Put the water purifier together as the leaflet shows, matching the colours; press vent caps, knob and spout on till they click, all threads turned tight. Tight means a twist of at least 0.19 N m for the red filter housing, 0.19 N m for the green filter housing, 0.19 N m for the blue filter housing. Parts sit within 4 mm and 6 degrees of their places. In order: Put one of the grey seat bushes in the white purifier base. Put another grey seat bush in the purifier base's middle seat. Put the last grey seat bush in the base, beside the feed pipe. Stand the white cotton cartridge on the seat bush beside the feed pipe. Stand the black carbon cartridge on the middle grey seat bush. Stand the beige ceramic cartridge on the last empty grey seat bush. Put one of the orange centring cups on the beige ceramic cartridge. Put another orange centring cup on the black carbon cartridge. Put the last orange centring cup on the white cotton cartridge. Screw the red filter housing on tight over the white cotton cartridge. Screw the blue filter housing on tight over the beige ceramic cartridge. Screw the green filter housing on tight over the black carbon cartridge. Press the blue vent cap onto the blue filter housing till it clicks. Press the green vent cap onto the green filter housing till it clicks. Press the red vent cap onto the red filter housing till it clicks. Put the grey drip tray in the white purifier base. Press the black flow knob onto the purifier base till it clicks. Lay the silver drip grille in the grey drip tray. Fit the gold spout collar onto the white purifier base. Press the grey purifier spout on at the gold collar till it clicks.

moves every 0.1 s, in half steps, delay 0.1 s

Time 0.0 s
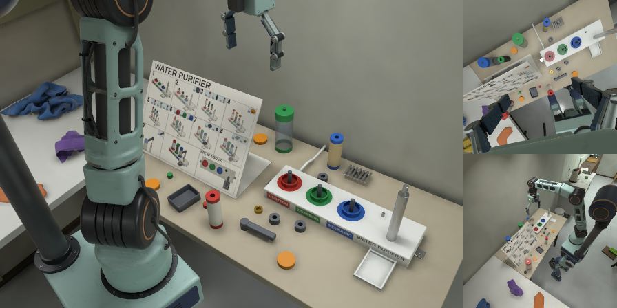C542 R508628475500600499565499424138e456557404

hold
B500502501
B500506502
B500512504
B500518506
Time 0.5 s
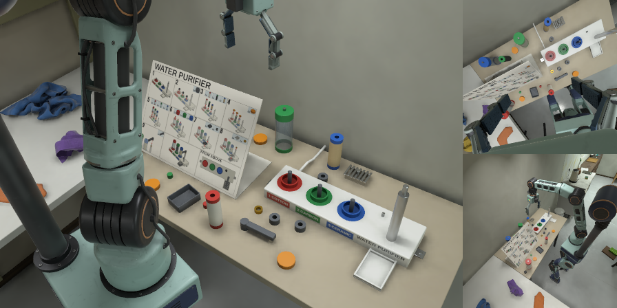C542 R506628476500600499565500424138e455557404

B501523507
B501528508
B501532510
B500533511
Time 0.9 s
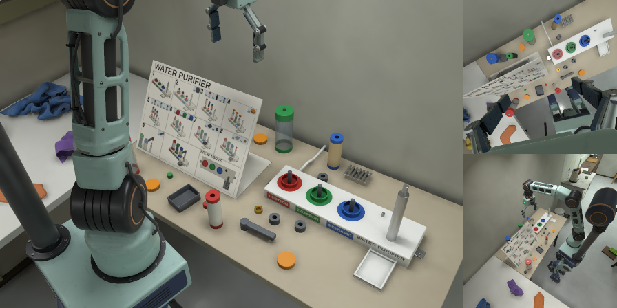C542 R497628486500600499567500425138e448557412

B500534511
B500534511
B501533511
B501531510
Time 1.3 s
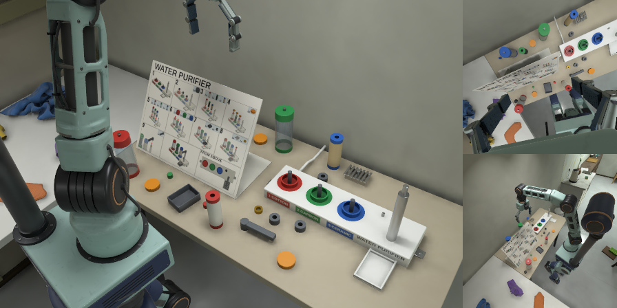C542 R483628500500600499569499428138e437557424

B500528509
B500524507
B500519506
B500513504
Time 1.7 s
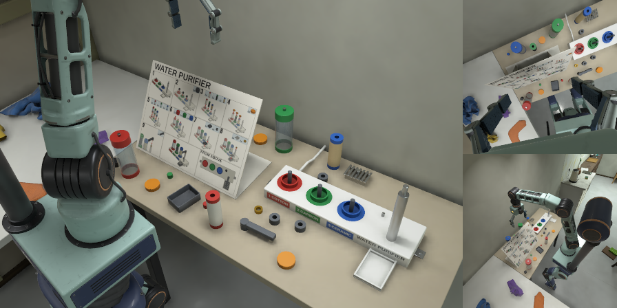C542 R471628510500600499571499430138e427558434

B500507503
hold
hold
hold
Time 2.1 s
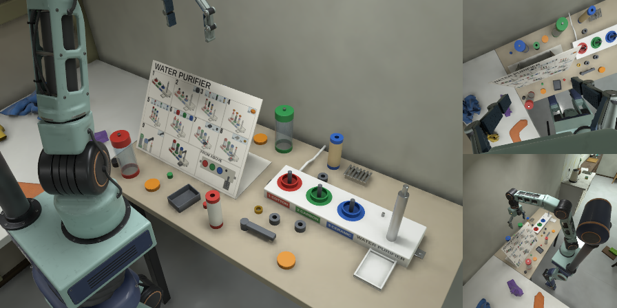C542 R469628512500600499572499430138e424558436

hold
hold
R508492499
R520488496
R541508492
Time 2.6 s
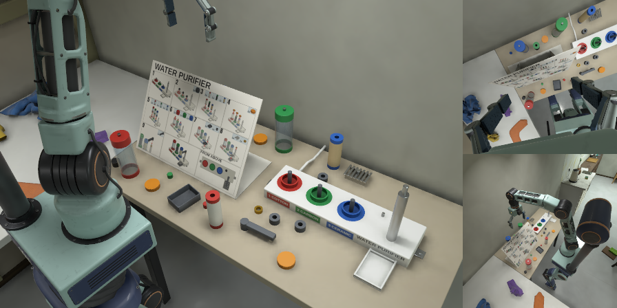C542 R470627512500600499572499430138e425558436

R562532489500500500486
R576552488
R580564486500500500463
R581572485
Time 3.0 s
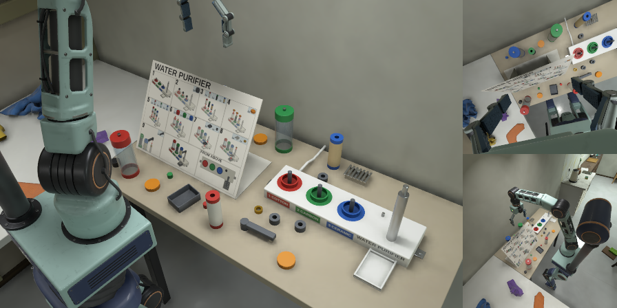C542 R482633510500600499572499430138e429560440

R581576485501500498460
R577574484501500498460
R577574481501500498460
R575576480501500498460
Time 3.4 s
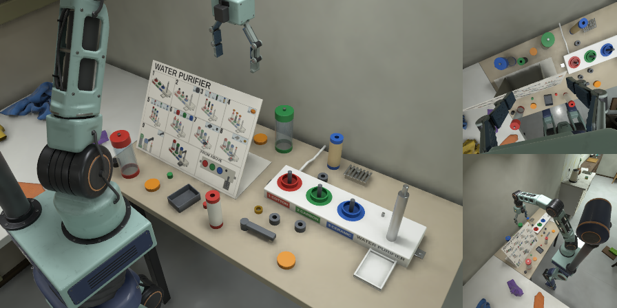C542 R499649506499600499572500430115e437564446

R576576475501500498460
R575574474501500498460
R573576470500500497472
R571576469
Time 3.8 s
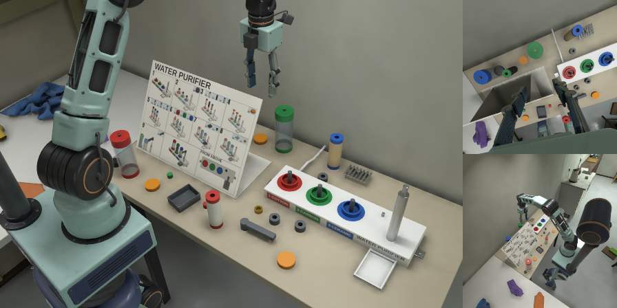C542 R516666501499600500572500430057e448571451

R569574465
R571574460e552542513
R569576459e552544510
R566576459e554544504
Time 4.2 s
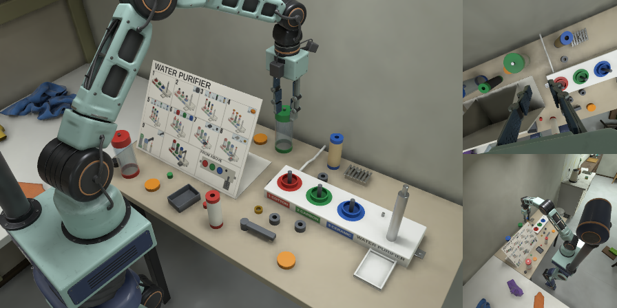C542 R531683493499600499572500430044e459580455

R563574457e557546498
R563578457e558552497
R559580461500498500500e555556494
R555582463e553560493
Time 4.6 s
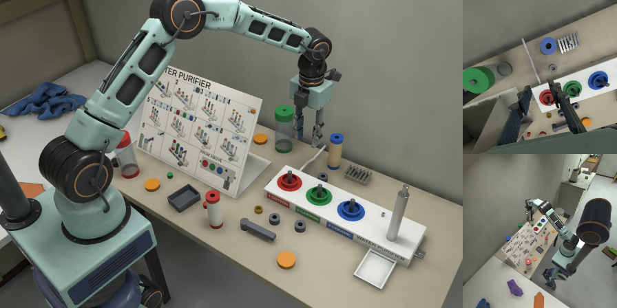C542 R546700483499600499572500430044e472591455

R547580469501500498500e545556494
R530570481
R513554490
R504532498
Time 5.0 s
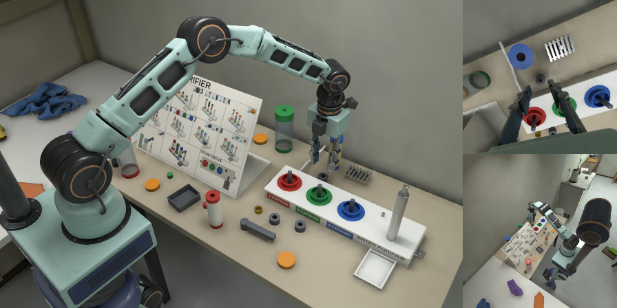C542 R555717477499600500572501431044e483604453

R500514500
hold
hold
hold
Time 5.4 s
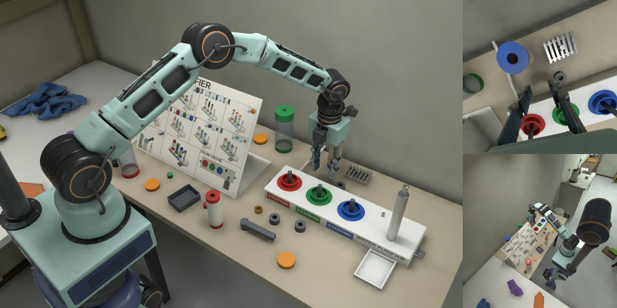C542 R556722476500600500572500431044e484606454

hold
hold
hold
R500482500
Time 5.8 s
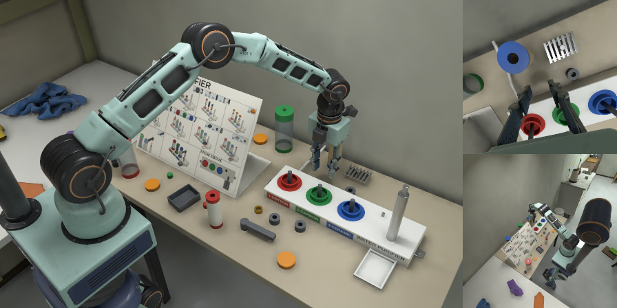C542 R556722476500600500572500431044e484606454

R500460500500500500540
R500438500500500500540
R500432500500500500540
R500450500500500500540
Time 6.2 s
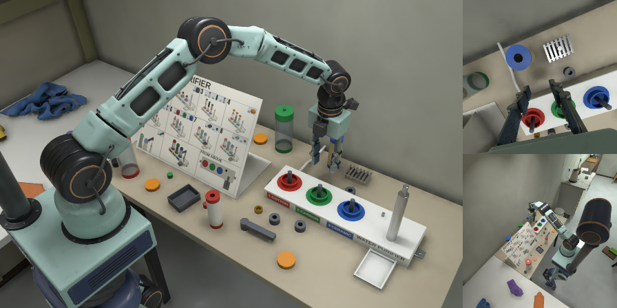C542 R556714476500600500572500431054e482602453

R498478499499500502540
R500494500499500502540
R500498500500500500540
R500500500500500500530
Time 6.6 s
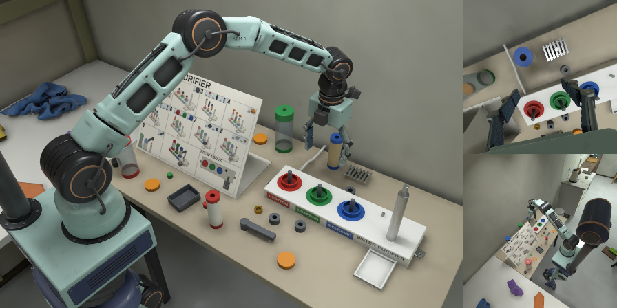C542 R556707476500600500572500431109e481598452

hold
hold
hold
hold
R501488498
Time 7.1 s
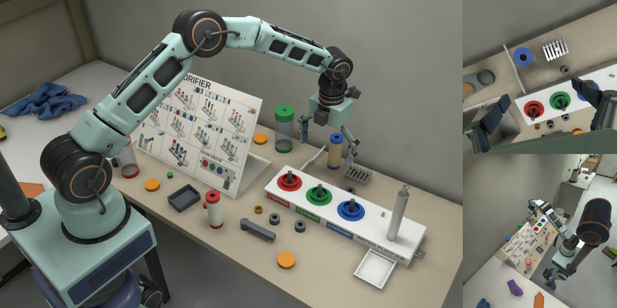C542 R556707476500600500572500431138e481598452

R507478495
R520478483500496500500
R533490470500492500460
R548516459500490500460
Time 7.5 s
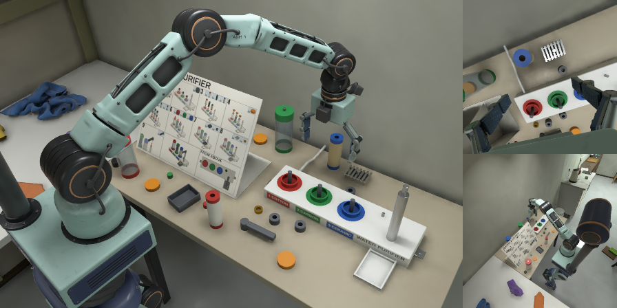C542 R558703475500600499573500432138e481598450

R557538449500488500460
R554558452500486500460
R545566462500488500460
R527562478500494500460
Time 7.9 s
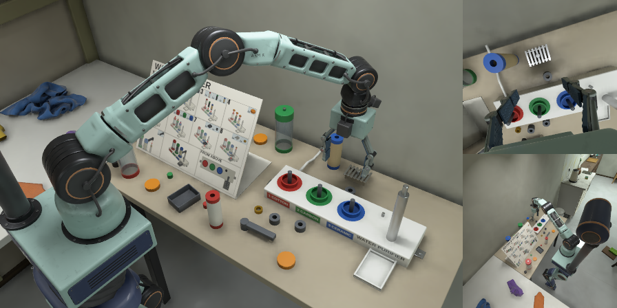C542 R569710465499600499579500439098e490607445

R513550490501498498461
R504530498
R500514500
R499504502
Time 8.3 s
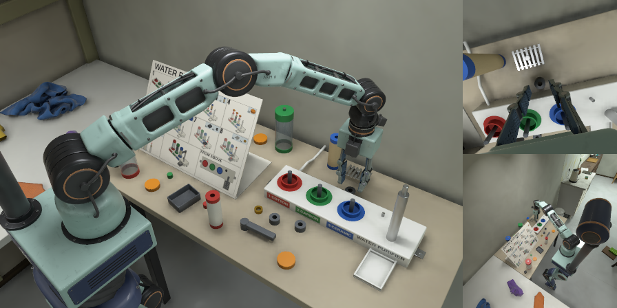C542 R573721461499600500581501441044e495616442

hold
hold
hold
hold
R500510500
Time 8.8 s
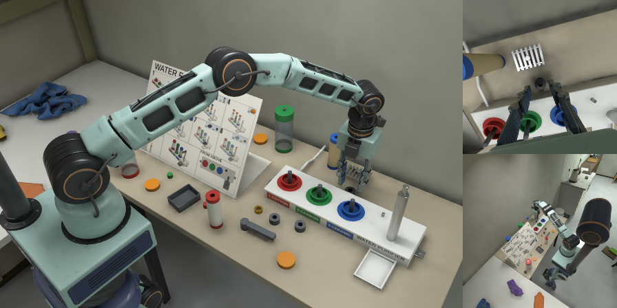C542 R573722462499600500581500441044e495616443

R500518500
R500522500
R500518500498500499500
R500514500
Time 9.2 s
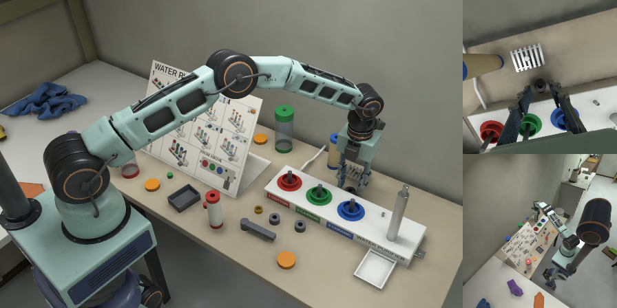C542 R573725462499600500581500441044e495618443

R500508500
R500504500
R500502500
R500502500500500500480
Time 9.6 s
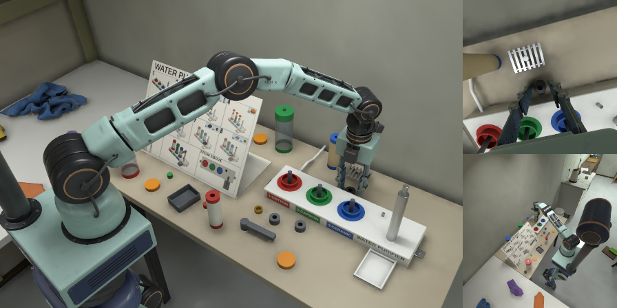C542 R573727462500600499581500441044e495619443

hold
hold
hold
hold
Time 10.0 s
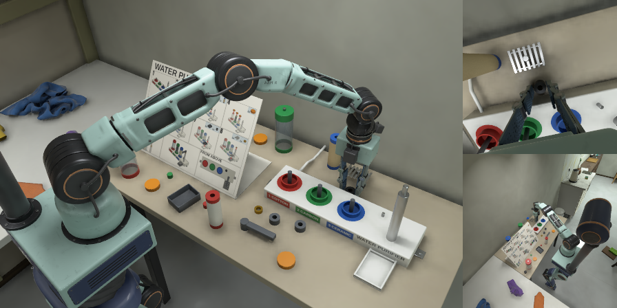C542 R573727462500600499581500441029e496619443

hold
R500500500500500500495
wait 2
R500488500e496494505
R500474500e495488506
R499454502
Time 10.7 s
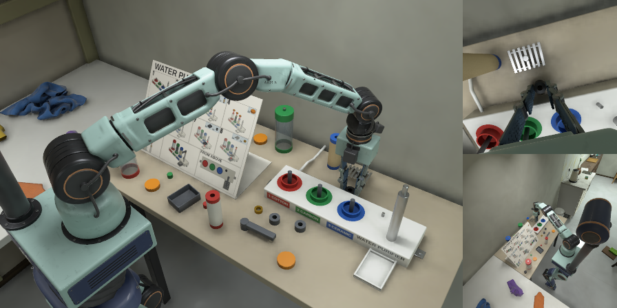C542 R573727462500600499581500441029e495618444

R498438496
R496424480
R491420464500500503500
R488426443
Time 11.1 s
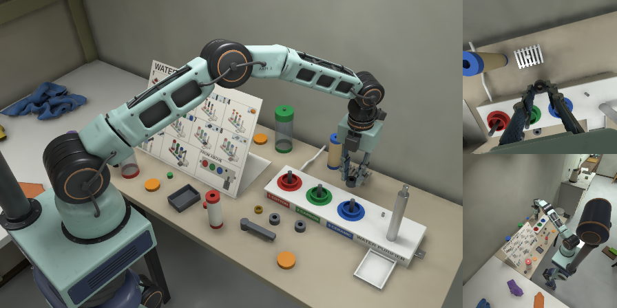C542 R572714460500600499581499441029e492610443

R484436429
R484448429
R485458437
R487482450
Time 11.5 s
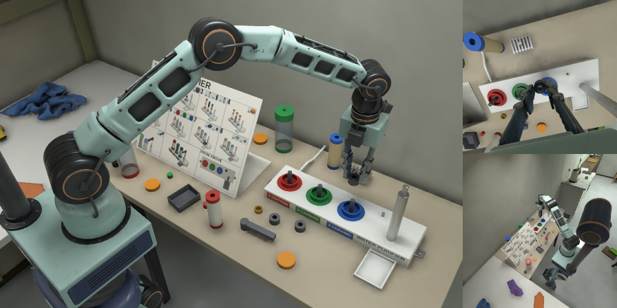C542 R569699446500600500581500441029e488596436

R491506464
R497528479
R501536493
R500528500
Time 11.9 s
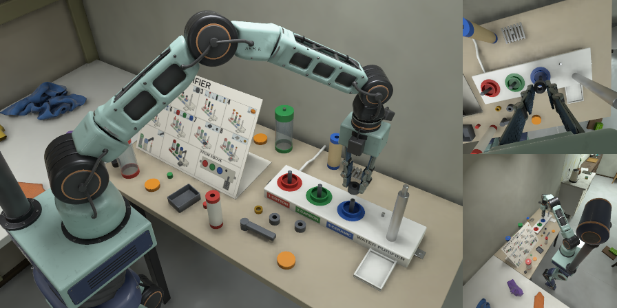C542 R567699438499600500581500441029e488592433

R500516500
hold
hold
hold
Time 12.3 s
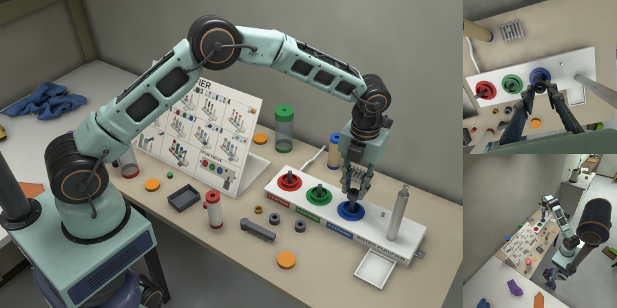C542 R567704438499600499581500441029e489594433

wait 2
R502506501
R502510501
R502514501
R502514501
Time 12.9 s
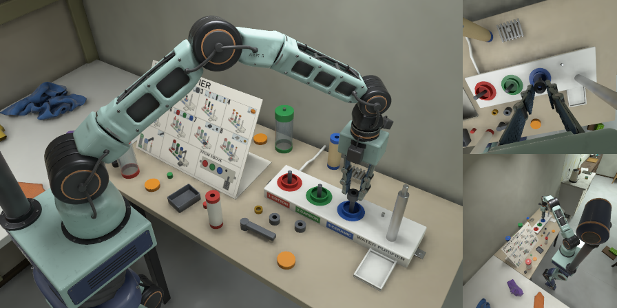C542 R567705438499600499581500441029e489595433

R500516500
R500518500
R500524500
R501528498
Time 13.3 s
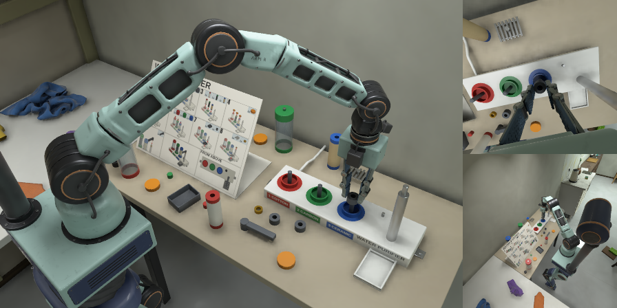C542 R567709438499600499581500441029e491597433

R501532498
R500532500501500498500e506516508
R500524500
R500512500
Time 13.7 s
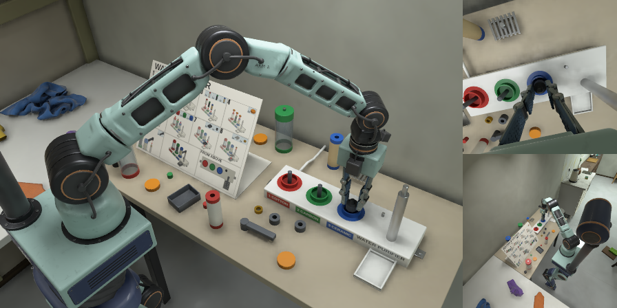C542 R567715438499600500581501441029e492600434

R500508500
hold
hold
R500502500500500500511
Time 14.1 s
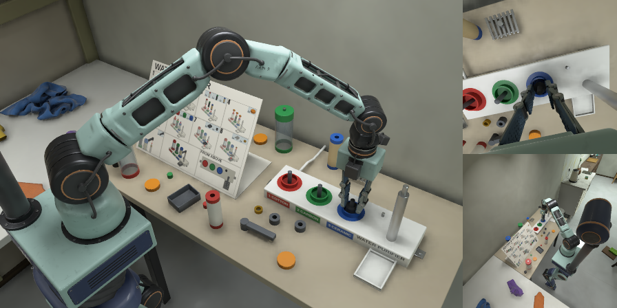C542 R567717438500600500581500441029e492601434

hold
hold
hold
hold
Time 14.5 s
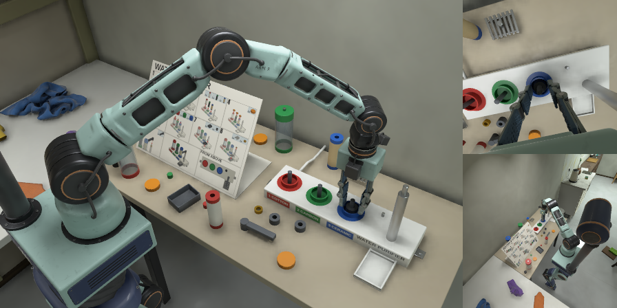C542 R568717438500600500581500441040e492601434

hold
R499490502
R496474502
R488456498500502500500
R473448495
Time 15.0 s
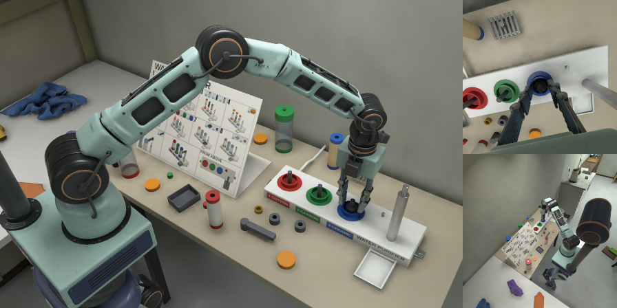C542 R567714438500600500581500441040e491599434

R446462493499504502500
R423480489499508502504
R407504486500510500500
R401524484500508500500
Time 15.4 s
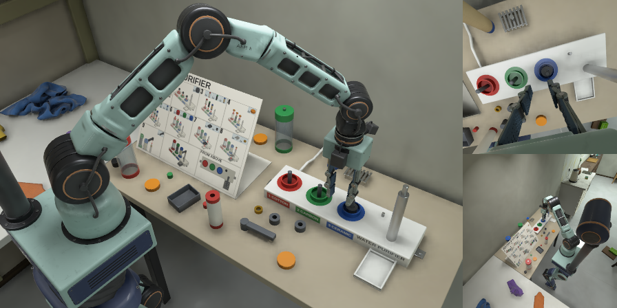C542 R556706436500600499579500438041e483587434

R407542486500508503500
R423552489500508503500
R453554494
R479548497
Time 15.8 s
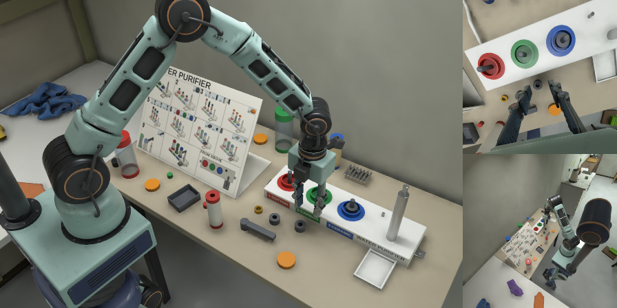C542 R536714434500600500574500433044e476580434

R496532499
R498516499
R500504500
hold
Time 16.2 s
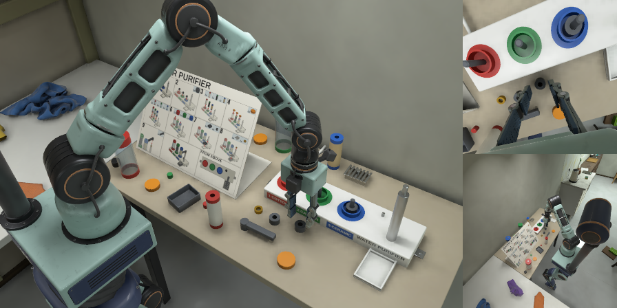C542 R533721433499600500574500433044e479582435

hold
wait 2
R500510500
R500518500
R500520500
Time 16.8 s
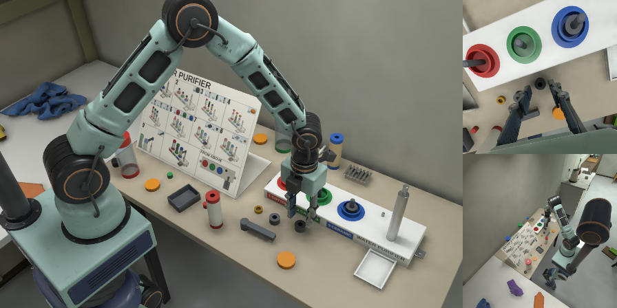C542 R533722433499600500574500433044e479583435

R502518501
R503514500
R501508498
R500504500
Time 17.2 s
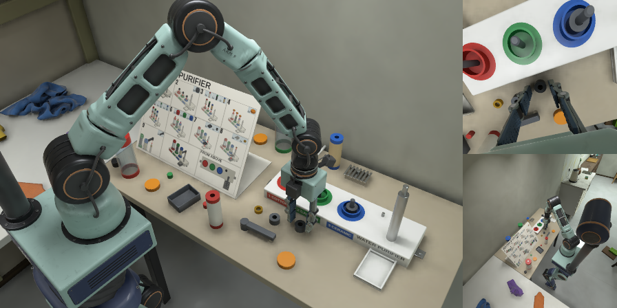C542 R534727433499600500574501433044e481586435

hold
hold
R500500500498500499481
hold
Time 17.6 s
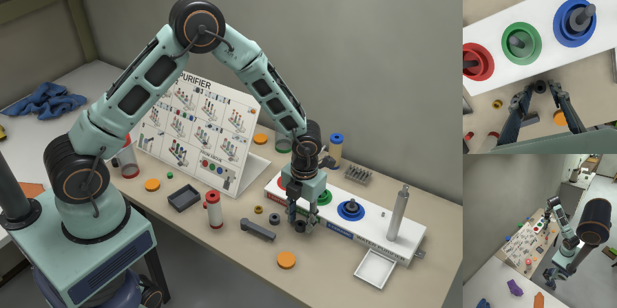C542 R533727433499600500574501433044e482586435

hold
hold
hold
hold
R500488500500500500497
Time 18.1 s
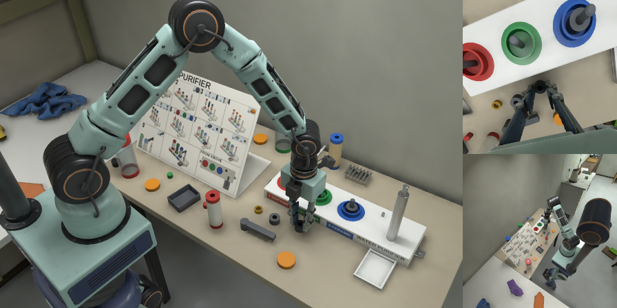C542 R533727433500600499574500433028e481586435

R500472500
R505450507e475476505
R511434518e469474508
R524424534502502501500e470476511
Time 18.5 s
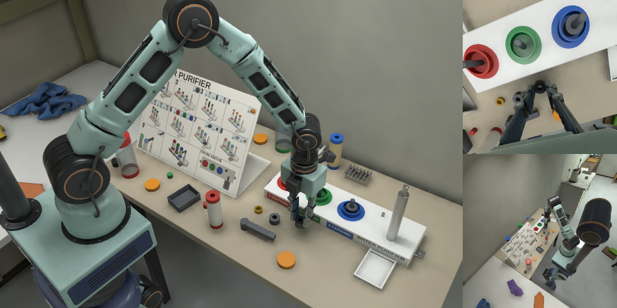C542 R534721434500600499574500433027e478582436

R535420545
R543426555
R546434557500502500500
R538458551
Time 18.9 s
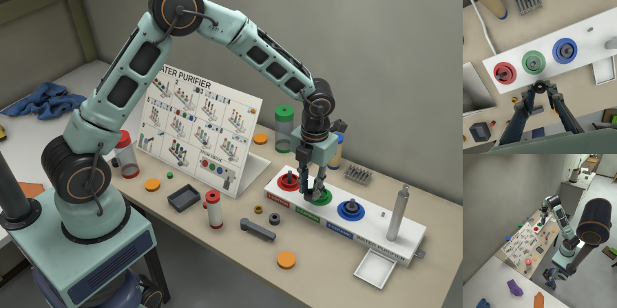C542 R541704443500600500574500432027e473579438

R532482543500502500500
R522512527
R511530512
R503528503
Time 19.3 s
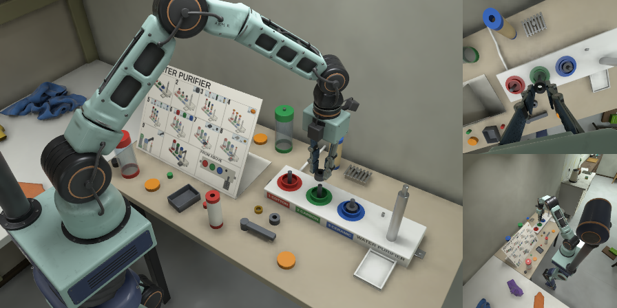C542 R548699452499600499573500431027e475583442

R500514500
R500506500
hold
hold
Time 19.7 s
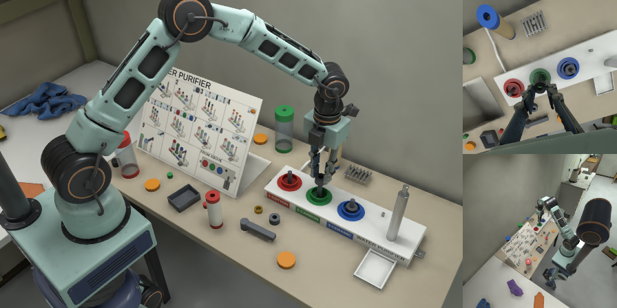C542 R549703453499600500573500431027e476585442

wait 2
R500506500
R500512500
R500516500
R500514500
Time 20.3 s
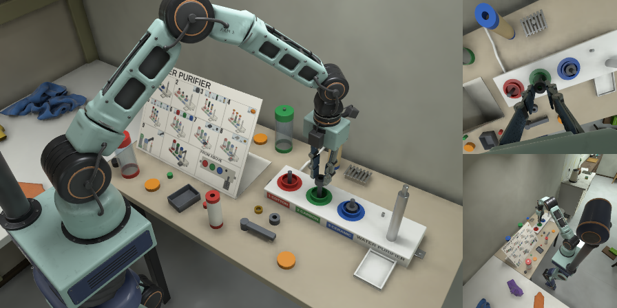C542 R549705453499600500573500431027e477585442

R500514500
R500518500
R500524500
R500530500
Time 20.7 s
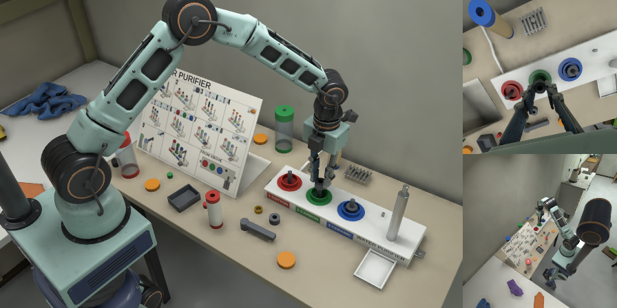C542 R549708453499600500573500431027e478587443

R500532500
R500532500
R500524500
R501514498
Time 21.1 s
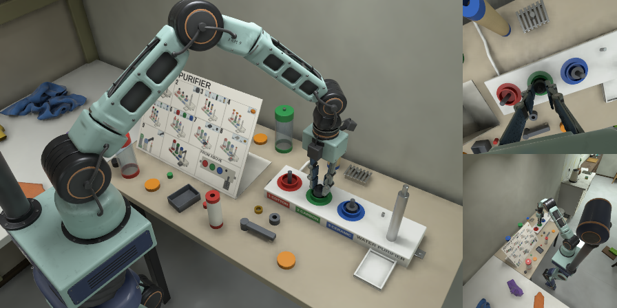C542 R549715453499600500573500431027e480590444

R500508500
hold
hold
R498506499
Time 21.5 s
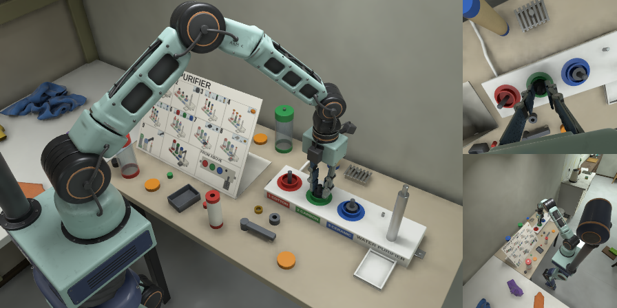C542 R549717453500600500573500431027e481591444

R498508499
R497508500
hold
R499508502
R502508501
hold
R501508498
hold
R500508500
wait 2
R500500500
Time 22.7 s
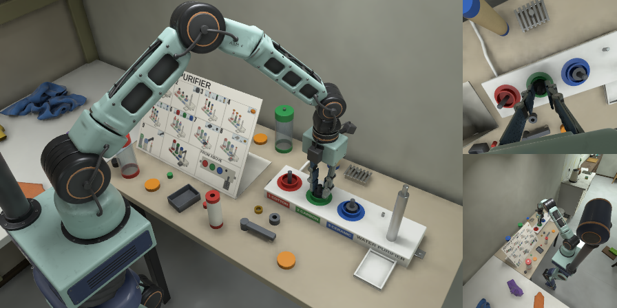C542 R549717453500600500573500431027e481591444

R500490500
R500480500
R498474499
R500476500
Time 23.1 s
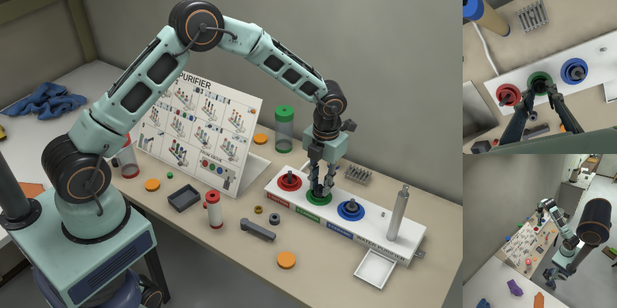C542 R549714452499600500573500431027e480590443

R500478500
R500478500
R500478500
R500476500
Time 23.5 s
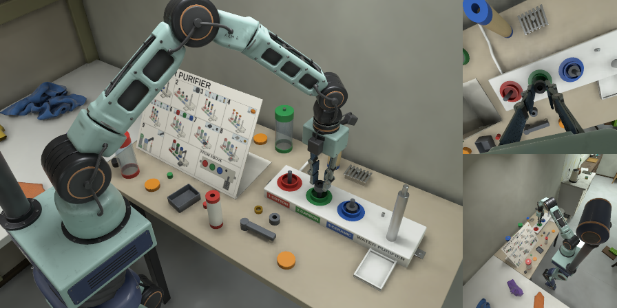C542 R549709452500600500573500431027e478587443

R500478500
R500488500
R502496501
hold
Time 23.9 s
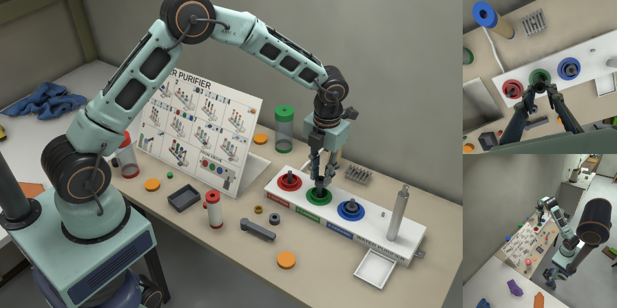C542 R549705452500600500573500431027e477585442

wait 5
R498500499
R498504499
R500508500
R500514500
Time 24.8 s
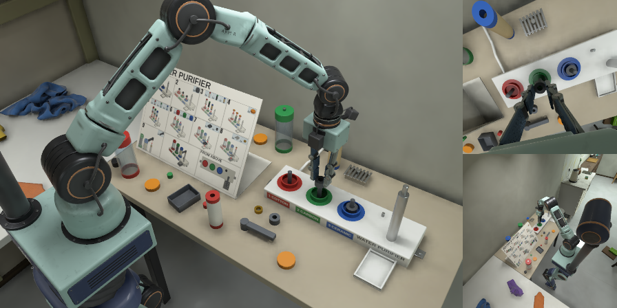C542 R549706452500600500573500431027e477585442

R500518500
R500524500e507514511
R500530500
R500534500
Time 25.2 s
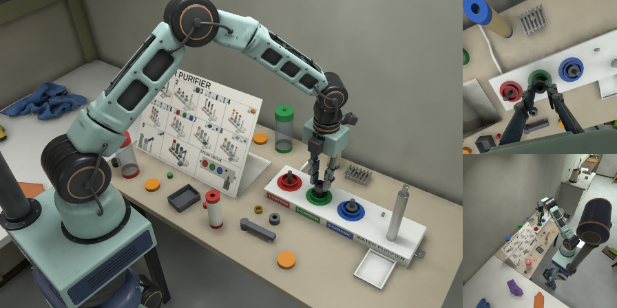C542 R549710452499600500573500431027e478587443

R500532500
R500524500
R500514500
R500508500
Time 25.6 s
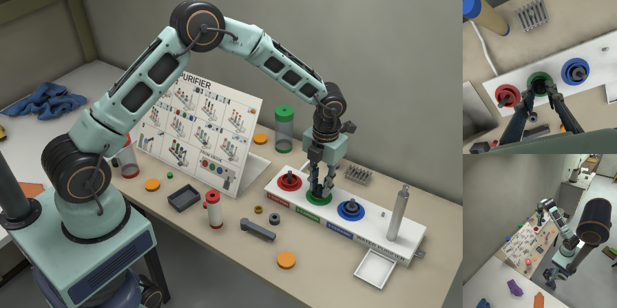C542 R549716453499600500573500431027e481591444

hold
R500504500
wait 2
R500504500500500500513
hold
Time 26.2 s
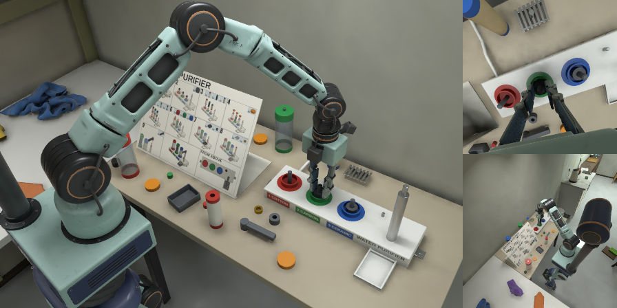C542 R549717453500600500573500431027e481591444

hold
hold
hold
hold
R498494499
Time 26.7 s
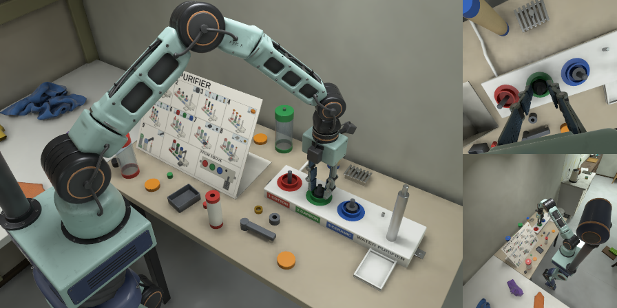C542 R549717452500600500573500431040e481591444

R497482500
R494462498500496500500
R484452494500488500500
R468458488500476500500
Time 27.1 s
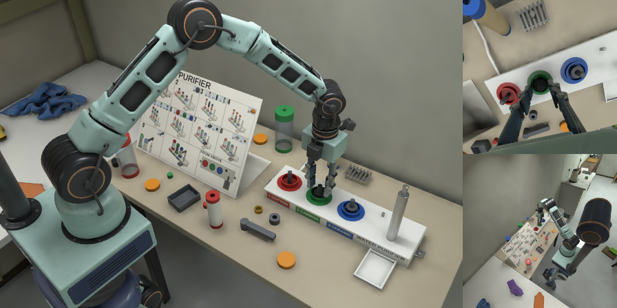C542 R548713452500600500573500432041e479588443

R450472481500464500503
R435488474500454500500
R424506469499446502500
R421520470499442502500
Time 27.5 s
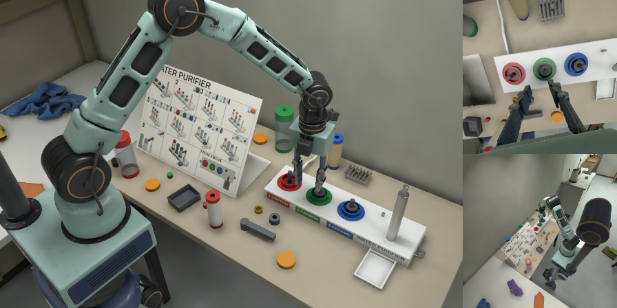C542 R538706448500600500588500453044e472578438

R422530471499442502500
R433540474499450502500
R447548479502462501500
R466550487500478503500
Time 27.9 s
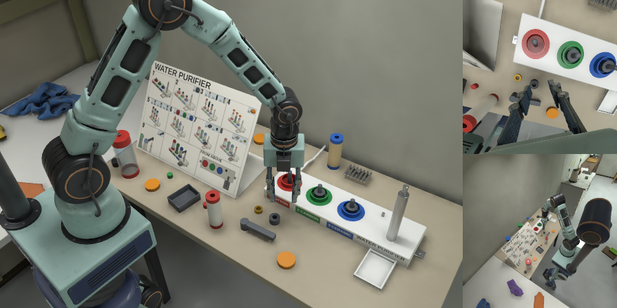C542 R521712442500600499600500493044e468572432

R487540494499494502500
R497526500
R500514500
R500506500
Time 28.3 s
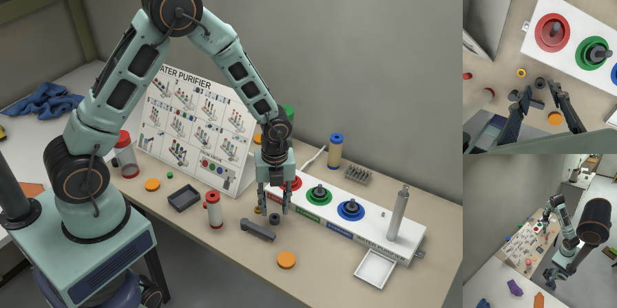C542 R517721441499600499600501503044e473575432

hold
R500500500
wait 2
R500508500
R498518499
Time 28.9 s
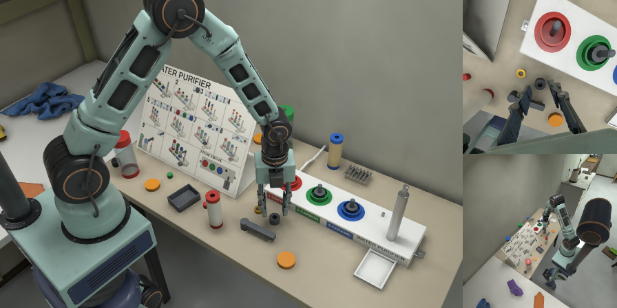C542 R517722441499600499600501503044e473576432

R498522499
R498518499
R500512500501500498500
R502508501
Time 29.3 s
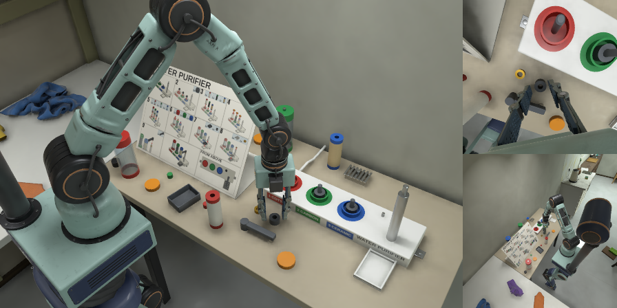C542 R517726440499600499600501503044e475578432

R500506500
hold
hold
R500500500500500500481
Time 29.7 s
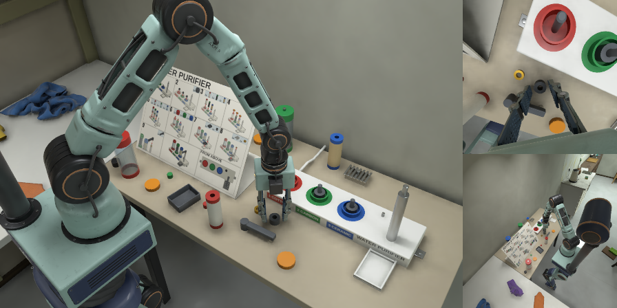C542 R517727440500600500600500503044e476579432

hold
hold
hold
hold
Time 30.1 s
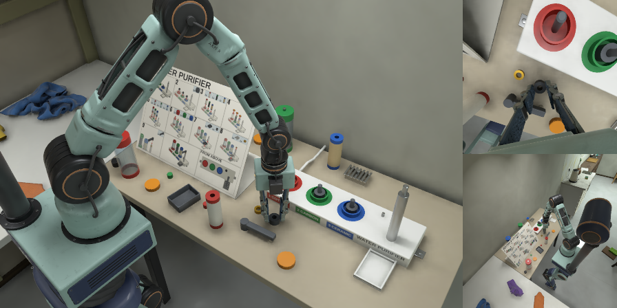C542 R517727440500600500600500503029e476579432

hold
R500488500500500500495
R499476502e482486503
R502460507e472478505
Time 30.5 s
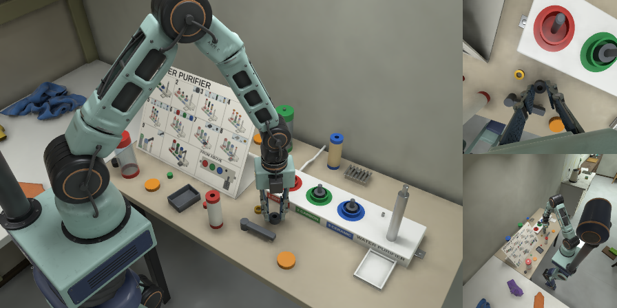C542 R517725440500600500600500503029e476578432

R507446514500502500500
R515436529499508502500
R522432545499514502500
R529432559500516500500
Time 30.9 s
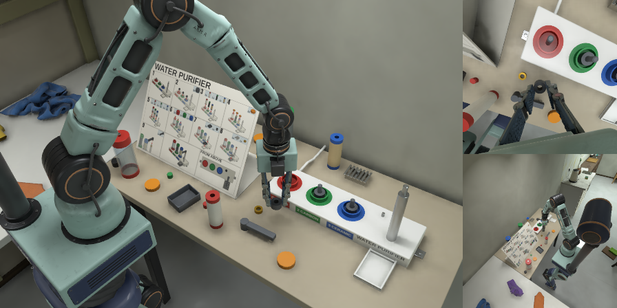C542 R519713445500600500600500498029e469573433

R531438563500518500500
R531446566500518500500
R531456566500516500500
R529476556500514500500
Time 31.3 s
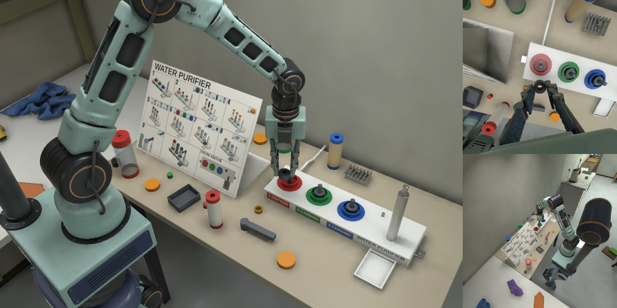C542 R526700459500600499599500485029e463571438

R523496544500510500500
R513518524
R504528511
R500524503
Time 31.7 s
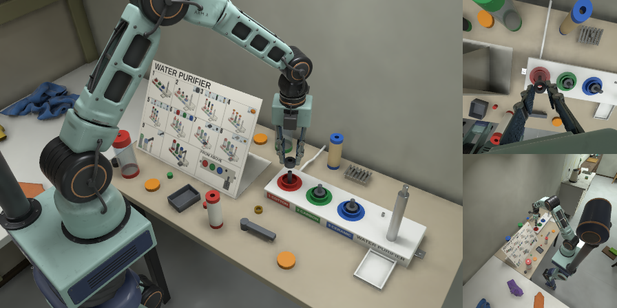C542 R530701467499600499598501479029e466576443

R500514500
hold
R500502500
hold
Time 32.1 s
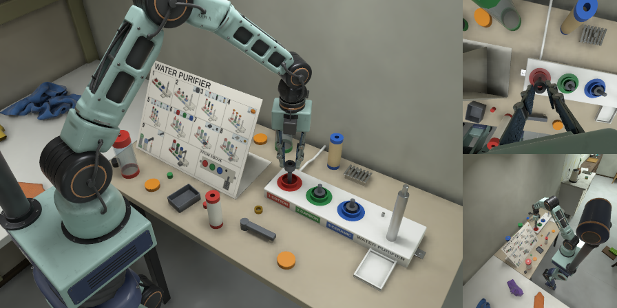C542 R530703467499600499598500479029e467577444

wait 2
R500506500
R500512500
R500514500
R500514500
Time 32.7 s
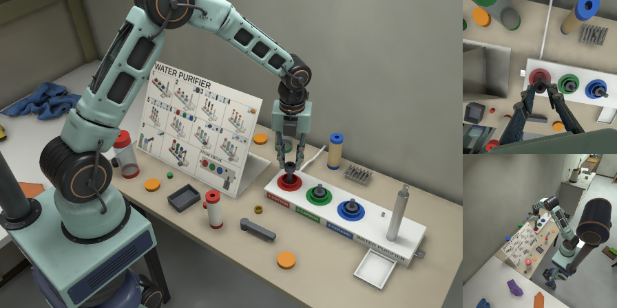C542 R530705467499600499598500480029e467577444

R500516500
R500518500
R500524500
R500528500
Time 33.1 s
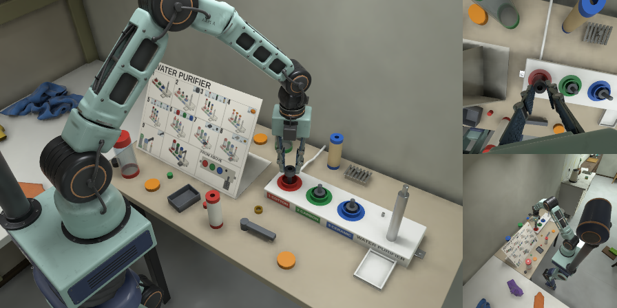C542 R530709467499600499598500480029e469579445

R500532500
R500532500
R500524500
R500514500
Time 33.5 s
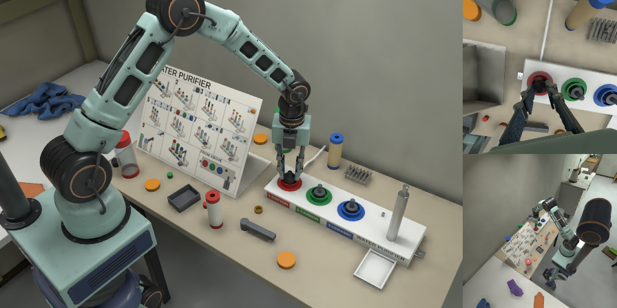C542 R530716467499600499598501480029e471583446

R500506500
R500504500
hold
hold
R500504500500500500511
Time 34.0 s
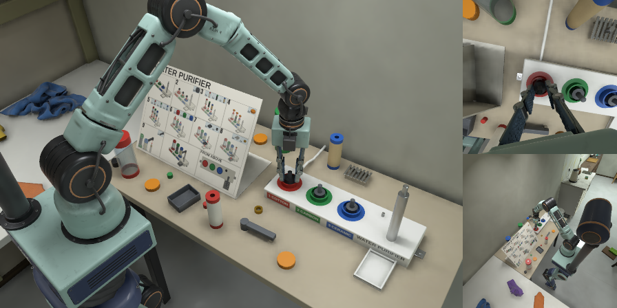C542 R530717467500600499598500480029e472583446

hold
hold
hold
hold
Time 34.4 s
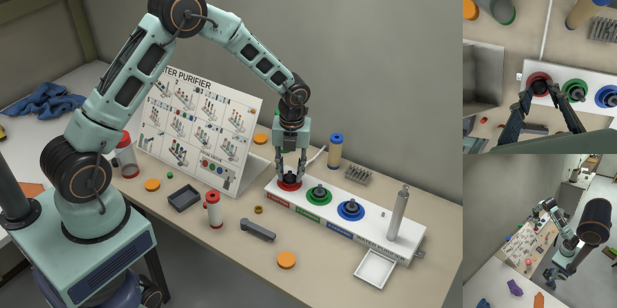C542 R530717467500600500598500479039e472583446

hold
R499492502e492496504
R497478500e486488501
R490458494500502500500
R478446486500504500500
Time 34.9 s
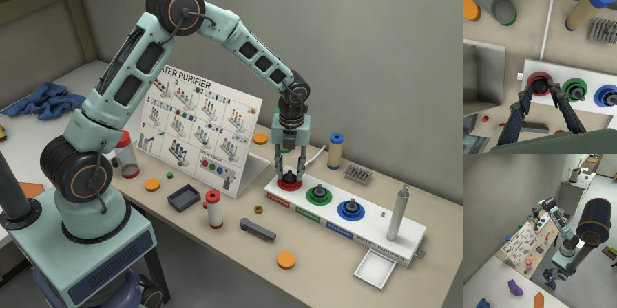C542 R530714467500600499598500480040e471582446

R454446477499510502500
R432456469496518502506
R420462461496522502500
R413466457495524503509
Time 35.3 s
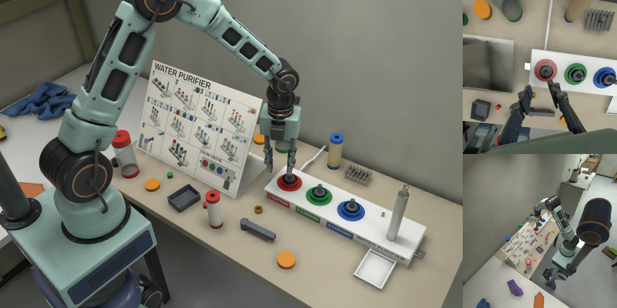C542 R520703462500600499596500472043e461572442

R414468456495524503500
R414468456495524503500
R414468456495524503500
R413468457495524503500
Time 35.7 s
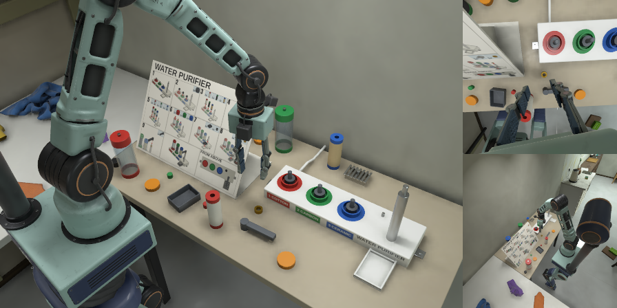C542 R501696453498600496589500455052e446561434

R416470460496524505500
R425476462496520505500
R441496468496514505500
R456516478497508503500
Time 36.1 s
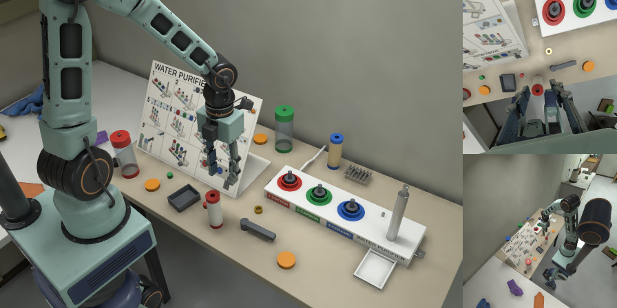C542 R483689444496600494580500440052e433554422

R478532489
R491538495
R498530499499500502500
R500514500
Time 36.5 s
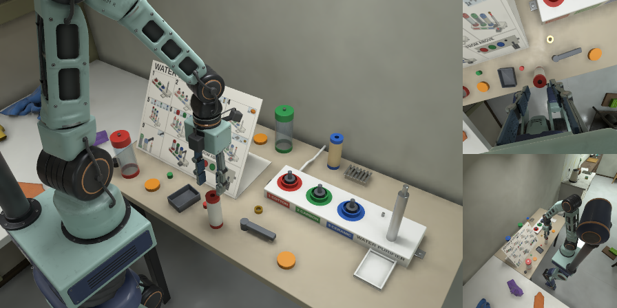C542 R477695441494600493578500438052e434554423

R500504500
hold
hold
hold
hold
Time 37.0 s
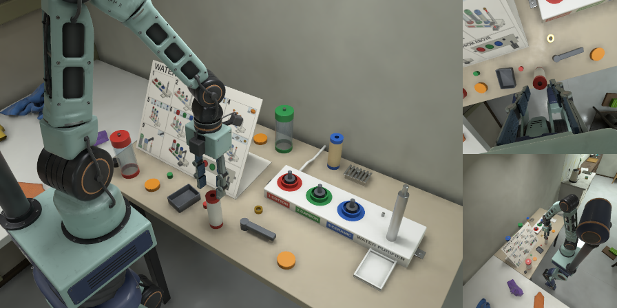C542 R477697441494600493578500438052e435555425

R500514500
R500528500
R500536500498500499500
R500538500
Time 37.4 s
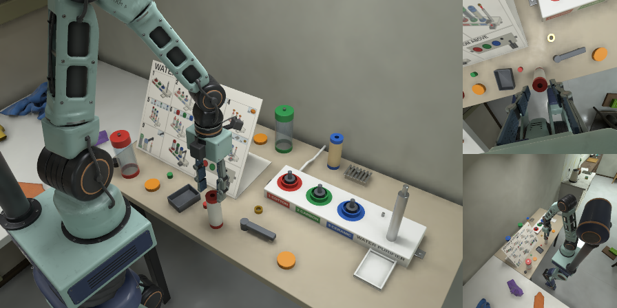C542 R477701441494600493578500437052e437556427

R500532500e518516531
R500522500
R500514500
R500508500
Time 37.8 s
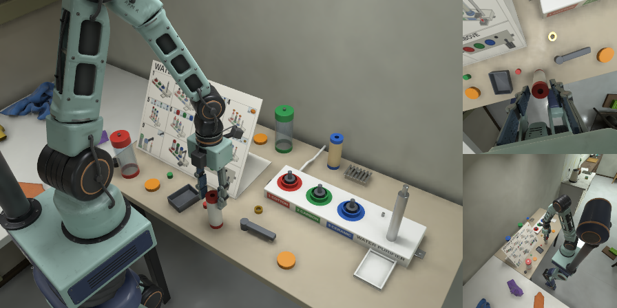C542 R477707441495600492578499438052e441559434

R500504500
R500502500
hold
hold
R500500500500500500481
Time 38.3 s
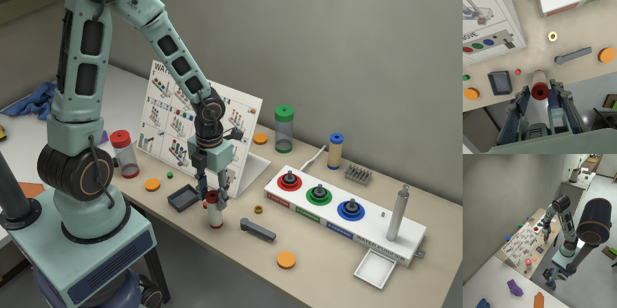C542 R477708441495600492578499438052e442560435

hold
hold
hold
hold
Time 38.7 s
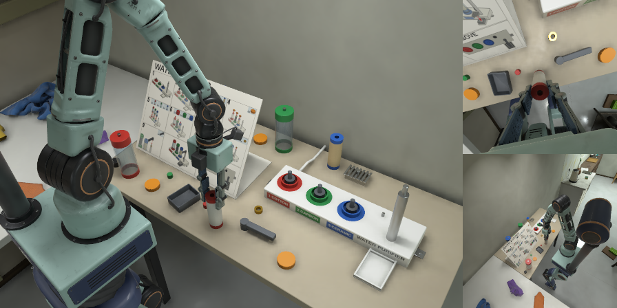C542 R477708441495600492578499438036e442560435

hold
R500486500500500500496
R503472503
R516454509
R535442517
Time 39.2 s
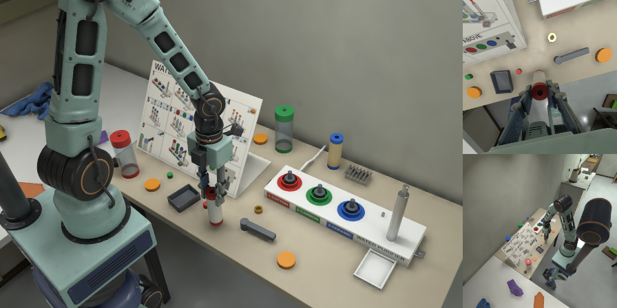C542 R477704441495600492578499438036e440559432

R558440528500502500500
R574446537500504500500
R584450543
R586456544500502500500
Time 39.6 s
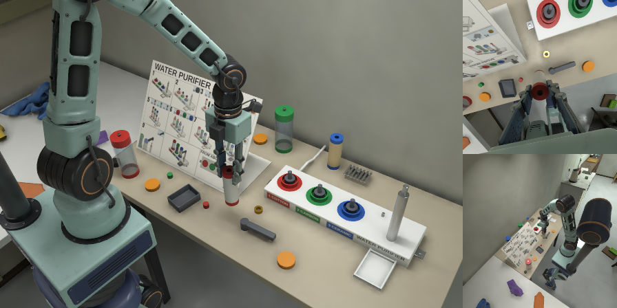C542 R494690449494600492577500436036e440558431

R589460544500504500500
R590462545
R592466547501502498500
R590472545501502498500
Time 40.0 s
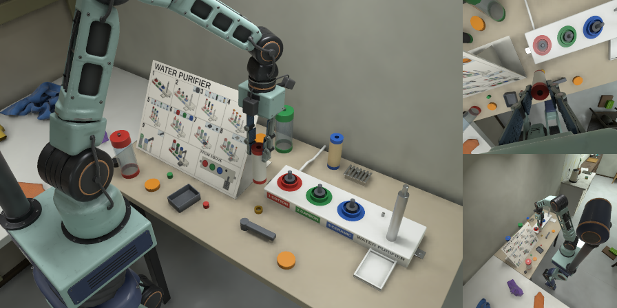C542 R511682458493599492576500435036e446562436

R584484543501502498500
R574498537501502498500
R549516523e532534527
R524530512
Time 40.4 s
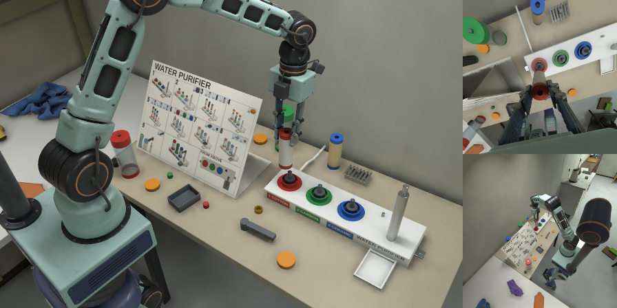C542 R529680466493599492575500433036e457571444

R506524505
R500514500
hold
hold
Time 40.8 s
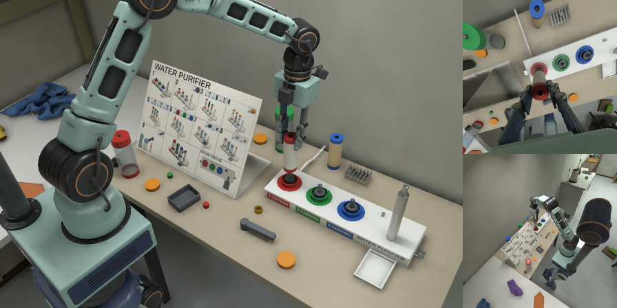C542 R530685467494600493575500433036e460574447

hold
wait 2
R500504500
R500510500
R500514500
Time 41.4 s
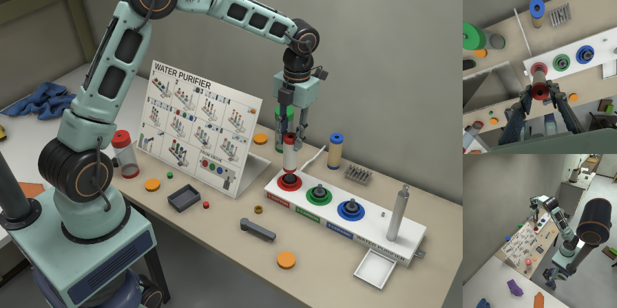C542 R530685467494600493575500433036e460575447

R500514500
R500514500
R500516500
R500522500
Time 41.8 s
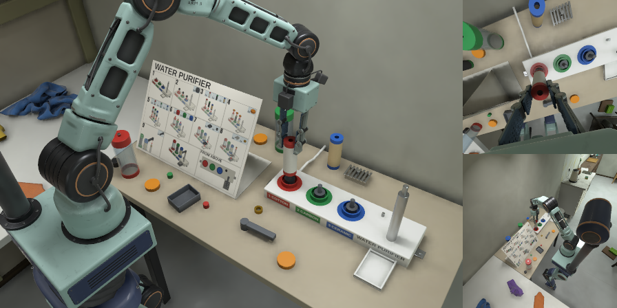C542 R530689467494600493575500433036e461576447

R500526500
R500522500
R500514500
R500506500
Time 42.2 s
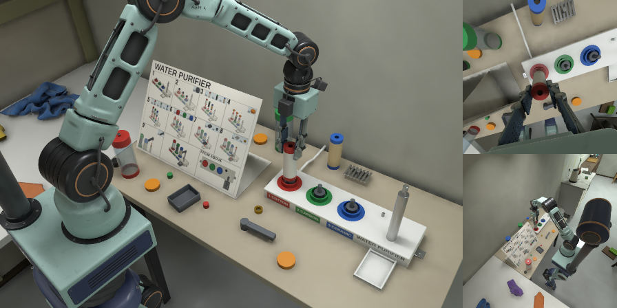C542 R530693467494600493575500433036e463577449

R500504500
hold
hold
hold
R501498498500500500512
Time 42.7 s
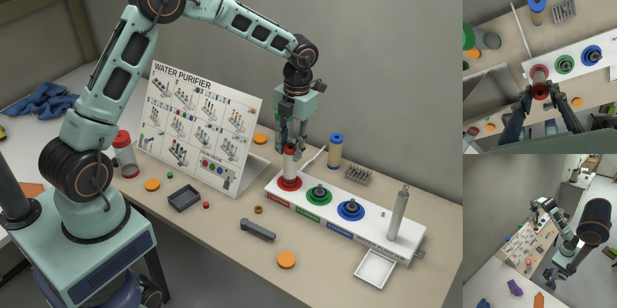C542 R530694467494600493575500433036e463578449

hold
R500500500
hold
hold
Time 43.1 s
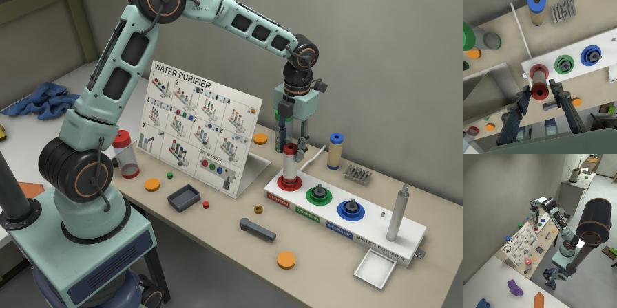C542 R530694467494600493575500433048e463578449

hold
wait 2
R500488500
R500474500
R500458500
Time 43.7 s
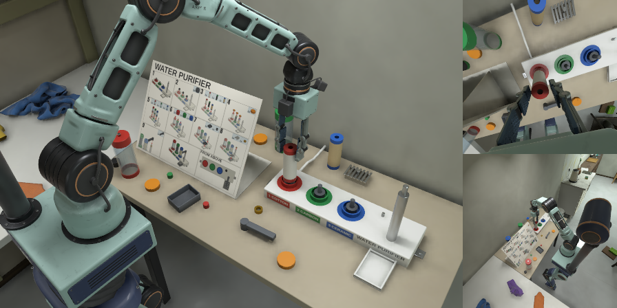C542 R530692467494600493575500433048e463577449

R500448506
R499452526500504500500
R498464548500508500500
R497478574501518498500
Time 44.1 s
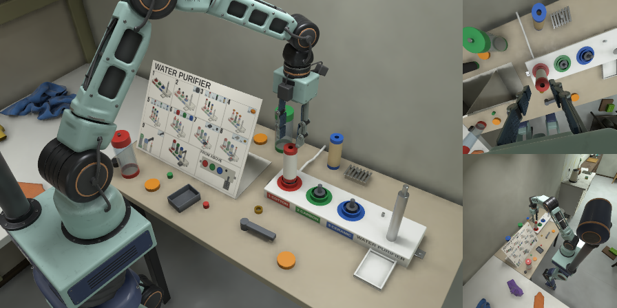C542 R530682471494600493573500432048e460575447

R499492591501528498503
R498502601501534498503
R494508603503538497500
R482510598504538495500
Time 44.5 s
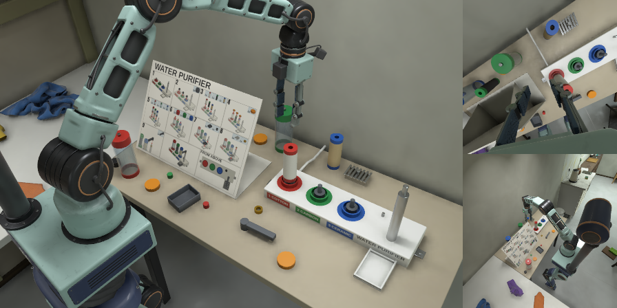C542 R530681491494600495557499418051e460580455

R471510596504538495500e480532546
R458512590503536497500
R444512584503536497500
R433510572503536497500
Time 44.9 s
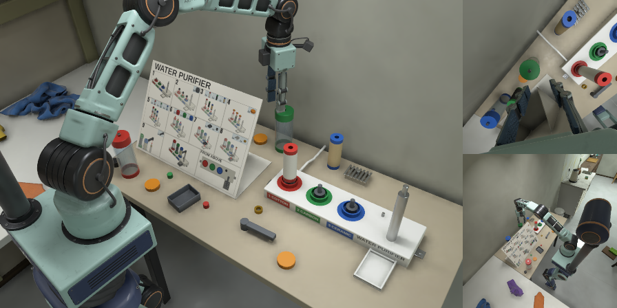C542 R522683512496600498531499405051e456588465

R424510564503536497500
R418514559501538496500
R419518555501536496500
R427528546501526498500
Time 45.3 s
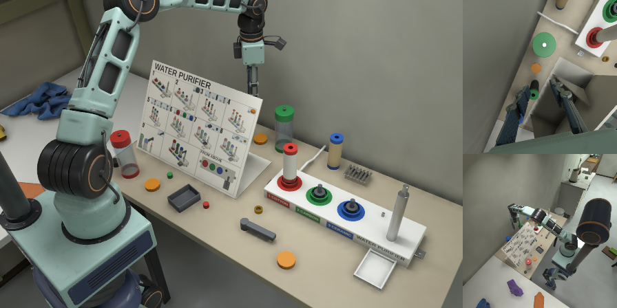C542 R506686526499600499503499400051e445588470

R442538537500516500500
R465544523500508500500
R485542511e489518517
R496528502
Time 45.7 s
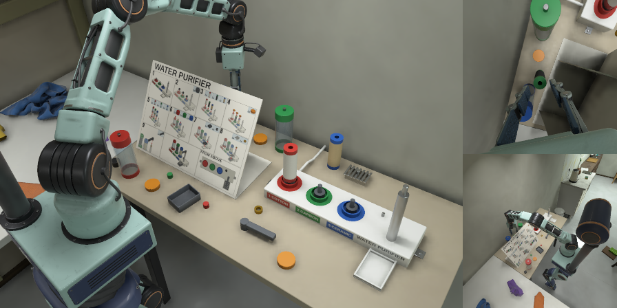C542 R495694533500600499492499400051e438590475

R500514500500500500500
R500504500
hold
R500500500
hold
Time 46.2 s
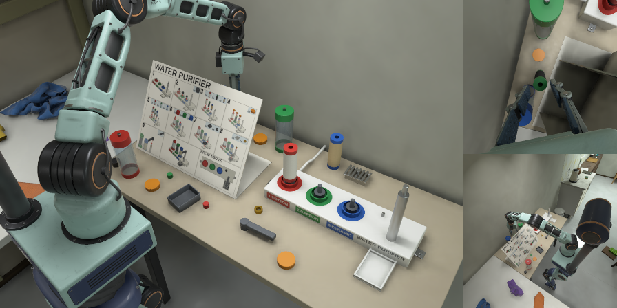C542 R495697533500600499492499400051e437592477

hold
hold
R500514500
R501528498
R501538498
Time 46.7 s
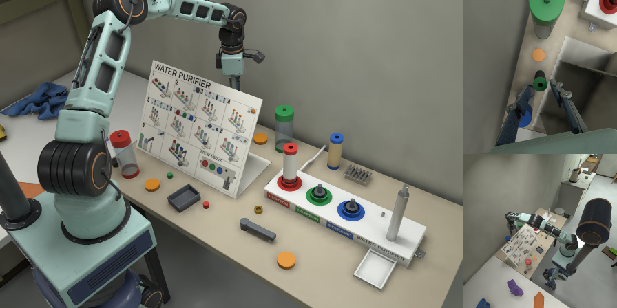C542 R495699533500600499492499400051e437593477

R500540500
R500532500
R500522500
R500512500
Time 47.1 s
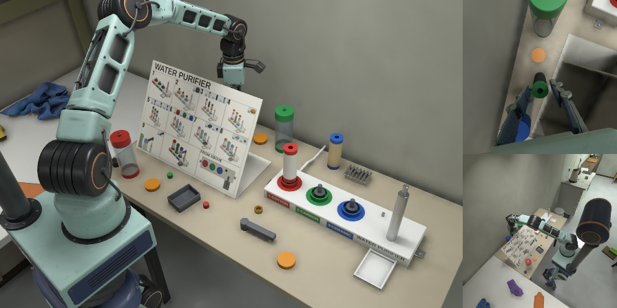C542 R495707533500600499492499400051e438596479

R500508500
hold
R500502500
R499502502500500500481
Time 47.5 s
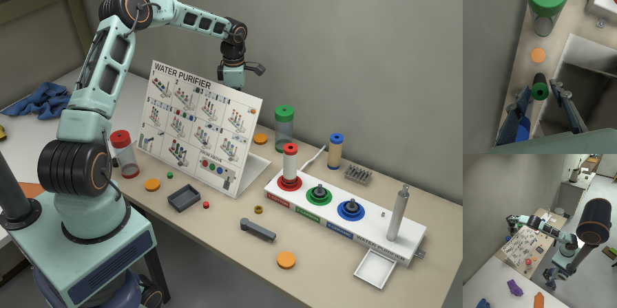C542 R495709533500600499492499400051e439597479

hold
R500500500
hold
hold
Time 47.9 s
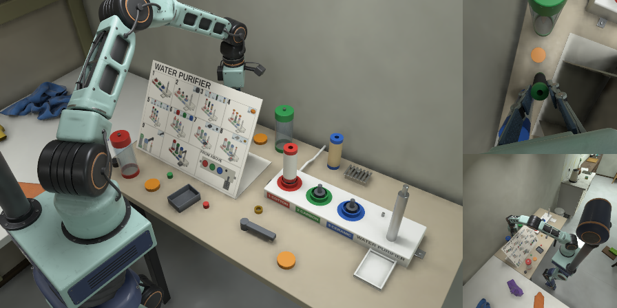C542 R495709533500600499492499400037e439597479

hold
R500500500500500500494
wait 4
R500486500
R500470500
R500448500
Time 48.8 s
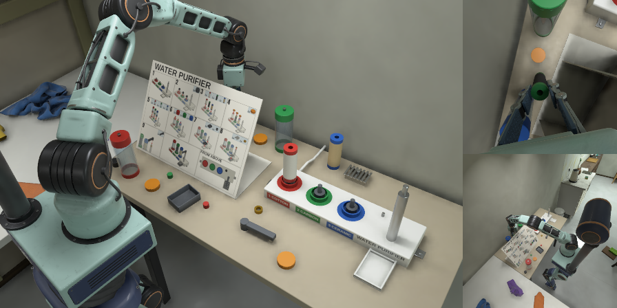C542 R495707533500600499492499400037e439597479

R501428498
R505410494500498500500
R510400488
R520398480500496500500
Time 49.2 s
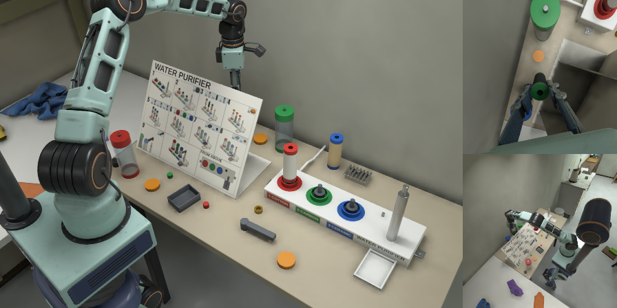C542 R496690532500600500493500400037e437590475

R530404471500494500500
R543418458499494502500
R557432446499492502500e522478474
R566456438500490500500e526484475
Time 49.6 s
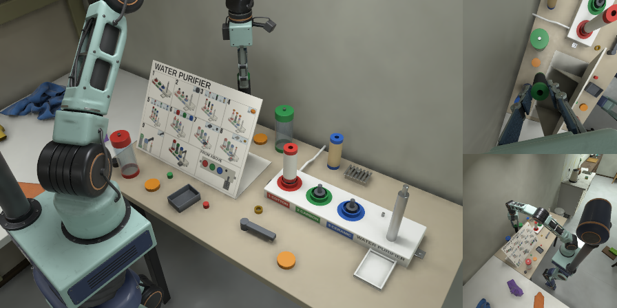C542 R503670524500600500497499400037e439581467

R571472432500488500500
R573484426500488500500
R572490422498490499500
R567492418498490499500
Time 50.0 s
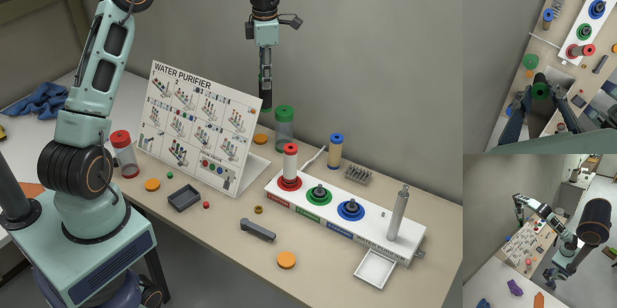C542 R519664509499600500506500400037e446578461

R563490417500488500500
R560490411500488500500
R556490409498488499500
R549490408498488499500
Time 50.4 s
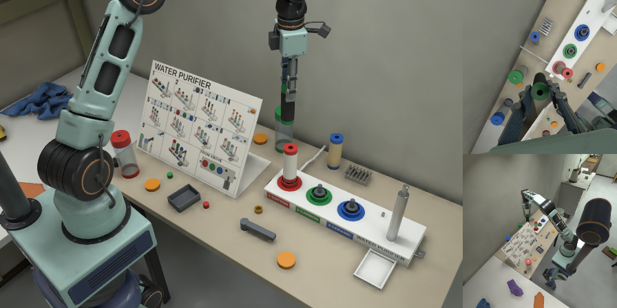C542 R532662490499600500515500401037e454576454

R546494405498490499500e520490470
R543498403500490500500e522492471
R541508406500488500500e525496471
R537528413498490499500
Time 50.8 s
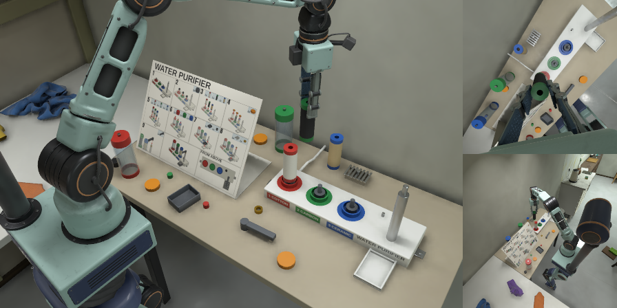C542 R542662469499600500523500403037e459573447

R532550422498494499500
R523570446500496500500
R514582465
R509574484498498499500
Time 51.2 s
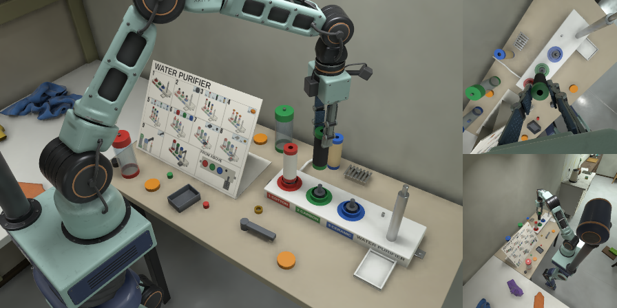C542 R548674454499600500528500404037e465575442

R501554496
R498530499
R500514500
hold
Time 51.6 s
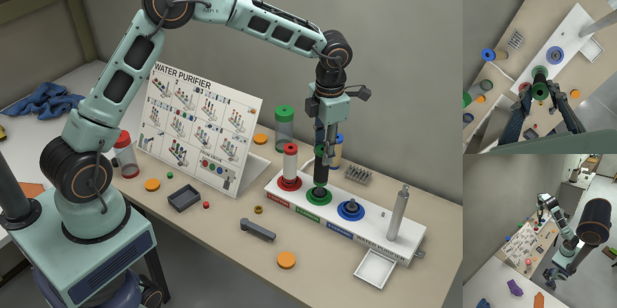C542 R549685452500600499529499404037e469579444

hold
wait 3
R500504500
R498510499
R497514500
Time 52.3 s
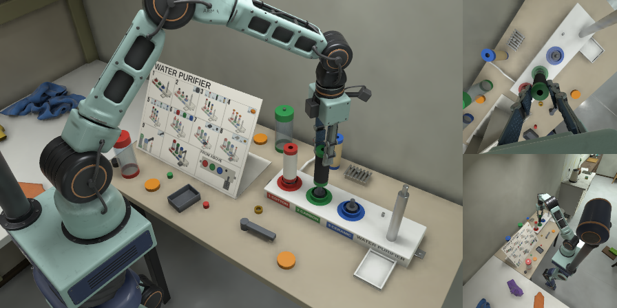C542 R549685452500600499529499404037e469579444

R499514502
R500514500
R501516498
R500522500
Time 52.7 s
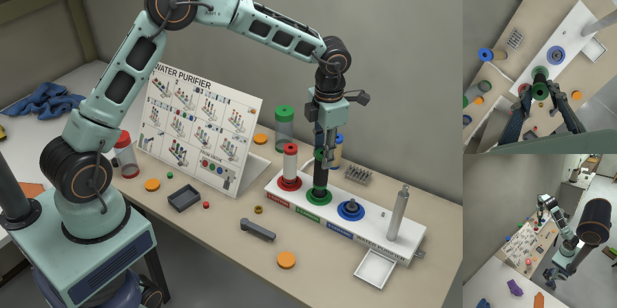C542 R549688453500600499529499404037e470580444

R499526502
R500520500
R500512500
R500506500
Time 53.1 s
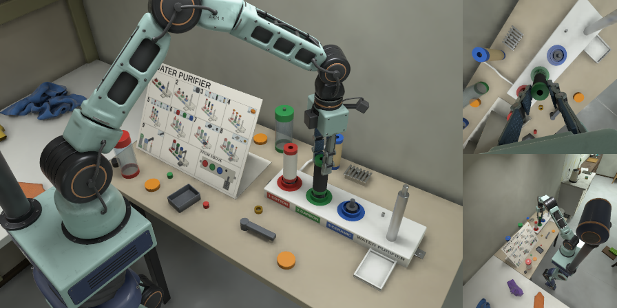C542 R549693452500600499529499404037e471582445

R500502500
hold
R500500500
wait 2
R500500500500500500511
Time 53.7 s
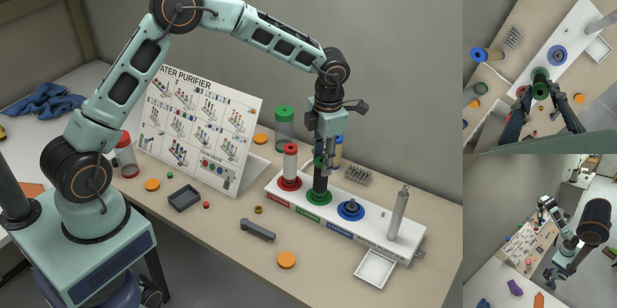C542 R549694452500600499529499404037e472582445

hold
hold
hold
hold
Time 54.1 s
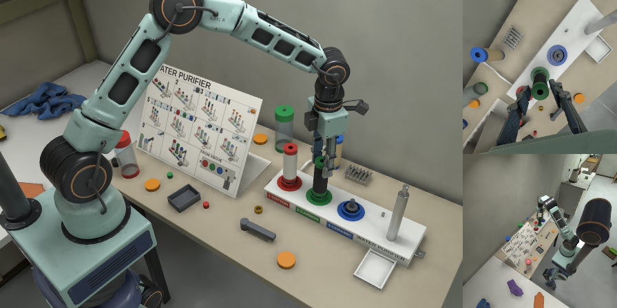C542 R549694452500600499529499404048e472582445

hold
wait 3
R500490500
R500476500
R499460502
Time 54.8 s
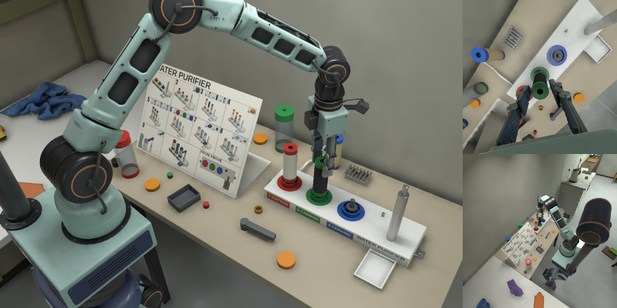C542 R549692452500600499529499404048e471581444

R502452504
R507454516500498500500
R516466534501494498500e495504512
R526482559502488494500
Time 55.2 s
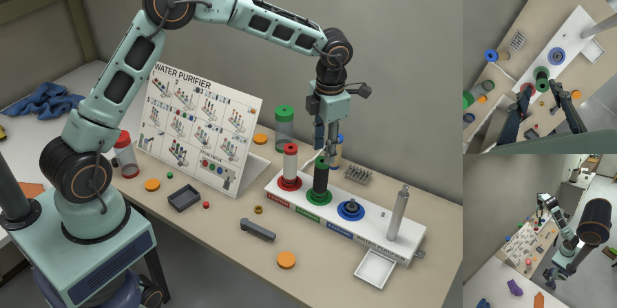C542 R550683455500600500530500404048e469579444

R533496575503482490503
R538508585505480488500
R538514588505480488500
R538522588506478490500
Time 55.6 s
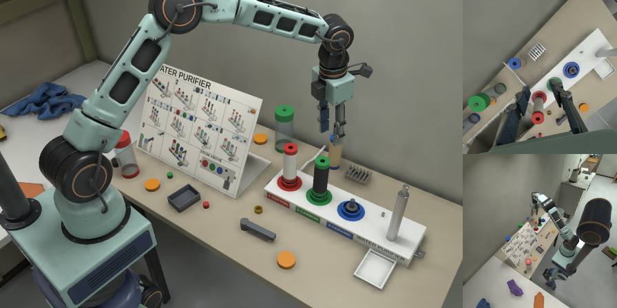C542 R557683472507600503542499409051e471584448

R538530585506478490500
R533538573508484491500
R526544559506488492500
R517544536504492495500
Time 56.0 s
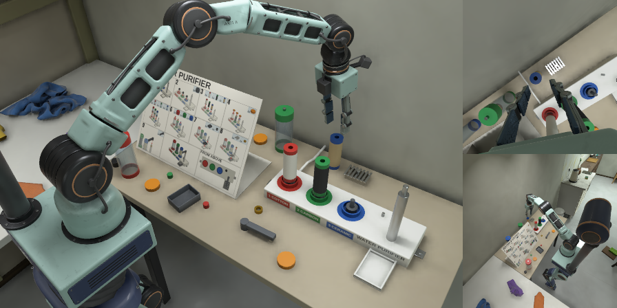C542 R565690489512599508554500416051e476594453

R508542515
R503526503
R501512498
hold
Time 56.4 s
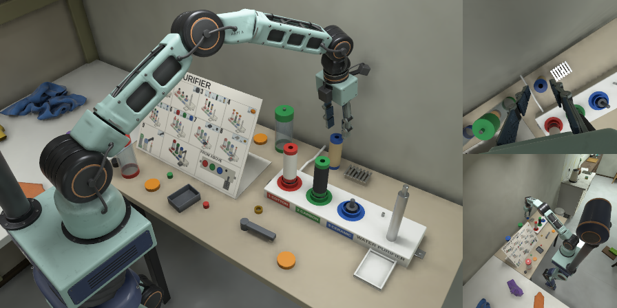C542 R567697492514599509556500417051e479600455

R498502499
hold
R500500500
hold
hold
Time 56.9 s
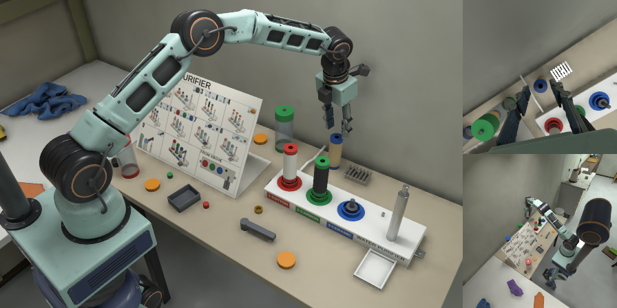C542 R567698492514599510556500417051e479600455

hold
R500514500
R502528501
R502538501
R502540501
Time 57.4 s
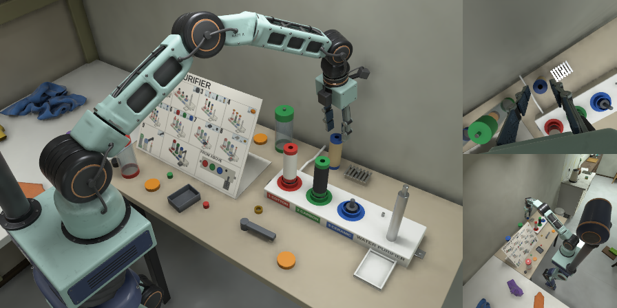C542 R567700492514599509556500417051e480602455

R500534500
R500522500
R499512502
R499508502
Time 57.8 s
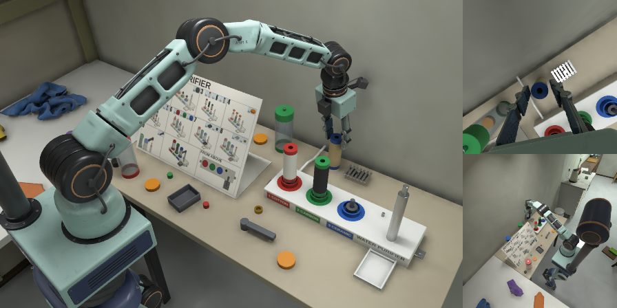C542 R567708492514599509556500417051e481605456

hold
R500502500
R500500500500500500482
hold
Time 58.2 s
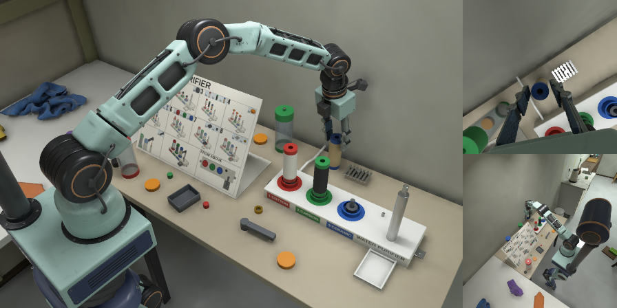C542 R567709492514599510556500417051e481605456

hold
hold
hold
hold
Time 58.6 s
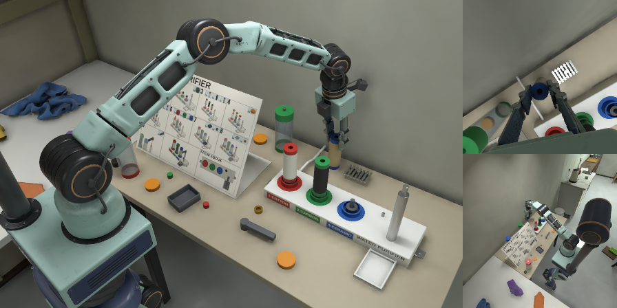C542 R567709492514599510556500417037e481605456

R501500498498500499494
hold
hold
R500502500
hold
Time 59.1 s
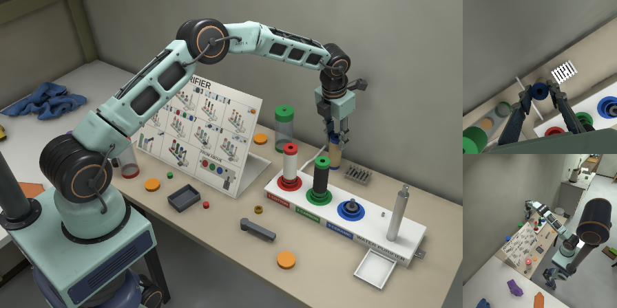C542 R567709492514599509556500417037e481605456

hold
hold
R500488500
R500474497
R500454484e488472492
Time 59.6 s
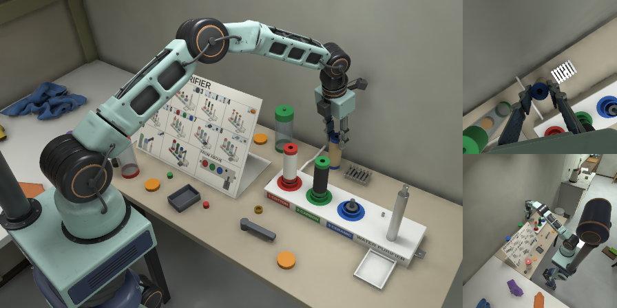C542 R567707492514599509556499417037e481605456

R499442467e487460484
R501436443502498501500e488448471
R502438420502496501500
R503446410500496500500
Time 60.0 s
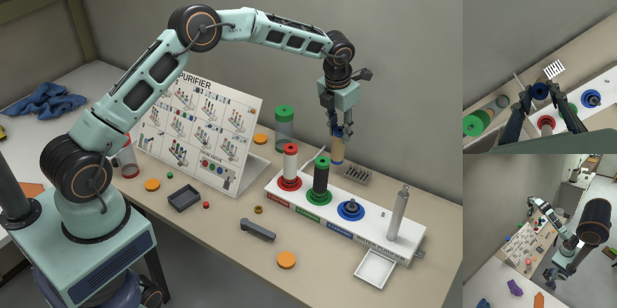C542 R567695483514599510557500418037e478596453

R501454409499496502500
R500458408499496502500
R501460403499494502500
R501462403
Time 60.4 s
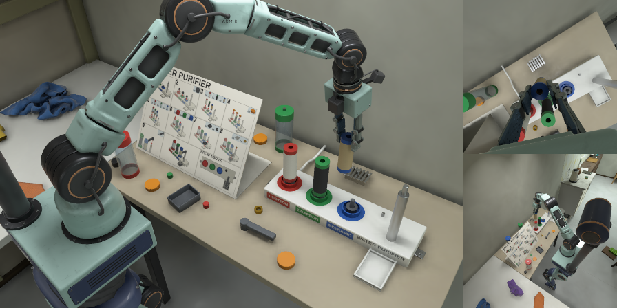C542 R567685462514599510560500420037e477585442

R502468405500496500500
R501482412500496500500
R501498425
R500516453
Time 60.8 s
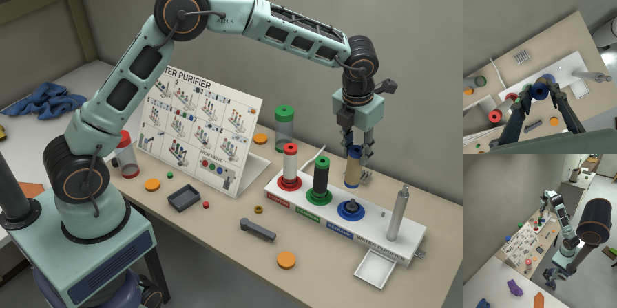C542 R567679442513598511562501422037e476578432

R500530479
R500526494
R501514498
R500504500
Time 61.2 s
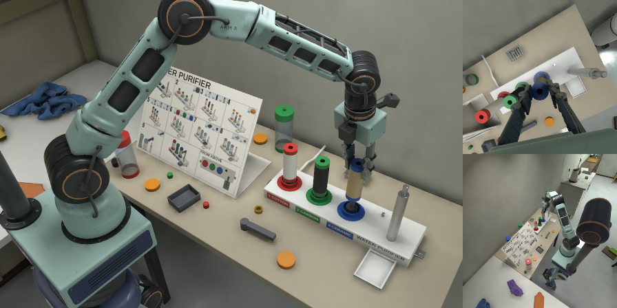C542 R567684438513599511562501422037e478579429

hold
hold
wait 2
R502504501
R502510501
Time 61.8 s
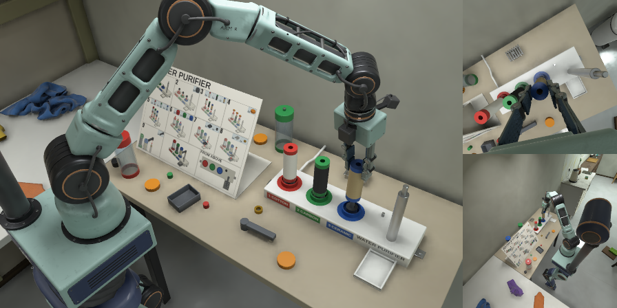C542 R567685438513599511562501422037e478579429

R500514500
R500514500
R500514500
R500516500
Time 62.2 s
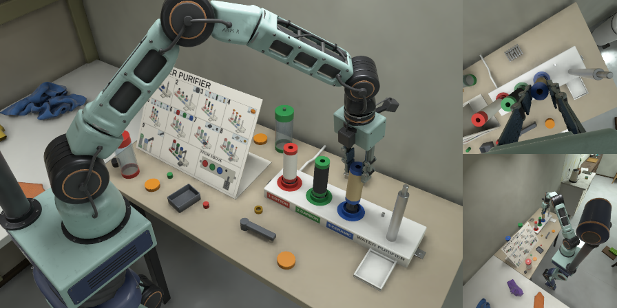C542 R567687438513599511562501422037e479580430

R500520500
R500524500
R500520500
R498512499
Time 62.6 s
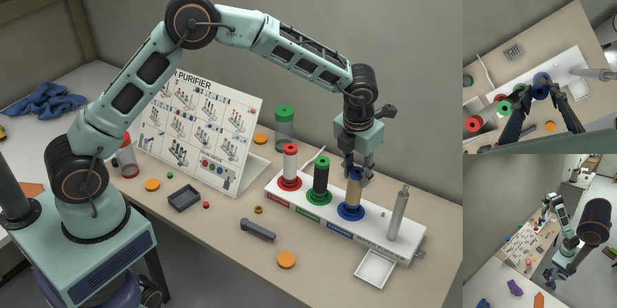C542 R567692438513599511562501422037e480582430

R498506499
R500504500
hold
hold
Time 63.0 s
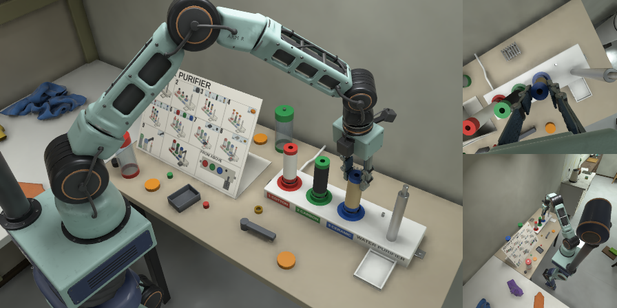C542 R567694438513599511562501422037e481582430

hold
R500500500500498500511
hold
hold
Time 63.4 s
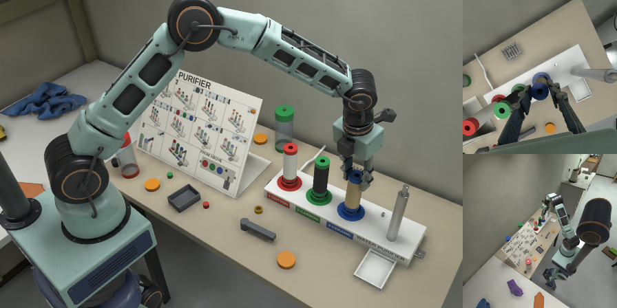C542 R567694438513599511563501422044e481582430

hold
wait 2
R500488500
R500474500
R497458500
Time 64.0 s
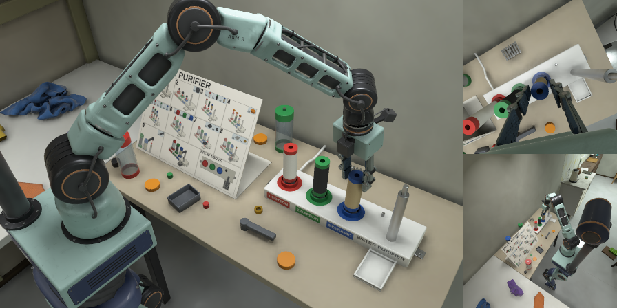C542 R567693438513599511563501422049e481582430

R493452496
R476468482499498502500e474476499
R455494467497494503503
R438520458496490505500
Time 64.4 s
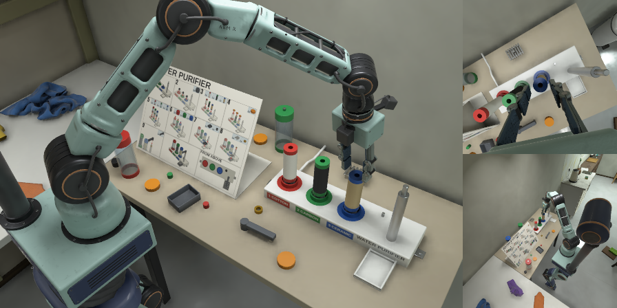C542 R565685436512599511564500423048e476578429

R428536452495486506509
R425548449494482508500
R423552448492482506503
R426554451492482506500
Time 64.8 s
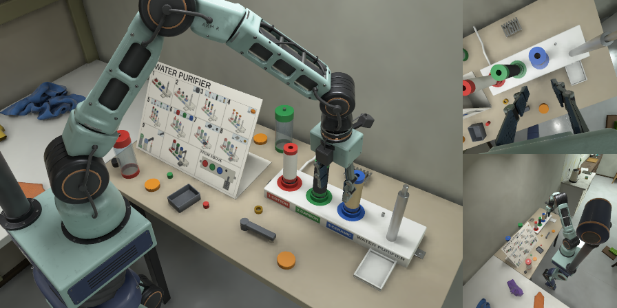C542 R549692426508599508571500430058e472572425

R428556452492482506500
R431558452492482506500
R431562454492484506500
R437568457492486506500
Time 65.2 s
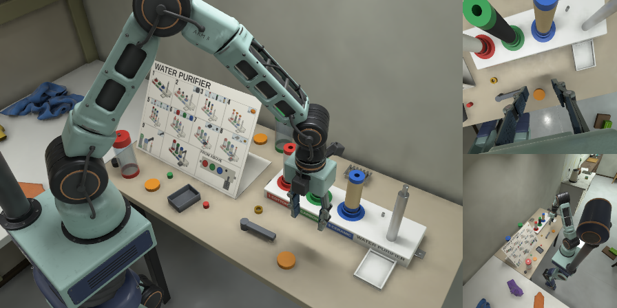C542 R533704415503600503580500441060e471570422

R446568465495488506500
R467560477497494503500
R485548490
R495530496
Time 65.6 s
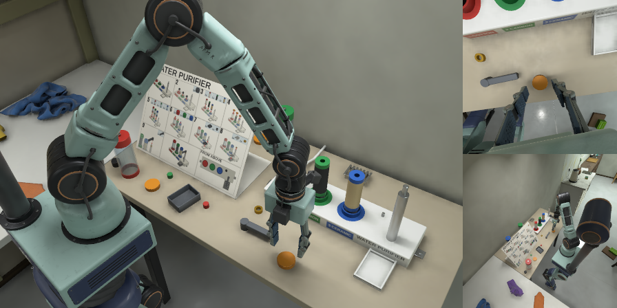C542 R522718408499600500585501447060e476574419

R500514500
hold
hold
R500500500
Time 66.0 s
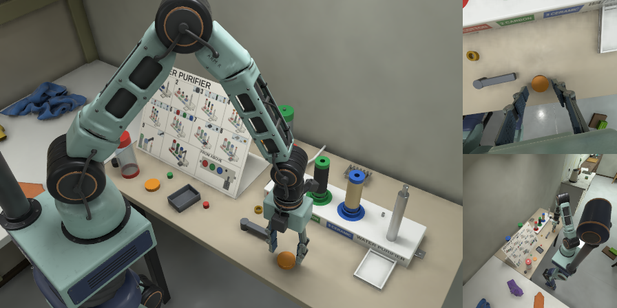C542 R521723408499600500585501447060e479576419

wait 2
R500506500
R500512500
R500516500
R500518500
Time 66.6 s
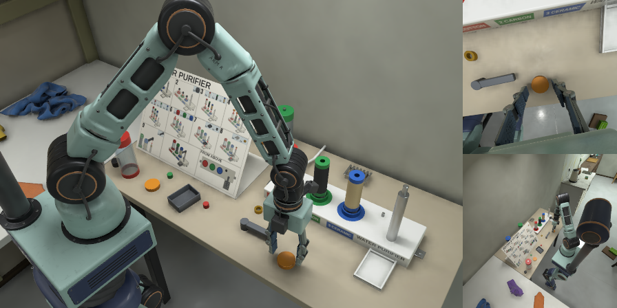C542 R521725408499600500585501447060e480577419

R500520500
R500518500
R501512498
R500508500
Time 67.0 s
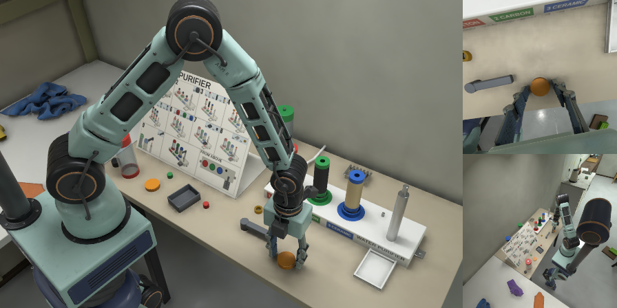C542 R521728408499600500585501447060e482580418

R500504500
R500502500
R500502500498500499481
hold
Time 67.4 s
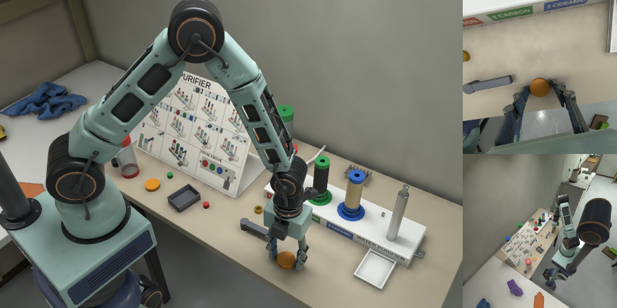C542 R521729407499600500585500447060e483581418

hold
hold
hold
hold
R500500500500500500494
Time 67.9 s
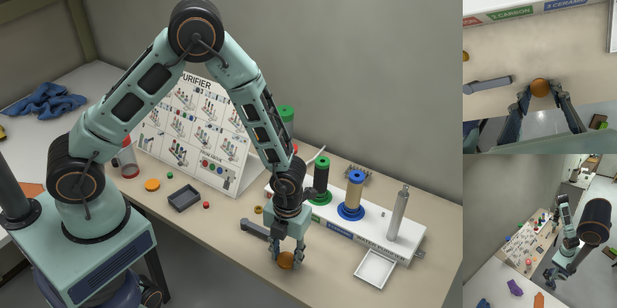C542 R521730407500600499585500447046e483581418

hold
hold
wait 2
R500486500
R500472500e482482506
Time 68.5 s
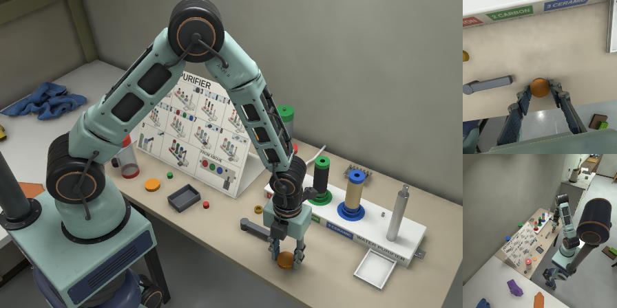C542 R521729407500600499585500447045e483581418

R505452504503500500500e471474509
R515436510e463468510
R530424520503502500500
R543420529
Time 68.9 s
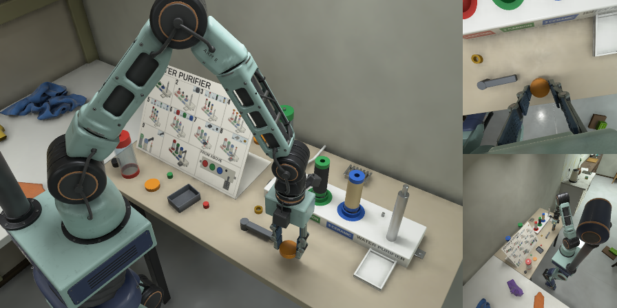C542 R524717409500600501585500447045e477575420

R555422537504502498500
R560428541505504497500
R564430542505504497500
R567434544505504497500
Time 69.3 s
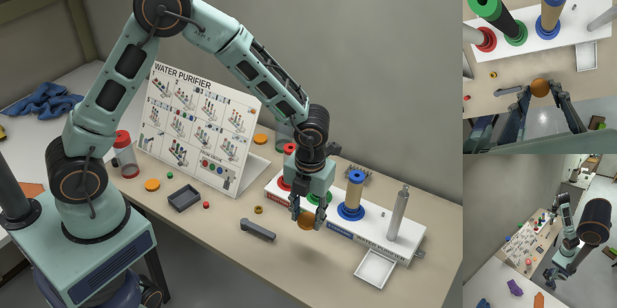C542 R538699418502600504583500445045e470570423

R569440546507504495500
R570442547507504495500
R572444548507504495500
R572448548507504495500
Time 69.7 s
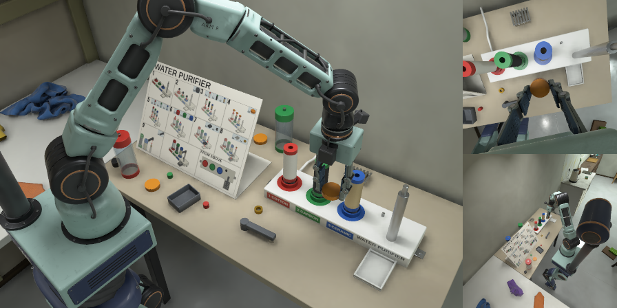C542 R552687427505600508582500442045e472572424

R566462543505502497500
R559476539504502495500
R539504525
R518524513
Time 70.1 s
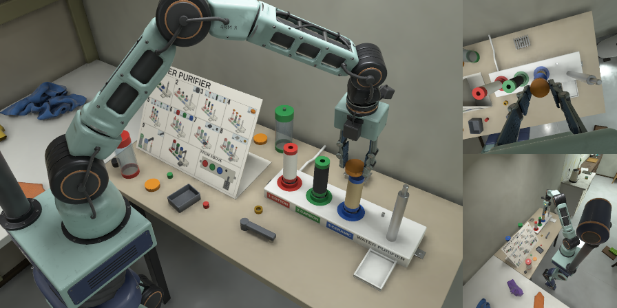C542 R565680436507599510581500441045e478577426

R507524504
R500514500
R498506499
hold
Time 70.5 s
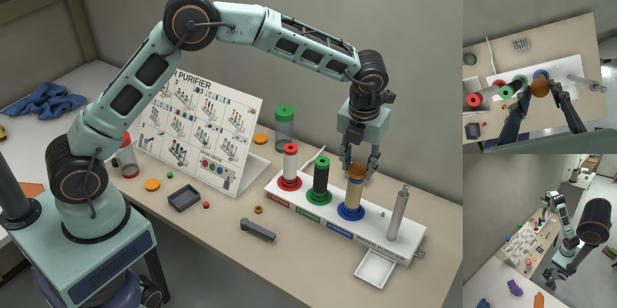C542 R567684437508599511580500441045e480580427

hold
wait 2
R500506500
R500512500
R500512500
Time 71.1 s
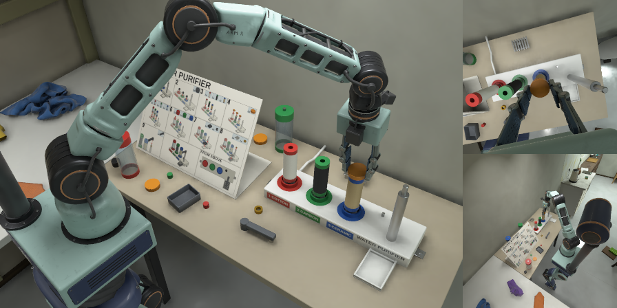C542 R567685437508599511581500441045e480580427

R502508501e502506507
R502504504e504506508
R503502505e503506505
R503502503495500503500
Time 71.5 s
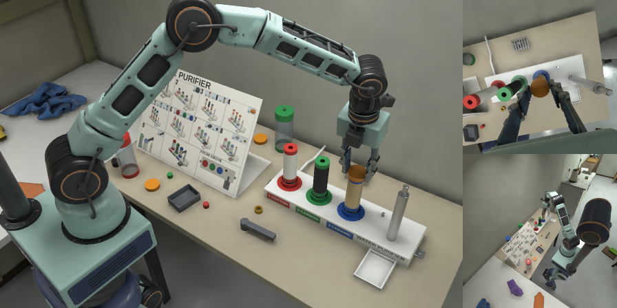C542 R567687437508599511581500441045e481581428

R502506501489500509500
R502510501487500510500
R502512501488500508500
R500508503490500505500
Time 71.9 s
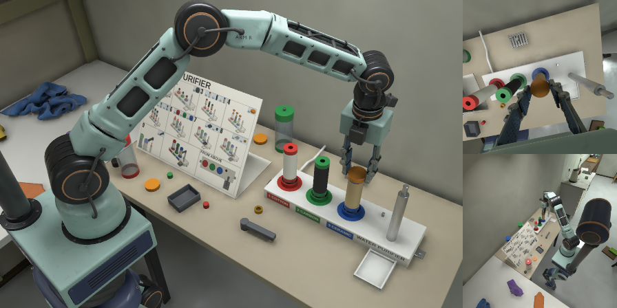C542 R568688438502600503581500441045e483586431

R502506501495500503500
R500504500
hold
hold
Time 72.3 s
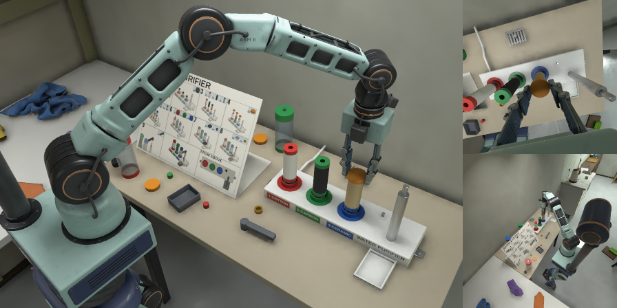C542 R568689438500600500580500441045e485589433

hold
R500502500500500500511
hold
hold
hold
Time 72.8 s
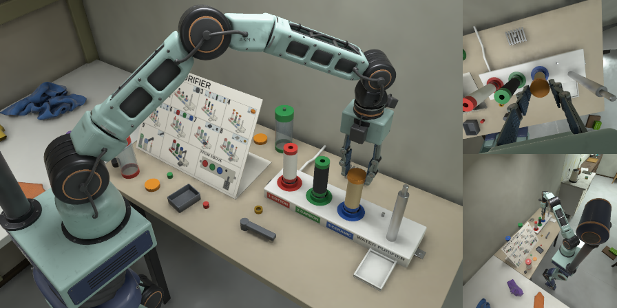C542 R567689438500600500580500441052e485589433

hold
hold
R500486500
R497474500
R482466506
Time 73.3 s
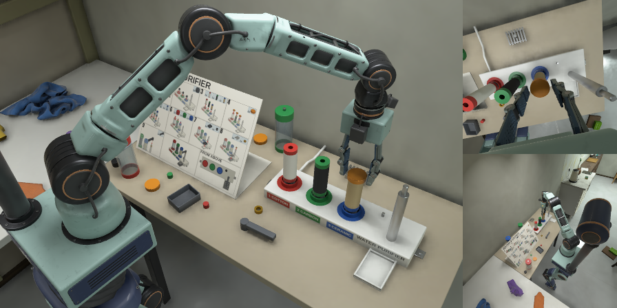C542 R567688438500600500581500441057e485589433

R461468512
R435478521
R414492524
R403504528499502502500
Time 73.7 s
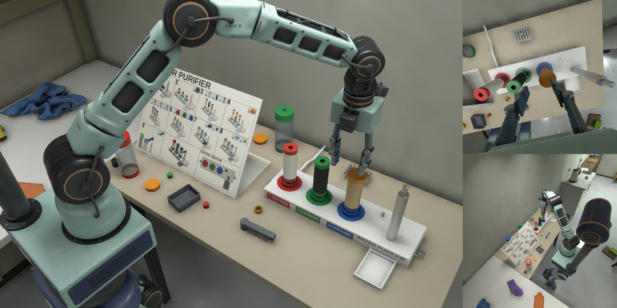C542 R559682440500600500581500441057e477580434

R403512528
R402516529500502503500
R402518529500502503503
R403520528500502503503
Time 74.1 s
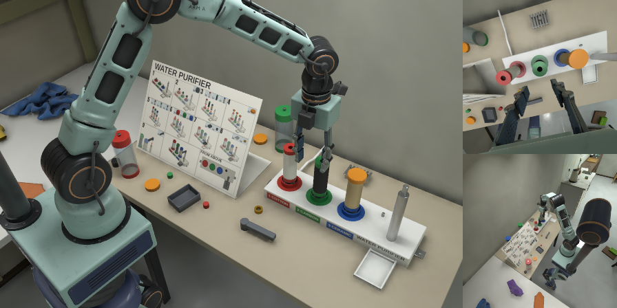C542 R538684447500600500580500440057e462570435

R404520529500502500500e445472503
R404520529500502500500e445474503
R402520529
R402520529500502503500
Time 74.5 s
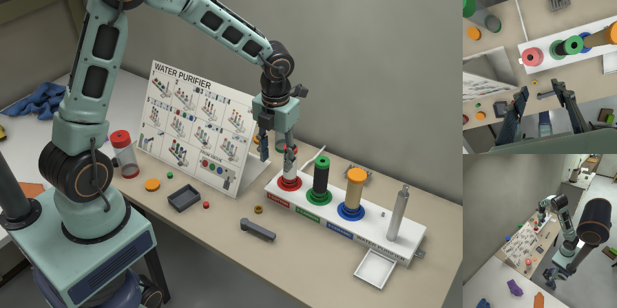C542 R516688453501600500579499439060e450563435

R402520529
R403520528499502502500
R403520528
R404520529502502501500
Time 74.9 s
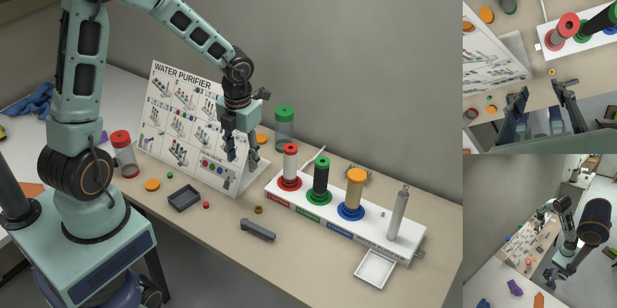C542 R495693460500600499578499437060e440559433

R403520528502504501500
R403520528
R403520528499502502500
R402520529
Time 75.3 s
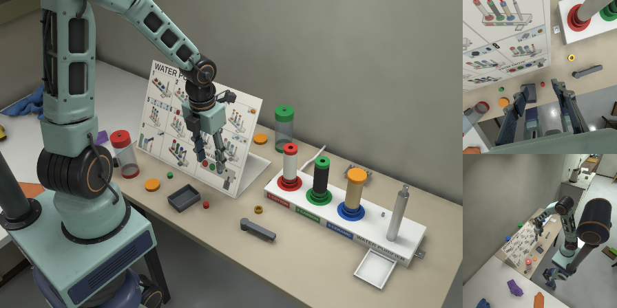C542 R473697466501600500577499436060e432557433

R402520529
R404524529502502501500
R406528527
R409534527500502503500
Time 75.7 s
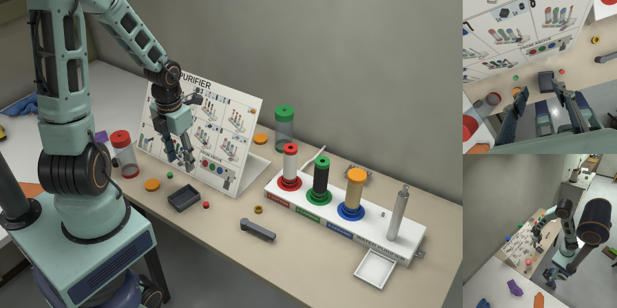C542 R452702472501600499576499435060e424557435

R411540527e464518543
R425550523e467526554
R438560518e481534563
R464558511e500534558
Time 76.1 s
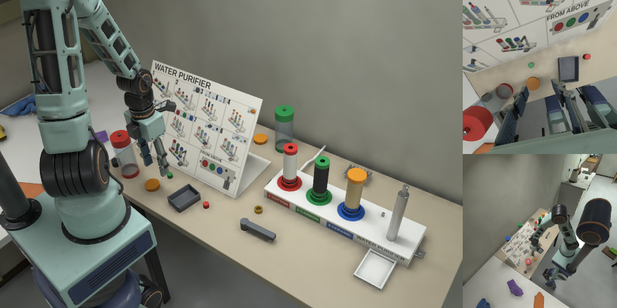C542 R433711478500600499575499434060e417561445

R485548505e514528546
R496530502e516518527
R500514500e511508512
Re507502504
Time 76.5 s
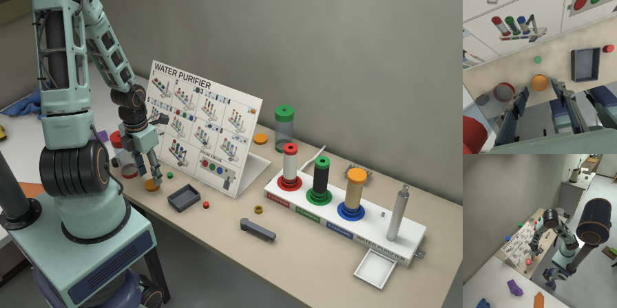C542 R428722479500600499575499434060e417568456

hold
hold
hold
hold
R499506502
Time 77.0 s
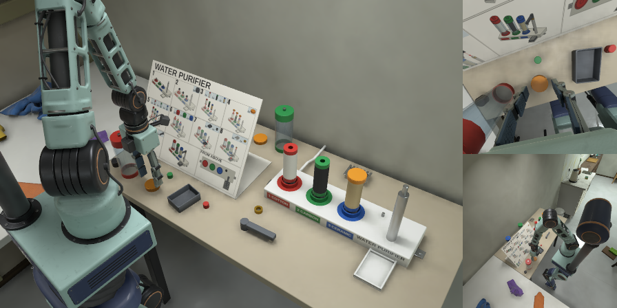C542 R428723479500600499575500434060e418568456

R499512502501502498500
R500518500
R500520500
R500518500
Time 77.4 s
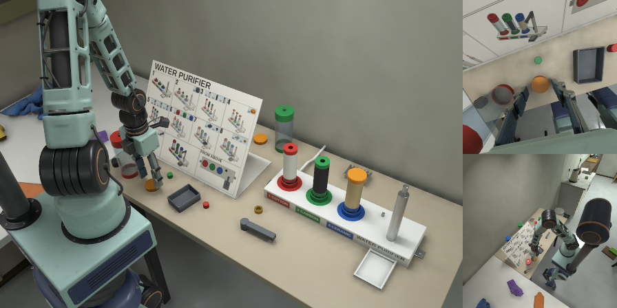C542 R428725479500600500575500434060e418570458

R500516500
R500514500
R500508503
R500504500
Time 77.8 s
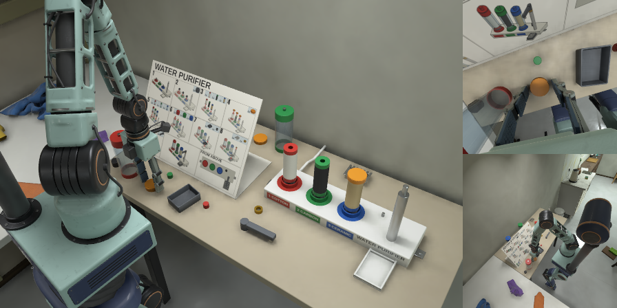C542 R428729479500600500575500434060e420572462

R500502500
hold
hold
R500500500500500500481
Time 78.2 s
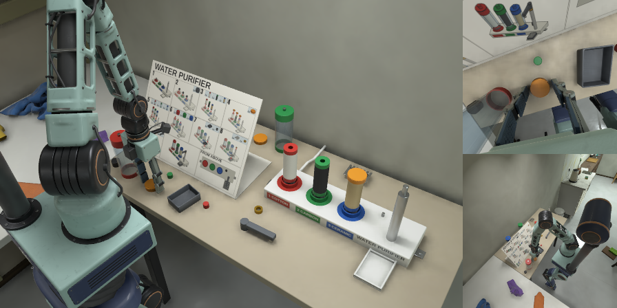C542 R428729480500600500575500434060e420573462

hold
hold
hold
hold
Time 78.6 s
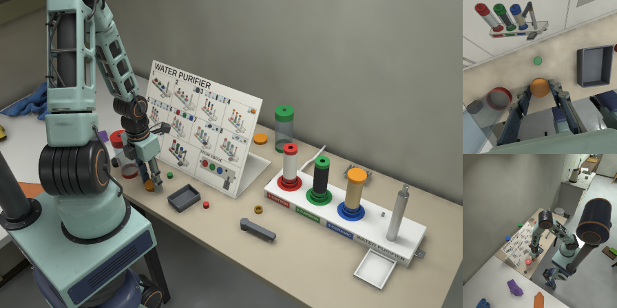C542 R428729480500600500575500434046e420573462

hold
R500500500500500500494
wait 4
R500488500
R501472498
R511452496
R526436494
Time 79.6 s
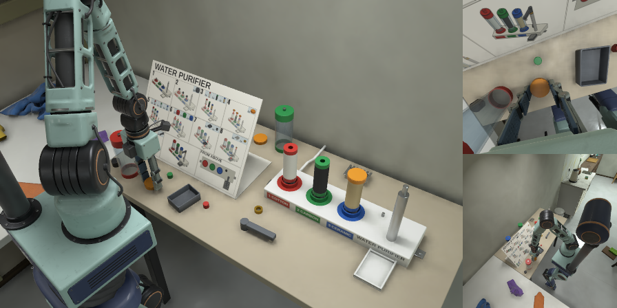C542 R428726480500600500575500434045e419571460

R550432487
R572436483
R586444482501500498500
R592452478503500497500
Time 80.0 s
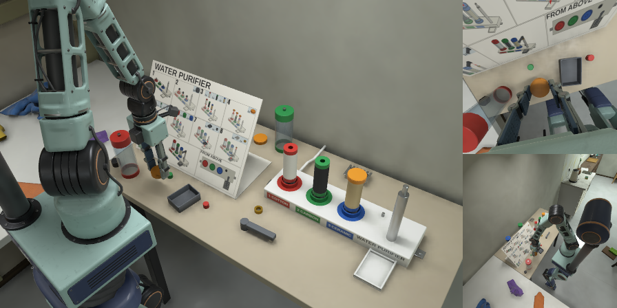C542 R438712477500600500575500434045e420561445

R596460477501502496500
R598464478501502496500
R599468479501502496500
R599468476501502496500
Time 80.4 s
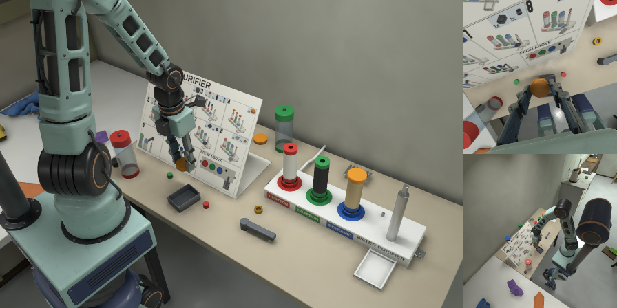C542 R459702472502600502574501433045e427557436

R598468478503500497500
R598468478503500497500
R600470478503502497500
R598470478502502494500
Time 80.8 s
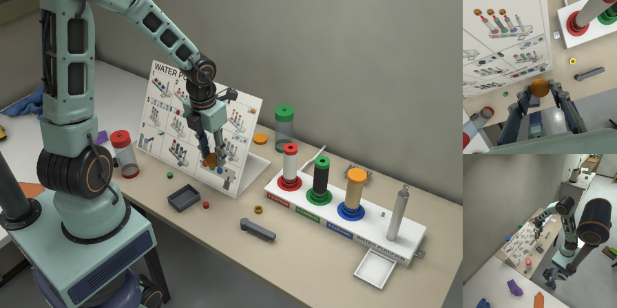C542 R480695467503600504574501433045e433557431

R598468478
R599466476503502497500
R600468478503502497500
R600468478504500495500
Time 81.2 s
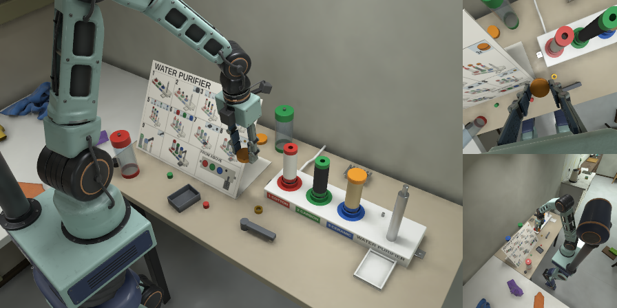C542 R502688462505600506573500432045e440558430

R599468476
R598470478503502497500
R600474478501502496500
R598480478501502496500
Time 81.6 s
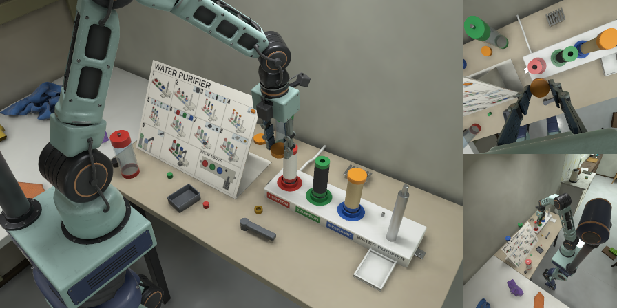C542 R524681457507599508573501431045e450561431

R595488478503502497500
R582502481503500497500
R553520487
R525530495
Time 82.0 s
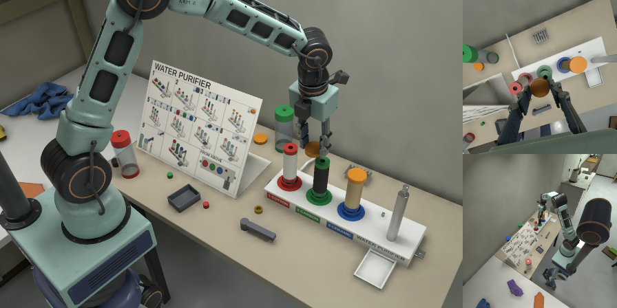C542 R545679452508599510572501431045e462568432

R507526501
R501514498
R498506499
hold
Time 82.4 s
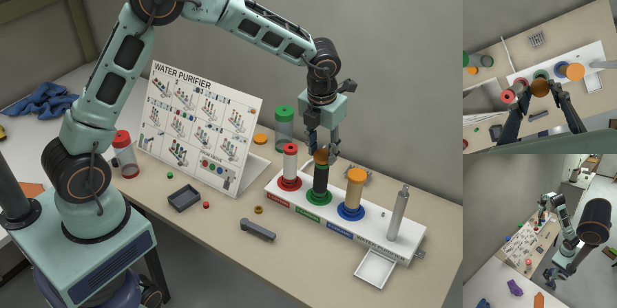C542 R548684451509599510572500431045e466571433

hold
hold
hold
R500506500
R502512501
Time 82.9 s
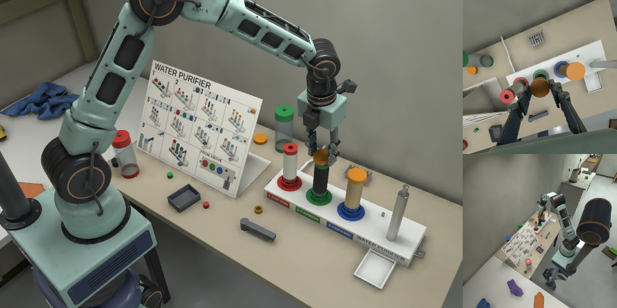C542 R548684451509599510572500431045e466571433

R502512501
R502508501
R500504503
R503502505
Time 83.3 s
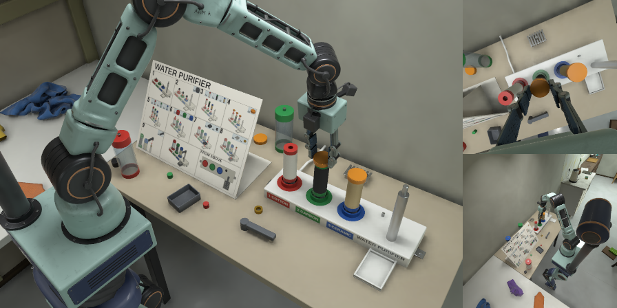C542 R548686452509599510572500431045e467572434

R503504505495500503500e507514519
R503508503489500509500e512524529
R503510503488500511500
R500510500488500511500
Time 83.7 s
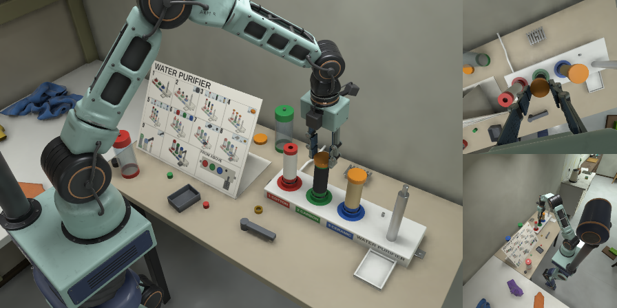C542 R549688453505600505572500431045e468575437

R500508500492500506500
R500506500495500503500
R500504500499500502500
R500502500
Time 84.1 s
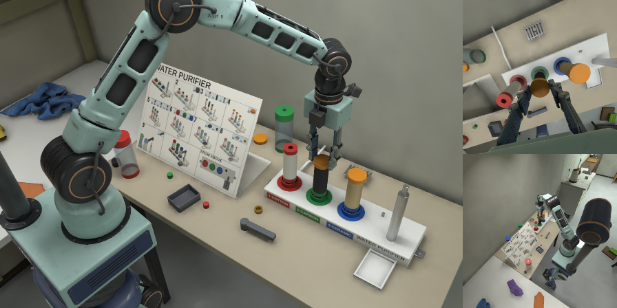C542 R549689452500600499572500431045e471579440

hold
hold
R500502500500500500511
hold
hold
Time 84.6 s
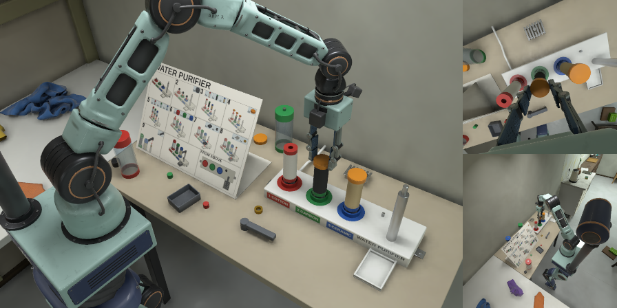C542 R549689452500600500572500431049e471579440

hold
hold
hold
R500488500
R499474502
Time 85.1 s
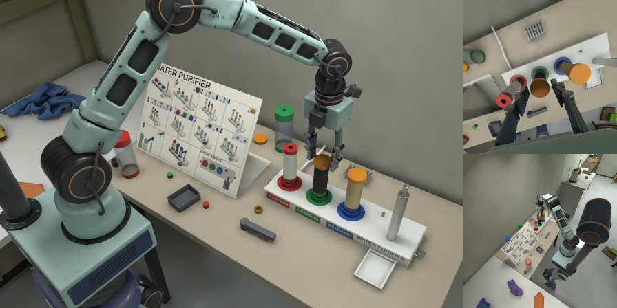C542 R549688452500600500572500431057e471578440

R495462512
R488458524500502500500
R477464549500506500500
R464478570500510500500
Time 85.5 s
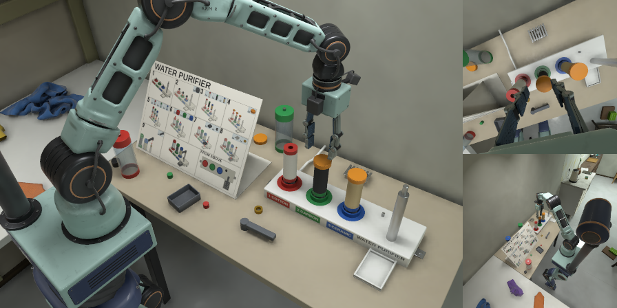C542 R547681456500600500571500430057e468576440

R459492586501516498500
R456500589501520498503
R456504589501522498500
R455506593503522497500
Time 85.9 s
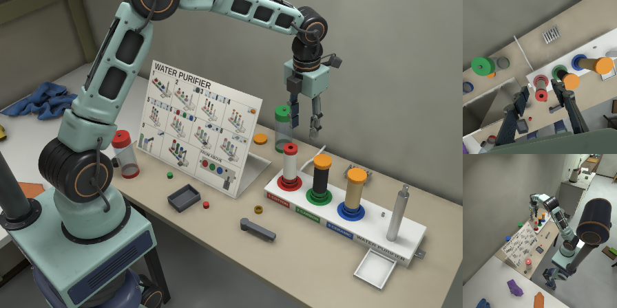C542 R538679475501600500562499421060e461575446

R455506590503522497500
R455504590504520498500e468512541
R456504591504520498500
R455506590501522498500
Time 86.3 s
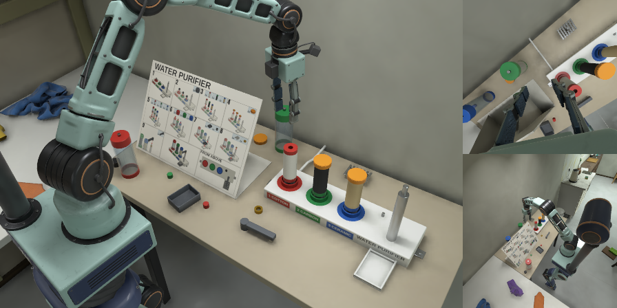C542 R528680495504600502548500412060e454576454

R455506590501522498500
R455508590503520497500
R459520586503518497500
R462536578501518498500
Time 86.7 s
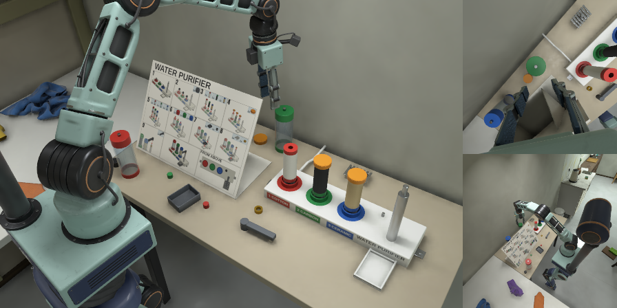C542 R518682515506600502533499406060e448581463

R471560559501514498500
R479578540501510498500
R489590522501508498500
R498596509501508498500
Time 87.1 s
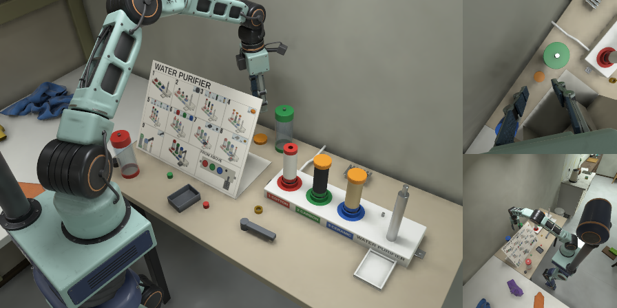C542 R512696527507600501523499403060e446591472

R500600500501506498500
R501592498501504498500
R500572500e506536518
R500550500e502528513
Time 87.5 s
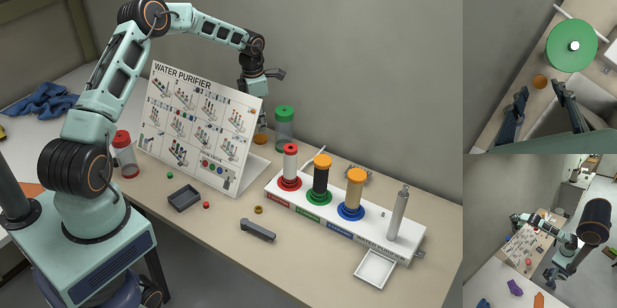C542 R512717527508600500519499402060e448601478

R499528502503500500500
R500514500
hold
hold
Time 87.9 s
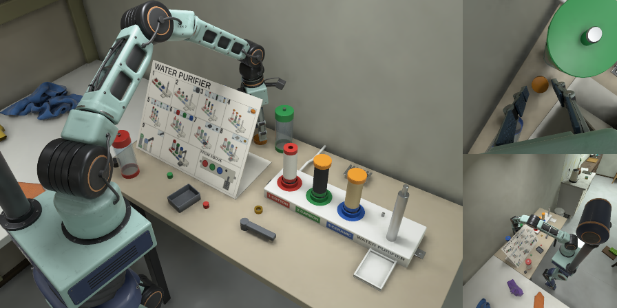C542 R512723527508600501519500402060e449605479

hold
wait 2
R500506500
R499512502
R499518502
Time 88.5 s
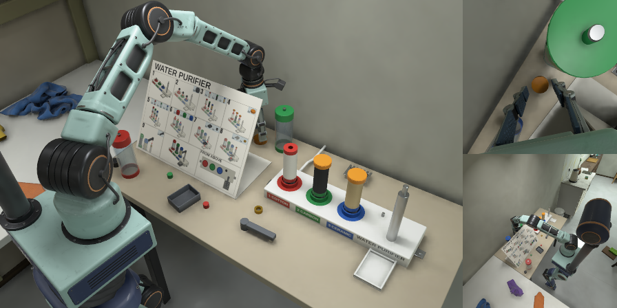C542 R512724527508600501519500402060e449605480

R500520500
R501520498
R500516500
R500512500
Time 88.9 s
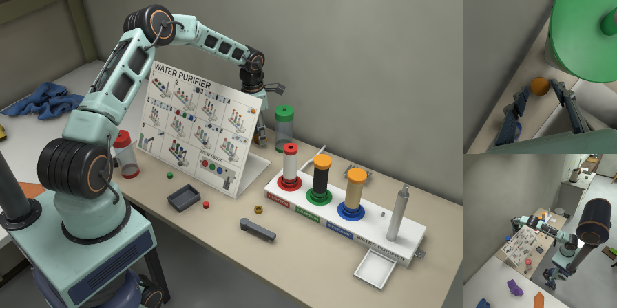C542 R512728527508600501519500402060e450607480

R500508500
R501506498
hold
hold
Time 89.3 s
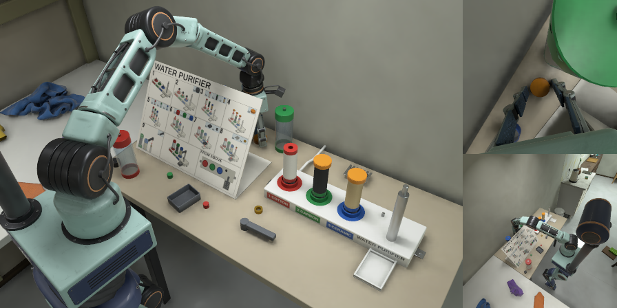C542 R512729527508600501519500402060e450609481

R500500500500500500481
hold
hold
hold
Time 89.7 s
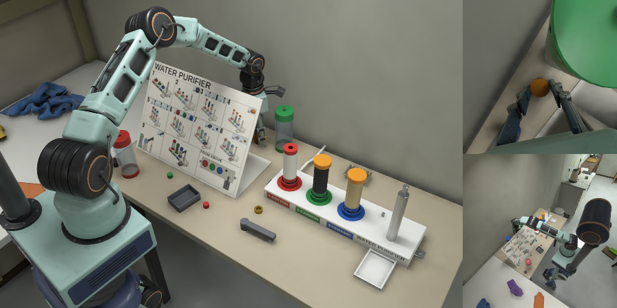C542 R512729527508600501519500402045e450609481

hold
hold
R500500500500500500494
hold
hold
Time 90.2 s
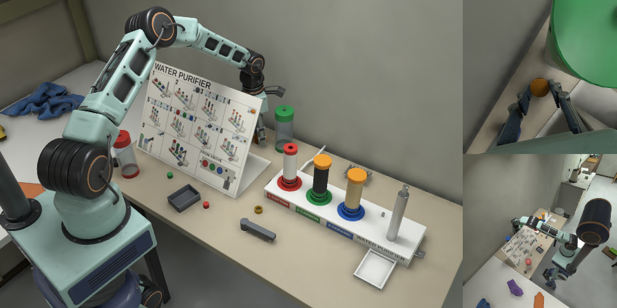C542 R512729527508600501519500402045e450609481

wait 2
R500488500
R500474500
R500452500
R500434500
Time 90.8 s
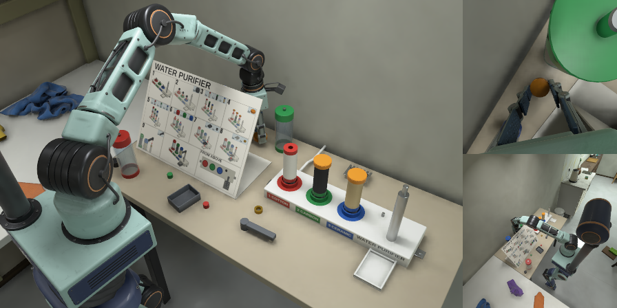C542 R512726527508600502519500402045e450607480

R500416500498498499500
R498406499
R501400496498496499500
R508402488
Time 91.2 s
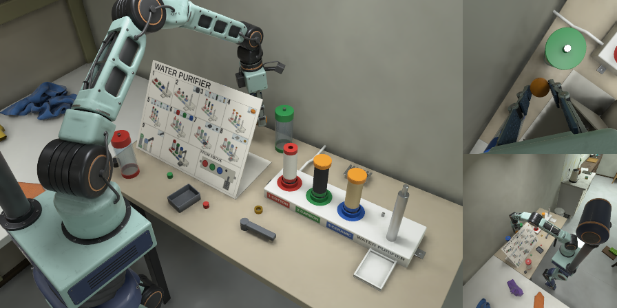C542 R512706527509600501520500402045e447597476

R518410473501496498500
R530420455500494497500e496452465
R540434437501492496500e501454462
R547452427501490496500e507458458
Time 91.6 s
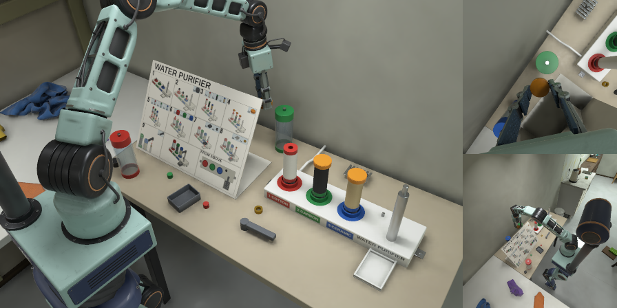C542 R518685518512599503525500403045e445583466

R547464420501490496500
R543468413501490496500
R532470409501490496500
R524470407501490493500
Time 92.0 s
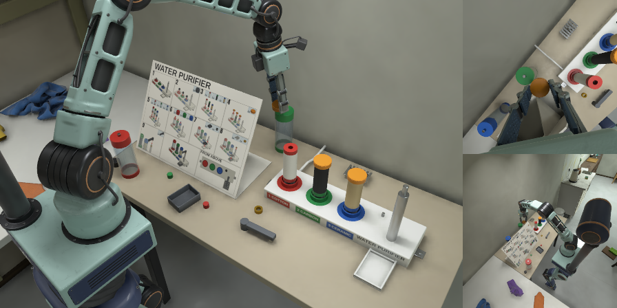C542 R527679501515599505532500405045e446576458

R514470407501490493500
R505472405501490496500
R501482406501490496500
R499496412501492496500
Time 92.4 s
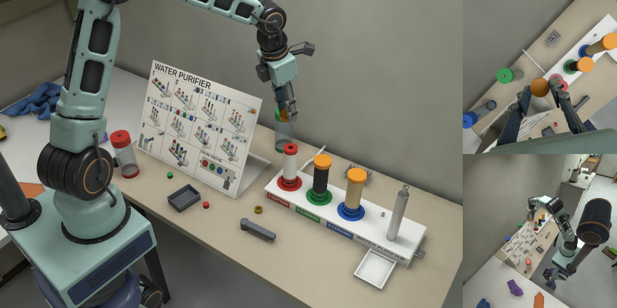C542 R529673480518598509540501408045e444566445

R497520432500496497500
R498540453498498499500
R499548476
R499544492
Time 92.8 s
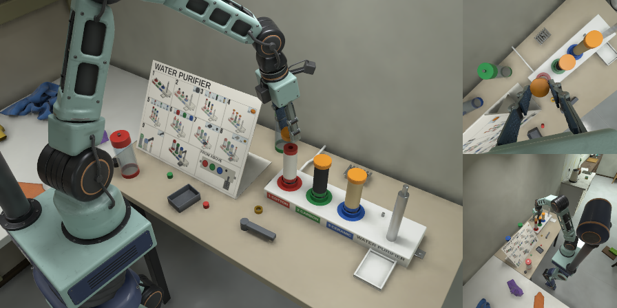C542 R529678467520597509543500410045e444561436

R498530499
R500516500
hold
hold
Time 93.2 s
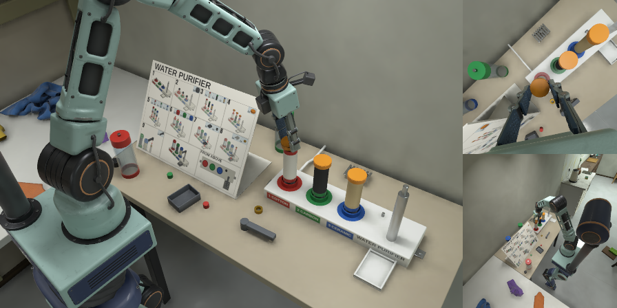C542 R528684466520598509543500410045e446563438

R500500500
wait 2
R500506500
R500510500502500501500
R500510500
R501508498
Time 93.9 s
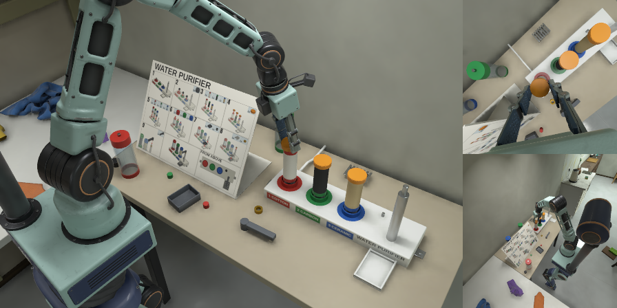C542 R528685467520598510543500410045e447564438

R503506500
R506504502
R507504504498500506500
R503506503492500512500
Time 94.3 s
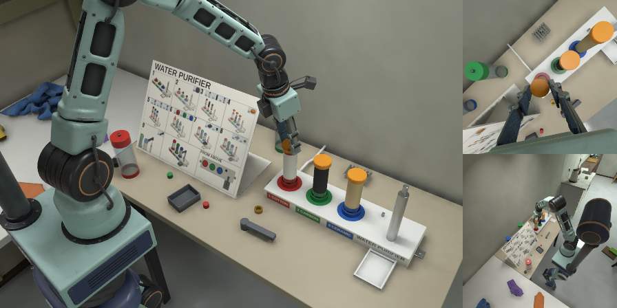C542 R529686467520598510543501410045e448564439

R503508503491500513500
R502508501494500513500
R501508498497500510500
R501506498498500506500
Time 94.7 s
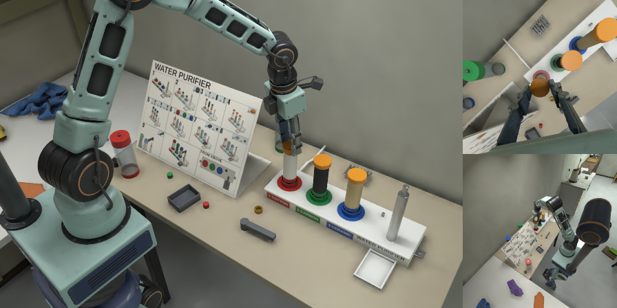C542 R530688467510599505543500410045e453568443

R499504502
hold
hold
hold
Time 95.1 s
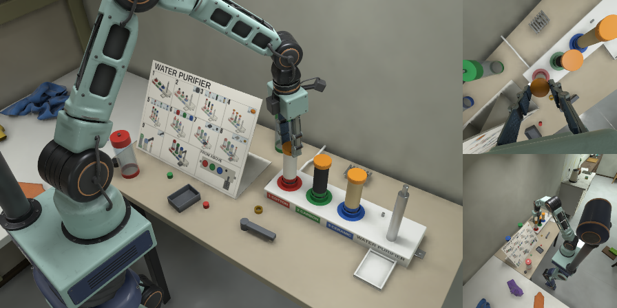C542 R530688467507600504543500410045e454569444

R500502500500500500511
hold
hold
hold
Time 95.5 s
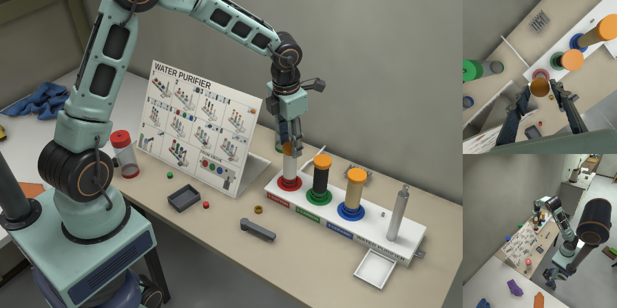C542 R530689467508600503543500410056e454569444

hold
hold
R500486500
R499470502
R490450502500498500500e477482491
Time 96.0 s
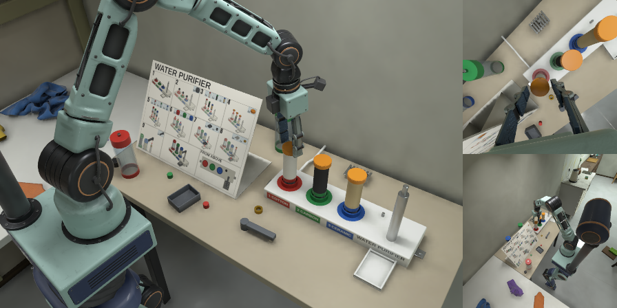C542 R530685467508600504543500410056e453568443

R479438503e465476486
R454442511499496502500
R428456517499494502503
R407474523499488502500
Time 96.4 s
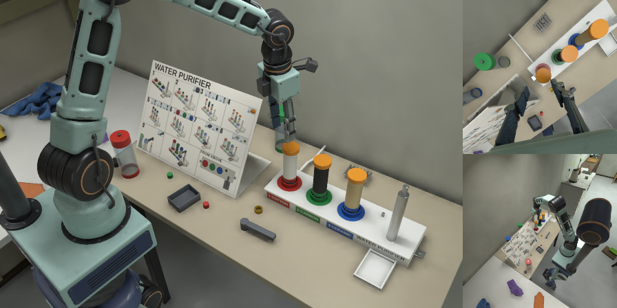C542 R522675469507600504545500411056e446564440

R397488523499484502506
R396496524499484504500
R394498526499484504505
R396500527497482503500
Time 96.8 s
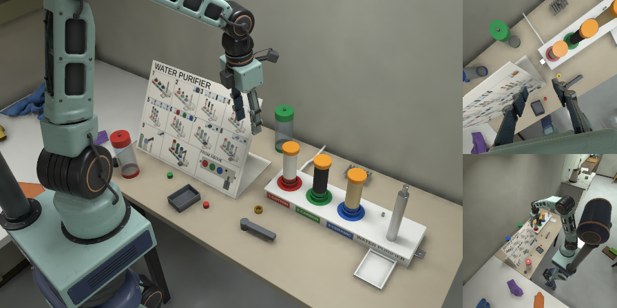C542 R500672474506600504555500416064e434557431

R394500526497482503503
R394498526497482503500
R401498524499484504500
R440500515499490504500
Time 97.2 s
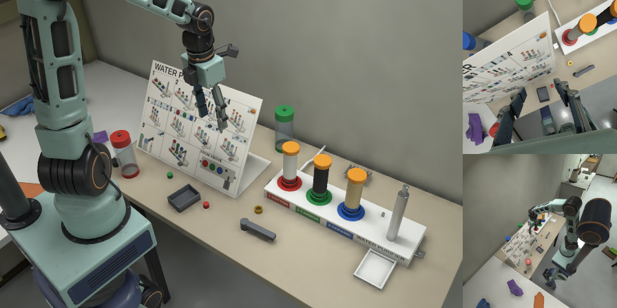C542 R477671480504600503566499425071e426553423

R480500504
Re508500494
hold
hold
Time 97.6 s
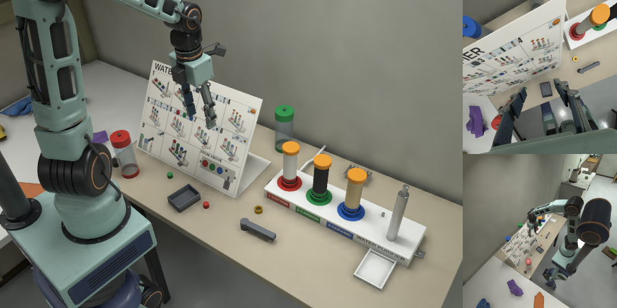C542 R472671481503600503568500427071e425553421

R472500508500496500500e502498488
R429500518500488500500
R402498522499484502500
R391498526497482503500
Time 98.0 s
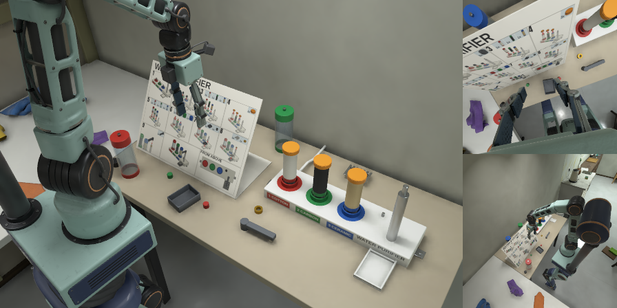C542 R462671484503600503572500431071e425553418

R391500526497482503500
R394500526499482502500
R396498524499482502500
R394498526497482503500
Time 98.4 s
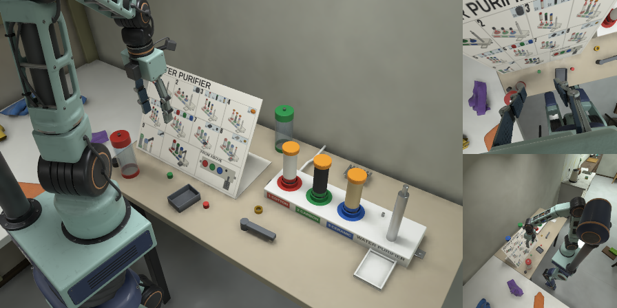C542 R438671489502600501581499441071e421552417

R397504525497484503500
R398512524497486503500
R411528521500490503500
R432548518500494503500
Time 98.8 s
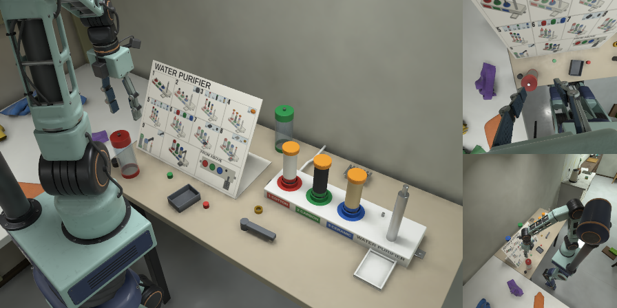C542 R416673495501600499587499451071e418553421

R461558509
R483556504
R496540502
R500520500
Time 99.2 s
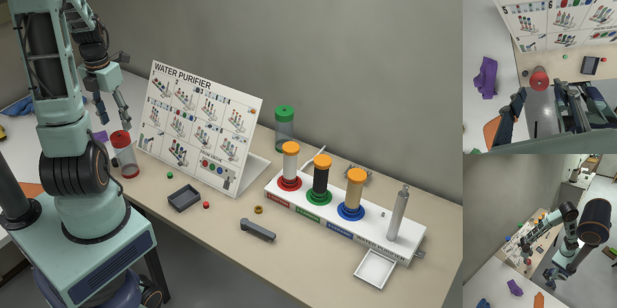C542 R408685497500600499588499452071e417556431

R501508498
hold
hold
hold
hold
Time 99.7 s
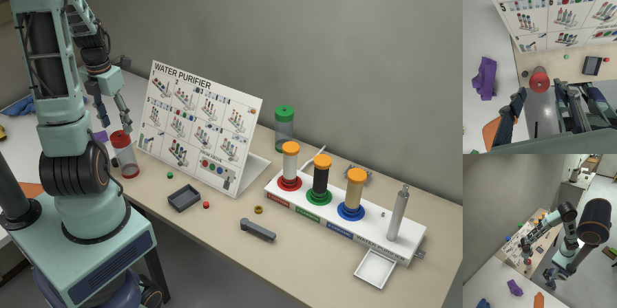C542 R408686497500600499588500452071e417556433

R499510502
R499520502500498500500
R499532502
R500538500
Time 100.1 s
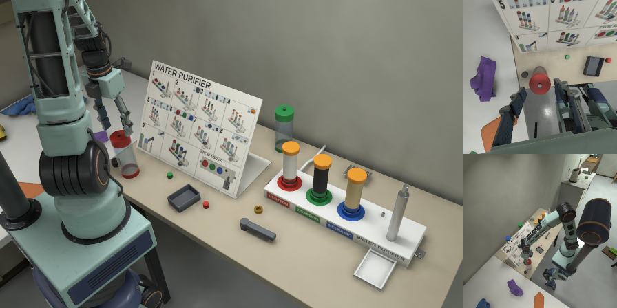C542 R408690497500600499588500453071e417557436

R500536500
R500530500
R500524500
R500520500
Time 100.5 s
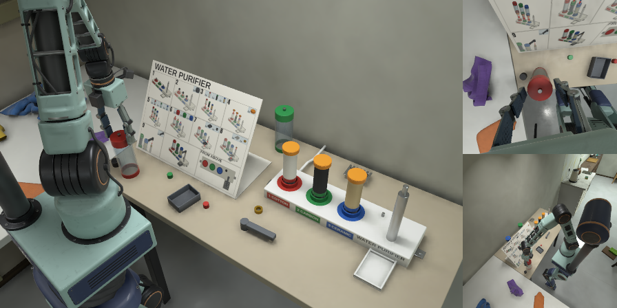C542 R408697497500600499588500453071e417559441

R500514500
R500508500
R500504500
R500502500
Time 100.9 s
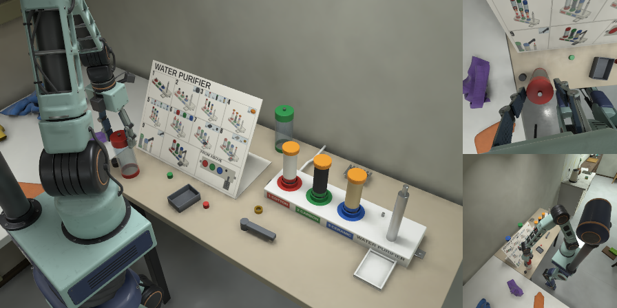C542 R408699497500600499588500453071e416560443

hold
R500500500501500498480
hold
R500500500500500500500
hold
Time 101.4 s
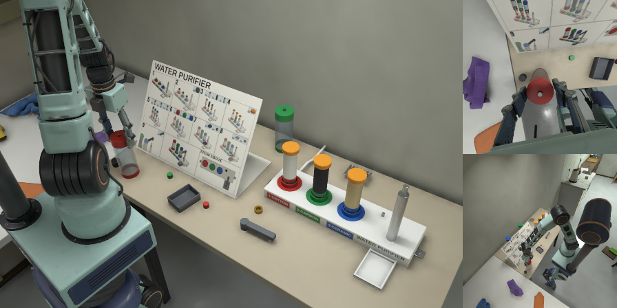C542 R408700497501600500588500453058e416560443

hold
hold
R500500500500500500493
hold
hold
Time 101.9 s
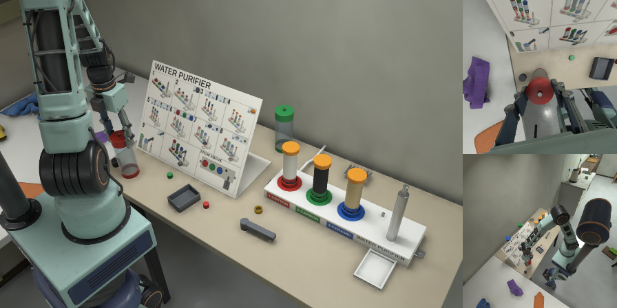C542 R408700497500600500588500453056e416560443

hold
hold
R500488500
R501472498
R516454493500498500500
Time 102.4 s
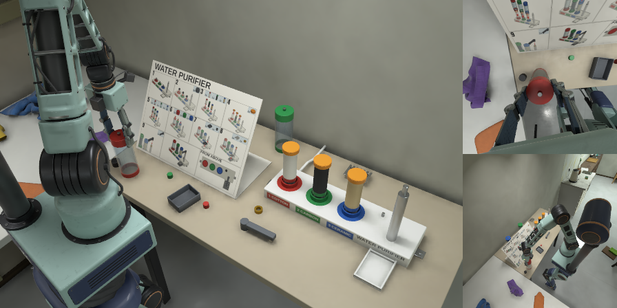C542 R408698497500600500588500453056e416560442

R537442484500494500500
R562440474500486500500
R578444467500476500500
R586452463498468499500
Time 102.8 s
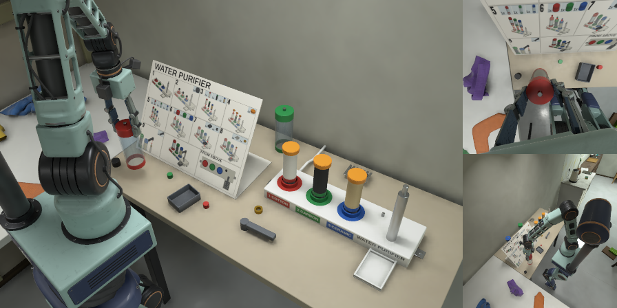C542 R418686493500600501592500461056e419555431

R591458461498460499500
R592460463498456499500
R594462464498454499500
R595464465498454499500
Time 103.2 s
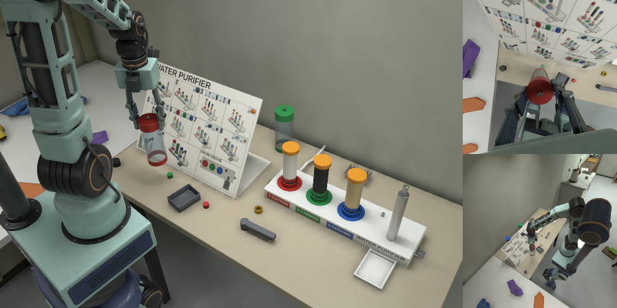C542 R438676484499600500599501490056e421552418

R597464467498454499500
R598464468500454497500
R597464472500454497500
R597462475500454497500
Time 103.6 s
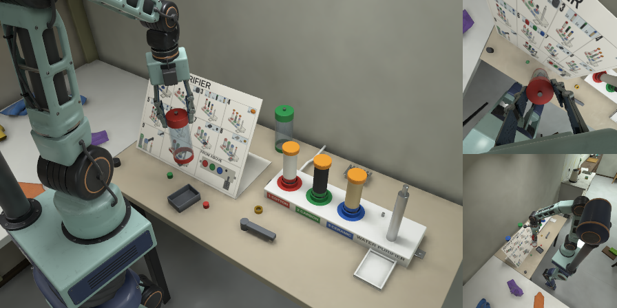C542 R462667476499600500596501529056e423552412

R598464478498454499500
R599464479498454499500
R602462482500454497500
R601464486500454497500
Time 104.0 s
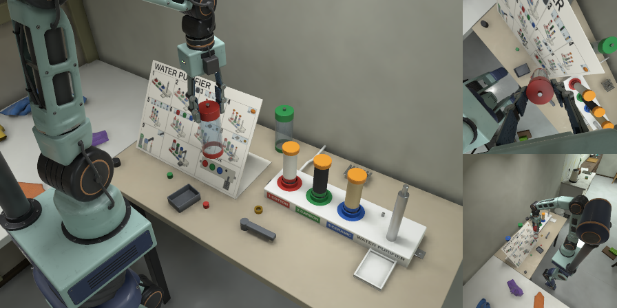C542 R481660472499600499583501556056e426552414

R601464489501454498500
R600466491501456498500
R601464492500456497500
R601468492500456497500
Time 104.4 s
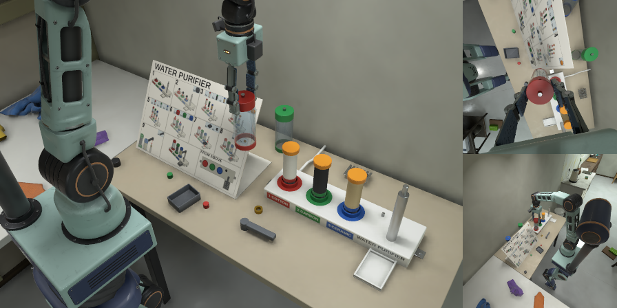C542 R503652469499600500559501581056e434554420

R600474493500460500500
R597484494500470500500
R586498494500482497500
R554518496500492497500
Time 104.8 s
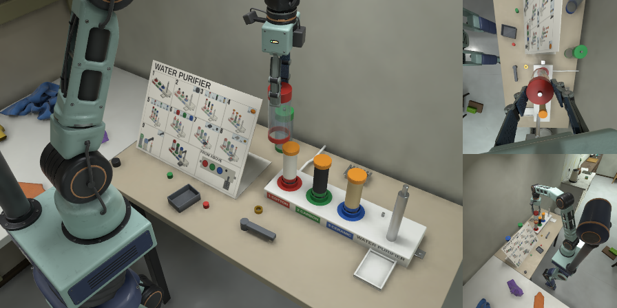C542 R525647468498600499536501593056e448560427

R525530498
R507526501
R499514502
hold
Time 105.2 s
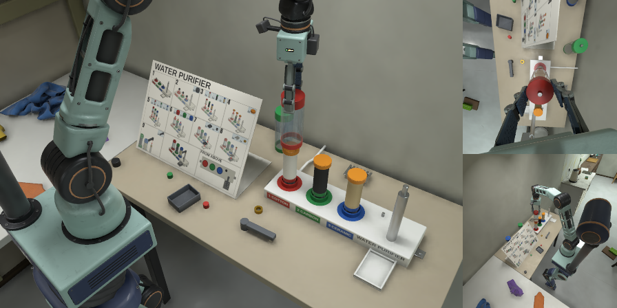C542 R530653467499600499534501594056e454563429

hold
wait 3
R498506499
R497512500
R499514502
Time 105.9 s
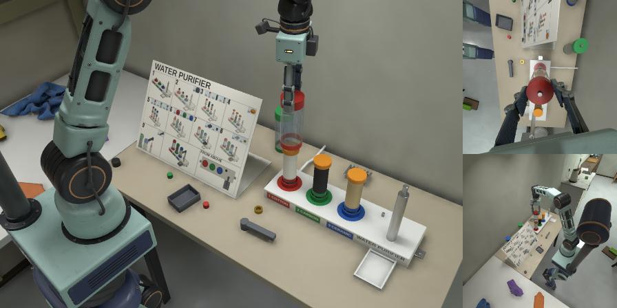C542 R530653467500600499534501594056e454563429

R500514500
R500518500
R500524500
R500534500
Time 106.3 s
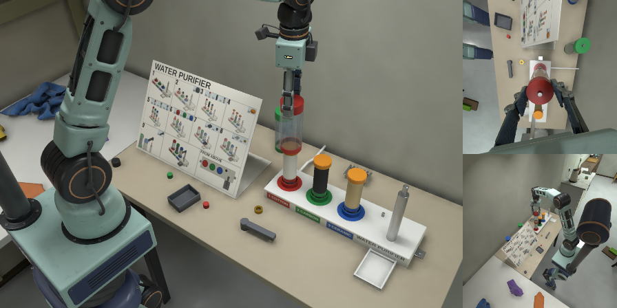C542 R530657467499600499534501594056e454563430

R500542500
R500554500
R500564500
R500570500
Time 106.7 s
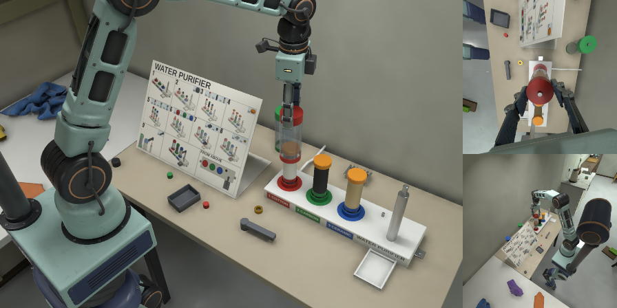C542 R530669467499600499534501594056e458566432

R500570500
R500558500
R500544500
R498528499
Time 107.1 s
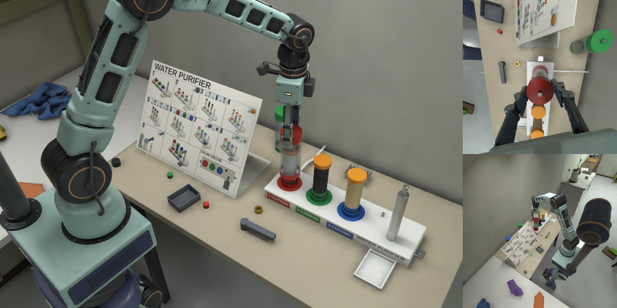C542 R530681467499600499534501594056e461568434

R498518499
R500512500
R500510500
R500508500
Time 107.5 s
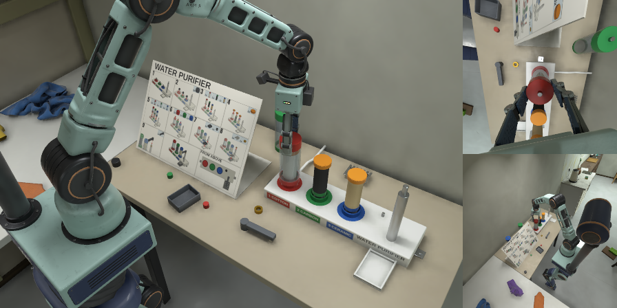C542 R530687467499600499534501594056e463570435

R500506500
hold
hold
R500504500500532500500
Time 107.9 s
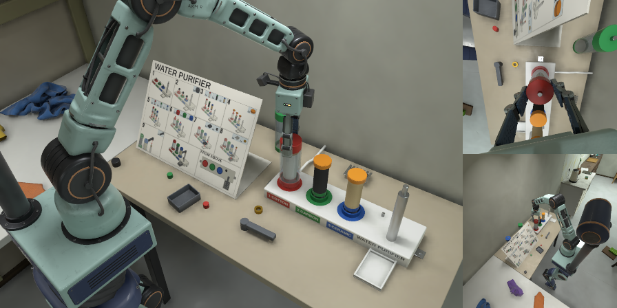C542 R530688467499600499534501594056e463570435

R500504500500568500500
R500504500500590500500e486504525
R500504500500604500500
R500504500500610500500
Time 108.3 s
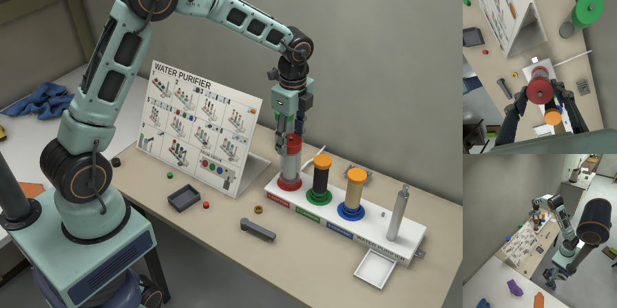C542 R530688467499600499577501564056e462571438

R500504500500608500500
R501504498500608500500
R501504498500610500500e484508531
R500504497500610500500
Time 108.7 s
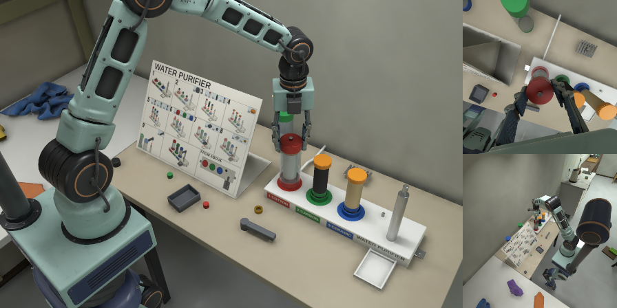C542 R530688467499600500599501487056e459572443

R500504497500610500500
R500504497500610500500
R500504497500610500500e484516534
R500504497502608501500
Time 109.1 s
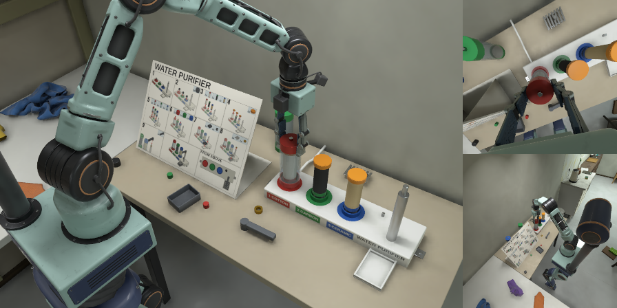C542 R530688467500600500558500419056e456574450

R500504497502610501500
R498504496502608501500
R497504497502610501500e484522534
R497504497502610501500
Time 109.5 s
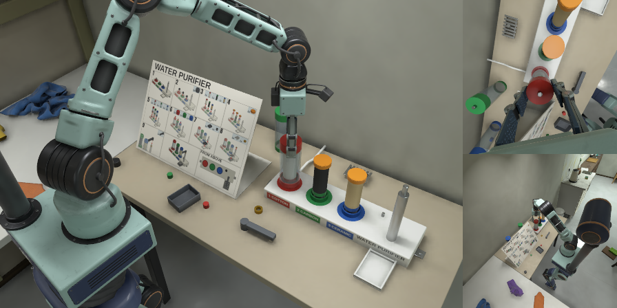C542 R530688467500600500480500402056e452577456

R497504497502610501500
R497504497502608501500
R497504497500610500500e486526535
R496504499500608500500
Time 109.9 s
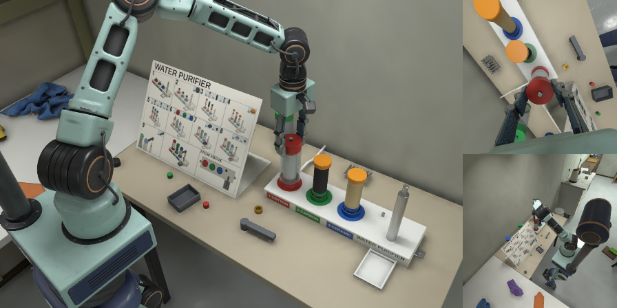C542 R530688467500600500414500448056e449582463

R496504499500610500500
R497504500500610500500e487536534
R497504500499610502500
R497504500499608502500
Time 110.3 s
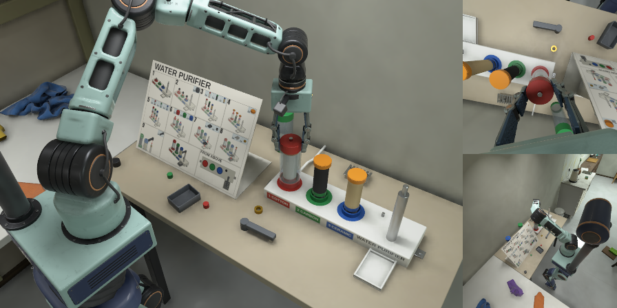C542 R530688466501600500404501527056e447588470

R497504500500610503500
R497504500500610503500e495538527
R499504502502608501500
R499504502502598501500
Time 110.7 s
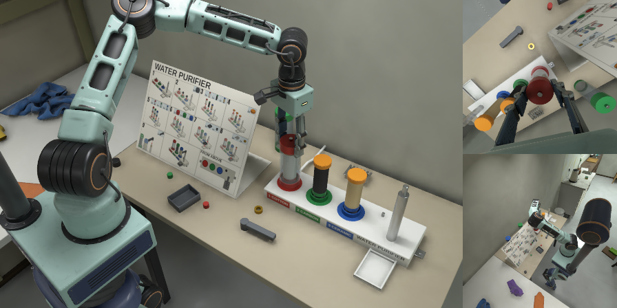C542 R530688467501600499455501589056e445595476

R499502502502580501500
R499502502502548501500
Re502510504
R499502502502504501500
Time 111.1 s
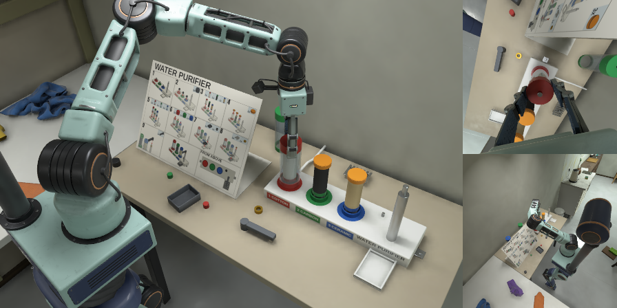C542 R530688467501600499501501600056e444600479

hold
hold
R499504502502500501512
hold
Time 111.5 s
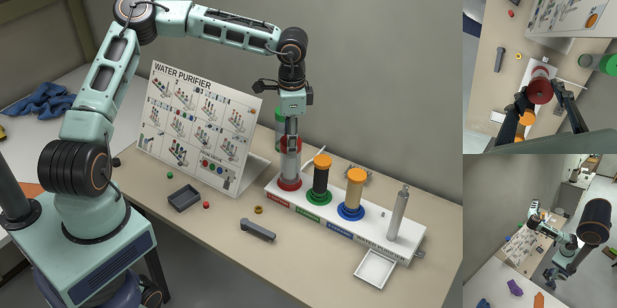C542 R530688467500600499502501600058e444601480

R500502500
hold
R501498498500494500500
R500498500500464500500
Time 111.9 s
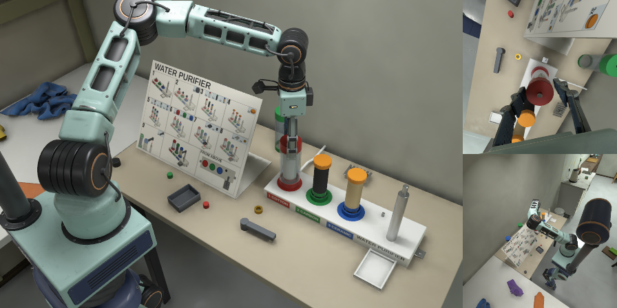C542 R530689467500600499501501600068e444601479

R500500500500430500500
R500500500500408500500e506474484
R501500498500400500500
R500498500500398500500
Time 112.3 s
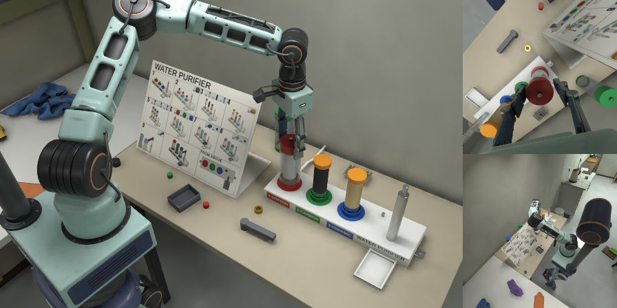C542 R530689467500600499449501586068e445597477

R500498500500396500500e508472478
R500498500500396500500
R500500500500398500500
R501500498500398500500
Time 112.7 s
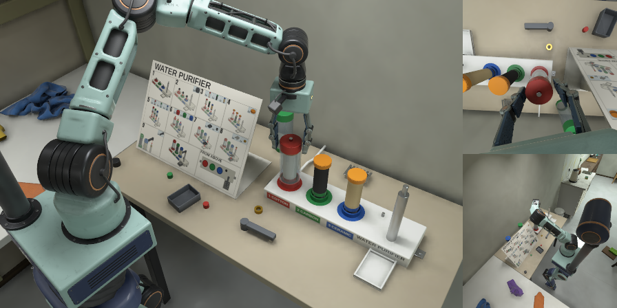C542 R530688467500600499401500515068e447588470

R500500500500398500500e508474475
R500498500500398500500
R498500499500398500500
R501500498500398500500e511478472
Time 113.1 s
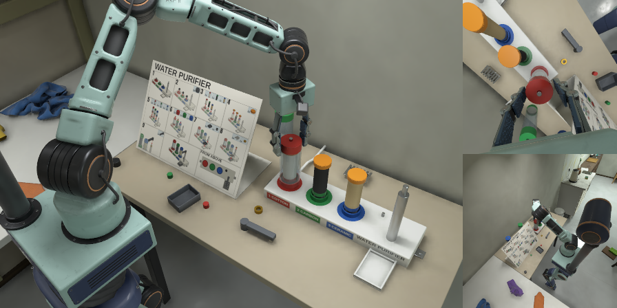C542 R530688467500600499414499448068e449584466

R500498500500398500500
R500498500500398500500
R500498500500398500500
R500500500500398500500e512484473
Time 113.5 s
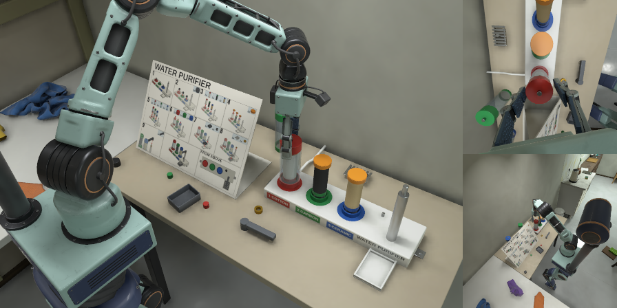C542 R530688467500600499475499403068e451579459

R500500500500396500500
R500500500500398500500
R500500500500400500500
R500500500500398500500e514488475
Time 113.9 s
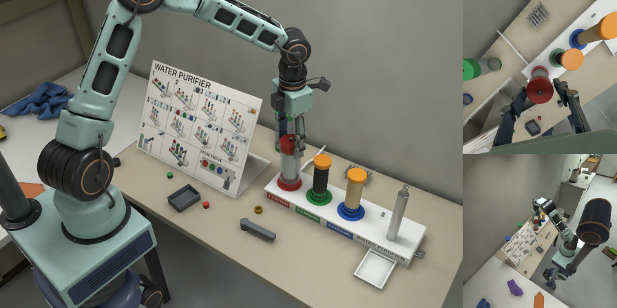C542 R530688467500600499551500414068e454575453

R500500500500398500500
R500500500500396500500
R501500498500398500500
R500500500500396500500
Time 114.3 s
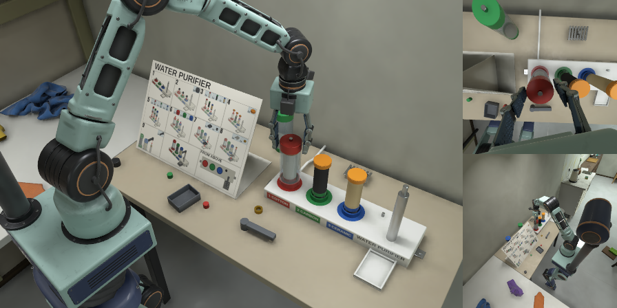C542 R530688467500600499599500485068e458572445

R500500500500396500500e511494478
R500500500500400500500
R500500500500398500500
R500500500500396500500
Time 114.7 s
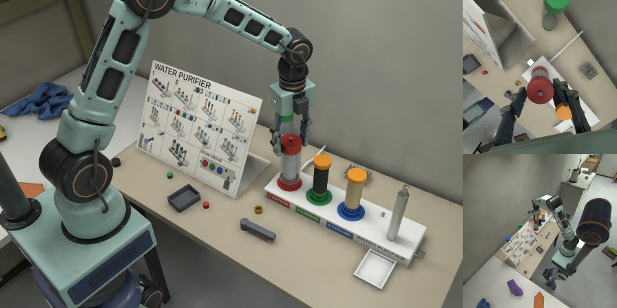C542 R530688467500600500586500551068e460571441

R500500500500400500500
R500500500500398500500
R498500499500398500500e510496479
R500500500500404500500
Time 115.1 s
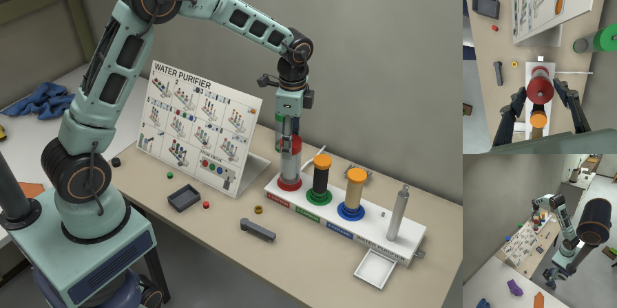C542 R530688467500600499525501597068e463570435

R500500500500416500500
R500500500500450500500
hold
hold
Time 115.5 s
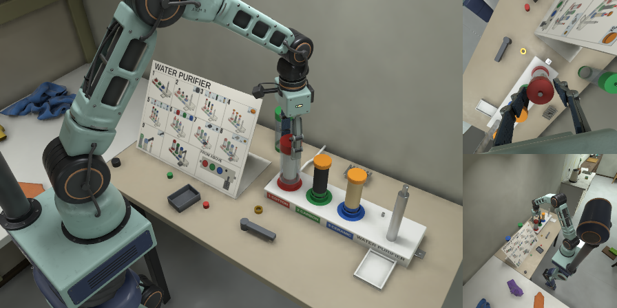C542 R530688467500600499475500597068e465570432

R500500500500500500482
hold
hold
hold
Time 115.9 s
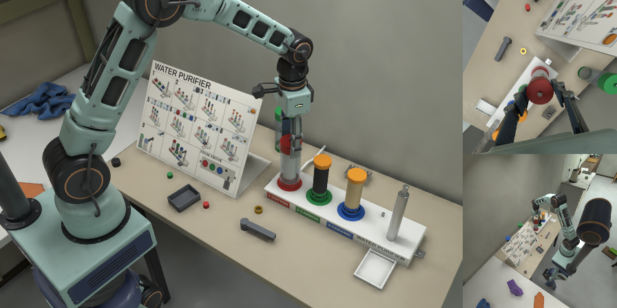C542 R530688467500600500475500597057e465570431

hold
R501500498500502500492
R501500498500506500500
R501500498500534500500
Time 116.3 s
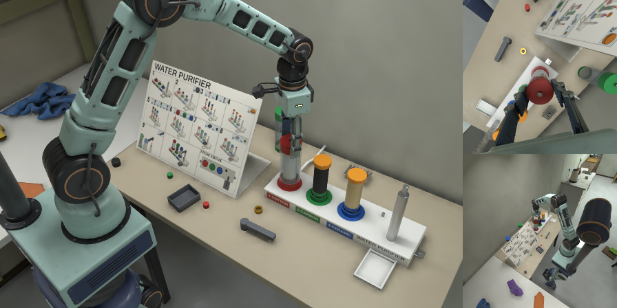C542 R530688467500600500476500597057e465570431

R501500498500566500500
R501500498500588500500
R501500498500600500500e484502525
R501500498500608500500
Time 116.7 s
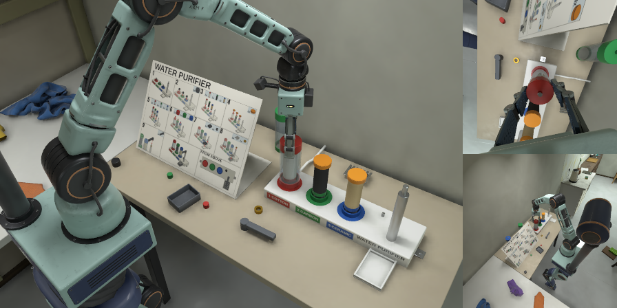C542 R530688467500600499527501596057e464570434

R500500497500606500500
R500500497500606500500
R500500497500606500500e484504528
R500500497500606500500
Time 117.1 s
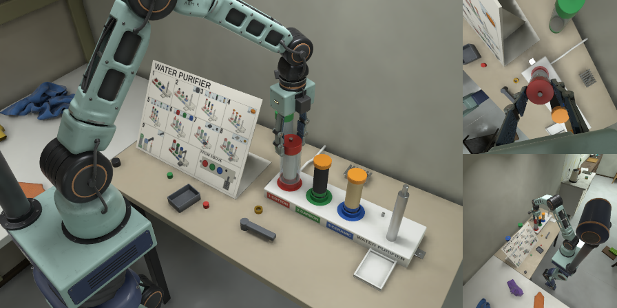C542 R530688467500600500589501546057e461571440

R500500497500608500500
R500500497500606500500
R498500496500606500500e483510530
R498500496500604500500
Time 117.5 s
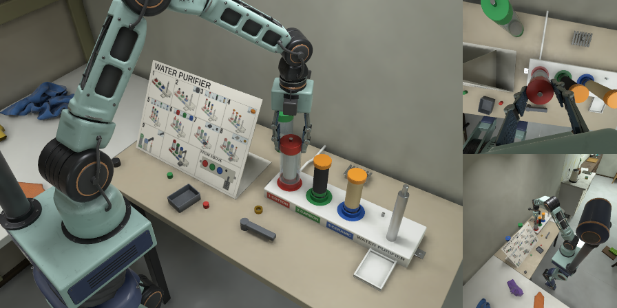C542 R530688467500600500595500468057e458572445

R497500497499606502500
R497500497499606502500
R497500497499606502500e484516534
R497500497500606503500
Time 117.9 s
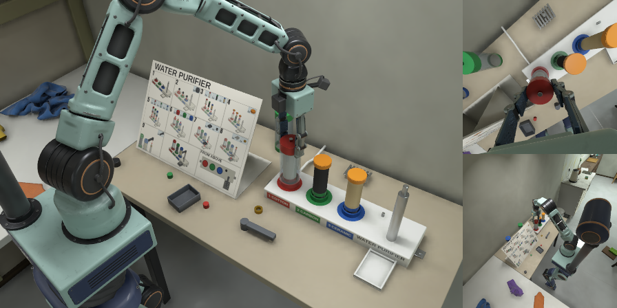C542 R530689467500600500542500409057e455575452

R497500497502606501500
R496500499502606501500e486520532
R496500499502608501500
R497500500502606501500
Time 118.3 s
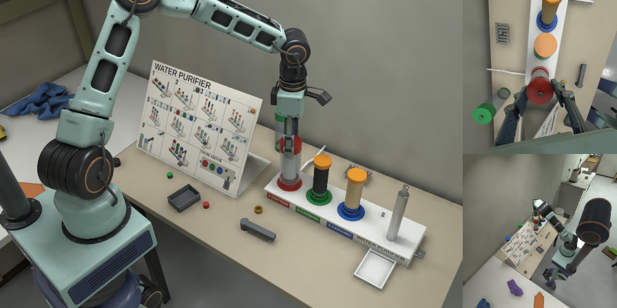C542 R530689467500600499464499407057e452579459

R497500500502606501500
R497500500502604501500e487526531
R497500500500606500500
R497500500500606500500
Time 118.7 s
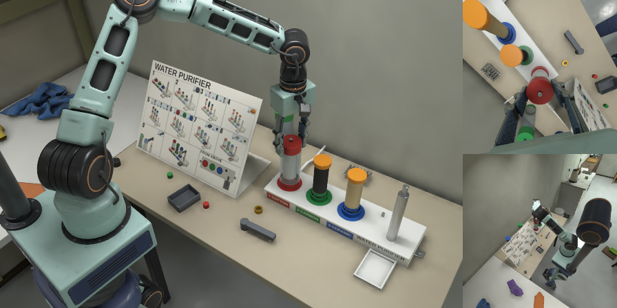C542 R530689466500600500408500461057e449584465

R499500502500608500500
R499500502500606500500e490532531
R499500502500606500500
R499500502500606503500
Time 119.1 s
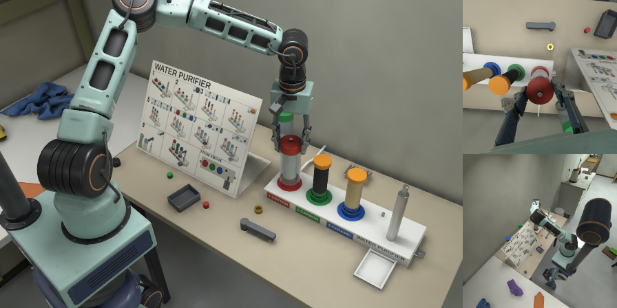C542 R530689466500600500414501550057e446592473

R499500502502604501500e495534525
R500500500502606501500
R500500500502602501500
R500500500502592501500
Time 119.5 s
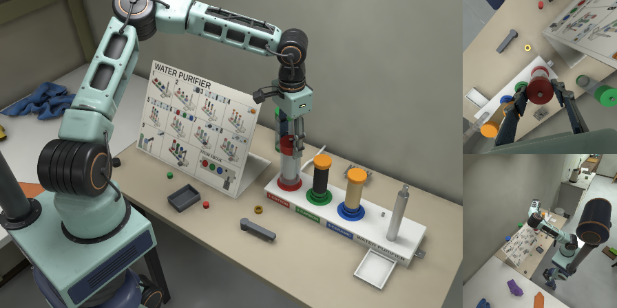C542 R530689467501600499466501594057e445597477

R500500500502580501500e499538520
R500500500502546501500
R500500500502514501500
hold
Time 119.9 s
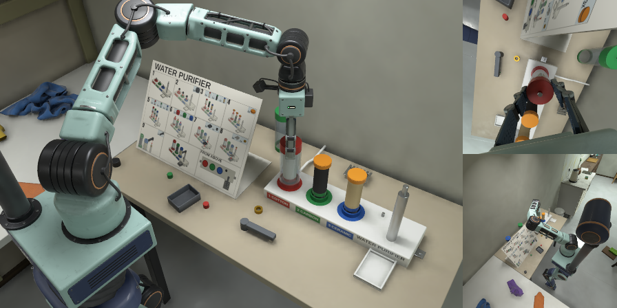C542 R530689467500600499512501599057e444604481

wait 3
R501500498
hold
hold
R501500498500502500511
hold
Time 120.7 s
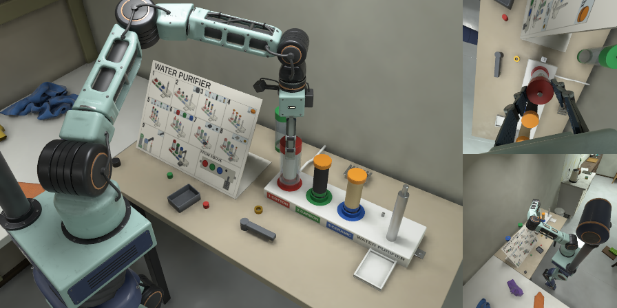C542 R530689467500600499512501599057e444604481

hold
hold
R500500500502480501500
R500500500500444500500e501488493
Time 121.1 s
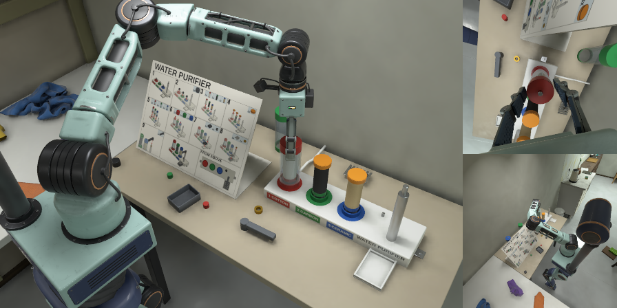C542 R530689466500600499511501599068e444604481

R500500500501416498500
R497500500500400500500e502474486
R498498499500392500500
R500500500500390500500
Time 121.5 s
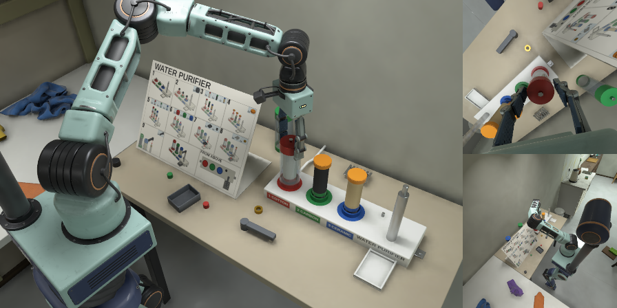C542 R530689466500600499448500585068e445599478

R500500500500392500500e504470480
R500500500501392498500
R500500500501392498500
R500500500498392499500e507472477
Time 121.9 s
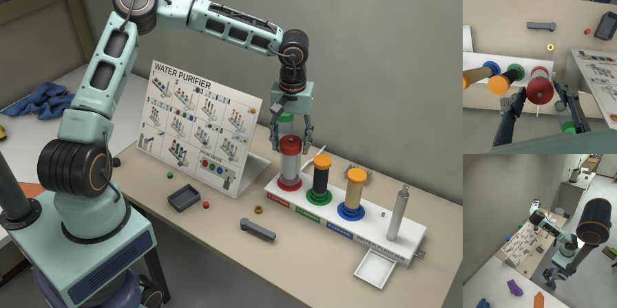C542 R530689466500600500402500519068e446592473

R500500500498392499500
R500500503500392500500e509474474
R500498500500390500500
R500500500500392500500
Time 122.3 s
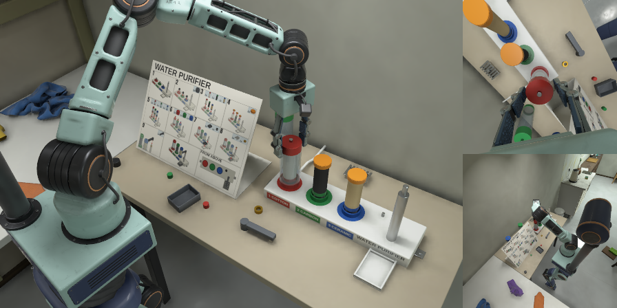C542 R530689466500600500419500441068e448586467

R500500500500392500500e512476471
R500500500500392500500
R500500500500390500500
R501498498500392500500e512480471
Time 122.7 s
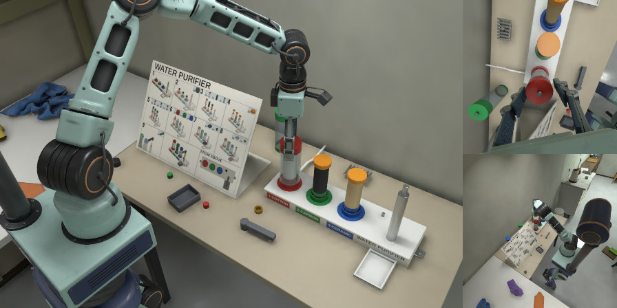C542 R530689467500600500490500401068e451580461

R500500500500392500500
R499500502500392500500
R498500499500392500500
R501500498500390500500e513486472
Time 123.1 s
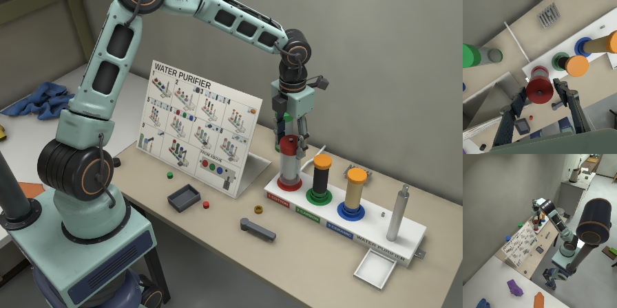C542 R530689467500600500566500425068e454576454

R500500500500390500500
R499500502500392500500
R500500500501392498500
R500500500500392500500e512492473
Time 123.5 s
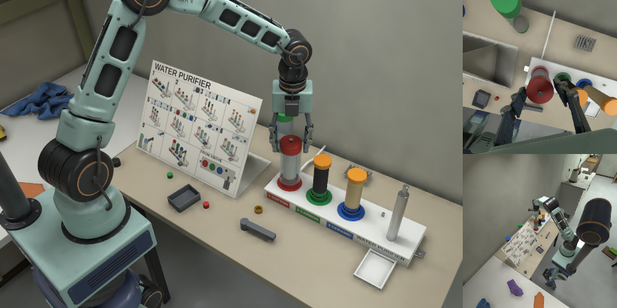C542 R530689467500600499600500499068e457573447

R501498498500392500500
R500500500500392500500
R500500500500392500500
R500500500500392500500e511494478
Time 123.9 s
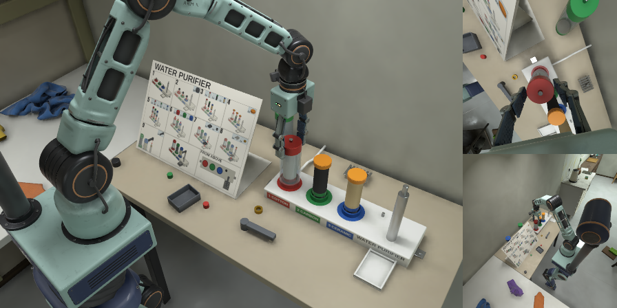C542 R530689467500600500561501579068e461571439

R500500500500396500500
R498500499500404500500
R500500500501432498500
R500500500500470500500
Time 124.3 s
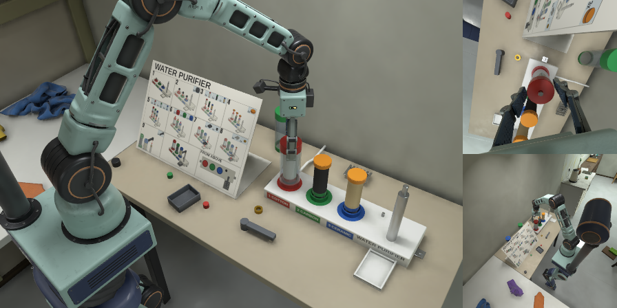C542 R530689467500600500501500600068e463570436

R500500500500492500500
hold
R500500500500502500482
hold
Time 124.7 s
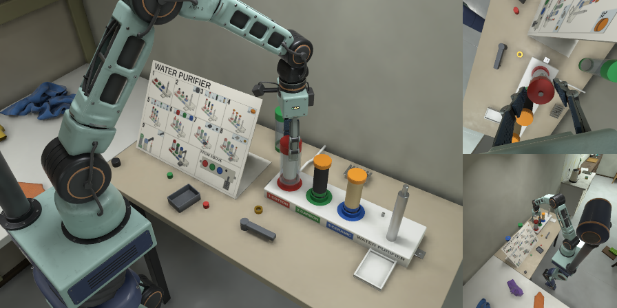C542 R530689467500600500493500600068e464570435

hold
hold
hold
hold
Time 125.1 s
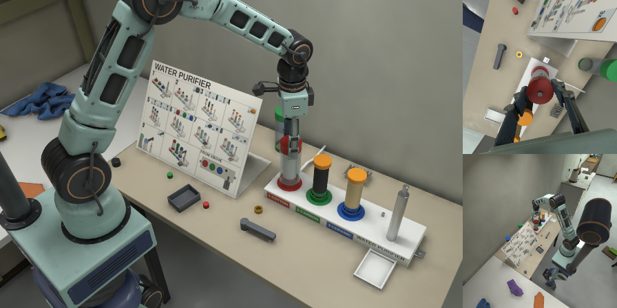C542 R530689467500600500493500600057e464570435

R500500497500500500500
R500500497500500500492
R500500497500518500500
R500502497500550500500
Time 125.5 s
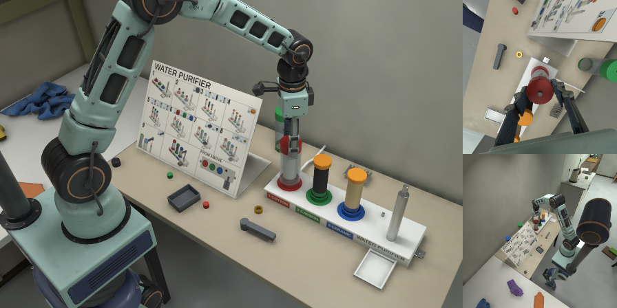C542 R530689467500600500495500600057e464570435

R500502497500578500500
R500502497500594500500e485504527
R500502497502604501500
R500502497502608501500
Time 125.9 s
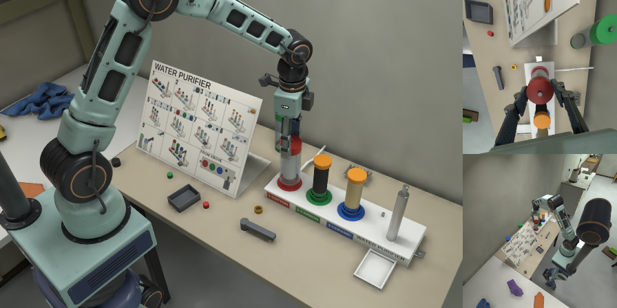C542 R530689467500600500553500585057e462571438

R500502497500606500500
R500502497500606500500e483508530
R500502497500608500500
R498502496500606500500
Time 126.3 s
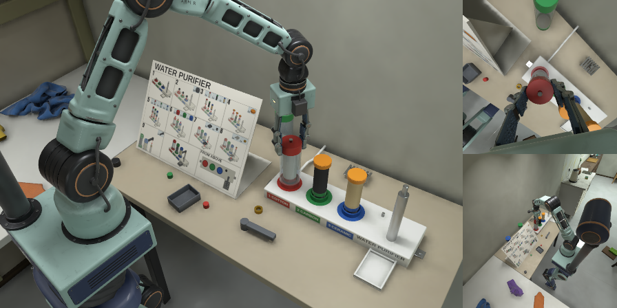C542 R530689467500600500598500521057e459572444

R498502496500604500500
R498502496499606502500
R498502496499606502500e485516537
R498502496499606502500
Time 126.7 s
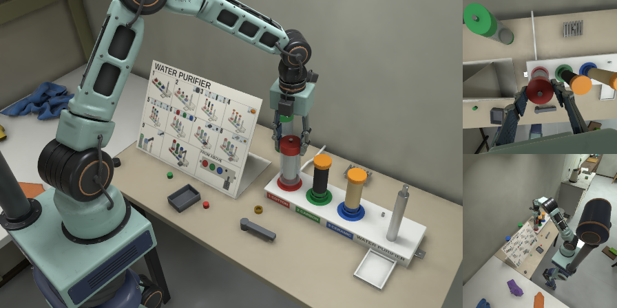C542 R530689467500600500584500445057e456574449

R498502496499606502500
R498502496500604503500
R497502497500606503500e487522534
R497502497500608503500
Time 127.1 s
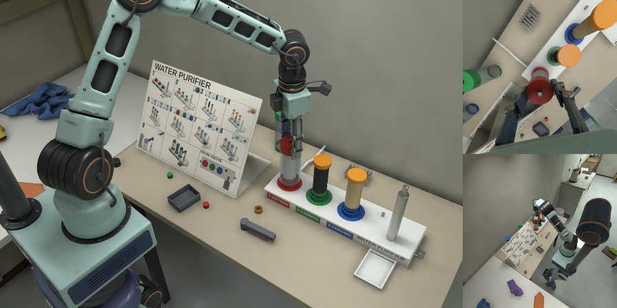C542 R530689467501600500509499400057e452578459

R498502499500604503500
R498502499502604501500e490524531
R498502499502604501500
R498502499502606501500
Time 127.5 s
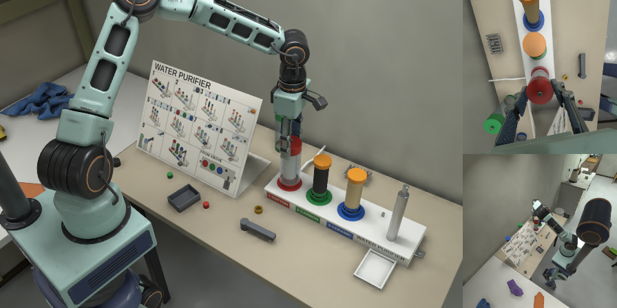C542 R530689467500600499443499418057e450582464

R498502499502604501500e488528529
R498502499500604500500
R498500499500606500500
R498500499500604500500e489530528
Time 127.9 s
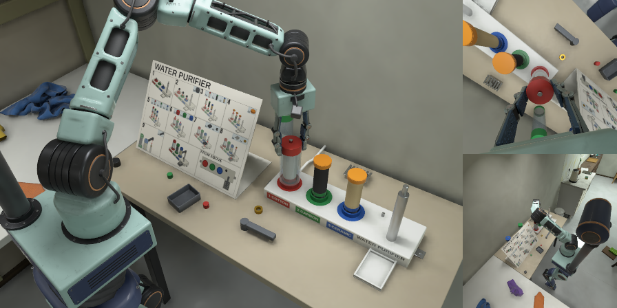C542 R530689467500600500401500484056e448588470

R498500499500604500500
R498500499499604502500
R498500499499604502500e493534523
R498500499499606502500
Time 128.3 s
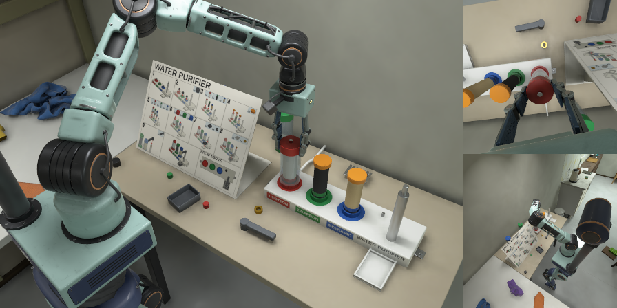C542 R530689466500600500420500559056e446594475

R498500499499598502500
R498500499500590503500e500528516
R500500497500574503500
R500500497502556501500
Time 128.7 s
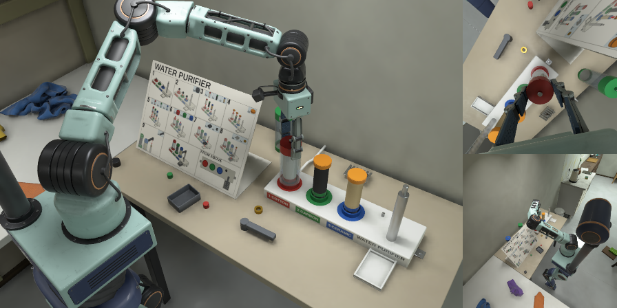C542 R530690467500600499478501597056e444601479

R500500497502540501500
R500500497500530500500
R501500498500522500500
hold
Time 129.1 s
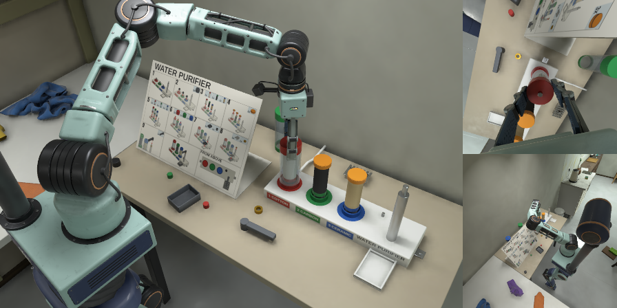C542 R530690467500600500501500600057e444603480

R501500498500510500500
hold
hold
R501500498500508500511
hold
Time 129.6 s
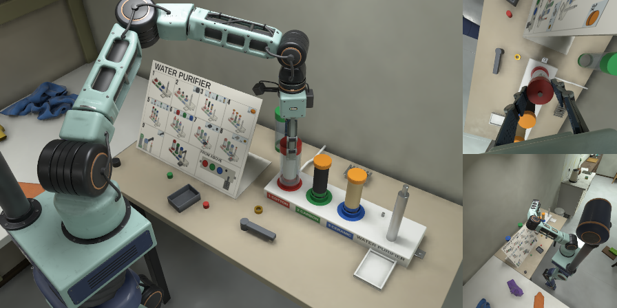C542 R530690467500600500504500600057e444603480

hold
R499500502500502500500
hold
R500500500
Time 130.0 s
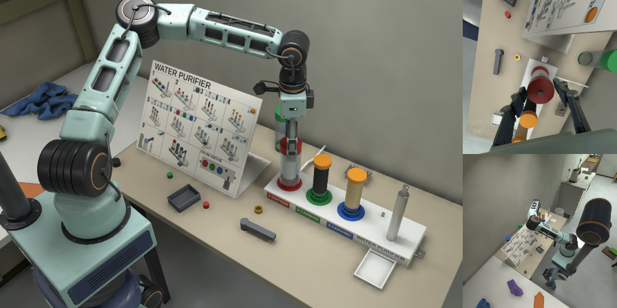C542 R530690466500600500506500600068e445603481

hold
hold
R500488500
R500470500e496494499
R500446500
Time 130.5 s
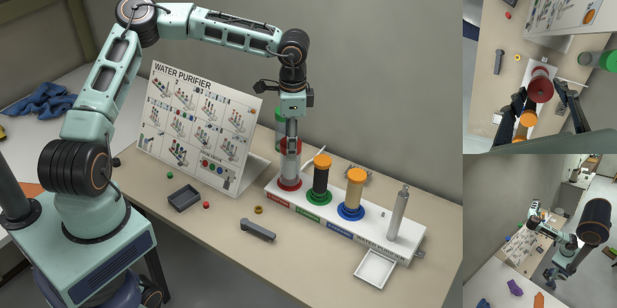C542 R530688466500600500506500600068e445603480

R497428503500498500500
R495414512500490500500
R492408528500478500500
R485422548500462500500e482470487
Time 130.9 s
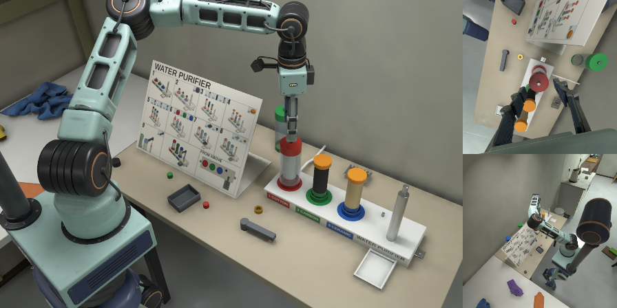C542 R530671468500600500501500600068e442597478

R478446563499448502500e480482493
R476470571499438502500e480486496
R477486570500434500500e481488497
R477498567500434500500e486492498
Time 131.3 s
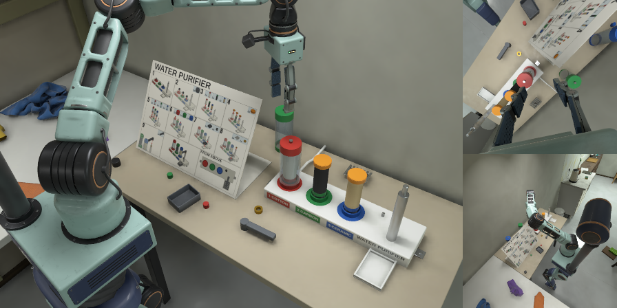C542 R525660482500600499461501592068e438591476

R477506567500434500503e487496500
R476510566502434501500e489498501
R474510565502434501500e490500502
R473510566500434500500
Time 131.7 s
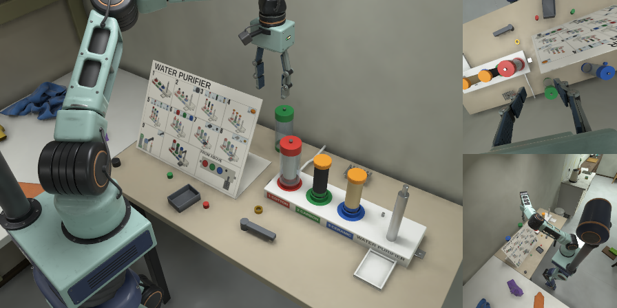C542 R520661497500600499421500561071e435590476

R471510565501434498500
R468510562503434500500
R466510558502434501500
R465510560500434500500
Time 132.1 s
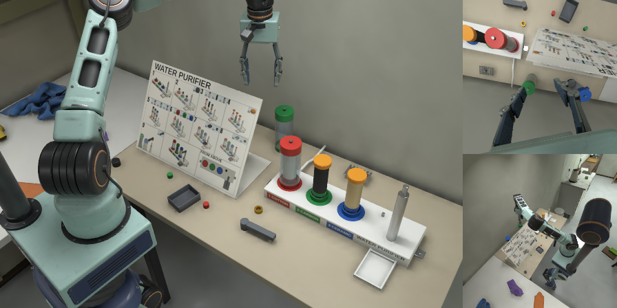C542 R513664511500600499401500514071e433590476

R462510560500434500500e488508508
R458508559500434500500e488508508
R458510556502436501500e489506504
R459510554502434501500
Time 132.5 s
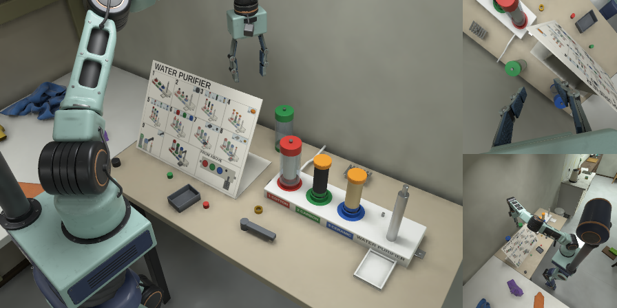C542 R505666524500600499407500464071e431592478

R457510553500434500500
R452512554501432498500
R453516552501434498500
R453520552502436501500
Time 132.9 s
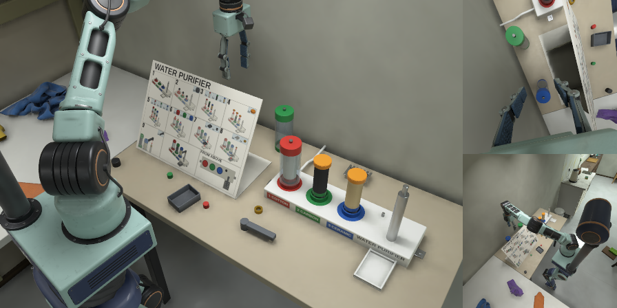C542 R495669536501600499437500422071e428593479

R452530554500438503500
R453546552500450500500e489530519
R458560546500464500500e486538522
R474562530502482501500
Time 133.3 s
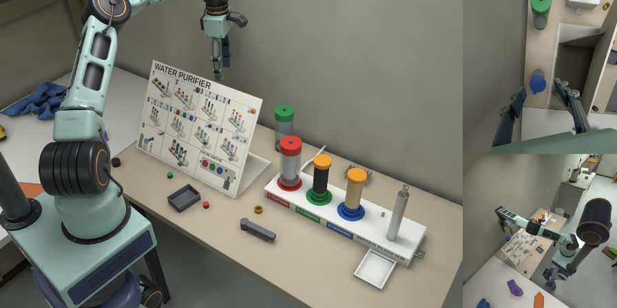C542 R485677548500600499474499403071e427597482

R490552512
R499532502
R499514502500500500500
R500504500
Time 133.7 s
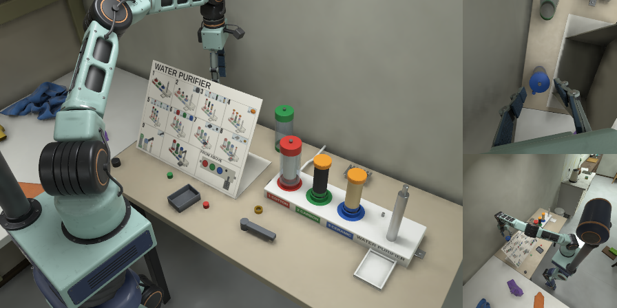C542 R482686550500600499479499402071e426603484

hold
hold
hold
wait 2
R500510500
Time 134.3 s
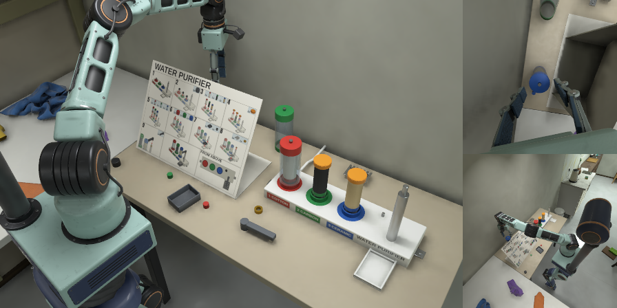C542 R482687550500600499479499402071e426603484

R500520500501500498500
R500530500
R500536500
R502538501
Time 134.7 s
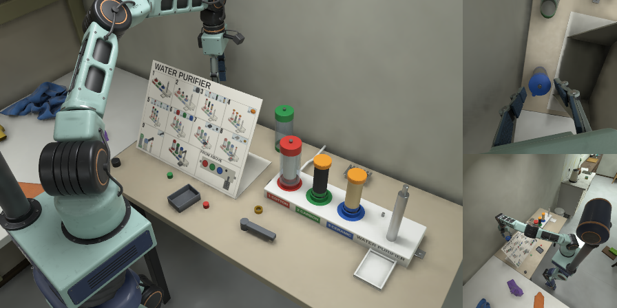C542 R482692550501600500479500402071e425604485

R502532501
R500524500
R498520499
R500514500
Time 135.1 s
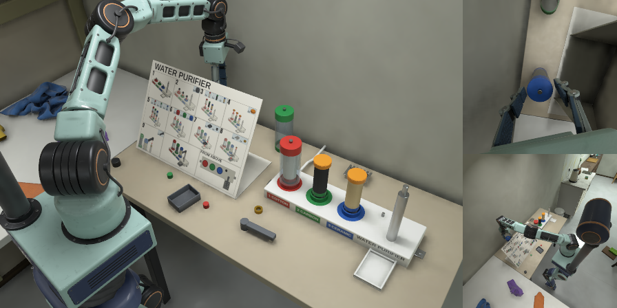C542 R482699550500600500479500402071e425607486

R500508500
R501504498
R500502500
R500502500
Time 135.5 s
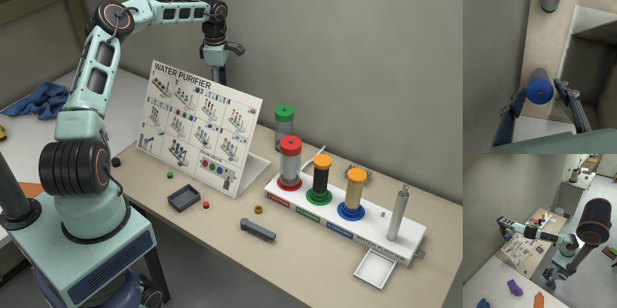C542 R482700550501600500479500402071e425607487

hold
R500500500500498500479
hold
hold
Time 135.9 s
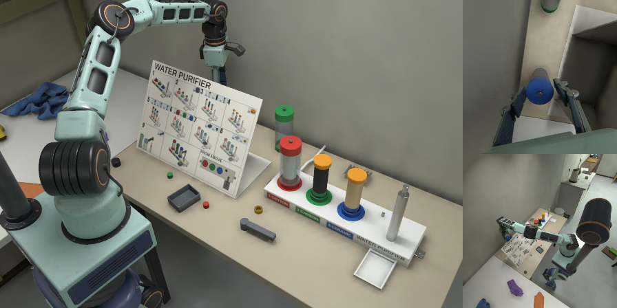C542 R482700550501600500480500402064e426608487

hold
hold
hold
R500500500500500500492
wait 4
R500486500
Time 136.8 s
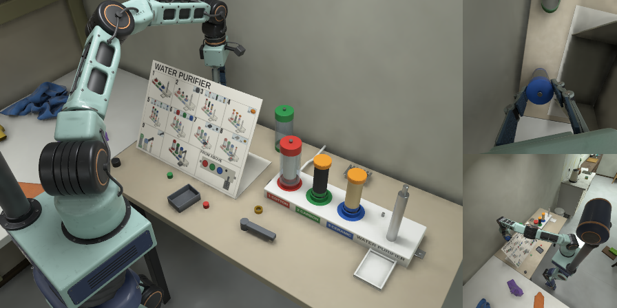C542 R482700550501600500480500402057e426608487

R500468500
R503444497e498480493
R505426494500496500500e499474489
R513410488500488500500
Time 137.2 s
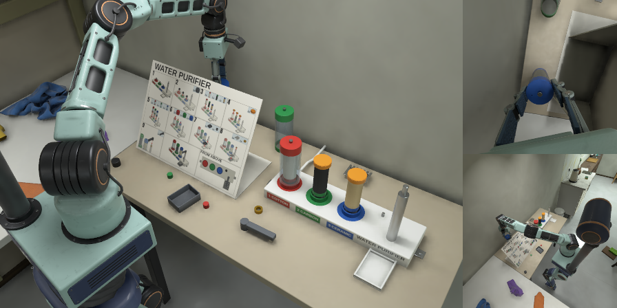C542 R483691550501600500480500402057e425605485

R522402477500480500500
R535406465499470502500
R546416455499460502500
R557432446500450500500
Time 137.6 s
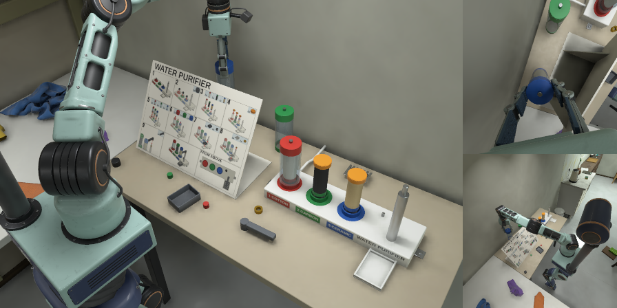C542 R489671544500600500499500400057e428595480

R563446438500442500500
R567460434500438500500e532472472
R568472432500434500500
R567480434498434499500
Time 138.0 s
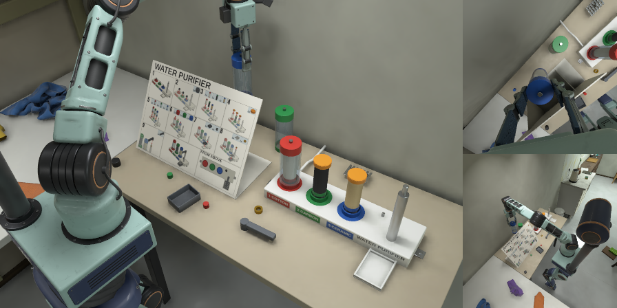C542 R503660530500600500543500410057e435587473

R570482431498432499500
R567486431498432499500
R565486429500434500500
R565484427500434500500
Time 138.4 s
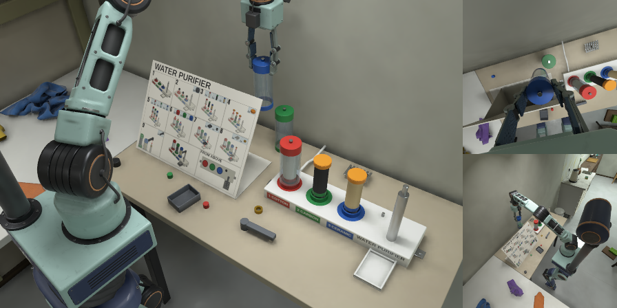C542 R518656515500600500582500443057e444582466

R562484427498434499500
R562484424498432499500e534488469
R559486424500432500500e534490469
R558486423500434500500e535492465
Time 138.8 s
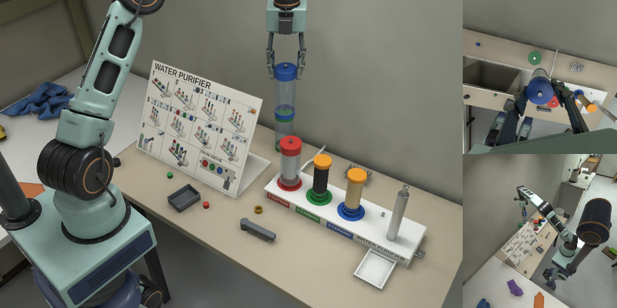C542 R533653496499600500600501496057e455578456

R557484420498432499500e535492462
R553484422498434499500e534492460
R553486419498434499500e534494460
R552486418500434500500e534498460
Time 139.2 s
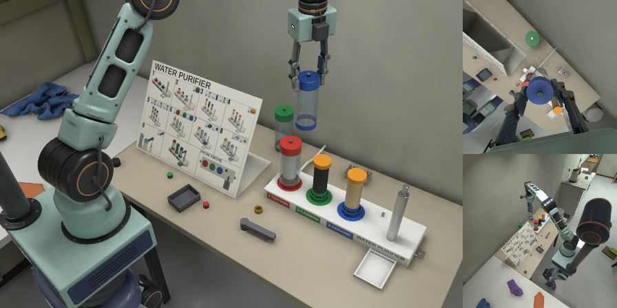C542 R543650481500600499592501540057e461577450

R550484417500432500500e532498459
R548484415500432500500e532500459
R547486417501432498500
R548492412498436499500
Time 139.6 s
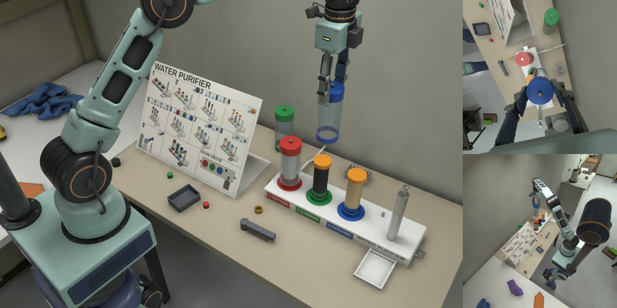C542 R554647462499600500560501580057e469577441

R551494409498442499500
R548504415500458500500
R544516424500474500500
R530528449498486499500
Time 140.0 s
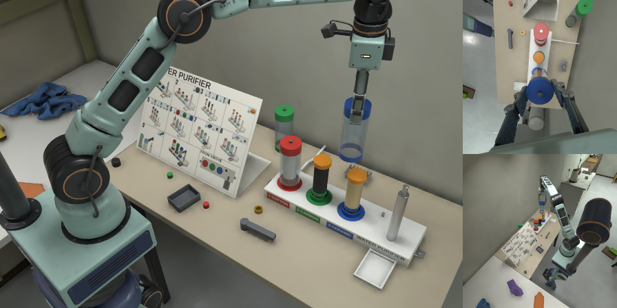C542 R565647443499600500526501596057e477579431

R514536478
R502526494
R501514498
R500504500
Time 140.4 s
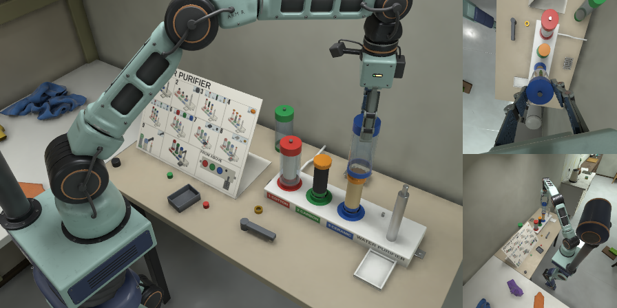C542 R568653438500600499522501597057e480581428

hold
hold
R500498500502500501500
hold
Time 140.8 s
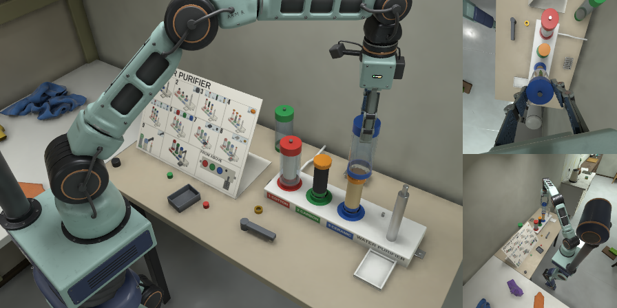C542 R568653438500600499522501597057e480581428

hold
hold
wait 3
Re501496490
Re501494480
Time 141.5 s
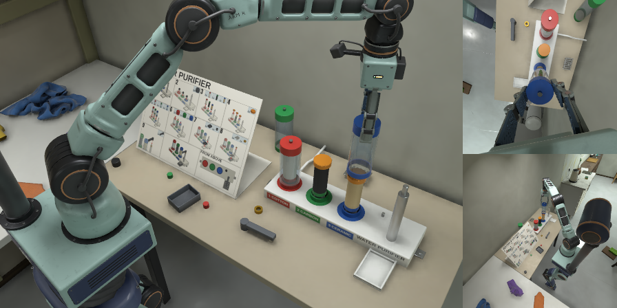C542 R568653438499600500522500597057e481581428

Re502494476
Re502496476
R500500500
hold
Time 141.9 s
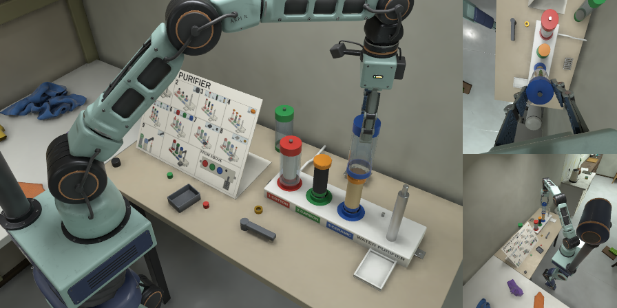C542 R568653438499600499522501597057e481580423

hold
R497506500
R497512500
R499514502
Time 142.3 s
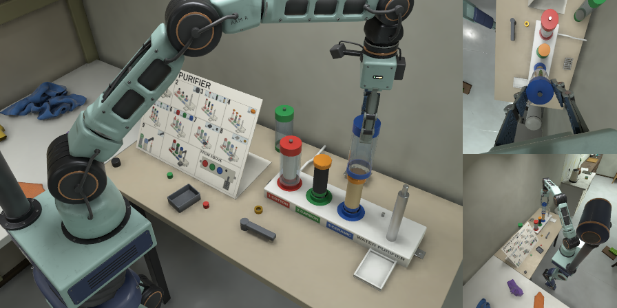C542 R568654438499600500523500597057e481580423

R499514502
R500518500
R500522500
R498532499
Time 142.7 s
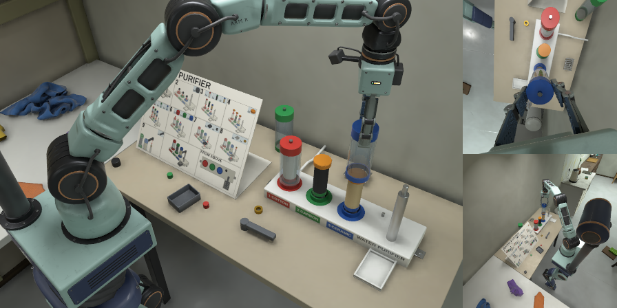C542 R568657438500600500522500597057e481580423

R500542500
R500556500
R501566498
R501570498
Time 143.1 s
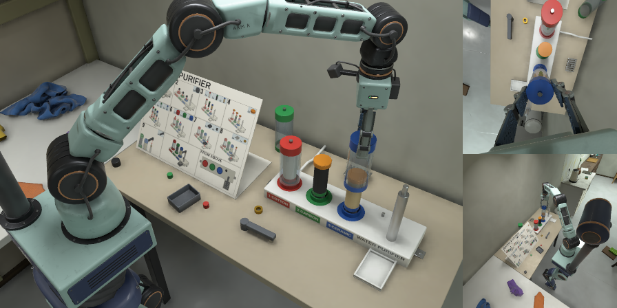C542 R567667438499600500522500597057e482581424

R498568499
R499558502
R500542500
R500528500
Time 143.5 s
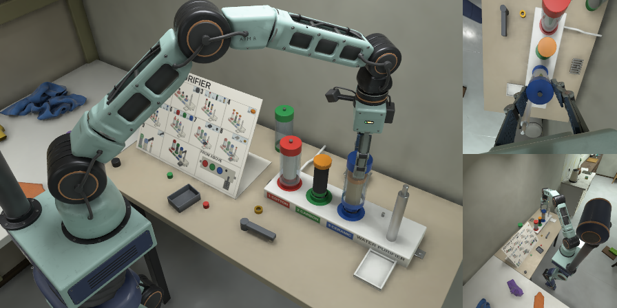C542 R567682438499600500522500597057e485585424

R500518500
R500512500
R500510500
R500508500
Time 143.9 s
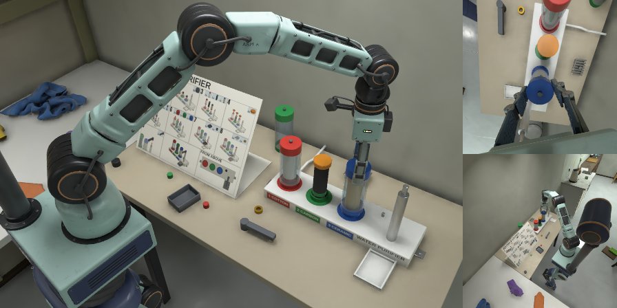C542 R567687438499600500522500597057e486586425

R500506500
R498504499
hold
hold
R498502499500532500500
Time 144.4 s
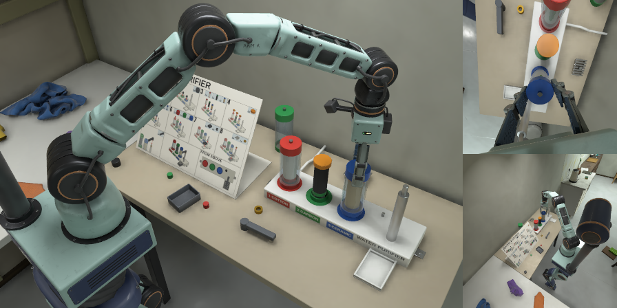C542 R567688438499600500522500597057e486586425

R498504499500568500500
R498504499500590500500
R500504497500600500500
R500504497500606500500
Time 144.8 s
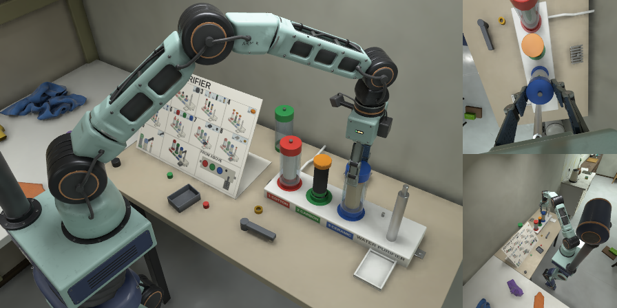C542 R567688438500600500560500580057e486587427

R500504497500606500500e494508529
R500504497500606500500
R500504497500606500500
R500504497500606500500
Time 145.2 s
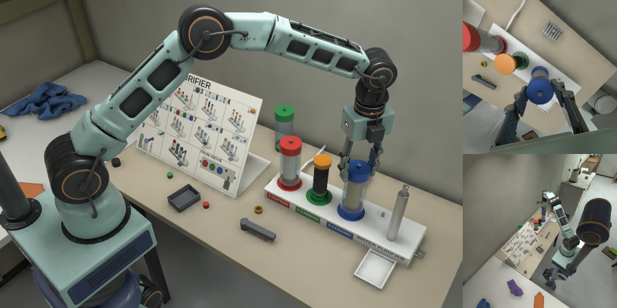C542 R567688438500600500599500513057e485588433

R498504499500606500500
R498504499500606500500e494512532
R498504499500608500500
R498504499499608502500
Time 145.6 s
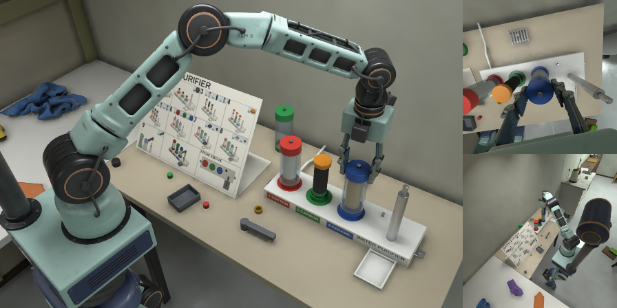C542 R568688438500600500578500438057e484590438

R498504499499604502500
R498504499499604502500
R498504499500604500500
R498504499500608500500e499520526
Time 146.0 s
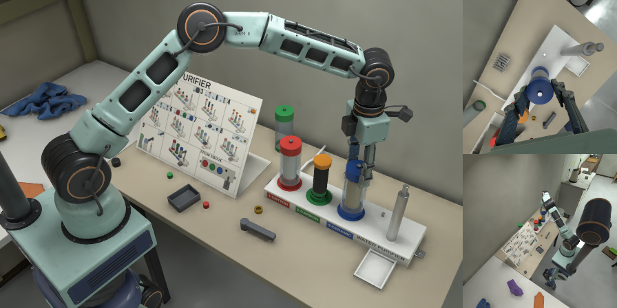C542 R568688438501600500510500400057e483593443

R498504499502606501500
R498504499502606501500
R498502499500606500500
R498504499500604500500e499522523
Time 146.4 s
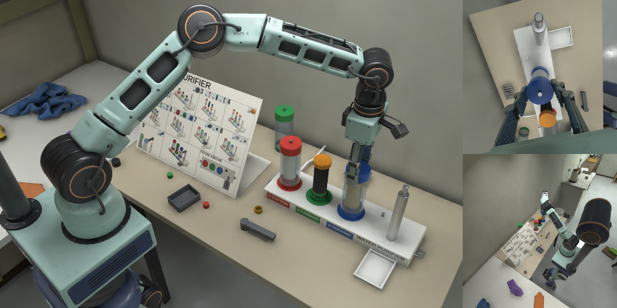C542 R568688438500600499435499424057e482597447

R498504499500604500500
R498502499500606500500
R498502499500606500500
R498502499500606500500e499522520
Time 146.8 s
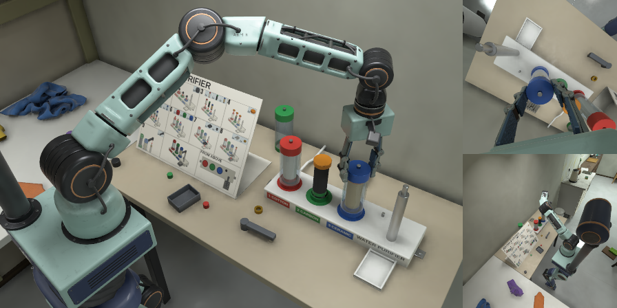C542 R568688437500600499400500494057e482601451

R498502499500604500500
R500502500500606500500
R500502500500606500500
R500502500500604500500e498522514
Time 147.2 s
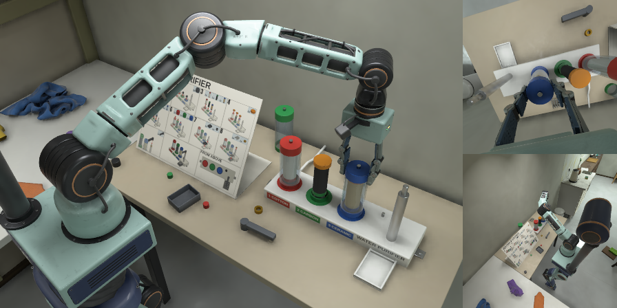C542 R567688437500600499427500568057e482605455

R500502500500602500500
R500502500500594500500
R500502500500580500500
R500502500500546500500
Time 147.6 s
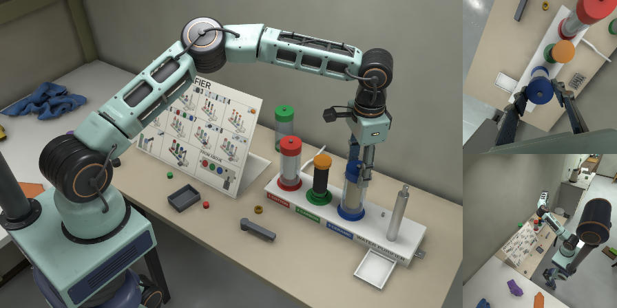C542 R567688437500600499494501600057e482608457

hold
R500502497500502500500
hold
R501502498500500500511
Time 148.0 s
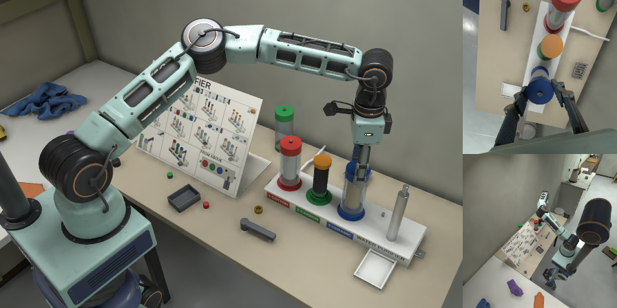C542 R567688438500600499514501599057e482609457

hold
R500502500
hold
R499500502500494500500
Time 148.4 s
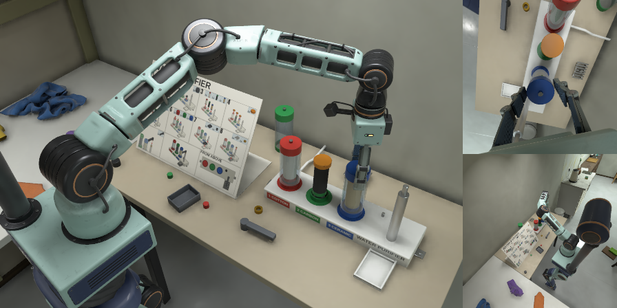C542 R568689437499600499515501599068e482609457

R500500500500464500500e499500502
R500498500500428500500
R500500500500408500500
R500498500500398500500
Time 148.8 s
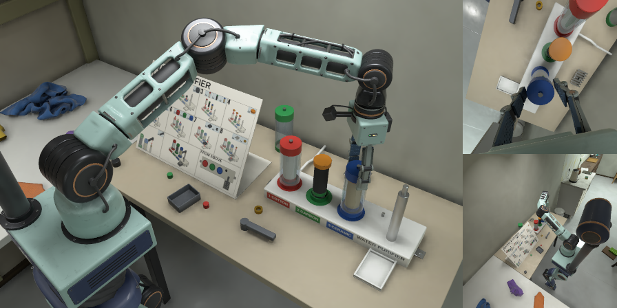C542 R567689437499600499487501599068e482608457

R500498500500394500500e499484489
R501498498500392500500
R500500500500394500500
R500500500500392500500e499482489
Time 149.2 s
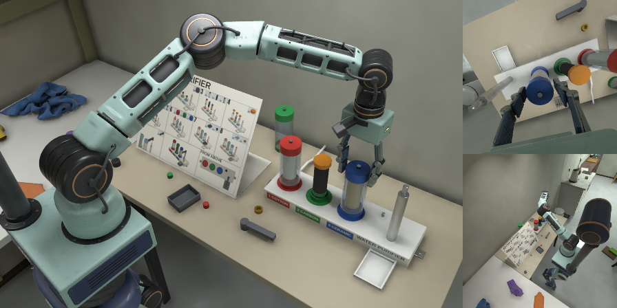C542 R567689437499600499420500560068e482604454

R500500500500394500500
R500500500500394500500
R500498500500394500500
R500498500500394500500e500484484
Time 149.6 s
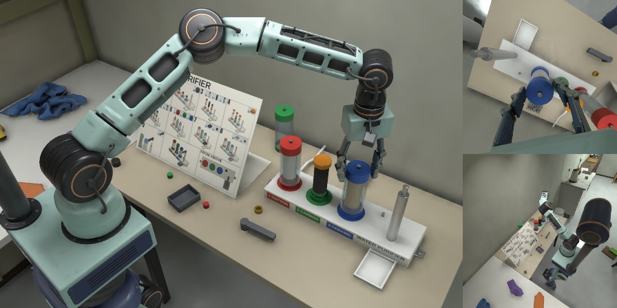C542 R567689437500600499402500482068e482600451

R500498500500394500500
R500500500500392500500
R500498500500394500500
R500500500500394500500e503488481
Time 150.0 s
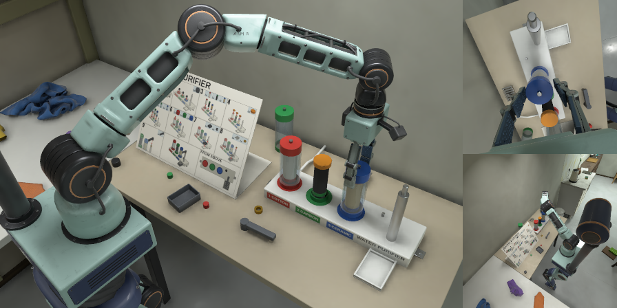C542 R567688438500600499446500416068e483596447

R502500501500392500500
R500500500500392500500
R500498500500394500500
R500500497500396500500
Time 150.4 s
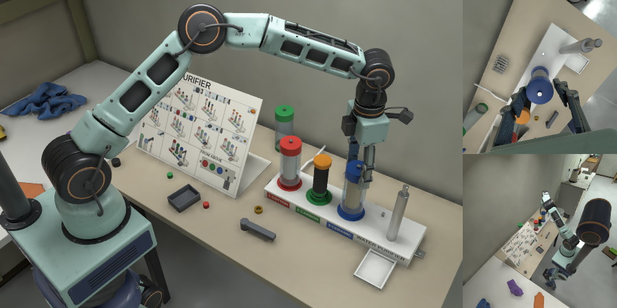C542 R567688438500600500524500403068e483593442

R500500500500402500500e503490484
R500500500500414500500
R499500502498450499500
R500500500498484499500
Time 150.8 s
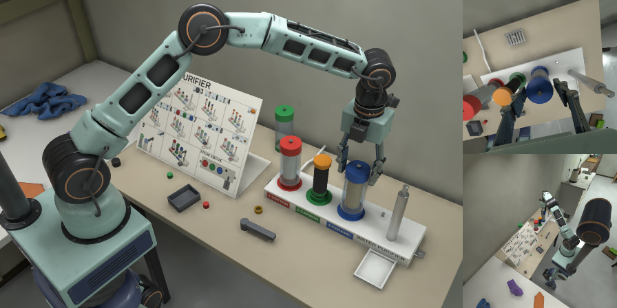C542 R567688438500600500583500444068e484590438

R499500502500498500500
R500500500500500500482
hold
R500500500
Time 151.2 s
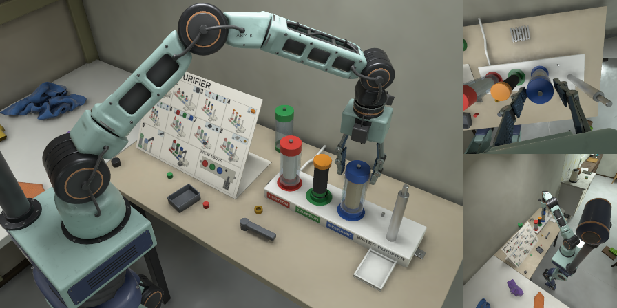C542 R567688438500600499587500450067e484590438

hold
hold
R500500500500500500491
R500500500500506500500
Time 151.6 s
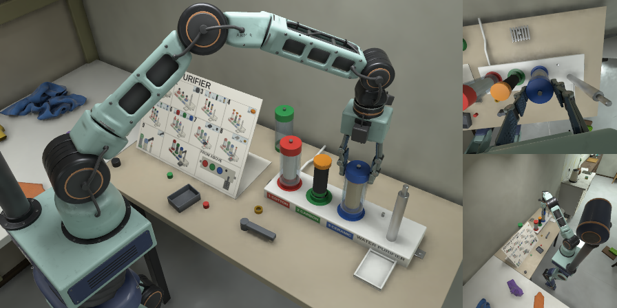C542 R567688438500600499587499450057e484590438

R500500500502534501500
R500500500502566501500
R500502500502584501500
R500502500502594501500
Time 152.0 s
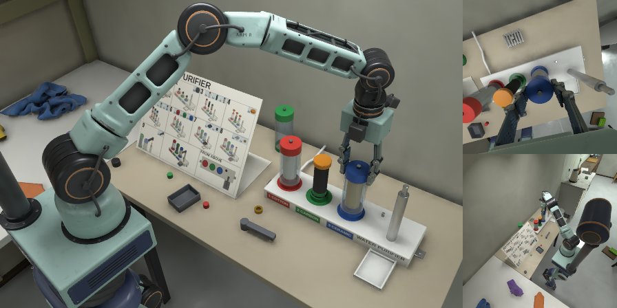C542 R567688438500600499571499430057e483591439

R500502500502600501500e499518523
R501502498502602501500
R501502498503600500500
R501502498503600500500
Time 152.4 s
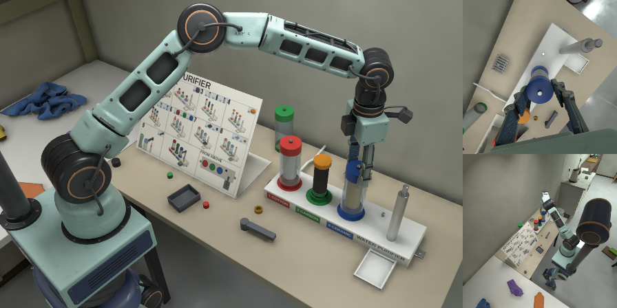C542 R567688438500600499506499400057e483594444

R501502498501600498500
R501502498501598498500e499516520
R501502498501598498500
R500502497501600498500
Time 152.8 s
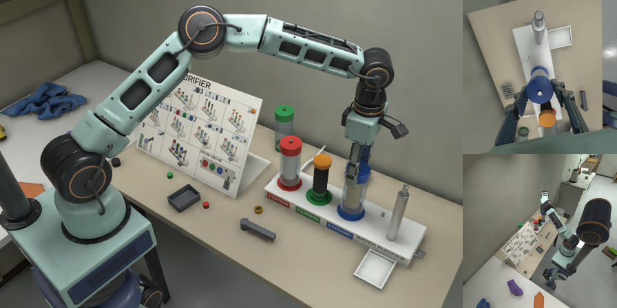C542 R567688438499600499435499424057e483597448

R500502497501600498500
R500502497501600498500e496518520
R500502497500600497500
R500502497500602497500
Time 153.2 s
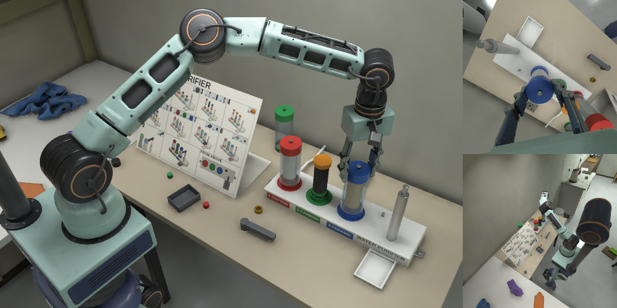C542 R568689438499600500401499489057e483601451

R500502497498600499500
R498502496498598499500
R498502496498600499500e494518519
R497500497498600499500
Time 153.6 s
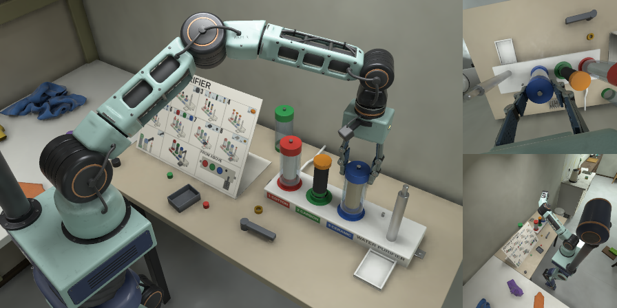C542 R568689438499600500421499561057e483604454

R497500497498602499500
R497500497498598499500
R498500499497580500500e500520513
R497500497499566502500
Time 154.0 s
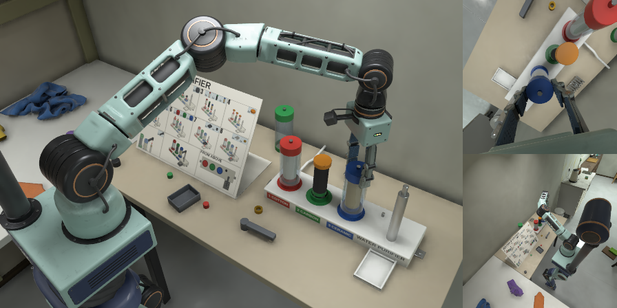C542 R568689438500600500485500599057e482608457

R497500497499552502500e499538520
R497500500499526502500
hold
hold
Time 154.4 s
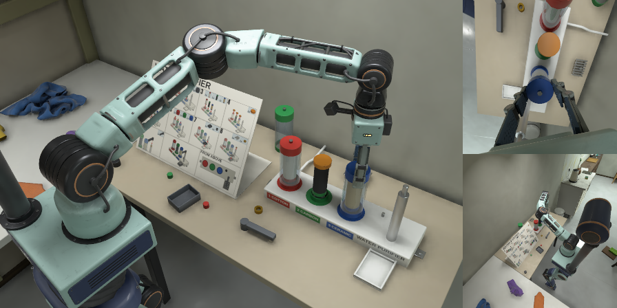C542 R568689437500600500522500598057e482613460

R497500500499500502511
hold
hold
hold
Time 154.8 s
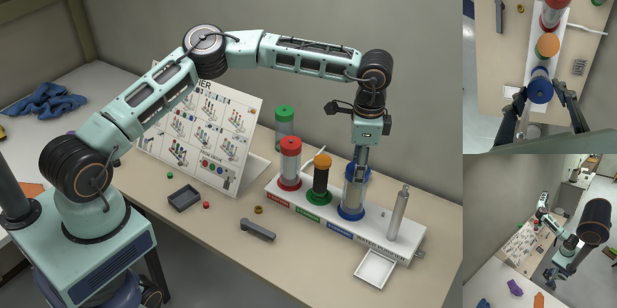C542 R567689437500600500522500598068e482613460

R501502498500496500500
R501502498500470500500e500502500
R500500500500436500500
R500500500500410500500
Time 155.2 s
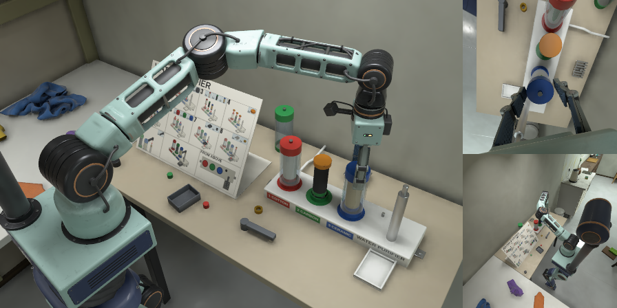C542 R568689437500600499512501599068e483614460

R500498500500398500500e498484493
R500498500500396500500
R500500500500396500500
R498500499500394500500e498484493
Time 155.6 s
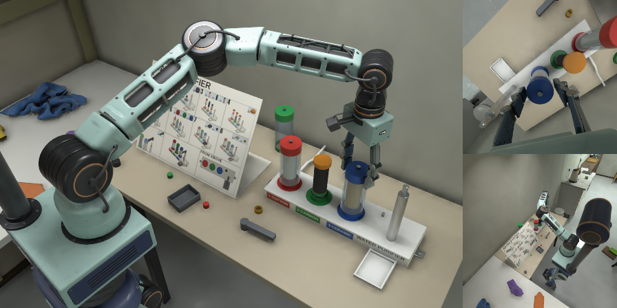C542 R568689437500600499443500582068e482610458

R498500499500396500500
R500500503500396500500
R500500500500394500500e498484490
R501500498500396500500
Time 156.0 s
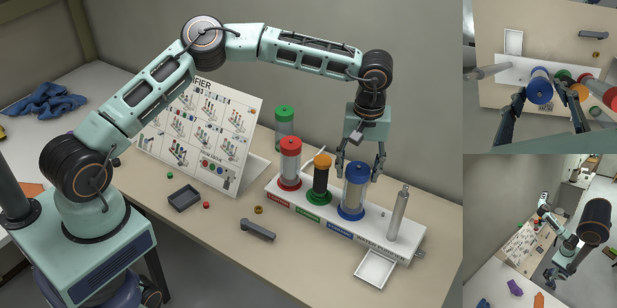C542 R567689438500600500401500516068e482606456

R500500500500396500500
R500498500500396500500e498482487
R500500500500394500500
R500500500500396500500
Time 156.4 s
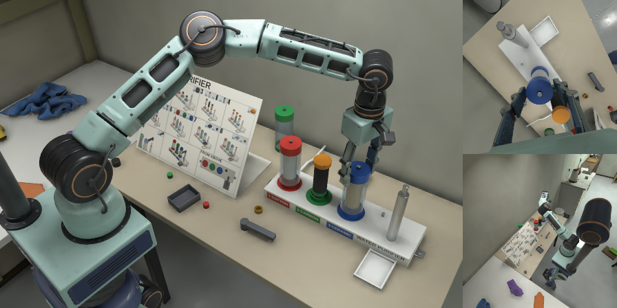C542 R567689437500600500420499440068e482603453

R500500500500398500500e500484487
R500500500500394500500
R500500500500396500500
R500498500500396500500
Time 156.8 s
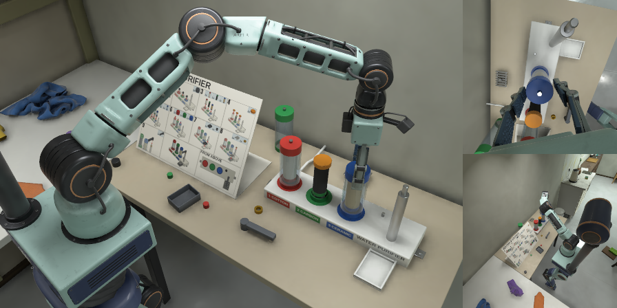C542 R567689438500600499488499401068e483599449

R500500500500396500500e500488484
R500500500500402500500
R500500500500410500500
R501498498500442500500
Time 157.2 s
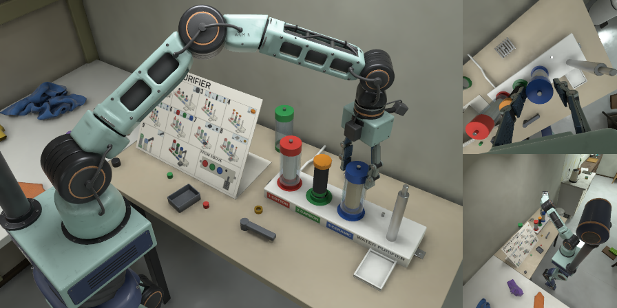C542 R567689438499600500561500421068e483595445

hold
R499502502
R497500500500500500482
R498500499
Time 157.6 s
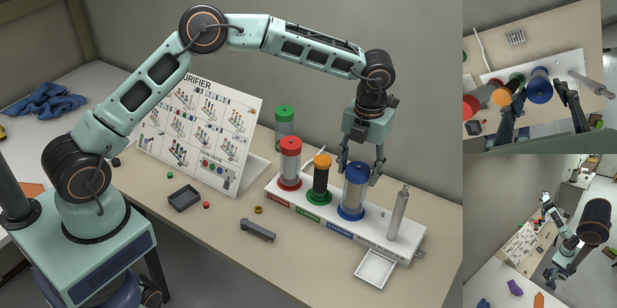C542 R567689438499600500579500439068e483594444

hold
hold
hold
R502500501500502500492
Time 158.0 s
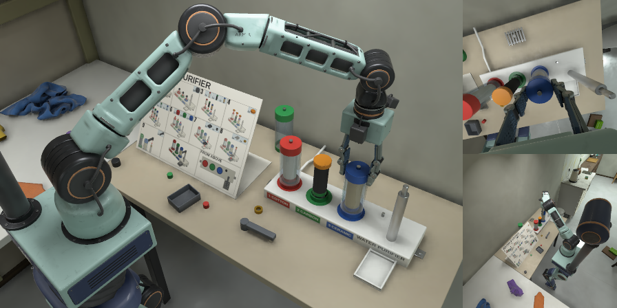C542 R567689437500600500579500439057e483594443

hold
R500500500500526500500
R500502500500560500500
R500502500500586500500e496516523
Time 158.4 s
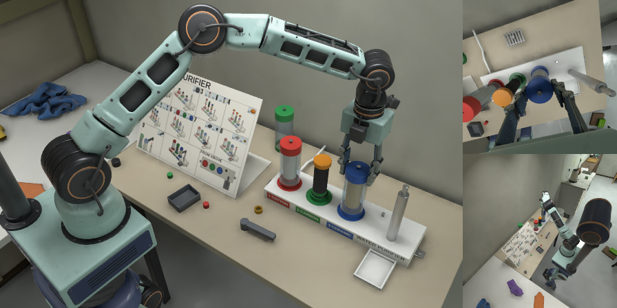C542 R567689437500600500574500433057e483594444

R502502501500600500500
R502502501500606500500
R501502498500608500500
R501502498500608500500e497520521
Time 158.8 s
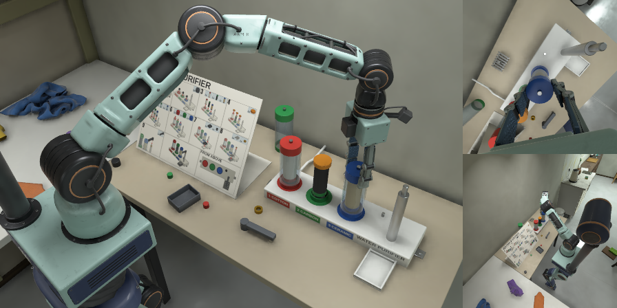C542 R567689438500600500511500401057e483598448

R501502498500608500500
R501502498500606500500
R501502498500608500500e499522517
R501502498500610500500
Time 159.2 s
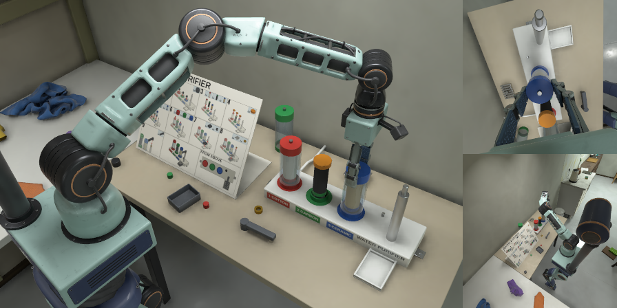C542 R567689438500600499435499424057e482601452

R501502496500608500500
R501502496500608500500e498520514
R500502497500610500500
R500502497500608500500
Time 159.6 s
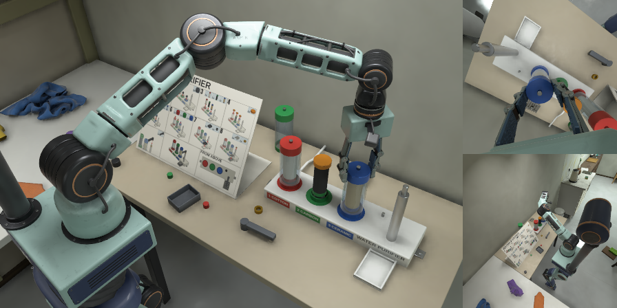C542 R568689438500600500400500496057e482606455

R498502496500608500500e500520513
R498502496500608500500
R498502496499610502500
R497502497499608502500e498520512
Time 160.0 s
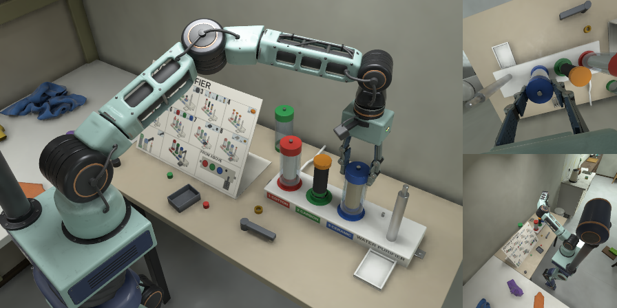C542 R568689438500600500430500571057e482610458

R497500497499604502500
R497500497500582500500
R497500497500554500500
R497500497502538501500e503512503
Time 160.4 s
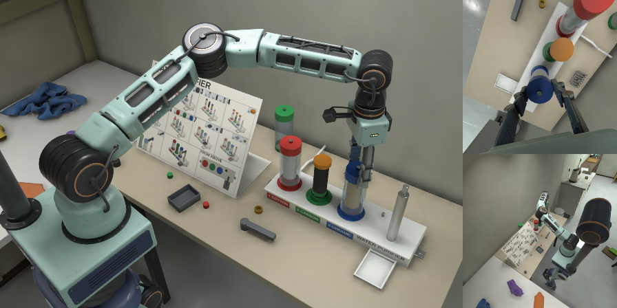C542 R568689437501600499496501600057e482613460

R497502497500534503500e506526505
R497502497500530503500e505558515
R497500500e504554514
R497500500500504500500e502524507
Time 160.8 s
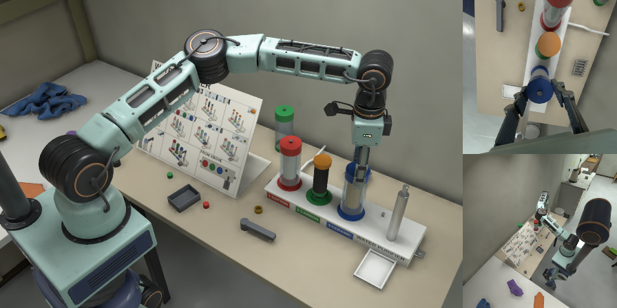C542 R568689437500600499523501597057e483619462

hold
hold
R497500500500500500511
hold
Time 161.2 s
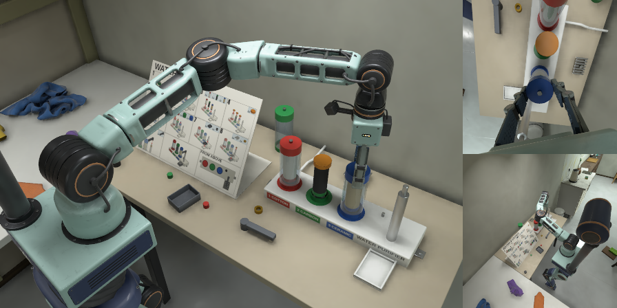C542 R568689437500600499525501597057e483623462

hold
hold
R501502498500492500500
R500500500500460500500
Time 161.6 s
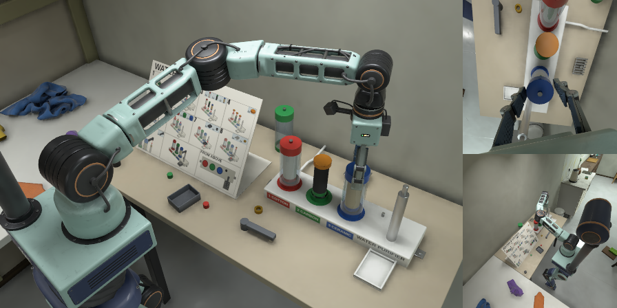C542 R568689437500600499525501597068e483622463

R500500500500426500500e501496498
R500500500500408500500
R500502500499400502500
R500498500500398500500e500492497
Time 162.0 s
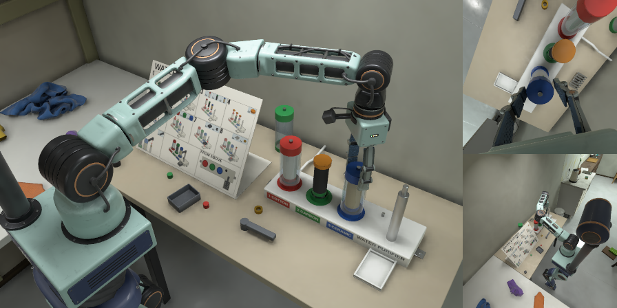C542 R568689437500600500478500598068e483621462

R498498499500398500500
R498500499500398500500
R500500500500398500500e500492497
R500500500498398499500
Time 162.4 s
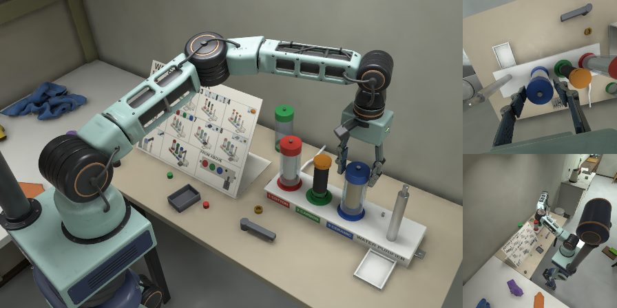C542 R567689437500600500416500554068e483618461

R502502501498396499500
R500500500500398500500e500486494
R501498498500398500500
R500500500499396502500e500488494
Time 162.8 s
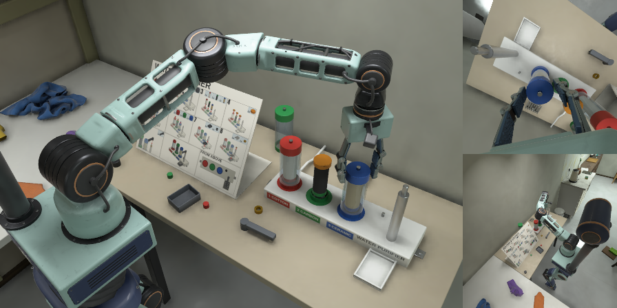C542 R568689437500600499402500479068e482616461

R499500502499398502500
R500500500500400500500e500488494
R500500500500398500500
R500500500500396500500
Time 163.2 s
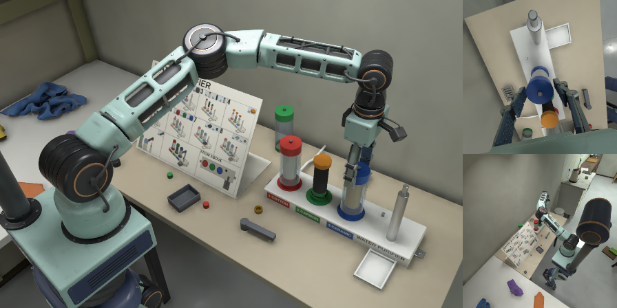C542 R568689437500600499445499416068e482613459

R500498500500396500500e498484493
R498500499500398500500
R500500500500400500500e498486493
R500500500500406500500
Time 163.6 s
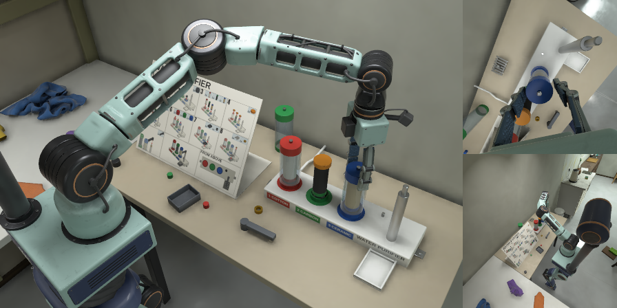C542 R567689437500600500521500402068e482609457

R502500501500420500500
R500500500498454499500
hold
hold
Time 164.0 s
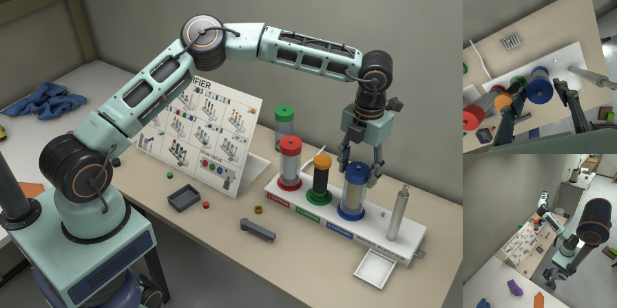C542 R568689437500600499570500429068e482606456

R500498500500500500482
hold
R500500500
hold
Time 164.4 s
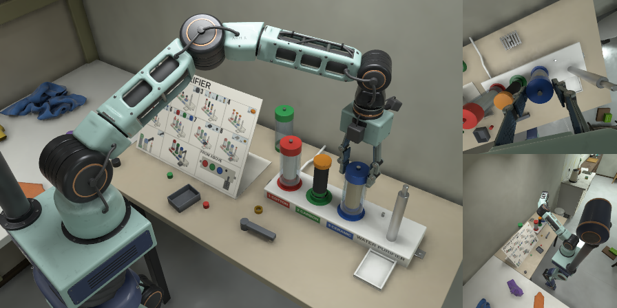C542 R567689437500600499571499429057e482606456

hold
R500500500500502500492
R500500500500508500500
R500502500500536500500e502514507
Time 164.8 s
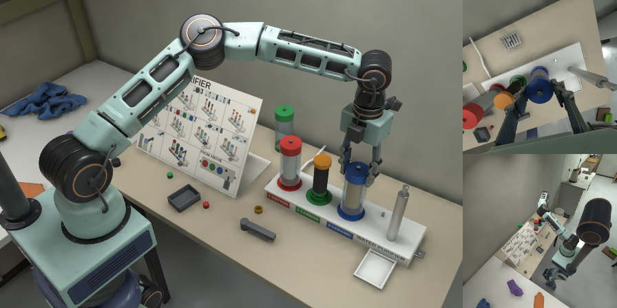C542 R567689437500600499570499429056e482606456

R500502500500568500500
R500502500500590500500
R501502498502602501500e502522510
R501502498500606500500
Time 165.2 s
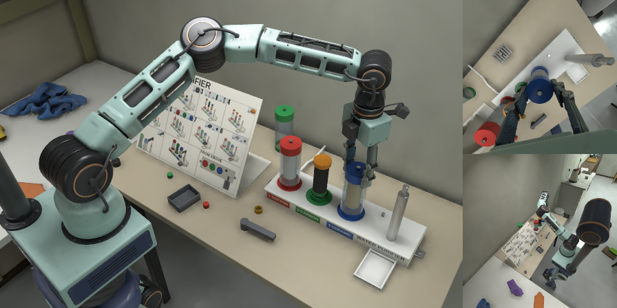C542 R567689437500600499531499405056e482608457

R501502498501608498500
R501502498501608498500e502516507
R501502498501608498500
R501502498501606498500e502516507
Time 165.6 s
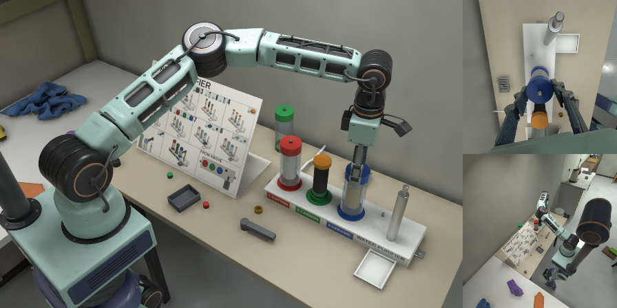C542 R567689438500600499452499412056e482613459

R501502498501610498500
R500502497501610498500e499516507
R500502497501606498500
R500502497501606498500e499514507
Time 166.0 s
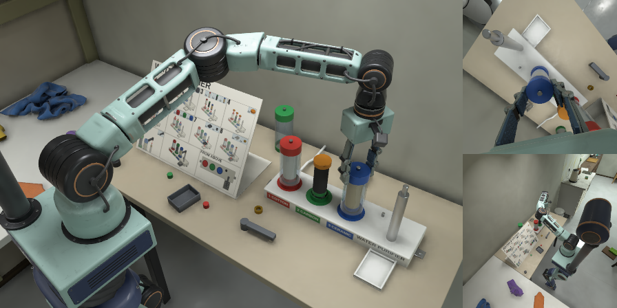C542 R568689438499600499403499475056e483616460

R500502497500608497500
R500502497498608499500e498514509
R500502497498608499500
R500502497498608499500e499516507
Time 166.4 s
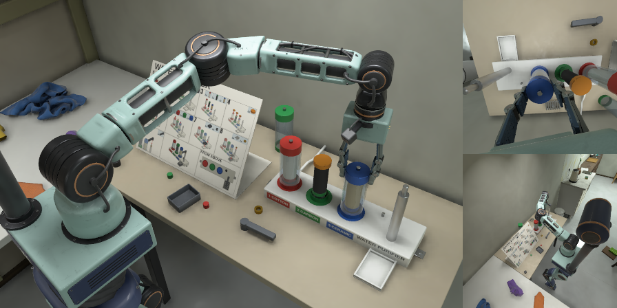C542 R568689438500600500415500553056e483619461

R498502499500604500500
R498502499500594500500e499512504
R498500499500582500500
R498500499500564500500
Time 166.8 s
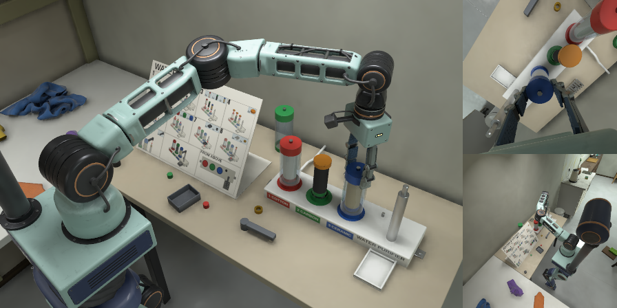C542 R568690437500600500477500597056e483621462

R498500499500546500500
R498500499500534500500e500508503
R500500500500528500500
R501500498500518500500
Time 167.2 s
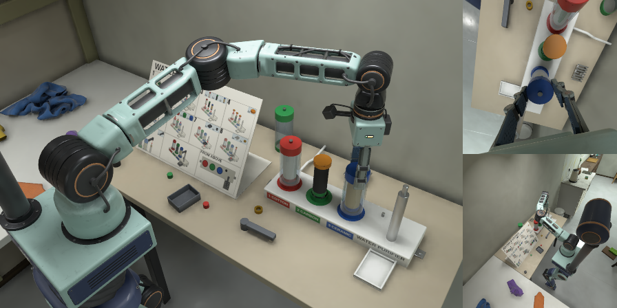C542 R567690437500600500511500599057e483622463

hold
hold
R500500500500506500511
hold
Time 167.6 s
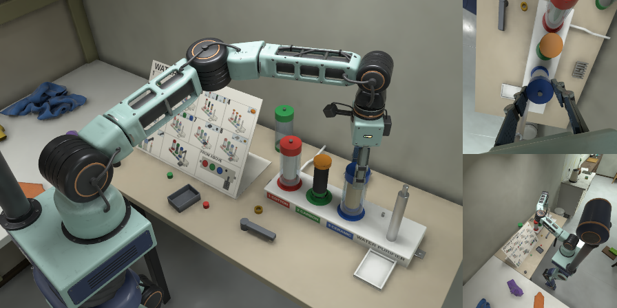C542 R568690437500600500517500599057e483623463

R500500500
hold
hold
hold
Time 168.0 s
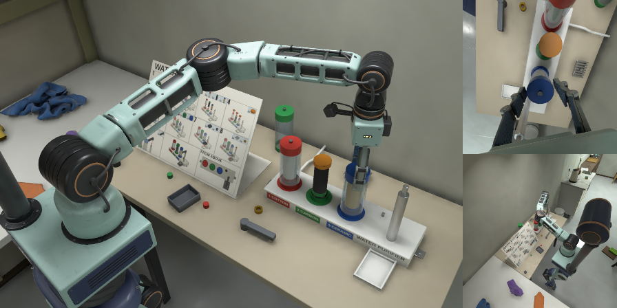C542 R568690437500600500519500598068e483623462

hold
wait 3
R500488500
R500472500
R499452502
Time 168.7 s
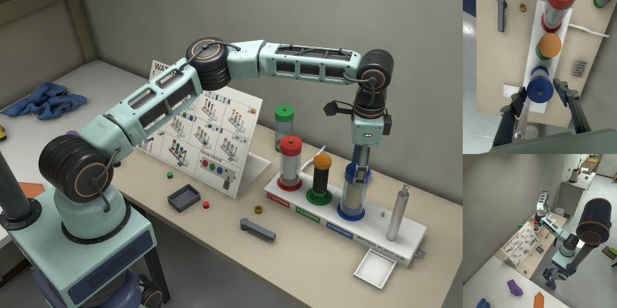C542 R568688437500600500519500598068e483622462

R496440505500498500500
R486444517500490500500e488476505
R474456533500480500500
R467472545500460500500
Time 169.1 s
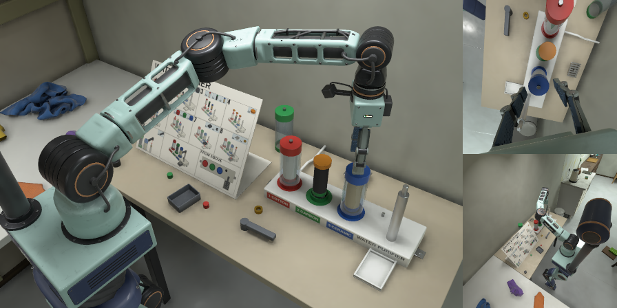C542 R565675441500600500511500599068e480615464

R463484547499444502500
R464494545499436502500e463490529
R467498542500434500500e464494527
R469500539500434500500e464492524
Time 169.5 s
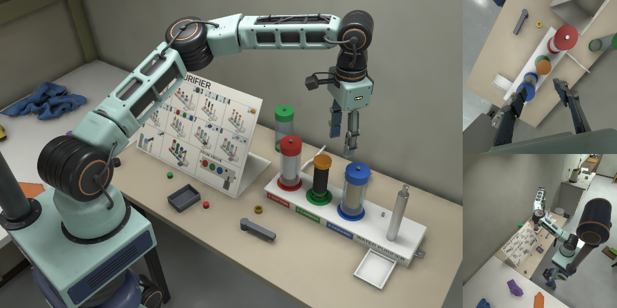C542 R557673451500600499465501594068e471612470

R470500538499434502500e468490520
R471502541499434502500e469488518
R471504543500434500503e467488517
R472502542500434500500e469488515
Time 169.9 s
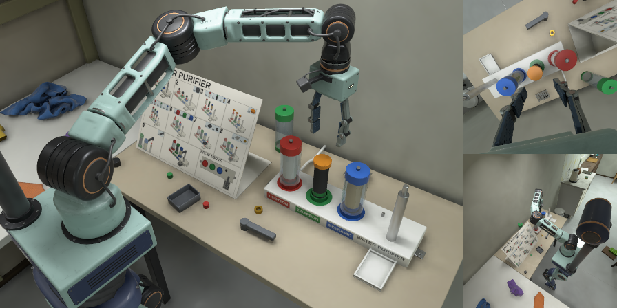C542 R551673459500600499428501570068e465610473

R473502540500434500500e470490514
R474502543500434500500e471490512
R475502545499434502500e474490509
R477502546499434502500e478490507
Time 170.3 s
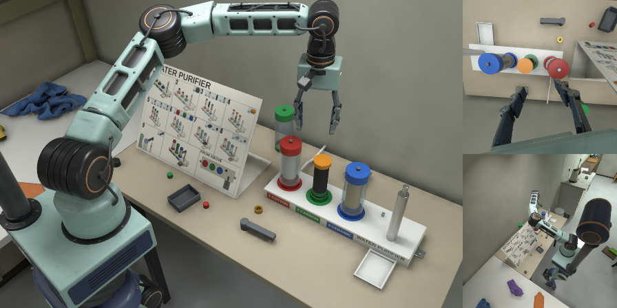C542 R545674469500600499403501526071e458608477

R478504544500434500500e478490507
R480502546500434500500e479490506
R481500544500434500500e483492504
R483502548502434501500e485492503
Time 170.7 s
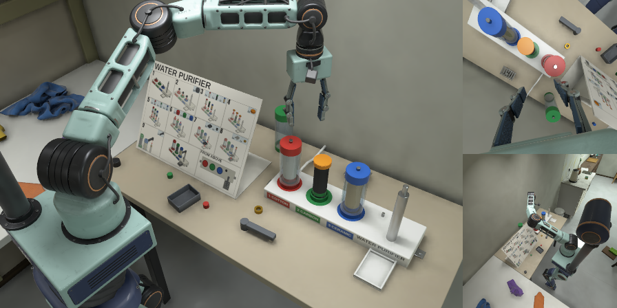C542 R541674479500600499403500475071e453606478

R483502548500434500500e486494504
R485504548500434500500e489496504
R485502548500434500500e493496502
R488502548500434500500e494496500
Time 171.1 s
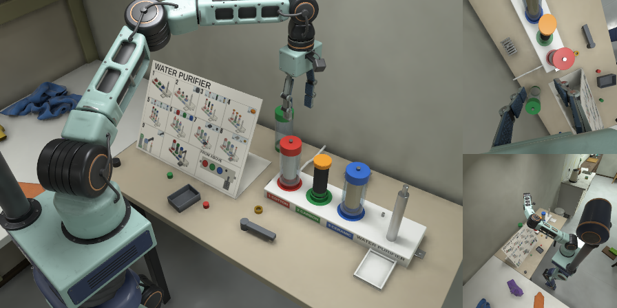C542 R537675489500600499428499430071e450605479

R490502549500436500500e498498499
R490504549502434501500e501500498
R490504549502434501500
R490506549500436500500
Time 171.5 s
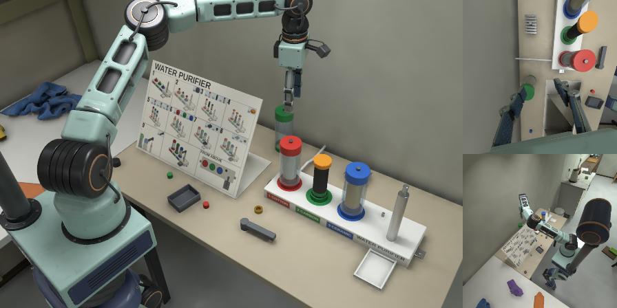C542 R535675500500600499471499404071e449604479

R489512553500436500500
R488522558500444500500
R488532558500454500500
R491540542500474500500e501528511
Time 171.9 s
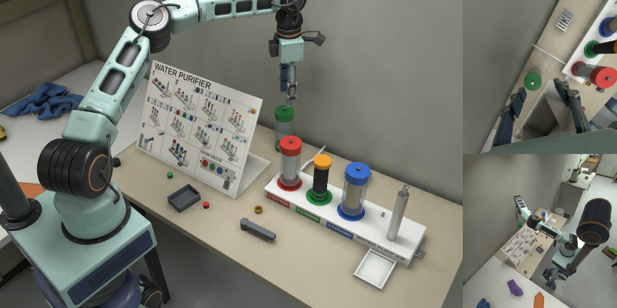C542 R532679512500600498516498401071e451606479

R496542520503492500500e497526513
R499530507
R499514502500500500500
R500504500500500500500
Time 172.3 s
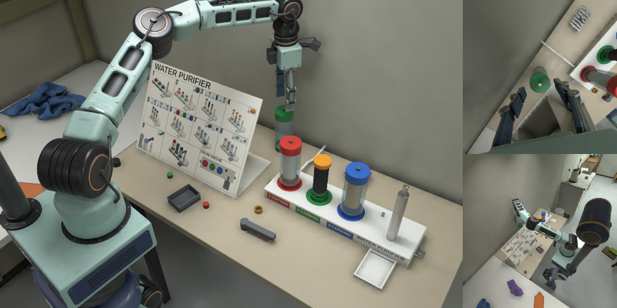C542 R531687517500600499524499403071e451611482

R500502500
hold
hold
hold
hold
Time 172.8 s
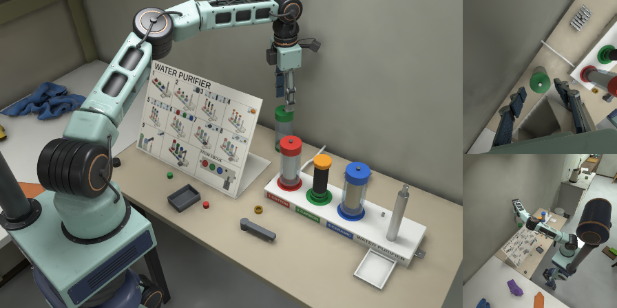C542 R531687517500600499524499403071e451611482

Re504490495
Re509474487
R501498498e514464478
Re516464475
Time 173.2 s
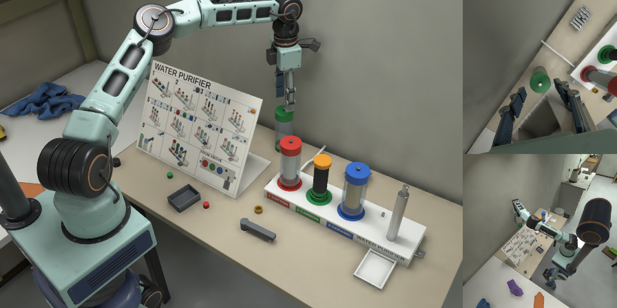C542 R531687517500600499524499403071e452609480

Re518466476
Re518470476
Re521472473
Re523476473
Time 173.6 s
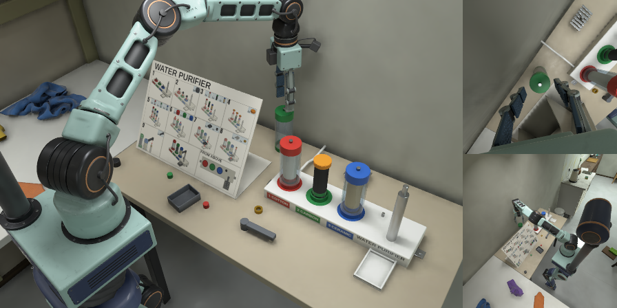C542 R531687517500600499524499403071e455601475

Re523476473
R501500498e523480473
Re523482473
Re518488479
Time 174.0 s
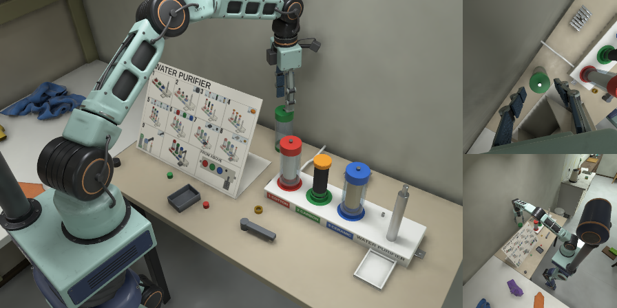C542 R531687517500600499524499403071e460596469

hold
hold
R499508502
R499518502
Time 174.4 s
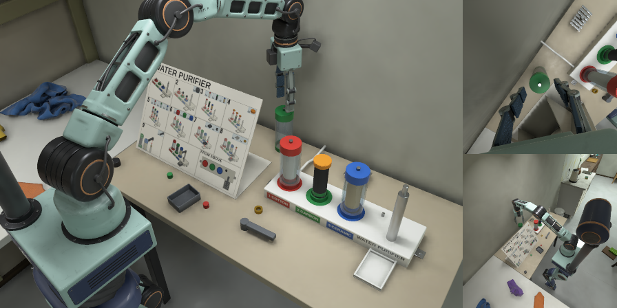C542 R531687517500600499524499403071e463595466

R499530502
R499536502
R500536500
R500530500
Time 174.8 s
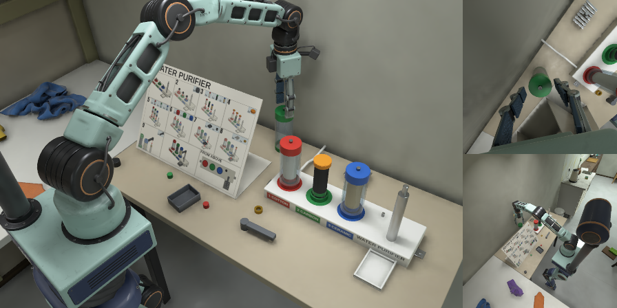C542 R531694517500600499524499403071e463597467

R498526499
R500520500
R500512500
R501508498
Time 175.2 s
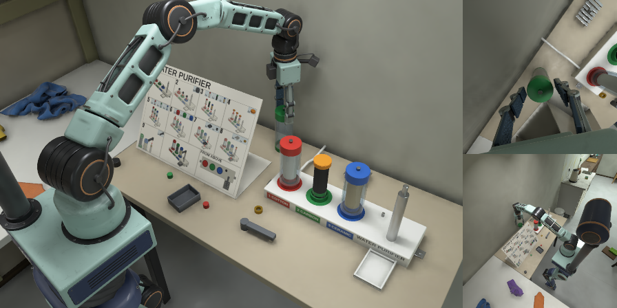C542 R531699517500600499524499403071e464599468

hold
R500502500
R500502500500500500479
hold
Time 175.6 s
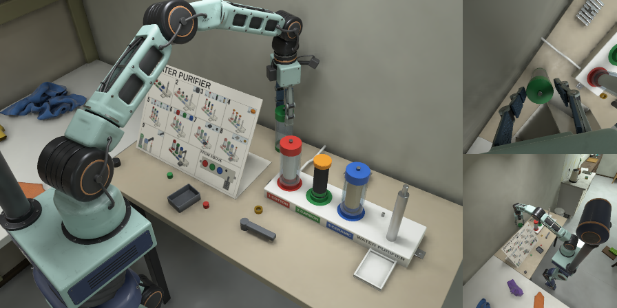C542 R531700517500600499524499403071e464599468

hold
hold
hold
hold
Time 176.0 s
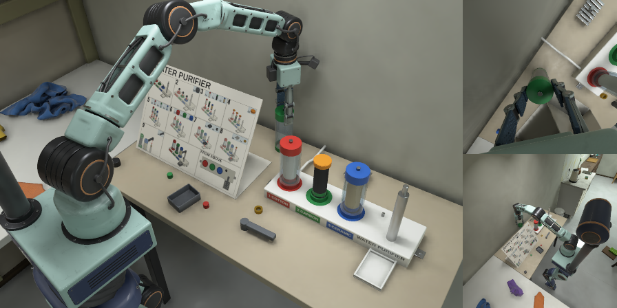C542 R531700517500600499524499403057e464600468

R500498500500500500492
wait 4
R500486500
R501470498
R506448490500494500500
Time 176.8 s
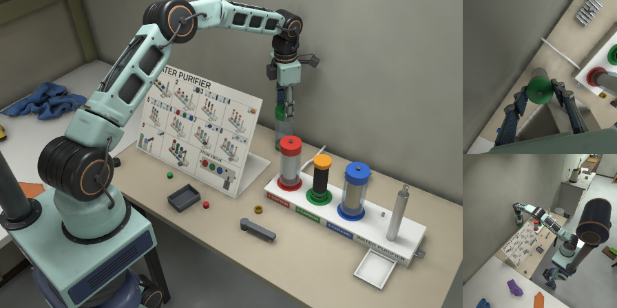C542 R531698517500600499524499403057e464599468

R515434476499484502500
R525428461500466500500
R531434451500448500500
R531442448499438502500
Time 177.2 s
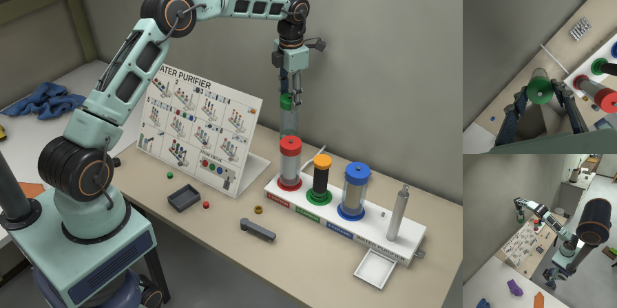C542 R535684510500600499542499409057e465593463

R531450451499434502500
R530456452500432500500
R530458449500432500500
R527456447500434500500
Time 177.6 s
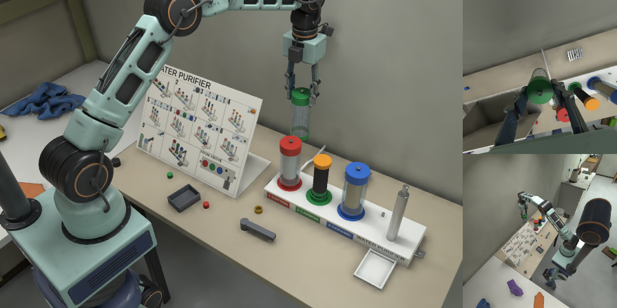C542 R542673500500600499581500441057e469587454

R524456447500432500500
R518456447500434500500
R518454445500432500500
R515454442499432502500
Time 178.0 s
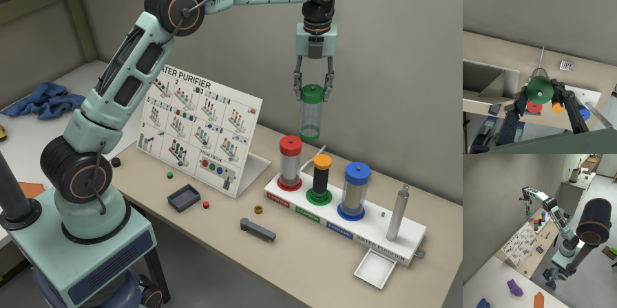C542 R547663488500600500599500488057e471582446

R512454442500432500500
R508456444500432500500
R504456443498432499500
R502458442498432499500
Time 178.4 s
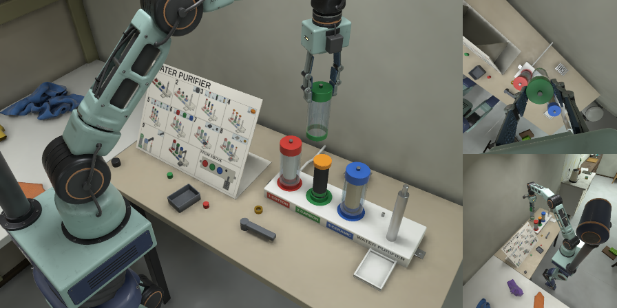C542 R549653475500600500592500540057e471577436

R501460440499434502500
R499462436499434502500
R499472436500438500500
R498492441500452500500
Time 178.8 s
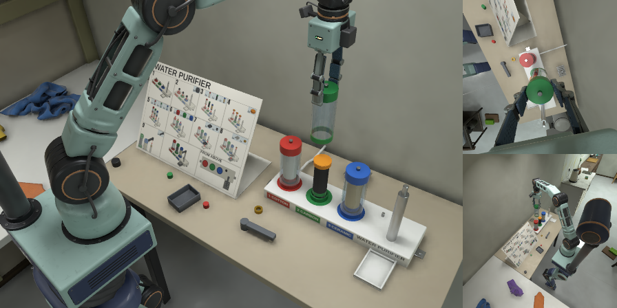C542 R549644460500600499556500583057e468570425

R499514452499470502500
R501534472499486502500
R500542487
R500532497500498500500
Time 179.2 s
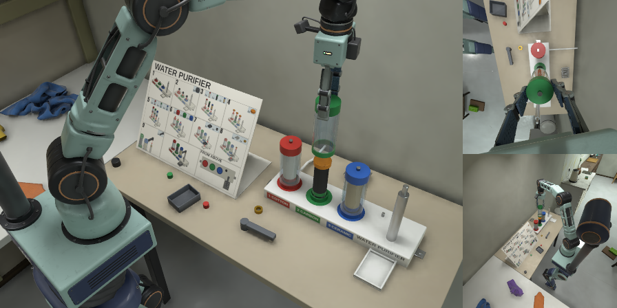C542 R549649453499600499544501590057e468568422

R500516500
hold
hold
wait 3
R502508501
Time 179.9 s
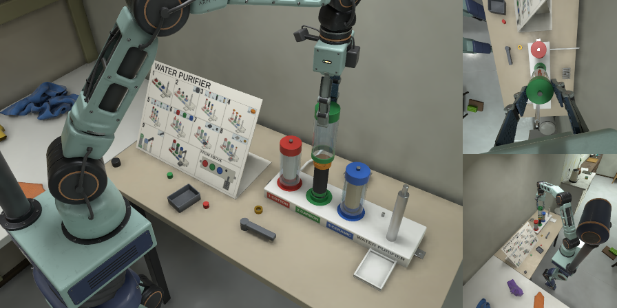C542 R549653453499600499544501590057e468569422

R502514501
R500516500
R500514500e496500507
R500518500
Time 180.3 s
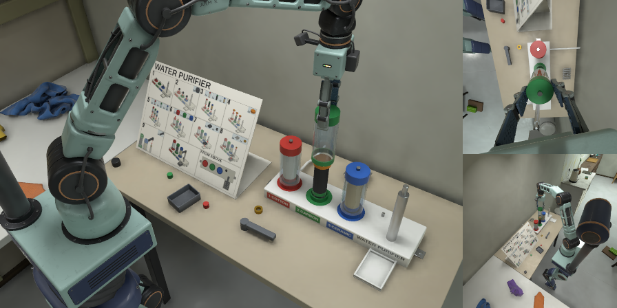C542 R549655453499600499544501590057e469569422

R499524502
R500534500
R500542500
R500554500
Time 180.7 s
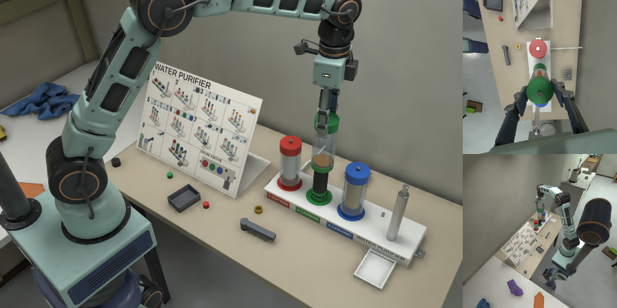C542 R549662453499600499543501590057e469570423

R500564500
R500570500
R500568500
R500558500
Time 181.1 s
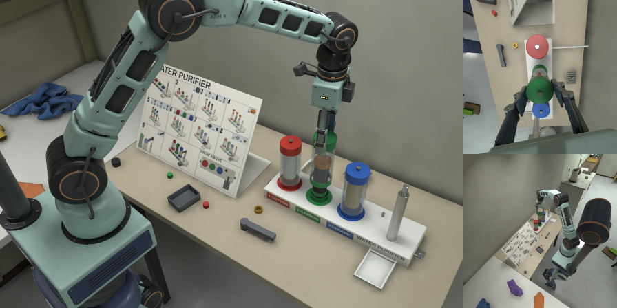C542 R549676453499600499543501590057e473573424

R500544500
R500528500
R498518499
R498512499
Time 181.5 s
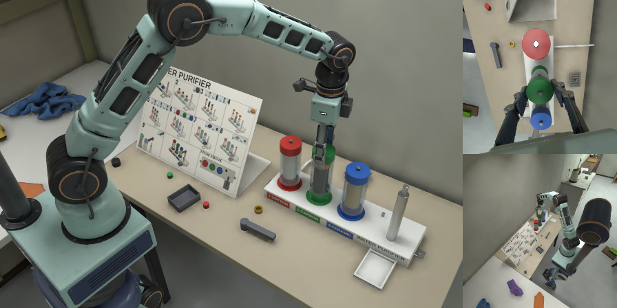C542 R549685453499600499543501590057e476576425

R500510500
R502508501
R500506500
hold
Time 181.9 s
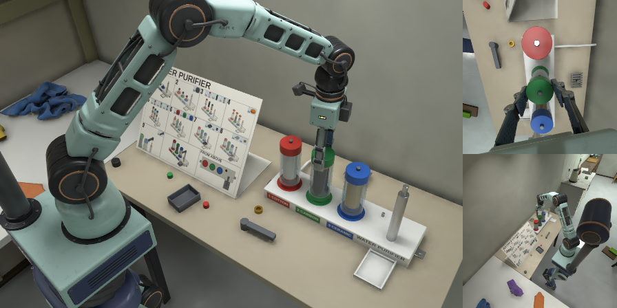C542 R549688453499600499544501590057e476576425

hold
R502504501501534498500
R502504501501568498500
R502504501501590498500
R502504501501602498500
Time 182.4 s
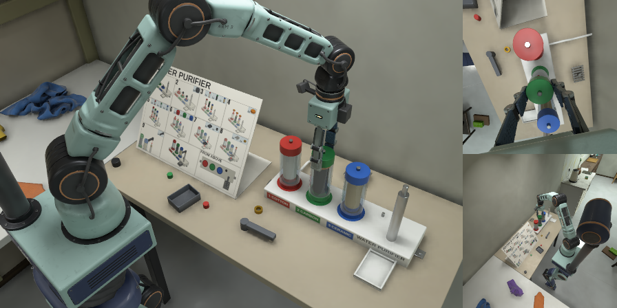C542 R549688453499600499565501576057e476576427

R503504500501608498500
R501504498501606498500e487502531
R501504498501608498500
R501504498498610499500
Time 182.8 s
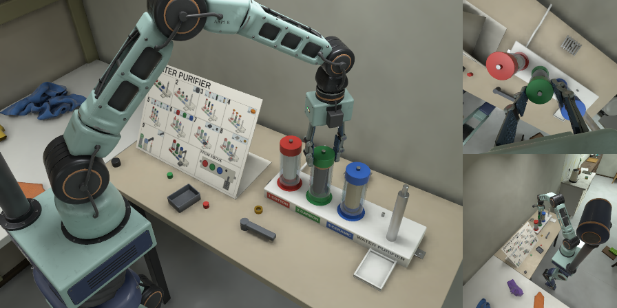C542 R549688452499600500600501509057e474577432

R501504498498610499500
R500504497498608499500
R498504499500608500500
R498504499500608500500
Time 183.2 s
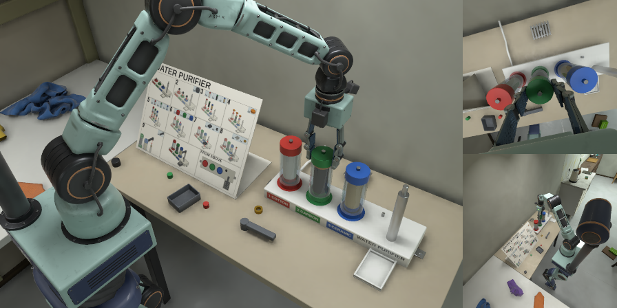C542 R549688452500600500567500425057e471578440

R498504499500608500500e486512535
R498504499500608500500
R498504499500608500500
R497504500500608500500
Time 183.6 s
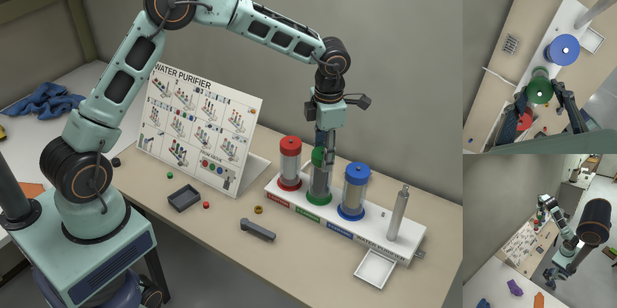C542 R549688452501600500502500400057e469580445

R497504500500608500500
R497504500500610500500
R497504500500608500500e491520535
R497504500501610498500
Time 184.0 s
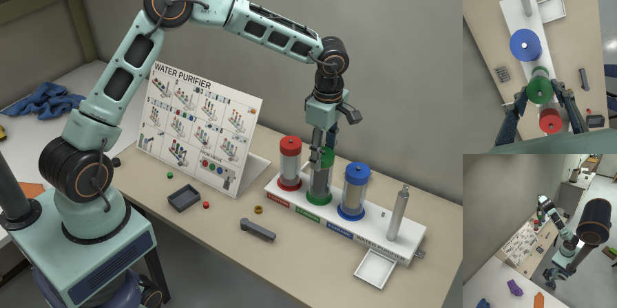C542 R549688452501600499422500438057e467584453

R496504502501608498500
R497504503501608498500
R497504503501608498500e493528533
R497504503501608498500
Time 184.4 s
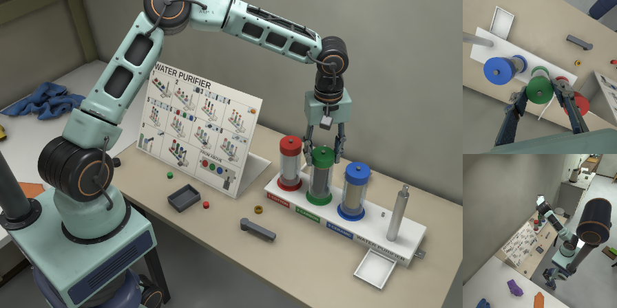C542 R549688452500600499400500504057e466588458

R497504503501610498500
R499504504500608500500
R500504503500608500500
R500504503500606500500e496530526
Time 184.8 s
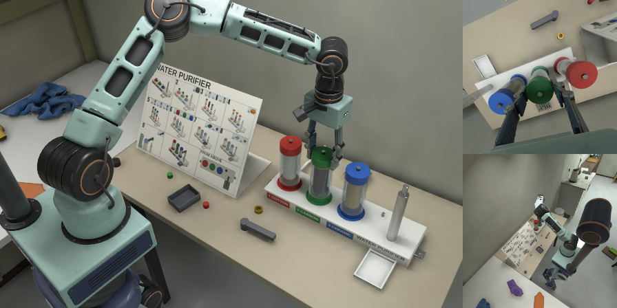C542 R549688452500600499435501576057e465593463

R500504503500596500500
R500504503500580500500
R500504503500546500500
R500504503500516500500
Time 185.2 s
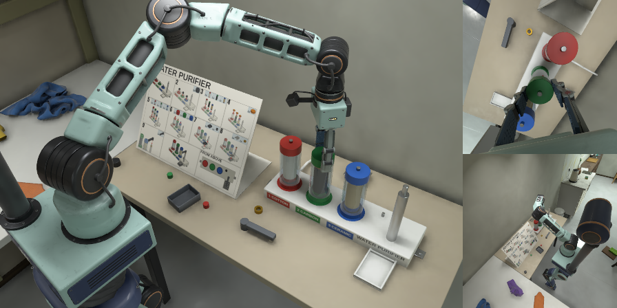C542 R549688452500600499504501600057e464599468

hold
hold
R500504503500500500511
hold
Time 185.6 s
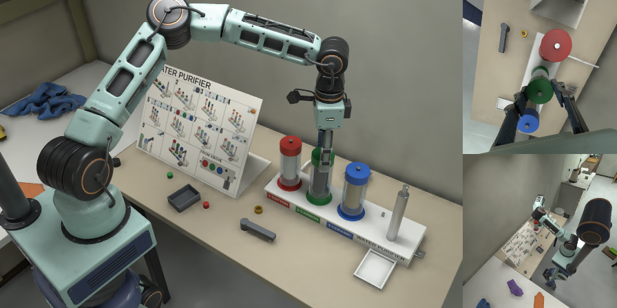C542 R549688452500600499507501600057e464599468

hold
hold
R500498500500494500500
R500500500500464500500
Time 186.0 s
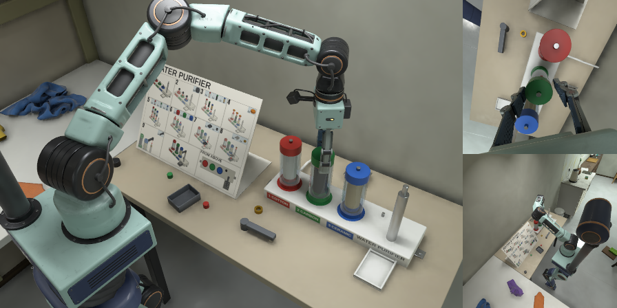C542 R549689453500600499507501600068e464599468

R500500500500430500500e501486490
R500498500500410500500
R498498499500400500500
R498500499502398501500
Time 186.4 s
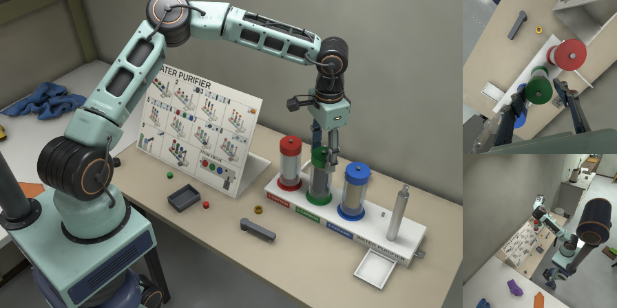C542 R549689453500600498462501592068e465596466

R500500500500396500500e505478478
R501500498500396500500
R500500500500396500500
R500498500500396500500
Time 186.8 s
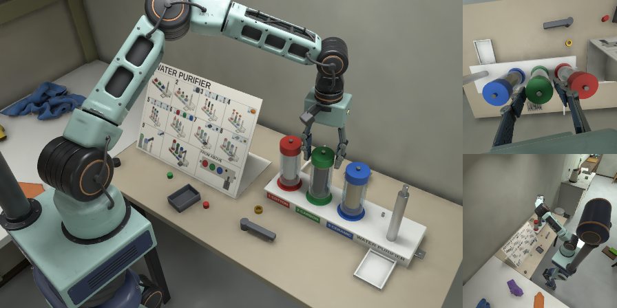C542 R549689452500600499408500538068e466591461

R500498500500396500500e504480477
R498500499500396500500
R498500499500396500500
R500498500500398500500
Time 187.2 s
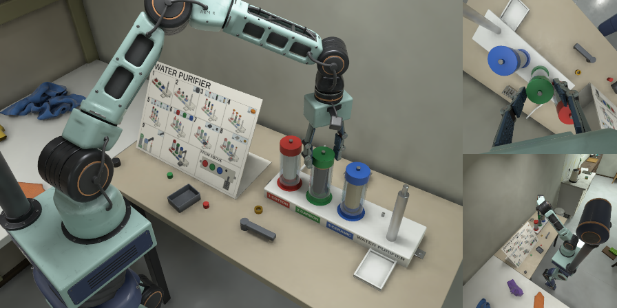C542 R549689452500600499408500460068e467586455

R500498500500398500500
R500500500500396500500
R500500500500396500500e507488477
R500500500500396500500
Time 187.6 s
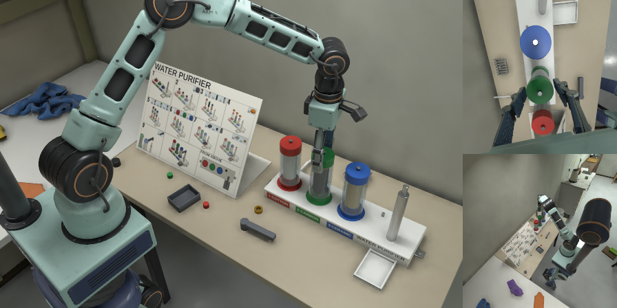C542 R549688453500600500473500404068e469581447

R500500500500398500500
R501500498498398499500
R500500500498396499500
R500500500499398502500
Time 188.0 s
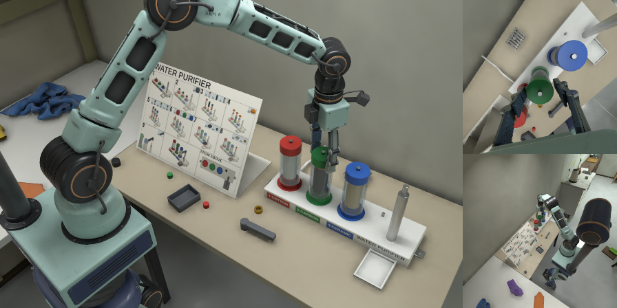C542 R549688452501600500541499409068e470579442

R500498500499396502500
R500500500500398500500
R500500500500396500500
R500500500500396500500e508496478
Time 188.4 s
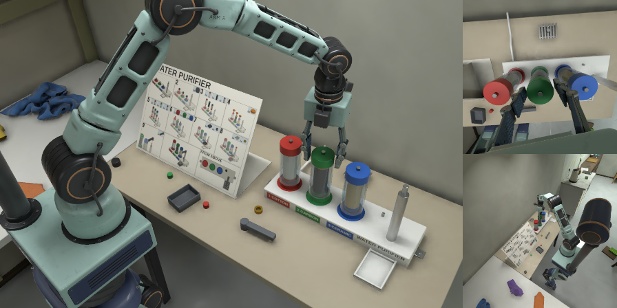C542 R549688453500600499593500464068e472577436

R500500500500396500500
R500500500500398500500
R501500498500396500500
R500500500500396500500
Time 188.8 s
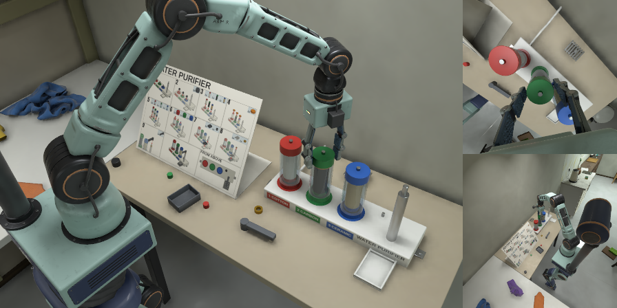C542 R549688453500600500591500542068e474576430

R499500502500396500500
R500500500498396499500
R500500500498398499500
R500500500500404500500
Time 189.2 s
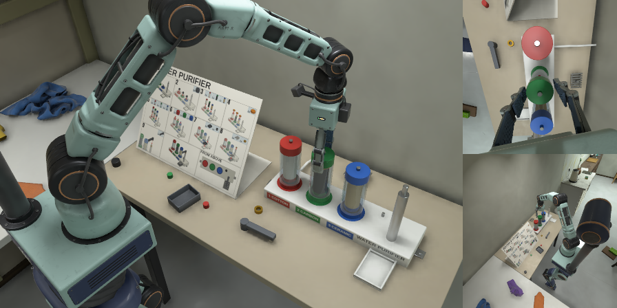C542 R549688453500600500534500594068e476576424

R498502499500416500500
R500500500500452500500
R500500500500484500500
R500500500500498500500
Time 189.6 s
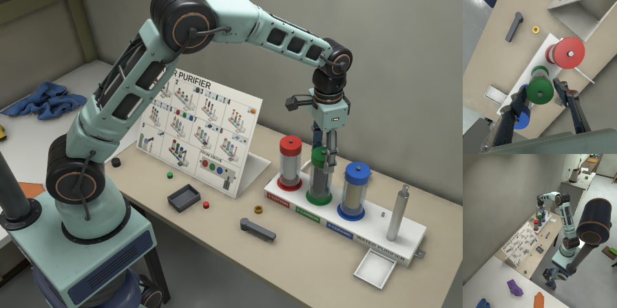C542 R549688453501600500476500597068e478576420

R500500500500500500482
R500500500
hold
hold
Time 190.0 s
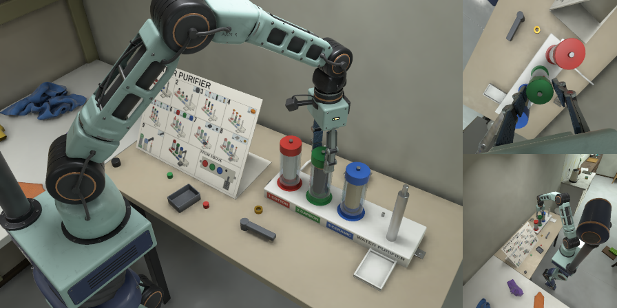C542 R549688453501600500475500597057e478576420

hold
R500500500500500500492
R500500500500506500500
R500500500500534500500
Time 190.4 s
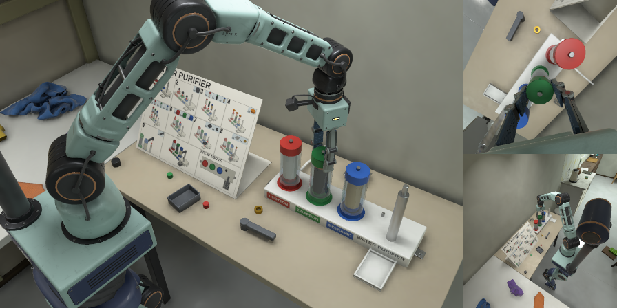C542 R549688453501600500475500597057e478576420

R500500500502566501500
R500502500502588501500
R500502500502600501500
R500502500502606501500
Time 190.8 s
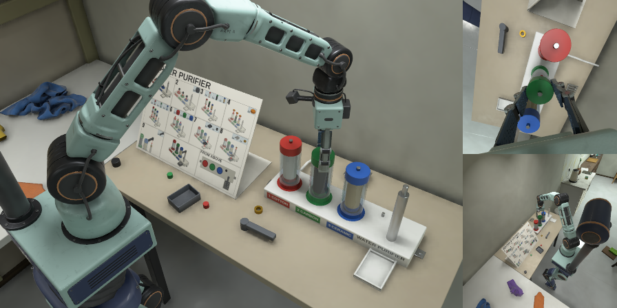C542 R549688453500600499528501596057e477576424

R500502500503608500500
R500500500501608498500
R500500500501606498500
R500500500501606498500
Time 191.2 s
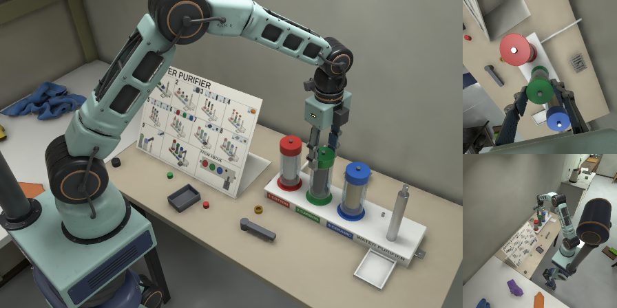C542 R549688453500600499584501554057e475576428

R500500500501606498500e487502531
R500500500501606498500
R500500500501606498500
R500500500500608497500
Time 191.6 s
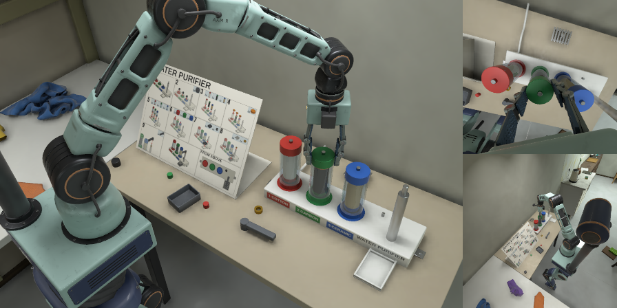C542 R549689453499600500594501467057e473578436

R500500500498606499500
R500502500498604499500
R500502500498604499500
R499500502500606500500e486510535
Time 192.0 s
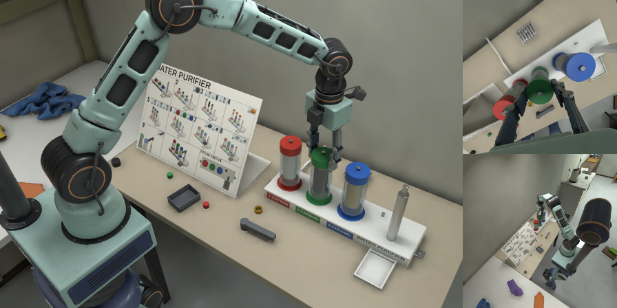C542 R549689452500600500549500413057e471579440

R499500502500608500500
R499500502500606500500
R499502502500604500500
R499500502500608500500
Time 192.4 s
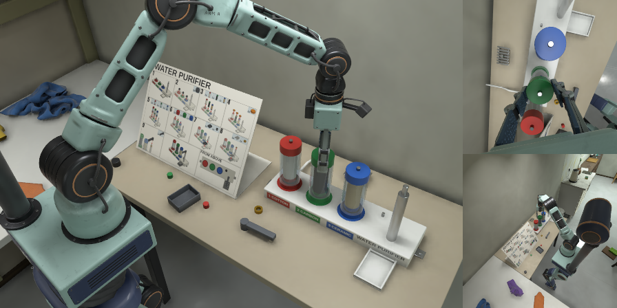C542 R549689452500600500471500404057e469581447

R499500502500608500500
R499500502500608500500e490520533
R499502502500606500500
R499500502500606500500
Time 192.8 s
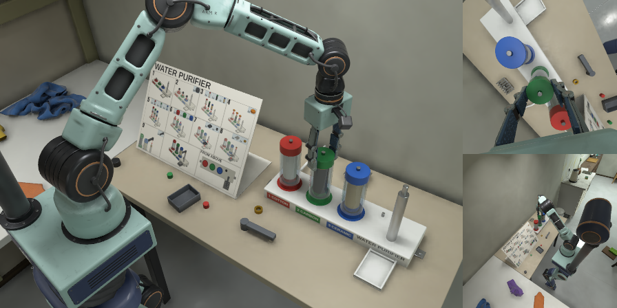C542 R549689452500600499406500465057e467586455

R499500502500606500500
R499500502500606500500
R499500502500608500500e493526530
R499500502500608500500
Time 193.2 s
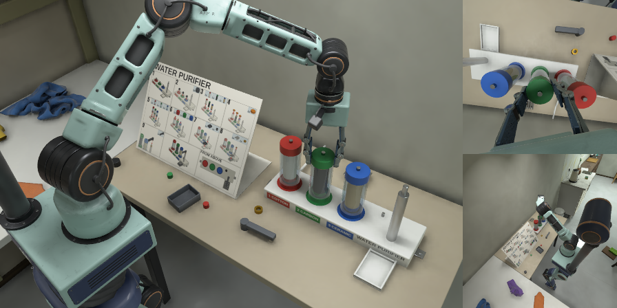C542 R549689452500600499406500534057e466589459

R499500502500606500500
R500500500500606500500
R500500500500602500500e496528523
R500500500500586500500
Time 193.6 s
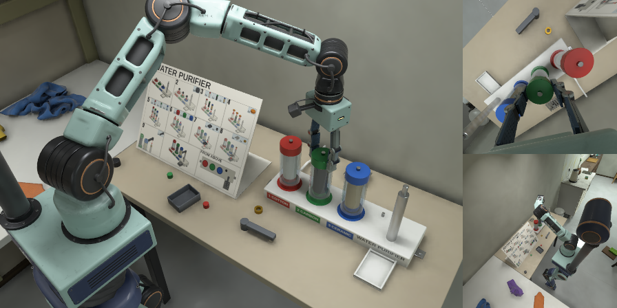C542 R549689452500600499461501592057e465595465

R500502500500570500500e497524516
R500502500500550500500e497544529
R499500502500526500500
Re497514510
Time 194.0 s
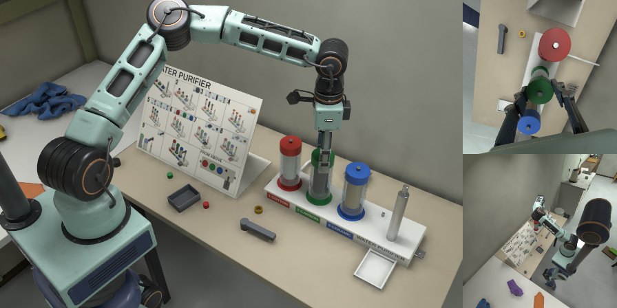C542 R549689452500600499514501599057e464602470

hold
hold
R500500500501498498511
hold
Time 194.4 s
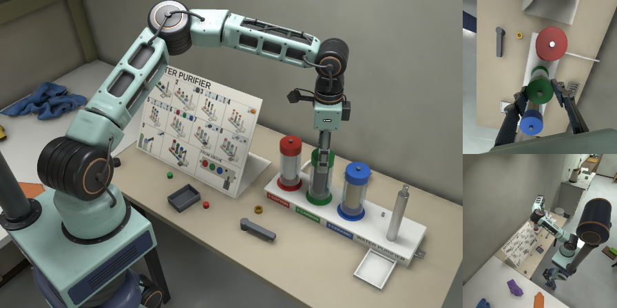C542 R549689452500600499518501598057e464604471

R500500500500500500500
hold
R501502498500486500500
R500500500500452500500
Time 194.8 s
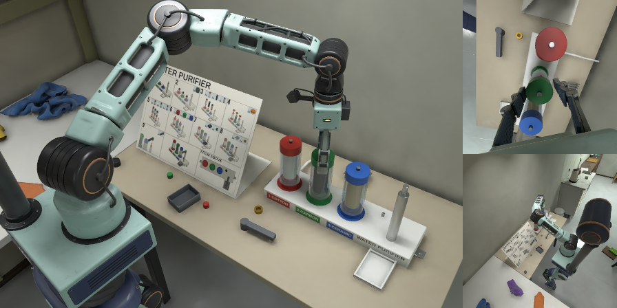C542 R549689452500600499517501598068e464604471

R498500499500420500500
R500500500500404500500e502478486
R500500500500394500500
R500498500500392500500
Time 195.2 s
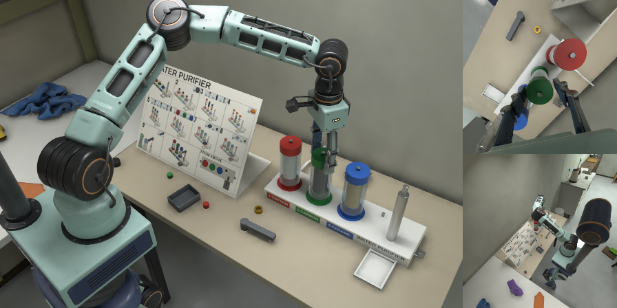C542 R549689452500600499465501594068e464600469

R498498499500392500500e501478483
R501500498498392499500
R500500500498392499500
R500500500500392500500
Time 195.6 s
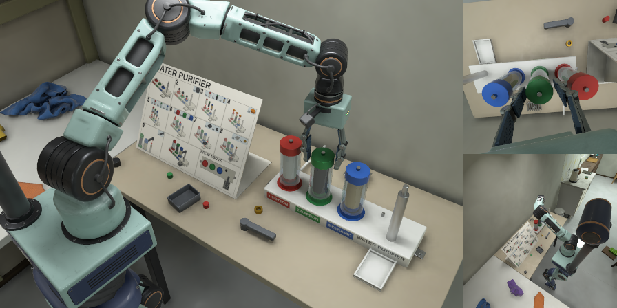C542 R549689452500600499407500537068e465594464

R500500500500392500500
R502500501500392500500e507480477
R500500500500390500500
R500500500498392499500
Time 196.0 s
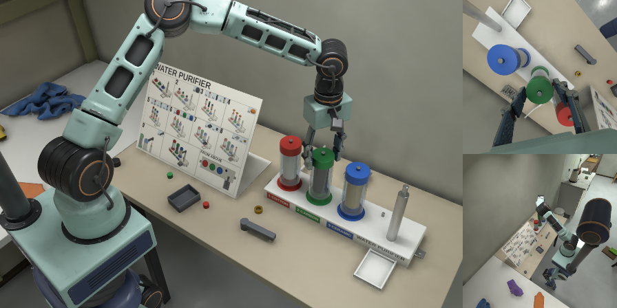C542 R549689452500600500410500457068e466589459

R500498500498392499500
R500500500499392502500
R501500498499392502500e509486474
R500500500500390500500
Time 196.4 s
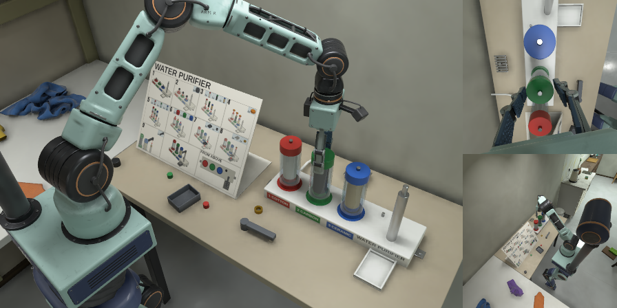C542 R549689452500600499471499404068e468584452

R497500500500392500500
R500500500500390500500
R501500498500392500500
R500500500500392500500e508490475
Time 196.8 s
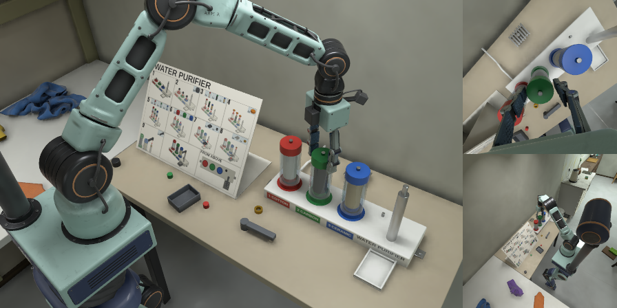C542 R549689452500600499551499414068e469581445

R500498500500392500500
R500500500500392500500
R500500500498390499500
R500500500498392499500
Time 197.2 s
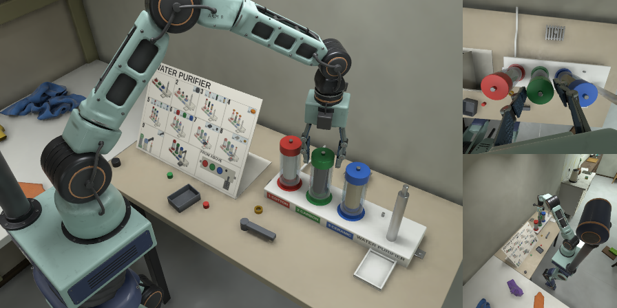C542 R549689452500600500598500480068e471578439

R499500502500392500500
R500500500500392500500e509496477
R501500498500392500500
R500500500500390500500
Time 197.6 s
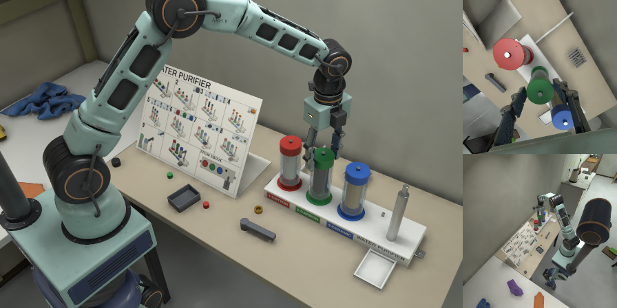C542 R549689452500600500581500558068e473577433

R500500500500396500500
R500500500500404500500
R500500500498424499500
R500500500498462499500
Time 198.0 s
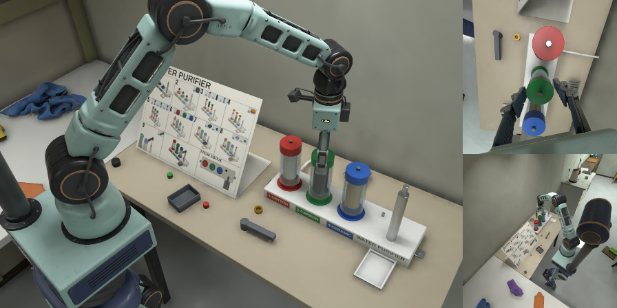C542 R549689453500600500515500599068e476576427

hold
hold
R500500500502500501483
hold
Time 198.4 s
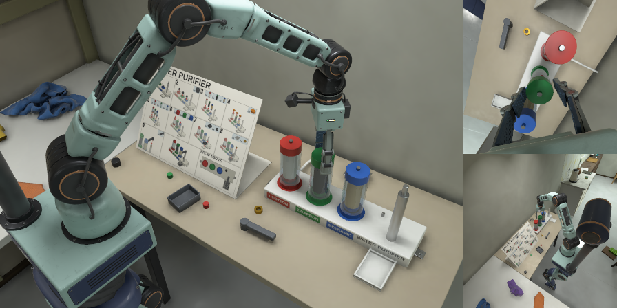C542 R549689453501600499498501600068e476576426

hold
hold
hold
hold
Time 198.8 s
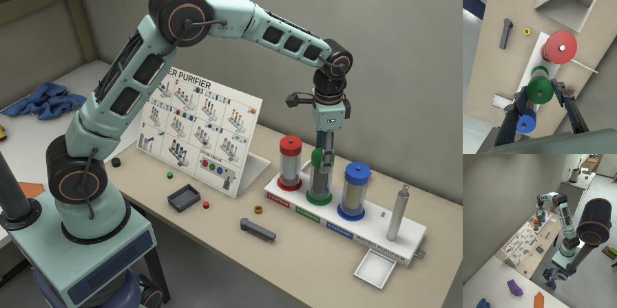C542 R549689453500600500498500600057e476576426

R500500500500514500491
R500500500500544500500
R500500500500572500500
R500500500500592500500e490502531
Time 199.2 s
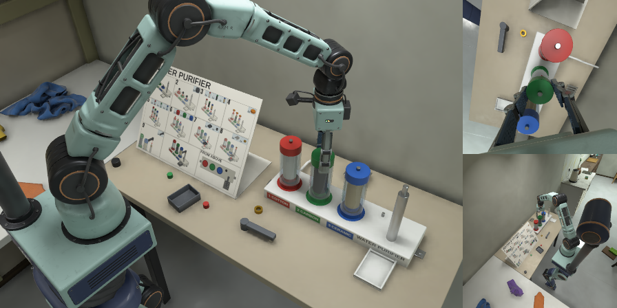C542 R549689453500600500520500598057e475576428

R500500500500600500500
R500500500500604500500
R500502500500604500500
R500502500500602500500
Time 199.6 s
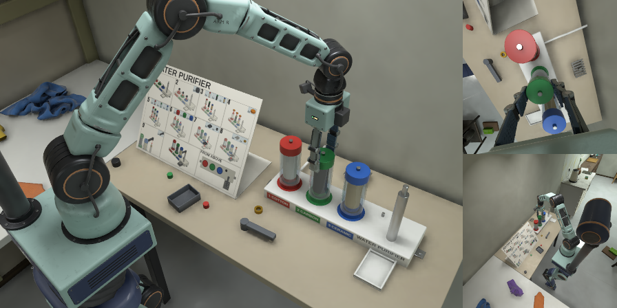C542 R549689453500600500577500564057e474577433

R500502500500604500500
R500502500500604500500e488508532
R500502500501604498500
R500502500500604500500
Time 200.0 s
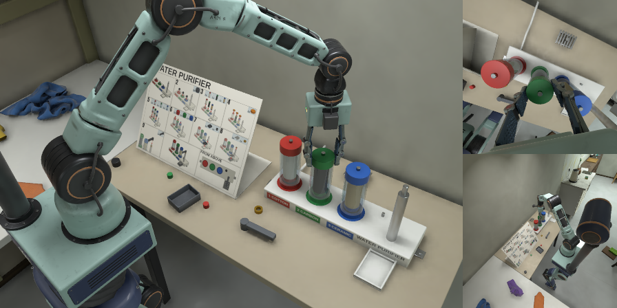C542 R549689452500600499600500491057e472578439

R500502500500604500500
R500502500500604500500e490512531
R500502500500606500500
R499502502500604500500
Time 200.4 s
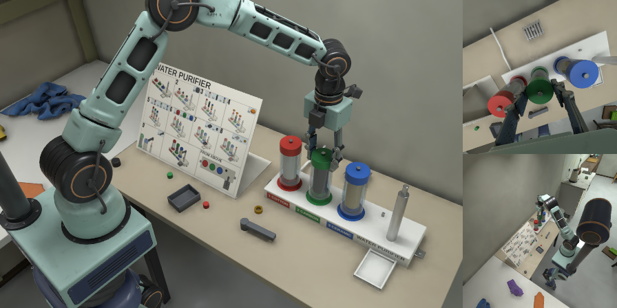C542 R549689452500600499563499422057e470580445

R499502502501602498500
R500502500501606498500e490516531
R500502500502606501500
R500500500503604500500
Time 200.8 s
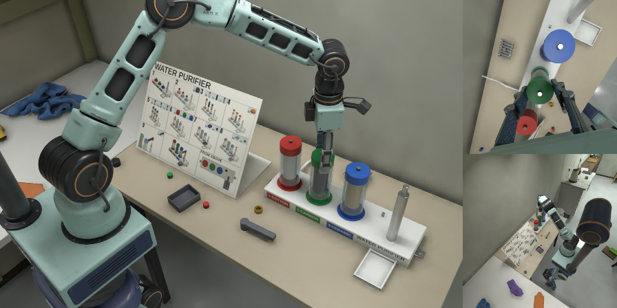C542 R549689452500600499488499401057e468584451

R499500502503604500500
R499502502501606498500e491522529
R499502502501604498500
R499500502501604498500
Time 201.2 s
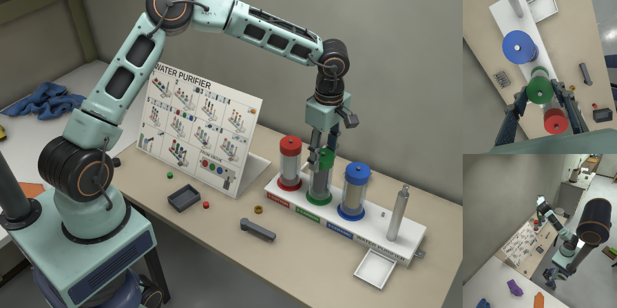C542 R549689452500600499421499439057e467588457

R499500502501604498500e492522528
R499500502501606498500
R499500502501604498500
R499500502501604498500
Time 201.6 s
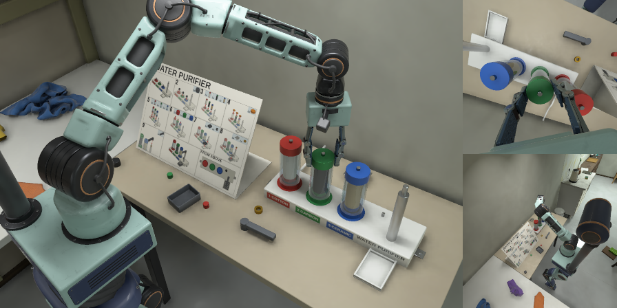C542 R549690452499600499403500524057e465594464

R499500502501606498500e492526525
R499500502500604500500
R499500502500600500500
R499500502500590500500
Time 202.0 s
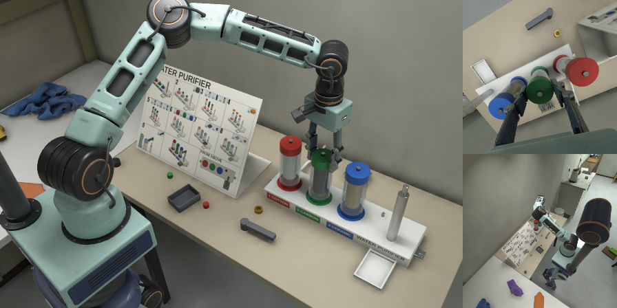C542 R549690452500600500442500581057e464599468

R499500502500576500500
R500500500500558500500e500520513
R500500500500544500500
R500500500500532500500
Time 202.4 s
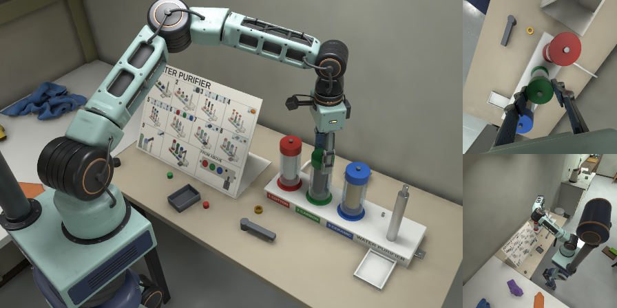C542 R549690452500600499494501600057e464603470

R499500502500524500500
R499500502500514500500
hold
hold
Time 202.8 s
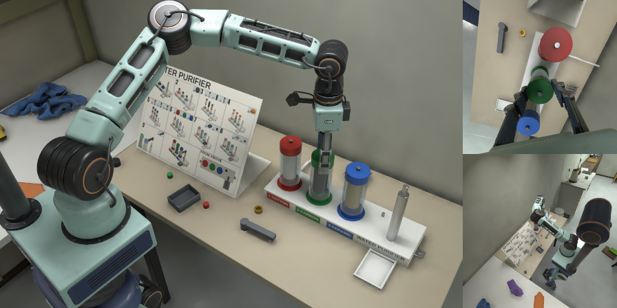C542 R549690452501600499509501600057e464604471

R499500502500504500511
hold
hold
hold
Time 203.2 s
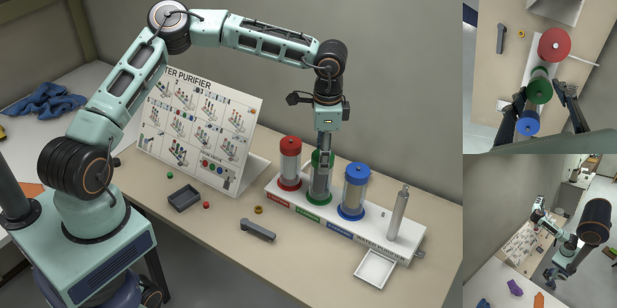C542 R549690452501600499511501599068e463604471

hold
hold
R501488498
R501472498
R498448499
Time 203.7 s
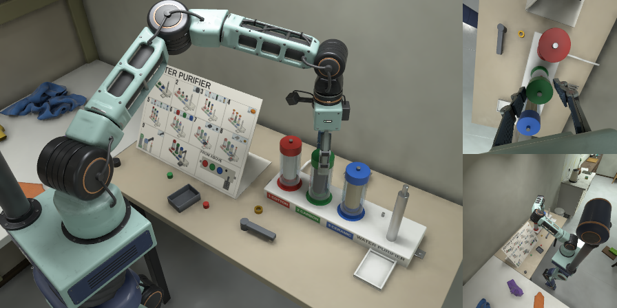C542 R549689452501600499511501599068e463603471

R497428503
R491418513502494501500
R485418530502488501500e480470493
R472434552499478502500
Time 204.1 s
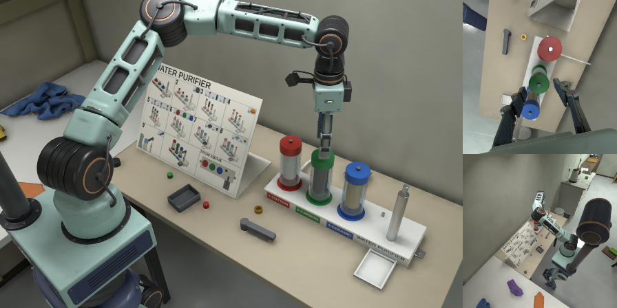C542 R548674454501600500509500600068e461597469

R459456573497464500495
R454482582500450500500
R456500583500440500489
R457512582500436500500
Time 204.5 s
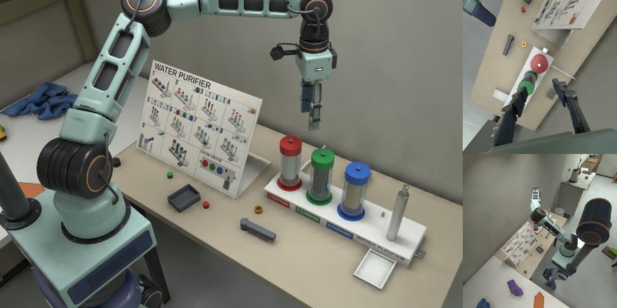C542 R540664468501600499483501599063e452591470

R455518580499434502492e464500514
R457522579502434501500e469504515
R457524579502434501492
R455524575500436500500
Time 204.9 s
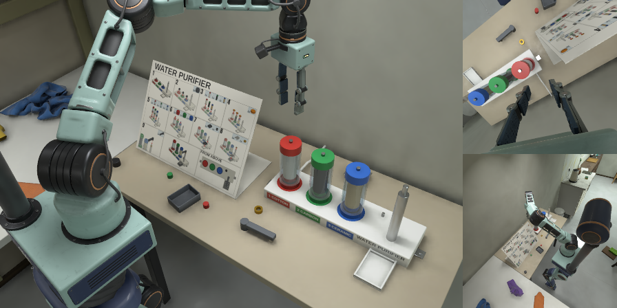C542 R531667486500600499437501578049e443591474

R454524576500434500493
R451524576500434500500
R452524575500434500496
R449524572502434501500
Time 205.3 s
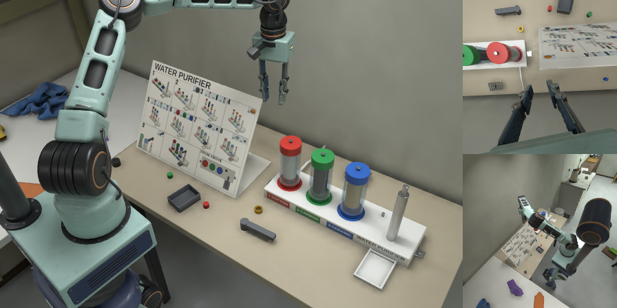C542 R521673503501600499407501538037e437591476

R449524569502436501500e478510510
R448524571500434500500
R445526571500434500500
R445524568502436501500
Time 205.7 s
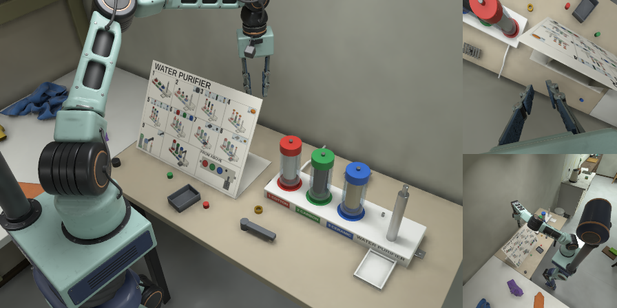C542 R509678519500600499401500487033e433593478

R443524567502434501500
R441524566500434500500
R440524564500434500500
R438524563502434501500
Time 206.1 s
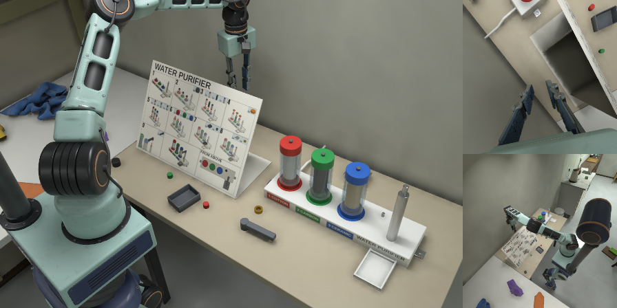C542 R497684534500600499419499441033e430596480

R438526563502436501500e483522514
R437528565503434500500e483526517
R438532563501436498500e487532518
R438538563500436500500
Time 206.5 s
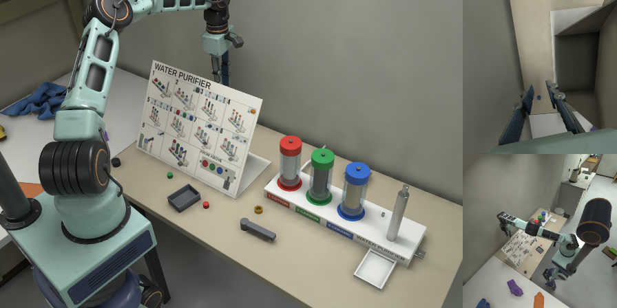C542 R483690548500600499458499409033e426601483

R438548563502438501500
R442562559502448501500
R447574552502460501500
R459584542500472500500
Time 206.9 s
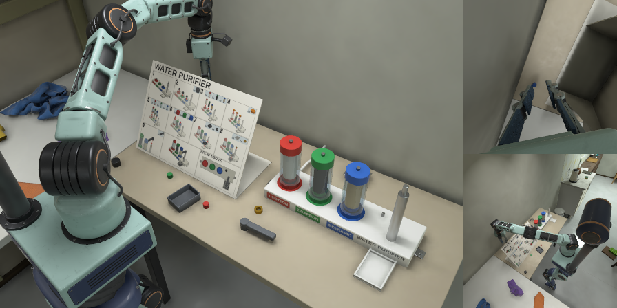C542 R470700562500600499503499400033e426611488

R474588528500482500500
R488574514503492500500
R496556507
R497530503
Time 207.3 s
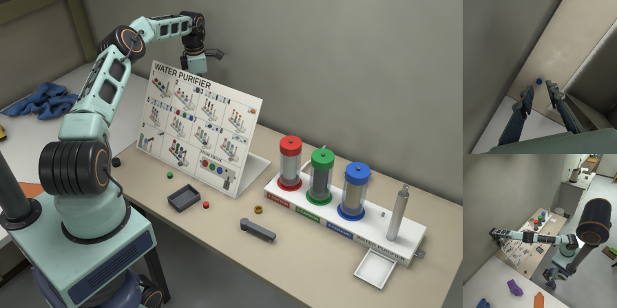C542 R463718568501600499518499402033e427626492

R500516500
R500506500
hold
hold
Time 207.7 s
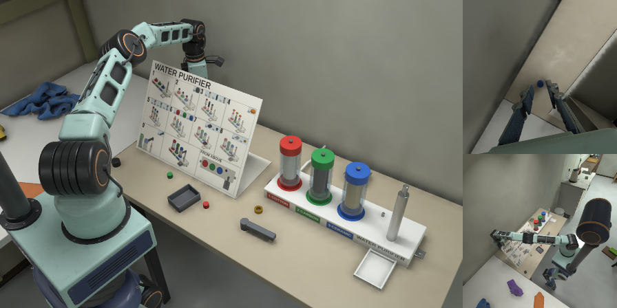C542 R463723568501600500518500402033e427628492

hold
hold
R500506500499500502500
R498512499
R501518498
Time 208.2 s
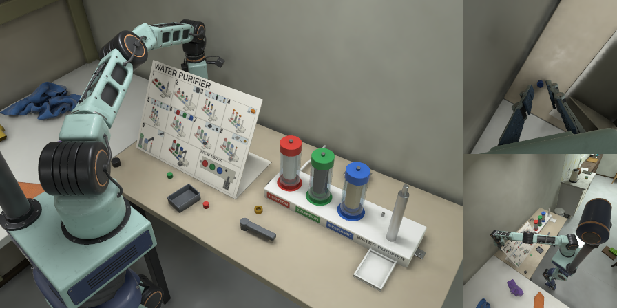C542 R463724568500600499518499402033e428629492

R498520499
R500522500
R500518500
R503512500
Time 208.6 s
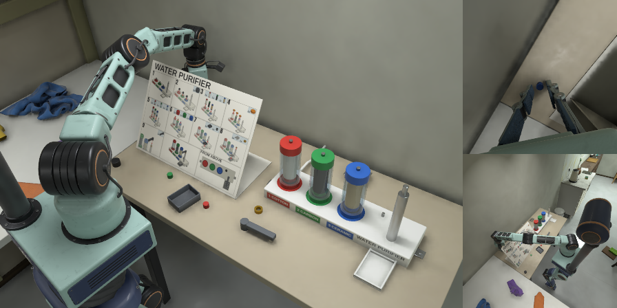C542 R463728568500600499518499402033e428631492

R502508501
R500506500
hold
R500500500
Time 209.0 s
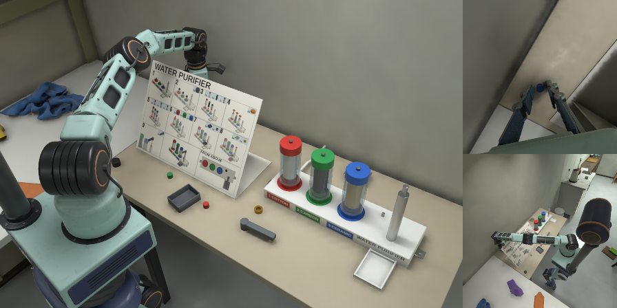C542 R463730568500600499518499402033e429633492

hold
R500500500500500500480
hold
R500500500
hold
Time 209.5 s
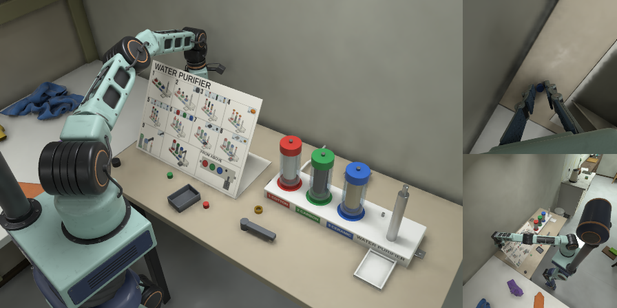C542 R463730568500600499518499402020e429633492

hold
hold
R500500500500500500495
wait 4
R500488500
R503474497
R513456488
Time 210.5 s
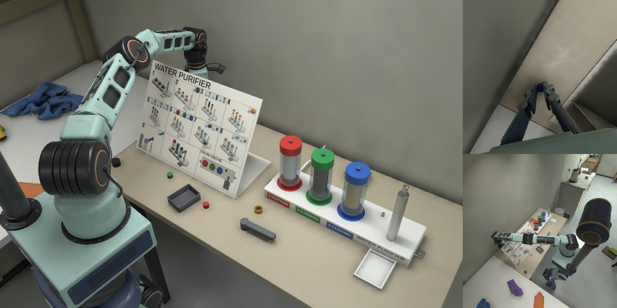C542 R463729568500600499518499402017e429632492

R526446475e490450494
R545444457
R558450441500498500500
R567456434499496502500
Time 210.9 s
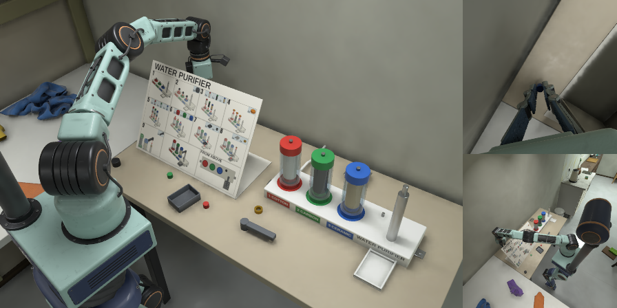C542 R470717561500600500518500402017e427616489

R570462433497496500500
R571466432498496499500
R572468430498496499500
R571468429498496499500
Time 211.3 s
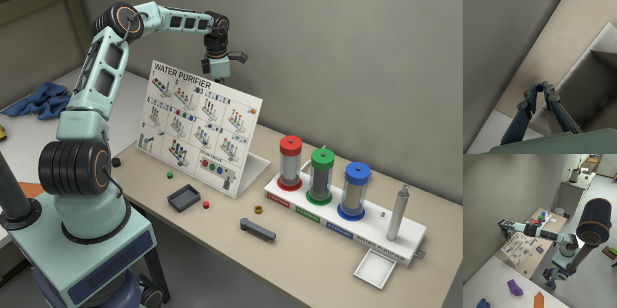C542 R484710548500600500521500402017e431607486

R571470432498496499500e525468480
R571470432500496500500e528472479
R568470432499496502500
R571468429498496499500
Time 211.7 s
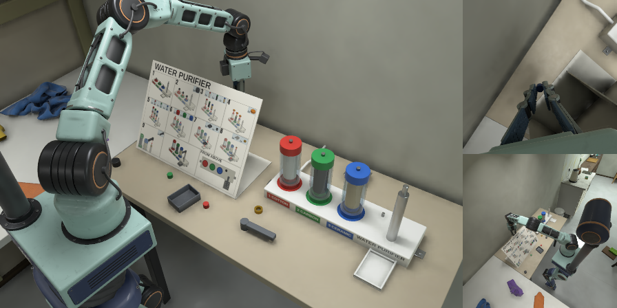C542 R499703532500600500524500403017e437598480

R569468428498494499500
R568468426
R566470425500496500500
R565470424500494500500
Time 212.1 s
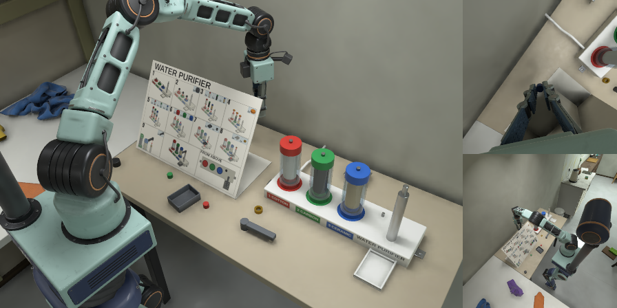C542 R514696517500600499528500404017e445592474

R562468424e530484473
R562468421498496499500e529486475
R557470420498496499500e532484472
R557470417500496500500e533486468
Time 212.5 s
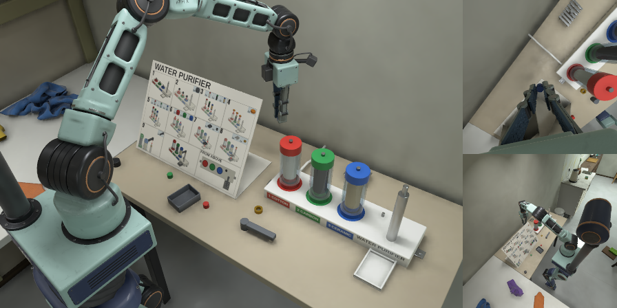C542 R528689499500600500531500405017e452588467

R556470419500496500500e534488466
R556470419498496499500e534488466
R554470418498494499500e534490466
R553470416e534494466
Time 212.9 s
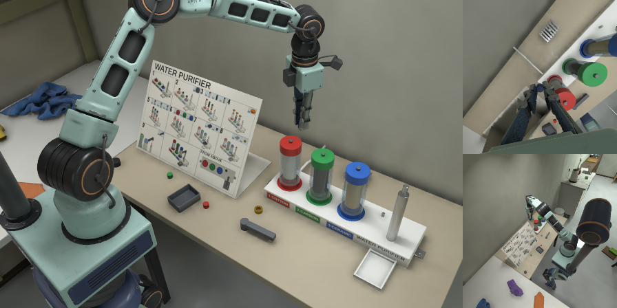C542 R541682481500600500534500406017e460585459

R553468416500496500500e535496465
R553470416500496500500e538500464
R554472415500496500500
R553476416498496499500
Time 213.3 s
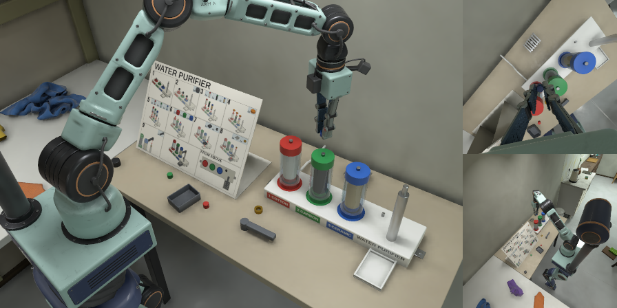C542 R552675462500600500537500407017e468584451

R553480416498496499490
R550492422
R546506431
R529522457
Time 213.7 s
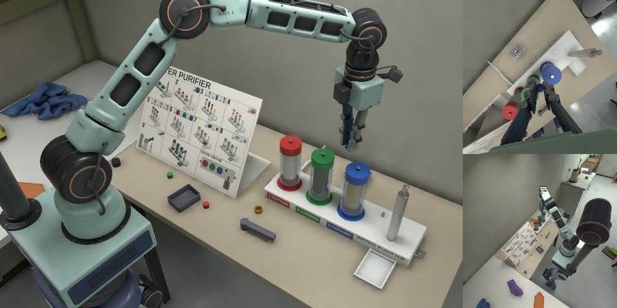C542 R564671444500600500540500408017e477586442

R513530479
R502526494
R501514498
hold
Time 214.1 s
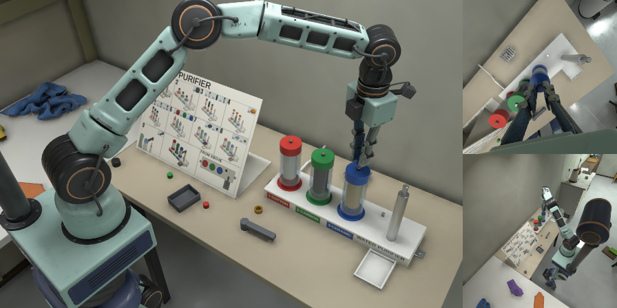C542 R568676438500600499540500408017e481589440

hold
hold
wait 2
R499506502
R497512500
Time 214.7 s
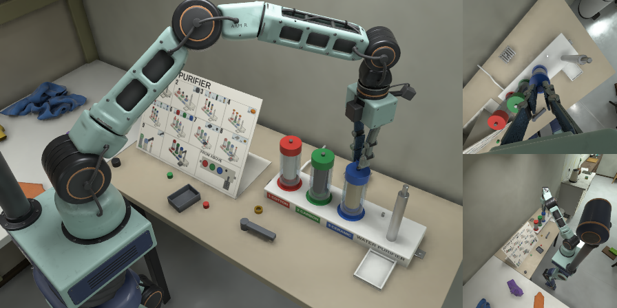C542 R568677438500600499540499408017e482589440

R497514500
R499514502
R499516502
R500518500
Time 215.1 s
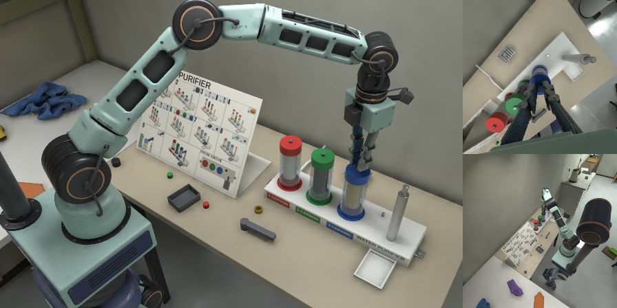C542 R567680438500600499540500408017e482590440

hold
R500504500
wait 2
R500510500
R502518501e504510508
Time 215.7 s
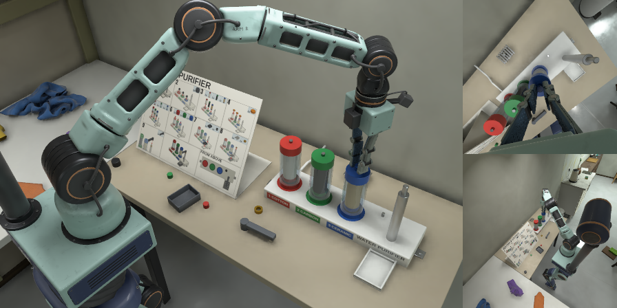C542 R568682438500600499540499408017e482590441

R502524501
R502528501
R500528500
R502530501
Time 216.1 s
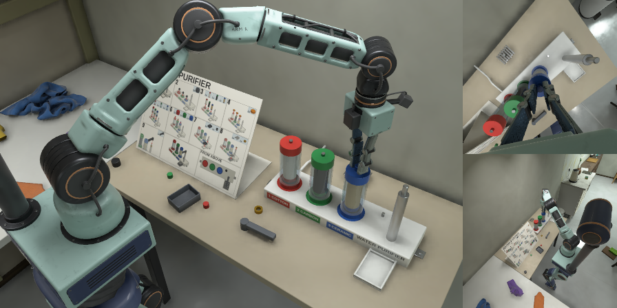C542 R568682438501600499540499408017e482591441

hold
hold
R500522500
R500514500
R502508501
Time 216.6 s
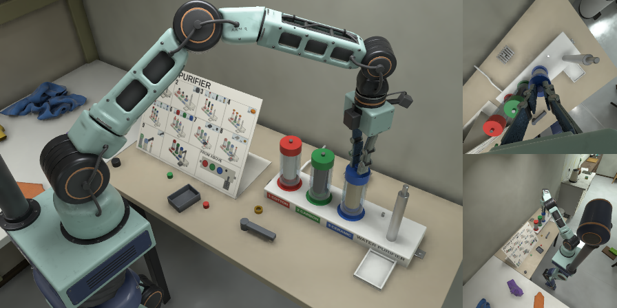C542 R568682438500600500540499408017e482591441

R502502501
R500498500
hold
hold
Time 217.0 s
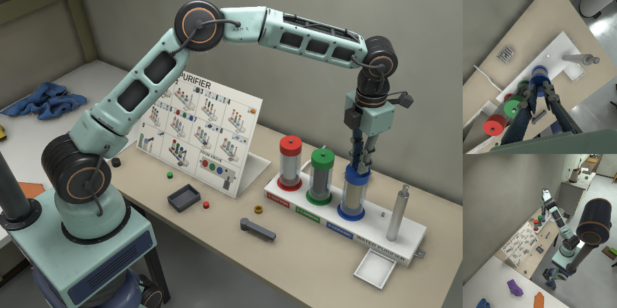C542 R568682438500600499540500408017e482591441

R500496500500498500511
hold
hold
R500500500
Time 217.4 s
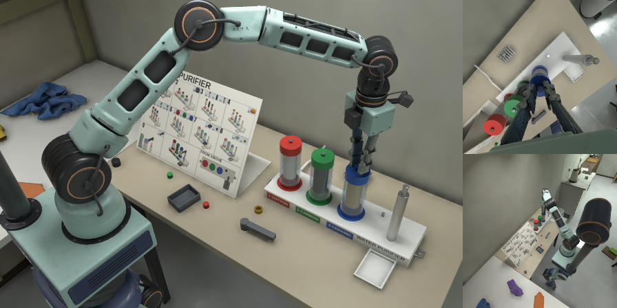C542 R568682438500600500540500409023e482590441

hold
hold
R500490500
R499476502
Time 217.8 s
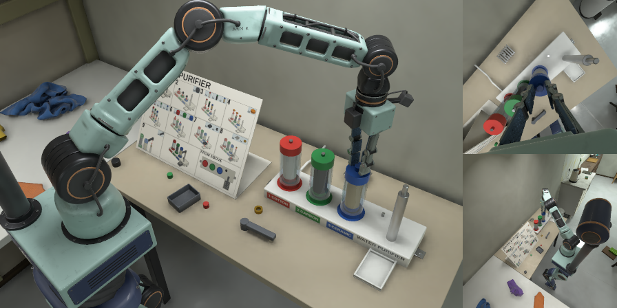C542 R568681438500600499540500409028e482590441

R489464504
R474464506
R448476511
R425494517499498502500
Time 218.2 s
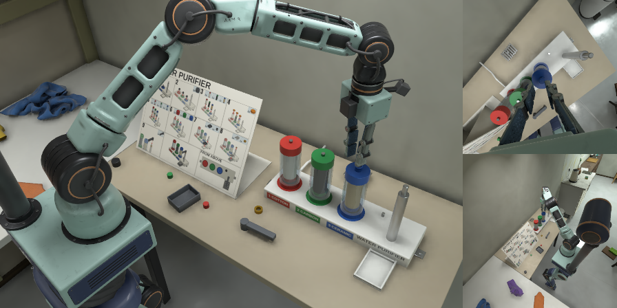C542 R562674439500600500540500409028e476583442

R411510521499496502500e431452520
R405520522500494500503e429454516
R402526522502494501503
R401526524500494503500
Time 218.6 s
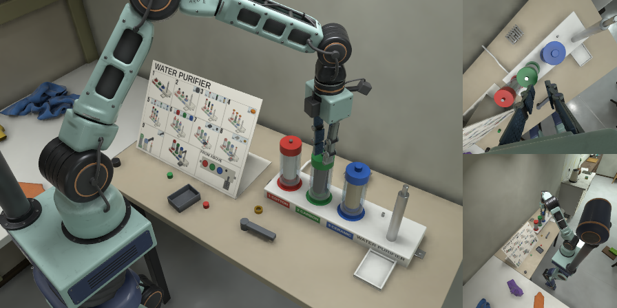C542 R541677444500600500544500410031e460573444

R403526525499492502500
R404526523499492502500
R401528524499494502500
R404526523499494502500
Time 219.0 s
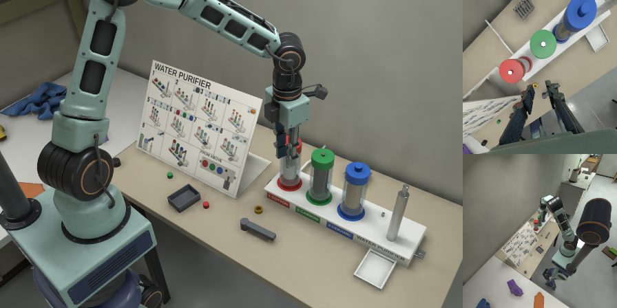C542 R522683449500600499548499412031e449566443

R403526528500492503500e448478490
R406526530502492501500e450482491
R408526534500494500500
R409526539499494502500
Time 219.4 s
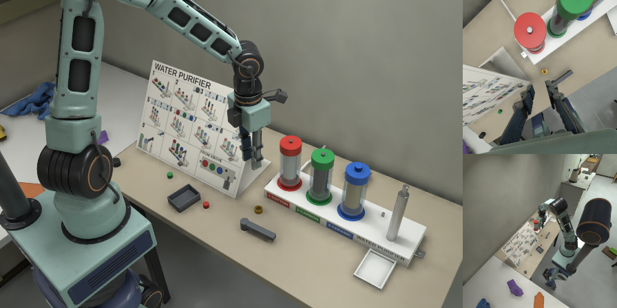C542 R501688455501600500553499415031e437561440

R413526544500492503500
R412526548500492503500
R412526548500494500500
R413526550500494500500
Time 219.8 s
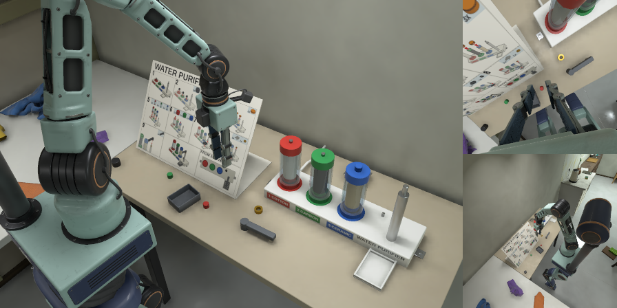C542 R481694465500600499558499418031e429559440

R416526549502492501500
R413526550502492501500
R413526550500494503500e463510521
R413526550500494503500e461514527
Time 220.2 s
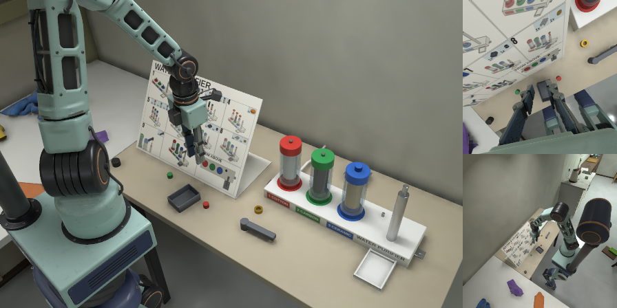C542 R463700476501600499562499422031e421560442

R416534549502494501500
R421544546502494501500
R438558536
R457568526502498501500
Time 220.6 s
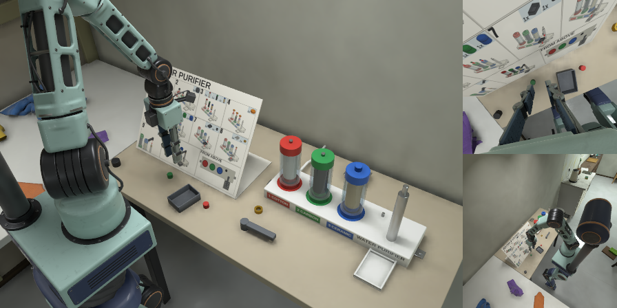C542 R445709487500600499565499424031e413564450

R478562513
R493548505
R499530502
R500514500
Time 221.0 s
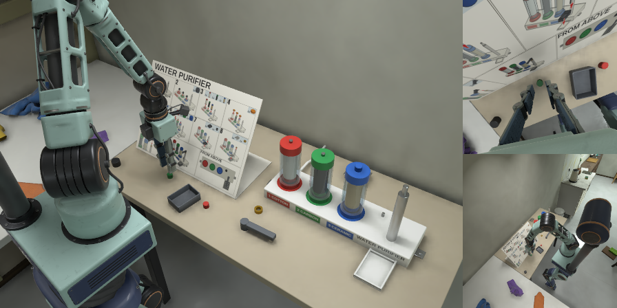C542 R440721489500600499566499425031e413572460

hold
hold
R500500500
hold
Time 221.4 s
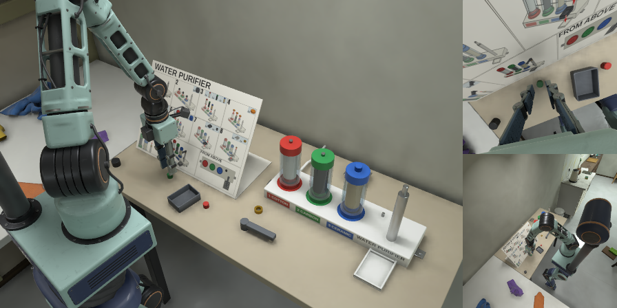C542 R440722489500600500566500425031e415573462

hold
R500506500
R500514500
R500518500498500499500
R500520500
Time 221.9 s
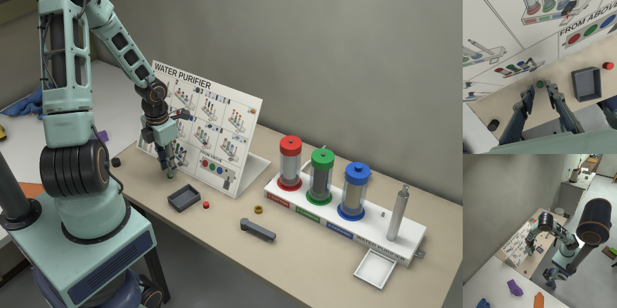C542 R440724489500600499566500425031e416574463

R500520500
R500518500
R500514500
R502508501
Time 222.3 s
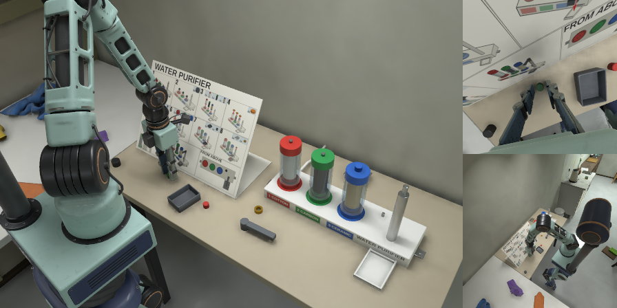C542 R440729489500600499566499425031e417577466

R500504500
R499502502
hold
R500500500
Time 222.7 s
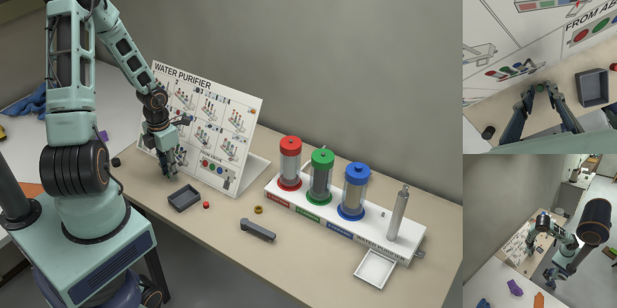C542 R440730489500600499566499425031e418577467

R501500498500500500483
R500500500
hold
hold
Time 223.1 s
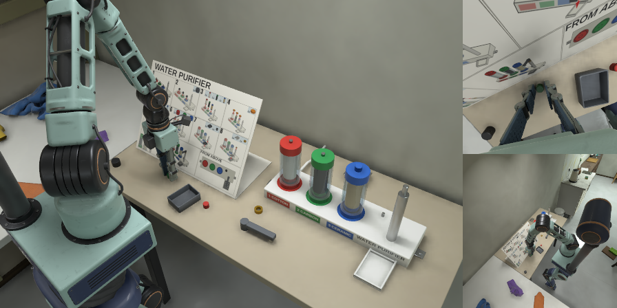C542 R440730489500600499566499425020e418577467

hold
hold
R500500500500500500495
hold
hold
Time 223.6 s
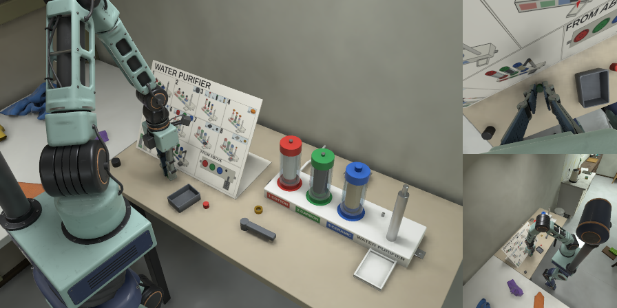C542 R440730489500600499566499425017e418577467

R500488500
R503472500
R515454495
R532444488
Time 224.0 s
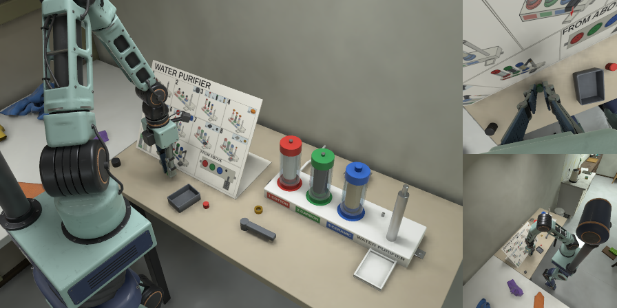C542 R441725489500600499566499425017e416575465

R554440480
R573438476
R583444473
R587446472500502500500e524478468
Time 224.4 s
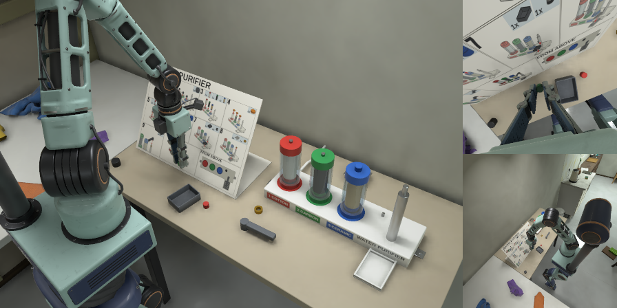C542 R454712485500600499566500425017e419567455

R586452470
R586454470
R590454471
R590454471
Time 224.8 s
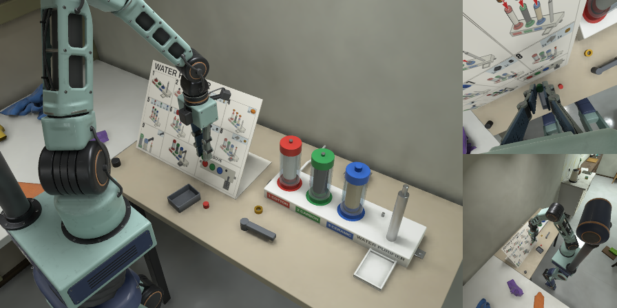C542 R473701478500600500565500424017e425563448

R587456472498502499500
R588454470
R588454470
R591454470501502498500
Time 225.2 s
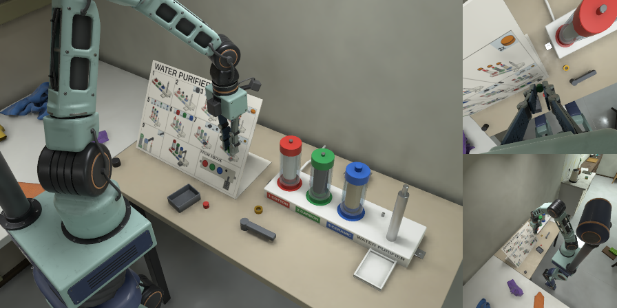C542 R493690472500600499564499423017e432562444

R588456470e531508500
R587456472
R590454471
R591454470500502500500
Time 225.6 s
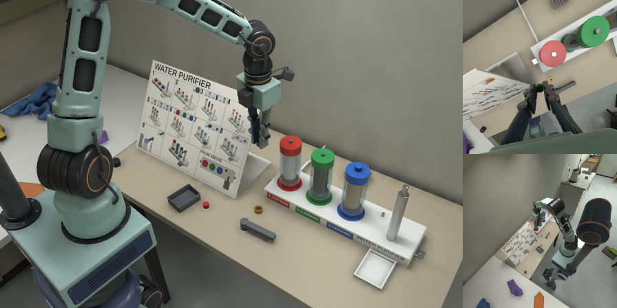C542 R515679464500600500564500423017e442564444

R591456470
R588462470
R591466470
R591474470498502499490
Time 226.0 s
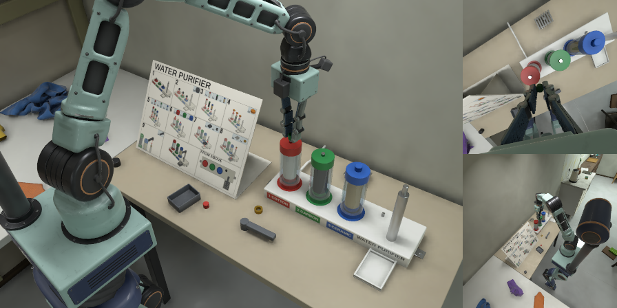C542 R532671458499600500563500422017e451568444

R580496474
R565518479e550538509
R539534488
R517540496
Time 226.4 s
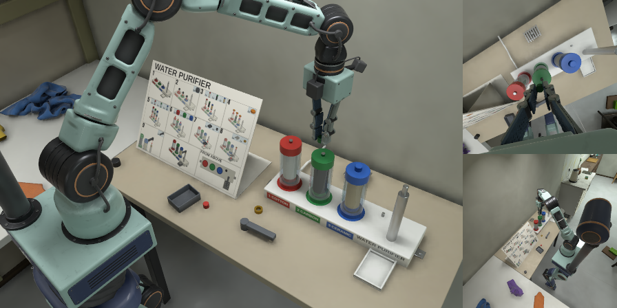C542 R548672453499600499562500422017e464576445

R503530500
R498514499
R500504500
hold
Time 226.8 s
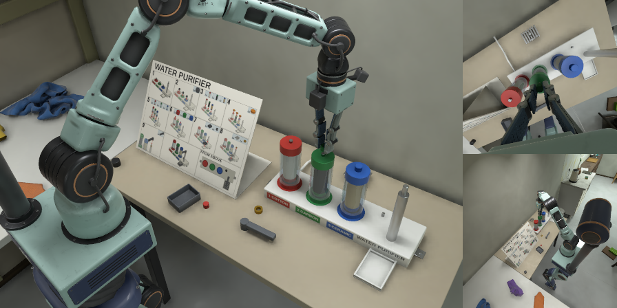C542 R549677452499600499562500422017e466578446

R500500500
hold
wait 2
R497506500
R497512500
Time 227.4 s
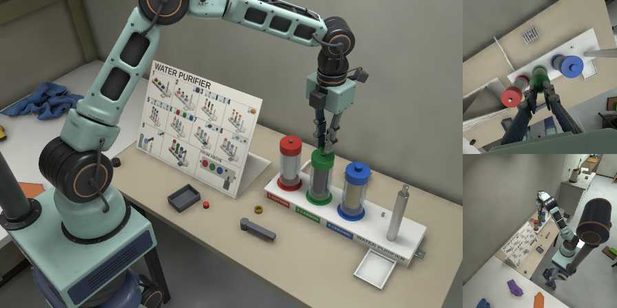C542 R549677452499600499562500422017e466578446

R498516499
R500516500
R500516500
R500516500
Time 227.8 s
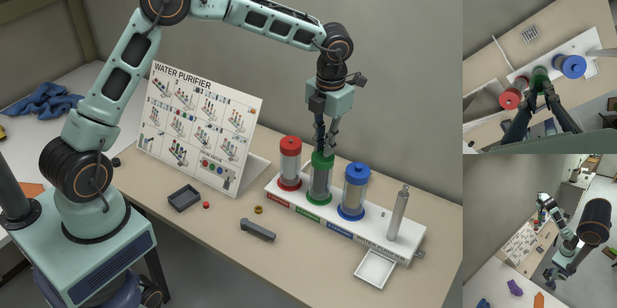C542 R549681452499600499562500422017e467579446

hold
R498504499
hold
hold
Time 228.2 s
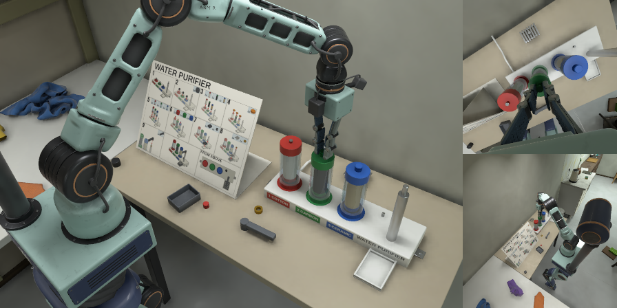C542 R549682452500600499562500422017e467579446

R500510500500500500500
R500518500
R500524500
R500528500
R500528500
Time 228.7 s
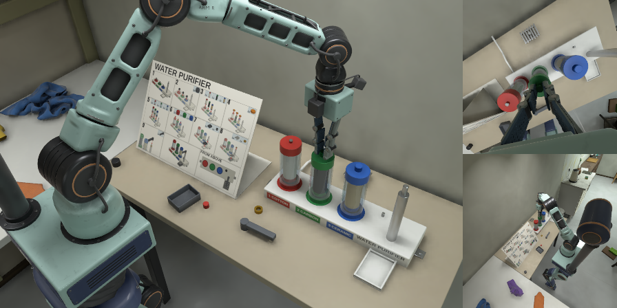C542 R549682452501600500562499422017e467579446

R500530500
hold
hold
R500522500
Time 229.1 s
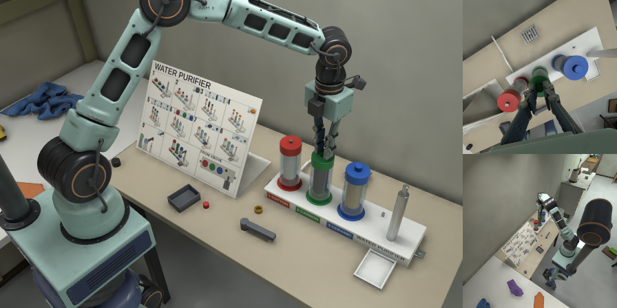C542 R549682452501600500562500422017e468580446

R500514500
R500506500
R500500500
R500498500
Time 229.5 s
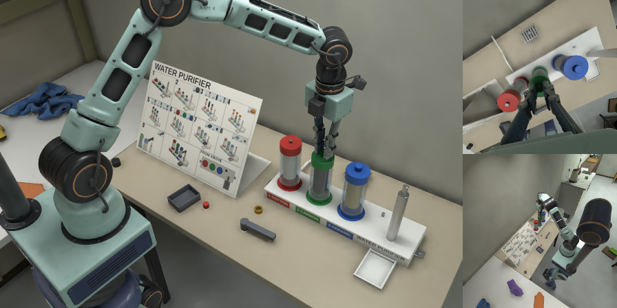C542 R549682452500600500562500422017e467579446

hold
R500496500
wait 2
R500496500500500500511
hold
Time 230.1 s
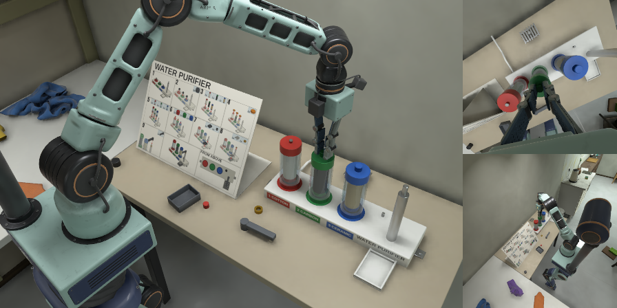C542 R549682452500600499562499422017e467579446

hold
hold
hold
hold
hold
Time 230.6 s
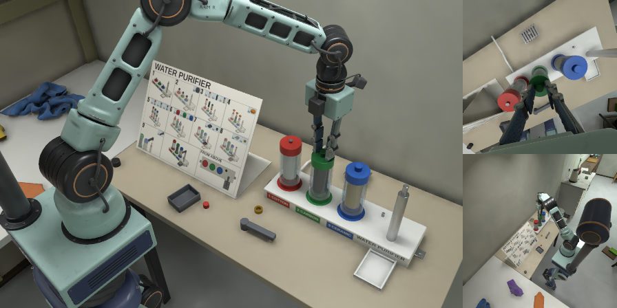C542 R549682452500600499562499422028e467579446

hold
R500488500
R497474500
R486460501500502500500
R470458501502506501500
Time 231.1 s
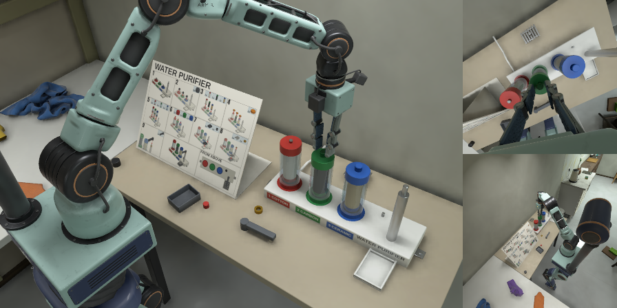C542 R548678452500600499562499422028e466578446

R442474503502516501500e448466500
R418496504500528500503
R405516506499538502500
R402528504499544502500
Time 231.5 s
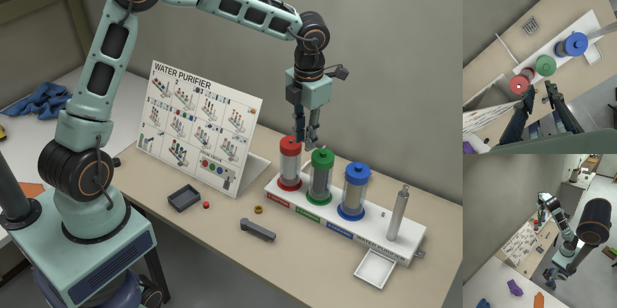C542 R534674453500600500549500413031e455571445

R404538505499548502500
R400542507499548502500
R401544505499548502500
R404544505500548500500
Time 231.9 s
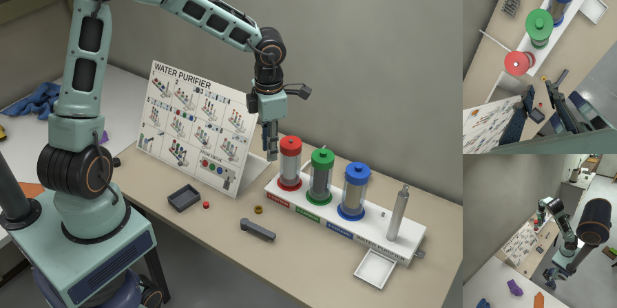C542 R513682455500600499515499401031e441564444

R405546506500548500500e449490504
R407546505500546503500e454496508
R407552505500546503500
R412556504500546500500
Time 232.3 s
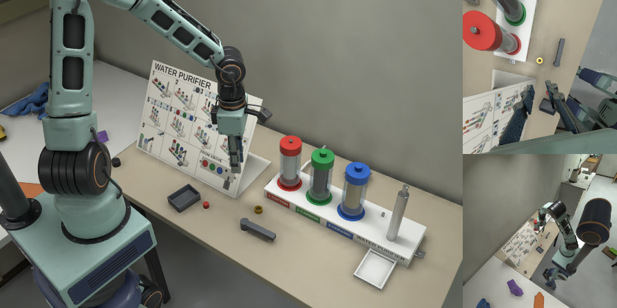C542 R492692456500600500479500402031e430562444

R417564505500542500500
R425572505500536503500
R441580502500528503500
R459580502500518500500
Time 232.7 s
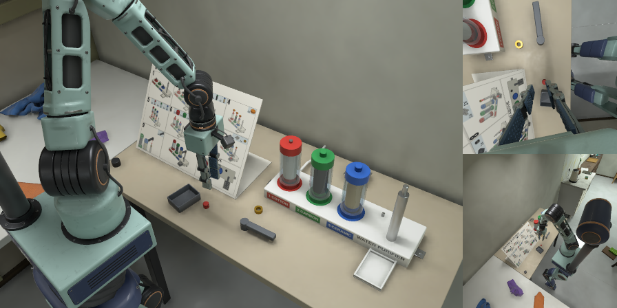C542 R474707456500600499451499413031e424564449

R476570501
R489552501502502501500
R497530500
R500514500
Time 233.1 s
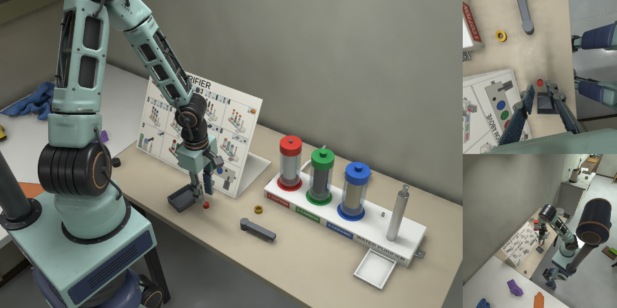C542 R469721456500600499445499416031e432571457

hold
R500500500
hold
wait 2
R500508500
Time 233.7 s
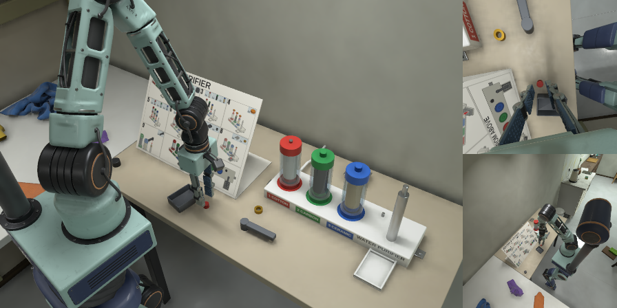C542 R469722456500600499446499416031e435571458

R500514500
R501518498
R501520498e514514514
R500520500e512514513
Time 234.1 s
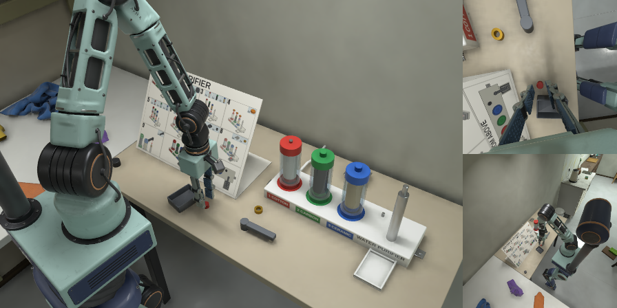C542 R469725456500600499446499416031e437573459

R499518502e515510507
R502512501e514506502
R503508500e512504502
R500504500e506502502
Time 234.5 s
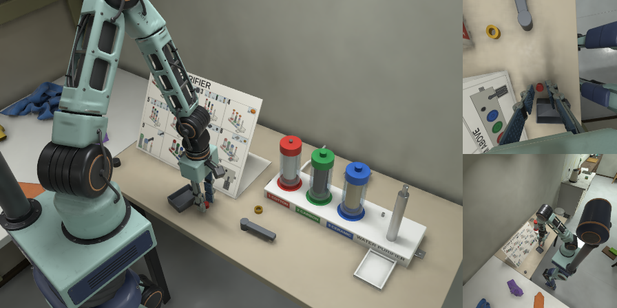C542 R469729456500600499446499416031e440576461

R500502500e503500500
Re501500498
hold
hold
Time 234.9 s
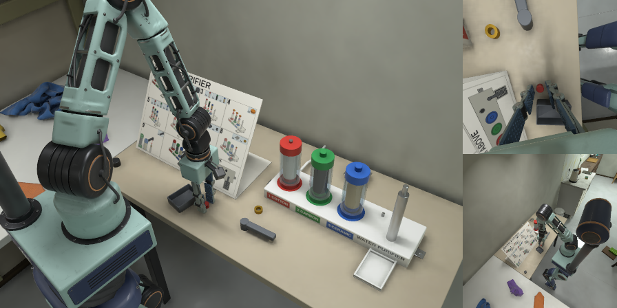C542 R470729456500600499446499416031e441576461

R500500500500500500483
hold
hold
hold
hold
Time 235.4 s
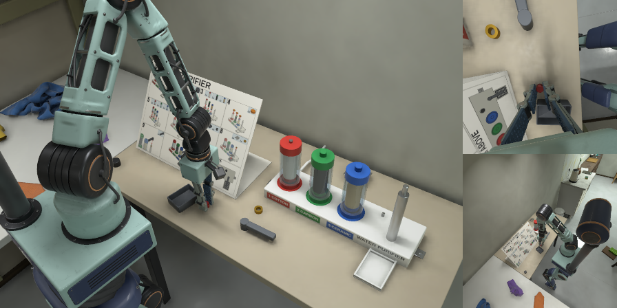C542 R470729456500600499446499416017e441576461

hold
R500500500500500500495
hold
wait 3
R500488500
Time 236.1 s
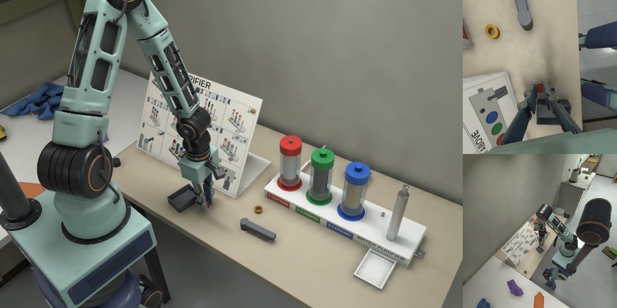C542 R470729456500600499446499416017e441576461

R502474501
R509456502500498500500
R523442504
R540432508500492500500
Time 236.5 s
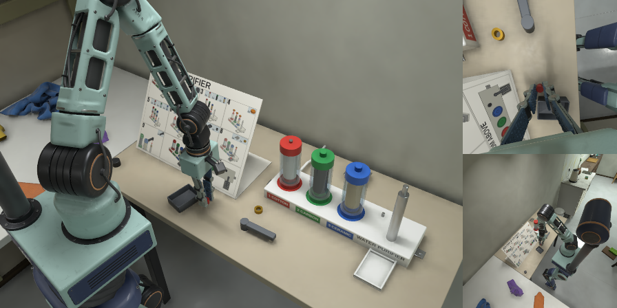C542 R470724457500600500446500416017e436573459

R558426510498486499500
R568428510497484500500
R573428513499482502500
R576432512500480500500e505494491
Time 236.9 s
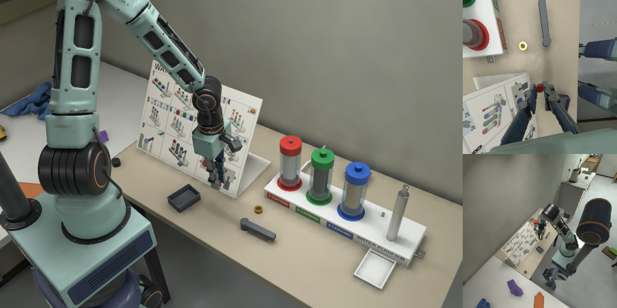C542 R482708459500600500454499411017e430567453

R578432514500478497500
R576434515498480499500
R578436514500480500500
R579436512500480500500
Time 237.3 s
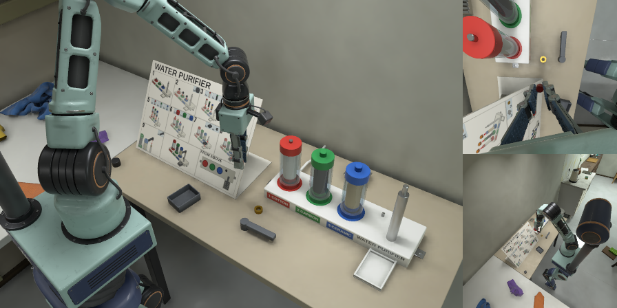C542 R498693462500600499468499405017e432566452

R578436514501480498500
R579440515501478498500
R579446515500480500490
R575458514500484500500
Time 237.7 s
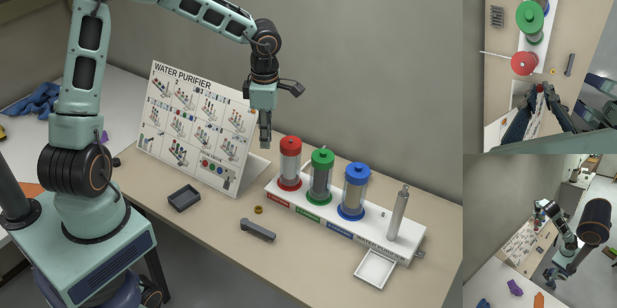C542 R516679464500600499483499401017e439568451

R566474512501490498500
R542502507501496498500
R520522504
R507522504
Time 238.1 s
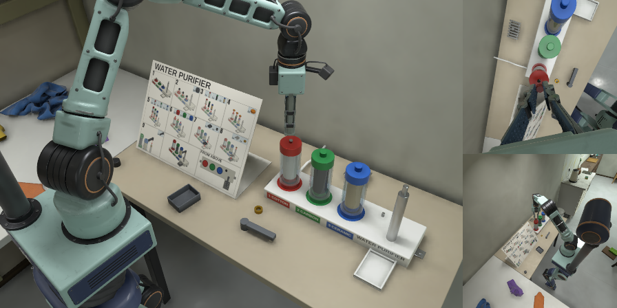C542 R530674467499600499491499400017e449572453

R502514501
R498506499
hold
hold
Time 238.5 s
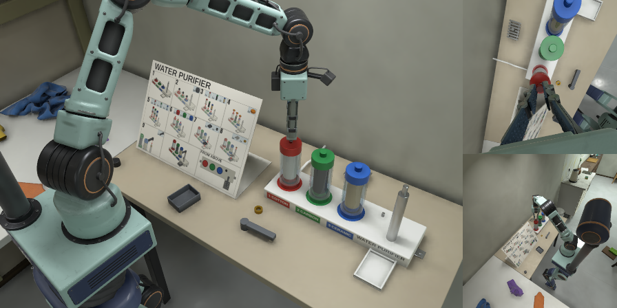C542 R530677467500600499491499400017e450574454

hold
hold
R500506500e499506507
R500512500
R499514502
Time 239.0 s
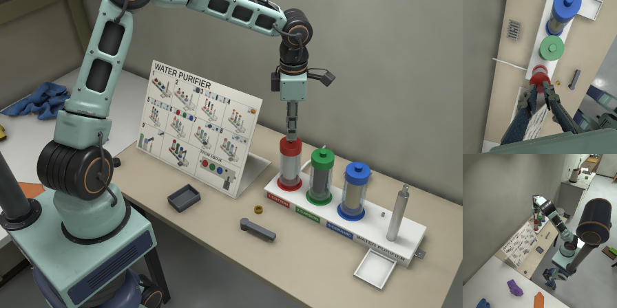C542 R530678467500600499491499400017e450574454

R498514499
R498518499
R500518500
hold
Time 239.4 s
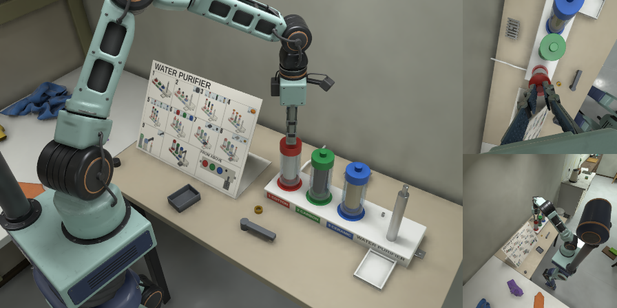C542 R530682467500600499491499400017e451576456

R500502500
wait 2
R500510500
R500518500
R500524500
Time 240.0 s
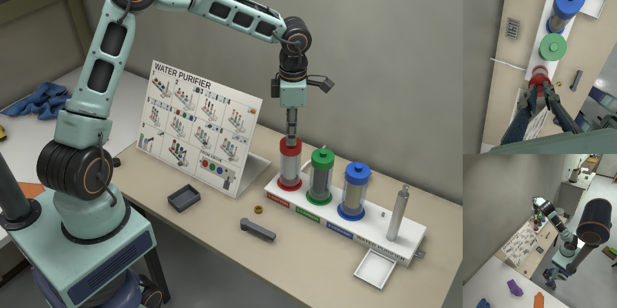C542 R530682467500600500491500400017e451576456

R500528500
R500528500
R500530500
hold
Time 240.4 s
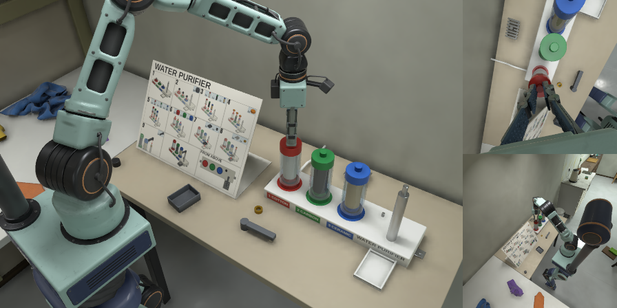C542 R530682467501600500491500400017e451576456

hold
R499522502
R500514500
R500506500
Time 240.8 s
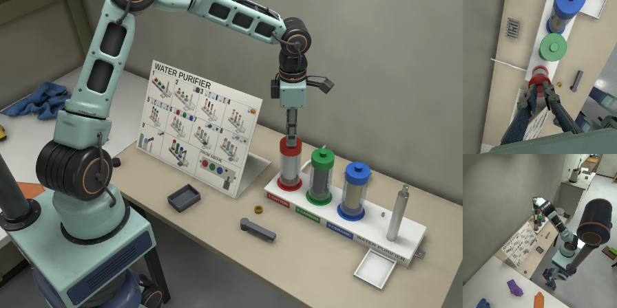C542 R530682467501600500491500400017e451576456

R500500500
R500498500
R500496500
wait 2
R500496500500500500511
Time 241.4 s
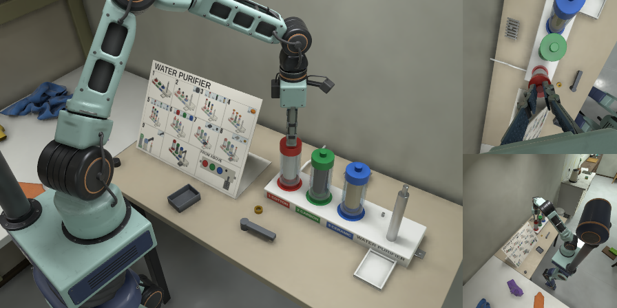C542 R530682467500600499491499400017e451576455

hold
hold
hold
hold
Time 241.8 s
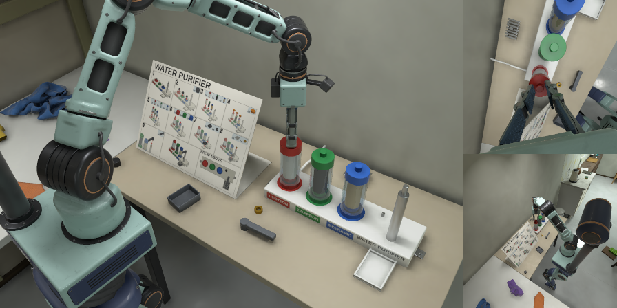C542 R530682467500600499491499400028e451575455

hold
R500488500
R497474500
R492458501500498500500
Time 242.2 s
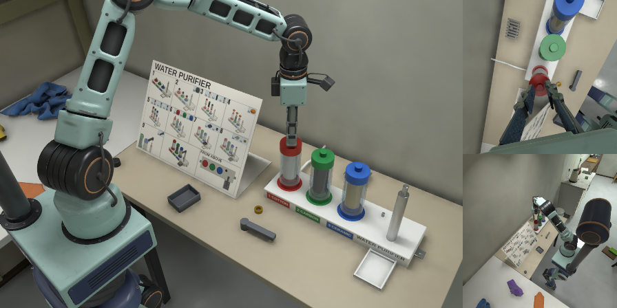C542 R530679467500600499491499400028e450574454

R483450499
R466464497500494503500
R444488497499488504510e463474485
R426514497499482504500e458474485
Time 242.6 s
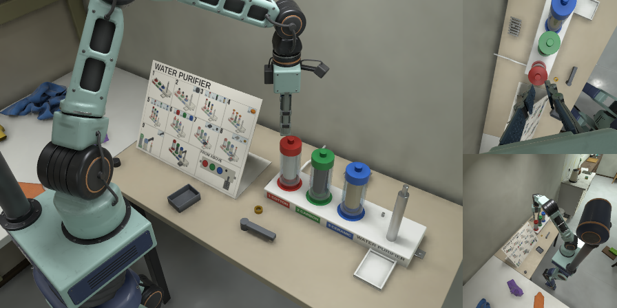C542 R525671467499600500495500400028e446570451

R413536497500474506526e460476482
R407548495499470507500
R409550496498470509522
R408550498498470509500
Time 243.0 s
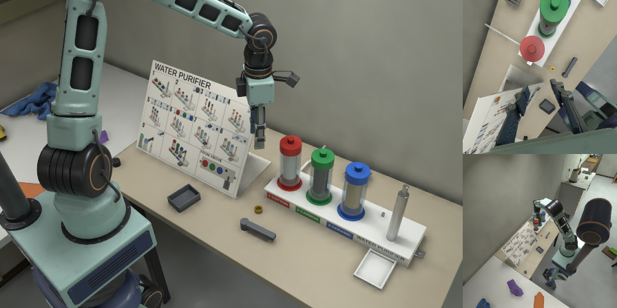C542 R505679466495600499515499401055e437565447

R412550496499472507513
R410552494498470506500
R409552496496470507500
R409550496496470507500
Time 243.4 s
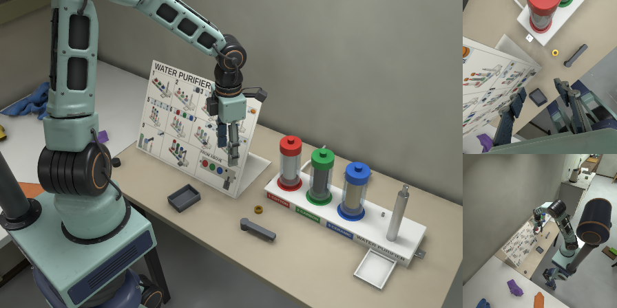C542 R486691465491600495537499407072e431562444

R407552495496470507500
R409552496498472506500
R416554497498474506500
R426562495496480505500
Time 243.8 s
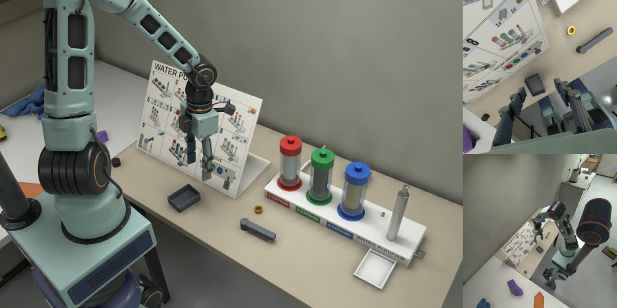C542 R465702464488599491556499417072e428562445

R437568497497486503500
R462560499e506528542
R486548498502498501500e514526536
R497530500
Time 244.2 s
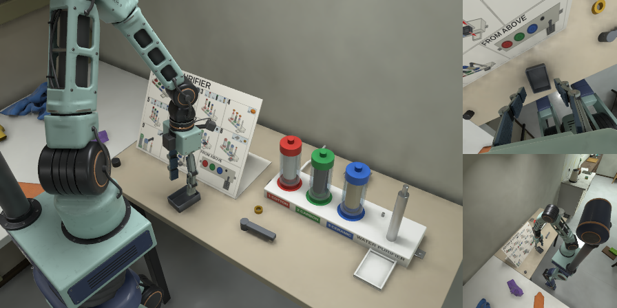C542 R454716463488598488564498423072e427567454

R500514500
R500504500
hold
hold
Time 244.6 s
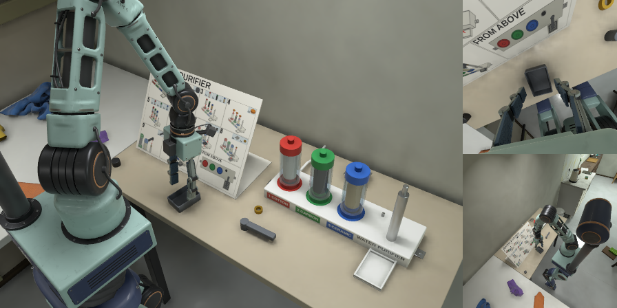C542 R454719463487598488564499423073e429570457

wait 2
R500508500
R500518500499500502500
R500524500
R500526500
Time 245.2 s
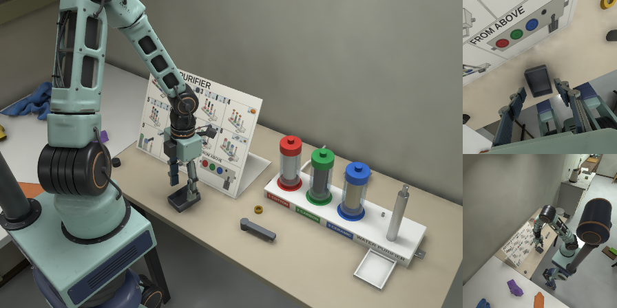C542 R454721463487598488564499423072e431571459

R500524500
R500518500
R500512500
R500508500
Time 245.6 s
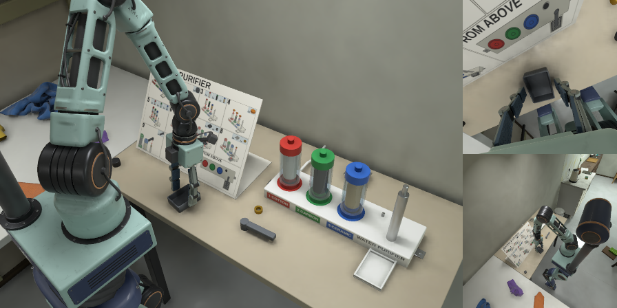C542 R454726463486598488564499423072e434575462

hold
R500502500
R500502500500500500481
hold
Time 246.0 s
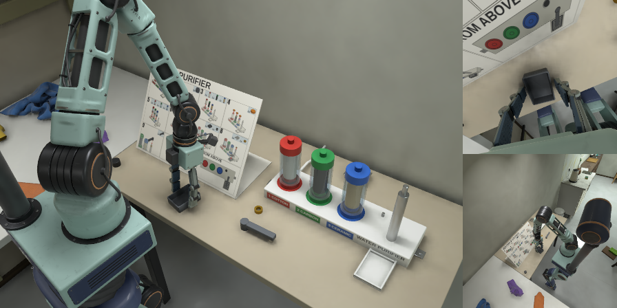C542 R454727463486598488564499423072e435575463

hold
hold
hold
hold
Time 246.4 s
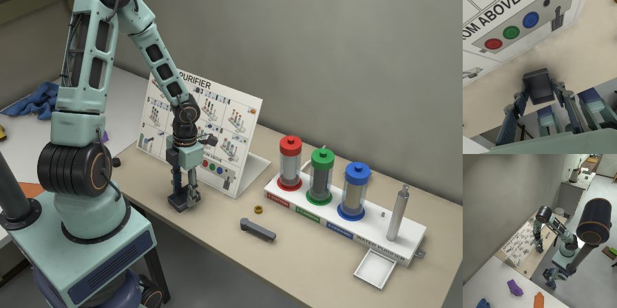C542 R454727463486598488564499423057e435576463

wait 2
R500488500
R503474500
R515462492500502500500
R532458480500508500500
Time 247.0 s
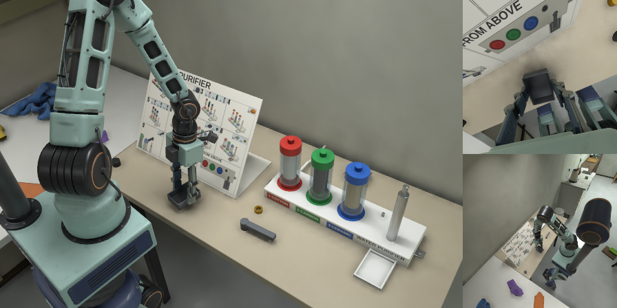C542 R455724463486598488564499423057e433574461

R558462468500520500500
R578472458500534500500
R583482455500548500500
R582488457498558499500e544510495
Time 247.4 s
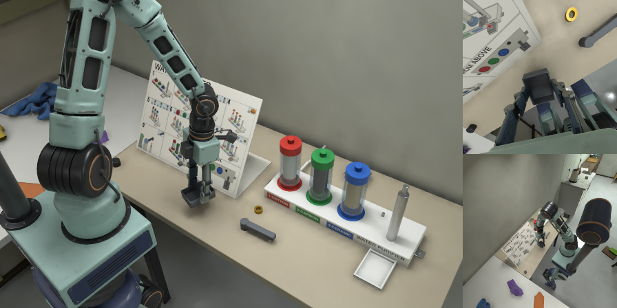C542 R471716454484598492542500409057e440569453

R579492457497562500500e544516501
R578496458498564499500e547518498
R579498457498564499500e549518495
R579496457500564500500e551520493
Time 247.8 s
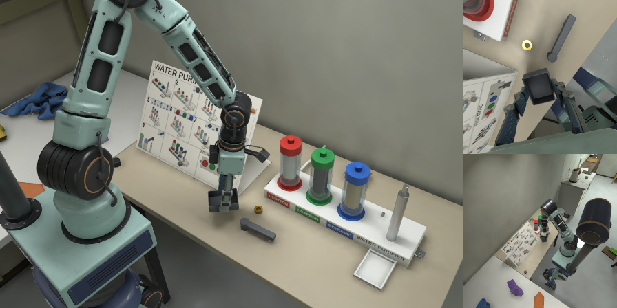C542 R486715446482598499501499400057e448572453

R580496458501562498500e551522493
R580496458500562497500
R578498458498564499500
R580498458498564499500
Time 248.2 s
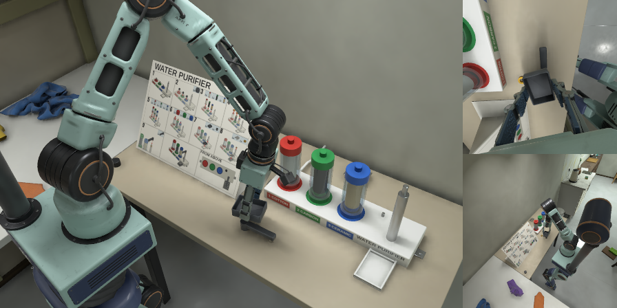C542 R503714436484598507454499411057e459577451

R580496458500564497500
R579496457500564497500
R579496457501564498500
R580496458500562500500e543536489
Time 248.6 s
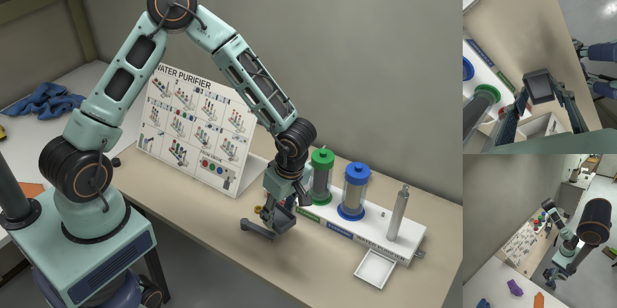C542 R520713427489599513417499444057e470583448

R580496458500562500500e542538491
R579498457500564497500
R579498457500564497500
R582496457500564497500
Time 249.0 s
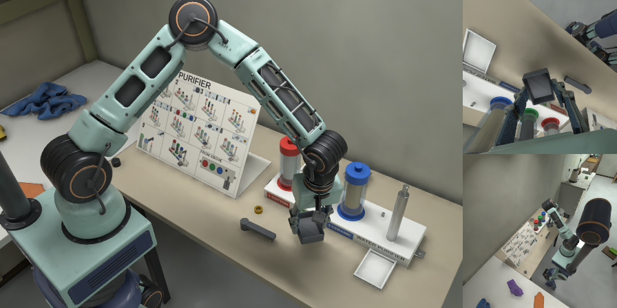C542 R538713417497599517401499490057e480591445

R580498458500564500500
R579500457498564499500
R581502454500562497500e537546484
R584508453500556497500
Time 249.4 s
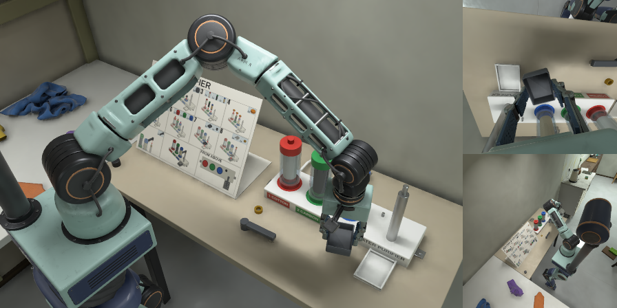C542 R556712408505599516407499538057e488599441

R582518457500542497500
R573526460500528497500
R549534473500514497500
R522536490
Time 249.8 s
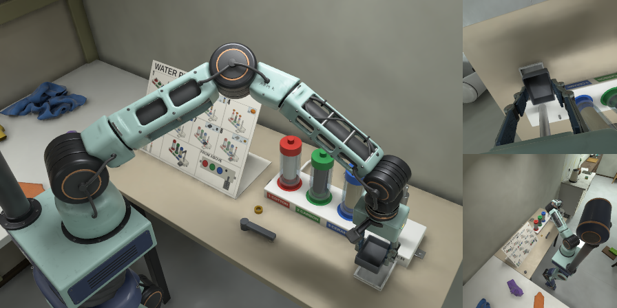C542 R573717398509599513422499562057e497611434

R507526498
R500514500
R499504502500500500500
hold
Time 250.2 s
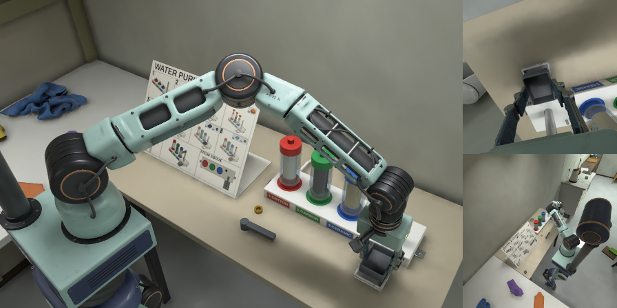C542 R574722397511599513422500563057e500616432

R502500501
hold
hold
hold
R498508499
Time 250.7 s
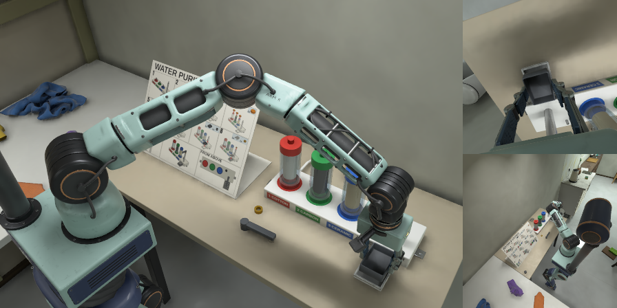C542 R574722398510599513422500563057e500616432

R497514497
R498516499
R500514500
R500512500
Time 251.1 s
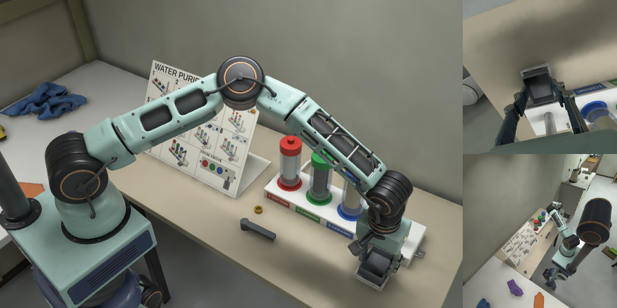C542 R574725397510599513422500563057e500617431

R498510499
hold
hold
hold
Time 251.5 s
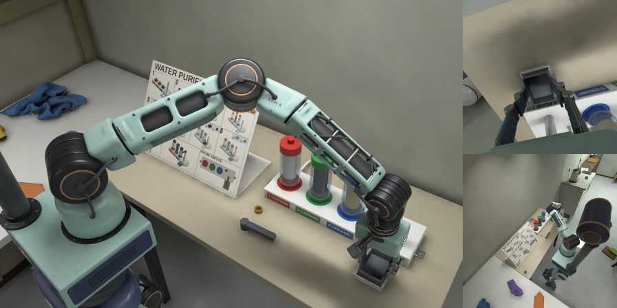C542 R574727397510599513422500563057e500618431

R500500500500500500511
hold
hold
hold
hold
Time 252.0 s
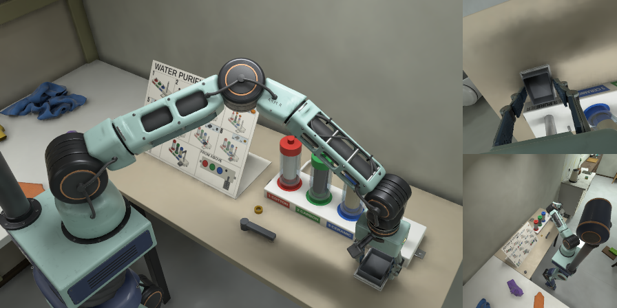C542 R574727397511599513422500563068e500618431

hold
R500488500e499500504
R499474502
R491460508500498500500
R477454515
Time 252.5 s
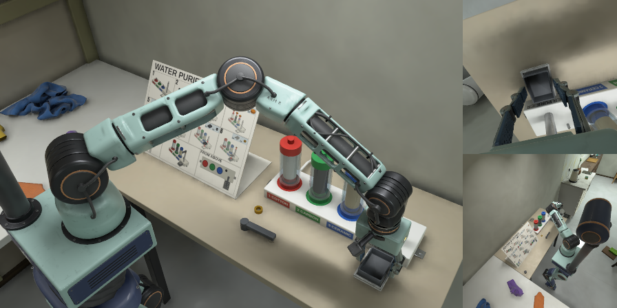C542 R574724397511599513422500563068e500617432

R451460529499494502500
R428470544499490502497
R416480552499484502500e447446552
R411488553500476503495e449454548
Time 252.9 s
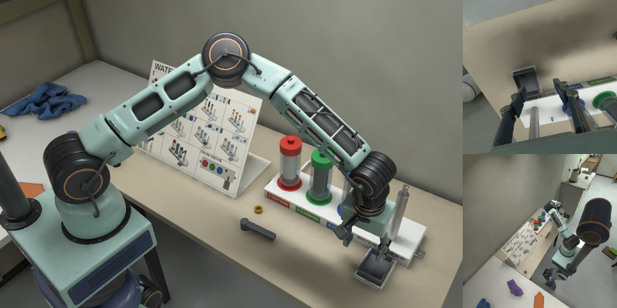C542 R564715404510599513419500559068e492605439

R409494554499468504500
R409496554497464503496
R408498556497462503500
R410498557497460503496
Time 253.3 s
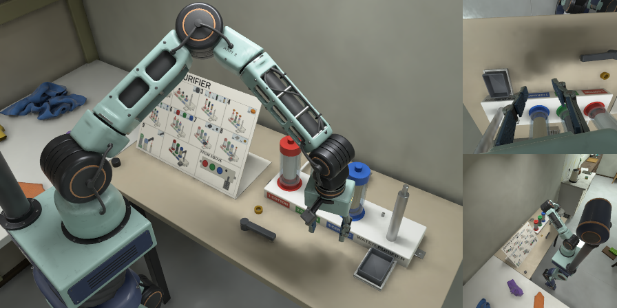C542 R544713415506599514408500540059e480594449

R411500555496460502500e440466530
R409500554496460502496e437468528
R409498554497462503500e437464522
R411498553497462503497
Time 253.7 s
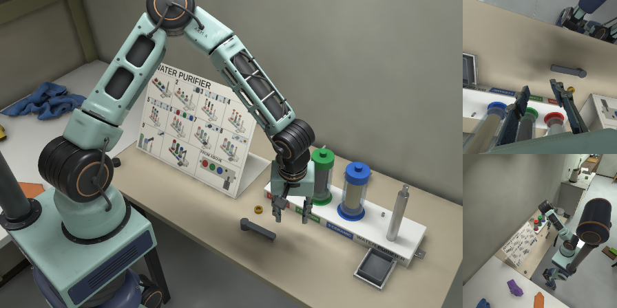C542 R524713428502599513401501510050e466585455

R409498554496460502500
R409498554497460500497
R411498555497462500500
R409500554497462500500e430474506
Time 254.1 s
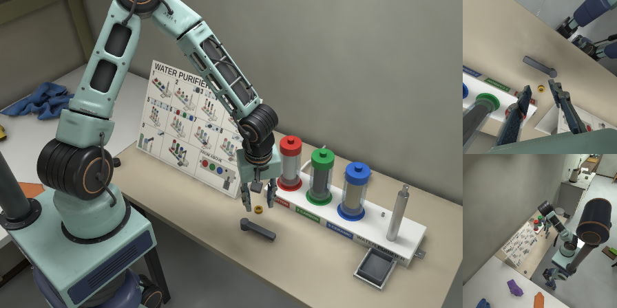C542 R504712440498599510402500481044e452577457

R409500554497462500500
R409498554497460500500
R412498554497460500500
R412498554499460502497
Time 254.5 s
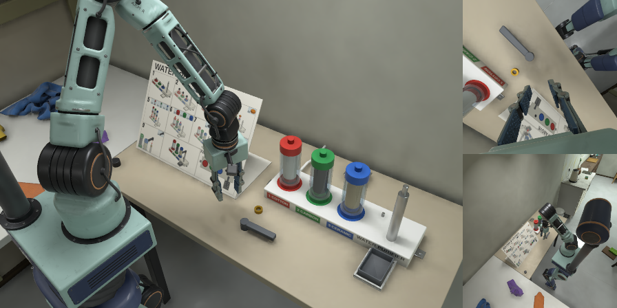C542 R484712452497600507412500452044e436571457

R412498554497462500500
R409498554498462499500e433488493
R409498554498462499500e435492490
R411498555498462499500e439494488
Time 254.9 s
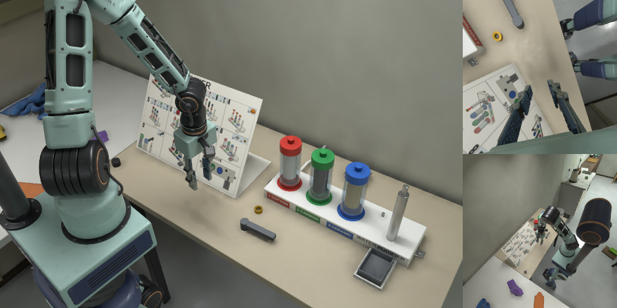C542 R462711465496600503433500426041e417566454

R409498554500460500500e442496488
R411498553500460500500
R412498554498462499500
R411498555498462499500
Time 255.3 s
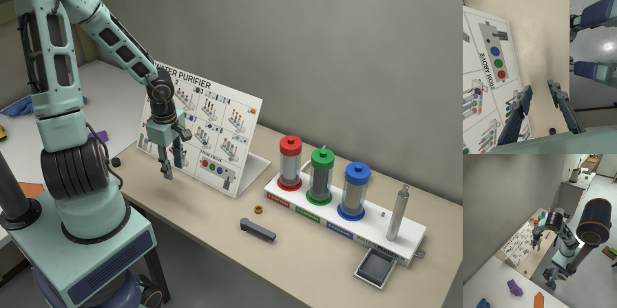C542 R445711476497600501455500411041e407566452

R409498554500462497500
R411498553501462498500
R409498554501462498500
R411502555500464500500
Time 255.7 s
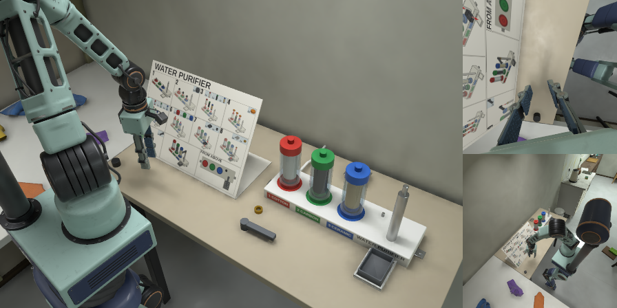C542 R426711488499600500483500402041e395568450

R411506555500470500500e446524504
R412508554500476500500
R418516551501484498500
R430528543503490500500
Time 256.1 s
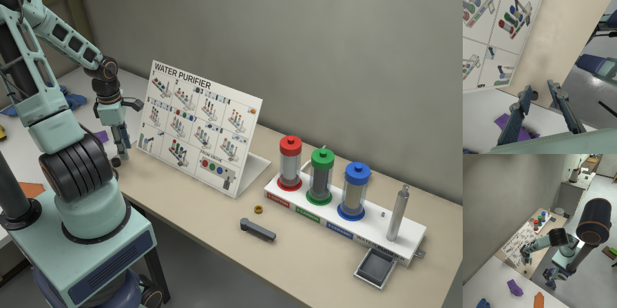C542 R406712500500600499506499400041e383573451

R454536526
R477538515
R495526506
R502514501
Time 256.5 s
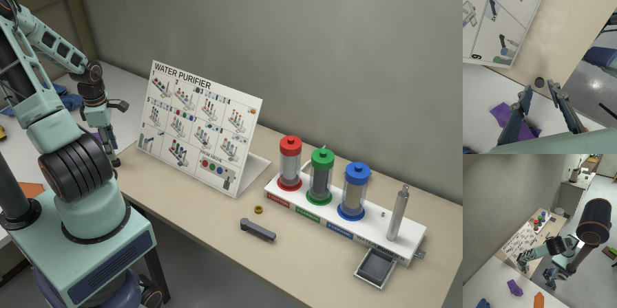C542 R395719507501600499511499401041e377580455

hold
hold
R500500500
hold
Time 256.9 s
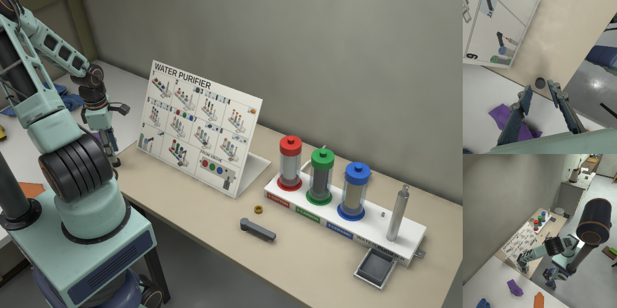C542 R395721507500600500511500401041e377581456

hold
R501508498
R501518498497500500500
R500524500
R500526500
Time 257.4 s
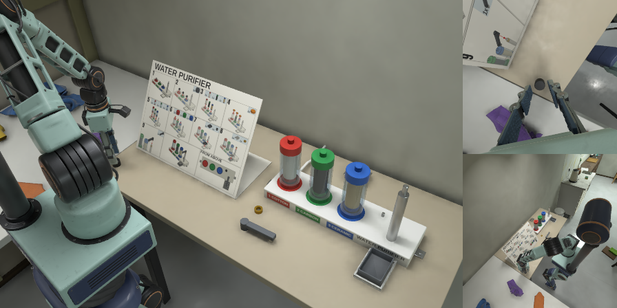C542 R395723507500600499511499401041e377582458

R500524500
R500520500
R499514502
R499506502
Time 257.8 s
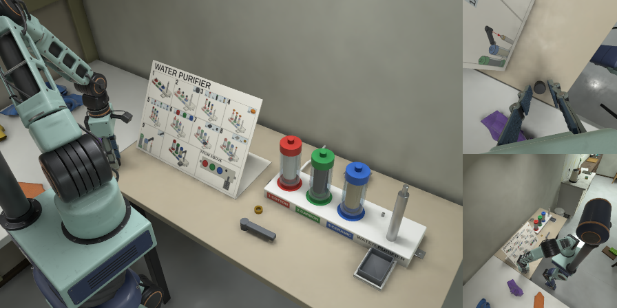C542 R395728507500600499511498401041e377585461

R500504500
R501502498500498500482
hold
R500500500
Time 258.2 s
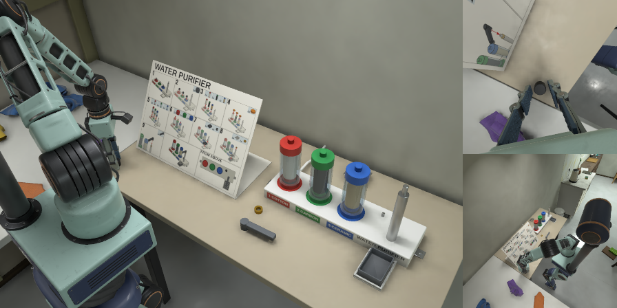C542 R395729507500600499512499401041e377586462

hold
hold
hold
hold
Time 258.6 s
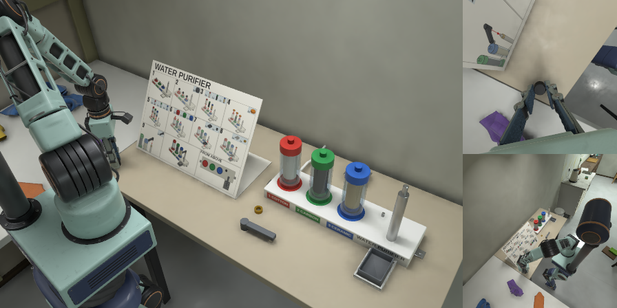C542 R395729507500600499512499401027e377586462

hold
R500486500500502500495
R503470500
R512450495
R526438485
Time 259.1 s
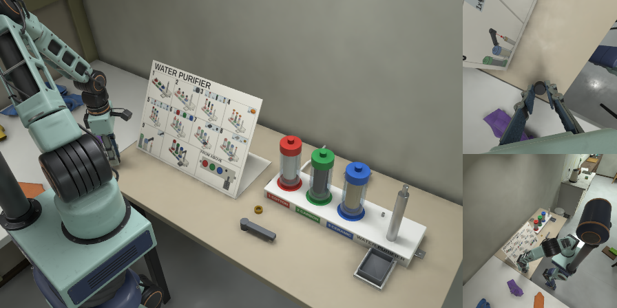C542 R396723507500600499511499401027e378582458

R550436475500498500500e525450461
R572440464
R583450458
R591460454
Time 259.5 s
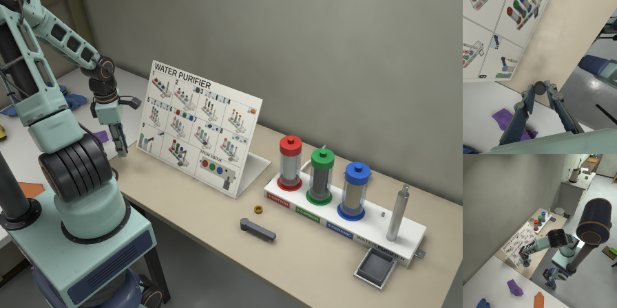C542 R408711500500600500512500401027e384573452

R591468454
R594472454
R595474453498498499500
R595476453
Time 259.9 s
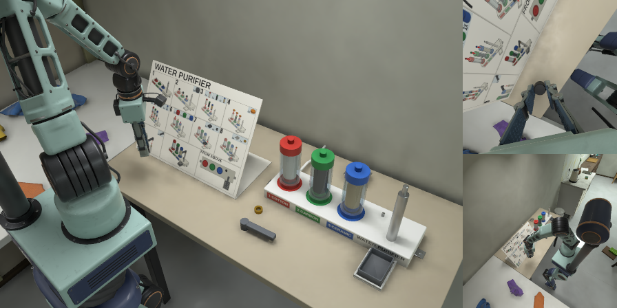C542 R431703489500600499512499401027e400563445

R594476454e541484482
R594474454e538486483
R593476453498498499500e540488484
R596476455e540490487
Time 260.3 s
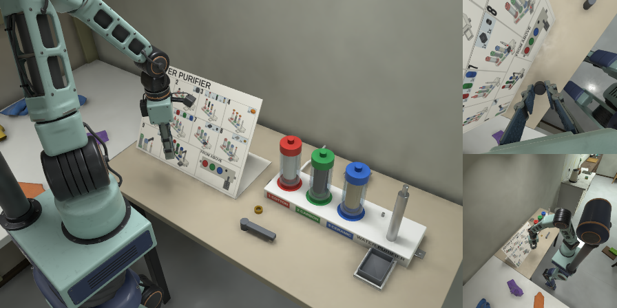C542 R449698480499600499513499401027e407560442

R596474455e539492491
R596474455e536494494
R597476457500498497500e538498498
R599476458e537502503
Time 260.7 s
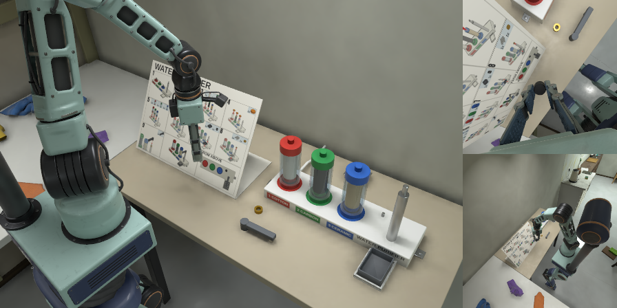C542 R470692469499600499514499401027e417558439

R597474459
R598476462
R599476464498498499500
R601476465
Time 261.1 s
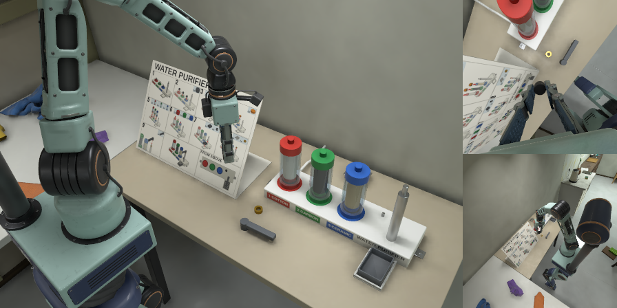C542 R491687461500600499515499401027e426559440

R602474466
R601474468501498498500
R600474469e557526520
R600474472
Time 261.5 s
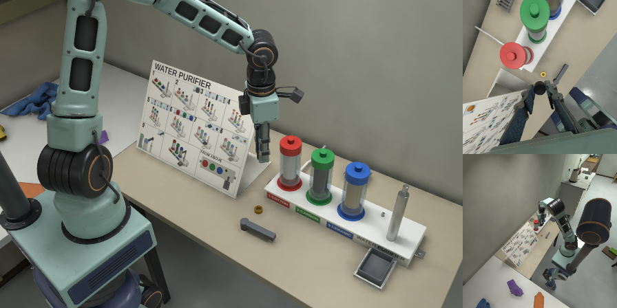C542 R513681453499600499516499401027e438563444

R603476472
R603476472
R603474472501498498500
R603474472
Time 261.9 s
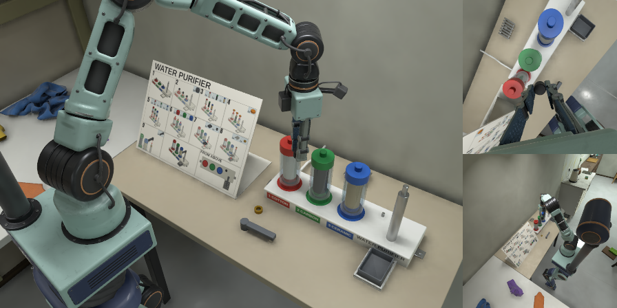C542 R536676447499600499516500401027e453571447

R603476472500498497500
R601478473
R603482472
R603492472
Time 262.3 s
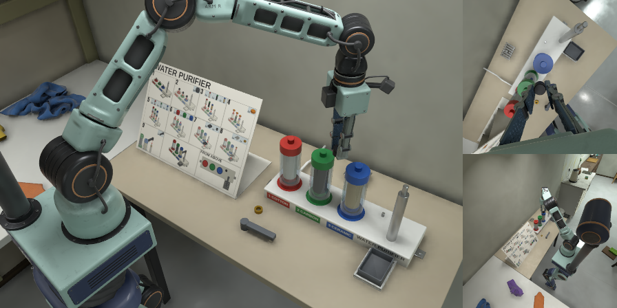C542 R558671440499600499518499402027e470581444

R604512473501498498500
R597534475
R581562479
R563582485
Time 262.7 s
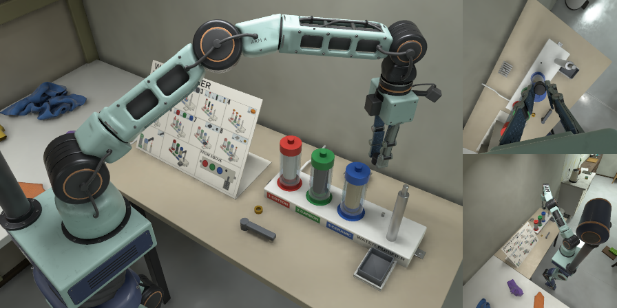C542 R579675434498600499518499402027e490598435

R542598491
R524606497500500497490e520558504
R510604501e510546516
R503596503
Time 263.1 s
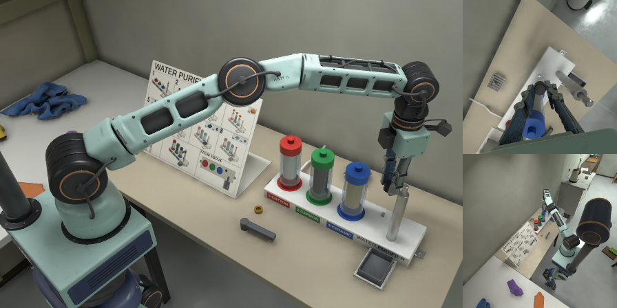C542 R587697432499600499518500402027e500616430

R502580501
R502558501
R500532500
R500514500
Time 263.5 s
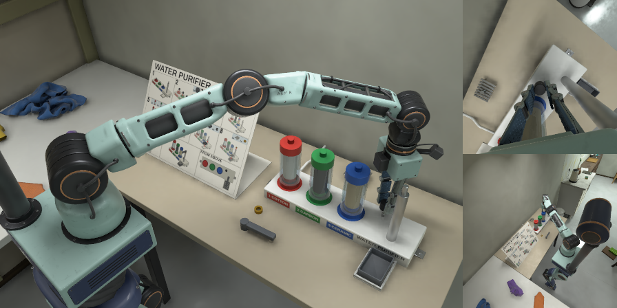C542 R587713432499600499518499402027e501623432

hold
R500502500
hold
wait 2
R498506499
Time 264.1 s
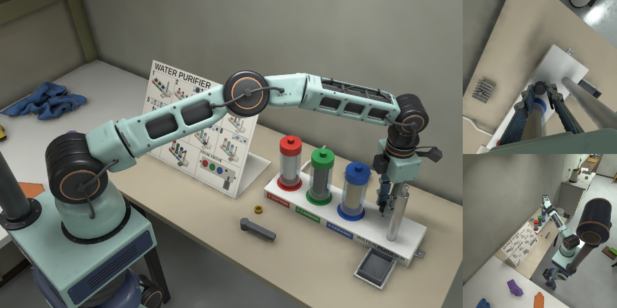C542 R587714432500600499518499402027e501624432

R498514499
R499516502
R500514500
R500518500
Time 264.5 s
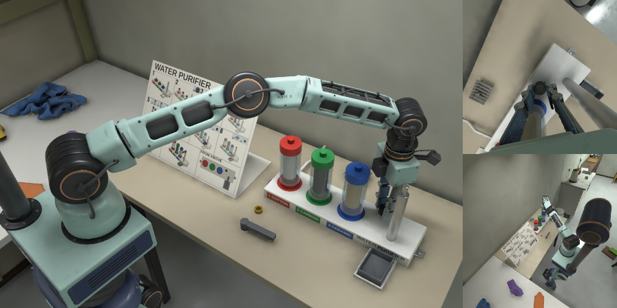C542 R587716432499600499518499402027e502625432

R500524500
R500516500
hold
hold
R500512500
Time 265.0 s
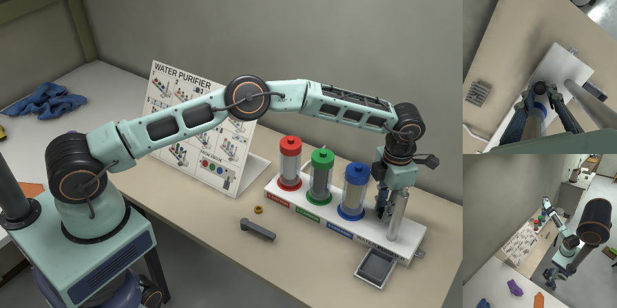C542 R587719432500600499518499402027e502627432

R500518500
R500524500
R500528500
R500530500
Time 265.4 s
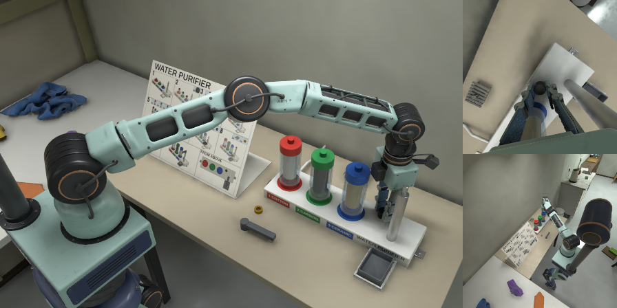C542 R587719432500600499518499402027e502627432

R500532500
hold
R500530500502500501500
hold
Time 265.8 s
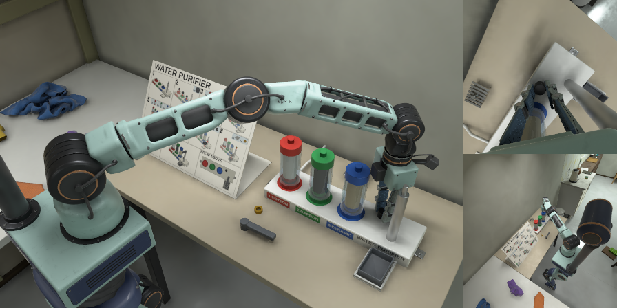C542 R587720432500600499519499402027e502628432

hold
R500522500
R500514500
R500506500
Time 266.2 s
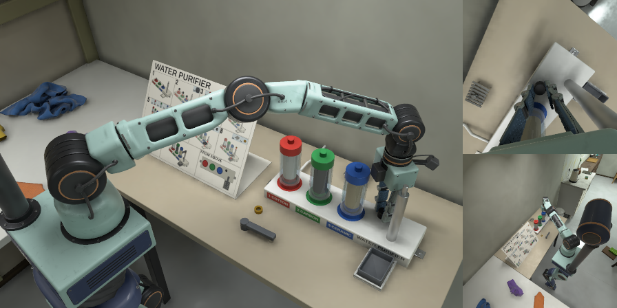C542 R587720432500600500519500402027e502627432

R500500500
R500498500
R500496500
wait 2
R500496500500500500511
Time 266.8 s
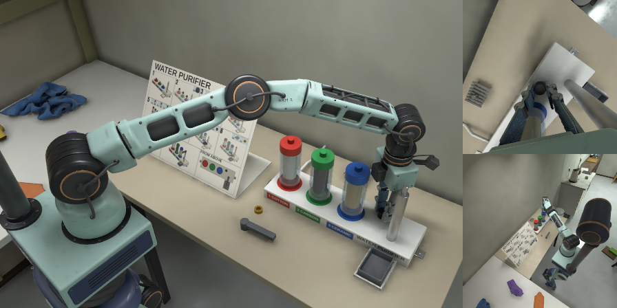C542 R587720432500600500519500402027e502626432

hold
hold
hold
hold
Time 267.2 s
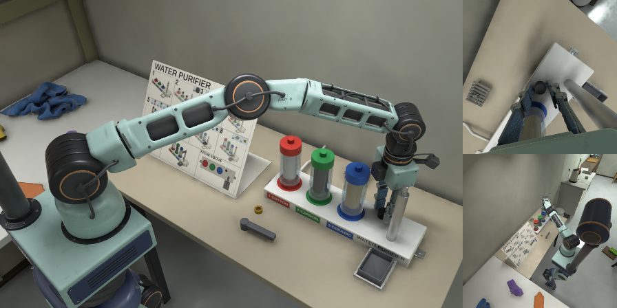C542 R587719432500600500519500402038e502626432

hold
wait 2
R500488500
R500472503
R499460510
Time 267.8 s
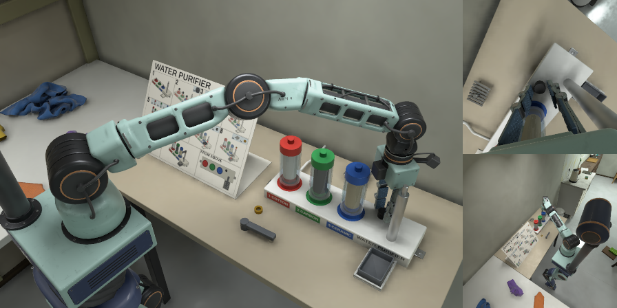C542 R587717432500600500519500402038e502625432

R496454523
R493460552500504497500
R489472580501508496490
R487486599500510494500e477498554
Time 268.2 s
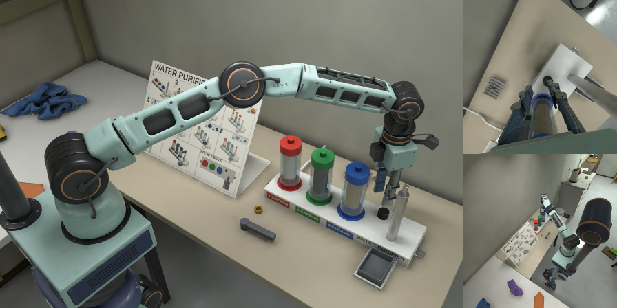C542 R586708440501600500516500401038e500620435

R488496603500510494490e476510553
R487504605502510494500
R488512603502510494500
R488524595500508494500
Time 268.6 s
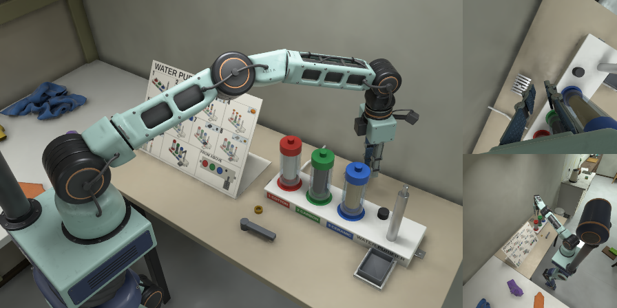C542 R583708463506600500509500400026e495621446

R489536580501506496500
R495540546
R500540518501502498500
R500530506
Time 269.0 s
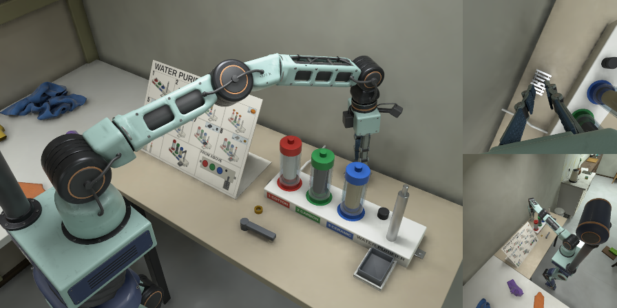C542 R582715477508600500505499400026e493629451

R500516503
hold
hold
R500500500
hold
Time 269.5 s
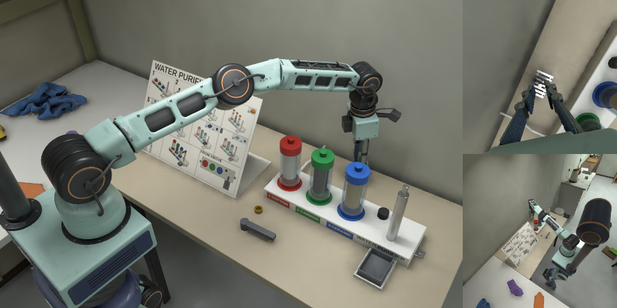C542 R582719478509600500504500400026e493631451

hold
R500506500
R499512502
R499518502
R500520500
R501520498499500502500
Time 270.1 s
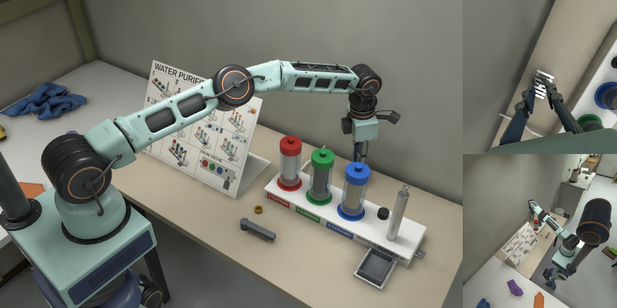C542 R581721478509600500504500400026e493632452

R500520500
R500514500
R498508499
R501504498
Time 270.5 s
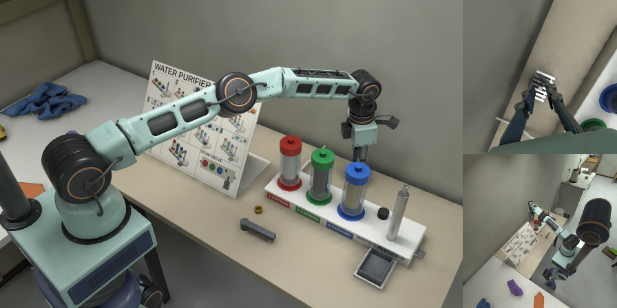C542 R581725478508600499504499400026e494636451

hold
hold
R500502500500500500482
hold
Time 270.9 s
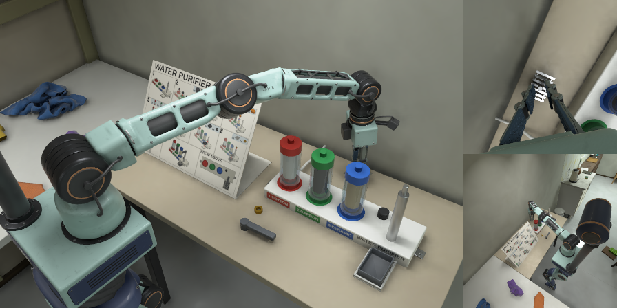C542 R582725478508600500504499400026e495637450

hold
hold
R500500500
hold
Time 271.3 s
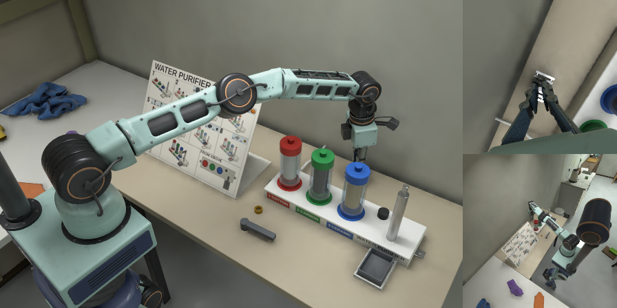C542 R582725478508600500504499400011e495637450

R500500500500500500496
hold
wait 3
R500488500
R500472500
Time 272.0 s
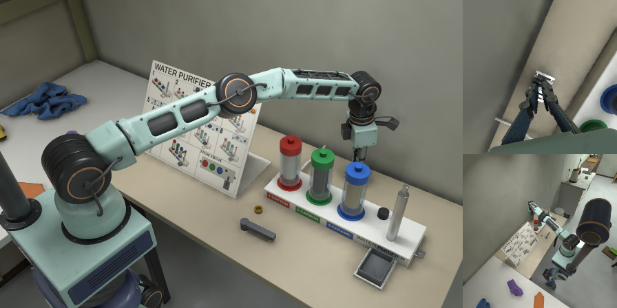C542 R582725478508600500504499400011e495637450

R500450500500498500500
R498434499
R498414496500494500500
R499402492500490500500
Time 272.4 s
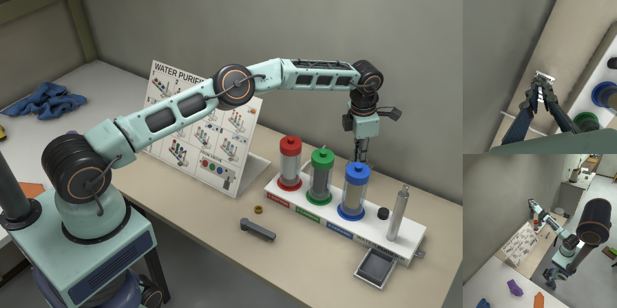C542 R582716478508600500505500400011e493630451

R499398483500488500500
R496402471499484502500e488444492
R495406459500478500500
R496414449500472500500
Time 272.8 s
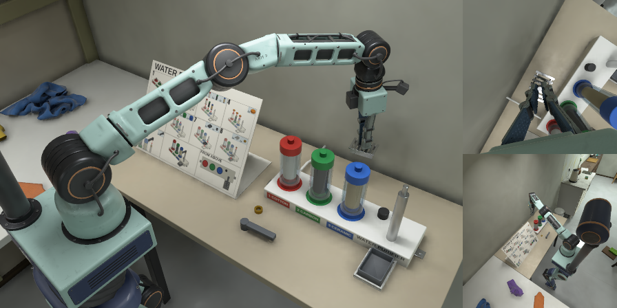C542 R581694474508600501515500401011e491616450

R495422435499466502500
R494432424499460502500
R493442415500456500500
R493452410500454500500
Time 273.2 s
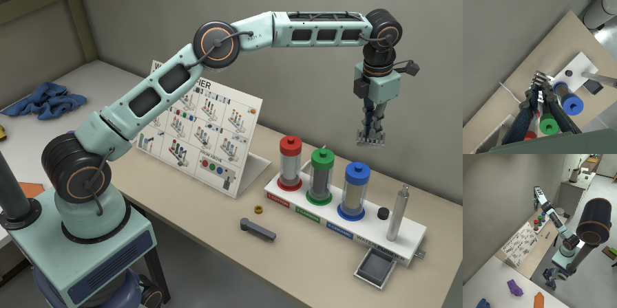C542 R580676460508600503540500408011e488602444

R494462405499452502500
R492466401499452502500
R492470401500450500500
R491472403500450500500e502478454
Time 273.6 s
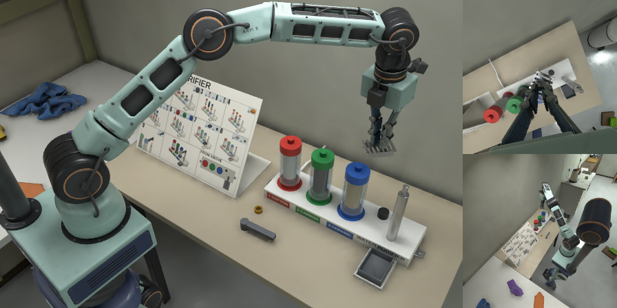C542 R578667439506600506570500428011e486591434

R492478401499450502500
R492490401497450500500
R492510401500452500500
R492530407500456500500
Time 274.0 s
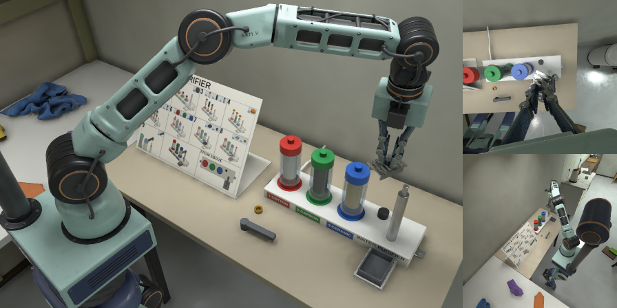C542 R576663418503600508592501460011e487587423

R495554425500466500500
R495578444498472499500
R497590463498478499500
R498598480498482499500
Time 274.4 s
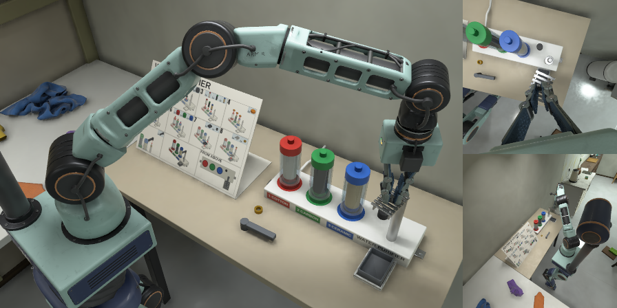C542 R575674401500600509599501486011e490588415

R501602490498484499500e523536504
R500602497500486500500
R500598500500490500500
R500592500498494499500
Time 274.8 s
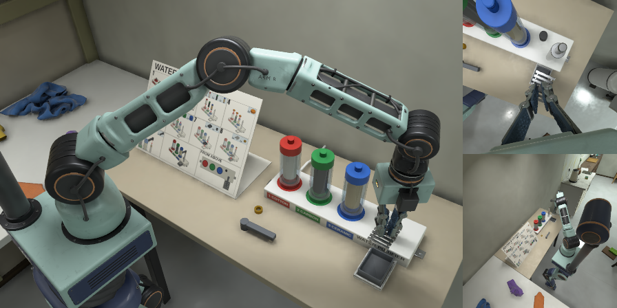C542 R575696398499600509600501499011e495596414

R500572500
R500552500
R500528500
R499514502
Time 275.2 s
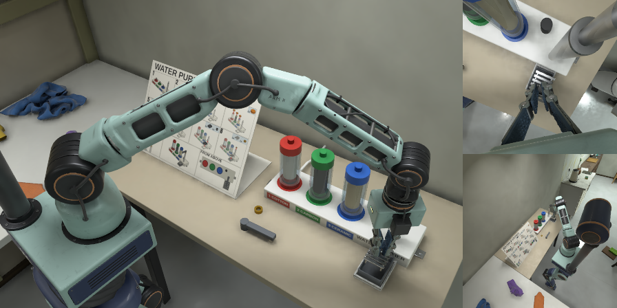C542 R574713398499600508600501502011e499603414

hold
R500502500
R500500500
hold
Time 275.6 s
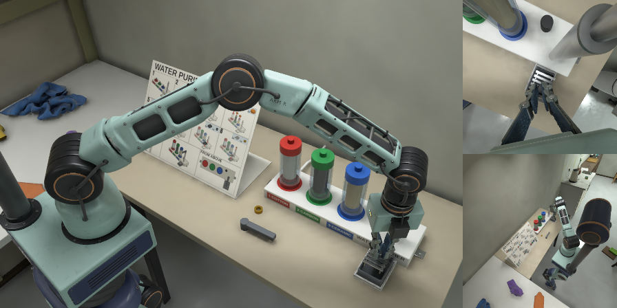C542 R574715398499600508600500502011e499604414

hold
R500506500
R498512499502498501500
R497516500
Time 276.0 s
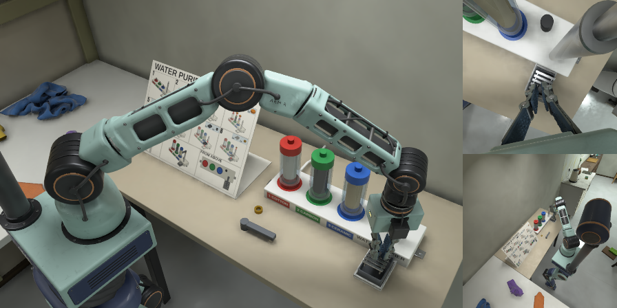C542 R574716398499600508600501502011e499604413

R500514500
R500512500
R500512500
R500516500
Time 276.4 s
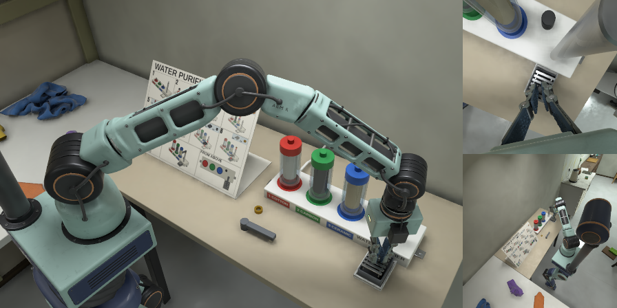C542 R574719398499600509600501503011e500606413

R500518500
R500516500
R500512500
R500508500
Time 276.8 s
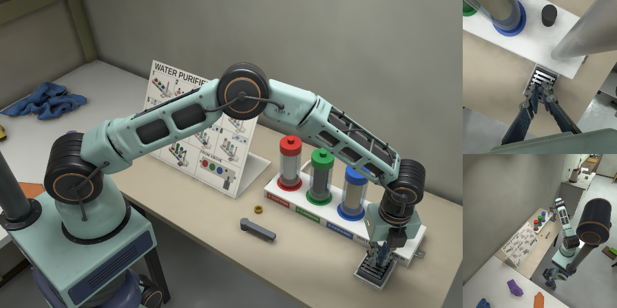C542 R574722398499600509600501503011e501608413

hold
hold
hold
R500500500500500500511
hold
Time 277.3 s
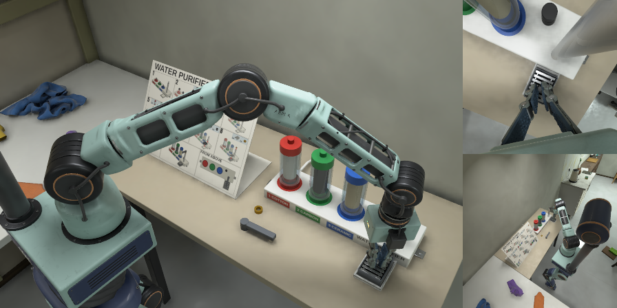C542 R574723398499600509600501503011e501609412

hold
hold
hold
hold
R500488500
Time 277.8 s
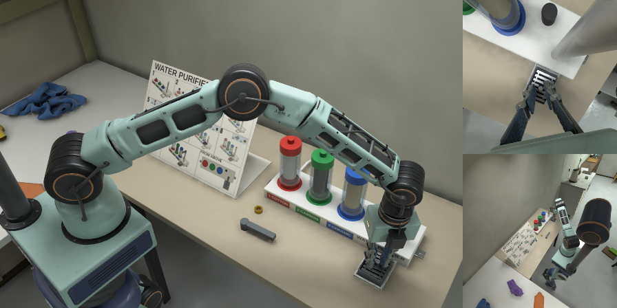C542 R574723398499600509600501503022e501609412

R497476503e491484511
R484464513498502499500
R467460527498504499503
R444464544497510500500
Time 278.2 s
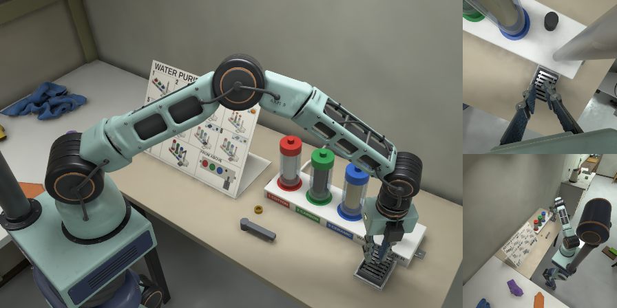C542 R572717400500600508600500502022e499605415

R426476556499514502506
R419488565497518500500
R416494565496520502506e445450558
R417498563496520502500e448460558
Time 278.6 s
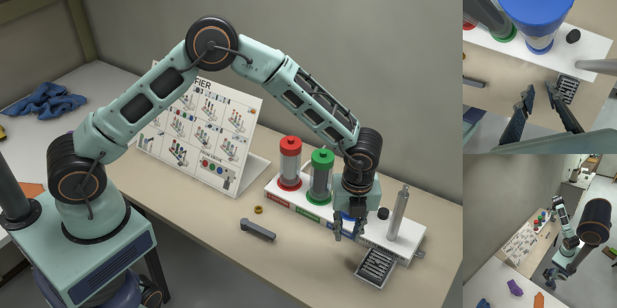C542 R555713412501600506600499490031e489590424

R420500563497522503503
R417500563497522503500
R417502563497520503500
R416502565496520502500
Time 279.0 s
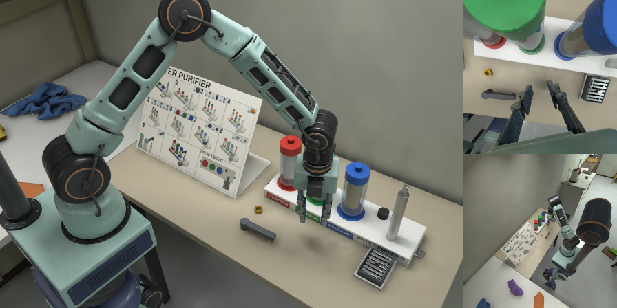C542 R537712426501600504597500474038e477581435

R417504563496522502500e442482550
R419508565497520503500
R420514563497520503500
R424522559497516503500
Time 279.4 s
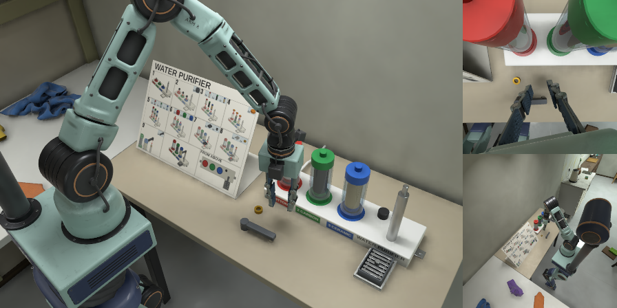C542 R519714441501600501591499459038e464576445

R434530549497510503500
R457536532
R480538514502502501500
R493528505
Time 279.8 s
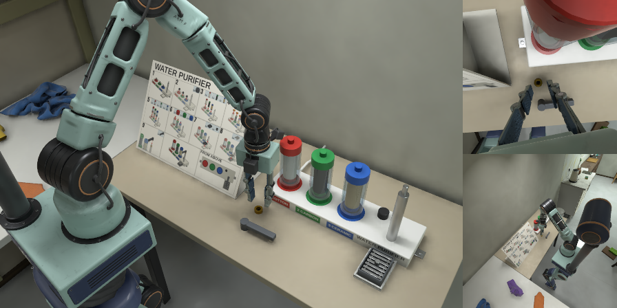C542 R507720450500600499588499453038e458577452

R499514502
hold
hold
R503500500
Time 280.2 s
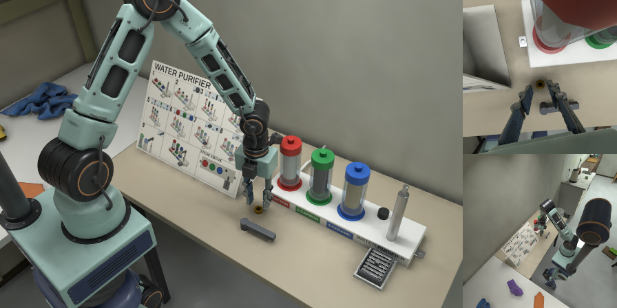C542 R506723450500600500588500453038e460578453

hold
R500500500
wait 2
R500512500
R498524499
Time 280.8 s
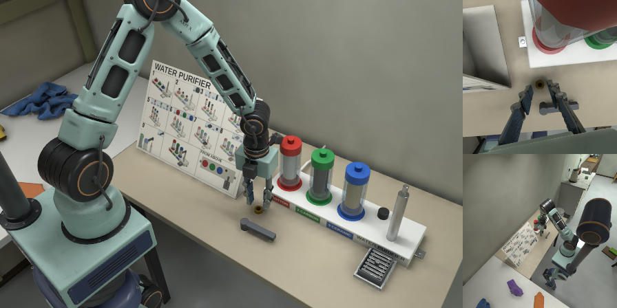C542 R507723450500600500588500453038e460578452

R498526499499500502500
R498522499e507518514
R500514500e504512511
R500508500e503504503
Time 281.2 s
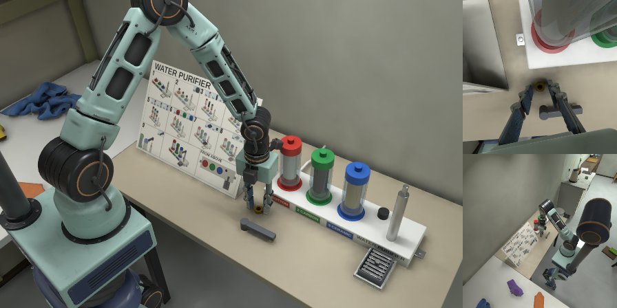C542 R506729450499600499588500452038e463582454

R500504500e504500498
R500502500
hold
hold
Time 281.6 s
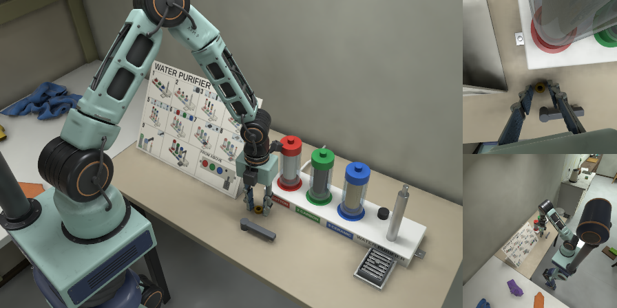C542 R506730450499600499588500453038e464583454

R500500500500500500481
hold
hold
hold
hold
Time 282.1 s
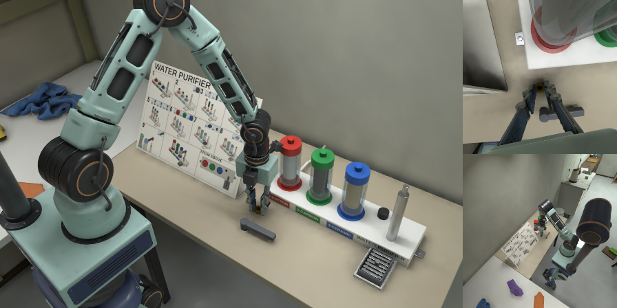C542 R506730450499600499588500453022e464583454

hold
R500500500498500499496
hold
hold
hold
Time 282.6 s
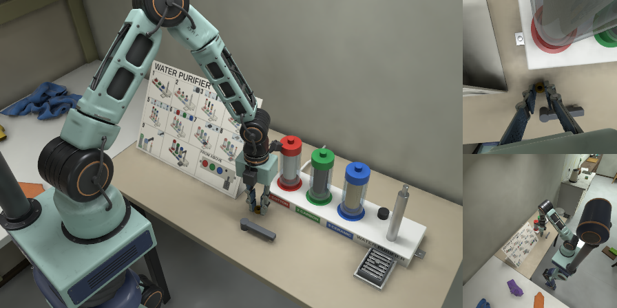C542 R506730450500600499588500453022e463583455

hold
hold
R500488500
R503470500
R508448496
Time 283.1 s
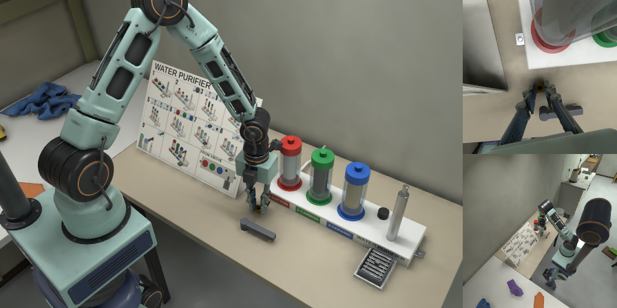C542 R507728450500600499588500452022e463582455

R518432491
R538422483502500501500
R558418475
R570424470
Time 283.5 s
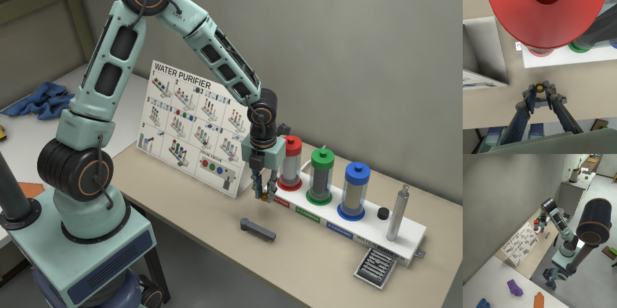C542 R513712447500600500588500453022e457575451

R574430468e510496485
R577434465
R581438464498502499500
R584440463
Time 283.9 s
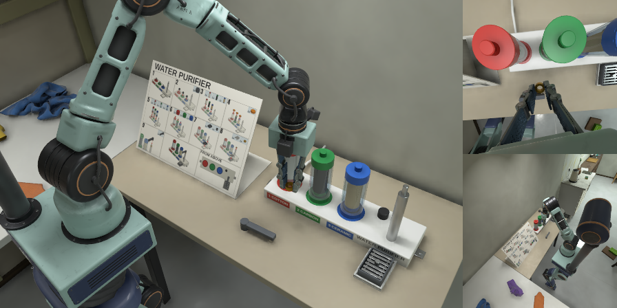C542 R529697440499600499588500452022e459573446

R585440465
R584440463
R581442464501502498500e544524482
R582442465
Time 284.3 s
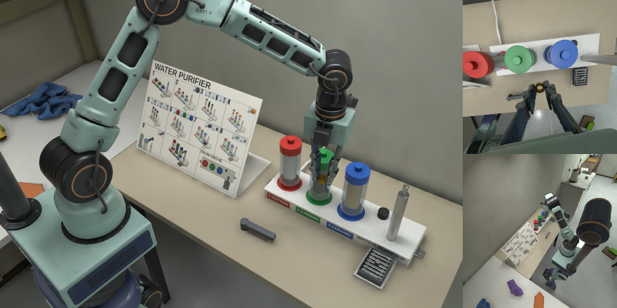C542 R548683432499600499587500451022e467576441

R582442465
R584442463500502500500
R585446465
R588450465
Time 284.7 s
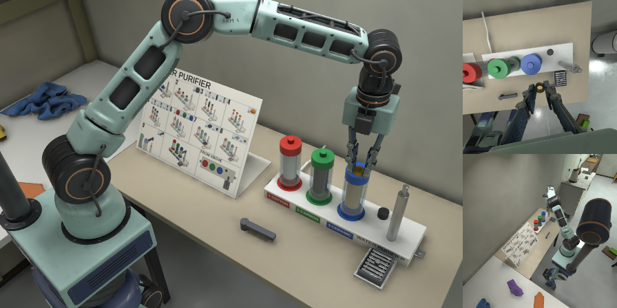C542 R566670424499600499587501450022e479583435

R586458463
R575480467
R565502474
R544526482
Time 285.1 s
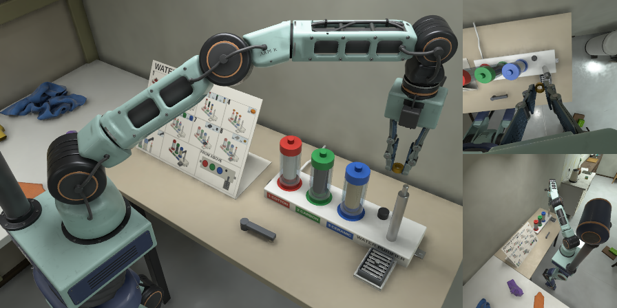C542 R583663416499600499586501450022e495599423

R522542493
R507534501
R503518503
R502506501
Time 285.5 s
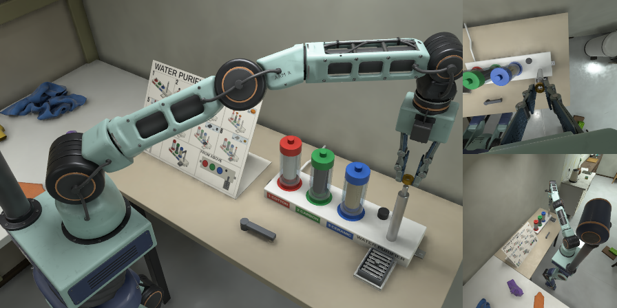C542 R588670414499600500586501450022e501608417

hold
hold
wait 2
R498506499
R497512500
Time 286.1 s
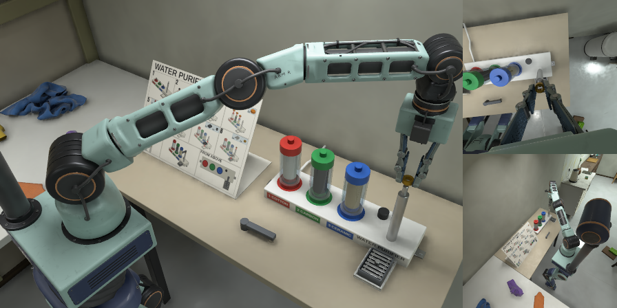C542 R588671414499600500586500450022e500608417

R499514502
R500514500
R500514500
R500516500
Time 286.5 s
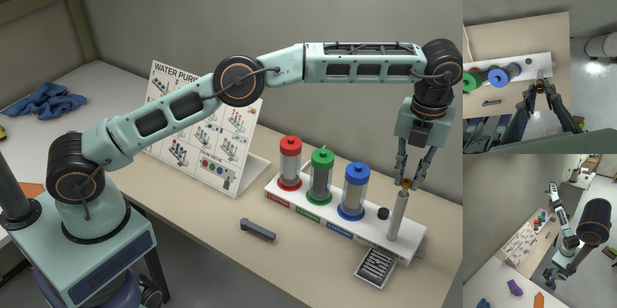C542 R587674414499600500586501450022e500607419

R500520500
R500524500
R500520500
R499514502
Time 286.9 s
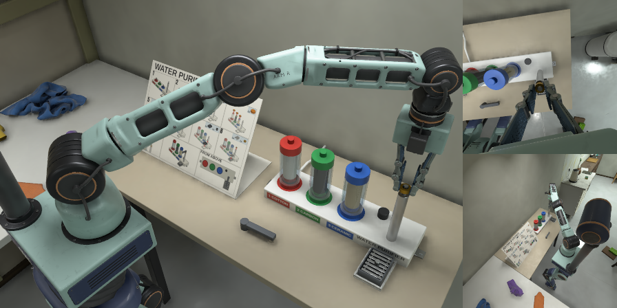C542 R587679414499600500586501450022e500608420

R500506500
R500504500
hold
hold
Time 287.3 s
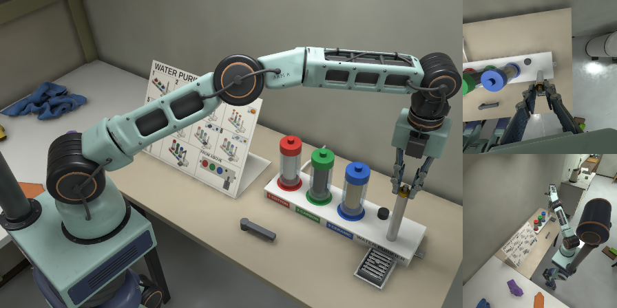C542 R587680414499600500587500450022e500608420

hold
R500500500500502500512
hold
hold
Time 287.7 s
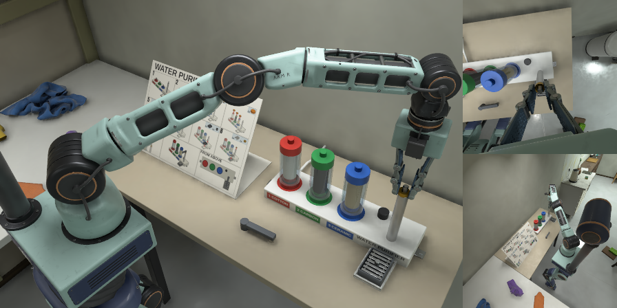C542 R587680414499600500586500449024e500608420

hold
hold
hold
R500486500
R500472500
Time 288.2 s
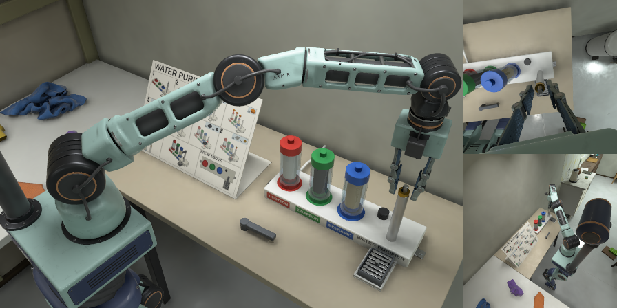C542 R587680415499600500586501449034e500608420

R492456501500498500500
R479450506500494500500e479462519
R458462512500488500500
R437486515500482500500
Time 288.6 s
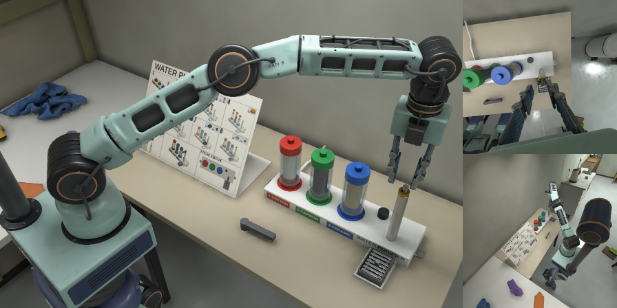C542 R584671415500600500588500452034e498603421

R419514518500468500500
R409532520500458500503
R405544522499452502500
R404546521499450502500
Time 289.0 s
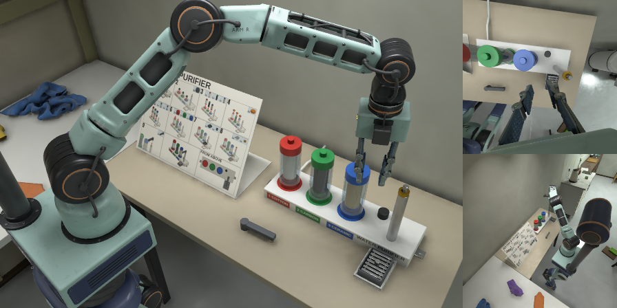C542 R566675420500600500597500476037e483585431

R402548522499450502500
R405546522499452502500e445460509
R405546522499452502500
R407546520499452502500
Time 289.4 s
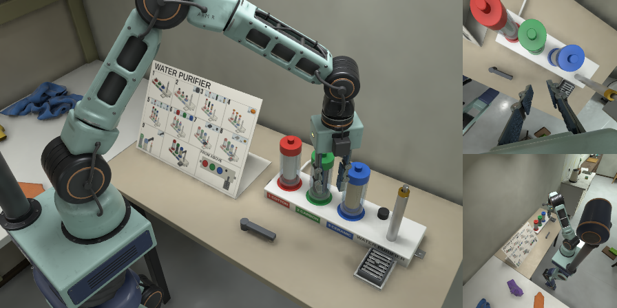C542 R545685425501600500599499515037e469574433

R407544520499452502500
R407544523500452503500
R407546523500452503500
R407546520499452502500
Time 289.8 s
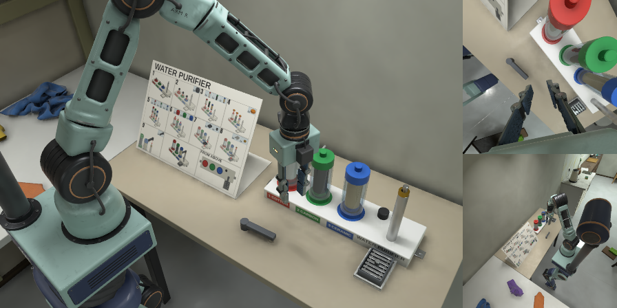C542 R525695430500600500587500550037e460566431

R405548522499452502500
R408550522502456501500
R421558519502466501500
R435564515500478500500e514514520
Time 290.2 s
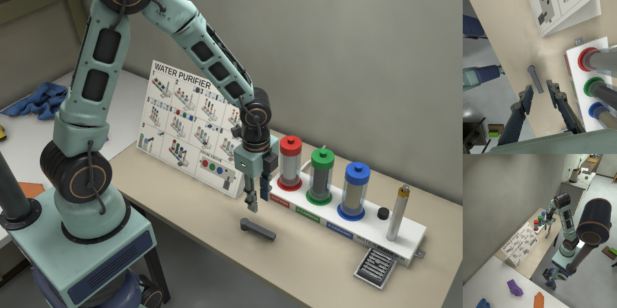C542 R504706434500600500564500577037e454563429

R461558509499490502500
R480550504
R496532502502500501500
R500516500
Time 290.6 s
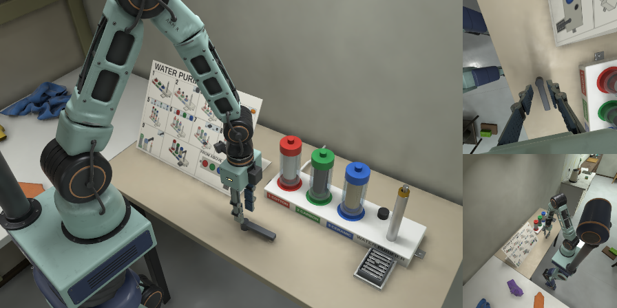C542 R497718436500600499558501581037e459567434

hold
hold
hold
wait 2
R498510499
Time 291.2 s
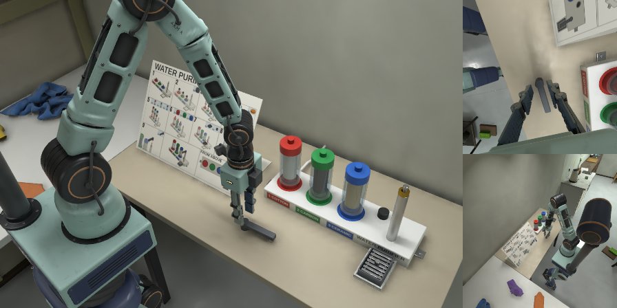C542 R497719436500600500558501581037e462568433

R498522499
R498530499
R500532500
R500528500
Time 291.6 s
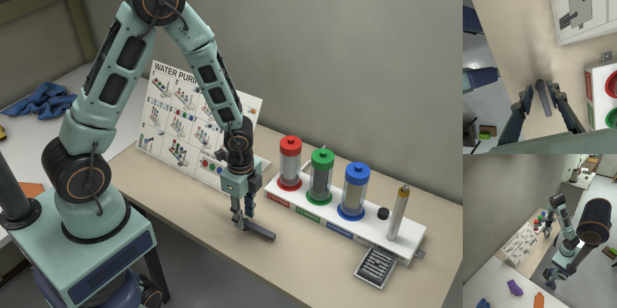C542 R496724436499600500558501581037e465571434

R500520500
R500512500
R500508500
hold
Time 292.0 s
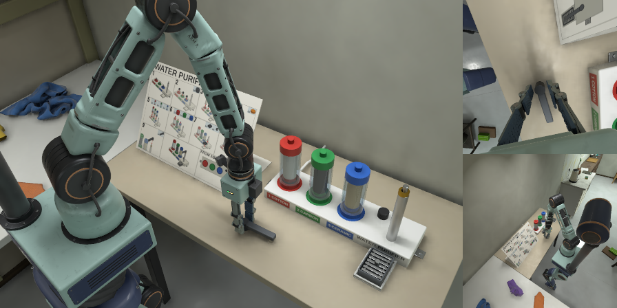C542 R496728436499600500558501581037e469574434

R500502500
hold
R500502500500500500482
hold
hold
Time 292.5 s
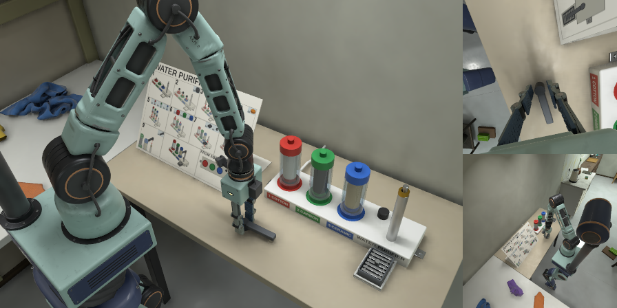C542 R496729436499600500558501581034e470574434

hold
hold
hold
R500500500500500500495
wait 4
R500486500
R501470498
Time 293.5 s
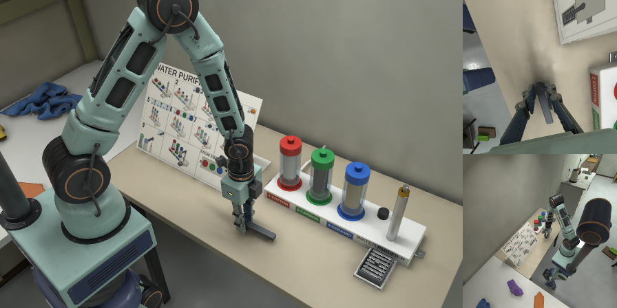C542 R496729436500600500558501581023e470574434

R514452496500502500500
R532440493500508500500
R554432489500518500500e463478500
R571430484500530500500
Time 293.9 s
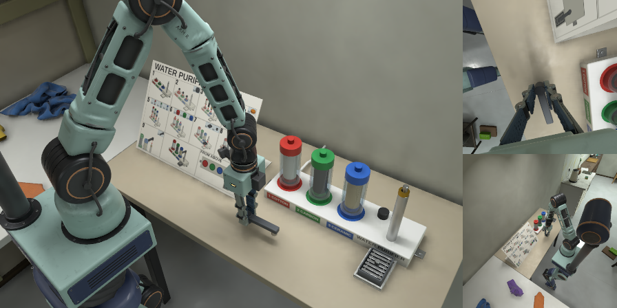C542 R500719435500600500561500580023e463569432

R581434482500540500500
R585438480497548500500
R585442480497552500500
R585444480500552500500
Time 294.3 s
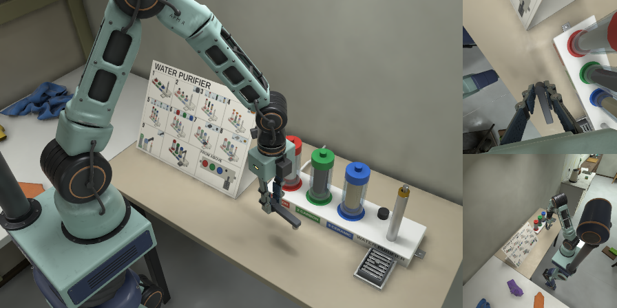C542 R517704431499600500581501559023e460567433

R589446479501550498500
R589446479500552497500
R588446480498552499500e531528513
R588444480500550500500e536534513
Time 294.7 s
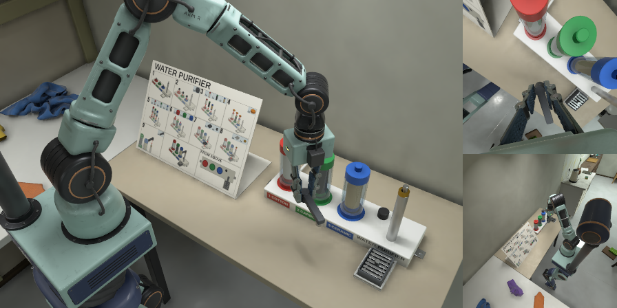C542 R536692427499600500598501522023e465571434

R591444480501552498500
R589446479501552498500
R589444479498552499500
R589446481498552499500
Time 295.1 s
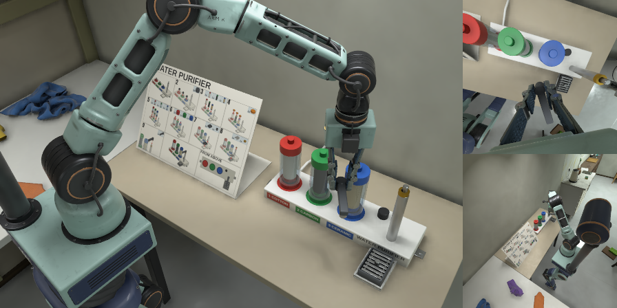C542 R556679422499600500598501482023e475579435

R593448480501552498500
R591454480501548498490
R581466479501534498500
R568480485500520497500
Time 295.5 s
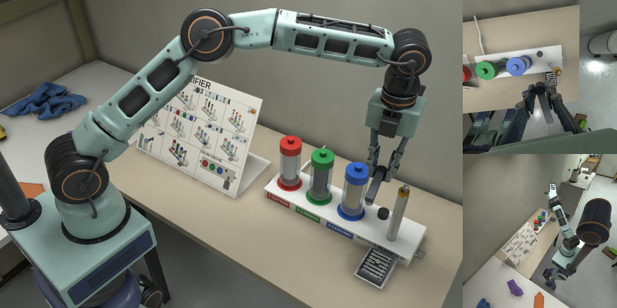C542 R576668417499600499584501446023e489593429

R552496489501512498500
R531518495501506498500
R518528497
R507518501
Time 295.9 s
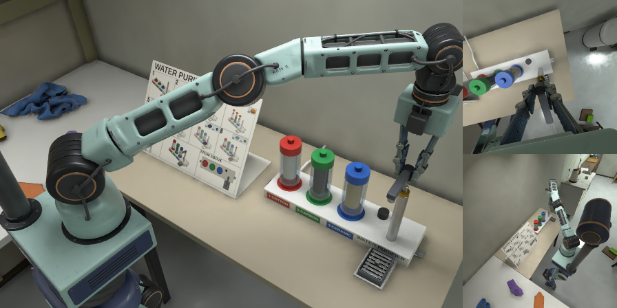C542 R587667414499600499578501437023e500608418

R503510500
hold
hold
hold
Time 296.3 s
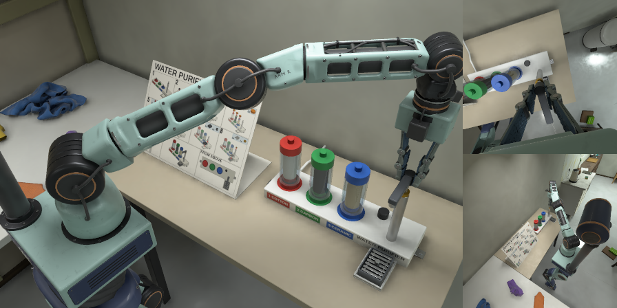C542 R588670415499600500578500437023e501609418

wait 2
R498506499
R497512500
R499514502
R499514502
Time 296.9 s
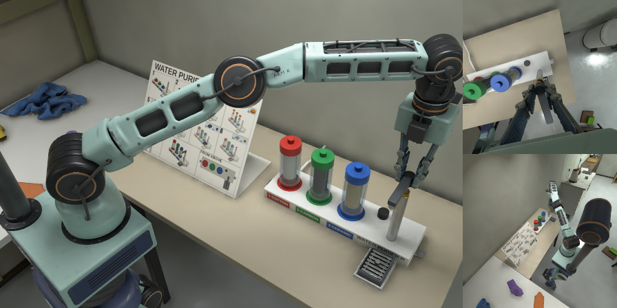C542 R588671414499600500578500437023e500608419

R500516500
R500516500
R500518500
R500518500
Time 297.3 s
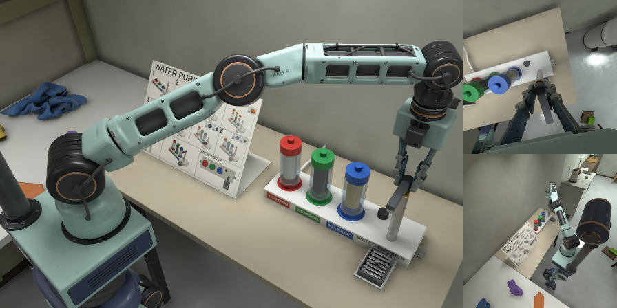C542 R587675414499600500578500437023e500608420

hold
R500506500
hold
hold
R500512500
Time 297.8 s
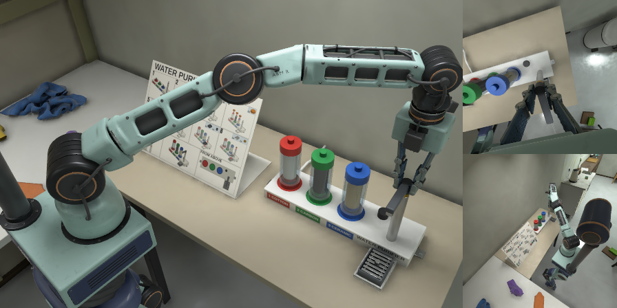C542 R587676414500600500578500437023e500608421

R500518500
R500524500
R500528500
R500530500
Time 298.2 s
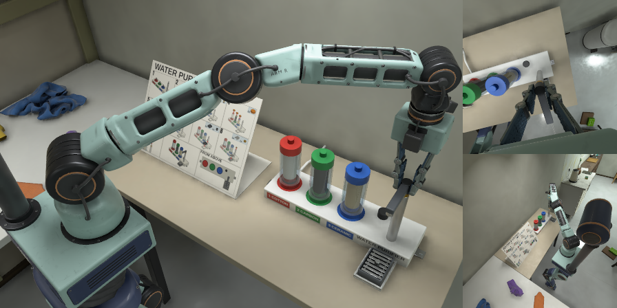C542 R587677414501600500578499437023e500608421

hold
R500530500
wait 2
R500522500
R500514500
R500506500
R500500500
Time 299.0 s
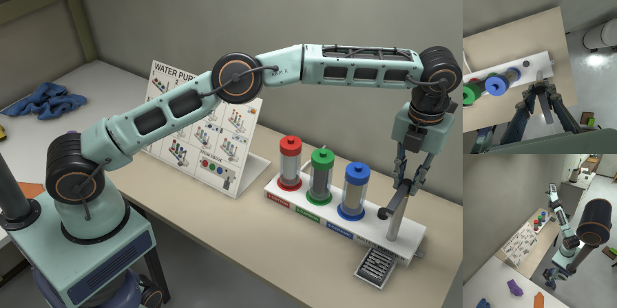C542 R587677414500600500578499437023e500608421

R500498500
R500496500
hold
hold
R500496500500500500511
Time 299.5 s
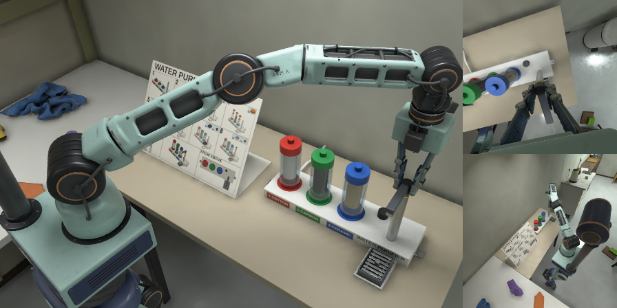C542 R587677414500600499578500437023e500608421

hold
hold
R500502500502500501500
R500502500
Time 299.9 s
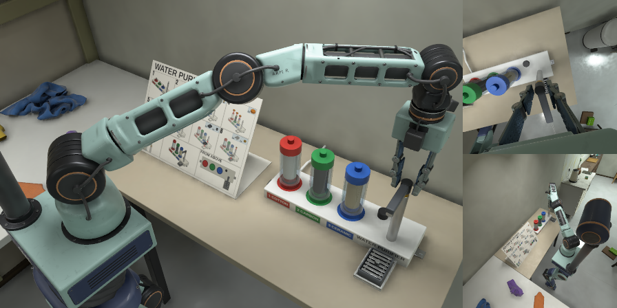C542 R588676414500600499578499437034e500608421

hold
hold
R500488500
R500472500500500500505
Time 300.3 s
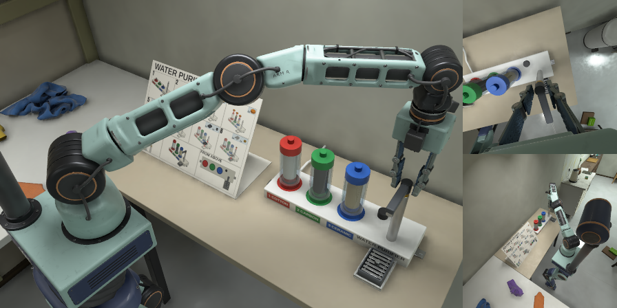C542 R588676414500600500578500437034e500608420

R497454500
R490442499500500500532
R471442497e476454519
R451448495500500500540
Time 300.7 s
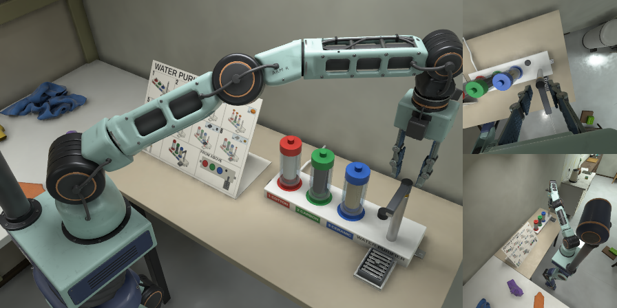C542 R587667414500600500578500437045e499606418

R429458494500500500540
R414468490499500502540
R416478491499500502540
R428486492499500502540
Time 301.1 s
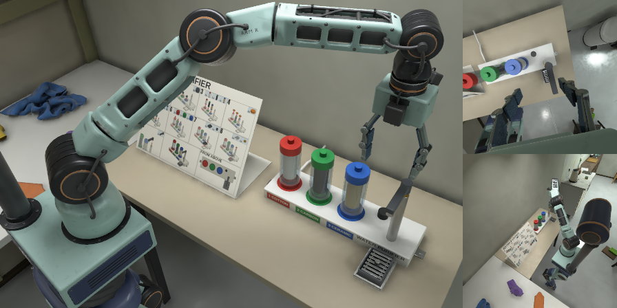C542 R572658413500600500578500437098e485587427

R450492494
R470494495
R486498498
hold
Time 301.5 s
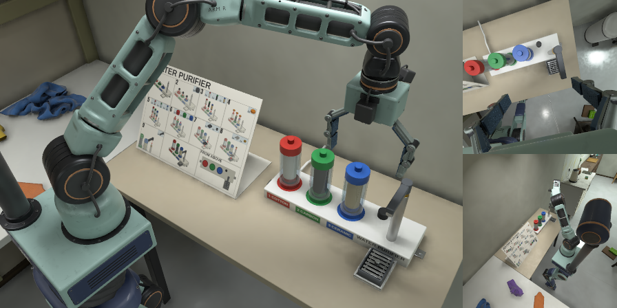C542 R561655412500600500578500437138e475577430

hold
hold
hold
hold
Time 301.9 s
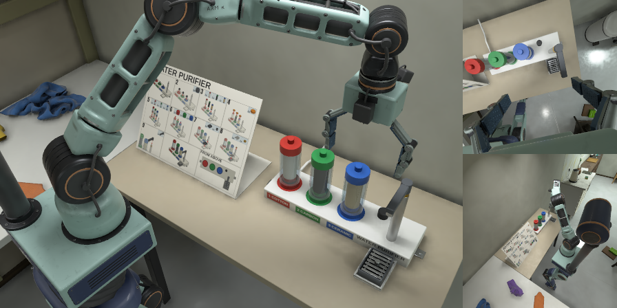C542 R560655412500600499578500437138e474576430

hold
hold
hold
hold
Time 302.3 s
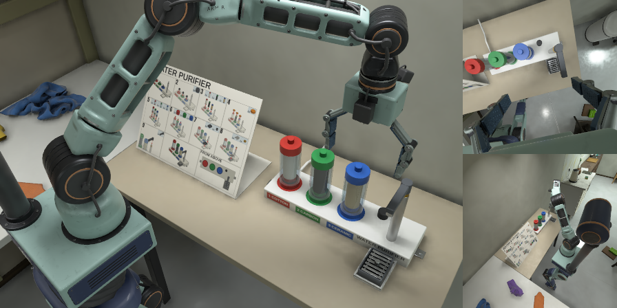C542 R560655412499600499578500437138e474576430

hold
hold
hold
hold
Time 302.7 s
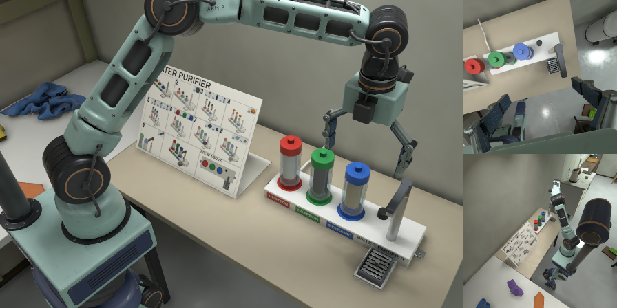C542 R560655412499600499578500437138e474576430

done
